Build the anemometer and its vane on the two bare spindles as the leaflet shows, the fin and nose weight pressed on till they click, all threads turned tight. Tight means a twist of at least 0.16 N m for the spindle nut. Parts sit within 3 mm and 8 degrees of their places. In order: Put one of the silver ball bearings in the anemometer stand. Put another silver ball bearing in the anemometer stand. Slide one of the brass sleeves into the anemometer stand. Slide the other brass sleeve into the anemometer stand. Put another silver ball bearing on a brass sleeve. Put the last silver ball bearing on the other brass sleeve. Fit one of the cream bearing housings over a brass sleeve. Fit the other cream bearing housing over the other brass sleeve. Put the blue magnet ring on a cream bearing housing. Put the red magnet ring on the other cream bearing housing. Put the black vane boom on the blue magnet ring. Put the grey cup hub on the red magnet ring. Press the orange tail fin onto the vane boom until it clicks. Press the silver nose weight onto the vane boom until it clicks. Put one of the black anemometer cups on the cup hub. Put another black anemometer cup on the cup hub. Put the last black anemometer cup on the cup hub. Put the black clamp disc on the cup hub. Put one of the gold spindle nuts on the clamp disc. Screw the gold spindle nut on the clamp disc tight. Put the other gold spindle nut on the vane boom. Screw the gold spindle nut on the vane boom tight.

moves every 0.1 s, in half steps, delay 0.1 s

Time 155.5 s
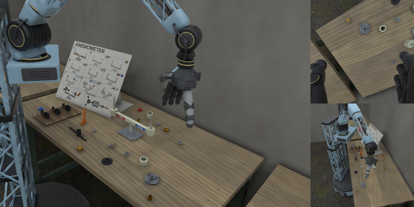C526 R531619482500600500469500595152t500408676i530590678m500590678r470590678e445481514

hold
Ri500503499r500503499
Ri500513494r500513494
Ri500520490r500520490
Ri500528483r500528483
Ri500522485r500522485
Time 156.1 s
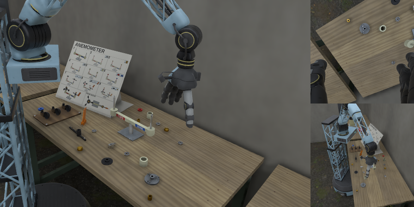C526 R531619482500600500469500595152t500408676i530610668m500590678r470610668e445481514

Ri500512491r500512491
Ri500506495r500506495
Ri500503497r500503497
hold
Ri500502498r500502498 B500500505
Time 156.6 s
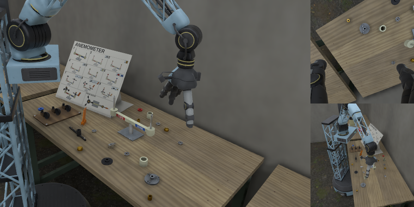C526 R531619482500600500469500595152t500407676i530623659m500590678r470623659e445481514

Ri500504496r500504496 B500500517
B500500534
R501500506i500504496r500504496 B500500548
Ri500504496r500504496 B500500557
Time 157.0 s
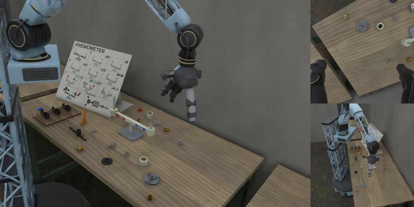C526 R535619494500600500462500593152t500407676i530622659m500590678r470622659e447481522

R500500504 B500500561
B500500560
R500498500 B500500554
B500500543
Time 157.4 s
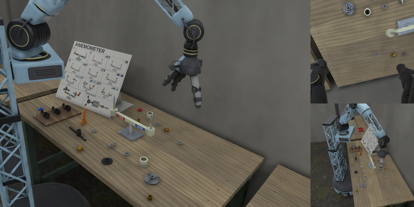C526 R541619529500600500446500584152t500407676i530622659m500590678r470622659e450481540

B500500528
R499500496 B499500512
R499500494 B493500502
B480500499
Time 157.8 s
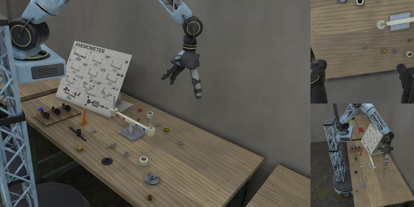C526 R542619542500600499440501580152t500407676i530622659m500590678r470622659e449481544

B466500499
B455500499
B447500500
B441500500
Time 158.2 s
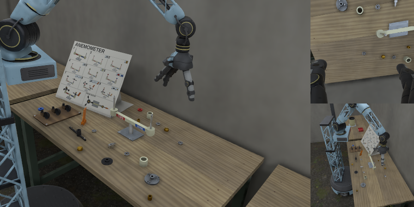C526 R529619532500600500441500580152t500407676i530622659m500590678r470622659e434481533

B440500500
B442500500
B448500500
B457500500
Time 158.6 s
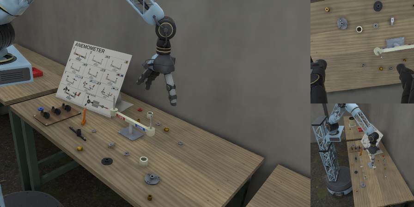C526 R508619516500600500441500580152t500407676i530622659m500590678r470622659e414481518

B468500500
B482500500
hold
hold
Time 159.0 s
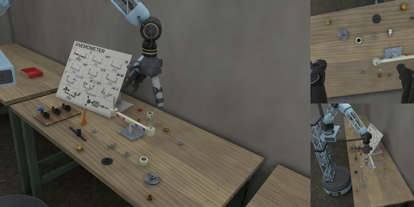C526 R498619509500600500441500580152t500407676i530622659m500590678r470622659e406480512

hold
hold
R496482499500506500500t500501500i500503497m500499500r500503497
R498470500500512500500t500505500m500495500
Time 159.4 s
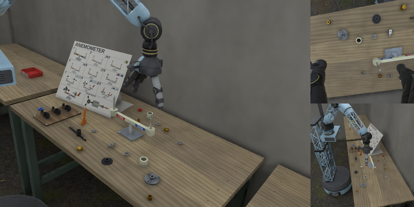C526 R499618509500600500441500581152t500407676i530622659m500590678r470622659e406480513

R491470496500514500500t500508500m500492500
R484482488500514500500t500510500i500503497m500490500r500503497
R483504484500516500500t500510499m500490499
R485522484500516500500t500509499m500490499
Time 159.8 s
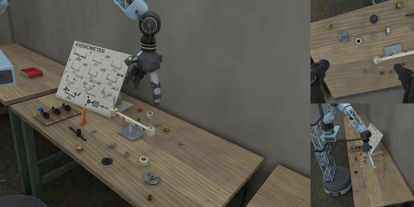C526 R497614508500600500450500587139t500417676i530621660m500580679r470621660e403477513

R484532488500516500500t500507500m500490500
R484532488500518500500t500506500m500490500
R484532490500518500500t500507500m500489500
R486532489500520500500t500507500m500489500
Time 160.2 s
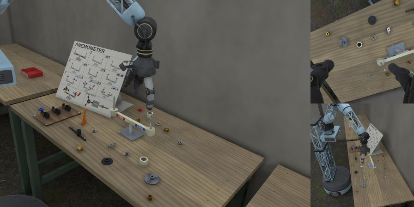C526 R493620505500600500462500593118t500426676i530620661m500567678r470620661e404478513

R486532489500520500500t500508500m500489500
R486534491500520500500t500508499m500489500
R485534493500522500500t500508500m500488500
R487532493500524500500t500509500m500488496
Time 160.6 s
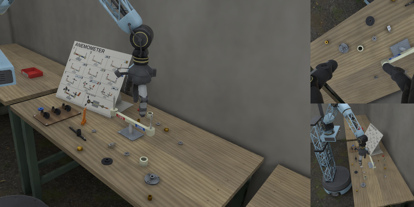C526 R490628503500600500477500597096t500435676i530620661m500554678r470620661e406480514

R487532493500524500500t500509500m500488491
R487534493500526500500t500510500m500489486
R487536495500526500500t500509500m500490486
R489536495500526500500t500509499m500491491
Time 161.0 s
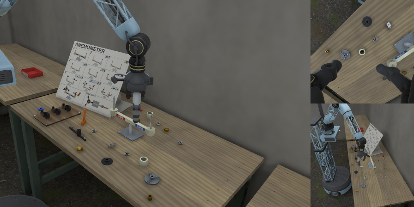C526 R487635502500600500497500600070t500444676i530620661m500537667r470620661e409483515

R489534495500528500500t500510494m500491496
R487534495500530500500t500511489m500497499
R488534499502530500500t500511485m500496500
R490534500500530500500t500510487
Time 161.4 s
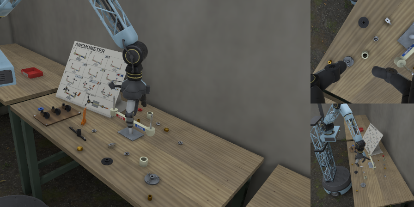C526 R485643501500600501519499598048t500457669i530620661m500529660r470620661e413486516

R490534500500530500500t500510492
R489536502500530500500t500508497
R489536502500530498500t500502502m500496498
R491536502500530498500t500503502i500501499m500485493r500501499
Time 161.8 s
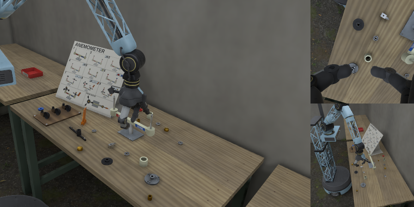C526 R483651501500600501541499591035t500469658i530620661m500527660r470620661e416490518

R491536504500530500500t500496500i500504496m500501500r500504496e518520520
R492536507500530500500t500499499m500504502
R494534509500530500500t500502498
R492534508500530500500t500504499
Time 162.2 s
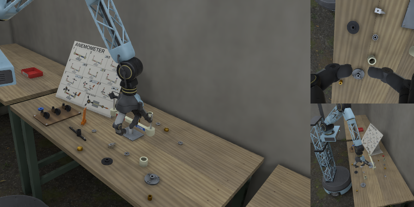C526 R481659502501600501561499579034t500467659i530620661m500525659r470620661e420494522

R494534509500528500500
R495536511500528500500m500501500
R495536513500526498500
R497534516500526498500
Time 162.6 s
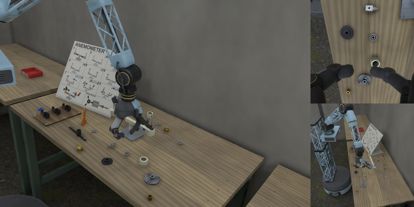C526 R480667504501600501577499564032t500471658i530620661m500526660r470620661e424499525

R497532516500524500500
R498532518500524500500
R498532518500522500500
R499532516500522500500
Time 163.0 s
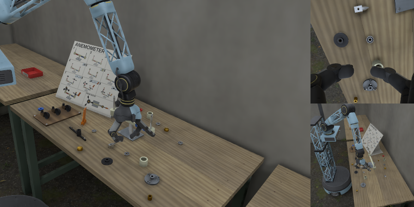C526 R479674508501600501588499548032t500471658i530620661m500527660r470620661e427505529

R500532518500520498500
R498532520500518498500
R498532518500518500500
R498532518500518500500
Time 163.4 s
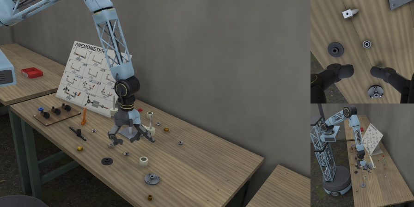C526 R479681512502600501594498534032t500471658i530620661m500527660r470620661e430510533

R500532518500516500500
R500530518500516498500
R498532518500516498500
R498532518500514500500
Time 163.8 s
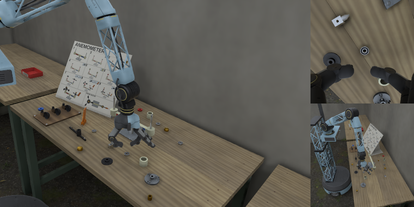C526 R479688516502600501598498521032t500471658i530620661m500527660r470620661e433515536

R499532516500514500500
R499530512500512500500e510526519
R501518506e505516513
R499506504500502500500e502506502
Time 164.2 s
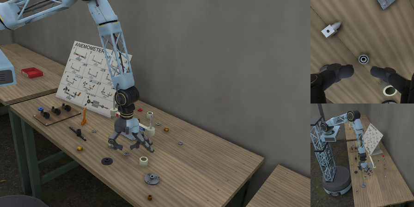C526 R479695519502600500599498512032t500471658i530620661m500527660r470620661e435521540

hold
hold
R500500500
R502504500
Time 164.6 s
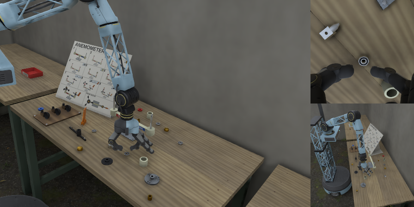C526 R479695519502600500599498511032t500471658i530620661m500527660r470620661e435521539

R502508502
R501512504
R501512504
R502510502
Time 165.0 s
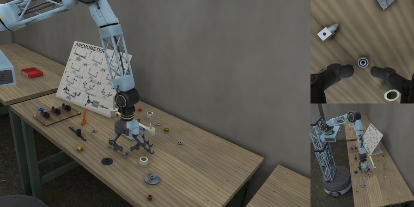C526 R479697520502600500599498511032t500471658i530620661m500527660r470620661e436523539

R502510502
R502512502
R502512502
R502510500
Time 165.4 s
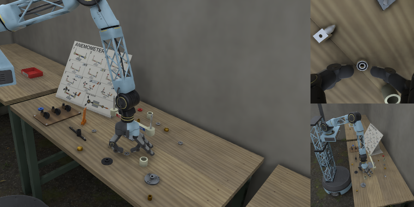C526 R479700520501600500599498511032t500471658i530620661m500527660r470620661e436525540

R500510500
R500508500
R500508500
R500506500
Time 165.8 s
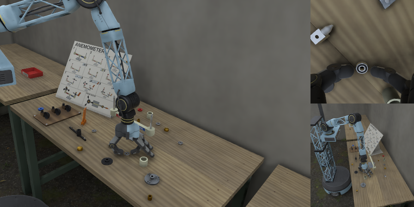C526 R480702520502600500599498511032t500471658i530620661m500527660r470620661e437527539

R498506500
R500506500
R500506502
R500504502
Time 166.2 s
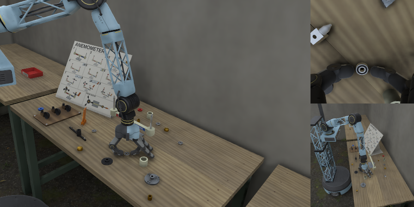C526 R480703520502600500599498511032t500471658i530620661m500527660r470620661e438528539

R500500500
hold
hold
Rt500500501
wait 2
R500496502
R500492502
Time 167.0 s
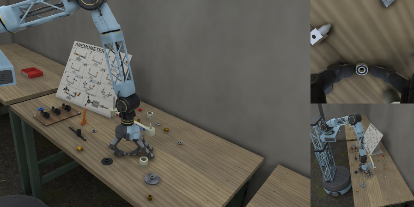C526 R480703520502600500599498511032t500471658i530620661m500527660r470620661e437527539

hold
hold
hold
Rt500504499m500497500
Rt500505499m500495500
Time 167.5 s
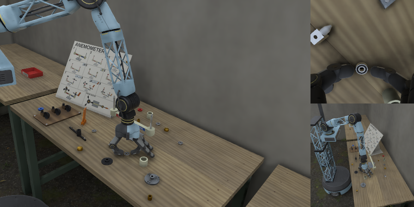C526 R480702521502600500599498511031t500472658i530620661m500526660r470620661e437527539

Rt500505500
Rm500495500
Rt500503500m500495500
Rt500503500m500495500
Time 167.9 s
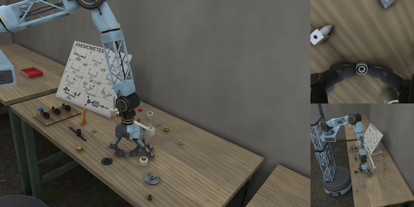C526 R480702521502600500599498511020t500476658i530620661m500520660r470620661e437527539

Rt500503499m500495500
Rt500500499m500499500
Rt500501498i500504496m500496498r500504496
Rt500502498i500502499m500495497r500502499
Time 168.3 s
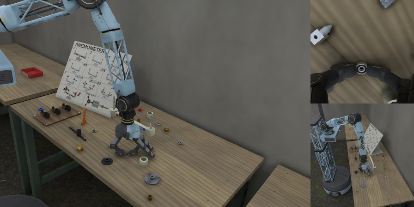C526 R480702521502600500599498511017t500477658i530620662m500518660r470619662e437527539

R498494500t500503499i500500499m500495498r500500499
R498484500t500504499i500499501m500494498r500499501
R502466498t500505498i500494504r500494504
R507446495500496500500i500492506m500493497r500492506
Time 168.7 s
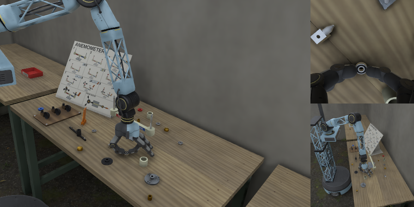C526 R480698520502600500599498511016t500478658i530618663m500517660r470618663e436524539

R512420492500494500500t500506498m500491496
R514396491500492500500t500506497i500492505m500490495r500492505
R517380496500490500500t500507497i500492505r500492505
R518372500500486502500t500508496i500492505m500489494r500492505e447422527
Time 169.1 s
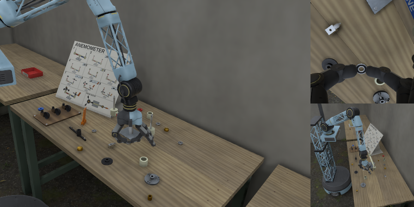C526 R483677519503600501598497517016t500478658i530608669m500517660r470608669e428508541

R519372514500484502500i500492505m500488494r500492505
R521376533500482502500
R520398560498480502500i500495503r500495503
R515434591498480502500
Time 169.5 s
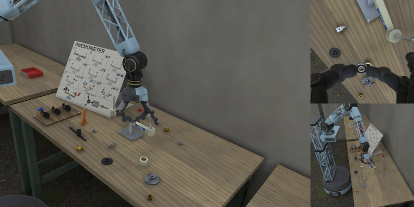C526 R487651525502600501595498530016t500478658i530600674m500517660r470600674e415493548

R504470620500478502500
R490494629500478502500
R470506627500480502500
R451510620500480502500e467496564
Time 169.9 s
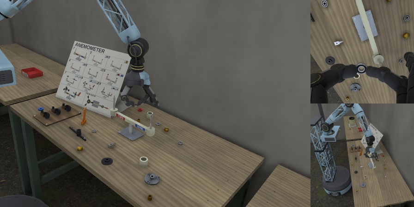C526 R485648552501600500589499545016t500478658i530599675m500517660r470599675e409491560

R434510613500482500500
R420508601500486500500
R415508590500488500500
R419508579500490500500
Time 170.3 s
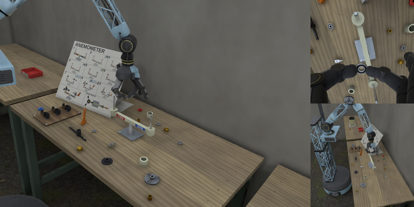C526 R469650575501600500583499555016t500478658i530599675m500517660r470599675e400488572

R432508565502492502500
R453512545502494502500
R474512523
R490508510500498500500
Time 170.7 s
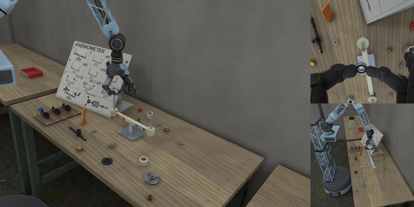C526 R458652585500600500581500559016t500478658i530599675m500517660r470599675e395487577

hold
hold
hold
R493500515
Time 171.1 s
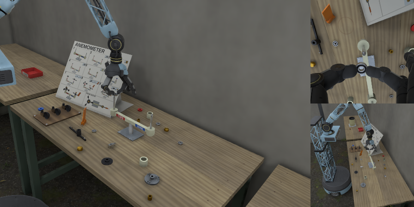C526 R457653586501600500580500560016t500478658i530599675m500517660r470599675e395487577

R485502530
R485508530
R492516519
R496512507
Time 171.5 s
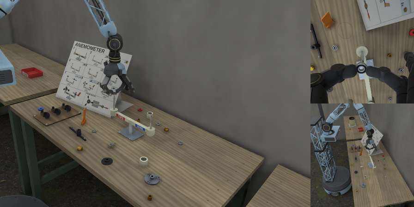C526 R455655591501600500580500560016t500478658i530599675m500517660r470599675e394488581

hold
hold
hold
hold
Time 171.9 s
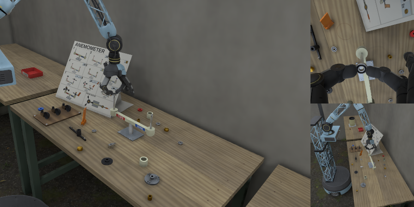C526 R455655591501600500580500560016t500478658i530599675m500517660r470599675e394488581

R502504500
R500506500
R500508500
R500508498e502508509
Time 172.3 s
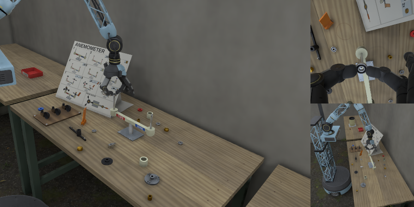C526 R455656591500600500580500560016t500478658i530599675m500517660r470599675e394489581

R500508498
R500508500
R500506502
hold
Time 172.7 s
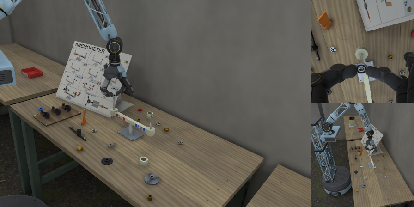C526 R455658591500600500580500560016t500478658i530599675m500517660r470599675e395490582

hold
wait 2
R498502500
R498506500
R500510500
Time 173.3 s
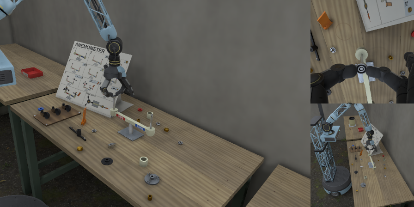C526 R454659591500600500580500560016t500478658i530599675m500517660r470599675e395491582

R500510500
R500498500
hold
hold
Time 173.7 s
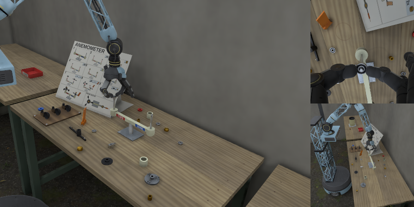C526 R455659591500600500580500560016t500478658i530599675m500517660r470599675e395491582

hold
hold
hold
R500498498
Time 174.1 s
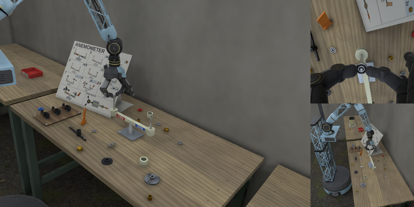C526 R454659591500600500580500560016t500478658i530599675m500517660r470599675e395491582

R500498498
R500496498503500505500
R502498498508500510500
R502502498508500510500
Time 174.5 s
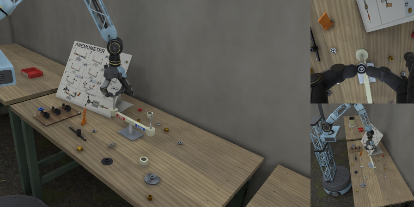C526 R455658591497600503580501560016t500478658i530599675m500517660r470599675e398490579

R500504498505500505500
R498504502
R498506500
R500506500
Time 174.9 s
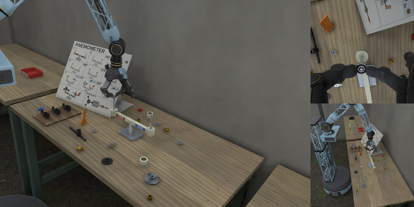C526 R455659591495600505580501560016t500478658i530599675m500517660r470599675e400491577

R500504500
hold
hold
R500516500
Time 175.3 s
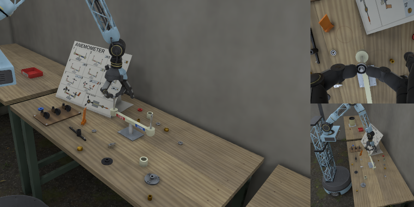C526 R455660591495600505580501560016t500478658i530599675m500517660r470599675e400492577

R500534500
R500548500
R500554500
R498550500
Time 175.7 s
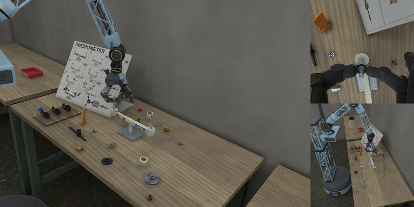C526 R455669591495600505580502560016t500478658i530599675m500517660r470599675e406498578

R498544498
R498532498
R498520500
R498510500
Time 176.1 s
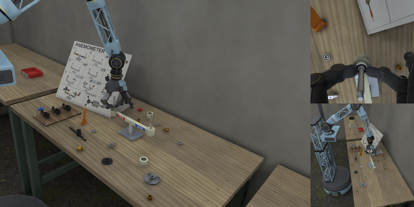C526 R455677591495600505580501560016t500478658i530599675m500517660r470599675e410503579

hold
hold
hold
Rt500504498m500493497
Rt500499500m500499500
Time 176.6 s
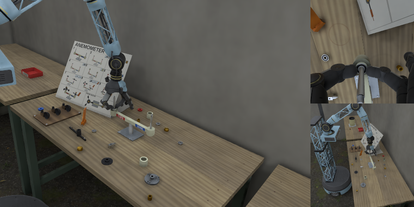C526 R455677591495600505580501560016t500478658i530599675m500517660r470599675e410504579

Rm500501500
hold
Rt500498500m500502500
Rt500498500
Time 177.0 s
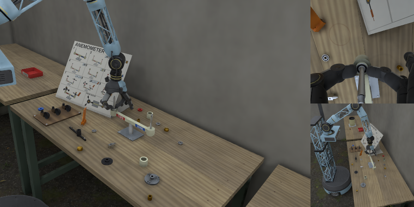C526 R454677591495600505580501560018t500477658i530599675m500518661r470599675e410503579

Rt500495500i500509495m500506500r500509495
Rt500494500i500515491m500508500r500515491
Ri500515490r500515490
Ri500513491r500513491
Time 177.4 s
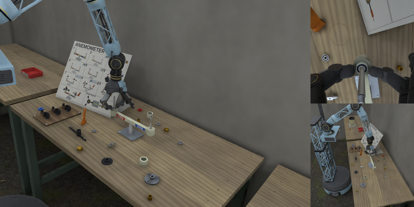C526 R454677591495600505580501560030t500472658i530611668m500526661r470611668e410503579

Rt500499500i500512490r500512490
Ri500509492r500509492
R500488500i500505495m500500499r500505495
R500468500i500503497r500503497
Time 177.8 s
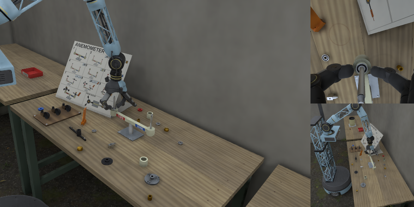C526 R455676591495600505580501560032t500471658i530619662m500527660r470619662e409503578

R500442500i500506495r500506495
R500418500
R508400502i500505496r500505496e444438496
R520390500i500503497r500503497e442440493
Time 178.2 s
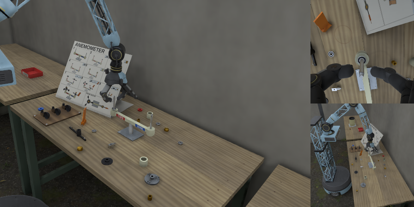C526 R455659591495600505580501560032t500471658i530623658m500527660r470623658e400491577

R548422496
R588482491498500500500
R613534488
R619554487498500500500
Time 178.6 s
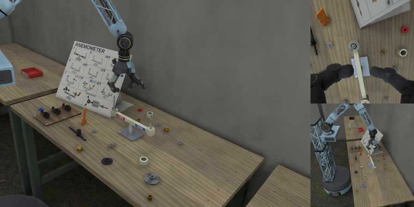C526 R472652590495600504580501560032t500471658i530625657m500527660r470625657e403494576

R614556482498500498500
R611558477499500496500
R610560473
R610560467499500494500e563590485
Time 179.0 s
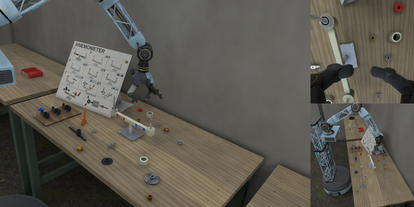C526 R496665585496600503580502560032t500471658i530625657m500527660r470625657e419513574

R607560460e557592482
R602560455499500494500
R600560446
R596560437
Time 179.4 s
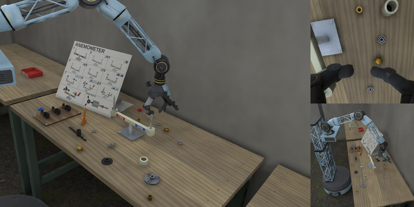C526 R519677575498600502580501559032t500471658i530625657m500527660r470625657e431534569

R591560430501500494500
R586560425499500494500
R579554427
R572550434
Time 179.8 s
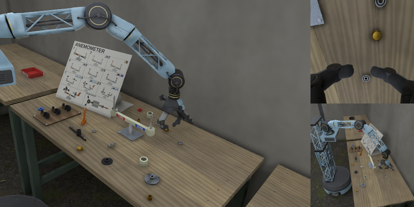C526 R538689559500600501580500559032t500471658i530625657m500527660r470625657e441557556

R557544445501500496500
R539538462
R523526480
R510514492
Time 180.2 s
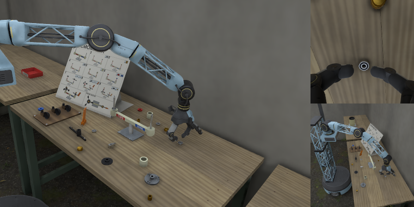C526 R547697550501600501581499559032t500471658i530625657m500527660r470625657e444574547

hold
hold
hold
R502500502
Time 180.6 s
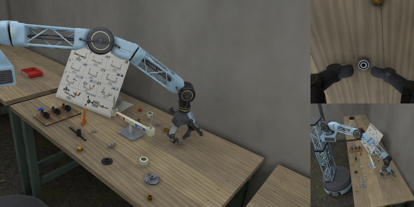C526 R548697550501600501581498559032t500471658i530625657m500527660r470625657e445574547

R503504503
R503508503
R503510503
R502510502
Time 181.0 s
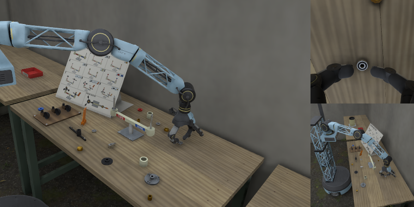C526 R548699551501600501581498559032t500471658i530625657m500527660r470625657e445577547

R500512500
R500512500
R502510500
R500508500
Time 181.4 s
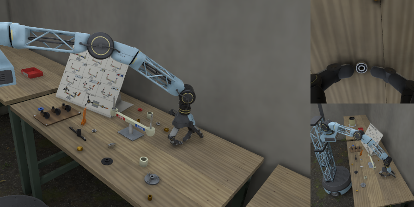C526 R549701551501600501581498559032t500471658i530625657m500527660r470625657e444580546

R498508500
R500508500
R500506500
R500504500
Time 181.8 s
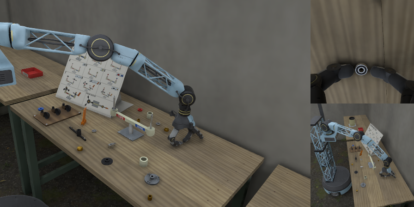C526 R549703551501600501581498559032t500471658i530625657m500527660r470625657e444582546

R500500500
hold
hold
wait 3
R500496500
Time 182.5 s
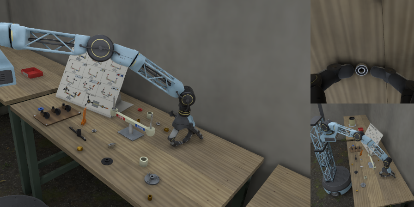C526 R549703551501600501581498559032t500471658i530625657m500527660r470625657e444582546

R500492500
hold
hold
hold
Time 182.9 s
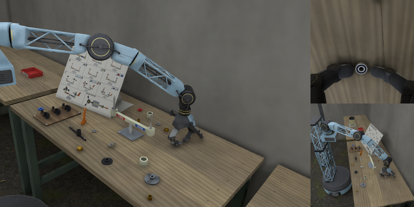C526 R549702551501600501581498559032t500471658i530625657m500527660r470625657e444581546

hold
Rt500502500m500499500
Rt500505500m500495500
hold
Rt500504500m500495500
Rt500503500m500495500
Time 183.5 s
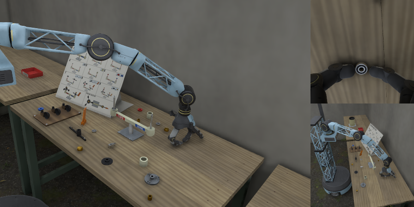C526 R549702551501600501581498559024t500475658i530625657m500523660r470625657e444581546

Rt500503500m500495500
Rt500503500m500495501
Rt500499499m500500501
Rt500501498i500498502m500496498r500498502
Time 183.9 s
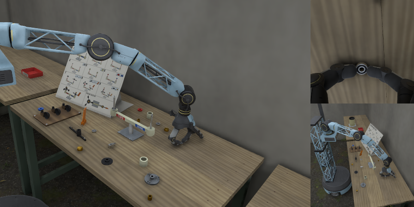C526 R549702551501600501581498559018t500477659i530625657m500519661r470625657e444581546

Ri500494505m500496497r500494505
R500498500t500504499i500493506m500495498r500493506
R500488500i500492506m500494498r500492506
R498478500t500505498i500492506m500494497r500492506
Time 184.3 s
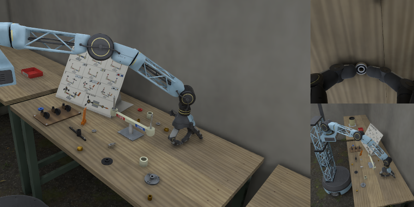C526 R549702551501600501581498559018t500477658i530619662m500518660r470619662e444580546

R492460498t500505498i500492506m500492497r500492506
R482444496t500506497i500492505m500491496r500492505
R465434490t500507497i500493505m500490495r500493505e490392526
R450432483i500493504m500489495r500493504
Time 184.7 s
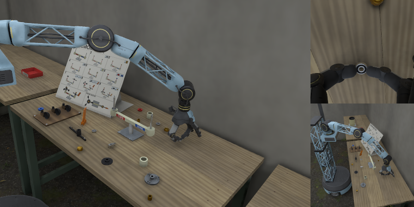C526 R546692550502600502580498559017t500477658i530609669m500518660r470609669e444562550

R441428479498500502500t500508496i500493504r500493504
R435424478m500488494
R433418477i500494503r500494503
R429414476i500494503r500494503
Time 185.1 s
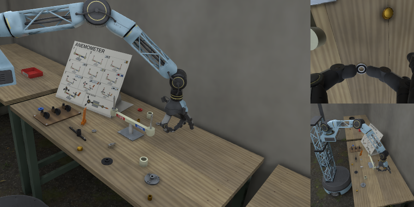C526 R532677546502600501580498559017t500477658i530602673m500518661r470602673e438535552

R425412477497500503500
R429416478i500496502r500496502
R437424480e456416503
R451446481
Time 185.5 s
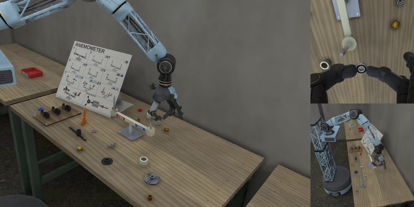C526 R517658542502600500580498560017t500477658i530597676m500518661r470597676e427512552

R466470488499500504500
R482488496
hold
hold
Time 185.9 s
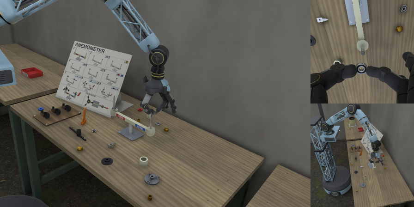C526 R510652539501600500580499560017t500477658i530596676m500518661r470596676e424506552

hold
R493500515
R484502527
R484510527
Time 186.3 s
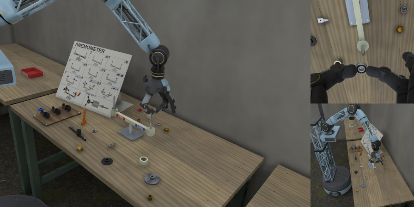C526 R509653541500600500580500560017t500477658i530596676m500518661r470596676e423506554

R490516516
R496512507
hold
hold
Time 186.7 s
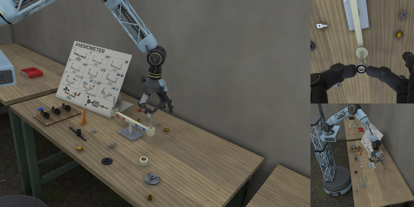C526 R507655545500600500580500560017t500477658i530596676m500518661r470596676e423507555

hold
R500502498
R500506500
R500508500
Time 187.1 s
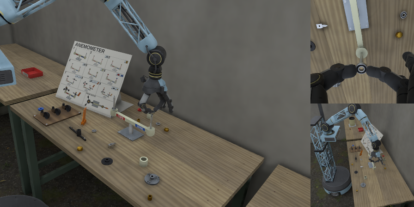C526 R507655545500600500580500560017t500477658i530596676m500518661r470596676e424507555

R500510500
R500510500
R500510500
R500510500
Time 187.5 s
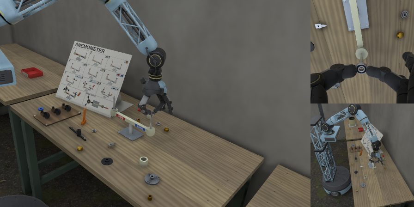C526 R507657545500600500580500560017t500477658i530596676m500518661r470596676e424508555

R498512500
R498510498
R500506498
R500500500
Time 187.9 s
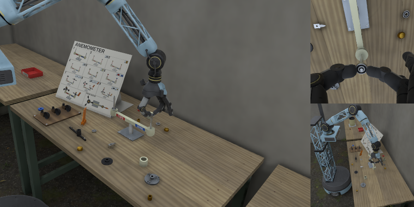C526 R507659545500600500580500560017t500477658i530596676m500518660r470596676e425509555

hold
hold
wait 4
R500498498
hold
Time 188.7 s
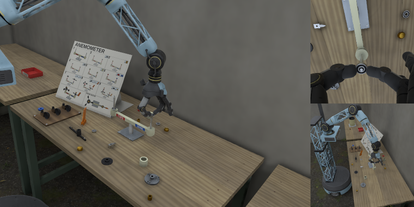C526 R507659545500600500580500560017t500477658i530596676m500518661r470596676e425509555

hold
hold
R500502500
R500504500
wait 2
R500522500
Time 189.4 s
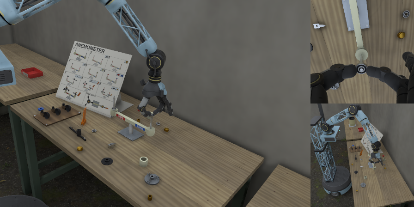C526 R507659545500600500580500560017t500477658i530596676m500518660r470596676e425509555

R500540500
R500556500
R500570500
R500574502
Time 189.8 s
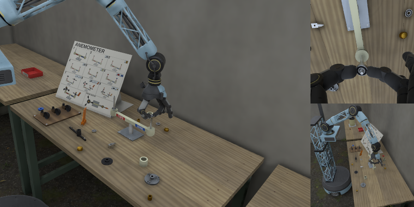C526 R507666544500600500580500560018t500477656i530596676m500519660r470596676e429516555

R500552502
R498528502
R500520502
R502512500
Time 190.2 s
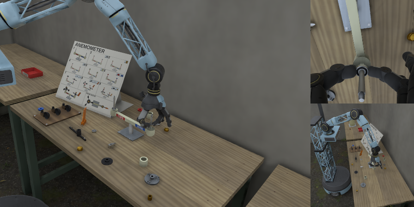C526 R507677545500600500580500560018t500477657i530596676m500519661r470596676e432521554

R500502500
hold
hold
Rt500506498i500499500m500489495r500499500
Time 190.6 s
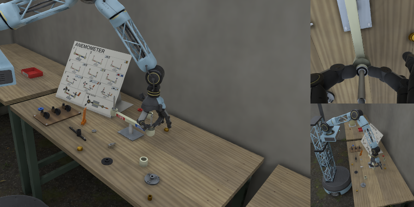C526 R507677545500600500580500560018t500477657i530596676m500519661r470596676e432521554

Rt500502499m500496498
Rt500499500i500501500m500500501r500501500
Ri500501500m500501500r500501500
Rt500499500
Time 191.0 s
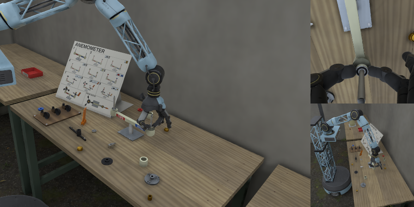C526 R507677545500600500580500560021t500476657i530596676m500520662r470596676e432521554

Rt500499500m500501499
Rt500497500m500503499
Rt500494500i500509495m500506499r500509495
Ri500517490m500505499r500517490
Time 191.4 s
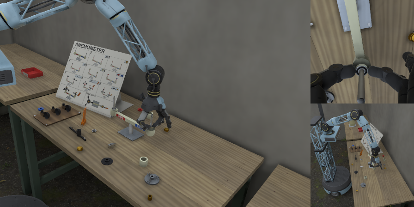C526 R507677545500600500580500560027t500473657i530597675m500523661r470597675e432521554

Rt500498500i500520488m500503499r500517490
R500496500t500501501i500516489r500516489
R500478500i500513490r500513490
R500456500m500499500r500510492
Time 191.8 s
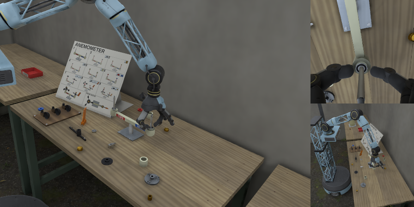C526 R507676545500600500580500560031t500472658i530619662m500526660r470618662e431520554

R500428500t500501500i500506495
R501414496r500503497
R508424475500502500500e479458491
R518450447r500501499e495480478
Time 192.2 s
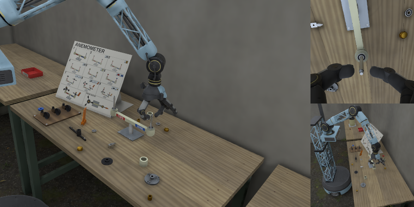C526 R508659543501600500581499559030t500472658i530624657m500525660r470624657e426509553

R531496417500502502500
R535534395500504502500
R535552387502504500500
R531550386502504498500
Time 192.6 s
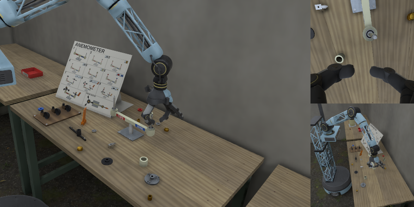C526 R515663522500600500582500557029t500472658i530624657m500525660r470624657e432516541

R523550384500506498500
R517550385500506498500
R511552384500506498500
R505550382500506498500e519548432
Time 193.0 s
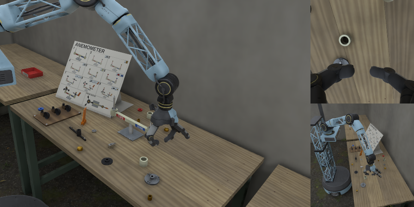C526 R519674496500600501584499554029t500472658i530624657m500525660r470624657e439527524

R493550384500506498500
R482550386498506498500
R472548385498504498500
R465546390500504498500
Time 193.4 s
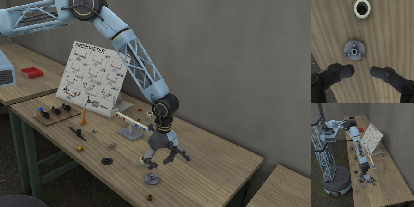C526 R516686471501600501586499551029t500472658i530624657m500525660r470624657e441536508

R465542400
R468540413500502498500
R477534436
R485526458498502500500
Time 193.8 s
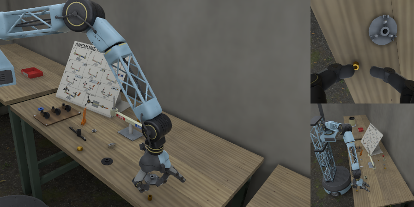C526 R509694452502600502587498549029t500472658i530624657m500525660r470624657e440542494

R492516482
R497504495
hold
hold
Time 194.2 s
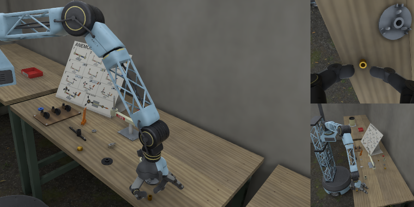C526 R508696449502600501587498548029t500472658i530624657m500525660r470624657e440544492

R500500502t500501500m500499500
R501504504t500502499i500499501m500497499r500499501
R503506505t500501500i500501500m500499500r500501500
R503508505t500502499i500499501m500497499r500499501
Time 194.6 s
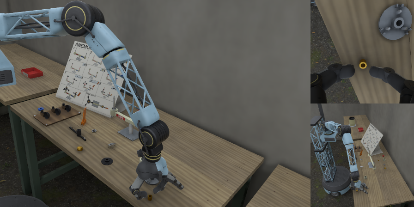C526 R508697450502600501587498548027t500473658i530625657m500524659r470624657e440544493

R501510504t500501500i500500499m500500501r500501500
R500510502
R500510500i500503497m500501501
R500510500
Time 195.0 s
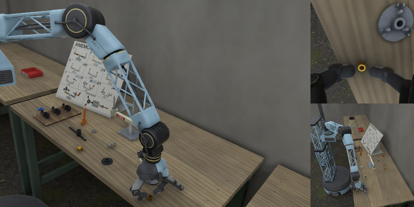C526 R509699450502600501587498548026t500474658i530620661m500523660r470625657e441546493

R500512500
R500510500
R500510502i500505496
R500508502
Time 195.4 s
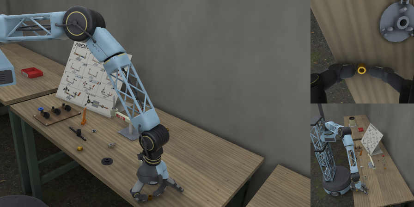C526 R509702450502600501587498548026t500474658i530623659m500523660r470625657e441548492

R500508500i500502498
R498506500
R498506500
R500504500
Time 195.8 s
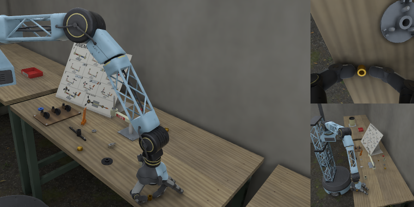C526 R509703450502600501587498548026t500474658i530625657m500523660r470625657e441549492

R500500500t500499500
hold
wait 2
Rt500500501
hold
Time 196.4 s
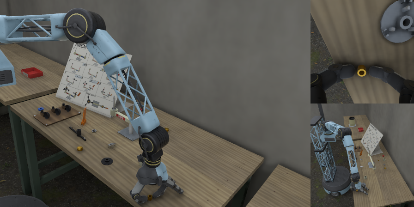C526 R509703450502600501587498548026t500474658i530625657m500523660r470625657e441549492

hold
Rt500504500m500496500
Rt500505500m500495500
Rm500495500
Rt500504500m500495500
Rt500503500m500495500
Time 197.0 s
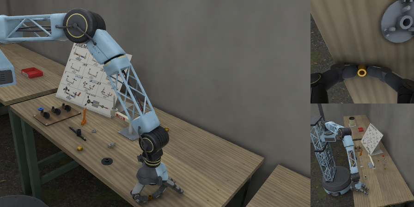C526 R509703450502600501587498548016t500478658i530625657m500518660r470625657e441549492

Rt500503500m500495500
Rt500499499i500499501m500498498r500499501
Rt500501498i500495505m500496497r500494505
Rt500503498i500493506m500493496r500493506
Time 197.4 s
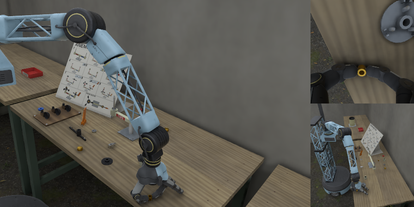C526 R509703450502600501587498548014t500479657i530623658m500516660r470623658e441549492

Rt500503498i500493506m500494497r500493506
R500492500t500505498i500492506m500493497r500492506
R500482502i500492506r500492506
R500470510i500492506r500492506
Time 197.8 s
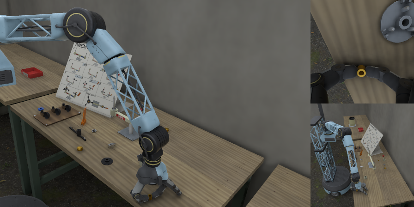C526 R509702450502600501587498548012t500480657i530614666m500515659r470614666e441548492

R499456522i500492505r500492505
R499448549500498500500t500504499i500492505m500493497r500492505
R498450582r500493504
R497450606500496502500i500494503r500492504
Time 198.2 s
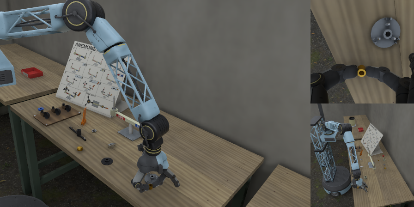C526 R508692461502600501587498549012t500480657i530605672m500515660r470605672e440537500

R499448616500496502500
R499446618500496502500i500496502r500495503
R497446618500494502500i500496502r500495502
R497446618502494502500e482450582
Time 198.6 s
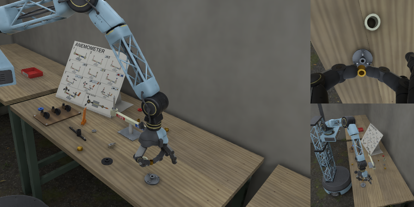C526 R508680487502600500585499552012t500480657i530600674m500515660r470598675e437524517

R499446616502494502500
R499446616500494502500i500497501
R499446618500494502500
R497446618500494502500
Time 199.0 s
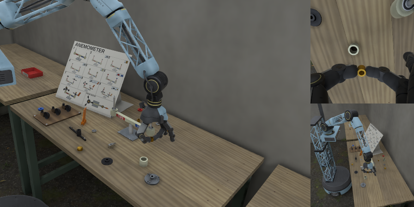C526 R508668512501600500583499556012t500480657i530596676m500515660r470595676e432514534

R497446618
R498450610500496500500
R499454600502496500500
R497468579502498502500
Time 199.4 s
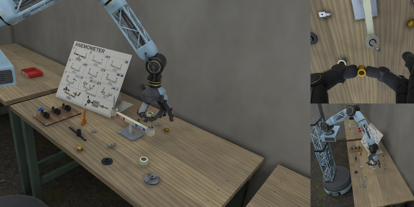C526 R507657537501600500581499559012t500480657i530595676m500515660r470595676e425507548

R500482555e488496538
R501494533500498500500
R499500514
hold
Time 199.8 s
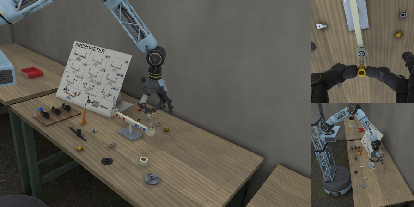C526 R507655545500600500580500560012t500480657i530595676m500515660r470595676e424506554

hold
hold
R500502500
R500506498
R502510498
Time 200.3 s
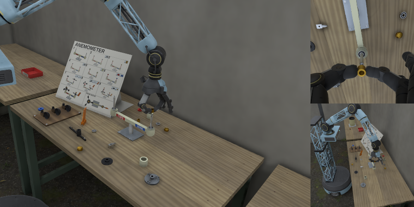C526 R507655545500600500580500560012t500480657i530595676m500515660r470595676e424507554

R502510500
R500510500
R498510500
R500510500
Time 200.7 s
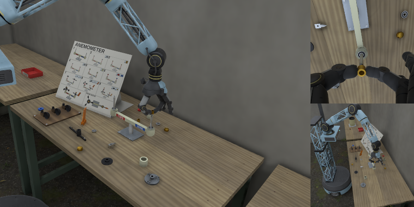C526 R507658544500600500580500560012t500480657i530595676m500515660r470595676e425508554

R500510500
R500510500
R500510500
R500508500
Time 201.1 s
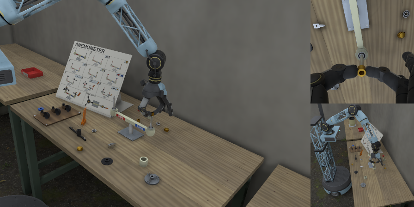C526 R507660544500600500580500560012t500480657i530595676m500515660r470595676e426510553

hold
hold
R500502500
R500514500
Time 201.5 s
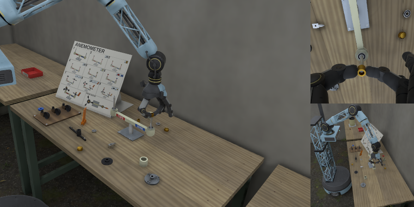C526 R507661545500600500580500560012t500480657i530595676m500515660r470595676e426510553

R500530500
R500542500
R500548500
R500546500498500498500
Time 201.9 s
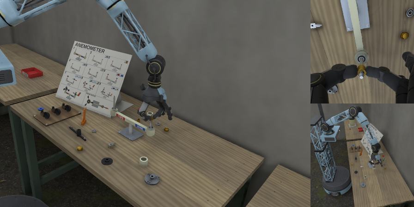C526 R507668545500600500580500560012t500480657i530595676m500515660r470595676e429516553

R500540500
R500528500
R500518500
hold
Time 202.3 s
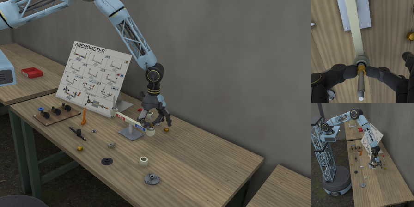C526 R507676545501600499580499560012t500480657i530595676m500515660r470595676e431520554

R500504500
hold
hold
Rt500503499i500499500m500495498
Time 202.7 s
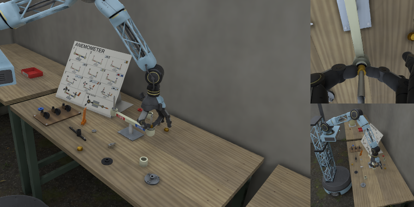C526 R507677545501600500580499560012t500480658i530595676m500515660r470595676e431520554

Rt500501499i500499500m500498499
Rt500499500i500501500m500501500
Ri500501500
Rt500499500m500501500
Rt500499500
Rt500497500m500503500
Rt500493500i500509495m500507499r500510495
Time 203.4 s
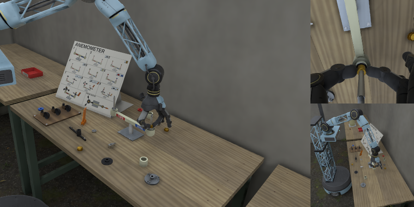C526 R507677545501600500580499560017t500477658i530596676m500518660r470595676e431520554

Rt500494500i500517491m500506500r500519489
Rt500498500i500517490r500520488
Ri500516489r500518488
Ri500512490m500501500r500512491
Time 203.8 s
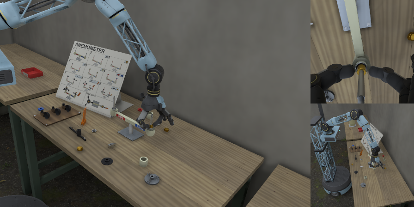C526 R507677545501600500580499560027t500473657i530613666m500523660r470616664e431520554

R500496500i500510492r500508494
R500478500i500507495r500505496
R498454500
R498428500i500501499
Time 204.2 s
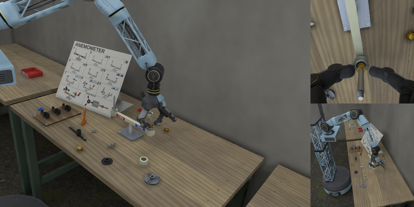C526 R507672545501600500580499560027t500474658i530625657m500524660r470625657e430517554

R499414504
R492426527500492502500i500502498e468454515
R482454555500484502500i500504496e471470528
R473498586500476500500e479490538
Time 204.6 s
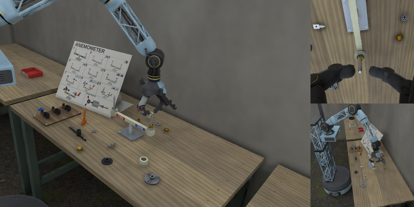C526 R505657550501600500577499564027t500474658i530622660m500524660r470625657e423506556

R469530606500466500500e490510545
R465548611500458500500e496522546
R465548613502452500500e497524542
R463546613502448500500
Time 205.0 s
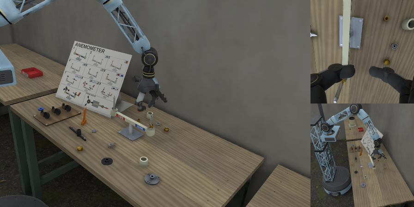C526 R498665574501600501553499584027t500474658i530622659m500524660r470625657e421510566

R466548609502448500500
R469560606502452500500
R471572594502456498500
R476582571502464498500
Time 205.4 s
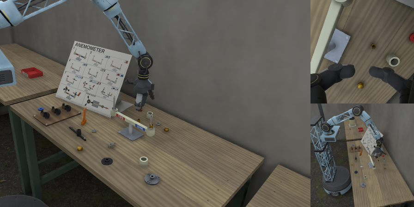C526 R491678597500600502519498598027t500474658i530622659m500524660r470625657e422519575

R484586546502472500500
R491576523502480500500
R498558510500488498500
R500530502500494498500
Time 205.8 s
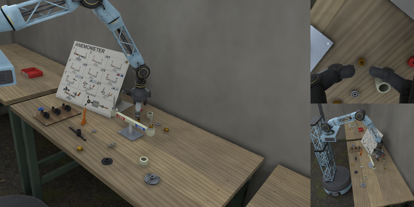C526 R489694604500600502502498600027t500474658i530622659m500524660r470625657e426532578

hold
hold
hold
R500500500
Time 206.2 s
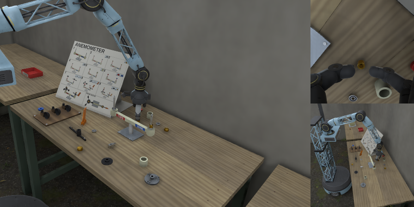C526 R489696604500600502501498600027t500474658i530622659m500524660r470625657e427533578

R502504498
R504508499
R504510499
R502512500
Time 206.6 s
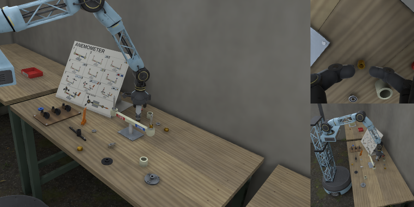C526 R490697604500600502501498600027t500474658i530622659m500524660r470625657e427534578

R500512500
R500512500
R500510500
R500510500
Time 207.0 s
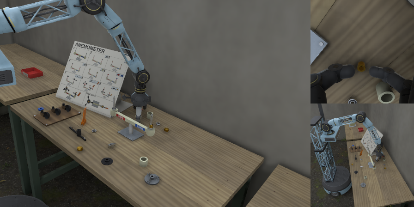C526 R490700604500600502502498600027t500474658i530622659m500524660r470625657e428536578

R500510500
R500510500
R500510498
R500508498
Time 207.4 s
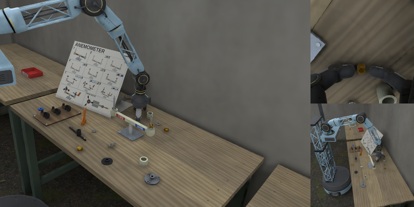C526 R490702604500600502502498600027t500474658i530622659m500524660r470625657e429538578

R500508500
hold
R498504500
R500500500
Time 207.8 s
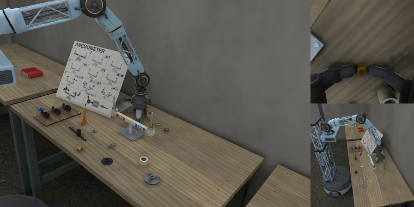C526 R490703604500600502501498600026t500474657i530622659m500524660r470625657e429539578

hold
Rt500500501
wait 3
Rt500502500i500503497m500498500
Rt500505500m500495500
hold
Rt500504500m500495500
Rt500503500m500495500
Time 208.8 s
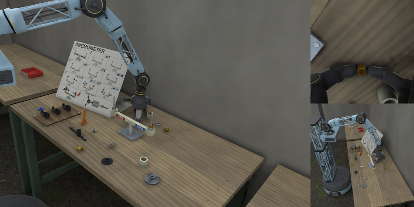C526 R490703604500600502502498600018t500478658i530621660m500520660r470625657e429539578

Rt500503500m500495500
Rt500499500m500499500
Rt500500499i500503497m500498498r500499501
Rt500502498i500499500m500495497r500496503
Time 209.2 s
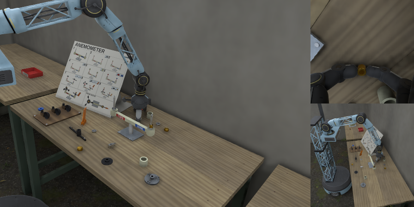C526 R490703604500600502502498600015t500479658i530621660m500517660r470625657e429539578

Rt500504498i500495504m500493496r500492507
R500498500i500493505m500494497r500492506
R500490500t500504498i500494505m500493497r500492506
R498478500500502500500i500494504r500492506
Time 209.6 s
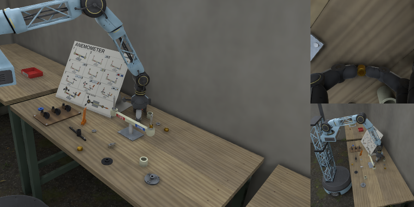C526 R490703604500600502502498600012t500479657i530614666m500515659r470617664e429538578

R498460500500506500500t500504499i500497502r500492505
R498440500500512500500i500498501r500492505
R499418496498520500500i500495503r500492505
R494402490498530502500r500492505
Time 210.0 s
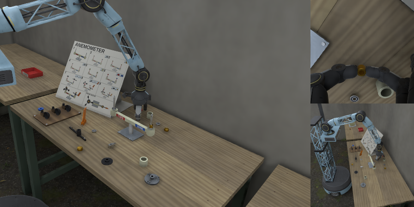C526 R490692604500600503508497600012t500480657i530608670m500515659r470607670e425528577

R487390483500540502500t500504498i500495503r500492504
R475392472500548502500
R458410450498556502500
R438430439498558502500i500498501r500496502e442418502
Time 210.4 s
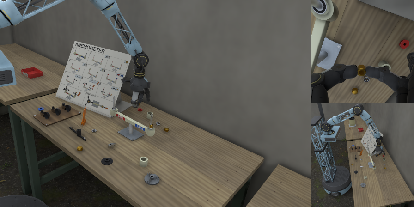C526 R485670599501600502540498592012t500480657i530603673m500515659r470598675e414508576

R415446449497554503500e437424507
R404454469497548503500e434432510
R406464492498538502500i500498501e435444516
R416472508500528502500e442458522
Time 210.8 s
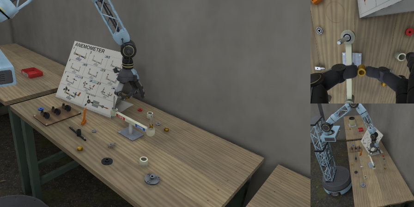C526 R467658589501600501572499569012t500480657i530602674m500515659r470595677e401492577

R438486513500518502500e459474520
R461496510498512502500
R481502504
hold
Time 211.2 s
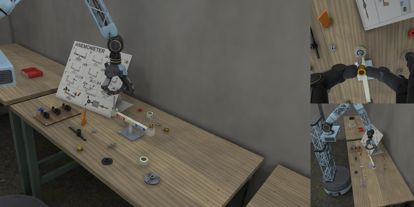C526 R455655591501600500581499559012t500480657i530600674m500515659r470595677e394488581

R500500498500500502500
hold
hold
hold
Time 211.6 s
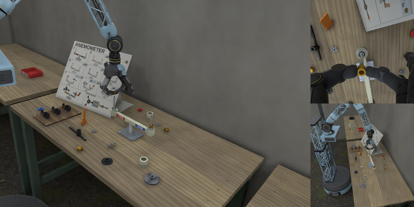C526 R455655591500600500581500559012t500480657i530600674m500515659r470595677e394489581

R500504500500500498500
R500508498498500498500
R500510498498500498500
R500510500
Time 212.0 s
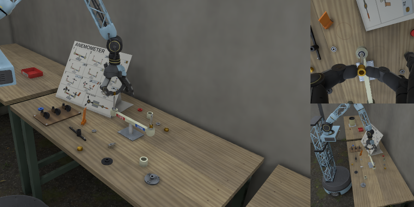C526 R455657591501600500581499559012t500480657i530600674m500515659r470595677e394489581

R500512500
R500512500
R500510500
R500510500
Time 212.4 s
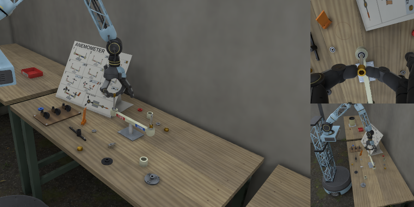C526 R455659591501600499581499559012t500480657i530600674m500515659r470595677e396491582

R500510500
R500508500
R500504500
hold
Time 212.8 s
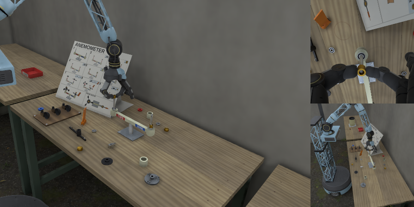C526 R455661591501600500581499559012t500480657i530600674m500515659r470595677e397492582

hold
R500516500
R500532500
R500544500
R500546500
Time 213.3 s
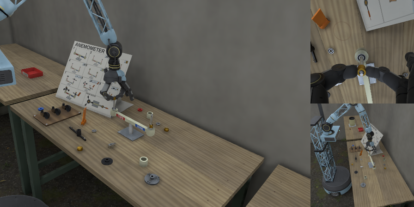C526 R455666591501600499581499559012t500480657i530600674m500515659r470595677e400496583

R498544500
R500538500500500498500
R500528500
R500518500
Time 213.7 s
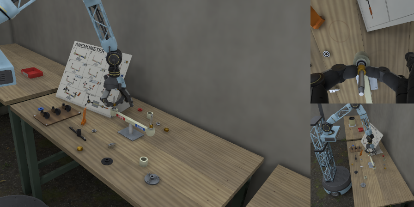C526 R455675591502600499581499559012t500480657i530600674m500515659r470595677e405502584

R498508500
hold
R500500500
hold
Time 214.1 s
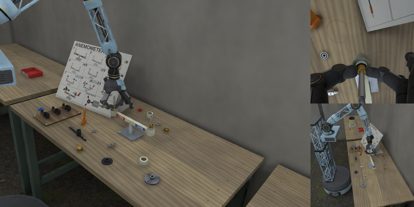C526 R455677591502600500581499559012t500480657i530600674m500515659r470595677e406503584

Rt500503499i500499500m500495498
Rt500501500m500498500
Rt500499500i500501500m500501500
Ri500501500
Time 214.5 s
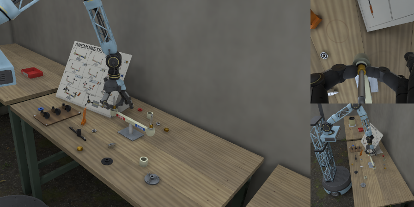C526 R455677591502600500581499559013t500479657i530599675m500516660r470595677e406503584

Rm500501499
Rt500499499
Rt500497500m500503500
Rt500492501i500508495m500508500r500510495
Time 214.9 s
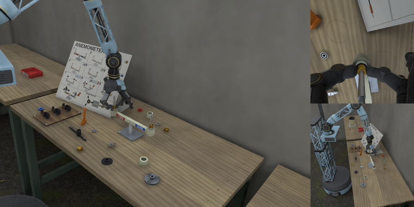C526 R455677591502600500581499559016t500478657i530600674m500517660r470595677e406503584

Rt500492500i500513492m500509500r500517491
Rt500495500i500518488r500522486
Ri500515488r500519487
Ri500509493
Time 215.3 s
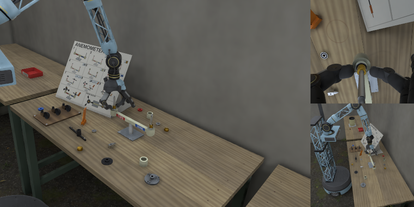C526 R455677591502600500581499559031t500471657i530616665m500526660r470613666e406503584

R500496500i500505496r500508494
R500476500i500505496
R500450500i500505496r500502498
R498422500r500502498
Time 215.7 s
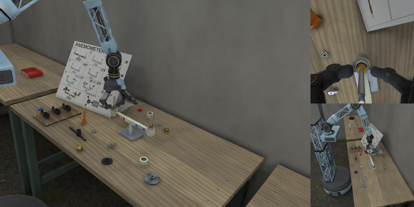C526 R455673591502600500581499559032t500471657i530622660m500527660r470622659e403499583

R494404499500498500500r500503497
R475408503500488502500i500502498
R451432508500476502500r500504496
R428500509500464500500
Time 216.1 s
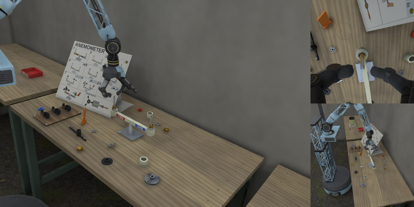C526 R451654592502600500577498564032t500471657i530623659m500527660r470622660e391484579

R415568504500454500500i500503497
R421604489500446502500
R433610471500440502500
R455606445502442502500
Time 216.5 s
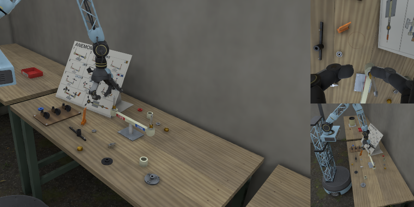C526 R434669591502600501548499588032t500471657i530622659m500527660r470622659e400492577

R477600427502446502500
R495590421502456500500
R503580423502466500500
R503562439502476500500
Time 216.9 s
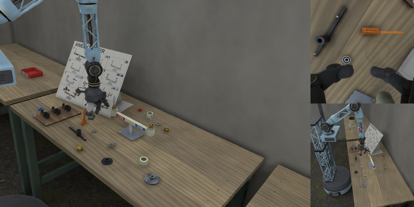C526 R430690576500600502512498599032t500471657i530622659m500527660r470622659e420508566

R503546460500484500500
R502526480
hold
R500500500500500500500
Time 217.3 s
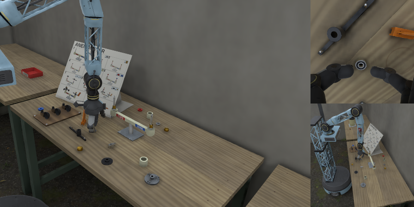C526 R430698569500600502502498600032t500471657i530622659m500527660r470622659e425514563

hold
hold
R500506500
R500514498
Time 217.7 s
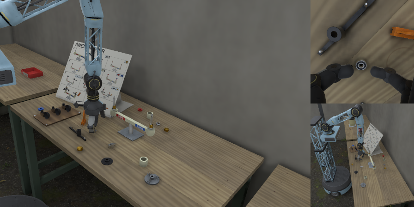C526 R430698569500600502502498600032t500471657i530622659m500527660r470622659e425514563

R500518498
R500518500
hold
R500504500
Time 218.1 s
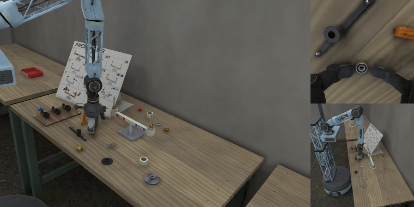C526 R430702568500600502502498600032t500471657i530622659m500527660r470622659e427518564

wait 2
Rt500501501i500502498m500499501r500503497
Rt500505501m500496501
Rm500495500
Rt500505500i500503497m500495500r500503497
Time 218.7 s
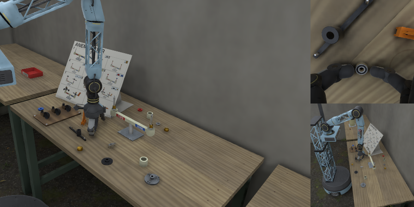C526 R430702568500600502502498600026t500474658i530621660m500524660r470621660e427518564

Rm500495500
Rt500503500m500495500
Rt500503500m500495500
Rt500504500m500495500
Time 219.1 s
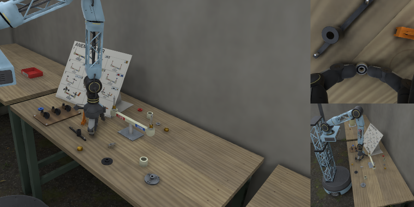C526 R430702568500600502502498600017t500477659i530621660m500518661r470621661e427518564

Rt500501498i500503497m500496498r500503497
R500500500t500501498i500501499m500495497r500501499
R500500500t500503498i500499500m500493497r500499500
R500492500i500499501r500499500
R500482500m500495498
R501466506500504500500t500504498i500501499m500495497r500502498
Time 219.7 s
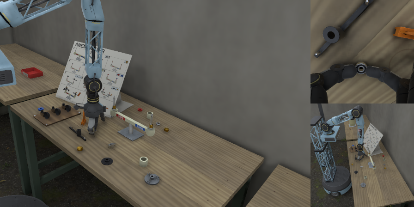C526 R431700569500600502502498600016t500477658i530617664m500517660r470614666e426516563

R498450518500510500500t500505498i500499500m500493497r500502498
R497436542500520500500t500506498i500498502r500502498
R496426565500528500500t500506497i500494504m500492496r500502499
R502416576498538502500t500507497i500492505m500491496r500502498
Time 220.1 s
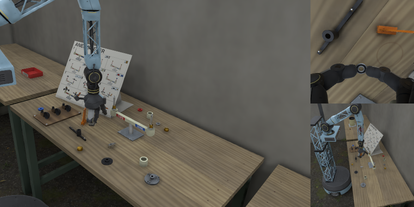C526 R430687577501600502516498599016t500478658i530615665m500517660r470611668e416503567

R510408576498546502500m500489495r500502499e410428556
R524402569500554500500t500508496i500492505m500489494r500499501e407432549
R539400558500556502500i500492505m500488494r500494504e411440540
R558402533500554502500i500492505m500487493r500496503
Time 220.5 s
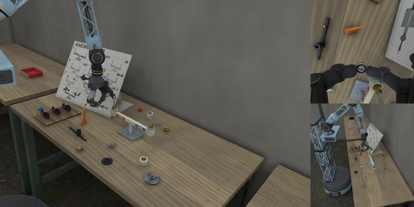C526 R435666591501600501553499585016t500478658i530605671m500517661r470611668e397489578

R574410510500550502500i500493504
R581428495500540502500
R576450490498530500500
R553492493498520500500
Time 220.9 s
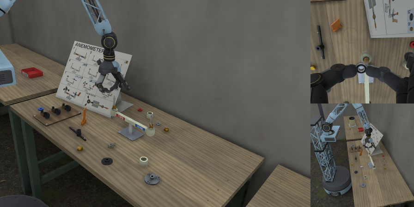C526 R451650592500600501577500564016t500478658i530599675m500517661r470608670e390484578

R525528497500512500500i500498501r500499500
R509530496500506500500
hold
Rr500496502
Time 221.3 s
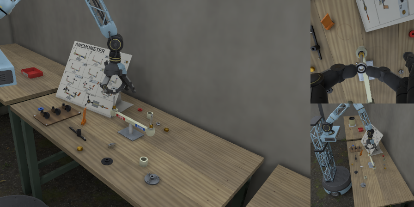C526 R455654591500600501580500559016t500478659i530597676m500517661r470607670e394487580

Ri500499500r500494504
R502502500r500493504
R502506500
R500508498i500499500r500499500
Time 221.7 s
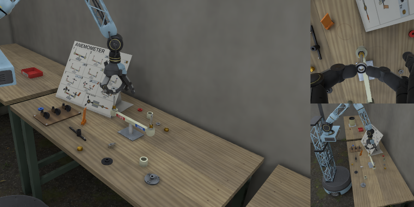C526 R455654591500600501580500560016t500478659i530596676m500517661r470600675e394488580

R500510498r500499500
R502510498r500498501
R500510500
R500510502r500497501
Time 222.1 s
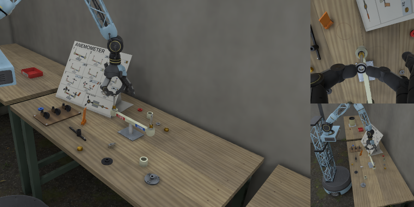C526 R455657591500600501580500560016t500478659i530595676m500517661r470598675e395489580

R500510502
R500512500
R498512500r500498501
R498510500
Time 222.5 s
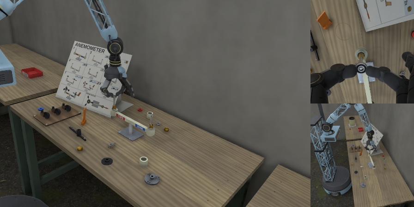C526 R455659591500600501580500560016t500478659i530595676m500517661r470596676e397491580

R500506500
hold
hold
R500516498
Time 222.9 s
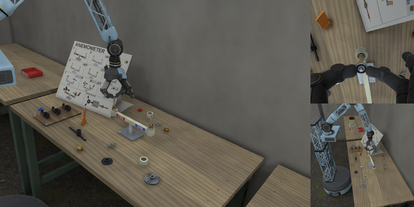C526 R455660591500600501580500560016t500478659i530595676m500517661r470594677e397491581

R500534498
R500542500
R500542500
R500532500
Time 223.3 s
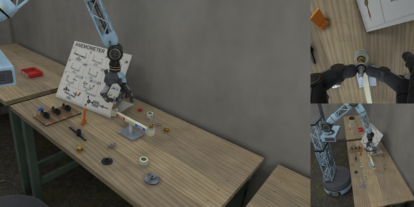C526 R455668591500600501580500560016t500478659i530595676m500517661r470594677e402497582

R500522500
R500510500
hold
hold
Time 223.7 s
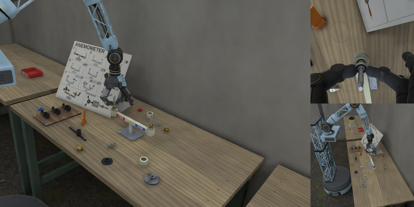C526 R455671591500600501580500560016t500478659i530595676m500517661r470594677e404499582

Rt500506497m500490495
Rt500502499m500497499
Rt500499500m500501500
hold
Rt500498500
Rt500498500i500505497m500503500r500506497
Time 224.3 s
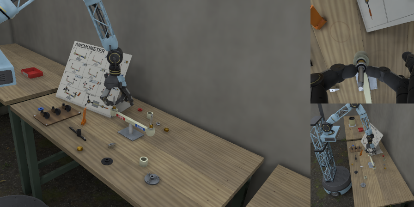C526 R455671591500600501580500560017t500477658i530595676m500517661r470594677e404499582

Rt500495500i500516492m500507500r500517491
Rt500494500i500517491m500509500r500517491
Ri500520488r500516490
Rt500498499i500514489r500513491
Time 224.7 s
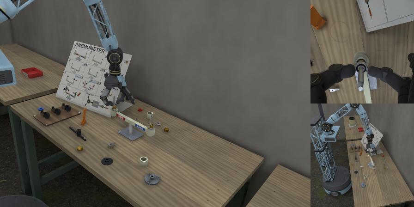C526 R455671591500600501580500560029t500472658i530610668m500524661r470610669e404499582

Ri500511491r500510492
Rr500509493
R500496500i500504497m500500499
R500478500r500503497
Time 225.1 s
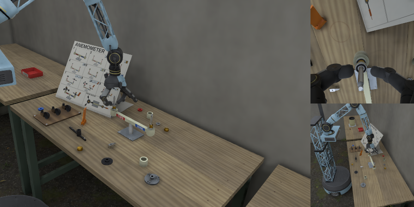C526 R455671591500600501580500560032t500471657i530623658m500527661r470623659e404499582

R500454500
R500426500500502500500r500503497e453452498
R506412499500504500500
R538430504500508500500
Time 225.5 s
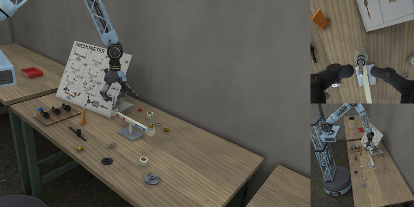C526 R455659591500600501581499559032t500471657i530625657m500527660r470621660e395489580

R574464508500512502500
R598516511500518502500r500504496
R606558513500522500500
R606574513500524498500
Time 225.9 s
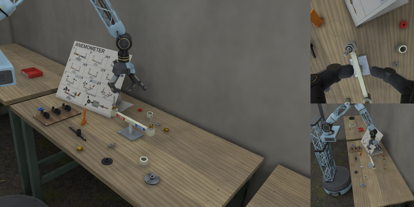C526 R472655593500600501587500549032t500471657i530625657m500527660r470622659e403499583

R606576513500526498500
R606576513501528496500
R606576513501528496500e555614518
R606574513501526496500
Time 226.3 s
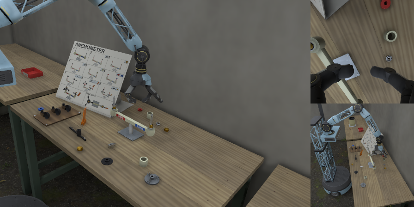C526 R495672596500600500595500531032t500471657i530625657m500527660r470622660e416523588

R600574512501522496500e558612486
R586578511503518497500e555608475
R568580507503514497500e543606481
R541572507503510497500
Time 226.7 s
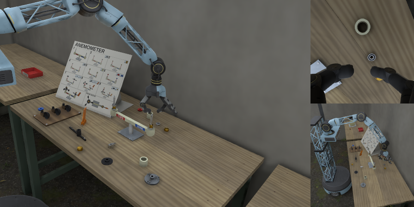C526 R515688598500600500599500516032t500471657i530625657m500527660r470622660e427548585

R520558504501508496500
R506534501
R500514500
hold
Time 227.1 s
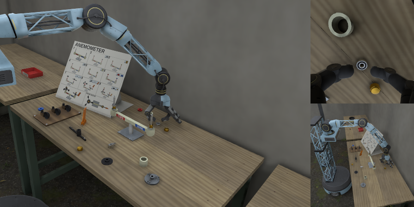C526 R520698599501600500599499511032t500471657i530625657m500527660r470622660e429557584

hold
R500504498
R500508498
R500512498
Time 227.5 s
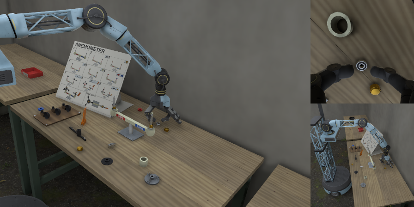C526 R519699598502600500599498511032t500471657i530625657m500527660r470622660e429557584

R500516498
R500516500
R500510500
R500504500
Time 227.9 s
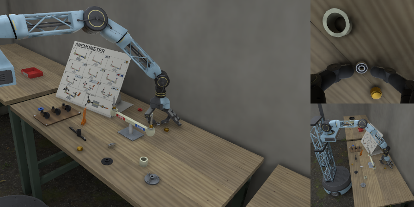C526 R520702598502600500599498511032t500471657i530625657m500527660r470622660e430560584

hold
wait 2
Rt500503500m500497500r500503497
Rt500505500m500495500
hold
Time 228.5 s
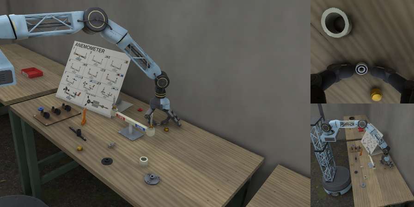C526 R520702598502600500599498511028t500473657i530625657m500524660r470621660e430560584

Rm500495500
Rt500503500m500495500
Rm500495500
Rt500503500m500495500
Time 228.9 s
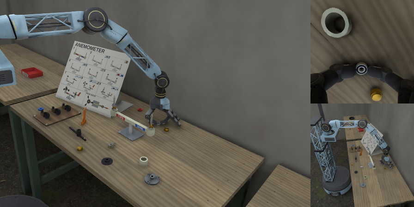C526 R520702598502600500599498511019t500476658i530625657m500519660r470621660e430560584

Rt500499500m500499500
Rt500502499i500498502m500496498r500502499
Rt500502498i500496503r500499500
R500496500t500504499i500495504m500495498r500498501
R500484500i500496503r500495504
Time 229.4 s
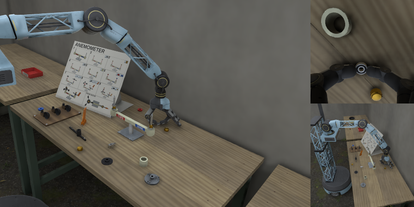C526 R519702598502600500599498511018t500476658i530621660m500518660r470620661e430559584

R499468494500498500500i500493505m500494498r500494505
R496450483500496500500t500504498i500492506m500494498r500493505
R492436461500492500500t500505498i500492506m500493497r500493505
R487426436500486500500t500506497i500492505m500492496r500493504
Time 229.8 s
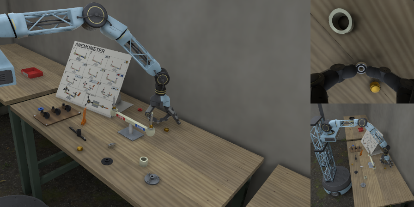C526 R519694596502600500599498513016t500477658i530614666m500517660r470613666e429549582

R484418417500480502500i500493504m500491496r500492505
R479414407500476502500t500507496i500493504m500490495r500492504
R479412407500472502500i500493504m500489495r500493504e490404444
R480410405499468504500t500508496i500493504r500494503e488412442
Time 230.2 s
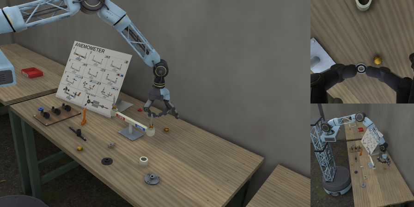C526 R515676578502600501596497529016t500477658i530605671m500517660r470604671e428526571

R480410405499468504500i500493503m500488494r500494503
R480410405499470504500i500495503r500495503
R479418407497474503500
R480430412498480502500i500497502r500497502
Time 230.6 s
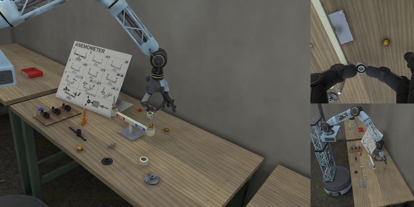C526 R510657557501600501586499551016t500478658i530598675m500517660r470598675e423508557

R484466431500486502500
R493512459500492502500
R498532483498494502500
R501520496
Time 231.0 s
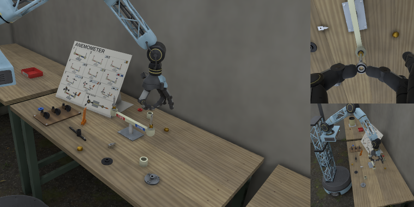C526 R507653545500600501581499559016t500478658i530595676m500517660r470596676e423505550

R498502500
hold
hold
R502502500
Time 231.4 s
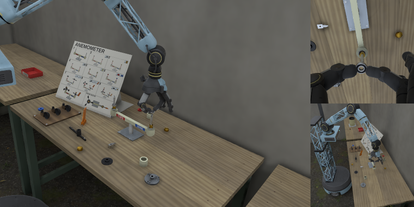C526 R507654545500600500580500560016t500478658i530595676m500517660r470595676e424505550

R502506500
R502510498
R502510500
R500510500
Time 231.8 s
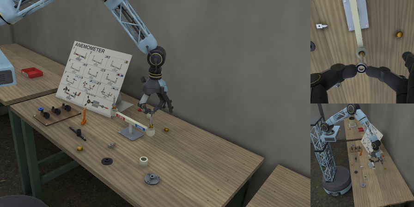C526 R508656544500600500580500559016t500478658i530595676m500517660r470595676e425507550

R500510500
R500510500
R500510500
R500510500
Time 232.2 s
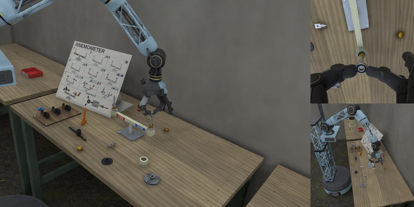C526 R508658545500600500580500559016t500478658i530595676m500517660r470595676e425508550

R500500500
hold
hold
hold
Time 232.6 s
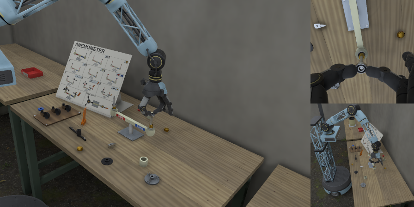C526 R508658545500600500580500559016t500478658i530595676m500517660r470595676e425508550

hold
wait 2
R500498500
R500496500
hold
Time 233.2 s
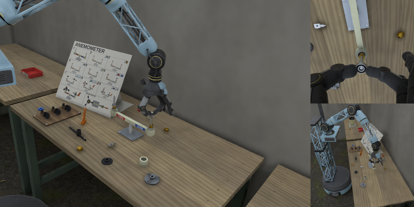C526 R508658545500600500580500559016t500478658i530595676m500517660r470595676e425508550

R500498502498500500500
R500502502496500499500
R500506502
R498508500
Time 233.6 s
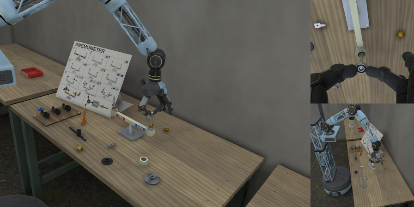C526 R507659545501600498580501559016t500478658i530595676m500517660r470595676e425508552

R498508500
R500506500
hold
hold
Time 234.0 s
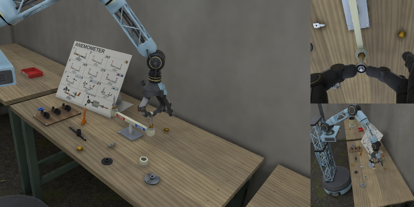C526 R507660545501600498580501559016t500478658i530595676m500517660r470595676e426509552

R500518500
R500536500
R500544500
R500540500
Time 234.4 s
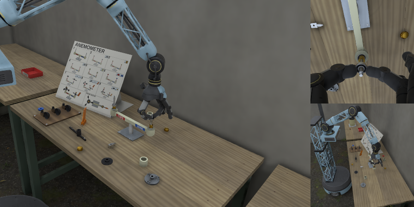C526 R507666545500600498580501559016t500477658i530595676m500517660r470595676e428513552

R498532500
R500522500
R500512500
hold
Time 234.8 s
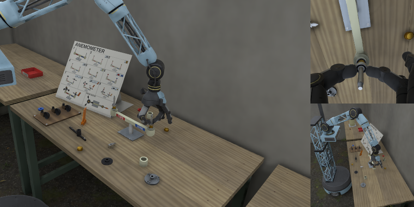C526 R507671545500600498580501559016t500478658i530595676m500517660r470595676e430516552

hold
Rt500504498m500494498
Rt500499500m500499500
Rm500501500
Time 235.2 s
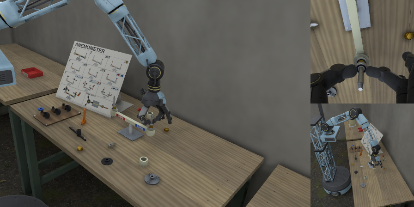C526 R507671545501600498580500559016t500477658i530595676m500517660r470595676e430516552

hold
Rt500498500m500502500
Rt500497500i500508496m500504500r500508496
Rt500494500i500517491m500507500r500517491
Rt500492500i500520487m500510500r500519489
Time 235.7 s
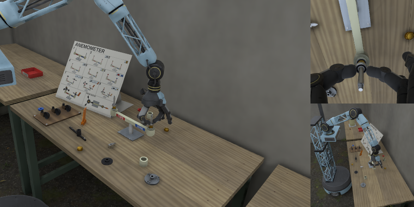C526 R507671545501600498580501559021t500475658i530599674m500520660r470599674e430516552

Rt500490500i500518487m500511500r500515490
Rt500492500i500513490m500510500r500510492
Ri500509493r500509492
Ri500505496r500507494
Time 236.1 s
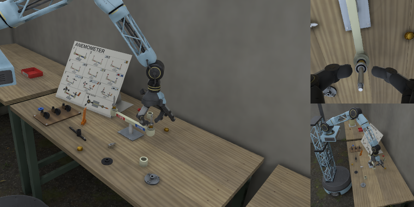C526 R507671545501600498580500559042t500466658i530622660m500532660r470618663e430516552

R500486500t500499500r500505496
R500464500r500503498
R500438498
R501414494
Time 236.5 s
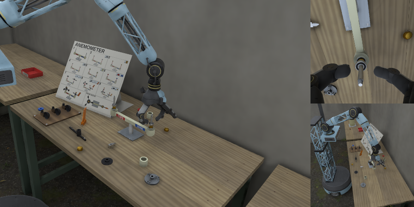C526 R507666545501600498580500559046t500464658i530624657m500534660r470625657e427511552

R515442470
R535512434
R543570407502500502500r500501499
R534590399e551574437
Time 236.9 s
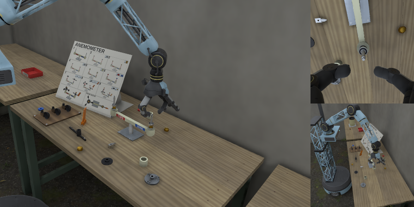C526 R512661535501600498580501559046t500464658i530624657m500534660r470624658e431514544

R507586401e540562439
R477586407502500498500e530546439
R457582415r500502498e519530441
R442572428
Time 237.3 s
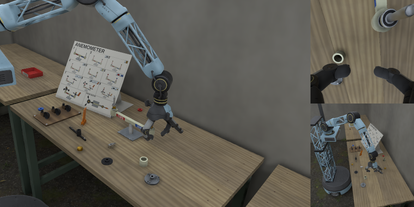C526 R512680515499600500580500559046t500464658i530624657m500534660r470623658e438525530

R444556447
R456544466
R476530480
R491514494
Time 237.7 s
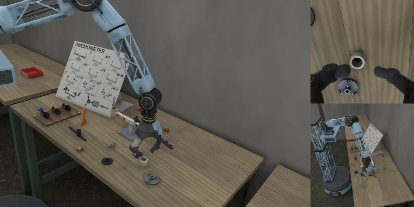C526 R501692504500600500580500560046t500464658i530624657m500534660r470623659e439528523

hold
hold
hold
R498506500
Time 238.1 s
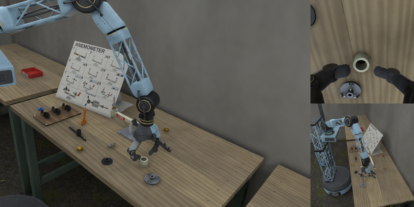C526 R501693504500600500580500560046t500464658i530624657m500534660r470623659e439528523

R496512501
R498520502
R500526500
R500530500
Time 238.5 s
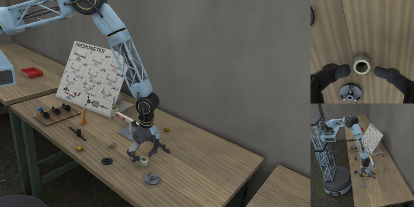C526 R501696504500600500580500559046t500464658i530624657m500534660r470623659e440531523

R500530500
R500524500
R498516500
R498508500
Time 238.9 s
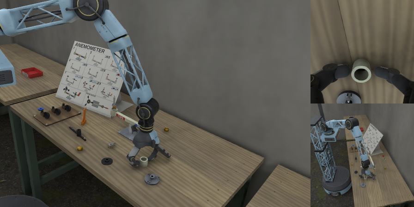C526 R501702504500600500580500559046t500464658i530624657m500534660r470623659e441535522

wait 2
Rm500498500r500502498
Rt500503500m500495500
Rm500495500
Rt500503500m500495500
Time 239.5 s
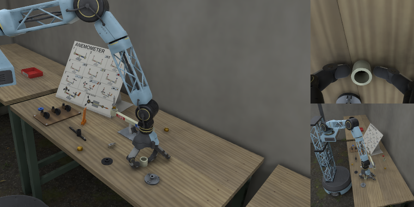C526 R500702504500600500580500559042t500465658i530624657m500531660r470622659e441536522

Rt500505500m500495500
Rt500506500m500495500
Rm500495500
Rt500500499m500497498r500502498
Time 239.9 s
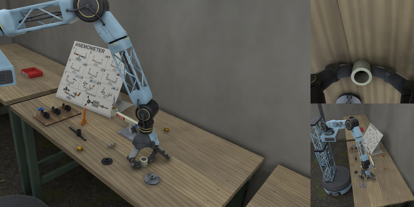C526 R500702504500600500580500559034t500470658i530624657m500527661r470622659e441535522

Rt500502498i500497503m500493496r500499500
Rt500504497i500493506m500490495r500495504
R500498500t500505498i500491508r500493506
R500490500t500506498i500492506m500490497r500494505
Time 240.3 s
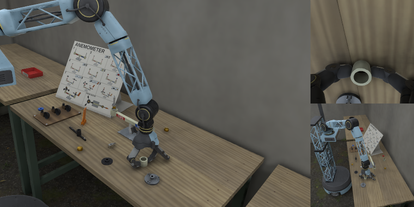C526 R500702504500600500580500559032t500469657i530620661m500525659r470616664e441535522

R500478500i500492506r500495504
R500460502i500493505r500495503
R501440504r500497502
R503418513r500498501
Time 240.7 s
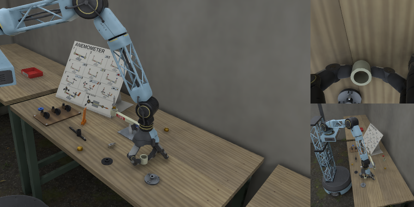C526 R500696504500600500580500559032t500469658i530607671m500525660r470609669e439528523

R503402525i500501499r500495503
R508396547
R511398564e465436556
R513406579t500506498r500497502
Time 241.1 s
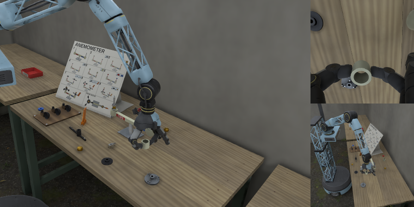C526 R502675511501600500580499559032t500469658i530604673m500525660r470605672e432513531

R515414591
R516420596
R516428596
R515456591r500501499
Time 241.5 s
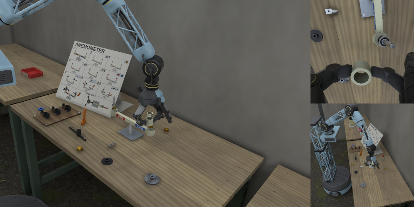C526 R505656531501600500580500559032t500469658i530603674m500525660r470603674e424504544

R513492583
R508540549
R503572515r500498501
R500572500
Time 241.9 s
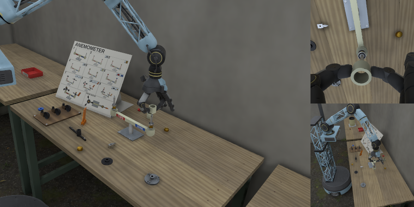C526 R507658545500600500580500559032t500469658i530603674m500525660r470603673e426509550

R500550498
R500524500r500497501
R498508500
hold
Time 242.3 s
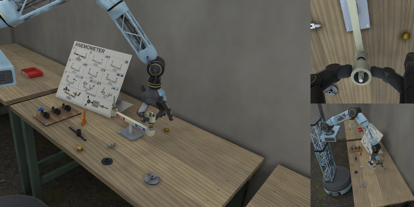C526 R507667545500600500580500560032t500469658i530603674m500525660r470600674e429514550

Rr500496501
R500500500
R500504500
R498508500
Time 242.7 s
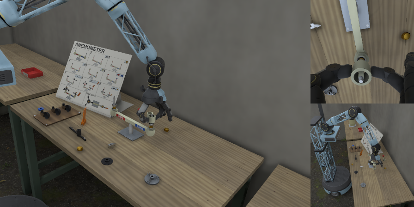C526 R507668545500600500580500559032t500469658i530603674m500525660r470595676e429514550

R498510500
R500510500
R500510500
R500512500
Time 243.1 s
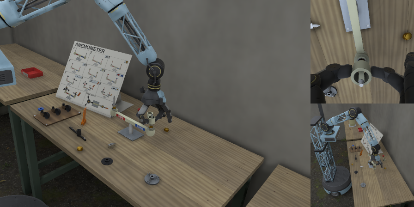C526 R507670545500600500580500559032t500469658i530603674m500525660r470595676e430515550

R498512500
R500510500
R500510500
R500510500
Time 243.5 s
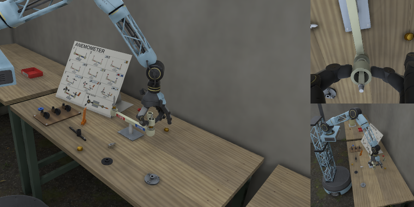C526 R507672545500600500580500559032t500469658i530603674m500525660r470595676e431517550

R500510500
R500510500
R500510500
R500510500
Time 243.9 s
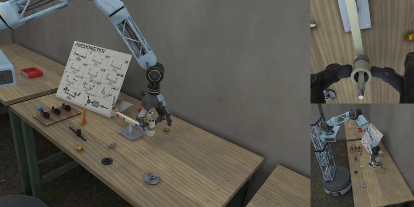C526 R507675545500600500580500559032t500469658i530603674m500525660r470595676e432519550

R498510500
R498512502e503510507
R500512502e503510507
R500510500e503508503
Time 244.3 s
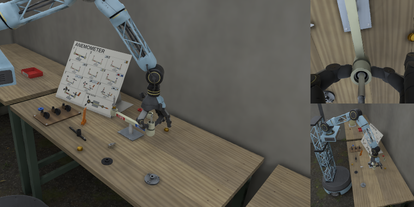C526 R507677545500600500580500559032t500470658i530603674m500525660r470595676e432521551

hold
hold
R500500500
hold
Rt500505498i500504498m500493497
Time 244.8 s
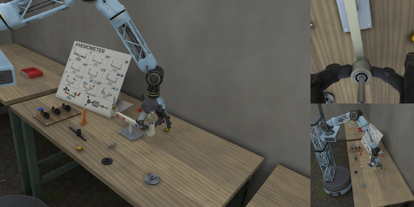C526 R507678545500600500580500559032t500470658i530603674m500525660r470595676e432521551

Rt500502499i500501499m500497499
Rt500499500i500499500m500500501
Ri500499501m500501500
Rt500499500i500496502
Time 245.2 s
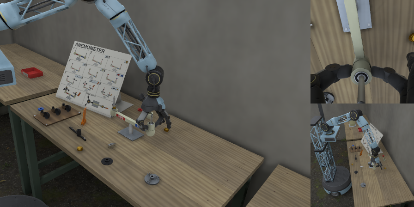C526 R507678545500600500580500559035t500468658i530603673m500526661r470595676e432521551

Rt500499500m500501499
Rt500497500i500501499m500504500r500504498
Rt500493501i500509495m500508500r500512494
Rt500494501i500516490m500507500r500520489
R500500500t500497500i500514490m500504500r500517490
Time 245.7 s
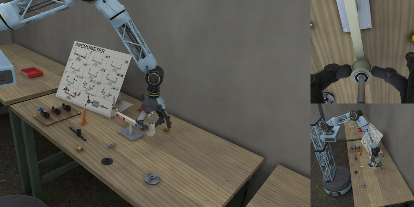C526 R507678545500600500580500559044t500464658i530606671m500532660r470602672e432521551

R500496500t500501500i500508494m500501500r500514490
R500478500i500505496r500511492
R500452500i500506495r500508493
R498424500i500505496r500505496
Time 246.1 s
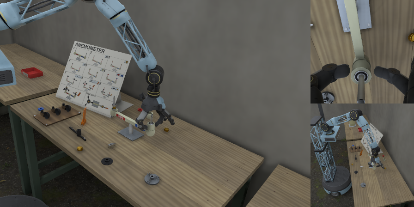C526 R507675545500600500580500559047t500464658i530615665m500534660r470622660e431517550

R499408504500502502500i500505496
R500424529500508502500i500505496r500504496
R501458562500516500500i500505496r500503497
R500508594500526500500i500505495
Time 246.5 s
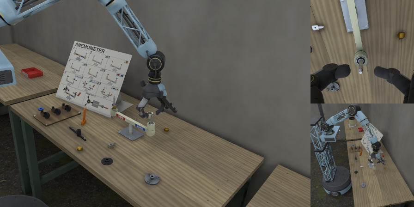C526 R507658549500600500583500556046t500464658i530619662m500534660r470623659e424508554

R500544613500534502500i500505496r500504496
R499562618500542502500i500504496r500504496
R500560619500546500500e494566593
R499558618500550498500i500505496e488570594
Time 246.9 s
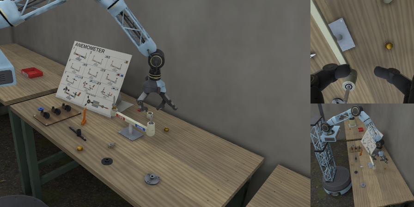C526 R507667573499600500595501530046t500464658i530621660m500534660r470622659e424520573

R499560618500552498500
R499560618500550498500
R499558616500544498500i500501499
R499554608500536498500
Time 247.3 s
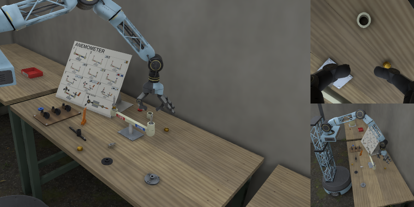C526 R507680599499600500600501492046t500464658i530625656m500534660r470622659e420538591

R498550594502528500500
R499542569502518498500
R501534543500510498500
R500516520500506498500
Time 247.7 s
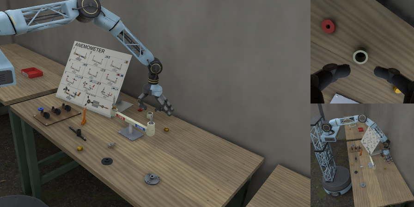C526 R507691617499600500596500474046t500464658i530625657m500534660r470622659e418551599

R499504506
R500498498
hold
hold
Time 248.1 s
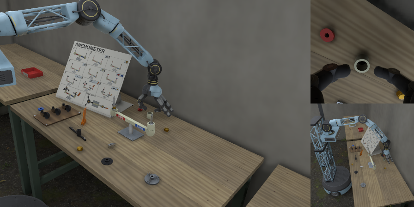C526 R507692619500600500596500472046t500464658i530625657m500534660r470622659e418552599

hold
R498506498
R498514498
R500524498
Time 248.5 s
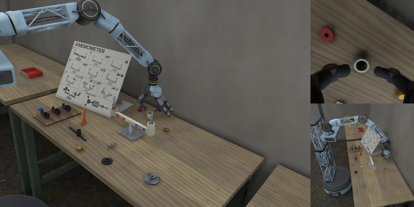C526 R507693619500600500596500472046t500464658i530625657m500534660r470622659e419552599

R500530500
R498532500
R500528500
R500524500
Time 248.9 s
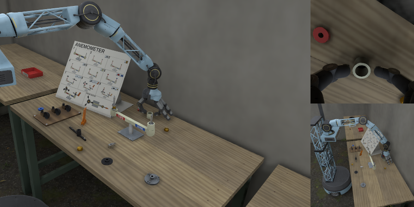C526 R507699618500600500596500472046t500464658i530625657m500534660r470622659e420558599

R498518500
hold
hold
R500500500
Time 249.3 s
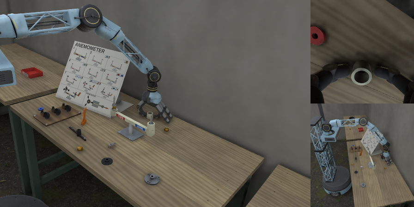C526 R507702618500600500596500472046t500464658i530625657m500534660r470622659e420559598

hold
Rm500498500r500503497
Rt500503500m500495500
Rm500495500
Rt500503500m500495500
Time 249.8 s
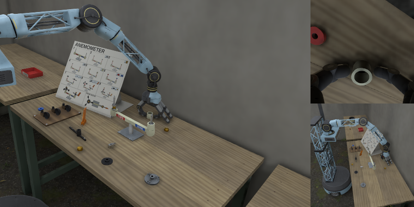C526 R507702618500600500596500472042t500465658i530625657m500531660r470621660e420559598

Rt500505500m500495500
Rt500506500m500495500
Rm500495500
Rt500500499i500499501m500497498r500503497
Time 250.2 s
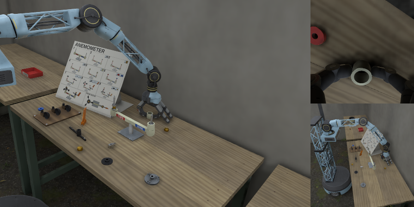C526 R507702618500600500596500472034t500470658i530625657m500527661r470621660e420559598

Rt500502498i500495504m500493496r500500499
Rt500504497i500493506m500490495r500496503
R500498500i500493506r500494505
R500490500t500506498i500492506m500490497r500494504
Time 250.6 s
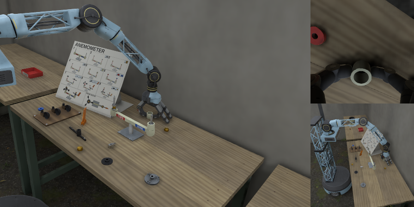C526 R507702618500600500596500472032t500469657i530620661m500525659r470616664e420559598

R500478500t500506498i500492506r500495504
R498458500502496500500i500492506r500496503
R497438497502490500500i500492505r500494504e489448502
R487414493500482500500i500492505r500497502
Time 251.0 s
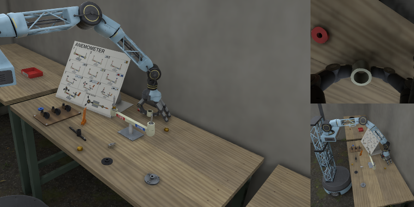C526 R507696618500600501597500474032t500469658i530611668m500525660r470610669e419552599

R476400489498476502500i500493504
R460398477498470502500i500493504r500499501e466394497
R446404468500466502500e459388493
R430416464500462502500i500495502
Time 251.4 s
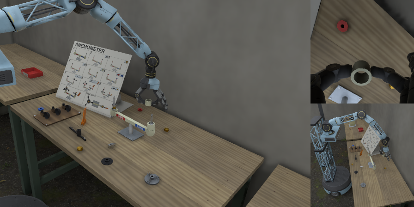C526 R500675615500600501600500494032t500470658i530602673m500525660r470607671e411528598

R419426458498456502500r500501499
R410436452498452502500i500497501
R403440446500452502500i500496502r500501499
R399444445500456502500r500497502
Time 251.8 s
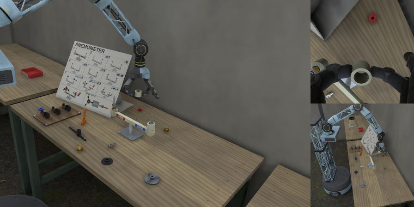C526 R482659606501600501596499527032t500470658i530597675m500525660r470607671e402503589

R399444445498460502500
R402468450497466503500
R410500454497472503500
R441540469500480502500r500501499
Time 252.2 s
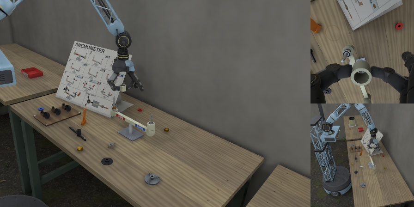C526 R460651594501600501584499554032t500470657i530594677m500525660r470604673e393487579

R476572487500490502500
R495578497
R502560502r500498501
R500530500e513524513
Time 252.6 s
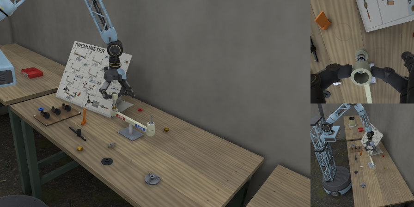C526 R455665592500600500580500559032t500470658i530594677m500525660r470605672e401495580

R498510498r500496502e502508509
Re500500502
hold
Rr500497501
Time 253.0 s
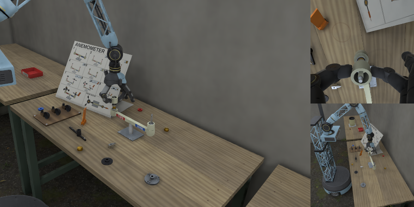C526 R455667592500600500581500559032t500470658i530594677m500525660r470601674e401496581

R498502500
R498506502r500497501
R498510500r500496502
R498510500
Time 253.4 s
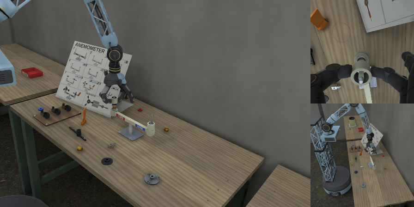C526 R455668592500600500581500559032t500470658i530594677m500525660r470598675e402497582

R498510500
R500510500
R500510500
R500510500
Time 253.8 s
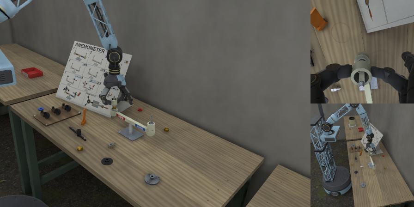C526 R454670592500600500581500559032t500470657i530594677m500525660r470595677e403498582

R500512500
R500514500
R500514500
R500510500
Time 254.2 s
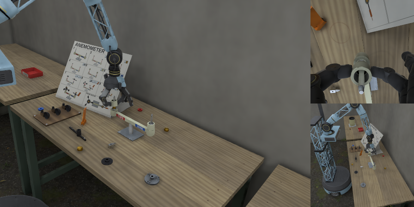C526 R454673592500600500581500559032t500470657i530594677m500525660r470595677e405500582

R500510500
R500512500
R500512500
R498510500
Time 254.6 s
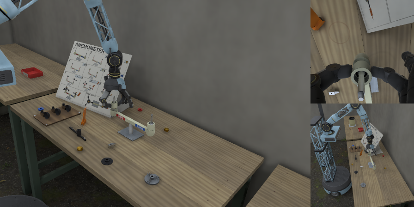C526 R454675592500600500581500559032t500470657i530594677m500525660r470595677e406502582

R498510500
R500510500
R500508502
hold
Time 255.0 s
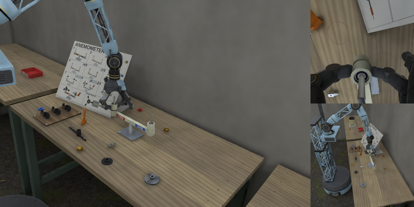C526 R454677591500600500581500559032t500470657i530594677m500525660r470595677e407504582

hold
Rm500491496
Rt500502499m500496498
Rt500499500m500499500
Rm500501500
Rt500499500
Rt500499500m500501500
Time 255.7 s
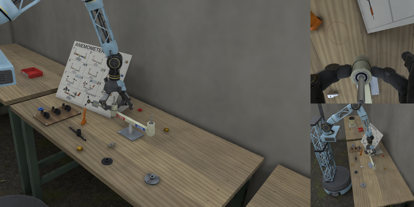C526 R454678592500600501581500559036t500468657i530594677m500527660r470595677e407504582

Rt500498500m500502500
Rt500495500i500506497m500506499r500505497
Ri500517491r500517491
Rt500498500i500517491m500504500r500517491
Ri500516490r500516490
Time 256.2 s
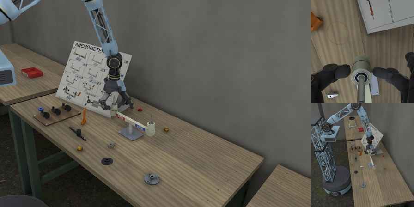C526 R454678592500600501581500559045t500464657i530608670m500532659r470609670e407504583

R500484500i500513490r500511492
R500460500i500511491r500509493
R500428498i500509493r500509492
R500406498
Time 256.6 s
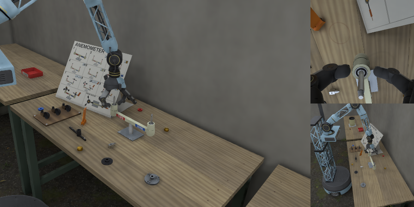C526 R454669592500600501581500559045t500464657i530622659m500533660r470621661e403497581

R476414507500498500500t500501500r500504496
R441442516500496500500i500501499r500503497
R409482525498494502500r500503497
R387518530498492502500
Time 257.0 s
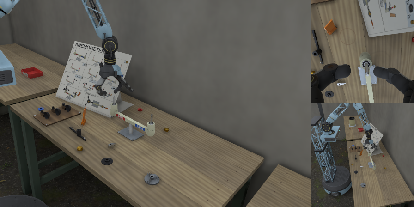C526 R443656595500600501579499561044t500465657i530624657m500533660r470620661e390485581

R378536535500490500500r500503497
R376538534500490500500r500503497
R374538532500488500500r500503497
R372540533500486500500r500503497
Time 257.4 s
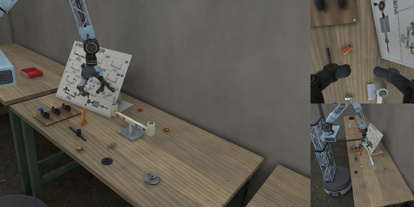C526 R416664602501600501574499568044t500465657i530625657m500533660r470617663e384485588

R374538534500486500500
R376538534502486500500
R376538532502484502500
R376538532500484502500
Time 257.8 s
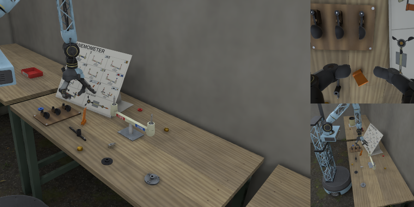C526 R388673610501600501566499575044t500465657i530625657m500533660r470616665e377490598

R374538534500486500500
R374538534502486500500
R374536532502488500500
R376538532502490500500e440540560
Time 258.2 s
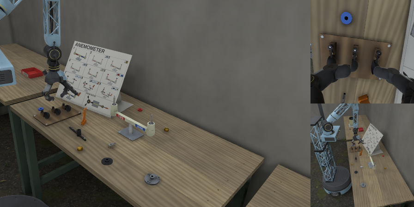C526 R361681617501600502558498582044t500465657i530625657m500533660r470616665e364497612

R387544530500490500500e446548560
R404552526500492500500e457558556
R437556517502494502500e481562547
R468556507502496502500e507562534
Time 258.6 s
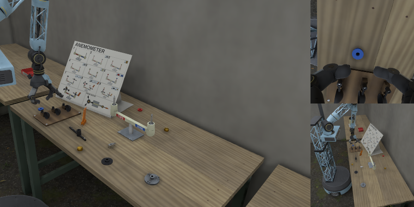C526 R340692622501600501553498585044t500465657i530625657m500533660r470616665e354509625

R489538504e518544518
Re515518505
R502500498
hold
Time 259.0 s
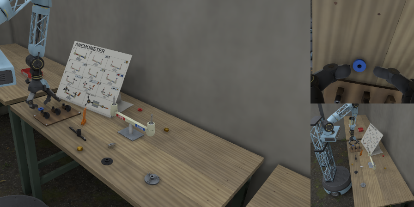C526 R339697623501600502552498585044t500465657i530625657m500533660r470616665e356514628

hold
hold
R500500500t500503500m500498500r500509492
R500504498
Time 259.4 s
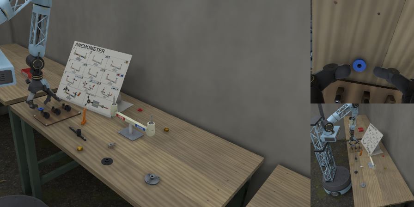C526 R339697623501600502552498585043t500466657i530625657m500533660r470616664e356514628

R501508496t500501500m500499500
R499510494
R499512494t500502500i500498502m500496499r500504496
R499512496t500501500i500500499m500498500r500505496
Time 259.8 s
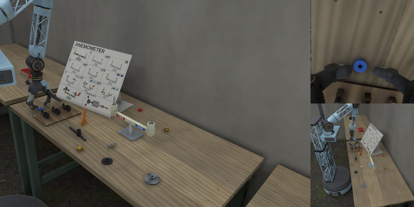C526 R339700622501600502552498585040t500467657i530625657m500531660r470620661e358517628

R500510498t500502500i500499501m500497499r500504496
R500508500t500500501i500501499m500500501r500503497
R500508500r500505496
R502508500r500503497
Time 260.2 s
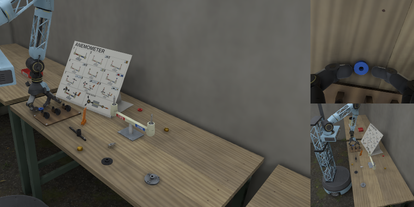C526 R339702622501600502552498585038t500468658i530624657m500529660r470619662e359519629

R502506500
R500506498r500505496
R498506498r500505496
R500500500
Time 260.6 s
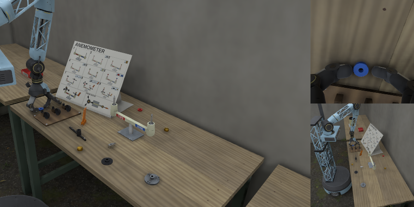C526 R339703622500600502552498585037t500468658i530625657m500529660r470622660e359521630

Rr500503497
hold
hold
hold
hold
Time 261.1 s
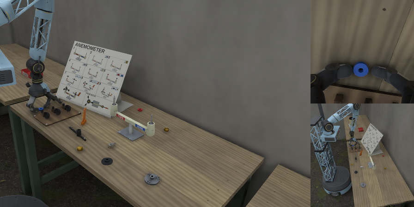C526 R339703622500600502552498585038t500468658i530625657m500529660r470624657e359521630

R500494498
R500490498
hold
hold
hold
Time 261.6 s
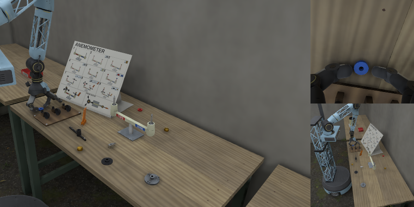C526 R339701622501600502552498585038t500468658i530625657m500529660r470625657e359519629

Rt500504500m500496500
Rt500506500m500495500
Rm500495500
Rm500495500
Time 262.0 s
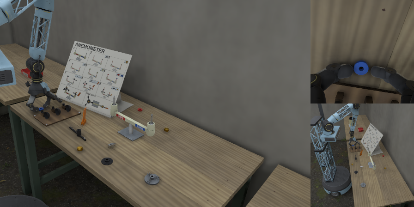C526 R339702622501600502552498585031t500472658i530625657m500526660r470625657e359519629

Rt500503500m500495500
Rm500495500
Rt500503500m500495500
Rt500504500m500495500
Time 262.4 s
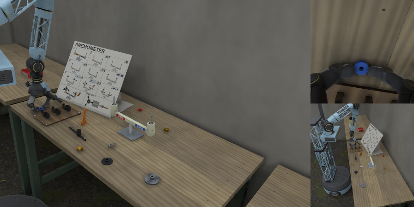C526 R339702622501600502552498585022t500475659i530625657m500520660r470625657e359519629

R500500500t500501498i500499501m500497498r500499501
Rt500502498i500495504m500495497r500495504
R500496500i500493506r500493506
R500484500t500505498i500492506m500493497r500492506
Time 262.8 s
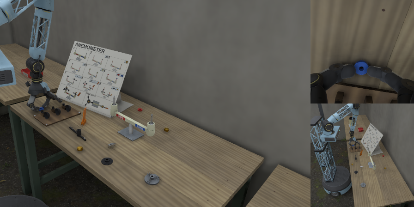C526 R339701622501600502552498585021t500475658i530622659m500520660r470622659e359519629

R500464500i500492506m500492497r500492506
R502442500t500506497i500492506r500492506
R509422496500502500500i500493505m500491496r500493505
R522410495500504500500t500507497i500492505m500490496r500492505
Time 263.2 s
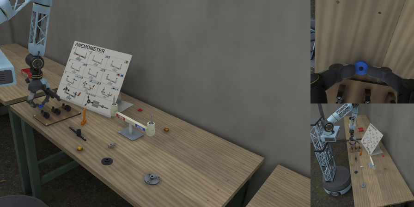C526 R339692622501600502552498585021t500475658i530612667m500519661r470612667e354506623

R537406492498504500500m500489495
R562406487498504500500t500508496i500494504m500488494r500493504
R586414480500504500500i500494503r500494503
R610436473500506500500i500494503m500487493r500494503
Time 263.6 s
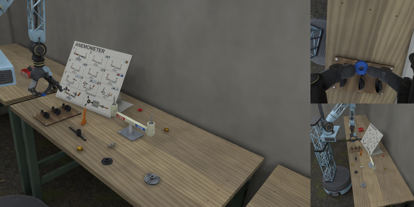C526 R350671620501600502555498584021t500475659i530605671m500519661r470604671e351485607

R623458470498508500500t500509496i500495503m500486493r500494503
R625472470498506500500i500495502r500495503
R626480466498506500500
R629484463498508500500i500496502r500497502e555496465
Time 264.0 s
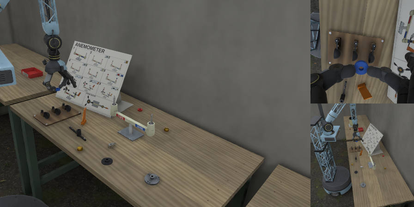C526 R376662613501600502559498581021t500475659i530598675m500519661r470598675e364479595

R629484463500508500500e550498466
R625484462500510500500e549500466
R624484458498510500500e548502468
R625484454498508498500e548504468
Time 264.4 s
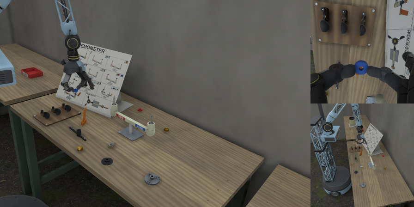C526 R404659604500600501564499577021t500475659i530595676m500519661r470596676e375479587

R625484454500510498500e546506467
R621482451500510500500e546510469
R620482447498510500500e546510469
R619482444498508498500e546514469
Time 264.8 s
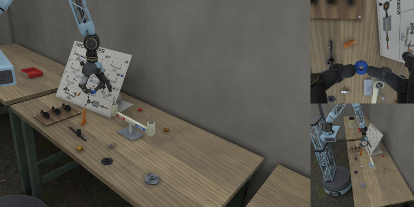C526 R431655594500600501569499572021t500475659i530595676m500519661r470595676e386481580

R617484442500508498500e548516470
R616484437500510500500e548518468
R615484433500508500500
R612484428498508498500
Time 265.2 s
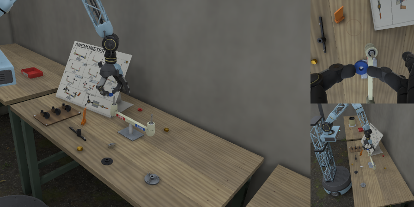C526 R457652580500600501574500567021t500475659i530595676m500519661r470595676e397486572

R608482427498508498500
R606482427500506500500
R608484426500506500500
R609484424500506498500e549534466
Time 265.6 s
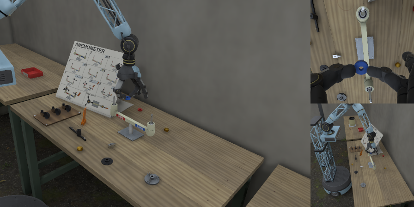C526 R481648564500600500577500563021t500475659i530595676m500519661r470595676e408491563

R604486427500504498500
R594500435500504498500
R580516444
R549536466498502498500
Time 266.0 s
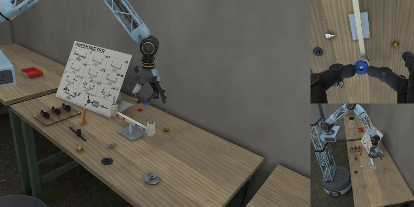C526 R503647549500600500580500561021t500475659i530595676m500519661r470595676e419501556

R519542488498502498500
R504528499
hold
hold
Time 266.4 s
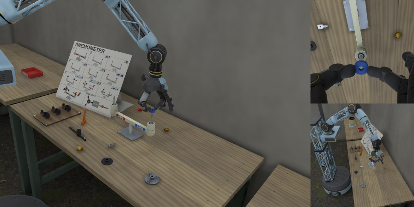C526 R508653545500600500580500560021t500475659i530595676m500519661r470595676e423506555

hold
hold
hold
R498502500
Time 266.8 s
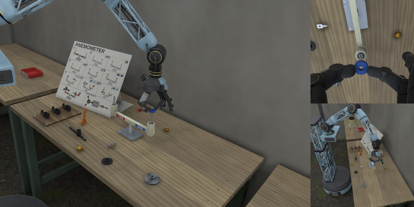C526 R508653545501600500580500560021t500475659i530595676m500519661r470595676e423506555

R498506498
R498510498
R500512498
R500510498
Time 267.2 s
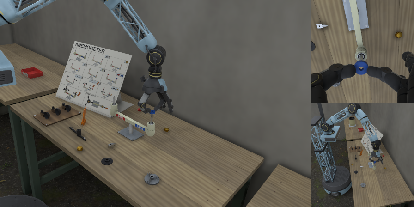C526 R507655545501600500580500560021t500475659i530595676m500519661r470595676e423507555

R500510500
R500510500
R500510500
R500510500
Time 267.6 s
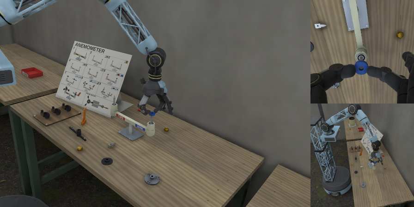C526 R507657545500600500580500560021t500475659i530595676m500519661r470595676e424508555

R498510500
R500508498
R500504500
hold
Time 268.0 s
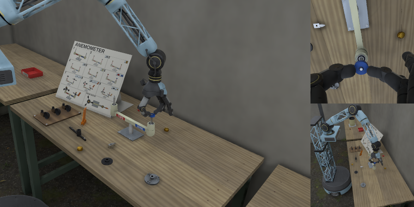C526 R507659545500600500580500560021t500475659i530595676m500519661r470595676e425509555

hold
R500502500
R500514500
R500528500
R500536500
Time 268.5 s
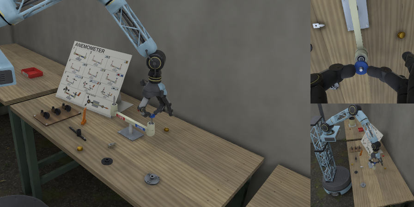C526 R507661545500600500580500560021t500475659i530595676m500519661r470595676e426511555

R500534500
R498526500
R500518500
hold
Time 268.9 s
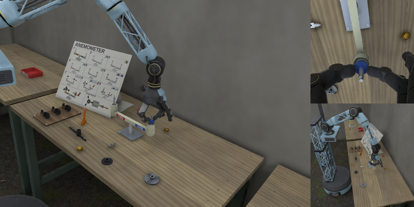C526 R507668545500600500580500560021t500475659i530595676m500519661r470595676e428515555

R500502500
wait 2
Rt500505498m500493497
Rt500501500m500499500
Rt500499500m500501500
hold
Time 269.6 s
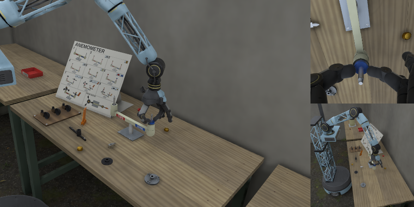C526 R507669545501600500580500560021t500475659i530595676m500519661r470595676e429515554

Rt500498500m500502500
Rt500496500i500512494m500505500r500512493
Rt500494499i500517491m500508499r500517490
Rt500494499i500517490m500508499r500523486
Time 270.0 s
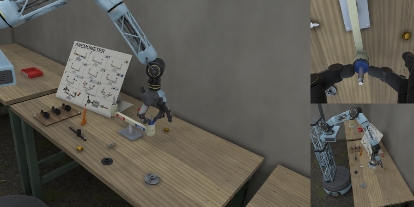C526 R507669545501600500580500560027t500472659i530601674m500523661r470601673e428515554

Rt500497499i500514490r500518488
Ri500511492r500512491
Ri500510492r500506495
Ri500507494
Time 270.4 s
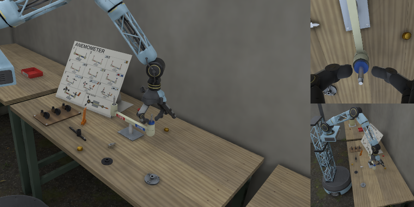C526 R507669545501600500580500560037t500468658i530619662m500529660r470622659e428515554

R500488500r500502498e495494505
R500468500e489482506
R499444506500504500500e478466507
R497424512500508500500r500502498e469454512
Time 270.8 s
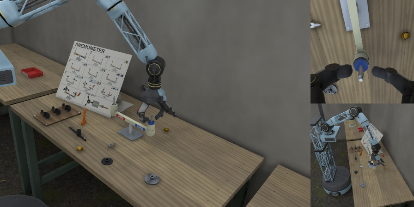C526 R507664545501600500580500559038t500468658i530624657m500529660r470623659e426511556

R491446539500522500500r500503497e470470532
R484502582500540500500e480506565
R480544608500556502500e487538589
R481554613500564500500e485546595
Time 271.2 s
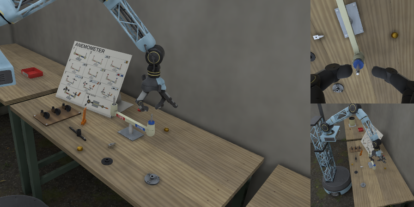C526 R505658557501600500592499540038t500468658i530624657m500529660r470622659e421511568

R480548602500568498500e480546590
R482540592500568498500e478546583
R483538584500568500500e477546577
R485536579500568498500e476544573
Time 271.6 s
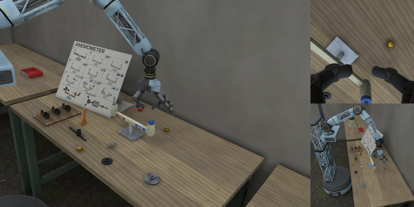C526 R501668579501600499599499489038t500468658i530624657m500529660r470622659e416521587

R486534575500568498500e472546570
R486532573502568498500e471548565
R488534575502568498500e470548561
R488534575500568498500
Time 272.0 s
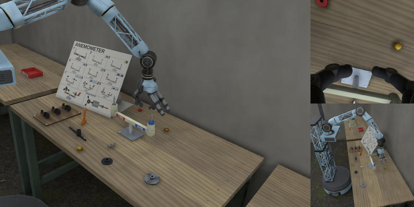C526 R498676595501600499580499440038t500468658i530624657m500529660r470622659e410532601

R485536577500568500500
R484538582500568500500
R483540586500566500500
R482542592500564498500
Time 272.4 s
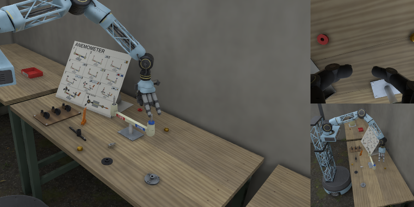C526 R495684613500600498539498408038t500468658i530624657m500529660r470622659e403545613

R481542594500560498500
R483542595500552498500e468574542
R484540582500542500500
R487536561500530500500
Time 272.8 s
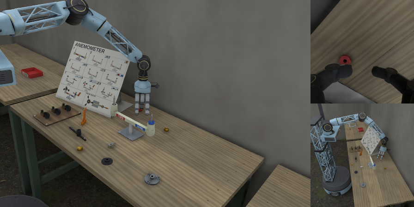C526 R492693633500600497497497400038t500468658i530624657m500529660r470622659e396560622

R494528536502520498500
R499514514
hold
hold
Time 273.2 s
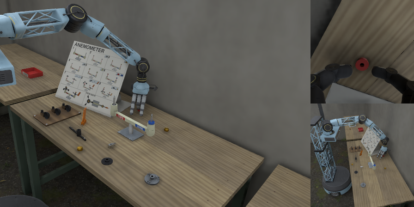C526 R491698640500600498485498401038t500468658i530624657m500529660r470622659e396565623

hold
hold
hold
R500498498
hold
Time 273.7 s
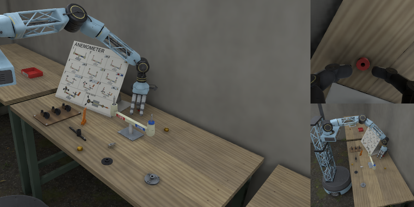C526 R490698640500600498485498401038t500468658i530624657m500529660r470622659e396564623

hold
hold
R500502498
R500504498
R501508496
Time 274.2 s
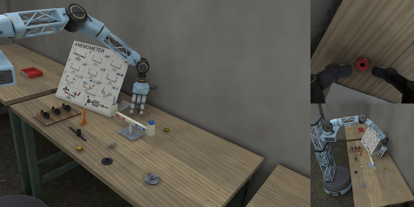C526 R491698640500600498485498401038t500468658i530624657m500529660r470622659e396564623

R501510496
R498510498
R498510500
R500510500
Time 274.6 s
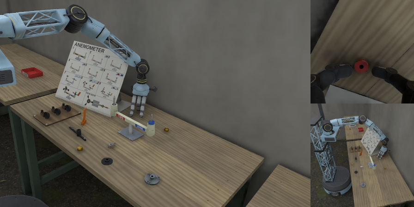C526 R490700639500600498485498401038t500468658i530624657m500529660r470622659e396566623

R500512500
R500510500
R500510500
R500508500
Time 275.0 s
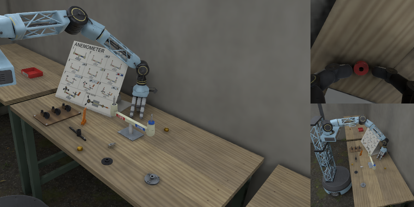C526 R491702639500600498485498401038t500468658i530624657m500529660r470622659e397567622

R498506500
R498504500
R500504502
R500506500
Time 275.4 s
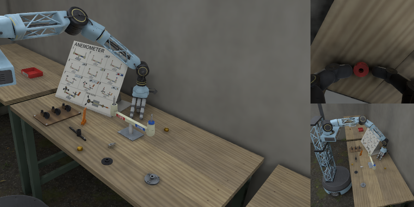C526 R491703639500600498485498401037t500469657i530624657m500529660r470622659e397568622

R500500500
Rt500499501
hold
hold
hold
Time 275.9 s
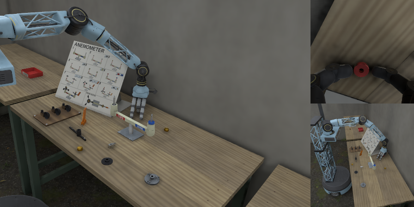C526 R491703639500600498485498401038t500468658i530624657m500530660r470622659e397568622

Rt500499501
R500498500
R500492500
R500492500
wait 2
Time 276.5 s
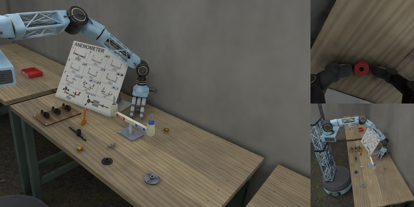C526 R491702639500600498485498401038t500468658i530624657m500530660r470622659e397567622

R500500500
Rt500500499
hold
hold
R498500500
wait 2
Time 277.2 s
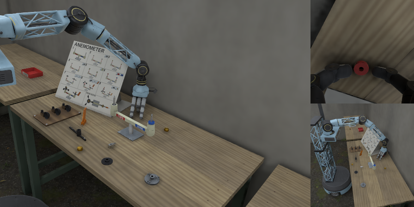C526 R490702639500600498485498401038t500468657i530624657m500530660r470622659e397567622

hold
Rt500504500m500497500r500502498
Rt500505500m500495500
hold
Rt500504500m500495500r500503497
Rm500495500
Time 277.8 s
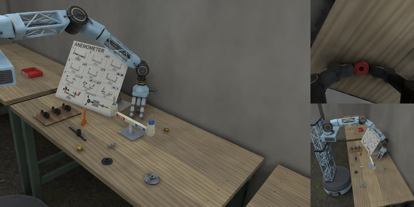C526 R490702639500600498485498401029t500472658i530624657m500525660r470621660e397567622

Rt500503500m500495500
Rt500503500m500495500
Rt500503500m500495500
R500500500t500500499m500497499
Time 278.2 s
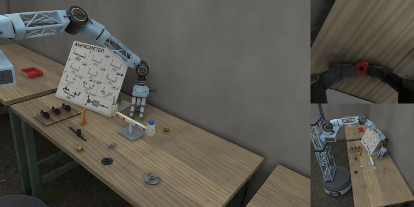C526 R490702639500600498485498401023t500474658i530624657m500521660r470621661e397567622

Rt500502498i500496504m500496497r500501499
R500496500t500504498i500493505m500494497r500499500
R500486500i500494505r500499501
R501472494500494500500i500494504m500494498r500499501
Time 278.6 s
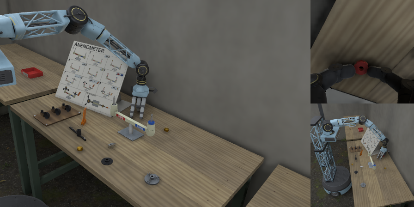C526 R490701639500600498485498401022t500474658i530618662m500520660r470617664e396566622

R506458483500486500500t500505498i500493505m500493497r500499500
R511448459500474500500i500492506m500492497r500498501
R518444428500458502500t500506497i500493505m500491496r500498502
R520444410500446502500t500507497i500492505m500490496r500493505
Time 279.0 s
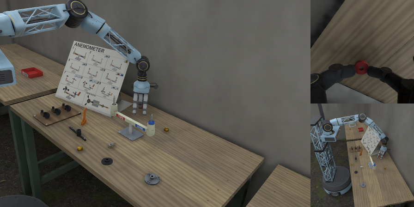C526 R492691630500600498506498400021t500474658i530611668m500519660r470615665e399554619

R518444410500440500500e522426464
R510446418500436500500t500508497i500494504m500489495
R504448425500434502500t500508496i500494503m500487494r500495503
R499452430498434502500t500509496i500494503r500495503
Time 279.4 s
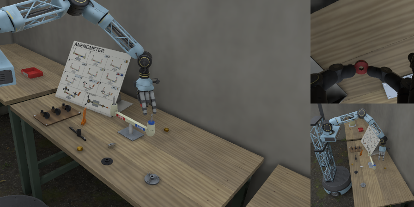C526 R495679612501600499551499414021t500475658i530603672m500520660r470608670e404537610

R494452435498434500500i500495502m500486493r500494503
R486452442500432502500i500495502r500494503
R477450448500432502500i500496502r500494503
R470452452500434502500r500494503e493428459
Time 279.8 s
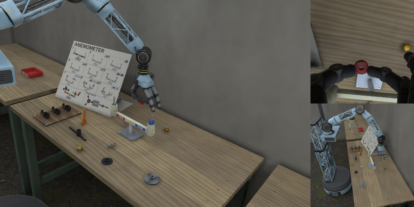C526 R492668599501600500587499451021t500475658i530597675m500520661r470601673e406521599

R459452462500434502500
R447452472498434502500i500499501r500496502
R437454480498434502500
R424454490500434502500
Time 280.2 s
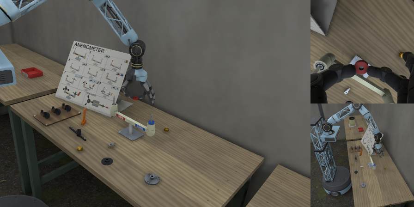C526 R480658593501600500600499500021t500475658i530596676m500520661r470596676e401504590

R413450495499434504500
R407454496497438503500
R409468496498446502500
R425494498500456502500
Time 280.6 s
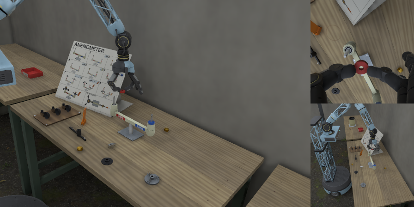C526 R461649592501600500589499545021t500475658i530595676m500520661r470596676e392487582

R457524499500470502500
R484534499500482502500
R498520500499492504500
R498504500
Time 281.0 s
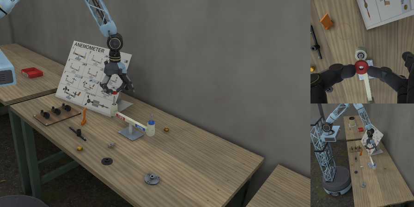C526 R455654592500600500580500560021t500475658i530595676m500520661r470596676e393488581

hold
hold
R500502500
R500506498
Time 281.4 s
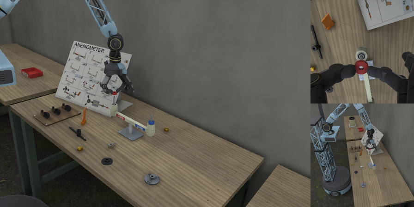C526 R455654592499600500580501559021t500475658i530595676m500520661r470596676e393488581

R501510496
R500510498500500498500
R500510498
R500510500
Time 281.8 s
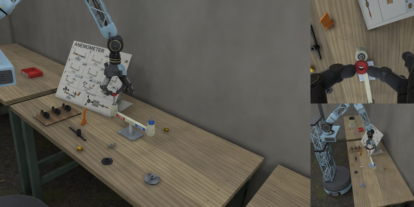C526 R455656591500600500580500559021t500475658i530595676m500520661r470596676e394489581

R502510500
R500510498
R498510498
R500510500
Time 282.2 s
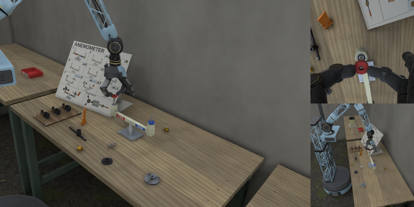C526 R455658591500600500580500559021t500475658i530595676m500520661r470596676e396490581

R500508500
R500504500
hold
hold
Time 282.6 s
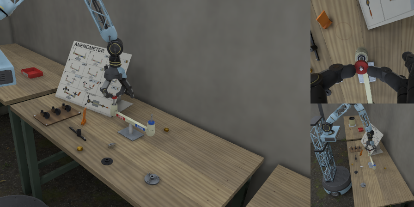C526 R455659591500600500580500559021t500475658i530595676m500520661r470596676e396491581

R500514500
R500530500
R500538500e517526514
R498534500e515526514
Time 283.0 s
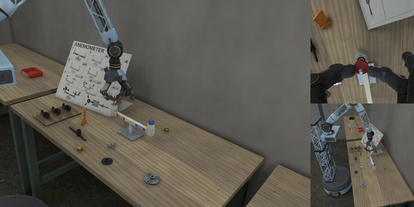C526 R455665591500600500580500559021t500475658i530595676m500519661r470596676e399495583

R498526502e513518505
R500518500
R500508500
R500502500
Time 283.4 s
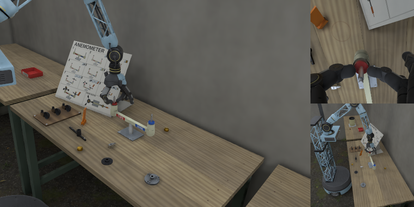C526 R455669591500600500580500559021t500475658i530595676m500519660r470596676e401498584

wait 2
Rt500505498m500493497
Rt500501500m500499500
Rt500499500m500501500
hold
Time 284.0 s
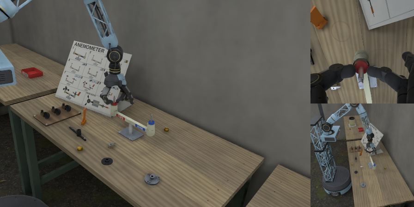C526 R455669591500600500580500559021t500475659i530595676m500519661r470596676e401498584

Rt500498500m500502500
Rt500497500i500511494m500505500r500511494
Rt500494500i500517491m500508500r500517490
Rt500495499i500517490r500520487
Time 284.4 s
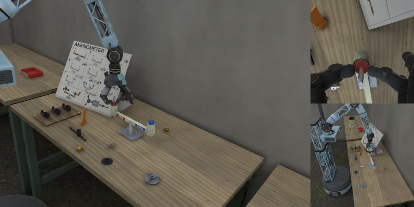C526 R455669591500600500580500559026t500473659i530600674m500523661r470601674e401498584

Rt500497499i500515489r500516489
Ri500511492m500502499r500512491
Ri500511491r500508494
Rr500505496
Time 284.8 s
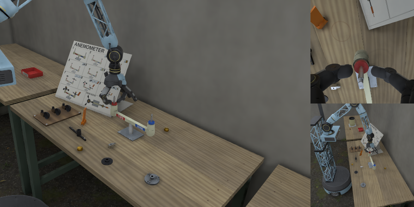C526 R455669591500600500580500559036t500469657i530619662m500528660r470620660e401498584

R500486500
R500464500r500501499
R498438500500506500500i500501499r500501499
R496418499500516500500
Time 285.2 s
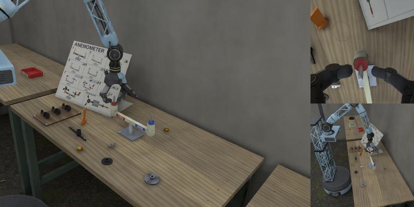C526 R455664591500600500581500559036t500469657i530624657m500529660r470624658e397492582

R486424491500534500500
R467456472500556502500
R455494463500568502500
R457524464498572500500
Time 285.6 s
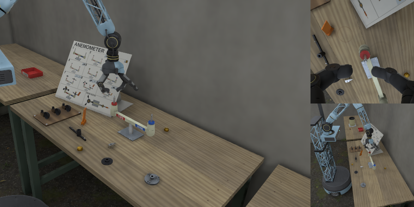C526 R450651587500600500595500530036t500469657i530625657m500529660r470625657e388484582

R462538467498572500500e496516528
R463540471500572500500e500520527
R467536472500572500500
R469534475500570500500
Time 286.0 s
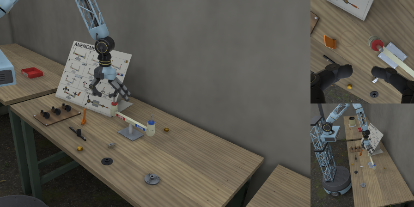C526 R441659580500600500597500475036t500469657i530625657m500529660r470625657e388488587

R472530478500570500500
R472530478500570500500
R470530477500570500500
R472530478500570500500
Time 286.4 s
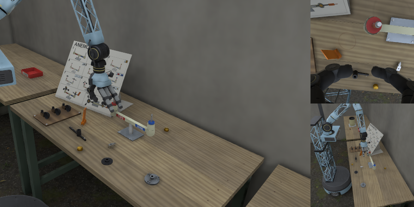C526 R435665575500600500570500428036t500469657i530625657m500529660r470625657e389492590

R472530478500572500500e512520513
R473530476500572500500e514522511
R471532475500570500500e518520502
R469534475500570500500e524520495
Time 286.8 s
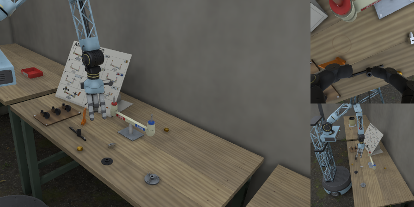C526 R429672570500600500521500402036t500469657i530625657m500529660r470625657e393496591

R467536472500570500500e531520490
R465538472500570500500e535524489
R460542467500570500500e524538513
R457546464500568500500e517552534
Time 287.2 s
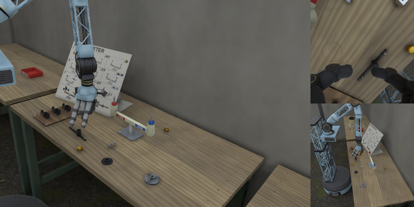C526 R421681564499600500467499406036t500469657i530625657m500529660r470625657e399502591

R458546468500560498500e517558536
R467544472500550498500e518556529
R478534479500534500500e514542519
R492516492500514500500e506520510
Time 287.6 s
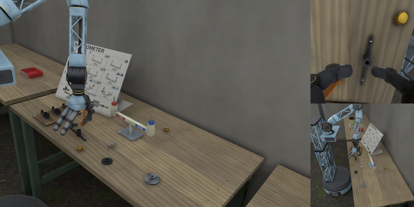C526 R413690557500600500431500428036t500469657i530625657m500529660r470625657e403514598

hold
hold
R500500500
R498502500t500501500m500499500
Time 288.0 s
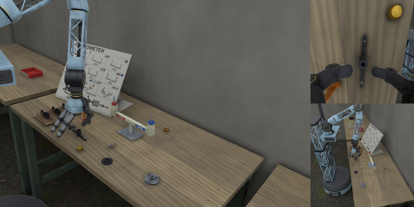C526 R412691557500600500428500430036t500469657i530625657m500529660r470625657e403514598

R497506497500502500500t500503499i500498502m500495498r500498502
R497514495t500501500i500500501m500499500r500500501
R499522496t500503499i500497502m500495498r500497502
R500524498t500501501i500501499m500501501r500500499
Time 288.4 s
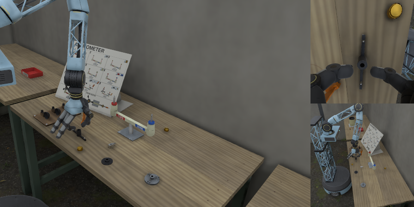C526 R412694556500600500428500431032t500470657i530625657m500526659r470624657e404518600

R500526498r500502498
R498524498i500503497r500505496
R498518500i500505496
R500510500
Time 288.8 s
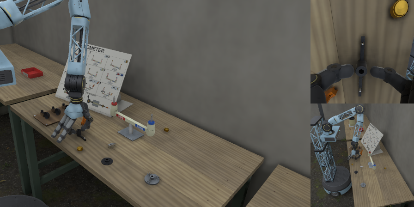C526 R412699556500600500428500431032t500471658i530621660m500526660r470623659e405525603

R500504500
Ri500503497
hold
hold
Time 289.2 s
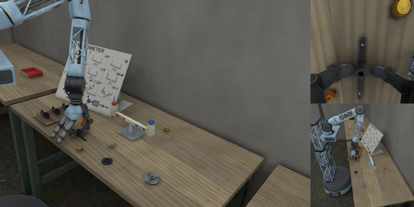C526 R412700556500600500428500431032t500471658i530623659m500527660r470625657e405525603

Rt500503500i500502498m500497501
Rt500505500i500502498m500495501
Rt500505500m500495500
Rt500504500m500494500
Rt500503500m500494500
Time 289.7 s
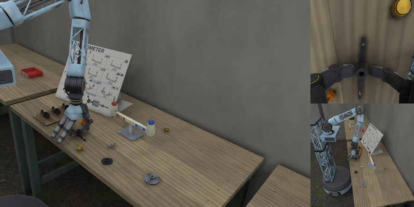C526 R412700556500600500428500431023t500475658i530622660m500522660r470625657e405525603

Rt500499500m500499500
Rt500502498i500502499m500494497r500499501
Rt500507496i500498502m500488493r500495504
Rt500511494i500494505m500482490r500492507
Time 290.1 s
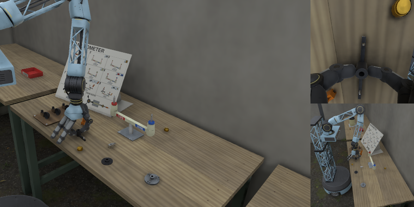C526 R412700556500600500428500431019t500476658i530622659m500519660r470623658e405525603

Ri500492506r500493506
R500494500t500512495i500492506m500482491r500492506
R500484500i500492506r500492506
R502466500500494500500t500511495i500492505r500493505
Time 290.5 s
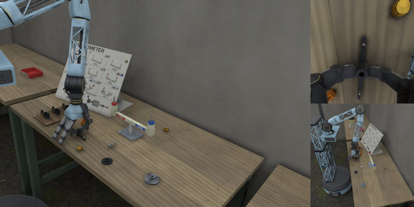C526 R412698556500600500428500431017t500477657i530613667m500518659r470613667e405523602

R506444499500480500500i500492505r500492505
R519432498500468500500
R540432496500460502500i500493504r500495503
R555436492498456502500r500495503
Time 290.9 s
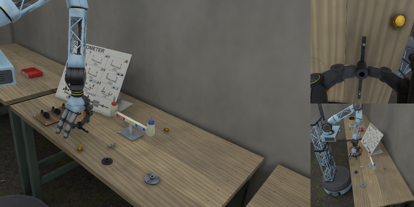C526 R416685556500600500445500417017t500478657i530604672m500519660r470606671e401508594

R566442490500450500500e485448464
R572450491500444500500i500497501r500496502e477476501
R575458496500438502500e488484497
R577460492500434502500i500497501r500498501e500482480
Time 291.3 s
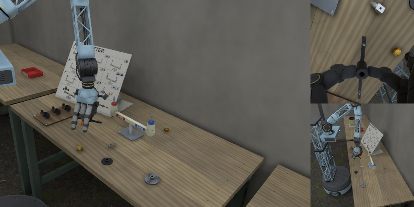C526 R431674555500600500484500401017t500478657i530599675m500518660r470601674e398500590

R578460489500430500500i500496502r500498501e503482478
R572460491500428498500e502486480
R567464494500428500500e505488479
R565466492500428500500e508488475
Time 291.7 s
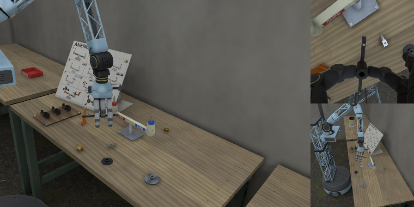C526 R448665552499600500538500407017t500478657i530595676m500518660r470599675e399496585

R566466490500428500500e510488472
R563466493500428500500e513488470
R562466495500428500500
R563466493500428500500
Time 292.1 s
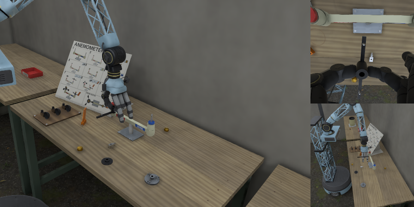C526 R462658551499600500581500442017t500478657i530595677m500518660r470599675e402494578

R566466490500430498500
R567464492500430498500
R569462493500428500500
R574460492500428500500e520500465
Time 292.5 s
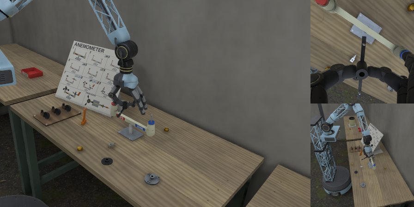C526 R477650549500600500600500493017t500478657i530595677m500518660r470599675e406492569

R582460491500428500500
R590458491500428500500
R594466490500430500500
R593500488500436500500
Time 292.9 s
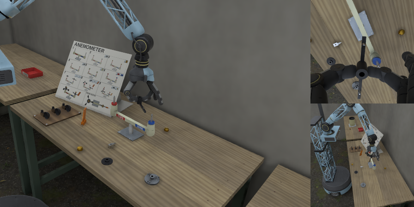C526 R496641547499600499588501547017t500478657i530595677m500518660r470599675e412494561

R578538490500444498500
R546558496500458498500
R515554497502472498500
R498530500
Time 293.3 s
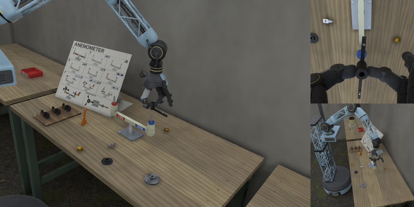C526 R507651545499600500568501574017t500478657i530595677m500518660r470599675e422505554

R498508502500498498500
hold
hold
R500500500500500500500
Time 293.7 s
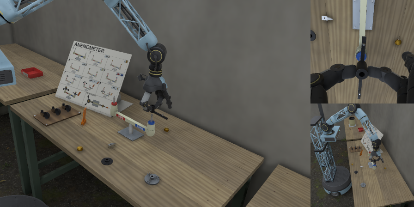C526 R507652545500600500567500574017t500478657i530595677m500518660r470599675e422505554

hold
R500502498500498498500
R501506496500496498500
R499508494500496498500
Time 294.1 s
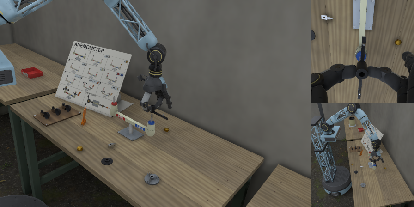C526 R507653545501600500566500576017t500478657i530595677m500518660r470599675e423505554

R501512496500496498500
R500512500
R500510500
R500510500
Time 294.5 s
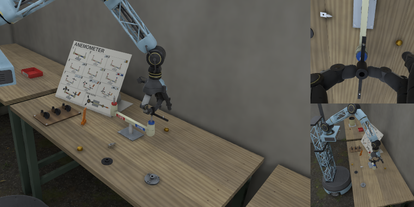C526 R508655544501600500564499577017t500478657i530595677m500518660r470599675e424506553

R498510500
R500510500
R500510500e503508507
hold
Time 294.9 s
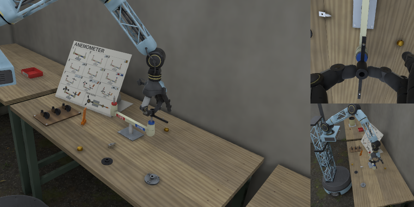C526 R508657544501600500564499577017t500478657i530595677m500519660r470599675e424508554

hold
hold
R500512500
R500526500
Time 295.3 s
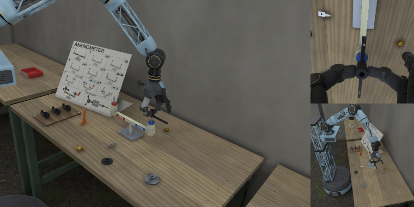C526 R507659544502600500564499577017t500478657i530595677m500519660r470599675e425508554

R500530500
R500526500
R500518500t500510496m500481490r500498500
R500514500
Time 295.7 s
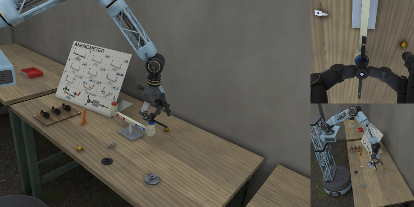C526 R507664544501600500564499577017t500478657i530595677m500518660r470598675e427512554

Rr500498501
Rr500498501
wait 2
Rt500505498m500490496
Rt500500501m500499500r500501500
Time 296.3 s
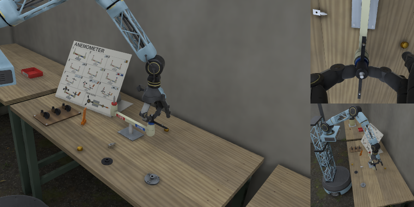C526 R507665544501600500564499577017t500477657i530595677m500518660r470595676e427513554

Rt500499500m500501500
hold
Rt500499499m500500499
Rt500499499m500500499
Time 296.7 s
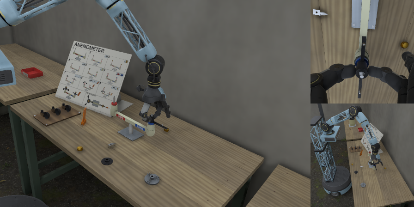C526 R507665544502600500564499577021t500476658i530595677m500521661r470596676e427512554

Rt500495499i500502499m500504499r500502499
Rt500494500i500516491m500506500r500515492
Rt500496500i500517491r500517490
Rt500499500i500516490m500503500r500515490
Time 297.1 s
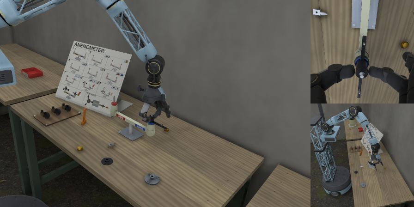C526 R507665544501600500564499577030t500471657i530603672m500525660r470605672e427513554

Rt500501501i500515489r500511492
Ri500512491r500512490
R500490500i500510492r500509492
R500470500r500506495
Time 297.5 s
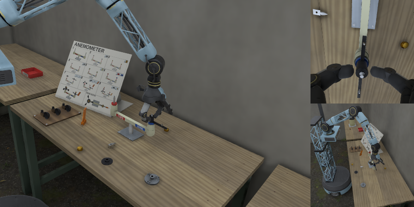C526 R507665544501600500564499577031t500471658i530621660m500526660r470620661e427512554

R500450490500498500500
R502440474500494500500
R502454443500490502500
R506482407500484502500
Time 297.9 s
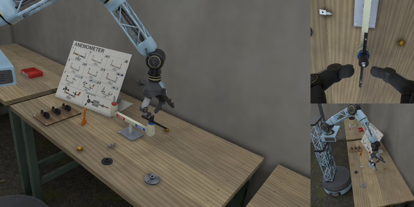C526 R508655540502600500562499579031t500472658i530624657m500527660r470625657e424505549

R508504381500478502500e518504426
R509510373500474500500e520508418
R507512377500470500500e519512414
R506518378500466500500e519518412
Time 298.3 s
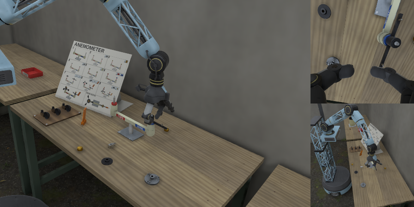C526 R509655515501600500547500588031t500472658i530624657m500527660r470624657e428506532

R508532381500466500500
R508548389500464500500
R505570403500466500500
R505588419498470500500
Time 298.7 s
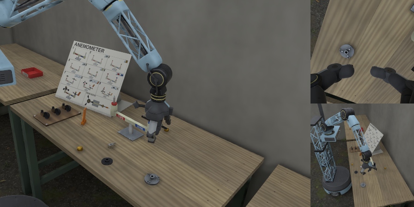C526 R511663490500600501521499598031t500472658i530624657m500527660r470624657e433515512

R505600442498474500500
R502602464498480500500
R500592480498486498500
R500574490500490498500e517556489
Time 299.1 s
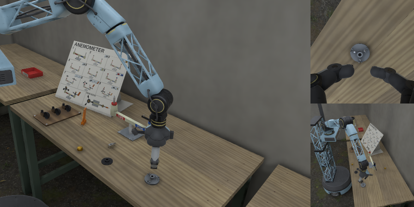C526 R511685478499600500503500600031t500472658i530624657m500527660r470624657e439532503

R498548498500492498500e511536498
R500520502e504514499
hold
hold
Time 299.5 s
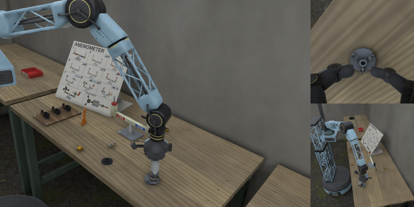C526 R512694478500600500498500600031t500472658i530624657m500527660r470624657e440537502

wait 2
Rt500502500m500499500
R500502502t500501499m500498499
R497508503500498500500t500505498i500498502m500492497r500498502
R497510503t500502500i500500499m500498501r500500499
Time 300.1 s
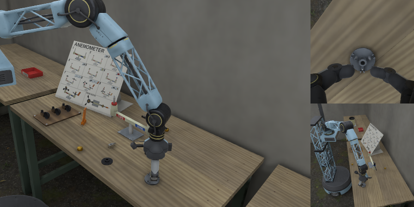C526 R511694478500600500498500600029t500473658i530624657m500525659r470624657e440537502

R497510503500498500500t500503499i500499501m500496499r500499500
R500510502t500499501i500501499m500502502r500502498
R500510502i500504496r500503497
R500510500i500503497r500503497
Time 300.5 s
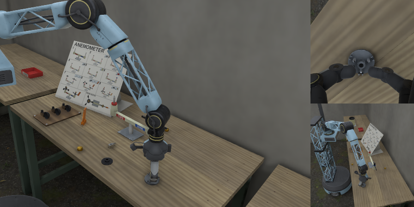C526 R511696478500600500497500600024t500475658i530622659m500522659r470620661e441539502

R498510500i500503497r500505496
R498510500
R500508500i500504496r500505496
R500504500r500504496
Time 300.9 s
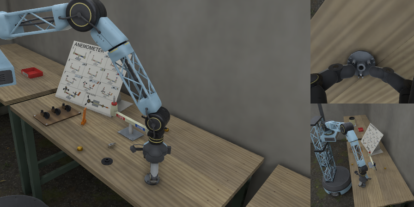C526 R511699479500600500497500600026t500474658i530622659m500523660r470622659e441541502

Rr500502498
hold
Ri500503497
Rt500502500m500498500
Rt500505500m500495500
Rt500505500i500503497m500495500
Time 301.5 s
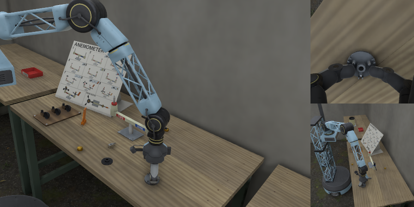C526 R511699478500600500497500600024t500475658i530621660m500523660r470625657e441541502

Rt500504500m500495500
Rt500503500m500495500
Rt500503500m500495500
Rt500504500m500495500
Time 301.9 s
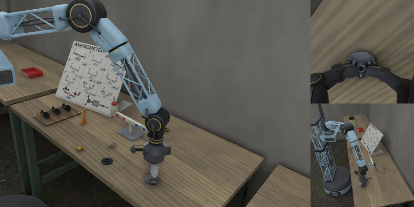C526 R511699478500600500497500600014t500479658i530621661m500516660r470625657e441541502

Rt500499500m500498500
Rt500502498i500503497m500495497r500498502
Ri500501499r500494505
R500500500t500504498i500499500m500494497
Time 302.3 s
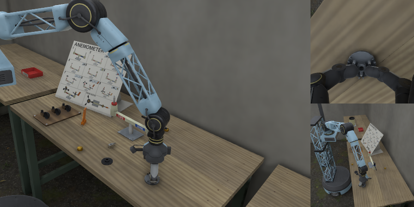C526 R511699478500600500497500600011t500480658i530620661m500514660r470624658e441541502

R500490500i500499500m500495498r500495504
R498478502r500494504
R486464509i500502498m500494497r500494505
R469454520500504500500t500504498i500502498m500493497r500493505
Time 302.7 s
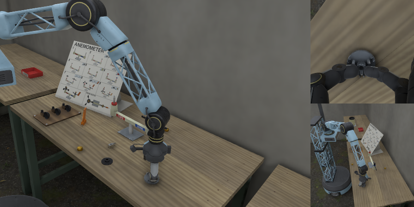C526 R510696479500600500497500600010t500480658i530614666m500514660r470616664e440536502

R442452539500508502500t500505498i500501500r500492505
R418456556500512502500t500504498i500499501m500494497r500492505
R403458567500514500500i500498501r500492505
R401456570500516500500t500505497i500497502m500492496r500492505
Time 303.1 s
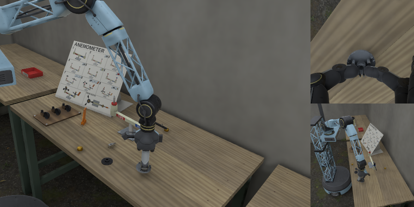C526 R496686488500600500504500600010t500480658i530612667m500514660r470607670e434518509

R402454575500518502500t500506497i500497502m500491495r500492504e462420559
R404452581500518502500t500507496i500495503m500490494r500494503e461426567
R411452587502520502500m500488494r500495502e456430568
R415452588502522502500t500508496m500487493r500496502e454436570
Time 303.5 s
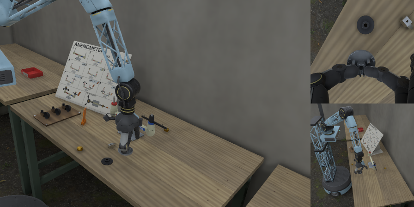C526 R475676506501600499517500599010t500481658i530607671m500514660r470599675e425501523

R422450593500524502500t500509496i500496502e450440577
R431450601500526502500i500496502r500498501e447444583
R442452606502526502500t500509495i500496502e446452588
R454452609502524502500i500496502e445458584
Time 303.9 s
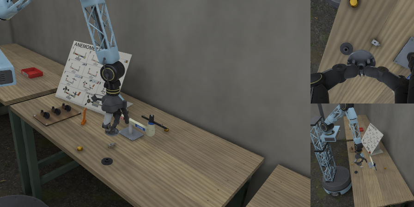C526 R459665527501600500536500593009t500481659i530602673m500514660r470595676e413488540

R468452616500522502500e447462566
R480454620500522502500i500496502e450468550
R494454621500522502500e455476545
R504456624502520502500
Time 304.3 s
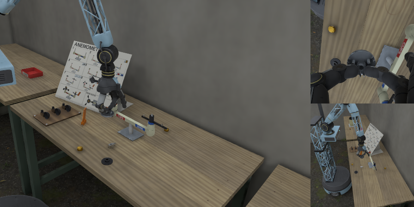C526 R452655552501600499551500586009t500481659i530598675m500514660r470595676e401481553

R509456625502518502500
R509458625500516500500
R509470617500512500500
R506488602500510500500
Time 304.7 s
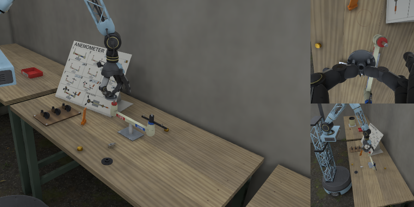C526 R454645579500600499562501578009t500481659i530597676m500514660r470595676e393480568

R506516567502508500500
R503538531502506500500
R501532506
R502512500
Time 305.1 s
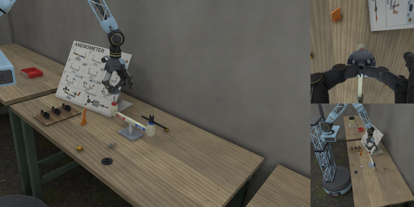C526 R455650591499600499566501575009t500481659i530597676m500514660r470595676e394485575

hold
R498500500500500498500
hold
hold
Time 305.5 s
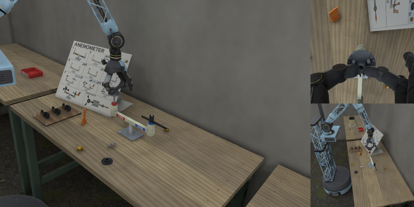C526 R455650591500600500566500575009t500481659i530597676m500514660r470595676e394485575

hold
R500502498495508495500
R501506496490516490500
R500508500490516490500
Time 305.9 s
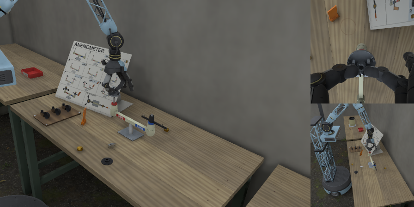C526 R455651591503600496571500571009t500481659i530597676m500514660r470595676e392485579

R500510500493510492500
R500510498497504495500
R498510498
R498510500498500500500
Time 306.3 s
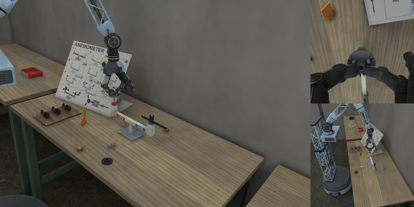C526 R455653591507600493574500567009t500481659i530597676m500514660r470595676e390487584

R500512500
R500512500
R500510500
hold
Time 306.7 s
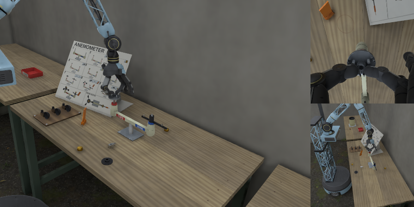C526 R455656591507599492574500567009t500481659i530597676m500514660r470595676e391489585

hold
hold
R500512498
R500524498
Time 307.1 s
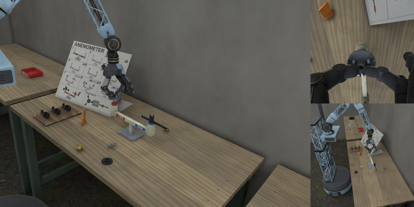C526 R455657591507599492574500567009t500481659i530597676m500514660r470595676e391490585

R500530500
R500526500
R500518500
R500514500
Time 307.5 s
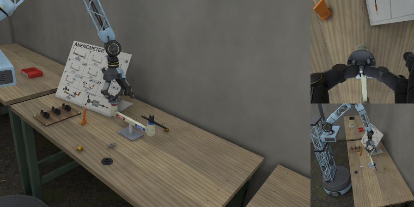C526 R455662591507599492574500567009t500481659i530597676m500514660r470595676e394493587

hold
hold
hold
Rt500507496i500499500m500490495
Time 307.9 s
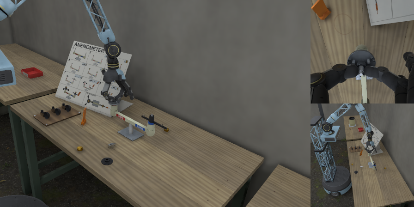C526 R455663591507599492574500567009t500481659i530597676m500514660r470595676e395494587

Rt500502499m500497499
Rt500499500i500501500m500501500
Ri500501500
Rt500498500
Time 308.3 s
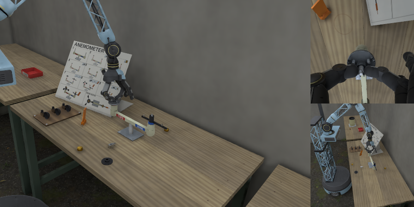C526 R455663591507599492574500567010t500480659i530598675m500514660r470595676e395494587

Rm500502500
Rt500497500i500506497m500505500r500507497
Rt500494500i500515491m500508500r500517491
Rt500496500i500520487r500519489
Rt500498499i500518487r500516490
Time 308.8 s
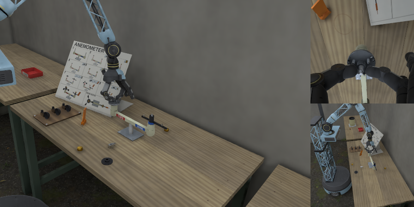C526 R455663591507599492574500567020t500476659i530607671m500520660r470606671e395494587

Ri500513490r500513490
Ri500508494r500510492
R500496500i500504496r500507494
R500478500
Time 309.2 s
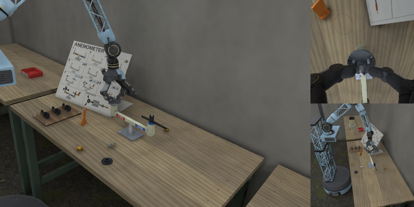C526 R455663591507599492574500567024t500475658i530624658m500522661r470622659e395494587

R498454500500496500500i500502498
R488434499502478500500i500503497r500501498
R474430498502456502500i500503497r500502498e465440453
R456466494501440504500i500503497r500503497e481456455
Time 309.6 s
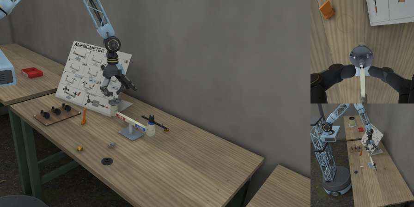C526 R454652591508600494566499576024t500475658i530620661m500522661r470622660e388484580

R442510495501432504500i500503497r500505496e507480461
R444534496501430504500i500503497e524496464
R450536495501430504500r500502498e530504466
R456534494499430504500i500507494e534508467
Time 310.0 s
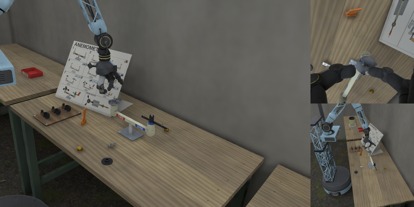C526 R442654590507600499519500598024t500475658i530618663m500523661r470625657e392481572

R460532497499430504500e533510470
R462532498501432504500i500508493e532512476
R460530495501432504500i500503497e529514480
R460530497499430504500e526516485
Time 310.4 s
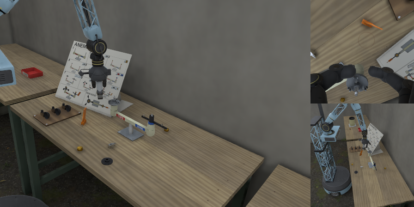C526 R433661590504600501466500594024t500475658i530625657m500523661r470625657e398484568

R458532497497430503500
R456536496497432503500
R453536498500432502500
R445542498500432502500
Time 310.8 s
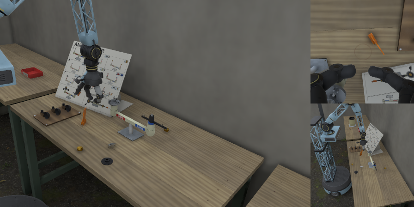C526 R424669589501600501423500563024t500475658i530625657m500523661r470625657e402488569

R441546497498434502500
R449544497496446501500
R464536498498462500500
R480522498500480500500
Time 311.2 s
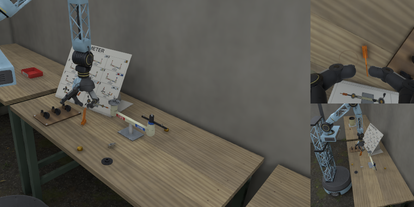C526 R412678589500600500403500523024t500475658i530625657m500523661r470625657e401495580

hold
hold
hold
R500508498500500500500t500502500m500498499
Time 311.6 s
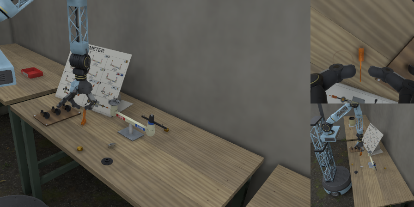C526 R411680588500600500402500518024t500475658i530625657m500523661r470625657e401496581

R501518496500498500500t500501500i500499501m500497499r500499501
R501528494500496500500t500504499i500495504m500493497r500495504
R501536494498494500500t500500501i500501500m500499500r500500499
R501544496t500503499i500498501m500496498r500498501
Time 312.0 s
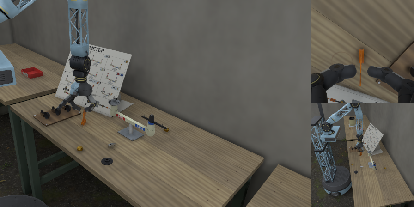C526 R411685587500600500401500515018t500477657i530622659m500518659r470622659e403501586

R500548500t500500501i500503498m500503501r500503497
R500546500r500502499
R500538500
R500526500m500501501r500501500
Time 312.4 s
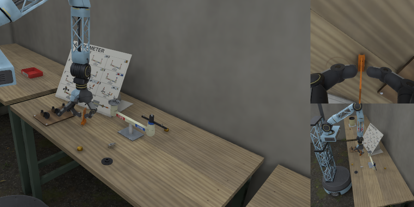C526 R411695587500600499401500514019t500478658i530625657m500520659r470625657e405511593

R500518500
R500510498
hold
Rr500501499
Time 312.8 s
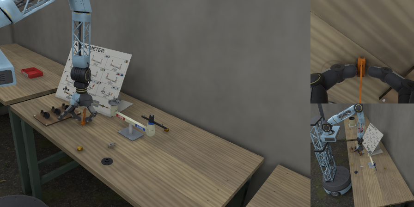C526 R411698587500600499401500514020t500477658i530624658m500521660r470624658e406514594

hold
hold
R498500502
R497500503
hold
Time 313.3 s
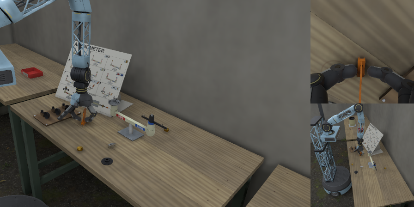C526 R411698588500600499401500514020t500477658i530624658m500520660r470623658e405514595

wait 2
Rt500504500m500497500
Rt500505500m500495500
Rt500505500m500495500
Rt500504500m500495500
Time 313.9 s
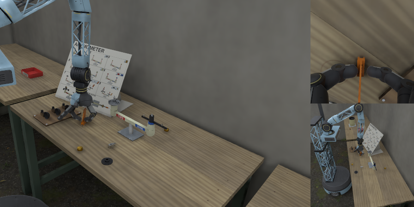C526 R410698588500600499401500514013t500481658i530624658m500517660r470623658e405514595

Rt500504500m500495500
Rm500495500
Rt500504499m500495500
Rt500504499m500495500
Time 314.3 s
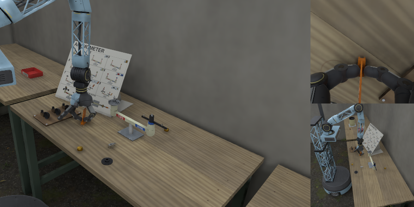C526 R410698588500600499401500514004t500484659i530624658m500512660r470623658e405514595

Rt500504499m500496500
Rt500503498m500494497r500501499
Rt500510493i500497502m500483488r500498502
Rt500517487i500494505m500472478r500494505
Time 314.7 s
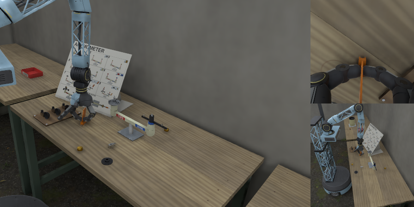C526 R410698588500600499401500514000t500487658i530624658m500509660r470623659e405514595

R500494500t500519486i500491507m500470475r500491507
R500482500t500519487i500493505m500470477r500491507
R500464500500504500500i500495504r500494504
R500442498500512500500i500498501r500497502
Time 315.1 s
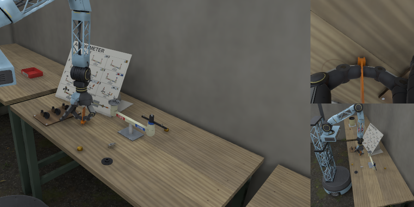C526 R410695588500600499401500515000t500488657i530609670m500508659r470610669e404510592

R508418493502520500500m500470476
R515400487502528500500
R528392475500534500500i500496502r500502498
R544394460500540502500i500494504e485412382
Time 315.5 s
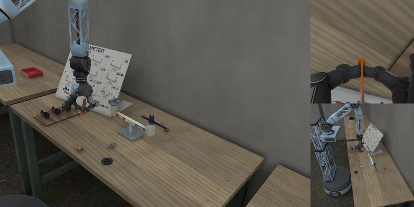C526 R413677586501600500405501531000t500488657i530608670m500508659r470606672e401490574

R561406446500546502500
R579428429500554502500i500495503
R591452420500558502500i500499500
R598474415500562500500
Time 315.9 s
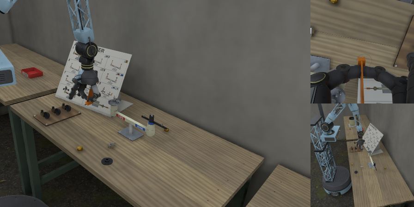C526 R427658573500600499423501563000t500488657i530602674m500508659r470602674e400479551

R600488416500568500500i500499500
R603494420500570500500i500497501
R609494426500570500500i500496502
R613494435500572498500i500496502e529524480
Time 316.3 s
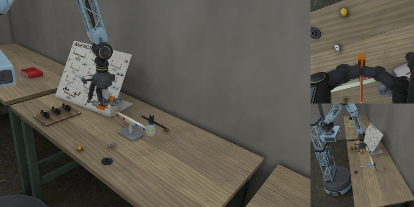C526 R449656555499600500464500593000t500488657i530599674m500506658r470602674e407482538

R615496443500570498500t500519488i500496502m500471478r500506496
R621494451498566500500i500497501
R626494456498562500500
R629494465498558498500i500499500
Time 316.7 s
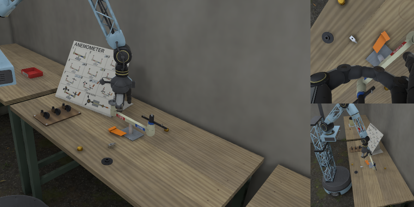C526 R475654543499600500516500599000t500490656i530595676m500506658r470602674e415490537

R629494471498552498500
R630494475500546498500t500518488i500499501m500472478r500505497
R627494479500540498500t500514490i500492503m500476482r500501500
R615496480498532498500t500510493i500491504m500481487r500497501
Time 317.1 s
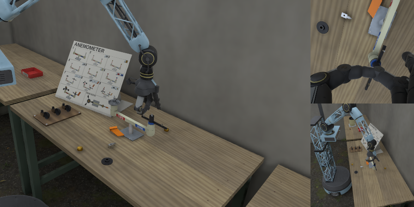C526 R504653536499600500552501585000t500490656i530594677m500506658r470604673e425503538

R591500485498524498500t500506495i500491503m500487491r500494503
R555516492500514498500t500503497i500491503m500493495r500492504
R526526493500508498500t500499499i500492502m500499498r500491504
R507518497t500497500i500500499m500503501r500496502
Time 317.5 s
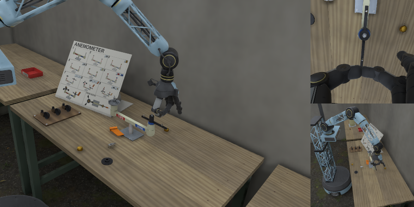C526 R521655533498600500566501575000t500488656i530583681m500506658r470597676e432515538

R502504502t500497500i500514495m500503501r500504497
Ri500521492r500508495
Rt500505497i500521491m500492495r500511493
R498494500t500507497i500514493m500489494r500510494
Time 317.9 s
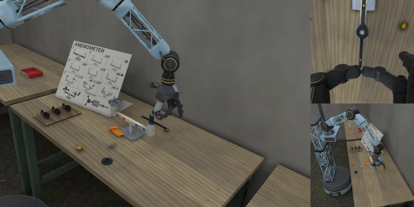C526 R522656533499600500566501575000t500485656i530596676m500509659r470599674e432515538

R498472500500504500500t500494507i500514492m500507508r500512493
R490452498502510500500t500467518i500516489m500539520r500514491e482468506
R466448488503520503500t500450519i500516489m500555519r500515490
R441462479505530505500t500456512i500512490m500548511r500513490
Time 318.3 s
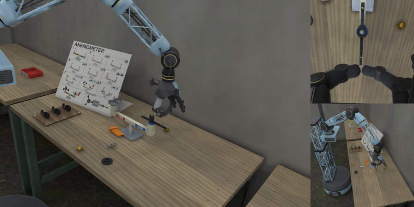C526 R520649533499600501570500571032t500472668i530615665m500527673r470615665e428508539

R428492472505536505500t500473504m500526502
R426522473507536506500
R431534479507536506500t500497499m500502500r500501499
R436532482507536506500t500500499
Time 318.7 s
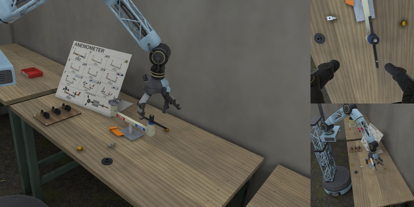C526 R504649527497600506586500550104t500435676i530624657m500563678r470625657e424500535

R441528487507536504500m500499500
R445528490507536504500
R448528493507534504500
R449528497508534502500t500501500m500499500
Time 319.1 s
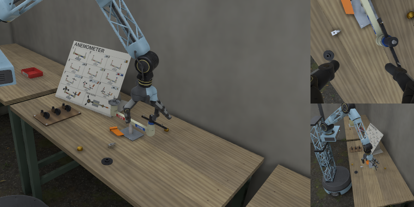C526 R492656525497599512597500524103t500436676i530624657m500562678r470625657e422498531

R451526499508536502500t500501500
R452526502508536502500
R455528509508536500500
R457528511508536500500
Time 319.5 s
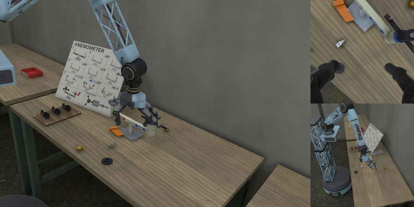C526 R481662525500598518600500497102t500437676i530624657m500562678r470625657e421496526

R456528515508536500500
R459528520507536497500
R461530526507534497500e500502463
R464530533509534498500e502508451
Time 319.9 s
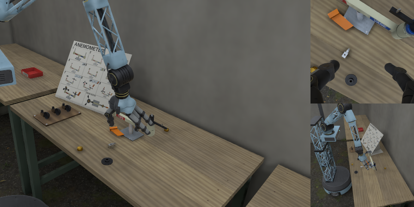C526 R472668529508597522595499470102t500437676i530624657m500562678r470625657e421496519

R469530540509536496500e505514431
R473528541507534495500e507520411
R480520535505526497500e505526403
R485516530504518499500e502534396
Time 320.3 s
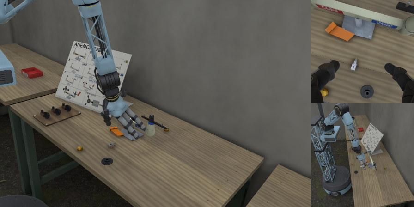C526 R466675538516596524584499446102t500437676i530624657m500562678r470625657e422500503

R488514526504516499500e503544394
R490512528504516499500e503552394
R487518540505520497500e507572395
R482528555505526495500e516588409
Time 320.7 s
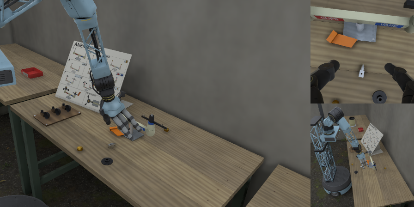C526 R464677544520595524576500436102t500437676i530624657m500562678r470625657e423511481

R481530568506530493500e526592446
R477534577506532493500e535592479
R475536574505530495500
R481534557505522495500
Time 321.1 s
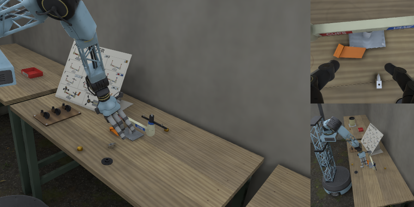C526 R459684559529593521560500420102t500437676i530624657m500562678r470625657e430531475

R488526534503514497500
R495514515
hold
hold
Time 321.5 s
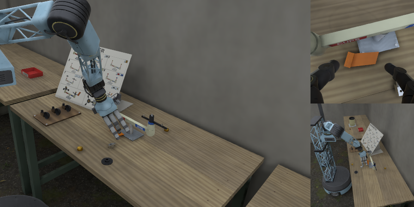C526 R458689566533592520552500415102t500437676i530624657m500562678r470625657e433539476

R498500498
hold
hold
hold
R498502500
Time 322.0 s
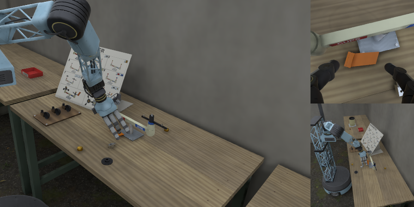C526 R458689566533592520552500415102t500437676i530624657m500562678r470625657e433539475

hold
hold
hold
R502500502
R503504503
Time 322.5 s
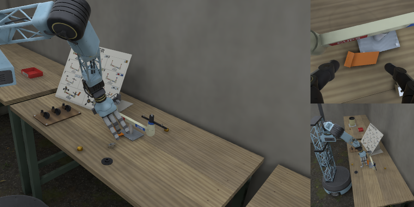C526 R458689566533592520552500415102t500437676i530624657m500562678r470625657e433539475

R503508503
R503510503
R503510503
R503508503
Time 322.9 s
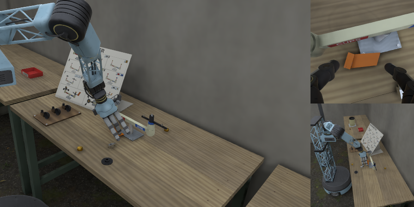C526 R458691566533592520552500415102t500437676i530624657m500562678r470625657e434541476

R505508503
R505508505
R503510505500498500500
R503510503
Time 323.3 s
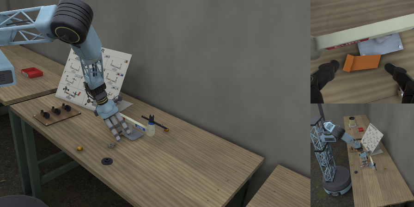C526 R459693567533592520553500415102t500437676i530624657m500562678r470625657e435543477

R503510503
R503508503
R503508503
R502510502
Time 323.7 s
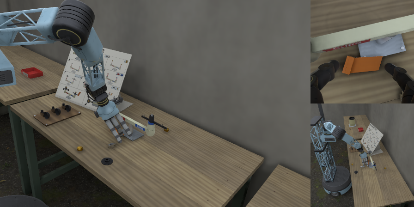C526 R460695568533592520553500415102t500437676i530624657m500562678r470625657e436545478

R502510502
R502508500
R502508500e501514494
R500506500
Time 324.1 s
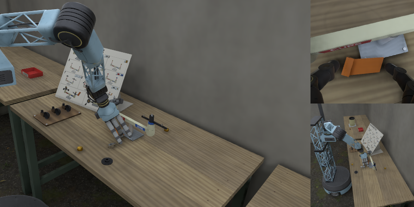C526 R461697568533592520553500415102t500437676i530624657m500562678r470625657e436547478

R500506500
R500506500
R500500500
hold
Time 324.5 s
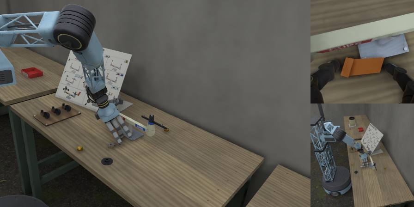C526 R461697568533592520553499415102t500437676i530624657m500562678r470625657e436548478

Rt500499500
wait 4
R500498500
Rm500499500
hold
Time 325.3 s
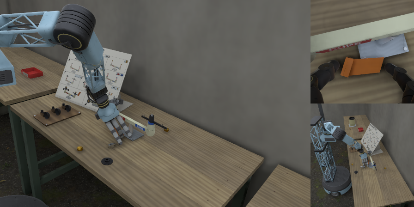C526 R461697568533592520553500415102t500436676i530624657m500562678r470625657e436548478

hold
Rt500504500m500497500
Rt500507500m500494500
Rt500510500m500491500
Rt500510500m500490500
Rm500495500
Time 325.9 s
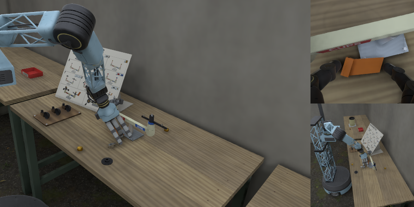C526 R461697568533592520553500415088t500443676i530624657m500554678r470625657e436548478

Rt500494500m500499500
Rt500497500i500499502m500494499r500498501
Rt500502500i500495504m500488499r500495505
Rt500510500i500493506m500482498r500493506
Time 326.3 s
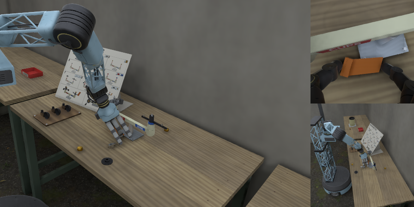C526 R461697568533592520553500415085t500442676i530624657m500550678r470623658e436548478

Ri500492506m500485499r500492506
Rt500513499i500492506m500484498r500492506
Rt500511499i500492506m500487497r500492506
R500498500t500509499i500492505m500489497r500492505
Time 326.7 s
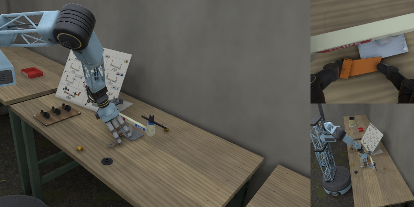C526 R461697568533592520553500415073t500447676i530615665m500543677r470614665e436548478

R498496500t500506500i500492505m500492498r500492505
R496492499t500504500i500492505m500494498r500492505
R495488497t500502500i500493504m500495499r500492504
R495486497t500501500i500497502m500496499r500497501
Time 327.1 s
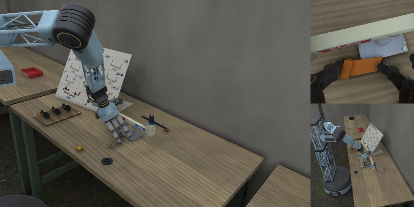C526 R460696568533592520553500415074t500447676i530605671m500544677r470605671e436546477

R494486499i500503498m500497499r500504498
R496490499t500501500i500507496m500498500r500509495
Ri500509495r500510494
Rt500500501i500509495m500499500r500508495
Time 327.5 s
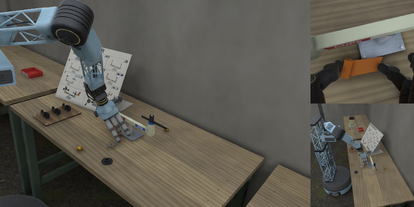C526 R459694567533592520553500415074t500447676i530608669m500545677r470608670e435544477

Ri500507495r500507495
Ri500505496r500506496
R500498498t500501500m500498499r500504497
R501498494500498500500t500504499i500501499m500494498r500501499
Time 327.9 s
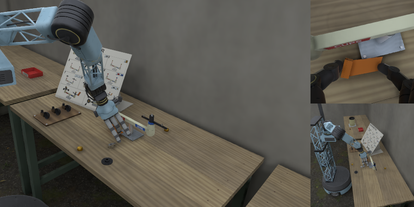C526 R459694567533592520553500415075t500446676i530616664m500545677r470617663e435544477

R503496488t500505499i500494504m500492498r500497502
R502494482500498500500i500492506m500493499r500493505
R503492478500496500500t500503500i500492505m500495500r500492505
R506492475500496500500t500502500m500497500r500494504
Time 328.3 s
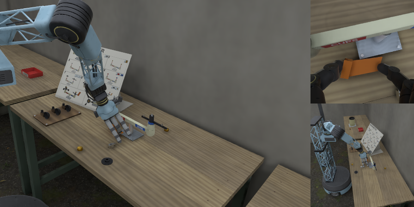C526 R460693564533592521554500416074t500447676i530611667m500544676r470613666e434541475

R511492470500494500500i500500499r500498501
R514492466500494500500t500501500i500504497m500498499r500503498e484480478
R519492461500494500500i500506496r500505497
R525492459500492500500i500506496r500506496
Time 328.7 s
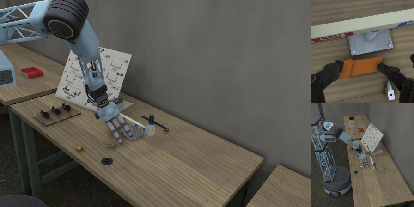C526 R462691558532592522558500419074t500447676i530610667m500545676r470611668e430536471

R532494458500492500500i500506497m500498500r500505496
R538496457500492500500i500505497r500504497
R543498454500490500500i500503498m500499500r500504497
R547500455500490500500i500503497
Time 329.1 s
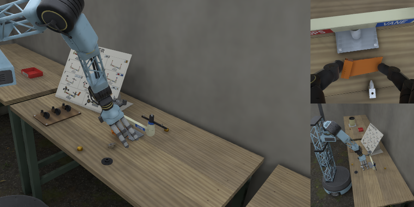C526 R469690548530592524563500422075t500447676i530618663m500545676r470617663e428530471

R547500453500490500500r500502498
R547498455500490500500i500506495
R547498453500490500500i500506495
R545500453500490500500r500501499
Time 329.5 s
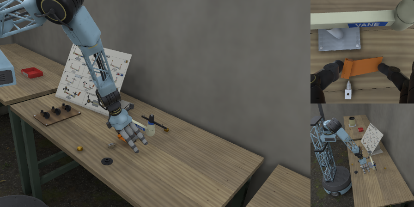C526 R480690538528592527569500428075t500447676i530617663m500545676r470619661e428524476

R542500450500490500500
R538498449498490500500
R534500446498490498500i500503497r500501500
R529500443498490498500
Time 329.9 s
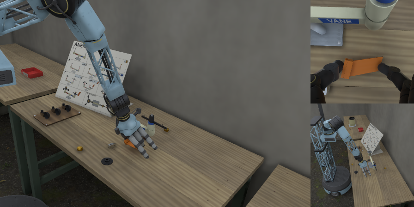C526 R489690527526592529575500434075t500447676i530620662m500545676r470620660e429522480

R522502437500492500500
R516502438500492500500r500500499
R509502439500490500500r500501499
R502502433500490500500r500501499e494504480
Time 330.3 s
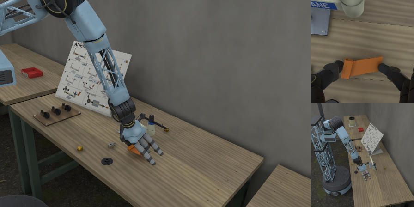C526 R493691514524592531579500439075t500447676i530618663m500545676r470620661e428523478

R496502434500490500500
R491502437500490500500r500499501
R485502437500492500500
R483502437500496500500
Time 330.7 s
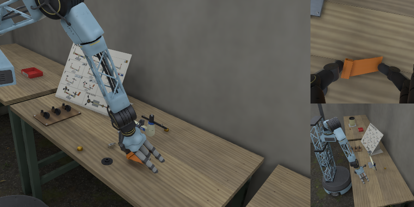C526 R492691499521592533584500446075t500447676i530618663m500545676r470622660e426524471

R482502441500498500500
R483502445
R484502449
R486502452
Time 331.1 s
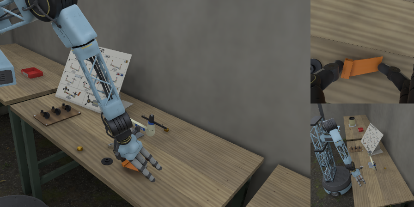C526 R488692486521592533585500447075t500447676i530618663m500545676r470621660e422525464

R487502458
R490502463
R490506469
R493512476
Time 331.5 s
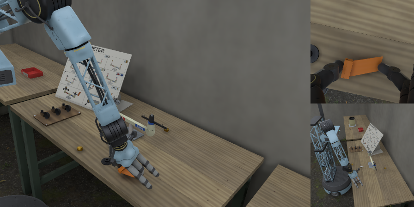C526 R485692478521592533585500447075t500447676i530618663m500545676r470621660e420526459

R495514487
R497514495
R498512500
hold
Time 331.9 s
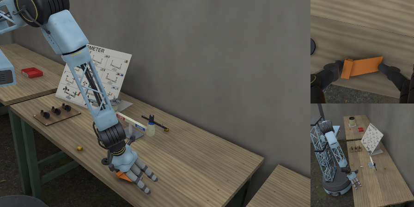C526 R484695475521592533585500447075t500447676i530618663m500545676r470621660e420529457

hold
hold
hold
R500500500
R500502500
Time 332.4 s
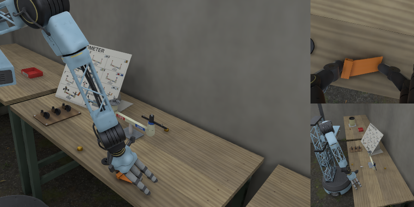C526 R484696475521592533585500447075t500447676i530618663m500545676r470621660e420529457

R500506500
R500506500
R500506500
R500504500
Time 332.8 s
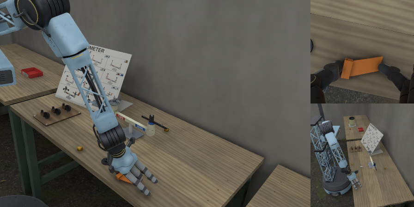C526 R484697475521592533585500447075t500447676i530618663m500545676r470621660e420530457

R500506500
R500506500
hold
R500500500t500502500i500505496m500504502r500504497
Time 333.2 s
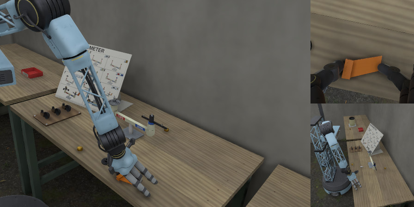C526 R484698475521592533585500447074t500447676i530618663m500545676r470621660e420531457

Rt500503500
Ri500505496
Ri500504496
Rt500501500
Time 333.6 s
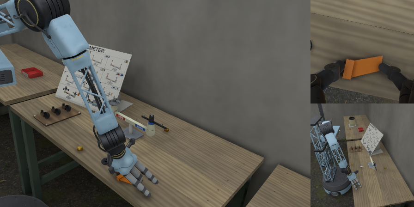C526 R484698475521592533585500447075t500449676i530623659m500547678r470623658e420531457

hold
Rm500503501
Rt500496500m500507501
Rt500493500m500512500
Rt500491500m500514500
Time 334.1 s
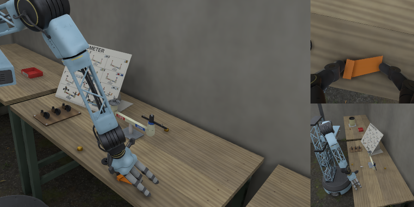C526 R484698475521592533585500447081t500447676i530624657m500552678r470623658e420530456

Rm500513499
hold
R500500500
R500494500m500502500
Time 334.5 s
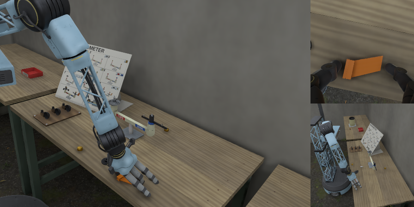C526 R484698475521592533585500447099t500441676i530624657m500563678r470623658e420531456

R500486500m500497501
R498478500m500495501
R498476500m500494500
R500476500m500496500
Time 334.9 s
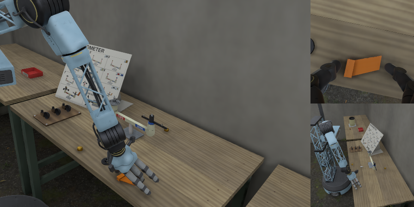C526 R484694475521592533585500447096t500440676i530624657m500560678r470623658e419527457

R500478502
R500486502
R500494500
hold
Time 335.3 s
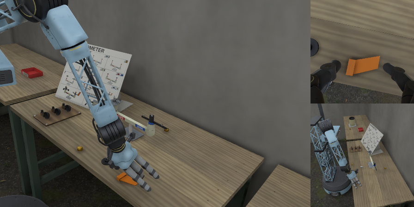C526 R484691475521592533585500447094t500440676i530624657m500558678r470623658e418524458

hold
hold
R500486500499504504500m500499500
R500474500498512510500t500503500m500495500
R502470502497518516500t500507500m500492500
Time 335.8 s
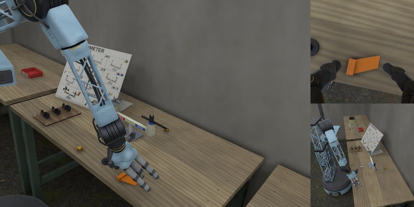C526 R484689474520593532583502445094t500440676i530624657m500557678r470623658e420521462

R499472504496522520500t500510500m500489499
R500482502497526522500t500510499m500489494
R500492502497528524500t500509496m500488489
R498498502495526523500t500509491m500489485
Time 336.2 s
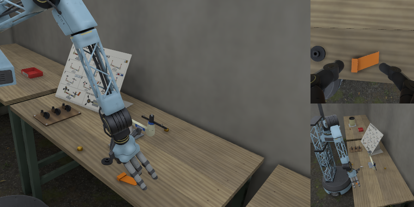C526 R484684475511595528571512430071t500450675i530624657m500544675r470623658e426517479

R497500503495524521500t500510486m500496492
R498500502495524521500t500509487m500497493
R498500502495526523500t500503494
R499498504495526523500t500500498m500498497
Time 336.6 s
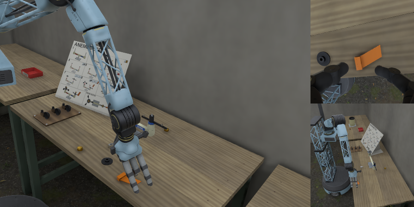C526 R483684475500597524553520418050t500462662i530624657m500536662r470623658e432520493

R497500503495524521500t500500499
R498498502495526521500t500501497
R498500502497526524500t500501502m500498499r500501499
R497500503497526522500t500501503i500496504m500494498r500499501
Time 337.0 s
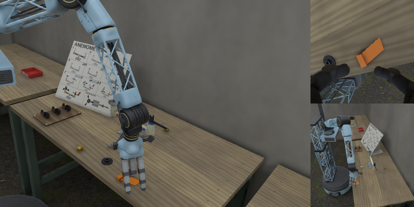C526 R482684475488597522531525408048t500463658i530624657m500534660r470623658e436525502

R498500502495524521500t500501499i500501500m500501500r500502498
R496504499495524521500t500501498m500502501
R497508503498524520500t500500497
R498512502497526522500
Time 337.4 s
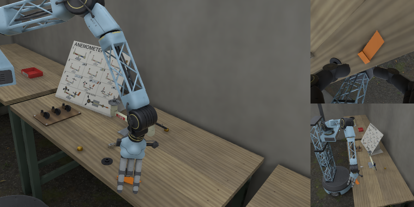C526 R481684476477594523508526404046t500464659i530624658m500534660r470623659e440532507

R498510502497526522500r500503497
R497510503497524522500
R497510503497524522500
R496512501497526522500
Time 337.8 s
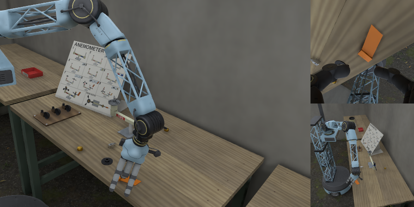C526 R481687476466590527485523404047t500463658i530624658m500534660r470622659e443542509

R496512501497528522500
R498510502497526522500
R498510502497524522500
R498510502497526522500
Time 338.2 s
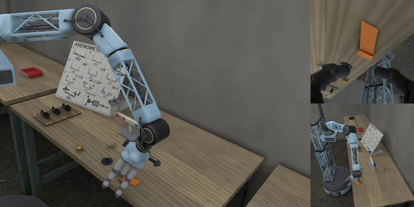C526 R480689477457584532462516409047t500463658i530624658m500534660r470622659e444552507

R496510501497528522500
R496512501497526522500
R498514502498524520500
R500512500499520516500
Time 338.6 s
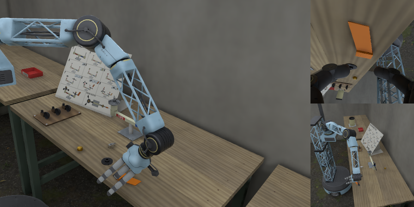C526 R479691477451578539443505418047t500463658i530624658m500534660r470622659e445562503

R498508500499514512500
R500504500499508506500
hold
hold
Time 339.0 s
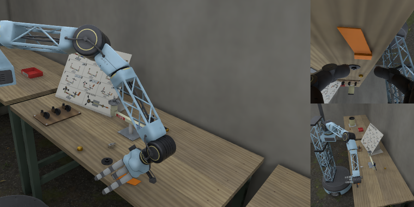C526 R479693477449574543435500424047t500463658i530624658m500534660r470622659e445566502

hold
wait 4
R500502500
R498506502
R496508501
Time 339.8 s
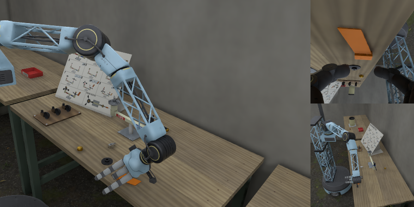C526 R479693477449575543435500424047t500463658i530624658m500534660r470622659e445566501

R496508501
R496510501500502500500
R496510501
R496510501
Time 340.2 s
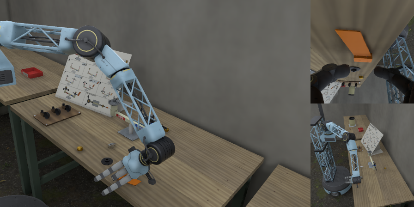C526 R478695477450575544435500424047t500463658i530624658m500534660r470622659e445567501

R497508503
R498510502
R496510501
R496510501
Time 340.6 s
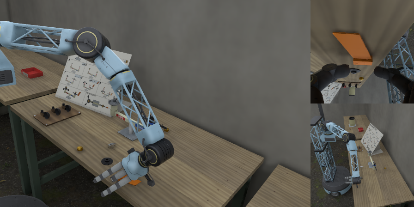C526 R478697478449574544435500424047t500463658i530624658m500534660r470622659e445568501

R498510502
R500510500
R500510500
R500510500e501512504
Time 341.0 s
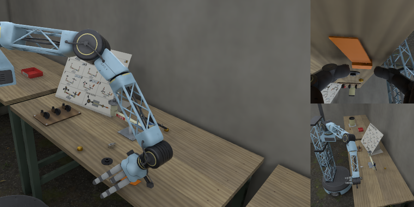C526 R477700478449574544435500424047t500463658i530624658m500534660r470622659e445570501

R500510500
R500510500
R500508500
R498508500
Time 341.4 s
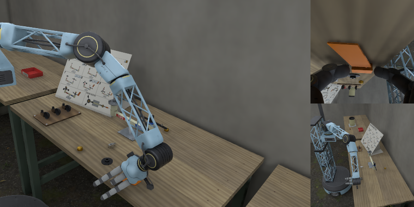C526 R477702478450574544435500424047t500463658i530624658m500534660r470622659e445573501

hold
R500500500
hold
Rt500500501
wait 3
Rt500501500i500501499m500498500r500502498
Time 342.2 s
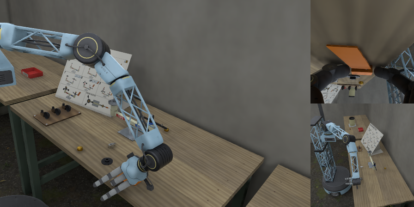C526 R477702478450575544435500424047t500463658i530624658m500534660r470622659e445573501

Rt500504500m500495500
Rt500508500
Rt500509500m500495500
Rt500506500m500495500
Rt500502499i500501499m500493498r500502498
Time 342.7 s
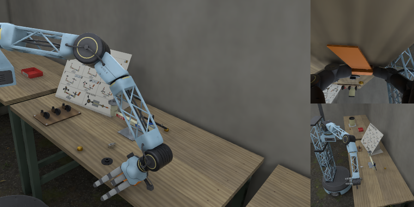C526 R477702478450575544435500424038t500469658i530623659m500531661r470621660e445573501

Rt500505497i500497502m500487494r500499501
Rt500509495i500493506m500481491r500495504
Rt500507497i500491507m500487494r500492506
Rt500504499i500493505m500493498r500491507
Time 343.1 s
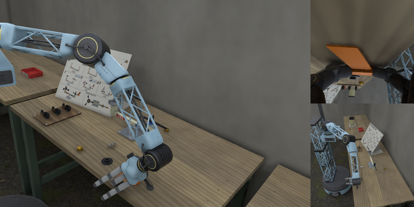C526 R477702478450575544435500424036t500469657i530615665m500529659r470616664e445573501

Ri500494504r500492506
R500496500i500494504r500492505
R500494500i500494504r500497502
R500492502
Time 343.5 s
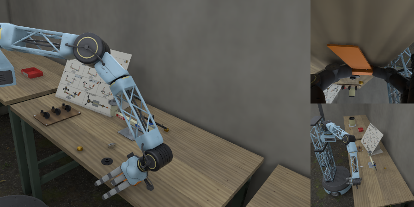C526 R477702478450575544435500424037t500469658i530607671m500529660r470607671e445572501

R500488502t500504498i500496502r500497502
R500486500r500497502
R500484500
R500484500i500497502
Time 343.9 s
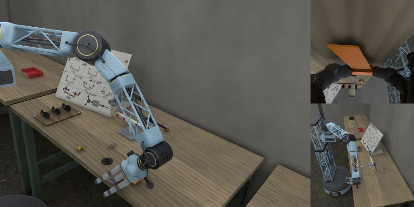C526 R477699478450575544435500424037t500469658i530603673m500529660r470605672e445570502

R500486500i500496502
hold
hold
Ri500498501
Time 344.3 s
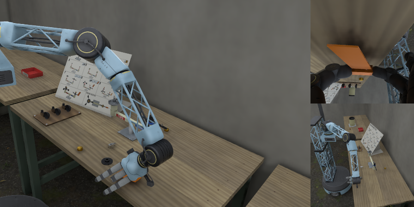C526 R477697478450575544435500424037t500469658i530599675m500529660r470605672e445568502

hold
hold
R500496500497500495500
R500494500490500490500
R500488500483500482500i500499500m500491496r500501499
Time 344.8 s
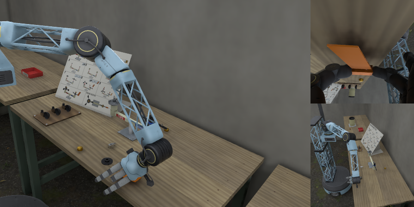C526 R477697478452578541435500424037t500469658i530598676m500529660r470605672e446565504

R500486500478500477500t500506498m500490496
R502484500477500473500t500507497i500499500m500488495r500500499
R500484500475500472500t500508497i500498500m500487495r500497501
R500484500477500474500t500509497m500485494r500495503
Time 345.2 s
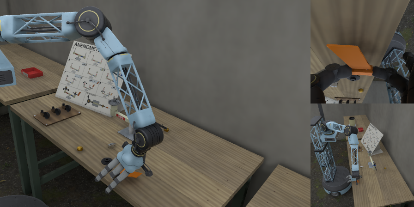C526 R478694477469591528434501425036t500469657i530596676m500529660r470604672e444547515

R500486500477500476500t500510496m500483493r500493503
R500486500477500476500r500494503
R500486500477500474500t500511496m500482493
R500486502477500473500r500497501
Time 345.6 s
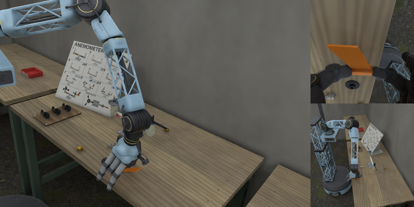C526 R478692477487598512434500424036t500469657i530594676m500528660r470597675e441533524

R500486500477500474500
R500488500480500479500
R500490502485500484500
R498496500492500492500t500508497i500499501m500487495r500499501
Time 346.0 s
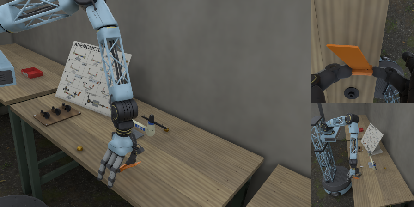C526 R478689477503600498435500424036t500469657i530594676m500528660r470595676e437523527

R500498500497500497500t500505498m500492497r500498501
Rr500499501
R500500500
hold
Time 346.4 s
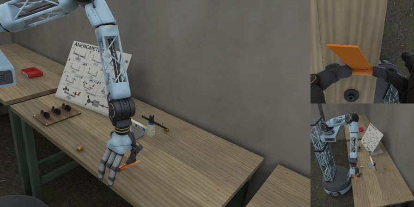C526 R479689477504600496435500424036t500469657i530594677m500529660r470594677e436523528

hold
hold
hold
R498502500498500500500
R498506498497502497500
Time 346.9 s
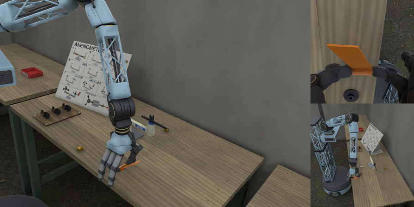C526 R478689477504600496435499424036t500469657i530594677m500529660r470594677e437523528

R497508495497504495500
R495508495497504495500
R495508493495504495500e497492477
R497508493493504492500e497490469
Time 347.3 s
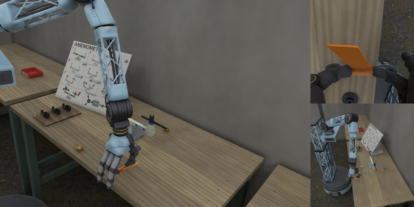C526 R478691475507599493433499426036t500469657i530593677m500529660r470594677e436522525

R497508493493504492500e495490466
R495510493492504492500e494488462
R495510493492504490500e495490458
R495508493492506490500e494490454
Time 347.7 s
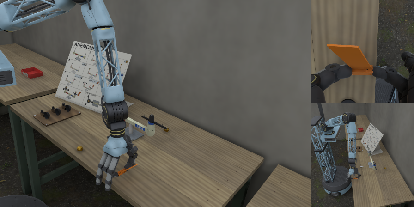C526 R477693474514598487430500428036t500469657i530593677m500529660r470594677e435520517

R495508493492506492500e492492445
R497508493490506490500e493498447
R498508491488506487500e494500452
R497506493487506487500e496504462
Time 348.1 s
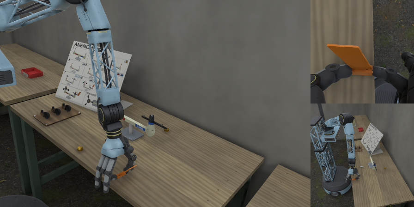C526 R477695472520596478427500431036t500469657i530593677m500529660r470594677e434519507

R498504491483506486500e501508484
R497504493481508484500e508514512
R499502496481508484500i500501499m500490496r500501499e514518540
R498500498481506484500t500507498m500488496e516520559
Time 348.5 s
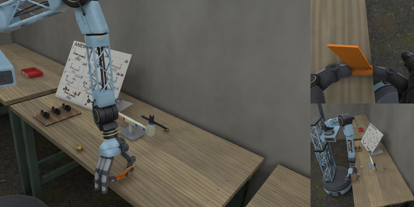C526 R477696470529589465424500436036t500469657i530593677m500529660r470594677e435522508

R502496500483504486500t500508498m500487495e514520567
R502496502484504488500t500509497i500501500m500485494e512518568
R500494502486502489500t500508497m500486494e511520572
R502494502486502489500t500509497m500485494
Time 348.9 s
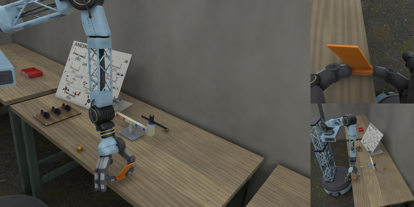C526 R477695470536581455422500437036t500469658i530595676m500529660r470595676e438526522

R503492505486502491500t500507498i500499501m500487495r500499500e506522567
R503492507486502491500m500488495e503524568
R502490509486500489500t500507497i500499500m500487494e502522564
R502488509486500489500t500509497m500485494
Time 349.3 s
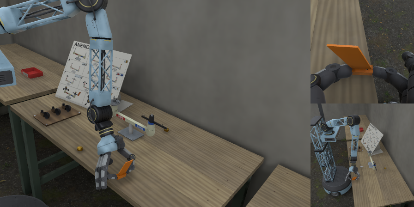C526 R478693471542574447422500438036t500469658i530594677m500529660r470594676e439530535

R502488509486500491500t500508497m500486495
R504488511488500491500t500507497m500488495e499520551
R503488513488498491500t500508497m500487495
R503488513488498491500t500506498m500489496
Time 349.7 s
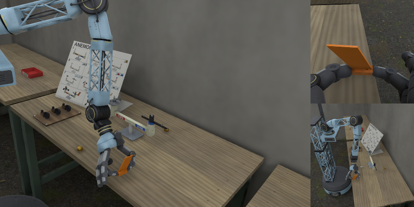C526 R479690473547565441422500437036t500469658i530594676m500529660r470594676e439534545

R502490511490498492500
R502490511493498494500t500505498m500491497
R502492509495498495500
R501494506497498497500
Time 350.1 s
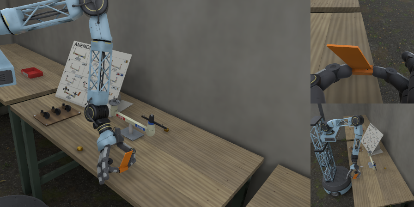C526 R480688475551559438423500436036t500469658i530594676m500529660r470594676e438536550

R500498502
R500498500498500500500
Rr500501500
hold
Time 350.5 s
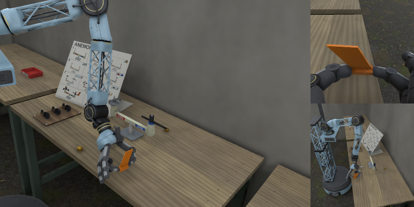C526 R480687476552558437423499436036t500469658i530594676m500529660r470594676e438536551

hold
R500504500
R500508500
R500510500
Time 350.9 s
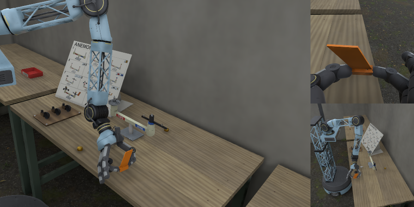C526 R480688476552558437423499436036t500469658i530594676m500529660r470595676e438537551

R500510500
R498512500
R498512500
R500510500
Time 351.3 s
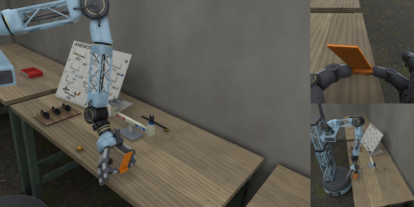C526 R479691475552558437423499436036t500469658i530594676m500529660r470595676e439540551

R502510500
R500510500502500500500
R500510500
R498510500
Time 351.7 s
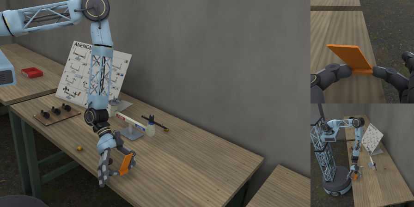C526 R480693475552559438423500436036t500469658i530594676m500529660r470595676e440541550

R498512500
R500512500
R500510500
R500508500
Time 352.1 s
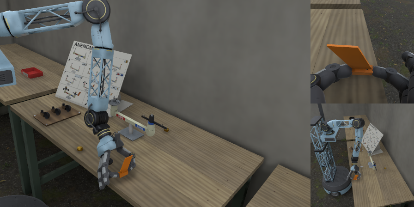C526 R479696475551559438423499436036t500469658i530594676m500529660r470595676e440544550

R500510500
R500510500
R500510500
R500510500
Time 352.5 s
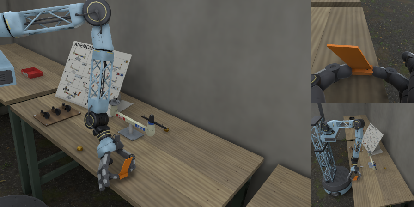C526 R480698475552559438423499436036t500469658i530594676m500529660r470595676e441546550

R500512500
R498512500
R498510502
R500510502
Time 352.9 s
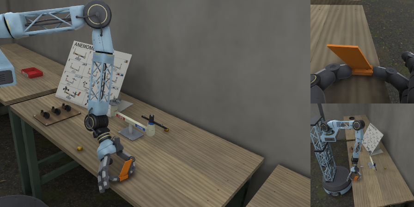C526 R479700475551559438423499436036t500469658i530594676m500529660r470595676e442548550

R500510500
R500510500
R500510500
hold
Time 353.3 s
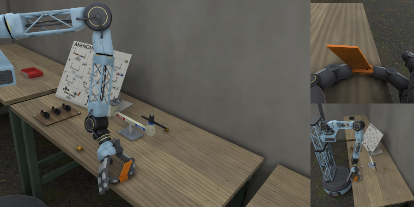C526 R479702475552559438423499436036t500469658i530594676m500529660r470595676e442550550

R500498500t500506498i500501500m500489496
hold
R500500500
hold
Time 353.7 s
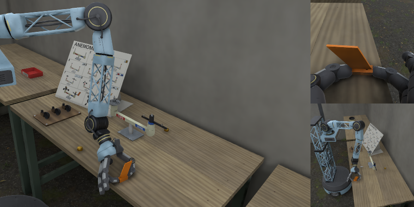C526 R479702475551559438423499436036t500469658i530595676m500529660r470595676e442550550

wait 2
Rt500503499m500494498
Rt500501500m500499500
Rt500499500m500501500
hold
Rt500499500
Rt500499500m500501500
Rt500496500m500504500
Rt500495500
Rt500496500i500504498r500504498
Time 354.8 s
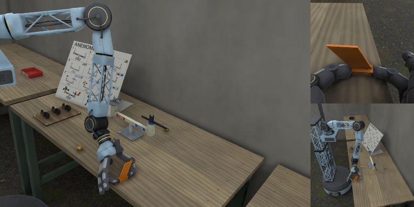C526 R479702475552559438423499436043t500466658i530595676m500533660r470595676e442550550

Rt500499500i500516491r500515492
R498498502i500520489r500520488
R495496505i500519488r500519488
R492494510i500514489r500516489
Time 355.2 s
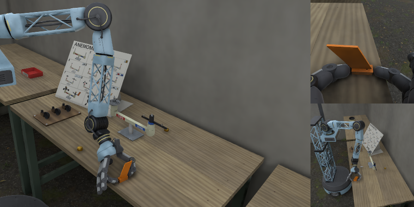C526 R479702476551559438423499436047t500463658i530612667m500534660r470610668e442550550

R489492514i500506495
R486488519i500504497r500506495
R481482522
R480472524i500505496
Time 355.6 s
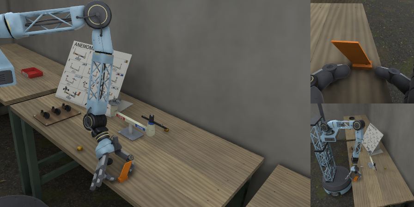C526 R476700479552559438423499436047t500463658i530619662m500534660r470623659e440547553

R480464524i500505495r500503497
R484456519
R490448510i500504496r500504496
R495446503i500503497
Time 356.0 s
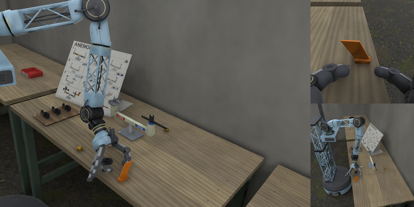C526 R472691484552559438423500436047t500463658i530620661m500534660r470622660e437537555

R500450500i500503497r500504496
R500458500
R500464500i500503497
R500474500i500503497e488478510
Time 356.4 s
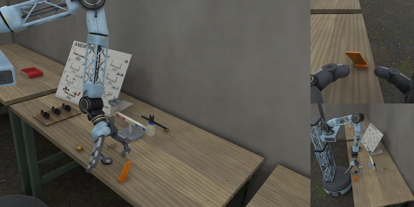C526 R472681484552559438423500436047t500463658i530618662m500534660r470622660e434527555

Ri500503497e494492509
R500498502i500503497
R500500500i500504496
hold
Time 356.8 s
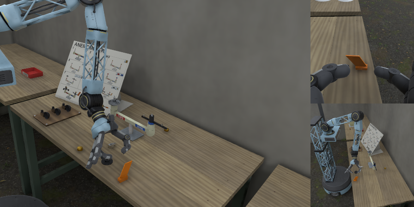C526 R472678484552559438423499436047t500463658i530616665m500534660r470622660e433526556

Ri500506495
hold
R500502498499498504500
R502504498500496508500i500505496
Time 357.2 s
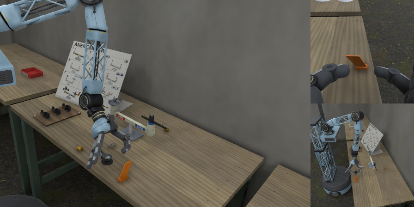C526 R472679484551559438424498435047t500463658i530618663m500534660r470622660e433526556

R503506497501494513500i500505496e499490485
R503508497500494516500i500505496
R503510497500492518500i500504496e500486482
R504510499501488523500i500503497e502484474
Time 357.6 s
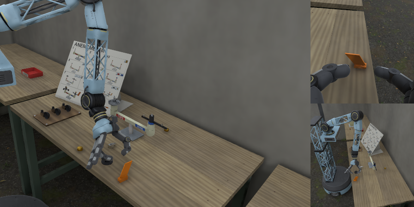C526 R473680484547565441428490432047t500464658i530623659m500534660r470622660e433524554

R503510495503486525500e500482473
R503510495504484528500e498480473
R504510499504482529500e496478471
R504506499506480530500e497476469
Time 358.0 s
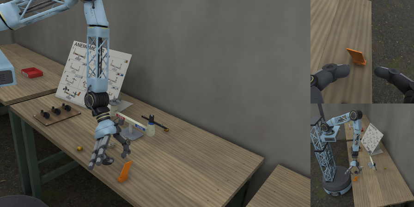C526 R474683483540575447440477423047t500464658i530625657m500534660r470622660e433520548

R502504498508476530500e495476466
R502502498508474530500e495476466
R502500498508472530500e494476464
R502496500510470531500e494474464
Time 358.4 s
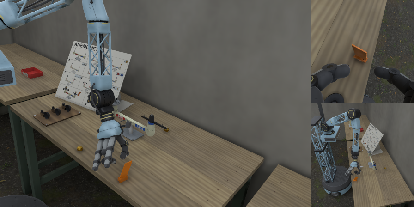C526 R474684483531585458463470412047t500464658i530625657m500534660r470622660e431515541

R500492500510468531500e492474463
R500488500510468529500e492474463
R496486499512468527500e491476465
R498482502513466523500e489476467
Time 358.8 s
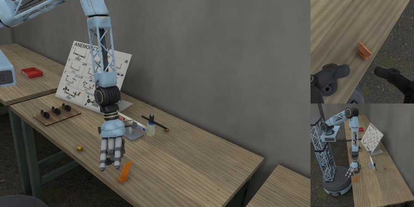C526 R473682483520594471492472404047t500464658i530625657m500534660r470622660e430510534

R496480499514464521500
R494478499514466521500
R494474499512468519500e491480476
R494476499513470517500e492482482
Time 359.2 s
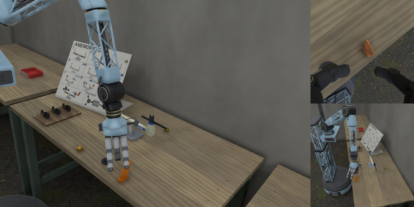C526 R472677484511598484521482404047t500464658i530625657m500534660r470622660e427505528

R494476499513472513500e491486477
R494476499512474511500e491486477
R494478499510476510500e492486482
R492480498510480508500e493490484
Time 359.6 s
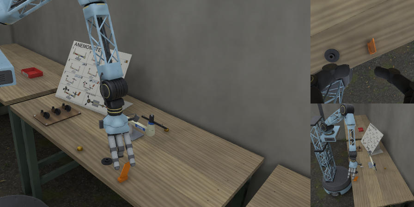C526 R471672484504600494541493409047t500464658i530625657m500534660r470622660e425502523

R494484499509484506500e493492486
R496486499507486506500
R496488499505490505500
R498492500503494503500
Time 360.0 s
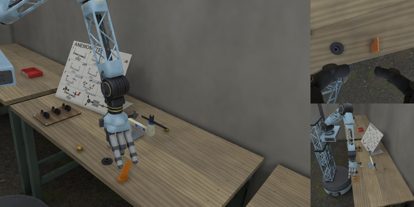C526 R469669483500600500551499414047t500464658i530625657m500534660r470622660e424500521

hold
hold
hold
R506498493500498500500t500501500m500498500r500503497
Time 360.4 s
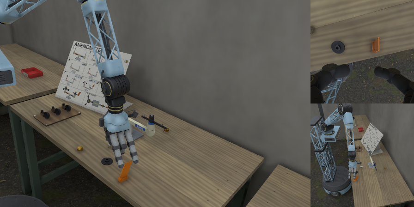C526 R469669483500600500552500415047t500464658i530625657m500534660r470622660e424500520

R513498487500494500500t500505500m500495500
R523514480500490500500t500508500m500491500
R530532476498486500500t500510500m500489500
R530542474498486500500t500506500m500495500
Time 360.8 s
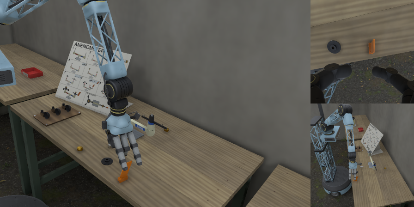C526 R474672479500600500558500419033t500470658i530625657m500526660r470621660e427504517

R526540475500488500500m500495500
R519534480500490498500t500502500m500496500
R515528487500494498500t500502500
R507516495t500503500
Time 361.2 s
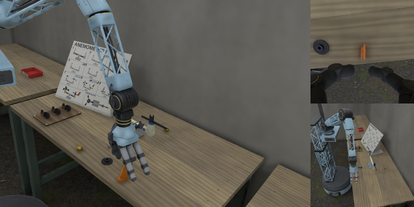C526 R478680475500600500564500423024t500473658i530625657m500521660r470621660e431512512

R502504500t500500499m500498499
Rt500504498i500496503m500493497r500501499
Rt500502500i500501500m500501500r500504497
R500502500t500503499i500499501m500497499r500503497
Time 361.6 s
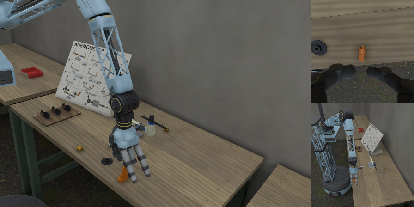C526 R479680475500600500564500423017t500476657i530622659m500517659r470621661e431512512

R500508500t500501501i500502498m500504502r500504496
R498516502m500502501
R498528500
R498536500m500501500
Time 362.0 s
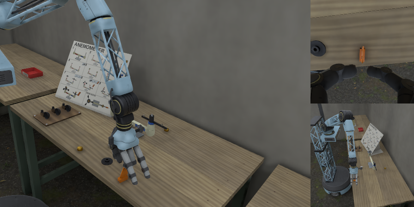C526 R478684475500600500564500423019t500477658i530624657m500520660r470624657e433515511

R498544500
R498548500
R500544500
R500538500
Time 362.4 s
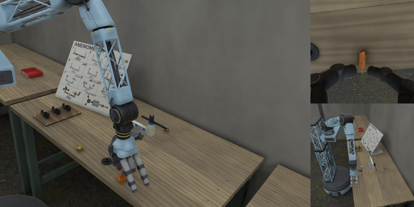C526 R478694475500600500564500423020t500477658i530624657m500520660r470624657e436523508

R500528500
R500518500
R500508500
hold
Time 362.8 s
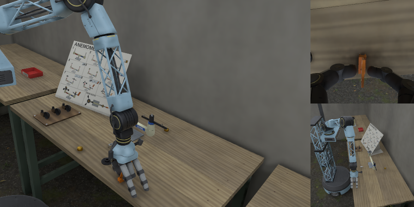C526 R478698475500600500564500423020t500477658i530624657m500520660r470624657e437526507

hold
hold
Rt500504500m500497500
Rt500506500m500495500
hold
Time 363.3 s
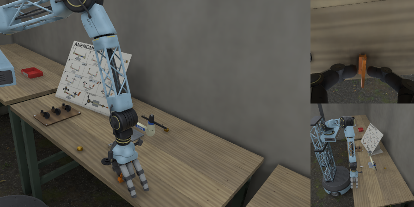C526 R478698475500600500564500423015t500480658i530624657m500518660r470624657e437526507

Rt500504500m500495500
Rt500504500m500495500
Rm500495500
Rt500504499m500495500
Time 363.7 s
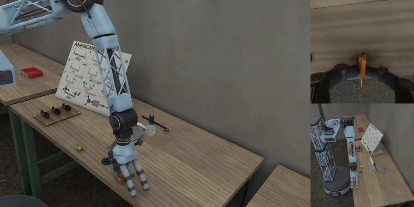C526 R478698475500600500564500423004t500484659i530624657m500512660r470624657e437526507

Rt500504499m500495500
Rt500504500m500496500
Rt500503498i500499501m500494497r500499501
Rt500510493i500497503m500482488r500495505
Rt500517487i500494505m500472478r500493506
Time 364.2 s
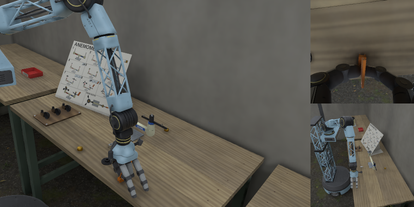C526 R478698475500600500564500423000t500487658i530624657m500509660r470624657e437526507

R500494500t500519486i500492506m500470475r500493506
R500484500t500520487i500492506m500469476r500492506
R505470507500504500500i500492506r500492506
R513456517500510500500i500492505r500492506
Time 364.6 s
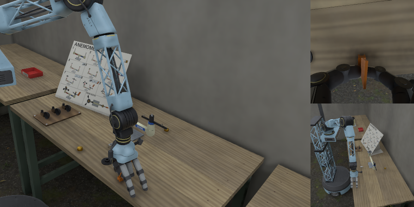C526 R478696475500600500564500423000t500488657i530615664m500508659r470615665e436524508

R526446539500522500500i500492505r500492505
R546444563500536500500i500492505r500492505e495478597
R560444583500548500500i500493504m500469475e497490618
R564442590500558500500i500493504r500494503e492496621
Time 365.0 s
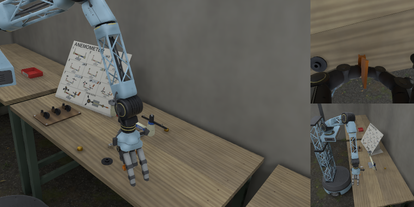C526 R486684485501600500546500411000t500488657i530606670m500508660r470606671e435519526

R561442585500564500500i500493504e489500614
R558444580500568500500i500494503r500496502e488506602
R557450578500568500500i500494503r500495502e486512591
R555450576500568500500e485516585
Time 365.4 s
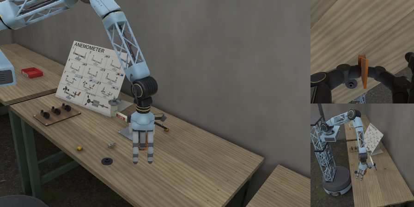C526 R499672503500600500498500400000t500488657i530598674m500508660r470600674e432520549

R559446578500566500500e485516579
R563442587500562500500r500497501
R561444587500554500500
R555450578500544500500
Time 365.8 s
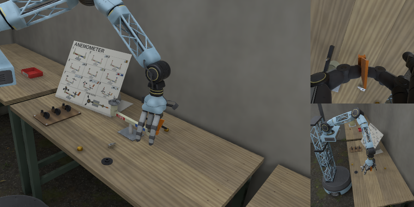C526 R512660521500600500451500413000t500488657i530595676m500508660r470595676e428523565

R544468559500530500500
R528498533500516500500
R511518515500508498500
R503512503
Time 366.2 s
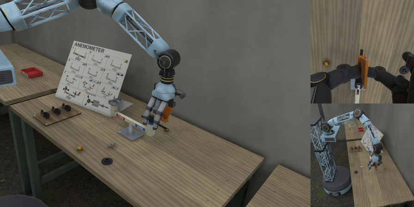C526 R521656532500600499435499424000t500488657i530595676m500508660r470594676e428528570

hold
hold
hold
R500502500500500502500
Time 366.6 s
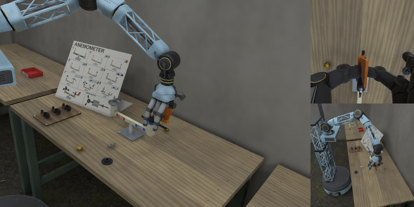C526 R521657532500600499434500425000t500488657i530595676m500508660r470594676e428528570

R500504498499500504500
R501508496497502505500
R499510496495502505500
R500508498495500503500
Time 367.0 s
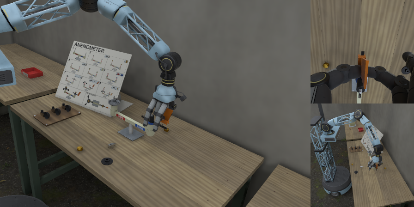C526 R521658531497600498433497426000t500488657i530595676m500508660r470594676e430531570

R500506498497500503500
R498508498499502504500
R500508498
R500508500
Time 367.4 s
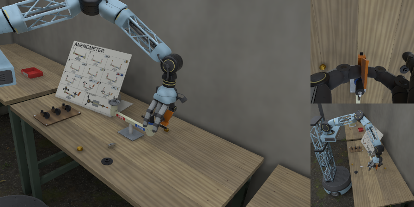C526 R521660531495600496433493426000t500488657i530595676m500508660r470594676e431533570

R500508502
R500508500
R500508500
R500508500
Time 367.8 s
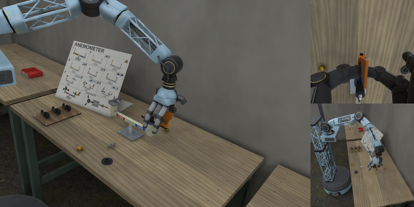C526 R521662531495600496433494426000t500488657i530595676m500508660r470594676e431535570

R500508500
R500510500
R500510500
R500506500
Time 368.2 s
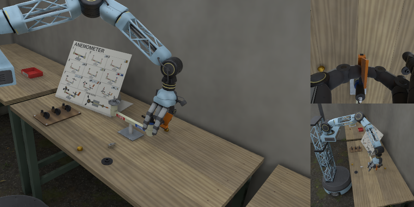C526 R521663531495600496433494426000t500488657i530595676m500508660r470594676e431536570

hold
R500502498
hold
R500500500
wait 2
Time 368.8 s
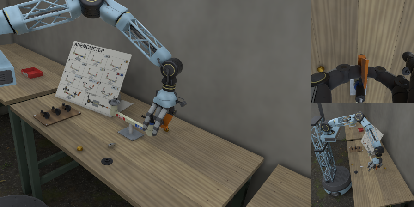C526 R521664531495600496433494426000t500488657i530595676m500508659r470594676e431536570

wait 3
R500504498
R500510498
R500512498
R500516498
R500522498
R500526498
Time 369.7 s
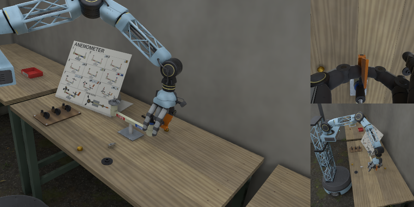C526 R521664531495600496433494426000t500488657i530595676m500508659r470594676e432536570

R500528498
R500528498
hold
hold
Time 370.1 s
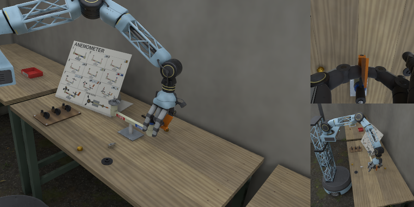C526 R521665531495600496433494426000t500489656i530595676m500509658r470594676e432537570

R498518498
R498510498
R500504498
R500498498
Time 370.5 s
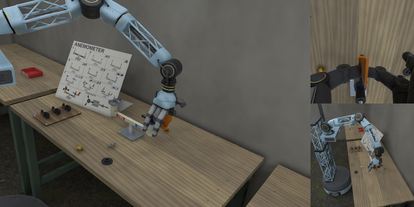C526 R521665531495600496433494426000t500489657i530595676m500509659r470594676e432536570

R500498498
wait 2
Rt500510494m500482490
Rt500500499m500499500
Rt500499500m500500501
R500502498m500501500
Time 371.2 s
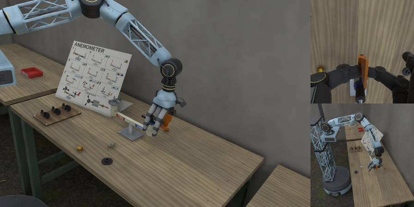C526 R521664531495600496433494426000t500487657i530595676m500509660r470594676e431536570

Rt500499500
Rm500501499
Rt500495500i500502499m500505499r500502499
Rt500490501i500514493m500510500r500515492
Rt500485501i500520489m500513500r500520489
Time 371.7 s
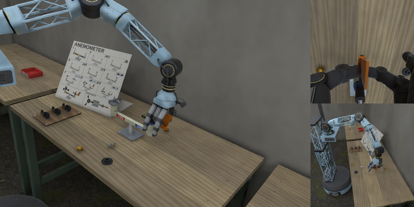C526 R521664531495600496433494426004t500485657i530596675m500513659r470595676e432536570

Rt500485501m500509501r500517490
Rt500487501i500515489r500514490
Rt500490501i500511491r500512491
R500490500
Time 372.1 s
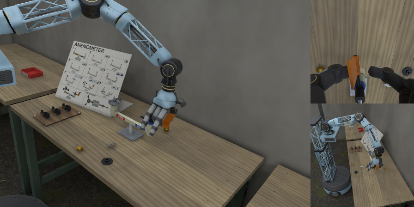C526 R521664531495600496433494426029t500471657i530618663m500523660r470617663e432536570

R500470500t500497502i500505496r500505496
R500442502t500503501
R500416502t500507500r500501499
R488416499498494500500t500508500
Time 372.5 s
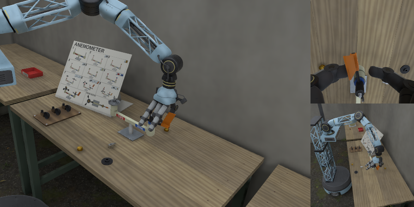C526 R521655531495600496433494426032t500468658i530625657m500523660r470624658e429528570

R463438500500484500500
R434480502500470500500
R409528503500456500500e463448519
R397558502500446500500
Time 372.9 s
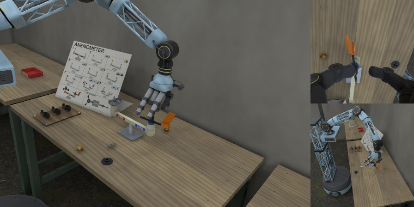C526 R510646532497600495447494416025t500474658i530625657m500523660r470625657e421515573

R397562504500438500500
R402556501500434500500
R408554500502432502500
R412554501502432502500
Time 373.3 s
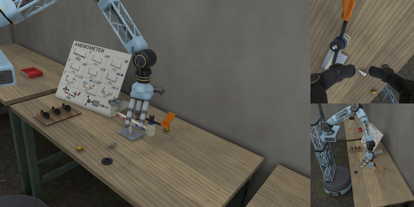C526 R488660532500600495492495400025t500475658i530625657m500523660r470625657e417505569

R414554502502434500500
R412560501502434500500
R414574500502434502500
R426588500502442502500
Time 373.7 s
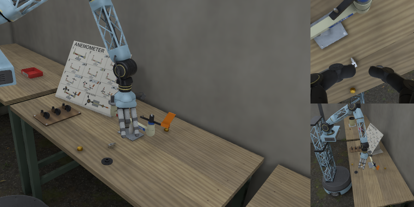C526 R469673533501600496542496410025t500475658i530625657m500523660r470625657e420502556

R447594501502454502500
R467586501502466500500
R484570500502474500500
R494544499502484500500
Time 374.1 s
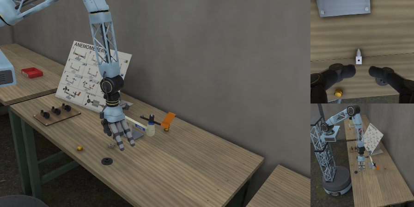C526 R459692533501600498570497428025t500475658i530625657m500523660r470625657e430513544

R498518500
hold
hold
hold
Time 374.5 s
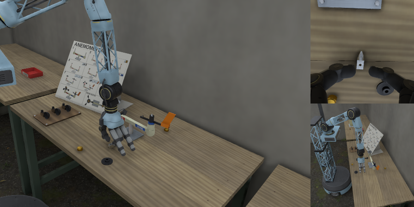C526 R459696533501600498573498432025t500475658i530625657m500523660r470625657e431515543

R500500500
R500504502500504500500
R497508503500506500500
R497510503
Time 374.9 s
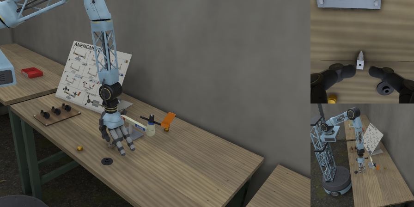C526 R458696533501600498572498430025t500475658i530625657m500523660r470625657e431515543

R499510504500504500500
R500510502
R500512500
R500512500
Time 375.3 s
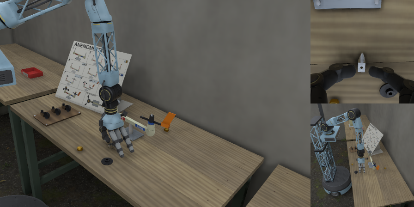C526 R458699534501600498570498429025t500475658i530625657m500523660r470625657e432517543

R500510500
R500510500
R498510500
R498510500
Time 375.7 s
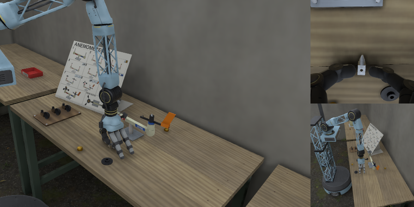C526 R458701534501600498570498429025t500475658i530625657m500523660r470625657e434520542

R500510500
R500508500
R500506498
R500504498
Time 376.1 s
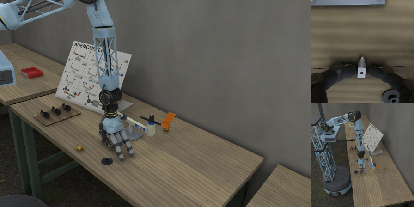C526 R458703534501600498570498429025t500475658i530625657m500523660r470625657e434521542

R500500500
hold
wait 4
Rm500497500
Rt500502500m500495500
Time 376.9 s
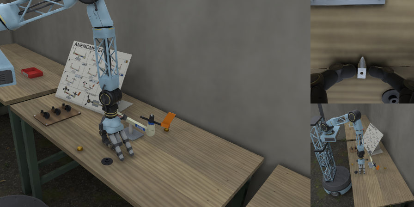C526 R458703534501600498570498429024t500475658i530625657m500523660r470625657e434521542

Rt500503500m500495500
Rt500504500m500495500
Rt500504500m500495500
Rt500504500m500495500
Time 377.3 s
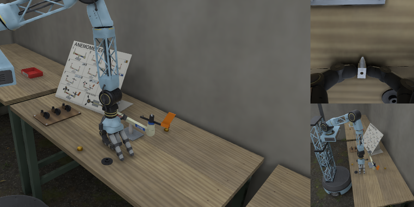C526 R458703534501600498570498429015t500478658i530625657m500517660r470625657e434521542

Rt500504500m500498500
Rt500505497i500498502m500490494r500497502
Rt500513492i500495505m500478485r500493506
Rt500519487i500493506m500468476r500493506
R500494500i500492507m500470478r500492506
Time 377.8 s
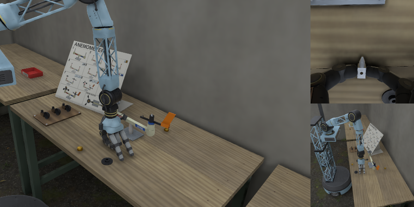C526 R458703534501600498570498429009t500481657i530622660m500514659r470620660e434521542

R500484500t500520488i500492506m500468478r500492506
R500470500500496500500i500492506r500492506
R500450500500488500500t500519488i500492506r500492505
R502426502500478500500i500492505r500492505
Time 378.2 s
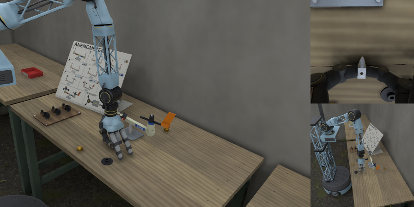C526 R458698534501600498572498431009t500481657i530612667m500514659r470611668e431515543

R503402503500466500500i500495503r500492505
R507390506500454502500r500492505
R513386507500444502500i500496502r500493504
R518390510500436502500
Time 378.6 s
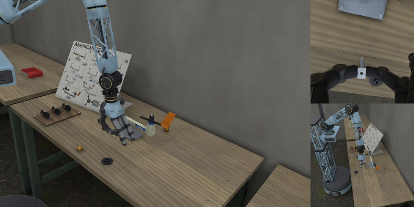C526 R459677535502600499589498454009t500481657i530606671m500514659r470601674e419496543

R524398511500434502500i500495503
R533410516499434504500i500495502r500498500
R546422522499434504500
R561440532500434502500r500498501
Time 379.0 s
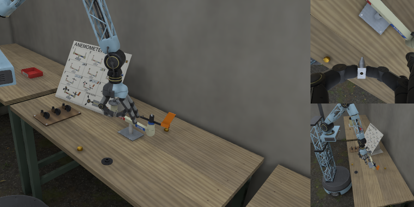C526 R466655538501600499600499503009t500481657i530599675m500514659r470597675e409484540

R577462540500434502500i500496502r500498501
R592484547500436502500
R603502551500440502500
R596522548500448500500
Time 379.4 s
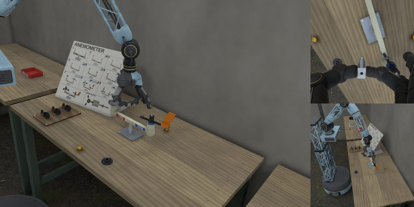C526 R484648547500600499586500551009t500481657i530595676m500514659r470595676e415490539

R570544536502460498500
R542556522502472498500
R520554511500484498500
R505538503500492498500
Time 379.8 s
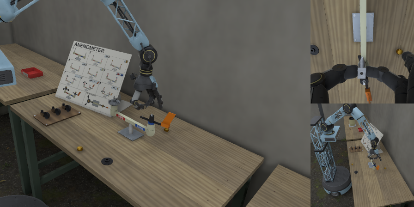C526 R497658553499600499568501573009t500481657i530595677m500514659r470595676e424502539

R498518502
hold
hold
hold
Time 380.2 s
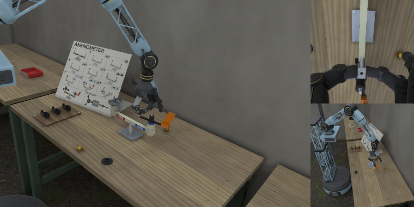C526 R498661554500600500567500574009t500481657i530595677m500514659r470595676e425504538

R498500498500498498500
R497502495502492498500
R495504495504488499500
R495504493504486499500
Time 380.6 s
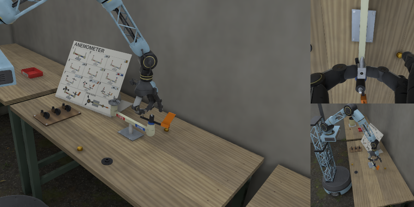C526 R497662553501600501564499577009t500481657i530595677m500514659r470595676e425503536

R497504493504486499500
R497504493506486499500
R495506493506486499500
R497506495504490499500
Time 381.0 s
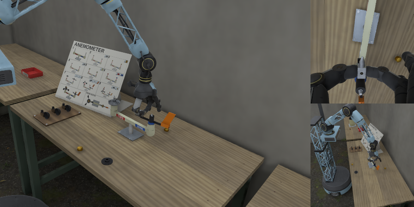C526 R497663552501600505555495583009t500481657i530595677m500514659r470595676e426504530

R498508498502494500500
R498508500
R500508500
R500508500
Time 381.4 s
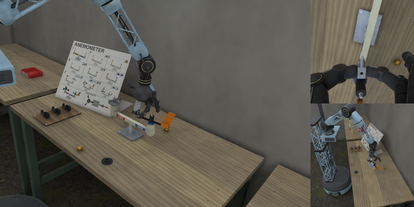C526 R496665552501600506552494585009t500481657i530595677m500514659r470595676e427505528

R500508500
R500508500
R500508500
R500508500
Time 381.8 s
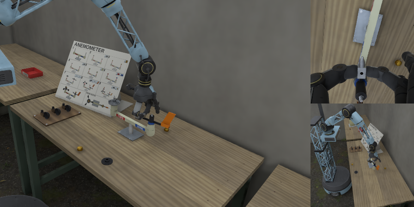C526 R496666552501600506552494585009t500481657i530595677m500514659r470595676e428506529

R500508500
R500508500
R500506500
hold
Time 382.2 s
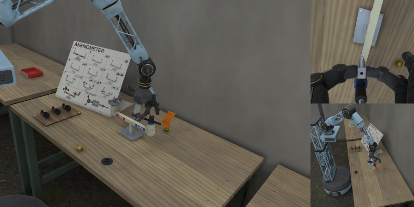C526 R496668552501600506552494585009t500481657i530595677m500514659r470595676e429507529

R500500500
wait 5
R498504498
R498510498
R500514500500498500500
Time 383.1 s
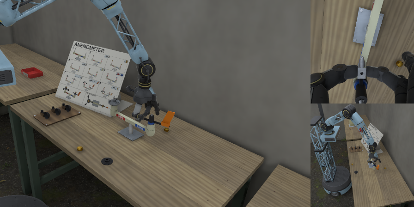C526 R496668551501600506552494585009t500481657i530595677m500514659r470595676e429507529

R500518500
R500522500500500500500
R500526500
hold
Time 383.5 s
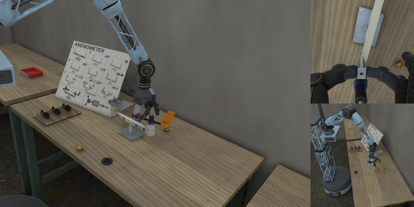C526 R496669552502600506551494586009t500481656i530595677m500514659r470595676e429508529

hold
R498510500
R498500500
R498500500
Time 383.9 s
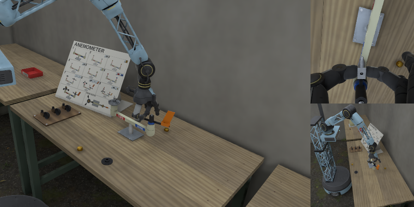C526 R496669552502600506551494586009t500481656i530595677m500514659r470595676e429507529

hold
hold
R502502500500506500500
R503502503500512500500
R503502505500514500500
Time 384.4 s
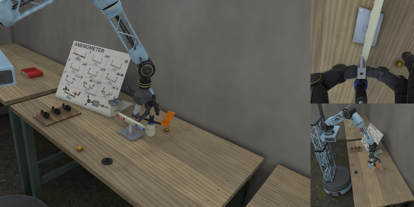C526 R496669552502600506554494584009t500481656i530595677m500514659r470595676e429507530

R503502505500514500500
R503502505500514500500
R503502505500514500500
R505502503500514500500
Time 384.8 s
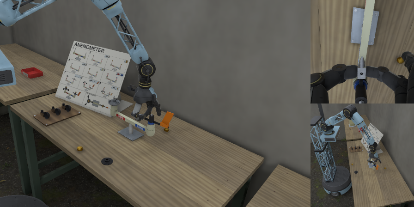C526 R497669553502600505562494578009t500481656i530595677m500514659r470595676e428508532

R503502503500512500500
R503502503500508498500
R502502500
hold
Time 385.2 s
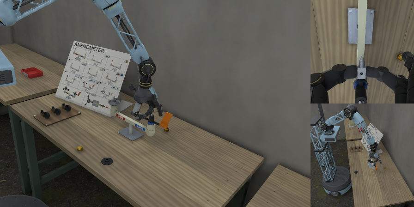C526 R498669554503600505567494574009t500481656i530595677m500514659r470595676e428508534

hold
Rt500510495m500482490
Rt500501500m500499500
Rt500499500m500500501
Rm500501500
Rt500499500
Rt500499500m500500499
Rt500496500m500503500
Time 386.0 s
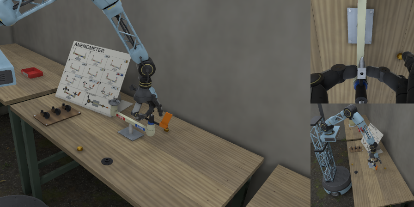C526 R498669554503600506567494574013t500479657i530595677m500516660r470595676e428508534

Rt500495500m500503500
hold
Rt500499501i500512493m500503500r500512494
R500486500t500502501i500517491r500519489
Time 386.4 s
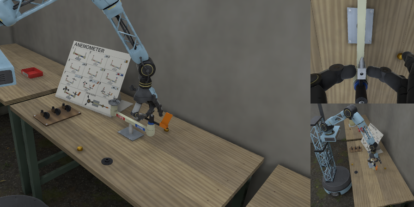C526 R498669553503600506567494574020t500475657i530595677m500519660r470595676e428508534

R500464500i500523485r500519488
R491438504i500517488r500516489
R475420511500500502500i500512490r500512491
R445428525i500507494r500509493
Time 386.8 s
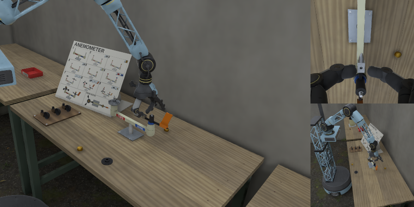C526 R497659554503600506567494574020t500477657i530618662m500521660r470618663e422499533

R409460540i500505496
R384490550
R375504555498498502500
R376508553r500501499
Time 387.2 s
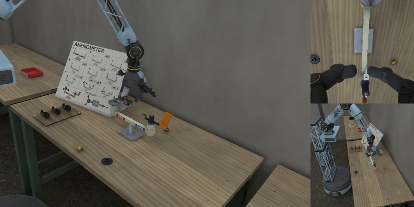C526 R476652563503600505567494574020t500477657i530625657m500521660r470624658e411486541

R378508553
R377508555
R377508555497498503500
R378508553
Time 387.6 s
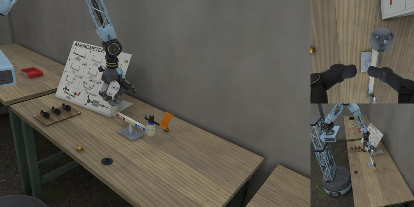C526 R449654575503600505567495574020t500477658i530625657m500521660r470625657e401480552

R378508553
R376510553498498502500
R377508555
R380508553
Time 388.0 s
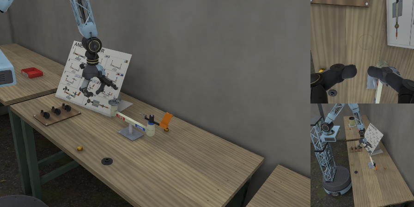C526 R422656587502600503566497575020t500477658i530625657m500521660r470625657e389477567

R385508550497498503500
R389508547
R391508548
R394510546e443502553
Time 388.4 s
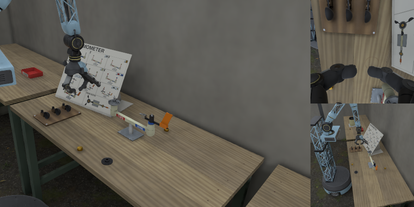C526 R397657598501600501565498576020t500477658i530625657m500521660r470625657e375476581

R394516546e446510558
R394526546498498502500e447518566
R400548546
R407572541
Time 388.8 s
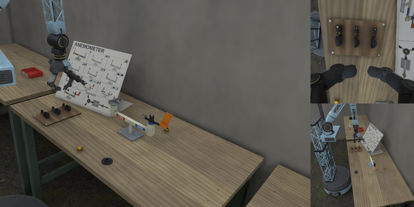C526 R374662608501600500565499576020t500477657i530625657m500521660r470625657e363480597

R430588532
R455594521
R476590509
R489578504
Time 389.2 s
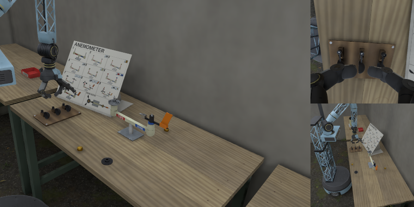C526 R360681614500600500565500576020t500477658i530625657m500521660r470625657e359499617

R496552499500498500500
R500522500
hold
R500498498
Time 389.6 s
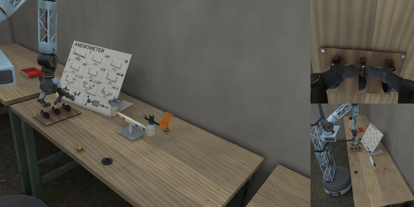C526 R359691615500600500564500577020t500477658i530625657m500521660r470625657e360506622

hold
hold
Rt500499500m500501500
R502502500
R506506501
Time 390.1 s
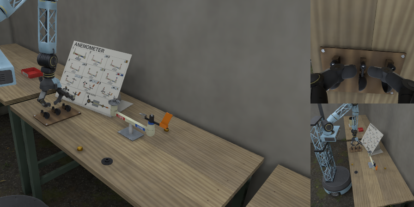C526 R359691614500600500564500577021t500477658i530625657m500521660r470625657e360506621

R506508501
R504508501
R502510500
R502510500
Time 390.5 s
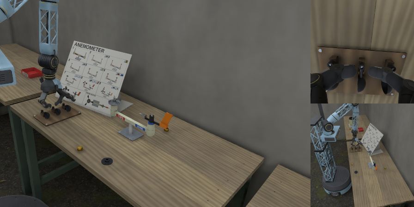C526 R360693615500600500564500577022t500476658i530625657m500522660r470625657e361509622

R500510500
R500510500
R500510500
R500510498
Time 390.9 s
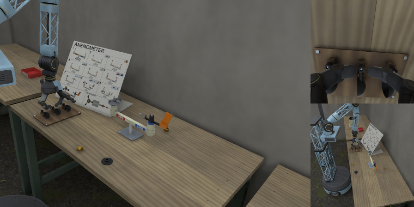C526 R360695615500600500564500577022t500476658i530625657m500522660r470625657e362511624

R500508498
R500508500
hold
hold
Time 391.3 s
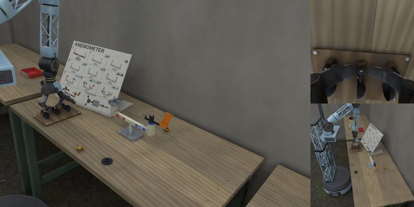C526 R360697615500600500564500577022t500476658i530625657m500522660r470625657e362513624

hold
R501500496
hold
hold
R500500498
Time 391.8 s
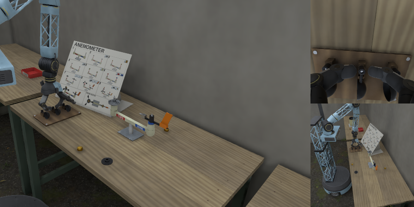C526 R360697614500600500564500577022t500476658i530625657m500522660r470625657e362513624

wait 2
Rt500502500m500498500
Rt500505500m500495500
hold
Rt500504500m500495500
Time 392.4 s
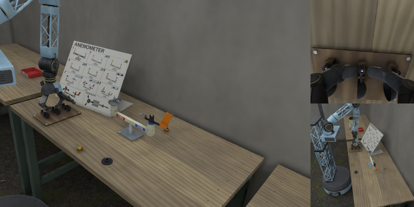C526 R361697614500600500564500577015t500480658i530625657m500518660r470625657e362513624

Rt500503500m500495500
Rt500503500m500495500
Rt500499499m500499499
Rt500501498i500496503m500496497r500496503
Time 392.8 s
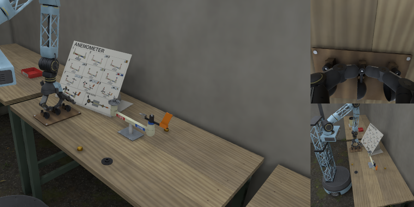C526 R361697614500600500564500577010t500481658i530625657m500515661r470625657e362513624

Rt500503497i500493506m500492495r500493506
Rt500505497i500493506r500493506
R498498500t500505498i500492506m500491496r500492506
R498492500t500505498i500492506r500492506
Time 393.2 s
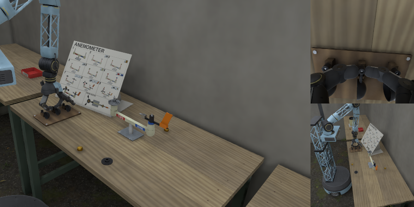C526 R361697614500600500564500577009t500482657i530617663m500514659r470617663e362513624

R498484498500498500500i500492506r500492506
R500478498t500505498i500492505m500491496r500492505
R500474500i500492505r500492505
R504460499i500492505r500492505
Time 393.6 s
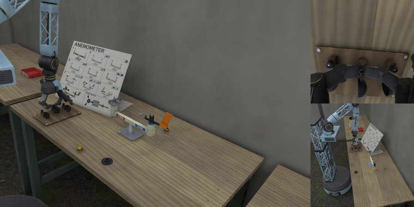C526 R361692614500600500563500577008t500482657i530607670m500513659r470607670e362508622

R515444497t500504499i500492505m500493497r500492505
R541432489t500502499i500492504m500496498r500492504
R572430481498502500500t500502500i500497501r500497501
R598440474t500503499i500499500m500495498r500499500
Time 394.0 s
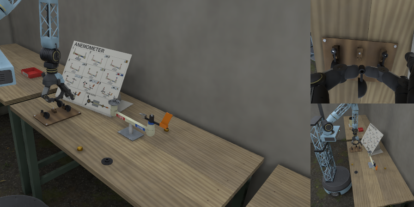C526 R369679612501600500564500577008t500482657i530598675m500514660r470598675e365494610

R613454470498500500500i500499500m500494497r500499500
R620460467498500498500t500504498i500497501m500493497r500497501
R622460467498502498500t500505498m500492496
R619458469497502497500i500498501m500491496r500498501
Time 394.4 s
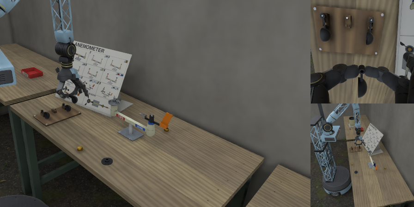C526 R395669605502600499564500577008t500482657i530596675m500513660r470596675e380486592

R619460469t500506497m500491495
R619460469498500498500t500503498i500499501m500494497r500499501
R620460467497500497500t500504498m500493496e543486427
R620458467m500492496
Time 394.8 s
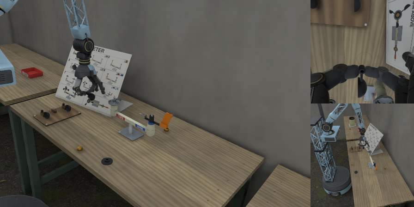C526 R421660598503600497564500577008t500482657i530595676m500513660r470595676e390482575

R619460469498502498500t500503499i500499500m500495498r500499500
R619460469499502496500t500502499i500501499m500496498r500501499
R617466470i500504498r500504498
R598492474i500506497r500506497
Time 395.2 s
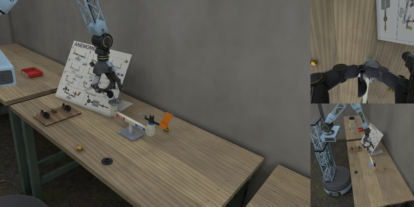C526 R447652591505600496565500576008t500482657i530596676m500514660r470596676e398482562

R577522478
R543542489t500503499m500495497
R513544497498500498500
R500526500i500499501r500499501
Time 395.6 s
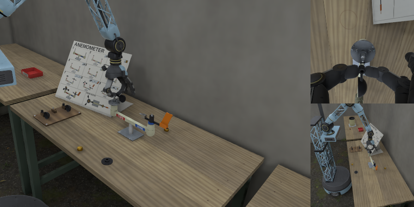C526 R458659588505600495565501576008t500482658i530600673m500514660r470600673e407489561

R500508502t500504498i500497502m500494497r500497502
R498500500t500503499i500496502r500496502
R498500500t500502499i500499501m500496498r500499501
Ri500502499r500502499
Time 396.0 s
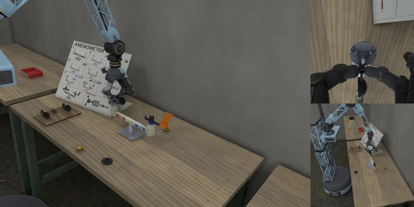C526 R458660588506600495565500576008t500482658i530597675m500514660r470597675e407490562

Ri500504498r500504498
R500502500
R502504500500502498500
R502508500501504496500
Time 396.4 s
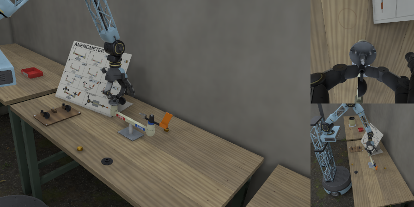C526 R458660588506600495565500576009t500482658i530601673m500514660r470601673e407490563

R502510500499504494500
R502510498499502494500i500501499r500501499
R502510500501502496500
R500508498
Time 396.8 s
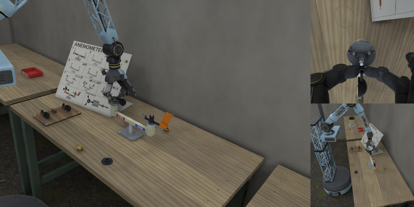C526 R459662588510599495567497574009t500482658i530601673m500514660r470601673e406491566

R500506498
R500504500
R500504502
R500504500
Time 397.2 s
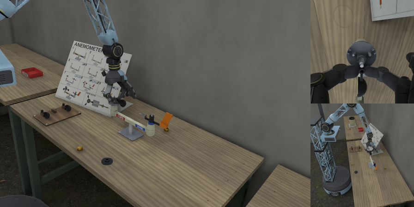C526 R459664588510599495567497574009t500482658i530602672m500514660r470602672e407492567

R500504500
R500504500
R500504500
R500506500
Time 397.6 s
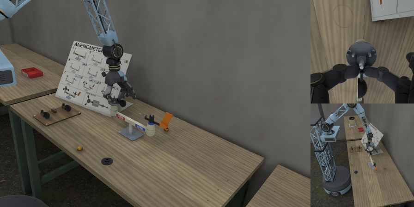C526 R459665588510599495567497574009t500482658i530602672m500514660r470602672e407492567

R500506500
R500508500
R498508500
R498508500
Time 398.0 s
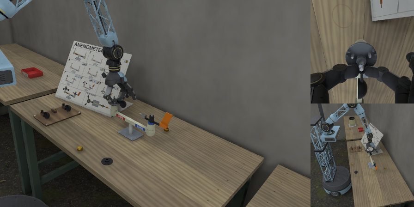C526 R459666588510599495567497574009t500482658i530602672m500514660r470602672e408494568

R500500500
hold
hold
hold
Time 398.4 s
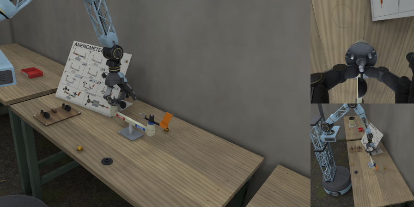C526 R459666588510599495567497574009t500482657i530602672m500514660r470602672e408494568

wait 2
Rr500501500
Rt500501499m500498499
Rt500499500m500499500r500499500
Rm500501500r500499500
Rt500499500
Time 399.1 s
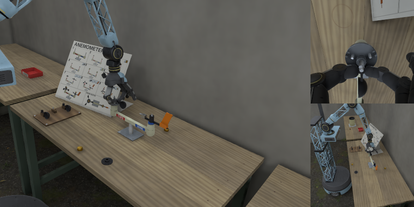C526 R459666588510599495567497574010t500481658i530602672m500514660r470602673e408494568

Rt500499500m500501500
Rt500498500m500502500
Rt500494500i500503499m500506500r500503499
Rt500495500i500512493m500506500r500512493
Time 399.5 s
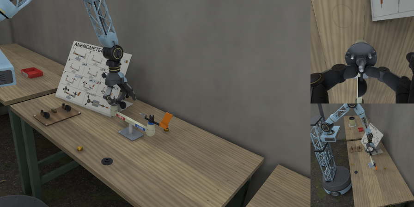C526 R459666588510599495567497574013t500479658i530602672m500516660r470602672e408494568

Rt500497500i500515491r500514491
Rt500500501i500515489r500515490
Rt500501500i500511491r500512491
Ri500507494r500508494
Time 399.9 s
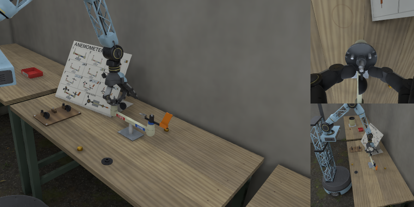C526 R459666588510599495567497574022t500476658i530618663m500522660r470619662e408494568

R498486500i500505496r500503497
R498464500500496500500r500504496
R484444500500482500500i500501499
R462434504500466500500r500505496
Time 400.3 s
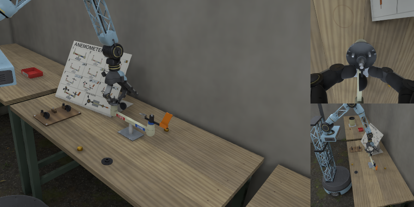C526 R459661588510599496565497576022t500476658i530625657m500522660r470621660e404488564

R431458507500450502500r500503497
R403500512499438504500r500503497
R397528512499432504500r500501499
R403534512499430504500
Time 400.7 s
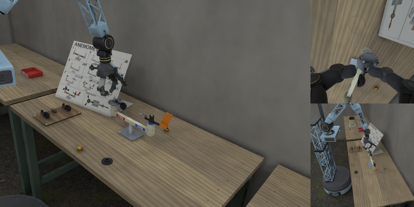C526 R442656590510599500529497596022t500476658i530624657m500522660r470624657e398481562

R410532511499430504500
R418530509499430504500
R425528508499430504500
R429526507497432503500
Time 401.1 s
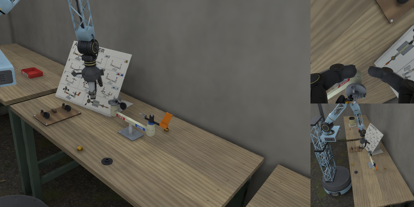C526 R423663592507600504476498597022t500476658i530624657m500522660r470625657e396483568

R433524508498432502500
R435524508498432502500
R435524508497432503500
R435522508498430502500
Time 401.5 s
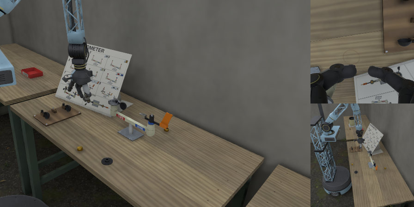C526 R408668594504600505430499571022t500476658i530624657m500522660r470625657e392485578

R435522508498430502500
R430524509496430501500e448520577
R431526507496432501500e444524578
R433524508498434500500e438526578
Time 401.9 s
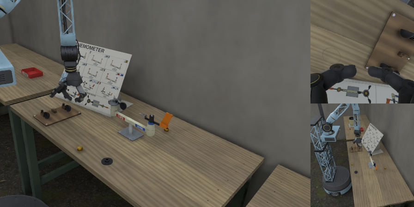C526 R393673596500600503403499526022t500476658i530624657m500522660r470625657e380490596

R428524511498434500500e432526575
R424526510496436499500e424530575
R422528510496438499500e418534574
R418528509498440498500e413536571
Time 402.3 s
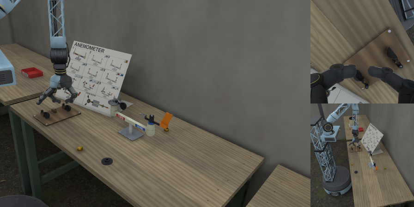C526 R377679598499600501403499476022t500476658i530624657m500522660r470625657e364496612

R416530510498444498500e408538566
R412532511498446500500e405540559
R408532510498448500500e404540553
R423530508500458498500e415538543
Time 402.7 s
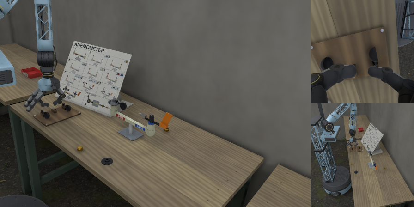C526 R358686600500600500422500438022t500476658i530624657m500522660r470625657e343505625

R447528507500470500500e431536534
R473518502500484500500e459524520
R491506502e489508506
Re502500500
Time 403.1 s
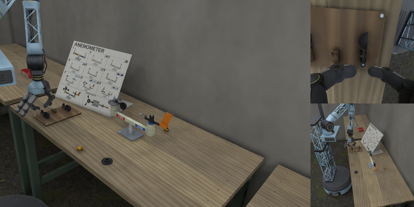C526 R348691602501600500435500424022t500476658i530624657m500522660r470625657e333510630

hold
hold
R500504498
R499506494500498500500
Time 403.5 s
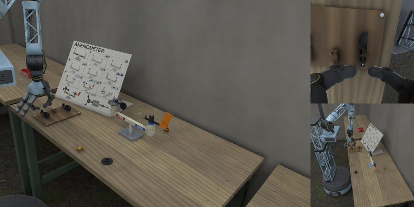C526 R348691602501600500435500424022t500476658i530624657m500522660r470625657e333511631

R499508494
R500510498
R502512500
R500512498
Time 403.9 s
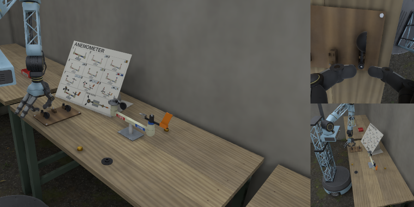C526 R348693601501600500436500423022t500476658i530624657m500522660r470625657e333514632

R500510498
R500510500
R500510500
R500510500
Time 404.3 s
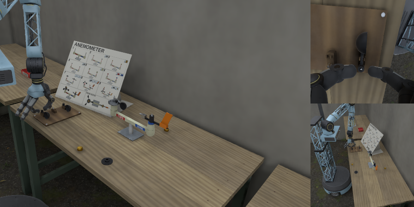C526 R348695601501600500436500424022t500476658i530624657m500522660r470625657e332517634

R500508500
hold
hold
Rm500499500
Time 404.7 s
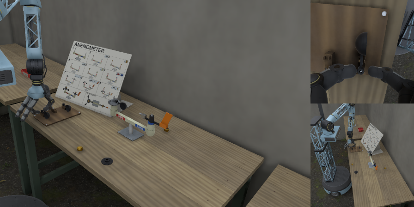C526 R348697601501600500436500424022t500476658i530624657m500522660r470625657e332518634

Rt500504501m500495500
hold
Rt500505500m500495500
Rt500504500m500495500
Rt500499500m500495500
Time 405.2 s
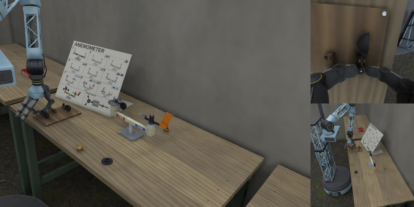C526 R348696601501600500436500424012t500480658i530624657m500516660r470625657e332518634

Rm500495499
Rt500501498i500499501m500497498r500499501
Rt500505497i500494505m500495496r500494505
Rt500508496i500493506m500492495r500493506
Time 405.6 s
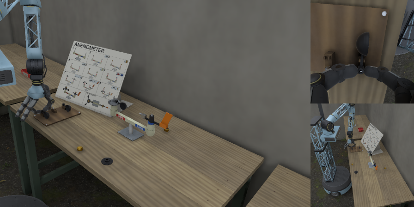C526 R348696601501600500436500424010t500480658i530623658m500513660r470623658e332518634

Rt500507497i500492506r500493506
R500492500i500492506r500492506
R500484498i500492506m500491496r500492506
R500480498i500492505r500492506
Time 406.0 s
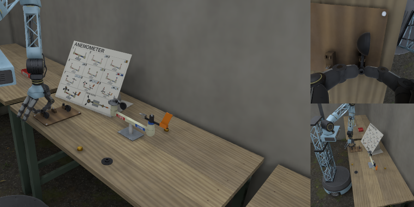C526 R348695601501600500436500424009t500481657i530613666m500513659r470614666e332516633

R502478498500502500500i500492505r500492505
R519470498498510500500i500492505r500492505
R538464496498520500500i500492505r500494504
R561466495500528500500i500492505r500493504
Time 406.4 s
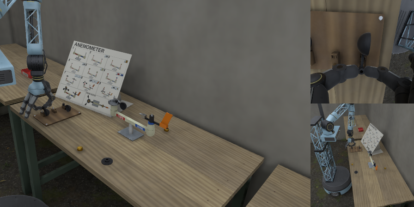C526 R352689600501600499430500429008t500481657i530604672m500513660r470605672e338508628

R575470492500532500500i500493504r500496502
R581472493500536500500
R581472493498542500500i500498501r500498501
R580474491498544500500
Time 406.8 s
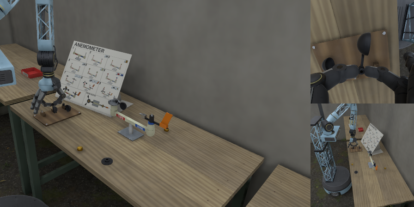C526 R369682599501600499413500451008t500481657i530597676m500513660r470600674e360499616

R577474492498546500500i500499500r500497501
R575474494498548500500
R575474494498552500500
R575474494500556500500i500498500r500497501
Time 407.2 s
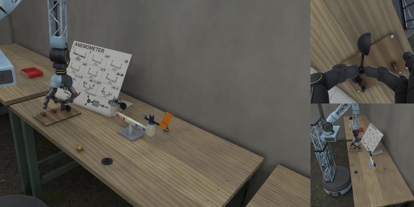C526 R386676597501600497401500486008t500481657i530596676m500513660r470597675e378492600

R579474493500560500500
R584472492498564500500
R588472493498568502500
R593470494498570502500
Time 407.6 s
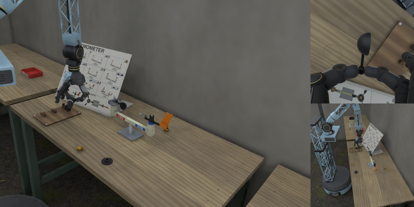C526 R404670596499600496406500534008t500481657i530594676m500513660r470595676e391488584

R600466491498572502500
R606464491498570502500
R617462491500568500500
R623460490500562500500
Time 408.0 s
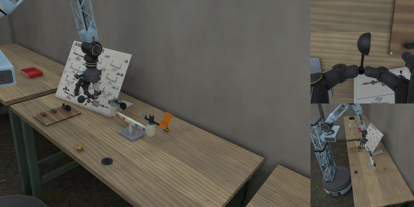C526 R427663594495600496437500578008t500481657i530594676m500513660r470595676e399486571

R613462490500550502500
R594472492500538502500
R561498495500524500500
R529518496500512498500
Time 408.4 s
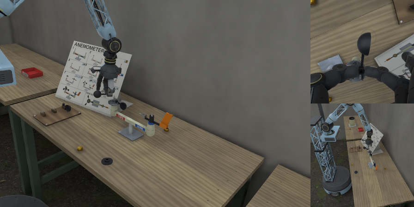C526 R448657592493600497464500593008t500481657i530594676m500513660r470595676e404488565

R508516500
R502504500
Re494500511
hold
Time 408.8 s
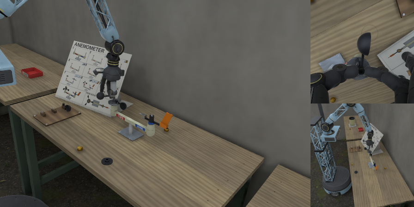C526 R449659592493600498465500594008t500481657i530594676m500513660r470595676e405490566

hold
hold
R500502498500498500500
R501506496502496500500
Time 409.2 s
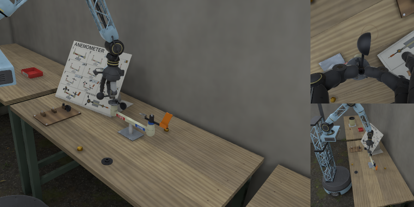C526 R449660592494600497465500594008t500481657i530594676m500513660r470595676e405490567

R503508495503494503500
R504508493505492503500
R503508495506492501500
R501508494504494501500
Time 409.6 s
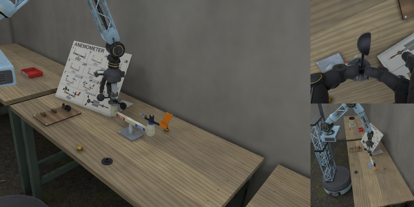C526 R450661591492600500460496591008t500481657i530594676m500513660r470595676e408491562

R501508494502494500500
R501508496502496500500
R500506498
R500504500
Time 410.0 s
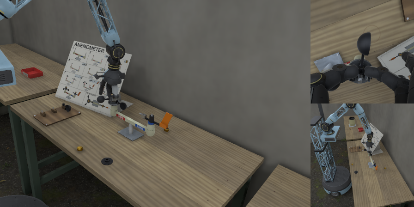C526 R450663590492600501457495590008t500481657i530594676m500513660r470595676e410492561

R500504500
R500506500
R500506500
R500504500
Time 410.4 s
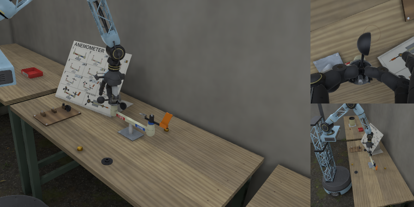C526 R450664590492600501457495590008t500481657i530594676m500513660r470595676e411493561

R500504500
R500504500
R500506500
R500508500
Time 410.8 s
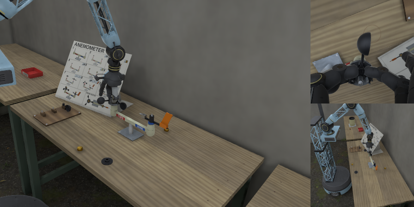C526 R450665590492600501457495590008t500481657i530594676m500513660r470595676e411494561

R498508500
R500506500
R500506500
R500498500t500505499m500490495
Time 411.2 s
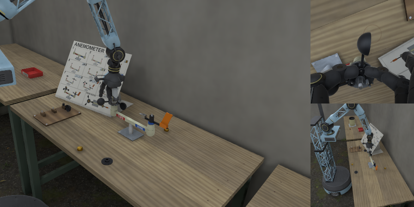C526 R450667590492600501457495590008t500482657i530594676m500513660r470595676e412495561

hold
hold
hold
hold
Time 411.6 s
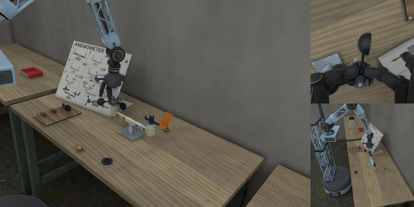C526 R450666590492600501457495590008t500481658i530594676m500513660r470595676e412494561

hold
R500502500
R500504500
R500506500
R500500500
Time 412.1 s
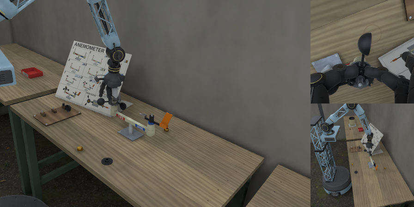C526 R450666590492600501457495590008t500481657i530594676m500513660r470595676e412495561

hold
hold
hold
hold
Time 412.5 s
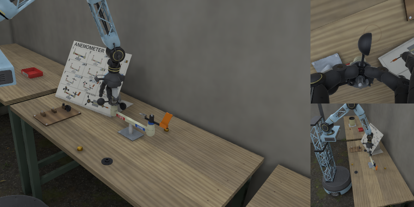C526 R450666590492600501457495590008t500481658i530594676m500513660r470595676e412494561

hold
R500500500500504502500
R500500502500508502500
R500500502500510500500
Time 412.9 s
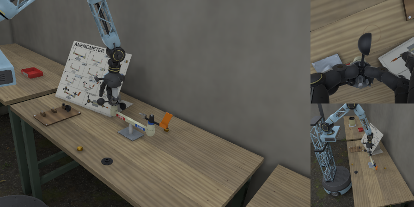C526 R450666590491600501460495591008t500481658i530594676m500513660r470595676e412495561

R498500502500508500500
R498502502500506500500
R500502500
hold
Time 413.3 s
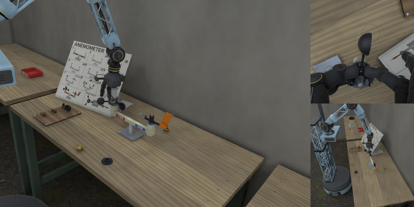C526 R450666590491600502464495593008t500481658i530594676m500513660r470595676e411494562

hold
R500500500t500502499m500495497
Rt500499500m500499500
Rm500501500
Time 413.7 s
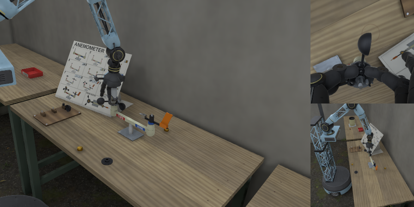C526 R450666590491600502464495593009t500481658i530594676m500514660r470595676e411494562

Rt500499500
Rt500499500m500501499
Rt500498500i500502499m500501499r500502499
Rt500494500i500504498m500505499r500504498
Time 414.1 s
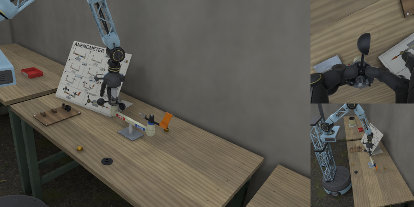C526 R450666590491600502464495593012t500480658i530594676m500515660r470595676e411494562

Rt500493500i500514493m500507500r500515492
Rt500494500i500522488m500505500r500517491
Rt500495501i500520488r500516490
R500488500500498500500i500514490r500515489
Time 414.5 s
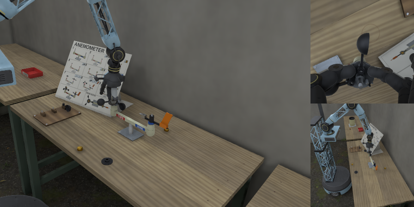C526 R450666590491600502464495593024t500473657i530615665m500521660r470612667e411495562

R500464500500496500500t500498501i500509493r500512491
R486444507500488500500t500502500i500506495
R459432518500472498500t500504500i500504497r500504496
R429452534500458498500
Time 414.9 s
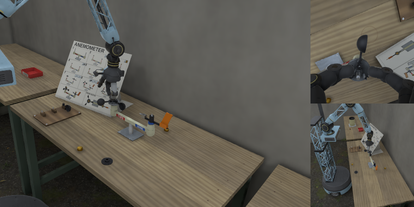C526 R446656592492600501454495588024t500473658i530624658m500521660r470623658e404486560

R399492548500444498500t500503500i500501499
R388522553500436498500
R392530552500430498500
R399526548500428498500i500502498
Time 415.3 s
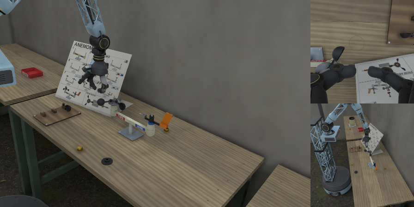C526 R423657603494600498418496557022t500476658i530623659m500521660r470624657e397483568

R407524543500428498500
R411524542502428498500
R411526542502428498500i500503497e465508558
R411524542502428498500e460510563
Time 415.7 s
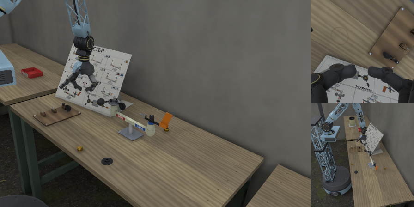C526 R404663612497600497400498505022t500476658i530622659m500521660r470624657e390485580

R407524543502428498500e456512562
R407530543504432499500e452516567
R409538541504438501500
R413546540502442500500
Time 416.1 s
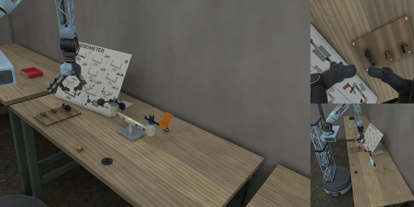C526 R383670622499600499411499454022t500476658i530622659m500521660r470624657e380489595

R430566532502448500500
R448582523502456500500
R470578514502468500500
R487562505502476498500
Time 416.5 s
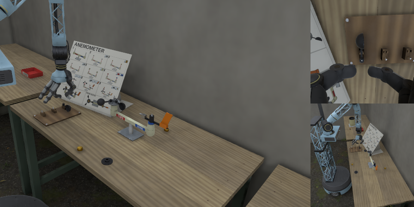C526 R371686627499600499431499427022t500476658i530622659m500521660r470624657e369502614

R496532499
R500508500
R502500500502500500500
hold
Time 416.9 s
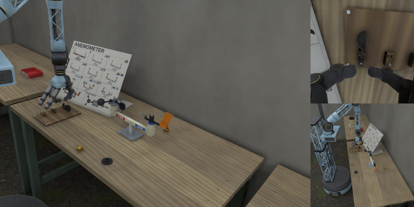C526 R371690627500600500436500424022t500476658i530622659m500521660r470624657e366506619

hold
hold
R502502498
R502508498
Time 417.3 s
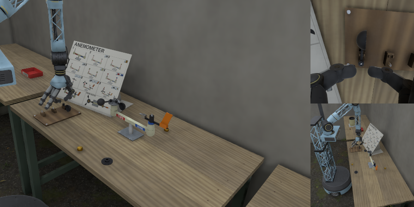C526 R371690627500600501436500424022t500476658i530622659m500521660r470624657e366506619

R502510498500498500500
R502510498
R500510500
R500510500
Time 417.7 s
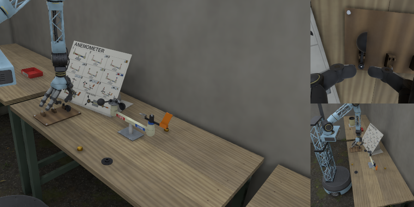C526 R371693627499600501436500423022t500476658i530622659m500521660r470624657e366508620

R500510500
R500510498
R500510498
R500508500
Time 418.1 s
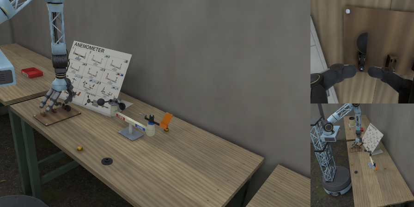C526 R371695627499600500436500423022t500476658i530622659m500521660r470624657e365511622

R500508500
R500508500
R500506500
hold
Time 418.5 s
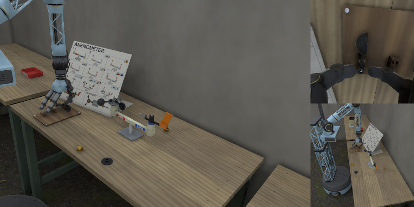C526 R371696627499600500436500423022t500476658i530622659m500521660r470624657e364512623

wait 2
Rt500503500i500502498m500497501
Rt500505500m500496501
Rm500495500
Rt500504500i500503497m500495500
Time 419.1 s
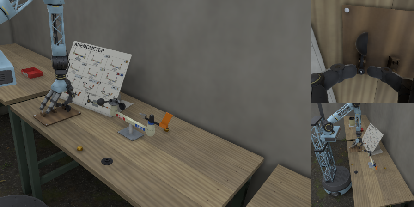C526 R371697627500600501436500423016t500479658i530621660m500519660r470624657e364512623

Rt500499500m500495500
Rm500495500
Rt500500499m500498499
Rt500504498i500502499m500496497r500498502
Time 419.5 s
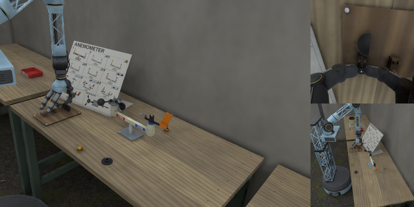C526 R371696627499600500436500423011t500479658i530621660m500514661r470624657e364512623

Rt500507496i500497502m500493495r500495505
Ri500493506r500493506
R500496500t500506497i500492506m500492496r500492506
R500488500t500506498i500492506r500492506
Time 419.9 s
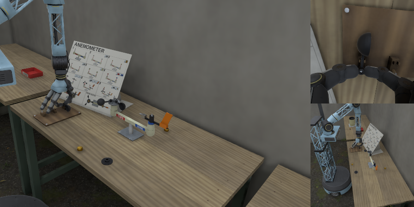C526 R371696627500600500436500423009t500481657i530617663m500513659r470619662e364512623

R500482500i500492505r500492506
R500478500500502500500i500492505r500492505
R503468497498512500500i500492505m500491496r500492505
R506452493498528500500i500492505r500492505
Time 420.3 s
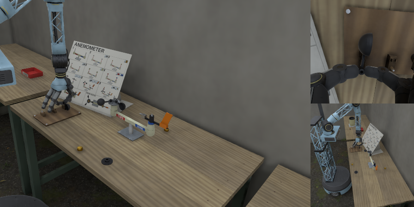C526 R371692627500600500435500424008t500482657i530607670m500514660r470609669e366507619

R518440485500546500500i500493504r500492505
R533436470500560500500t500505498m500491495r500492505
R546444459498566502500i500497501r500493504
R553460454498568502500
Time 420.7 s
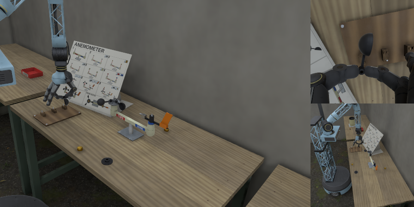C526 R376679623500600500411500453008t500482657i530600674m500514660r470600674e373495606

R553472454498570500500i500497501r500498501
R552478460498570500500i500496501r500499500
R549480464498568500500
R547480465498568502500
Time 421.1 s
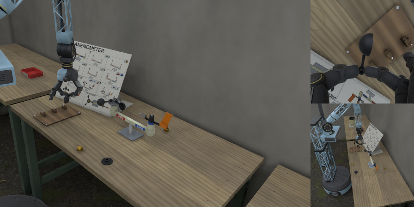C526 R388673613500600499400500505008t500482657i530595676m500514660r470596676e381490595

R544482469498570502500r500498500
R543482473498570500500
R542482475498568500500
R542484475498568502500
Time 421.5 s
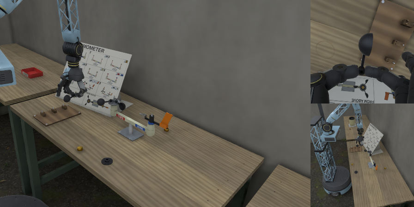C526 R397669607498600498417500555008t500482657i530594676m500514660r470594676e386487587

R542484476500568502500
R542484478500568500500
R541484480498568500500
R541484482498568502500
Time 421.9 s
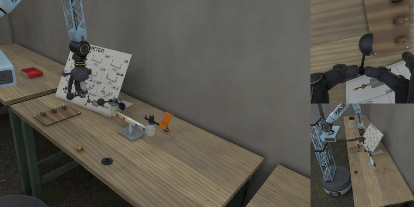C526 R407666601497600499456500590008t500482657i530594676m500514660r470594676e390485581

R543484483500570502500
R545484483500570500500e503492484
R544482485500568500500e498492489
R544482487500568502500e498494489
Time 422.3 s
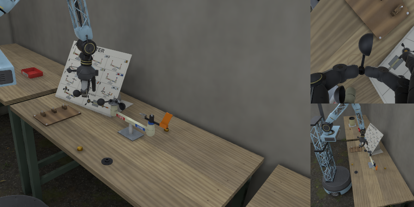C526 R416662598495600500508500600008t500482657i530594676m500514660r470594676e391483577

R548482488500568502500e500496492
R550482488500568500500e498496498
R551482493502568500500e496498501
R554482497502568500500e495500505
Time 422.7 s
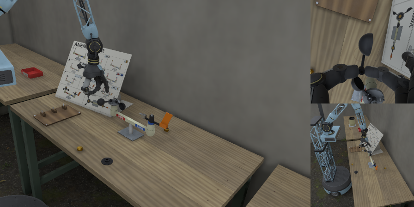C526 R426658595495600503558500582008t500482657i530594676m500514660r470594676e390482576

R560480499500570500500
R564478500500568500500
R567478502500568500500
R576474500502568500500
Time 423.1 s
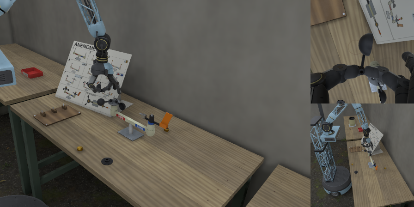C526 R440654595497600506591501541008t500482657i530594676m500514660r470594676e389483579

R576488500502568498500
R572514499500564498500
R553536501500552500500
R526546502500532500500
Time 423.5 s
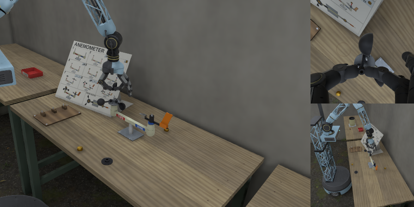C526 R456654595500600507600501492008t500482657i530594676m500514660r470594676e392490585

R506536499500516498500
R498516500500506498500
hold
hold
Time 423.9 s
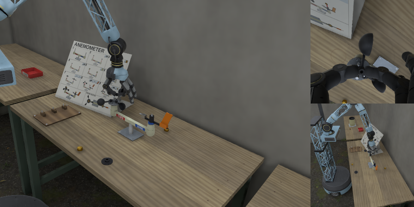C526 R458660595501600507598501480008t500482657i530594676m500514660r470594676e395493586

hold
R498500500500498498500
R498504500500496498500
R496506499499494496500
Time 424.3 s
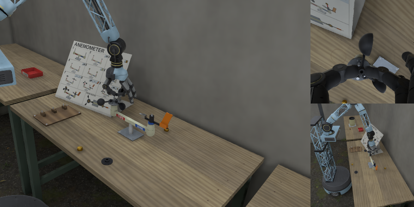C526 R457660596502600507598500481008t500482657i530594676m500514660r470594676e395493586

R496508499497494495500
R494508501497494495500
R494508501499492494500
R496508499499492494500
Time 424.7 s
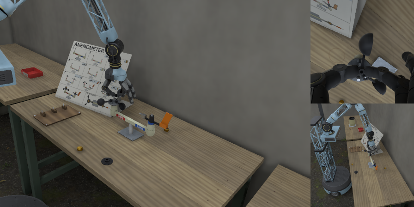C526 R456662596505600506599496486008t500482657i530594676m500514660r470594676e395493586

R497508497
R498508500498498498500
R500506502
R500504500
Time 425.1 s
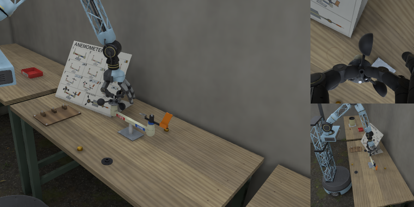C526 R456663595507600505599493489008t500482657i530594676m500514660r470594676e395494586

R500504500
R500504500
R500504500
R500504500
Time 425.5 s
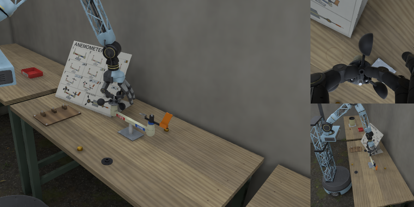C526 R456664596507600505599493489008t500482657i530594676m500514660r470594676e396494586

R500504500
R500504500
R500506500
R500508500
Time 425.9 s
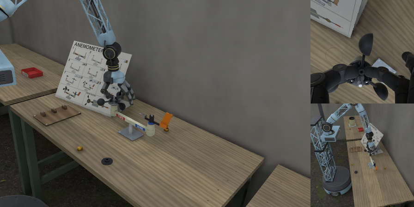C526 R456665596507600505599493489008t500482657i530594676m500514660r470594676e396495586

R500508498
R500508498m500490494
R500500500
Rt500504499
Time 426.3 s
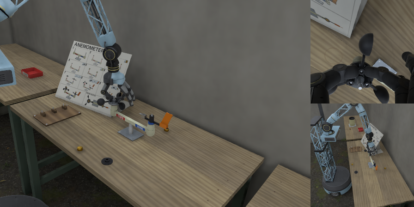C526 R456667596507600506599493489008t500482657i530594676m500514659r470594676e397496586

hold
hold
hold
hold
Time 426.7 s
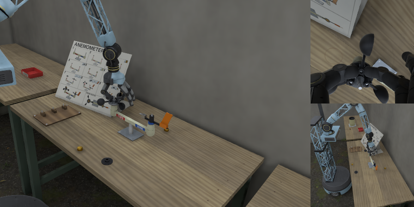C526 R456666596507600505599493489008t500481657i530594676m500513659r470594676e397496586

Rm500491495
Rt500502499m500496498
Rt500499500m500499500
Rm500501500
Rt500499500
Rt500499500m500501499
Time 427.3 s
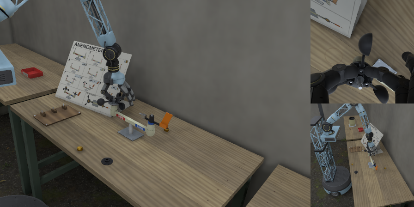C526 R456666596507600505599493489011t500480657i530594676m500515660r470594676e397496586

Rt500498500i500504498m500502499r500504498
Rt500494500i500507497m500506499r500507497
Rt500489501i500518491m500510500r500515492
Rt500488502i500520489m500508501r500516491
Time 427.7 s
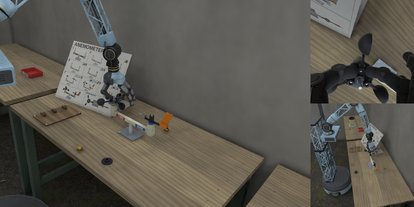C526 R456666596507600505599493489018t500477657i530599674m500519659r470599674e397496586

R498500500t500490501i500518488r500516490
Rt500493501i500511491r500512491
Rr500510492
R500486500i500506494r500508494
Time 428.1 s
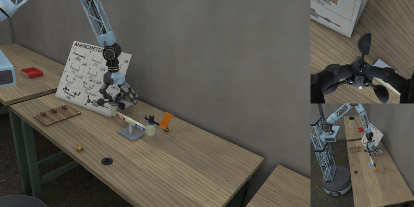C526 R456666596507600505599493489033t500468657i530617663m500525660r470617662e397496586

R500464498i500507494r500504497
R501444484t500503500r500503498
R502430464t500505500i500506494
R503450429500500502500t500506500i500505496
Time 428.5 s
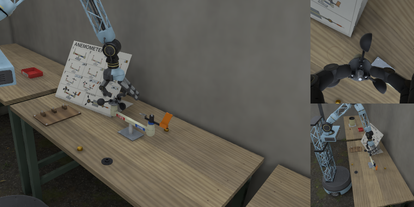C526 R456658593508600506599493489034t500467658i530621661m500525660r470624657e391488583

R503492394i500505496
R505522374497500503500i500503497
R506530370i500502498
R502530371497500503500i500501499
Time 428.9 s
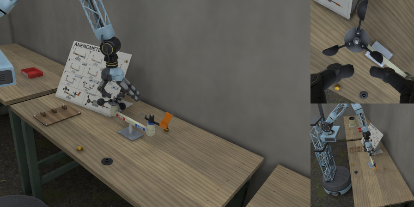C526 R457656570506600505599495490029t500472658i530624658m500525660r470625657e400485567

R502530371
R504532372498500502500e548516420
R504532372497500503500e545520424
R501534375497500503500
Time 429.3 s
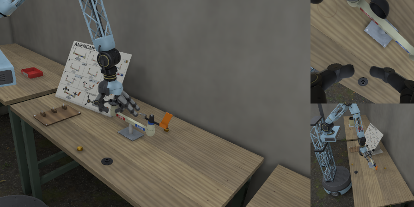C526 R457663542504600503599496490029t500472658i530624657m500525660r470625657e411489549

R503536376498500502500
R503552382496500501500
R502572396
R501590422498500502500
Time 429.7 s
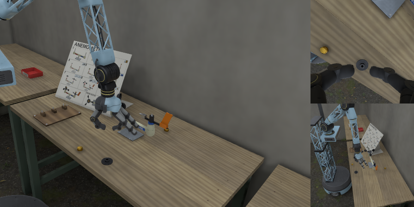C526 R458673516502600501600498490029t500472658i530624657m500525660r470625657e422498529

R500598445
R499590469
R499574487
R499546496498500500500
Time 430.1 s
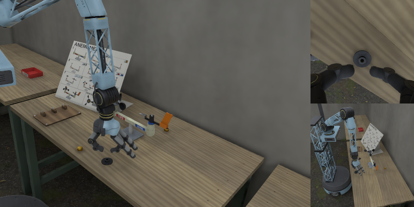C526 R458693505501600501600499490029t500472658i530624657m500525660r470625657e432514516

R498518500
hold
hold
R500500500
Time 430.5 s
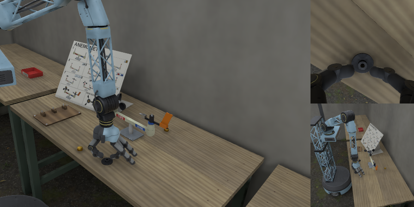C526 R457697505501600500600499490029t500472658i530624657m500525660r470625657e433516517

R502508500
R504514501
R504518501
R502516500
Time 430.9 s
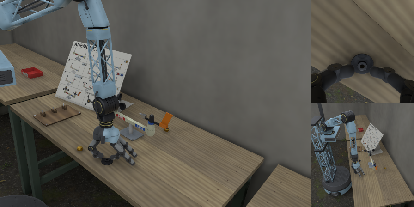C526 R458700505501600500600499490029t500472658i530624657m500525660r470625657e435518516

R500510500
hold
hold
hold
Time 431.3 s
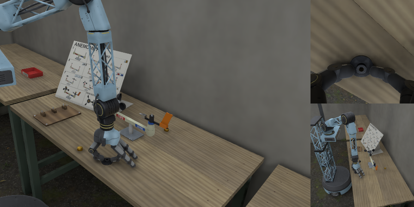C526 R458701505501600500600499490029t500472658i530624657m500525660r470625657e435520516

Rt500503500m500497500
Rt500505500m500495500
hold
Rt500504500m500495500
Rt500503500m500495500
Rt500503499m500495500
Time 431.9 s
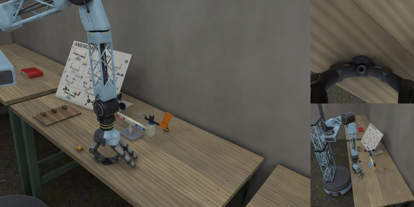C526 R458701505501600500600499490019t500477658i530624657m500519660r470625657e435519516

Rt500504499m500495500
Rt500500499m500498499
Rt500501498i500496504m500496497r500497503
Ri500493506r500494505
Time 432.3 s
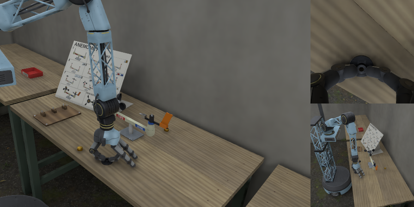C526 R458701505501600500600499490015t500478658i530624657m500517660r470625657e435519516

Rt500503499i500493506m500495498r500494505
Rm500496499r500495504
Ri500496503r500495504
Rt500503499r500495504
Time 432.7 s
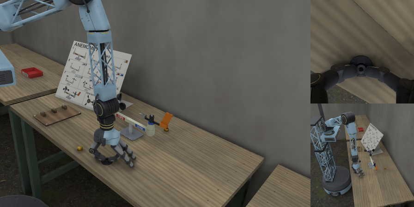C526 R458701505501600500600499490014t500478657i530618663m500516659r470618662e435519516

Ri500497502r500496503
Ri500497502
hold
Ri500497502r500498501
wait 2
Ri500498501r500499501
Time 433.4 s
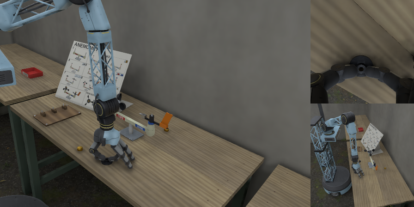C526 R458701505501600500600499490014t500478657i530610668m500516659r470611667e435519516

hold
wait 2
R500494500
R500484500
R500466502t500504499m500496499
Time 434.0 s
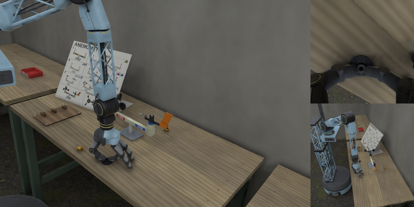C526 R458700505501600500600499490013t500479658i530610668m500515659r470611668e434518516

R501442504i500498501m500495498r500499500
R500420516t500505498i500496503m500493497r500498501
R498402536t500505498i500494503m500492496r500496502
R499400561i500493504m500491496r500493504
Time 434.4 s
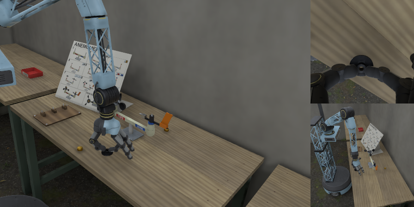C526 R458683509502600500600498490012t500479658i530606670m500515660r470609669e426504524

R497412587t500506497i500493504m500490495r500492504e444432588
R495430605t500507497i500494503r500492504e448444577
R495444614i500494503r500493504e454458572
R495452618502500502500e455466572
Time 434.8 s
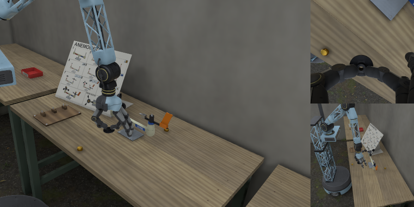C526 R457667530502600500600498490012t500479659i530598674m500515660r470599674e415491541

R494454620i500497502r500496502e454472578
R496454620500500502500e449476583
R496452622e445478584
R495452626e442480579
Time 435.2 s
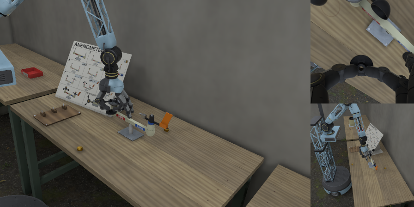C526 R456657556501600500599499490012t500479659i530596676m500515660r470595676e403485559

R495452626e443484573
R494458621502500502500e446490568
R496468612e458498560
R496490593e475508550
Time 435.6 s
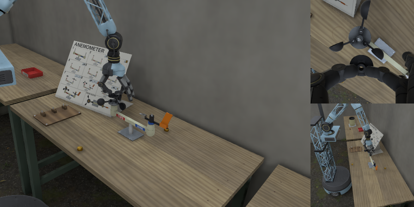C526 R455648583500600500599500490012t500479659i530595676m500515660r470595676e392482574

R495522558e501522533
R499538524
R501528504
hold
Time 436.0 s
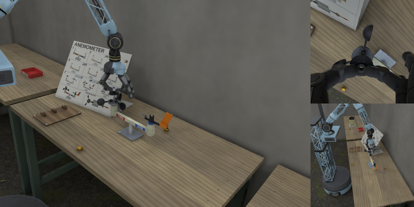C526 R455653591500600500599500490012t500479659i530595676m500515660r470595676e393487579

hold
hold
hold
R500504498
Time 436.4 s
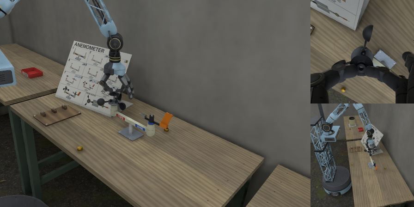C526 R455653591500600500599500490012t500479659i530595676m500515660r470595676e393487579

R500508498
R502512500
R502512500
R500510500
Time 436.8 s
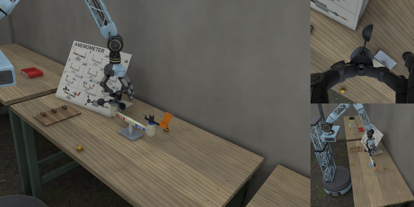C526 R455655591500600500599500490012t500479659i530595676m500515660r470595676e395488579

R500510500
R500510500
R500510500
R498510500
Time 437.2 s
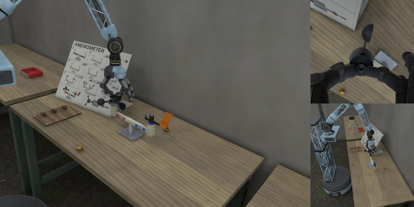C526 R455657591500600500599500490012t500479659i530595676m500515660r470595676e396490580

R498510500
R500512500
R500510500
R500510500
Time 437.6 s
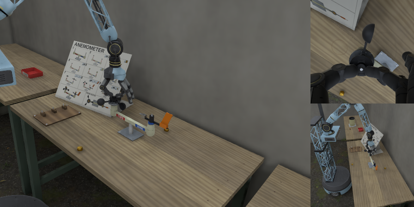C526 R455660591500600500599500490012t500479659i530595676m500515660r470595676e397491580

R500508500
hold
R500502500
hold
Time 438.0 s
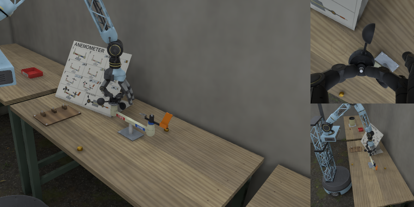C526 R455661591500600501599500490012t500479658i530595676m500515660r470595676e398492580

R500500500
hold
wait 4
Ri500499500m500492496r500499500
Rt500503499m500496499
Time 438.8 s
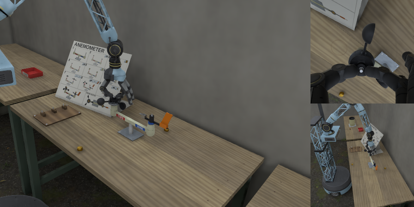C526 R455661591500600501599500490012t500479659i530595676m500515660r470595676e398492580

Rt500499500i500501500m500501500r500501500
Ri500501500r500501500
Rt500498500
Rt500498500m500502500
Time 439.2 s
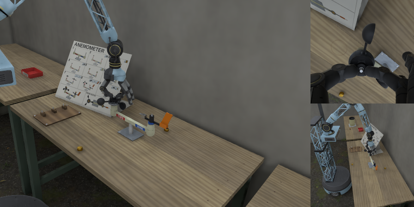C526 R455661591500600501599500490013t500479658i530596676m500516660r470596676e398492580

Rt500497500m500503500
Rt500494500i500507497m500507500r500507497
Rt500492500i500516491m500510500r500517491
Ri500520487m500509500r500522487
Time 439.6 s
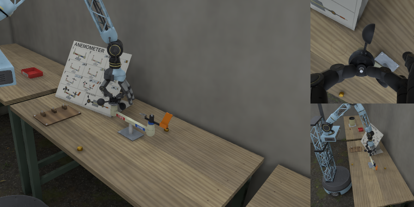C526 R455661591500600501599500490022t500475659i530600675m500520660r470599674e398492580

Ri500517488r500519487
Ri500513490r500510492
Rt500499500i500509493r500507494
Ri500506495
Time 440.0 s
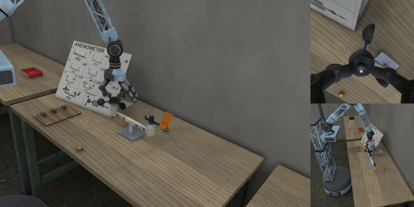C526 R455661591500600501599500490034t500470658i530620661m500528660r470620661e398492580

R500498500r500504497
R500482500
R498460498i500502498
R492442482500504500500r500501499
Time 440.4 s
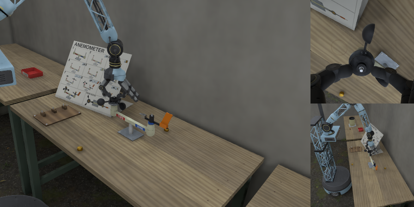C526 R455658591500600501599500490035t500469658i530623659m500528660r470623658e396489579

R480438461500508500500r500502498
R466472433498512500500
R453518406498514500500
R447548394500518500500
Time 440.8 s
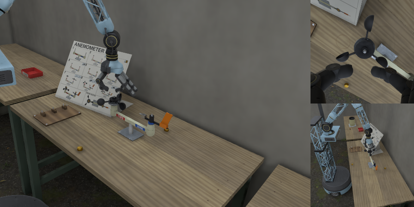C526 R449650580501600500599499483035t500469658i530623659m500528660r470623659e392481572

R448554392500522500500r500503497
R448548401500522500500
R452544410498522500500
R459540417498520500500
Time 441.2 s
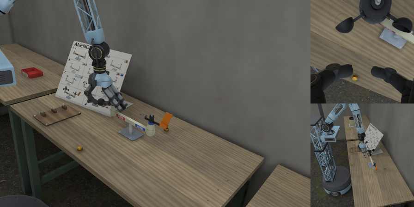C526 R438661558501600500595499468035t500469658i530623659m500528660r470622659e401483558

R463538424500518500500
R464534429500516500500
R466536433500516500500
R467542437500514500500
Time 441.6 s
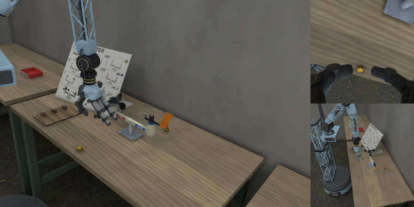C526 R430669541502600500589498455035t500469658i530623659m500528660r470622659e411487541

R469548438498512502500
R472554443498512500500
R475570454500512500500
R480584461500512500500e563586426
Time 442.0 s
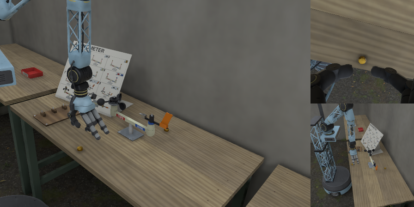C526 R423680529502600498585498447035t500469658i530623659m500528660r470622659e423498523

R489578477500510500500
R495558493
R497528497
R498508500
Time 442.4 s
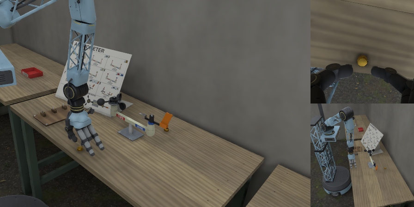C526 R421695524501600499581498442035t500469658i530623659m500528660r470622659e431512516

hold
hold
R500500500500502500500
R502504500
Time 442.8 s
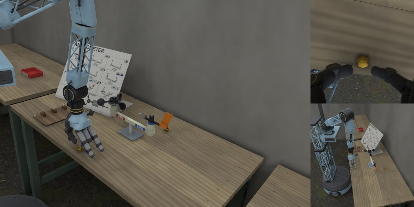C526 R421695524501600499581498442035t500469658i530623659m500528660r470622659e431512515

R504508501
R504510501
R504510501
R502510502
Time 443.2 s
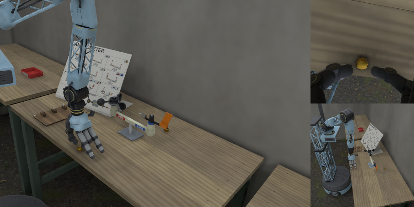C526 R422697525501600499581498441035t500469658i530623659m500528660r470622659e432514515

R500510502
R500512500
R500512498
R498512500
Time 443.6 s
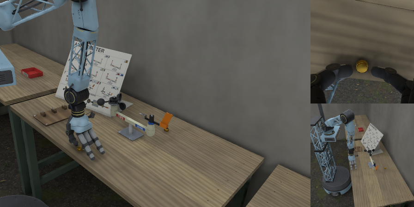C526 R422700525501600499581498441035t500469658i530623659m500528660r470622659e434517515

R498510500
R500510500
R502508500
R500506500
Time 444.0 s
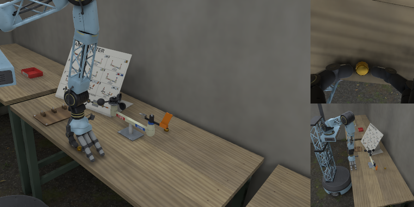C526 R422702525501600499581498441035t500469658i530623659m500528660r470622659e435519514

R500506500
R500506500
R500500500
hold
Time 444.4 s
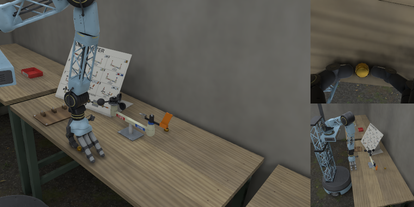C526 R422703525501600499581498441035t500470658i530623659m500528660r470622659e435520514

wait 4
Rt500501500i500502498m500499500r500502498
Rt500505500m500495500
Rt500508500m500492500
Rt500511500m500490500r500503497
Rt500501499i500502498m500498499r500503498
Rt500500498i500499501m500496497r500499500
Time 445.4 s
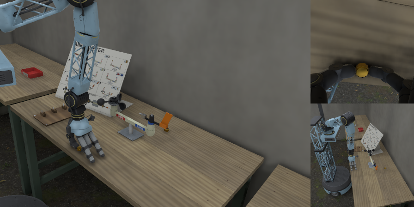C526 R422703525501600499581498441022t500476658i530622660m500522661r470621660e435520514

R500500498t500501498i500495504m500494496r500495504
R500490500i500492506r500492506
R500476500t500505499i500491507m500494498r500492506
R501454504t500505498i500492506m500494498r500492506
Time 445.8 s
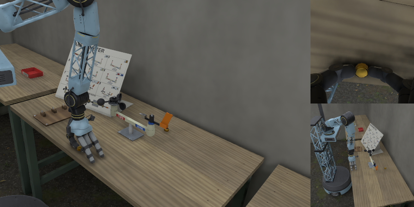C526 R422701525501600499581498441022t500475657i530615665m500520659r470616664e434517515

R506436511i500492505r500492505
R514424530i500496502m500493497r500492505
R526420551500502500500i500497502r500492505
R531430564i500494503r500492505
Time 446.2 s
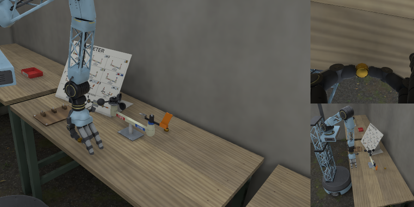C526 R424687529502600499581498441021t500476657i530607670m500521659r470607670e424501526

R532446568500502500500r500492504
R532456567500502500500i500496502
R534458567500502502500i500496502r500496502
R533456573500502502500i500496502r500496501e450472589
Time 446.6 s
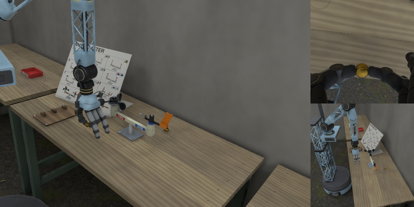C526 R431675543501600499580498440021t500476657i530601673m500521659r470598675e413491548

R536452578500502500500
R542448581500504500500e448472560
R548440597502504500500i500498501e445472555
R551436603502504500500e444478561
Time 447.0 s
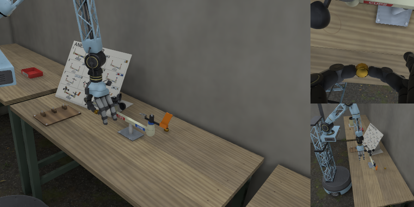C526 R440664561501600499578499437021t500476657i530598675m500521659r470594676e402485562

R551434605e445482564
R547442602500502500500e455492556
R545456594500502500500
R534490569
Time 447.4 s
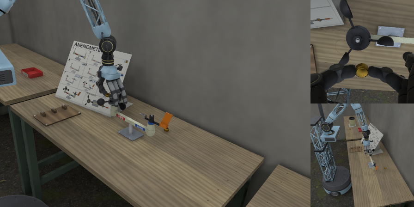C526 R450651583500600500577500436021t500476657i530596676m500521659r470594676e392483575

R520526539
R509536514
R502518502
hold
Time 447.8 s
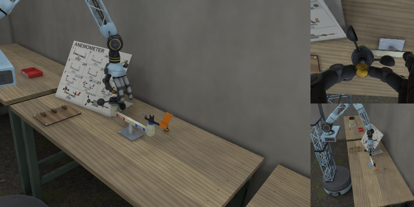C526 R455655591500600499576500436021t500476657i530596676m500521659r470594676e394488579

hold
R500502498500502500500
R502504498
R502504500496500501500
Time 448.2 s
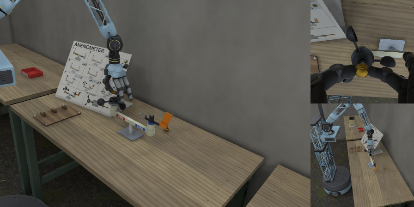C526 R454655591500600500576500435021t500476657i530596676m500521659r470594676e395488579

R502506500493500503500
R502508502493500503500
R500508500494500501500
R500508500
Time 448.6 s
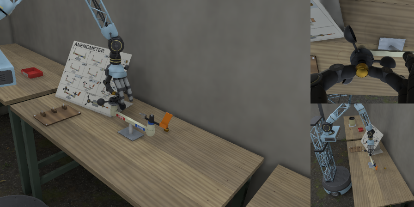C526 R455657591499600495576498435021t500476657i530596676m500521659r470594676e394491584

R500508500
R500508500
R500508500
R500508500
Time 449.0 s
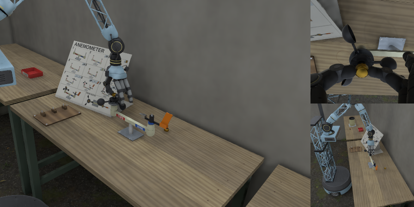C526 R455659591499600494576497435021t500476657i530596676m500521659r470594676e395492584

R500498500
hold
hold
hold
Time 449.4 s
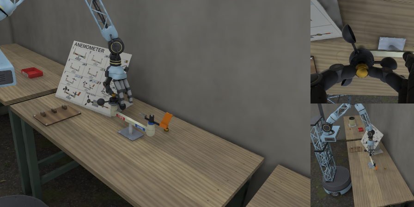C526 R455659591499600494576497435021t500476657i530596676m500521659r470594676e395492584

hold
hold
R502498500500526502500
R502500500500552502500
R502500502500560500500
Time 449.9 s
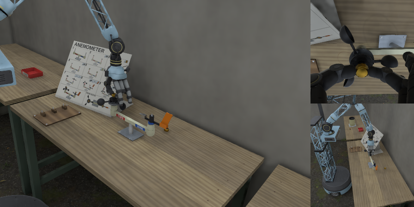C526 R455659591497600495562498422021t500476657i530596676m500521659r470594676e394493586

R500500500500560500500
R500500500500562500500
R500500500500558500500
R500496500500534500500
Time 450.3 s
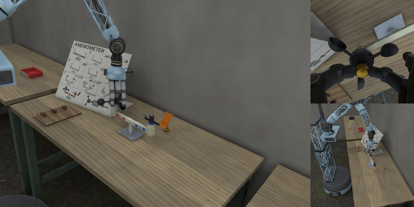C526 R455659591495600497521498402021t500476657i530596676m500521659r470594676e392495591

R500494500
R500494500
R500496500500500500500
hold
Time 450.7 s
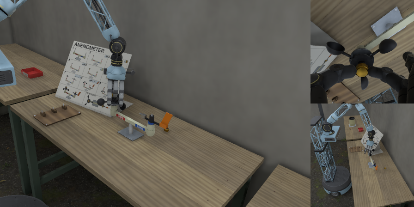C526 R455658591495600497517498401021t500476657i530596676m500521660r470594676e392495591

hold
Rt500502499m500496498
Rt500501500m500499500
Rt500499500m500501500
hold
Rt500498500m500501500
Ri500502499r500502499
Rt500497500i500504498m500503500r500504498
hold
Ri500507496r500507497
R500500500i500515491r500513493
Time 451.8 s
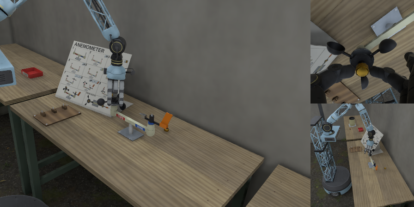C526 R455658591495600497517498401029t500473657i530601674m500525660r470598674e391495591

R510502502501500496500i500516490r500520488
R528506502506500493500i500516489r500518488
R530508515506500493500i500512491r500514490
R515504534i500508493r500508494
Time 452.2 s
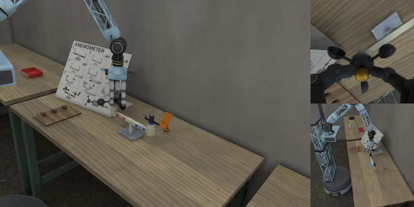C526 R459659592498600499517500401030t500472657i530620661m500526660r470619661e393495590

R491500533r500505496
R467500503500500498500i500504497
R454500486i500505496
R440500495i500503497m500495498
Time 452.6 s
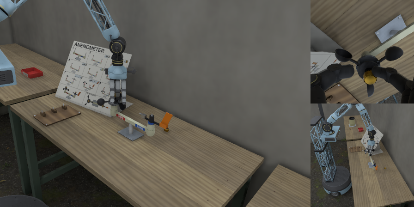C526 R455659594499600500517500401036t500472657i530624658m500532662r470624657e391494591

R454498488
R485500446i500501499m500490497
R521500433
R539500474i500504496m500499500
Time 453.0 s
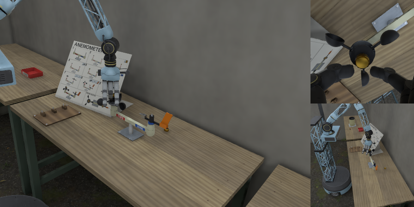C526 R451659586499600500517500401030t500470658i530623659m500524660r470624657e392490585

R550500507t500502500i500503497m500501500
R563502502t500506499
R550502507t500508498
R514500548t500509498
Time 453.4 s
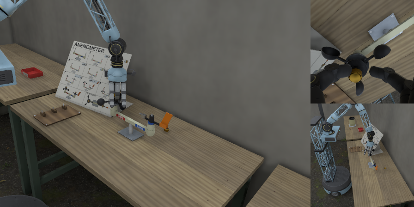C526 R461659588499600500517500401032t500470659i530622659m500525660r470624657e395495587

R479498565t500505498
R459500530t500501500
R455500492t500498500
R440502495
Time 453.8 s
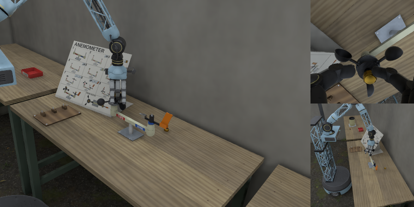C526 R455659594499600500517500401034t500474658i530622659m500531661r470624657e391494591

R453500490m500493498
R484500450m500491498
R520500435
R539500470m500499500
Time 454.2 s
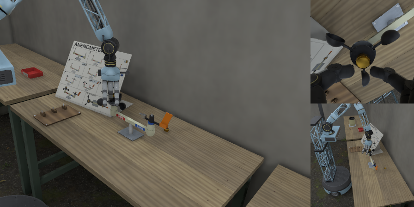C526 R451659586499600500517500401030t500471658i530622659m500524660r470624657e392491586

R548500505m500502501
R564502500t500506499
R550502507t500508498
R514500548t500509497m500501500
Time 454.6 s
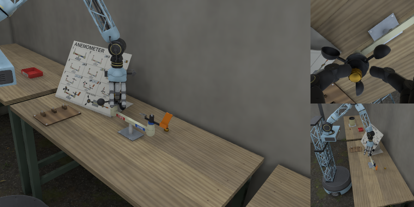C526 R461659587499600500517500401032t500470659i530622659m500525660r470624657e395495587

R479498567
R461500530t500501500
R455500492t500498501
R440502493m500495499
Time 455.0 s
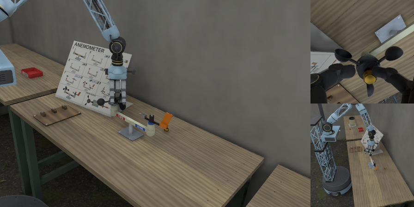C526 R455659594499600500517500401034t500474658i530622659m500532662r470624657e391494591

R454500488m500492498
R484502450t500499500m500491497
R520500435m500495498
R539498472m500500499
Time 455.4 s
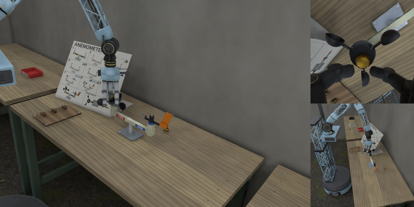C526 R450659586499600500517500401030t500471658i530622659m500524659r470624657e392491585

R550500507m500502500
R563502502t500506498m500502501
R550502507t500507497
R514500548t500508497
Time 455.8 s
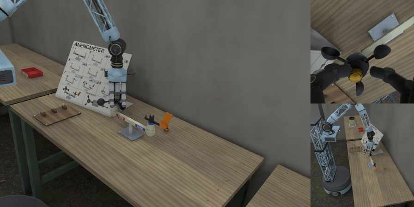C526 R461660588499600500517500401032t500470659i530622659m500526660r470624657e395495587

R479498565
R459500530t500501500
R455500492t500499501
R440502495m500495499
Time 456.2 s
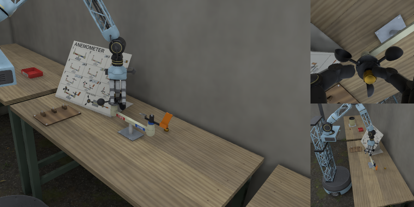C526 R455659594499600500517500401034t500473658i530622659m500531662r470624657e391494591

R453500490m500493498
R484500450m500491497
R520500435
R539500470m500499500
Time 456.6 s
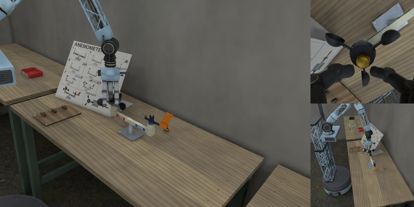C526 R450659586499600500517500401029t500471659i530622659m500524659r470624657e392491586

R550500505m500501500
R565502502t500505498
R550502507t500507497m500502500
R512500548t500508497
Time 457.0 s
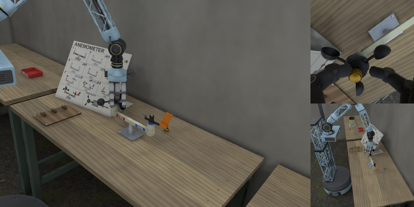C526 R461660587499600500517500401032t500470659i530622659m500525660r470624657e395495587

R479498567
R461500530t500501500
R455500492t500499500
R440502493m500495499
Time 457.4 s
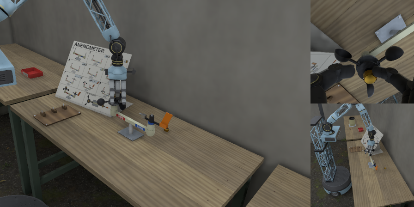C526 R455660594499600500517500401035t500473658i530622659m500532661r470624657e391494590

R453500490t500499500m500492498
R486502450m500491498
R520500435m500495499
R539498470m500500501
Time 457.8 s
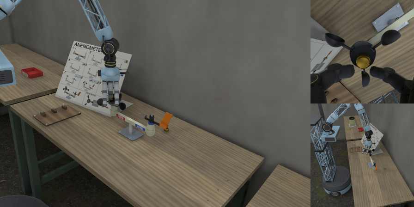C526 R450660586499600500517500401029t500471658i530622659m500524660r470624657e392491586

R548498505m500502501
R563502502
R555502483t500507498m500501500
R525500481t500508498
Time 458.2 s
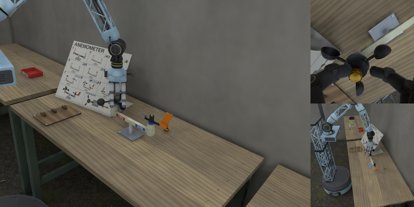C526 R461660586499600499517500401034t500468659i530622659m500525660r470624657e396495586

R503498497t500508498
R497500505t500503499
hold
R495500523
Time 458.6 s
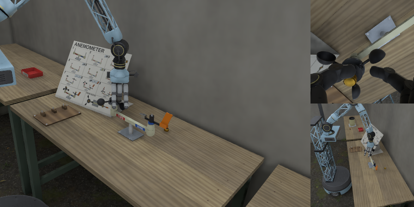C526 R461660586499600500516500401027t500475657i530622659m500525660r470624657e397495586

R487500567t500499500
R475500568500500500500
R464500523t500498501
R455498488
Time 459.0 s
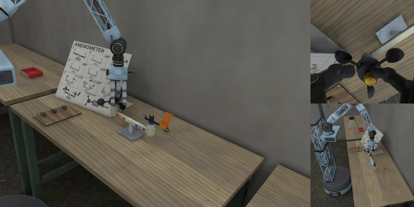C526 R458660596500600499516499401033t500474658i530623659m500530662r470624657e392495591

R440500495m500495498
R454500488t500499500m500492497
R487502446m500491497
R521500433
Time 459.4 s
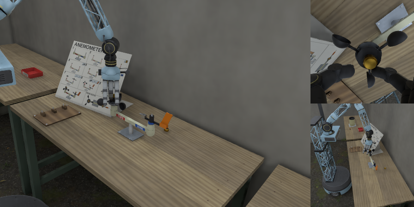C526 R449660590500600500517500401029t500473658i530623659m500525660r470624657e391491587

R539498472m500500501
R550498507m500501501
R565502502t500506498
R552502507t500508497m500501500
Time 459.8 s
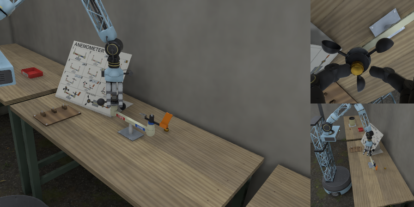C526 R458660588500600500517500401034t500467660i530623659m500525660r470624657e395494586

R514500548t500508497
R479498567
R459500530t500501500
R455500492t500499501
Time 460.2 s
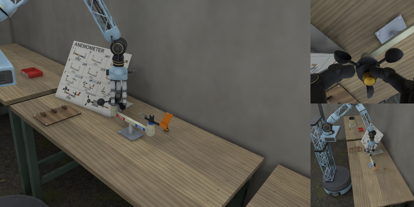C526 R458660596500600499516499401033t500474657i530623659m500530661r470624657e392495591

R440502493
R454500488m500492498
R484500450t500499500m500491497
R520500435m500495498
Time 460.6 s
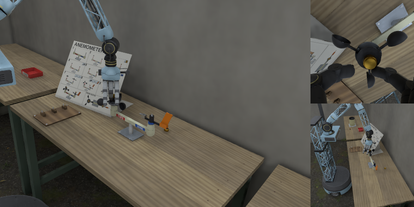C526 R449660590500600500517500401029t500473658i530623659m500525660r470624657e391491587

R539500470m500499500
R550500507m500502501
R565502502
R552502507t500507497
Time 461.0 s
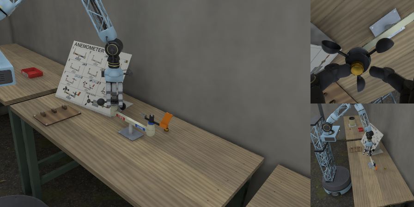C526 R458660588500600500517500401035t500467660i530623659m500525660r470624657e395494586

R514500548t500508497
R479498567
R459500530t500501500
R455500492
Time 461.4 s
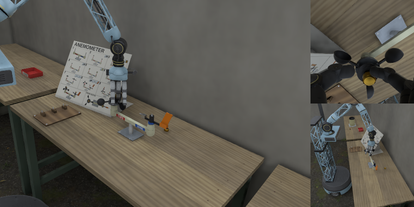C526 R458660596500600499516499401032t500474657i530623659m500529661r470624657e392495591

R438502493t500499501m500496499
R451498489m500493497
R484500450t500499500m500491497
R521502433m500495498
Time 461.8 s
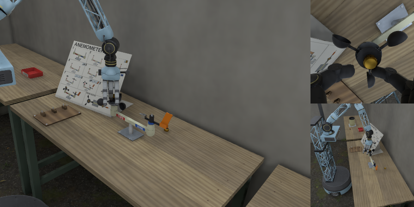C526 R449660590500600500517500401029t500473658i530623659m500525660r470624657e391491587

R539500470m500499500
R550498507m500501501
R567500504t500505499
R554504496t500507498
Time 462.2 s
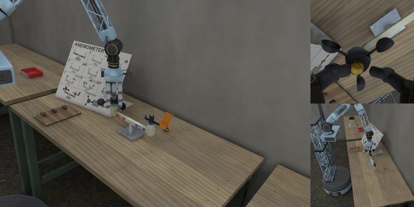C526 R458660588500600500517500402034t500467660i530623659m500525660r470624657e395494586

R517500514t500508497m500501500
R482498533t500507498
R462500523t500501500
R467500499
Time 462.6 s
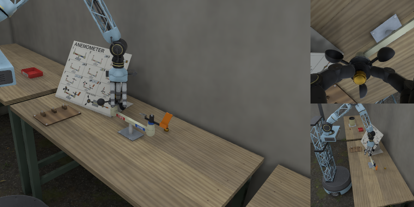C526 R457660591499600500516500401027t500474657i530623659m500525660r470624657e394495589

R485498495t500498500
hold
Rt500499500
hold
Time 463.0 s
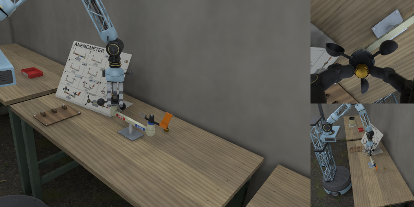C526 R455660591500600500516500401029t500472658i530623659m500525660r470624657e393494588

Rt500504500i500502498m500496500
Rt500505500m500495500
Rt500505500m500495500
Rt500499500m500495500
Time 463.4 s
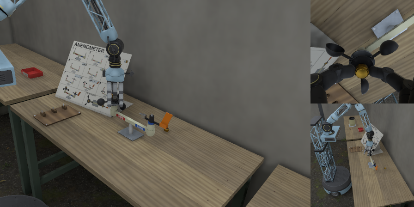C526 R455660591499600500516500401023t500476658i530622660m500522660r470624657e393494588

Rt500502498i500502498m500493497r500499501
Rt500511494i500499501m500481489r500494505
Rt500519489i500496504m500471480r500493506
Rt500520488i500493506m500470479r500492506
R500498500500506500500t500521489i500491506m500469480r500492506
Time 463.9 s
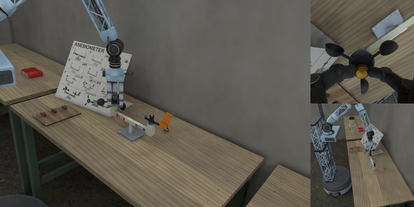C526 R455660591499600500516500401019t500477656i530617663m500519659r470618663e393494588

R500498500500514500500i500492506r500492506
R500498500500522500500i500492505r500492505
R500498500500524500500i500492505r500492505
R500498500500524500500m500468480r500492505
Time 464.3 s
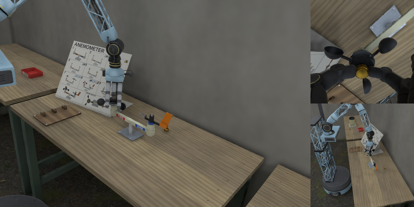C526 R455660591499600500502500400018t500478657i530607670m500519659r470608669e392494590

R500498500500524500500i500494504r500492505
R500498500500520500500i500495503r500492505
R500498500500514500500
R500500500500498500500i500499500m500468479r500496502
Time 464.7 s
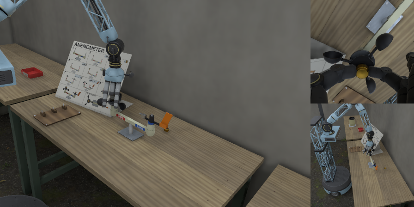C526 R455660591499600500489500401018t500478657i530601674m500520659r470599675e391495592

hold
Ri500499500r500499500
Ri500497501r500499500
hold
Rt500517491i500497501m500472483r500498500
Rt500507496i500501500m500487494r500499500
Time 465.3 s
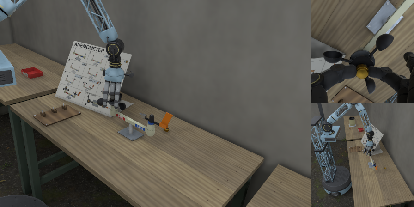C526 R455660591499600500492500400020t500477657i530598675m500521660r470595676e391495592

Rt500499500i500502499m500499500r500501500
Rm500499500
Rm500499500
Rt500499500m500500499
Rt500498500m500501500
Rt500494500i500506497m500506499r500507497
Rt500492501i500515491m500507500r500516491
Rt500495501i500518488r500520487
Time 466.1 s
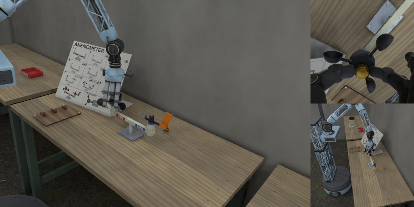C526 R455660591499600500491500400031t500471657i530605671m500526660r470604673e391495592

Rt500498500i500516489m500502500r500516488
Ri500512491r500511491
R500498500t500501500r500508493
R500480500i500504496r500506495
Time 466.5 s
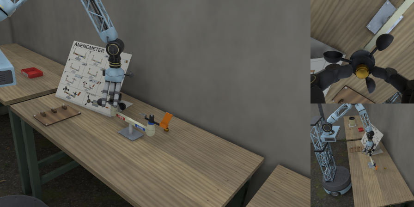C526 R455660591499600500491500400036t500469657i530622659m500529660r470621660e391495592

R500458500
R513436499500482500500
R529428496500460500500
R555464492500444500500
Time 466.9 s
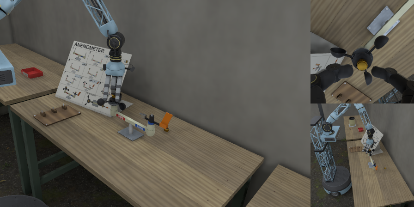C526 R458648590500600500506500400035t500470658i530624657m500529660r470624657e387488588

R574518490498434500500i500501500
R580546491498430502500
R571548493500430500500
R559542492502428498500
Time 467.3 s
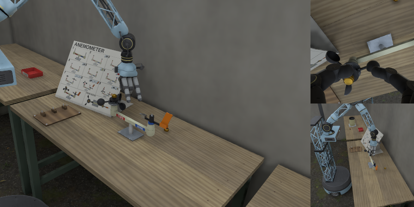C526 R474654589499600499555499416035t500470658i530625656m500529660r470624657e401496582

R553540491502428498500
R553540493500430498500
R550538495500430498500
R548534494500430498500
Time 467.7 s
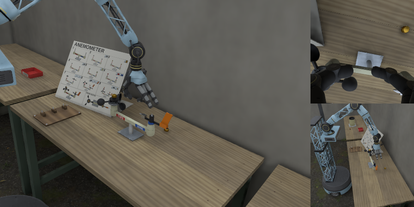C526 R485663587500600499591499458035t500470658i530625657m500529660r470624657e413504574

R547532492500430500500
R547534492502430500500
R546534494502430498500
R547534492502430498500
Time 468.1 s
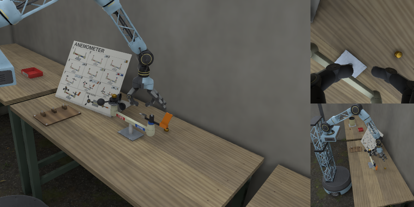C526 R496670586501600500599499511035t500470658i530625657m500529660r470624657e423513565

R548536494500430498500
R553538493500430498500
R555540494502430498500
R561544491502430498500
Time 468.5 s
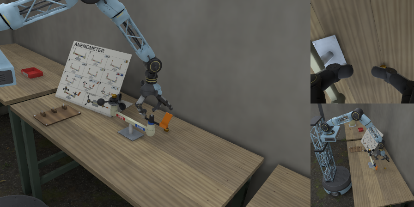C526 R508678584501600501579499561035t500470658i530625657m500529660r470624657e433525556

R568548490502432500500
R574552492500434498500
R575554492500436498500
R561550493502448498500
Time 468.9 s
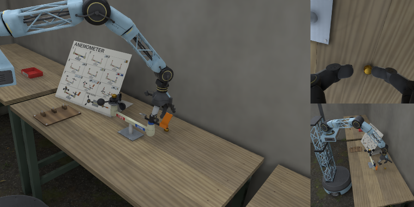C526 R523689582500600501539499592035t500470658i530625657m500529660r470624657e441546548

R544542493502464498500
R523524497500480498500
R506508499
hold
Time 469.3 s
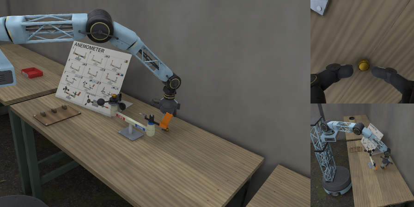C526 R530695581500600502522499598035t500470658i530625657m500529660r470624657e444557546

hold
R500500500
R502502502
R505506505
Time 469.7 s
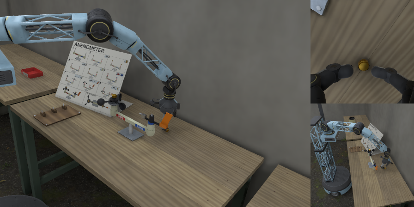C526 R530695582500600502522498597035t500470658i530625657m500529660r470624657e444557546

R507508506
R505508505
R503508503
R502508502
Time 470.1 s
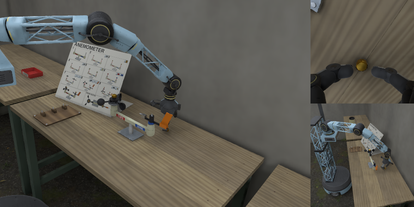C526 R531697583500600502522498597035t500470658i530625657m500529660r470624657e444561547

R500510500
R500512500
R500512500
R500510500
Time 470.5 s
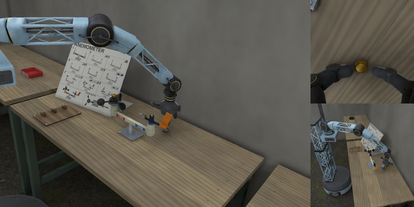C526 R531700583500600502522498597035t500470658i530625657m500529660r470624657e444563547

R500510500
R500510500
R500510500
R500508500
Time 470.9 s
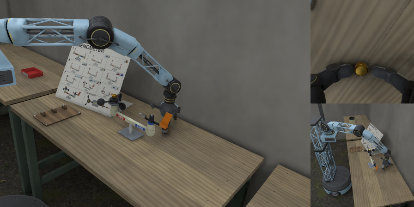C526 R531702583500600502522498597035t500470658i530625657m500529660r470624657e444565548

R498506500
R498506500
R500506500
R500500500
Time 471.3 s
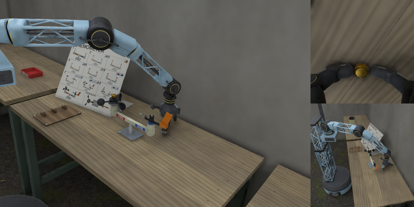C526 R531703583500600501523498597035t500470657i530625657m500529660r470624657e444566548

Rt500499501
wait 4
Rt500501500
Rt500504500m500496500
Rt500508500m500492500
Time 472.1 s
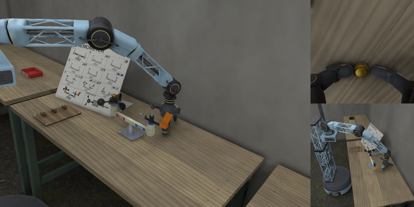C526 R531703582500600501522498597034t500471658i530625657m500528660r470624657e444566548

R500500502t500510500m500490500
Rt500499500m500499500
Rt500500499i500497502m500498498r500496503
Rt500501498i500493506m500495496r500493506
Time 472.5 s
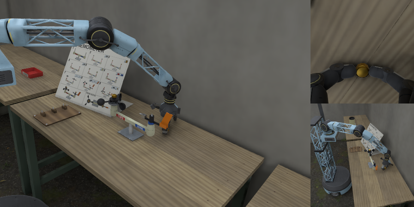C526 R531703583500600502522498597025t500475658i530624658m500523660r470623658e444566548

Ri500493506m500494497r500492506
Rt500504498i500492506m500494498r500492506
R500492500t500504499i500492506r500492506
R500480498i500492506r500492505
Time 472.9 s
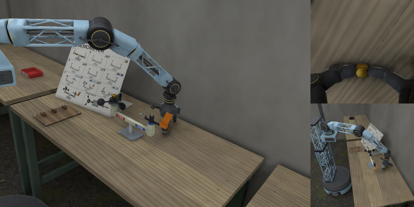C526 R531702583500600502522498597022t500475657i530615665m500521659r470615665e444565548

R498460498500498500500t500504499i500492505m500494499r500492505
R498440498t500505498i500492505r500492505
R494416489i500492505m500493498r500492504
R488400479i500492505r500492504
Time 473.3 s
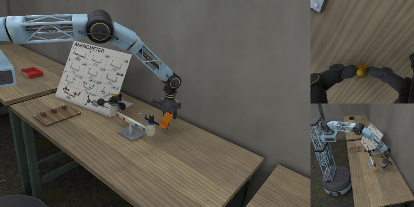C526 R530690582501600502521498598022t500476657i530606671m500522660r470605671e443553546

R479390465500498502500i500493504m500492497r500493504
R468390450500496502500
R459400434r500496503
R452412422498496502500i500498500r500496502
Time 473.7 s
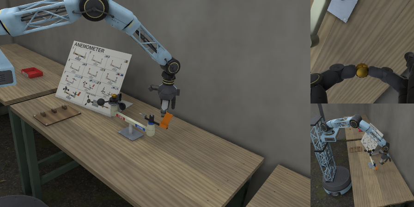C526 R524667571501600502520498598022t500476657i530599675m500521660r470598675e438528537

R447422415
R446430412500498502500i500498501
R446444412500498502500i500497501
R450464419
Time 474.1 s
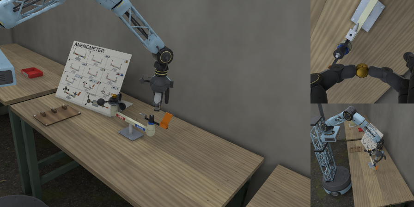C526 R512652553502600501517499599022t500476657i530596676m500521660r470595676e429507525

R465498445499498504500
R483530474
R496532491
hold
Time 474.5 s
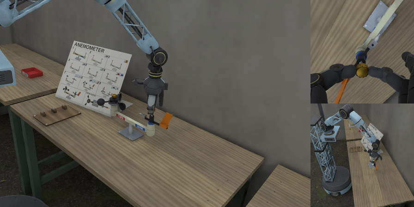C526 R507655545500600501516499599022t500476657i530594676m500521660r470595676e428506521

hold
hold
hold
R500504500
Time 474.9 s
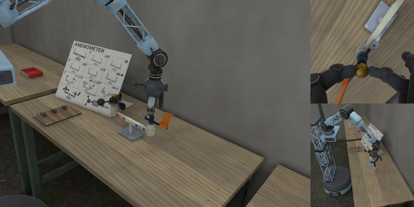C526 R507655545500600501516499599022t500476657i530594676m500521660r470595676e428506521

R498506500
R500508500
R500508500
R500508500
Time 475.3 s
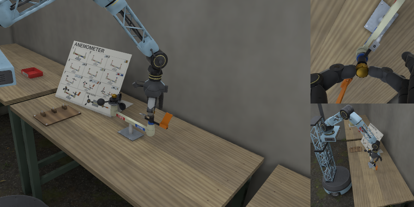C526 R507657545500600501516499599022t500476657i530594676m500521660r470595676e429507521

R500506500
R500506500
R500508500
R500508500
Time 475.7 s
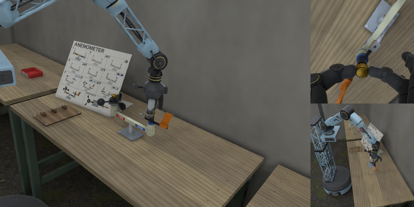C526 R507659545500600501516499599021t500476657i530594676m500521660r470595676e429508521

R500498500
hold
hold
hold
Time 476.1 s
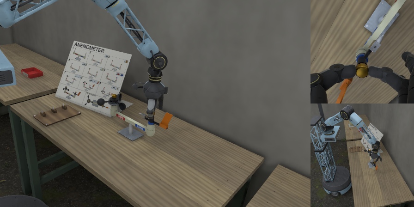C526 R507658545500600501516499599021t500476657i530594676m500521660r470595676e429508521

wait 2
R500500500498526500500
R500500500498552500500
R500500500500560500500
R500502500500560500500
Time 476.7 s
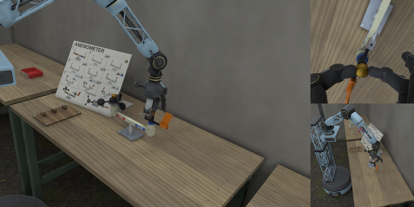C526 R507658545500600501546499589022t500476657i530594676m500521660r470595676e428507525

R500502498500560500500
R500500500500556500500t500504499m500492496
R500498500500536500500
R500494498
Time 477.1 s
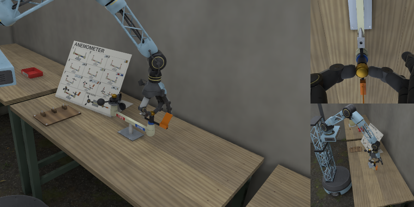C526 R507658545501600501576499565022t500476658i530594676m500521660r470595676e428506531

hold
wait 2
Rt500502499m500496498
Rt500500499m500499500
Rt500499500m500501500
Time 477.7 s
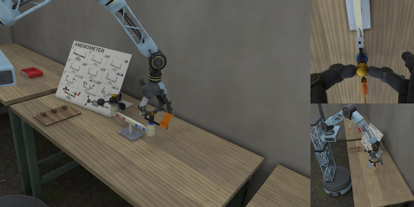C526 R507658545500600500576499565022t500476658i530594676m500522660r470595676e428506531

R500498500t500499500
Rt500499500m500501499
Rt500498500
Rt500497500m500502500
Rm500502500
Ri500504498r500504498
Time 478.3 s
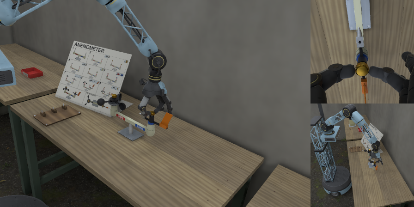C526 R507658544500600501576499565028t500473658i530594676m500524660r470595676e428506531

Ri500515492r500515492
R492502508i500517491r500520489
R481506522498500500500i500520487r500519488
R469506518i500517488r500515490
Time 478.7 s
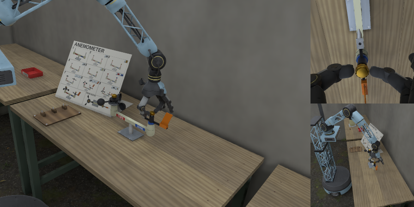C526 R505659547501600500576499565030t500472658i530611667m500525660r470613666e427506533

R462504494i500511492r500510492
R477500473t500501500i500507495r500507494
R513498470i500503497
R536500467500500502500
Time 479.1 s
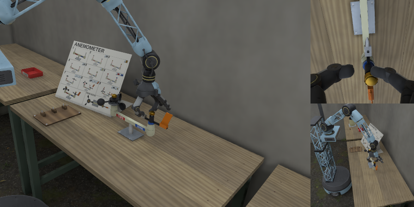C526 R501659545501600500575499566033t500472658i530623658m500529661r470624658e426503532

R536502447i500501499
R537502463m500492498
R552500514m500490497
R546500553m500496499
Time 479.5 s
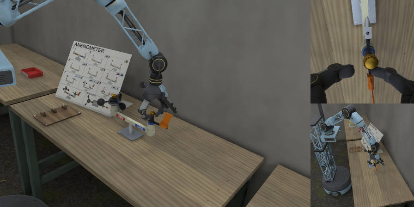C526 R511659540500600500576500565029t500472658i530625657m500525660r470624657e430509529

R502502547m500500501
R470498536m500501501
R464498553m500501500
R462500543t500505498
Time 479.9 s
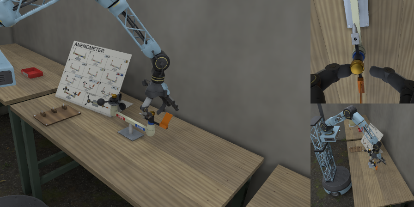C526 R508659548500600500576500565035t500466660i530625657m500525660r470624657e429508534

R449500491t500508497
R456500447
R497498448t500501500
R531500464
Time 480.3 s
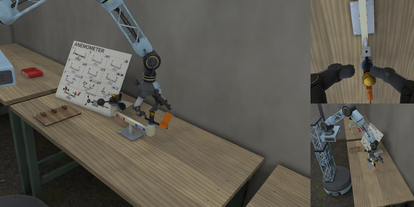C526 R502659545501600500575499566033t500473657i530625657m500530661r470624657e426504532

R534502450
R537500461t500499500m500493498
R553500512m500490497
R544502551m500495499
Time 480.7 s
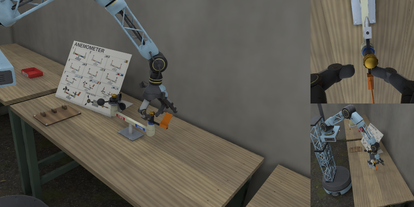C526 R511659540500600500576500565029t500473658i530625657m500525660r470624657e430509529

R502502549m500499500
R469498538m500502501
R464498553t500503499
R462500541t500506498
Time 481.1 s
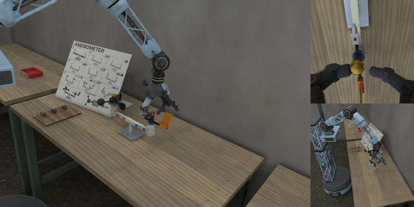C526 R508659548500600500576500565035t500466660i530625657m500525660r470624657e429509534

R447500491t500508497
R456498449
R499498449t500501500
R531502464
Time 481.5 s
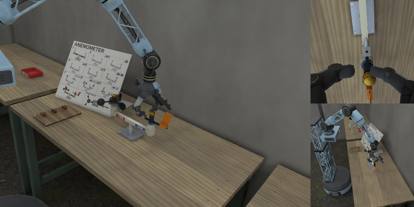C526 R502659545501600500575499566034t500473657i530625657m500530662r470624657e426504532

R534504450m500495498
R535500463t500499500m500492497
R552498514m500490497
R546502551m500495498
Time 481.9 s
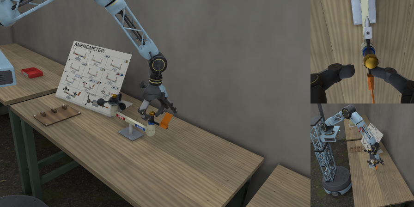C526 R511659540500600500576500565029t500473658i530625657m500525660r470624657e430509529

R501504549m500500501
R467498538
R464496553m500502501
R464500541t500505498
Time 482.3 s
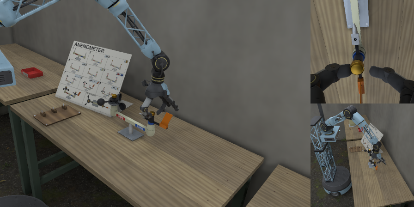C526 R508659548500600500576500565035t500466660i530625657m500525660r470624657e429509534

R449502491t500508498
R456500449
R497496450t500501500
R531500464
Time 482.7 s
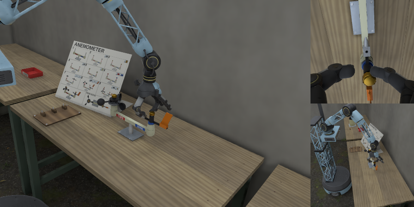C526 R502659545501600500575499566033t500473658i530625657m500530662r470624657e426504532

R534502450m500495498
R535500463m500492497
R553500512m500490497
R546502551m500495499
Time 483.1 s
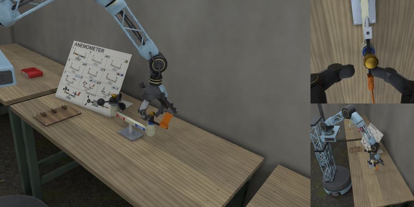C526 R511659540500600500576500565029t500473658i530625657m500525660r470624657e430510529

R501502551m500500501
R467498538m500502501
R464498553
R464500541t500505498
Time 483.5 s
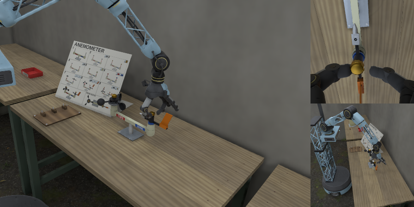C526 R508659548500600500576500565035t500466660i530625657m500525660r470624657e429509534

R448500493t500508497
R454498449
R497498448t500501500
R531502464
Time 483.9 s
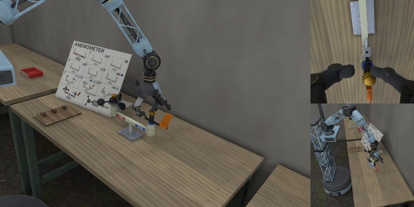C526 R501659545501600500575499566033t500473657i530625657m500530662r470624657e426504532

R534504450m500495498
R537500463m500492497
R553498512m500490497
R546502551m500495498
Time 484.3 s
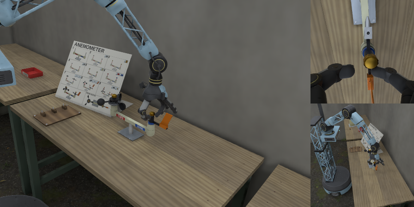C526 R511659540500600500576500565029t500473658i530625657m500525660r470624657e430510529

R501504551m500500501
R467498538
R464498553m500502501
R481500557t500505498m500501500
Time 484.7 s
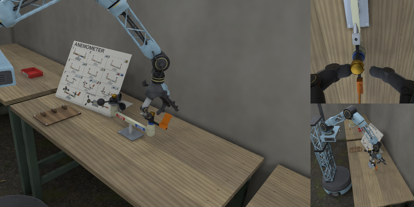C526 R508660548500600500576500565035t500466660i530625657m500525660r470624657e429509534

R496500536t500508497
R501500504t500508497
R499498494t500503499
hold
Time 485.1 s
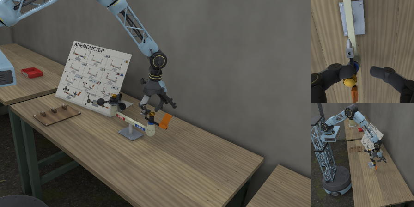C526 R508660553500600500576500565028t500474657i530625657m500525660r470624657e428509537

R483500482
R451500454
R455498443t500499500
R499498457
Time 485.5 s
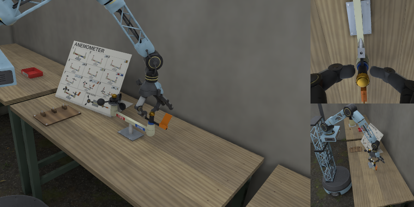C526 R501660545501600500576500565030t500474657i530625657m500527661r470624657e426504533

R532500464
R534502448m500495498
R534500465m500492497
R552500516m500490497
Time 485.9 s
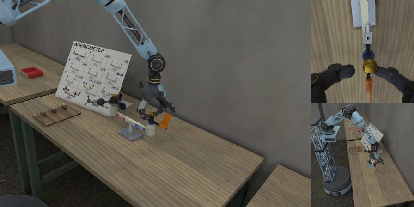C526 R508660538500600500576500565032t500473657i530625657m500528661r470624657e429507528

R546502553m500495499
R502504549m500499500
R470498536m500501501
R464498553m500502501
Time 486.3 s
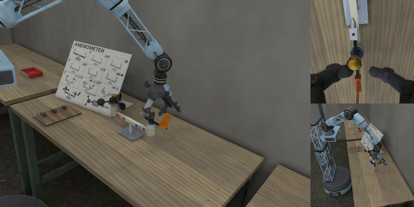C526 R510660545500600500576500565032t500468659i530625657m500524660r470624657e430510532

R462500543
R446500492t500508498m500501500
R456498449
R499498449t500501500
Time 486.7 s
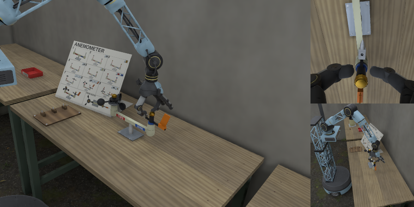C526 R501660546501600500576500565029t500473658i530625657m500526660r470624657e426504533

R531502462
R534504450
R535500463m500492498
R553500512m500490497
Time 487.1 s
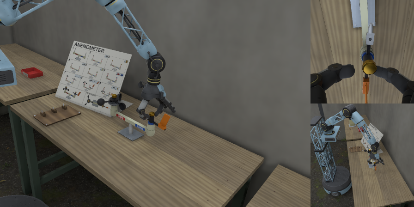C526 R508660538500600500576500565032t500473658i530625657m500528661r470624657e429508528

R546502551m500495498
R501502551m500499500
R467498538m500502501
R464498553
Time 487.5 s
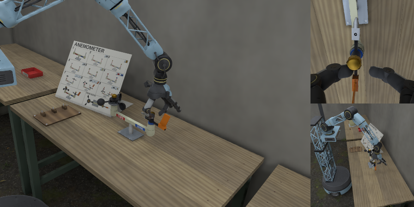C526 R510660545500600500576500565033t500468659i530625657m500524660r470624657e430510532

R464500541t500505498
R446500492t500508497
R456498449t500505498
R499498449t500501500
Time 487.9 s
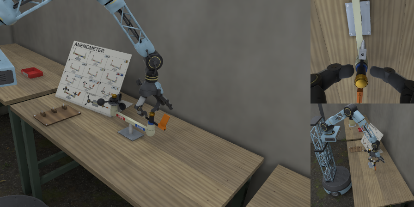C526 R501660546501600500576500565029t500473657i530625657m500526660r470624657e426504533

R531502464
R534504450m500495498
R535500463m500492497
R553500512m500490497
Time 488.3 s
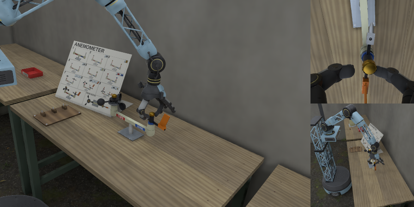C526 R508660538500600500576500565032t500473658i530625657m500528661r470624657e429508528

R546500553m500495499
R501502551m500500501
R467498538m500502501
R464500553
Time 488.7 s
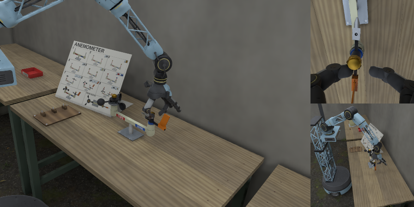C526 R511660545500600500576500565033t500468659i530625657m500524660r470624657e430510532

R473502551t500505498
R473500513t500508497
R482500469t500507497
R506498456t500502499
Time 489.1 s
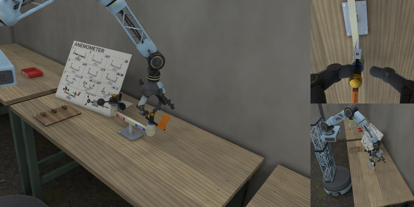C526 R505660549500600500576500565029t500473657i530625657m500525660r470624657e428507535

R517500471t500499501
R511502488
hold
Rt500499500
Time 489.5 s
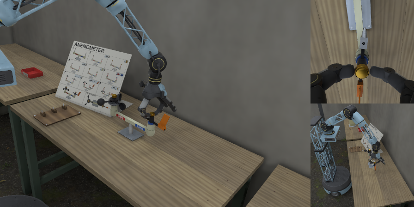C526 R507660545500600500576500565029t500473658i530625657m500525660r470624657e429508532

hold
Rt500504500m500496500
Rt500505500m500495500
Rt500505500m500495500
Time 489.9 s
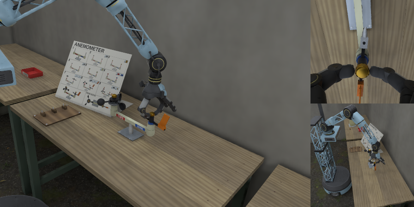C526 R507660544500600500576500565025t500475658i530625657m500523660r470624657e429508532

Rt500504500m500500499
Rt500502498i500499501m500493496r500499501
Rt500510494i500494505m500480489r500495505
Rt500517489i500493506m500469481r500493506
Rt500519488i500492506m500468479r500493506
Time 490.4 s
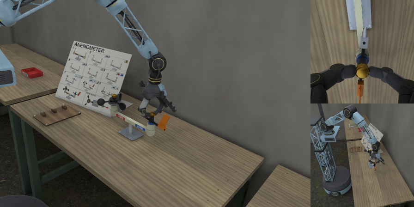C526 R507661544500600500576500565020t500477657i530620661m500520659r470621660e429508532

R500498500500506500500t500520488i500492506m500467479r500492506
R500496502500516500500t500520489i500492506r500492506
R498496502500522500500i500492505m500468480r500492506
R498498502500524500500i500492505r500492505
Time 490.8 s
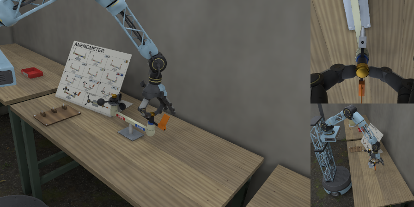C526 R507661544500600500582500557019t500478657i530611668m500520659r470612668e428508533

R497498503500524500500t500520488i500492505r500492505
R499498504500524500500i500492505
R499498504500524500500i500492505r500494503
R499498504500524500500
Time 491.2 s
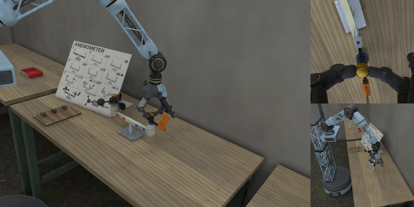C526 R507660544500600500591500542018t500478657i530601674m500520659r470603673e428508535

R499498504500524500500i500496502r500496502
R499498504498524500500i500499500r500496502
R499498504498522500500
R500498502500516500500i500499500r500496501
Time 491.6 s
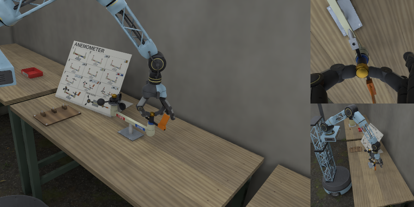C526 R507660544500600499596500526018t500478657i530598675m500519659r470598675e428508538

R500498502500510500500i500497501r500497501
R500498502500508500500
R500498502500508500500
R500498502500510500500
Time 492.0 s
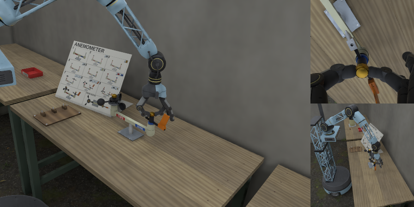C526 R507660544500600500598500520018t500478657i530595676m500519659r470595676e428508539

R500498502500510500500
R500498500500510500500
R500500500500498500500
hold
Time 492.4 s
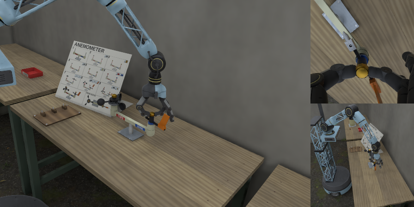C526 R507661544500600500598500517018t500478657i530595676m500519659r470595676e428508539

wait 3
Rt500515492m500477488
Rt500504498m500492497
Rt500499500m500499500
Rm500499500
Rm500500499
Rt500500499
Rt500497499m500502499
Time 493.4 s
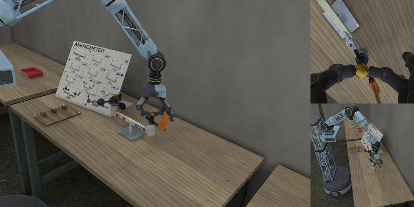C526 R507660544500600500598500518023t500475657i530595676m500522659r470595676e428508539

Rt500496500m500503500
hold
Rt500499500i500504498r500504498
R500498498500498500500i500515492r500515492
R508494492500484500500t500500501i500517491m500501501r500517491
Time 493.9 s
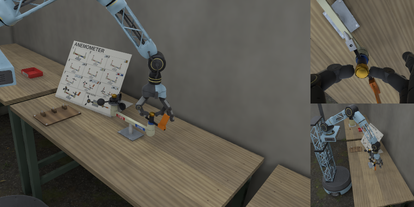C526 R507660544500600500598500518029t500472657i530600674m500524659r470600674e428508539

R514490483500468500500t500500501i500516490r500516490
R517490477500462500500i500515489r500515489
R517492477500462500500
R516494481500464500500i500508493r500508494
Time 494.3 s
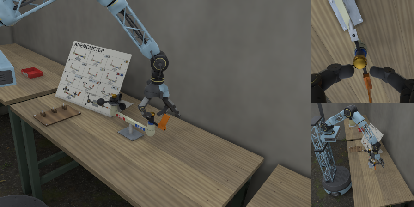C526 R511659540500600500590500544029t500472658i530620661m500525660r470620661e429508533

R517496477500466500500i500505496r500504496
R520498476500470500500
R523500470500478500500
R529500463r500502499
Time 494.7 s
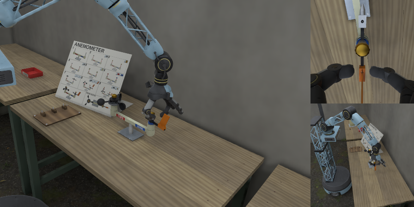C526 R515658535500600500578500563029t500472658i530625657m500525660r470623658e431511526

R535500461500498500500
R535498471
R529500488m500501500
R520500502
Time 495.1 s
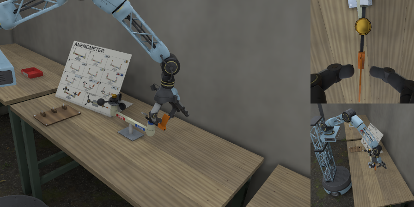C526 R522658528500600500577500563029t500472658i530625657m500525660r470625657e433516523

R513500507
R507500508
R507500508
R507500508
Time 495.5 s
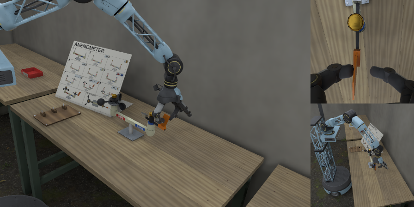C526 R525658530500600500577500563030t500472658i530625657m500526660r470625657e434518524

R507500508
R505498507
R505498505
R505500503
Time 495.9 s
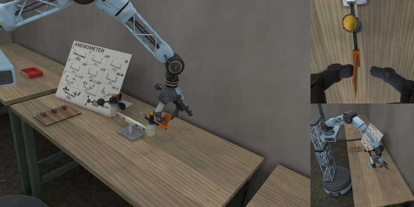C526 R526658531500600500577500563030t500472658i530625657m500526660r470625657e435519525

R503500503
hold
R498498500
R493494492
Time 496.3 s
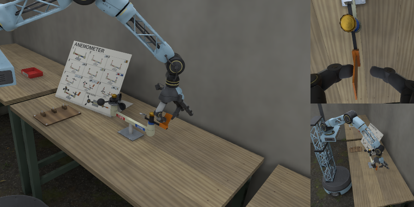C526 R526658532500600500577500563030t500472658i530625657m500526660r470625657e435519525

R490490488
R494490490
R497496497
hold
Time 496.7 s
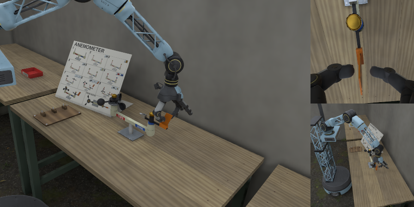C526 R525656530500600500577500563030t500472658i530625657m500526660r470625657e434517524

hold
R500478500t500498500m500502500
R500452502t500495500m500505500
R496426501t500492500m500507500
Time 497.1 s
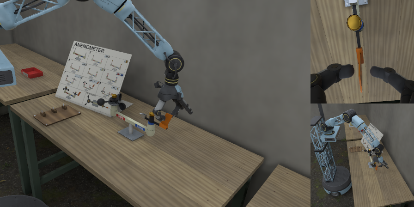C526 R525652530500600500577500563033t500471658i530625657m500528660r470625657e432514524

R488412499m500506500
R462414498t500496500
R431426497
R420432499
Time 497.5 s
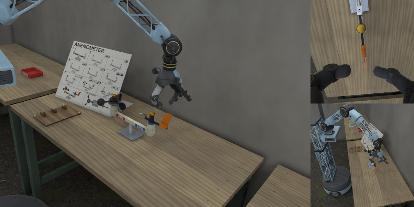C526 R517634530501600500577500563045t500465658i530625657m500533660r470625657e422498523

R424438500
R439458499
R457478499
R478492499
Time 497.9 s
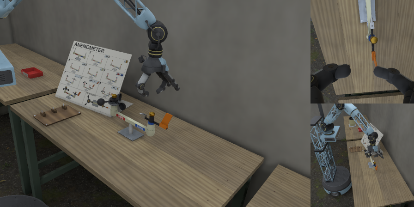C526 R503624530501600500577500563045t500465658i530625657m500533660r470625657e412485523

hold
hold
hold
hold
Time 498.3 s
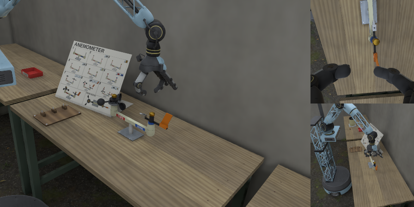C526 R503624529500600500577500563045t500465658i530625657m500533660r470625657e411485523

hold
hold
hold
hold
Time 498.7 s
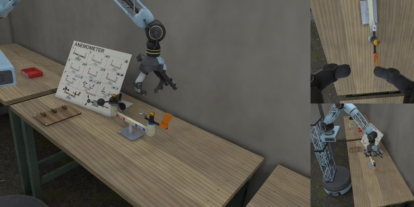C526 R503624529500600500577500563045t500465658i530625657m500533660r470625657e411485523

hold
hold
hold
hold
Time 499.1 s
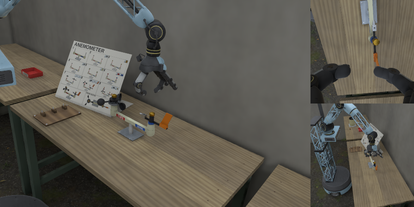C526 R503624529500600500577500563045t500465658i530625657m500533660r470625657e411485523

done
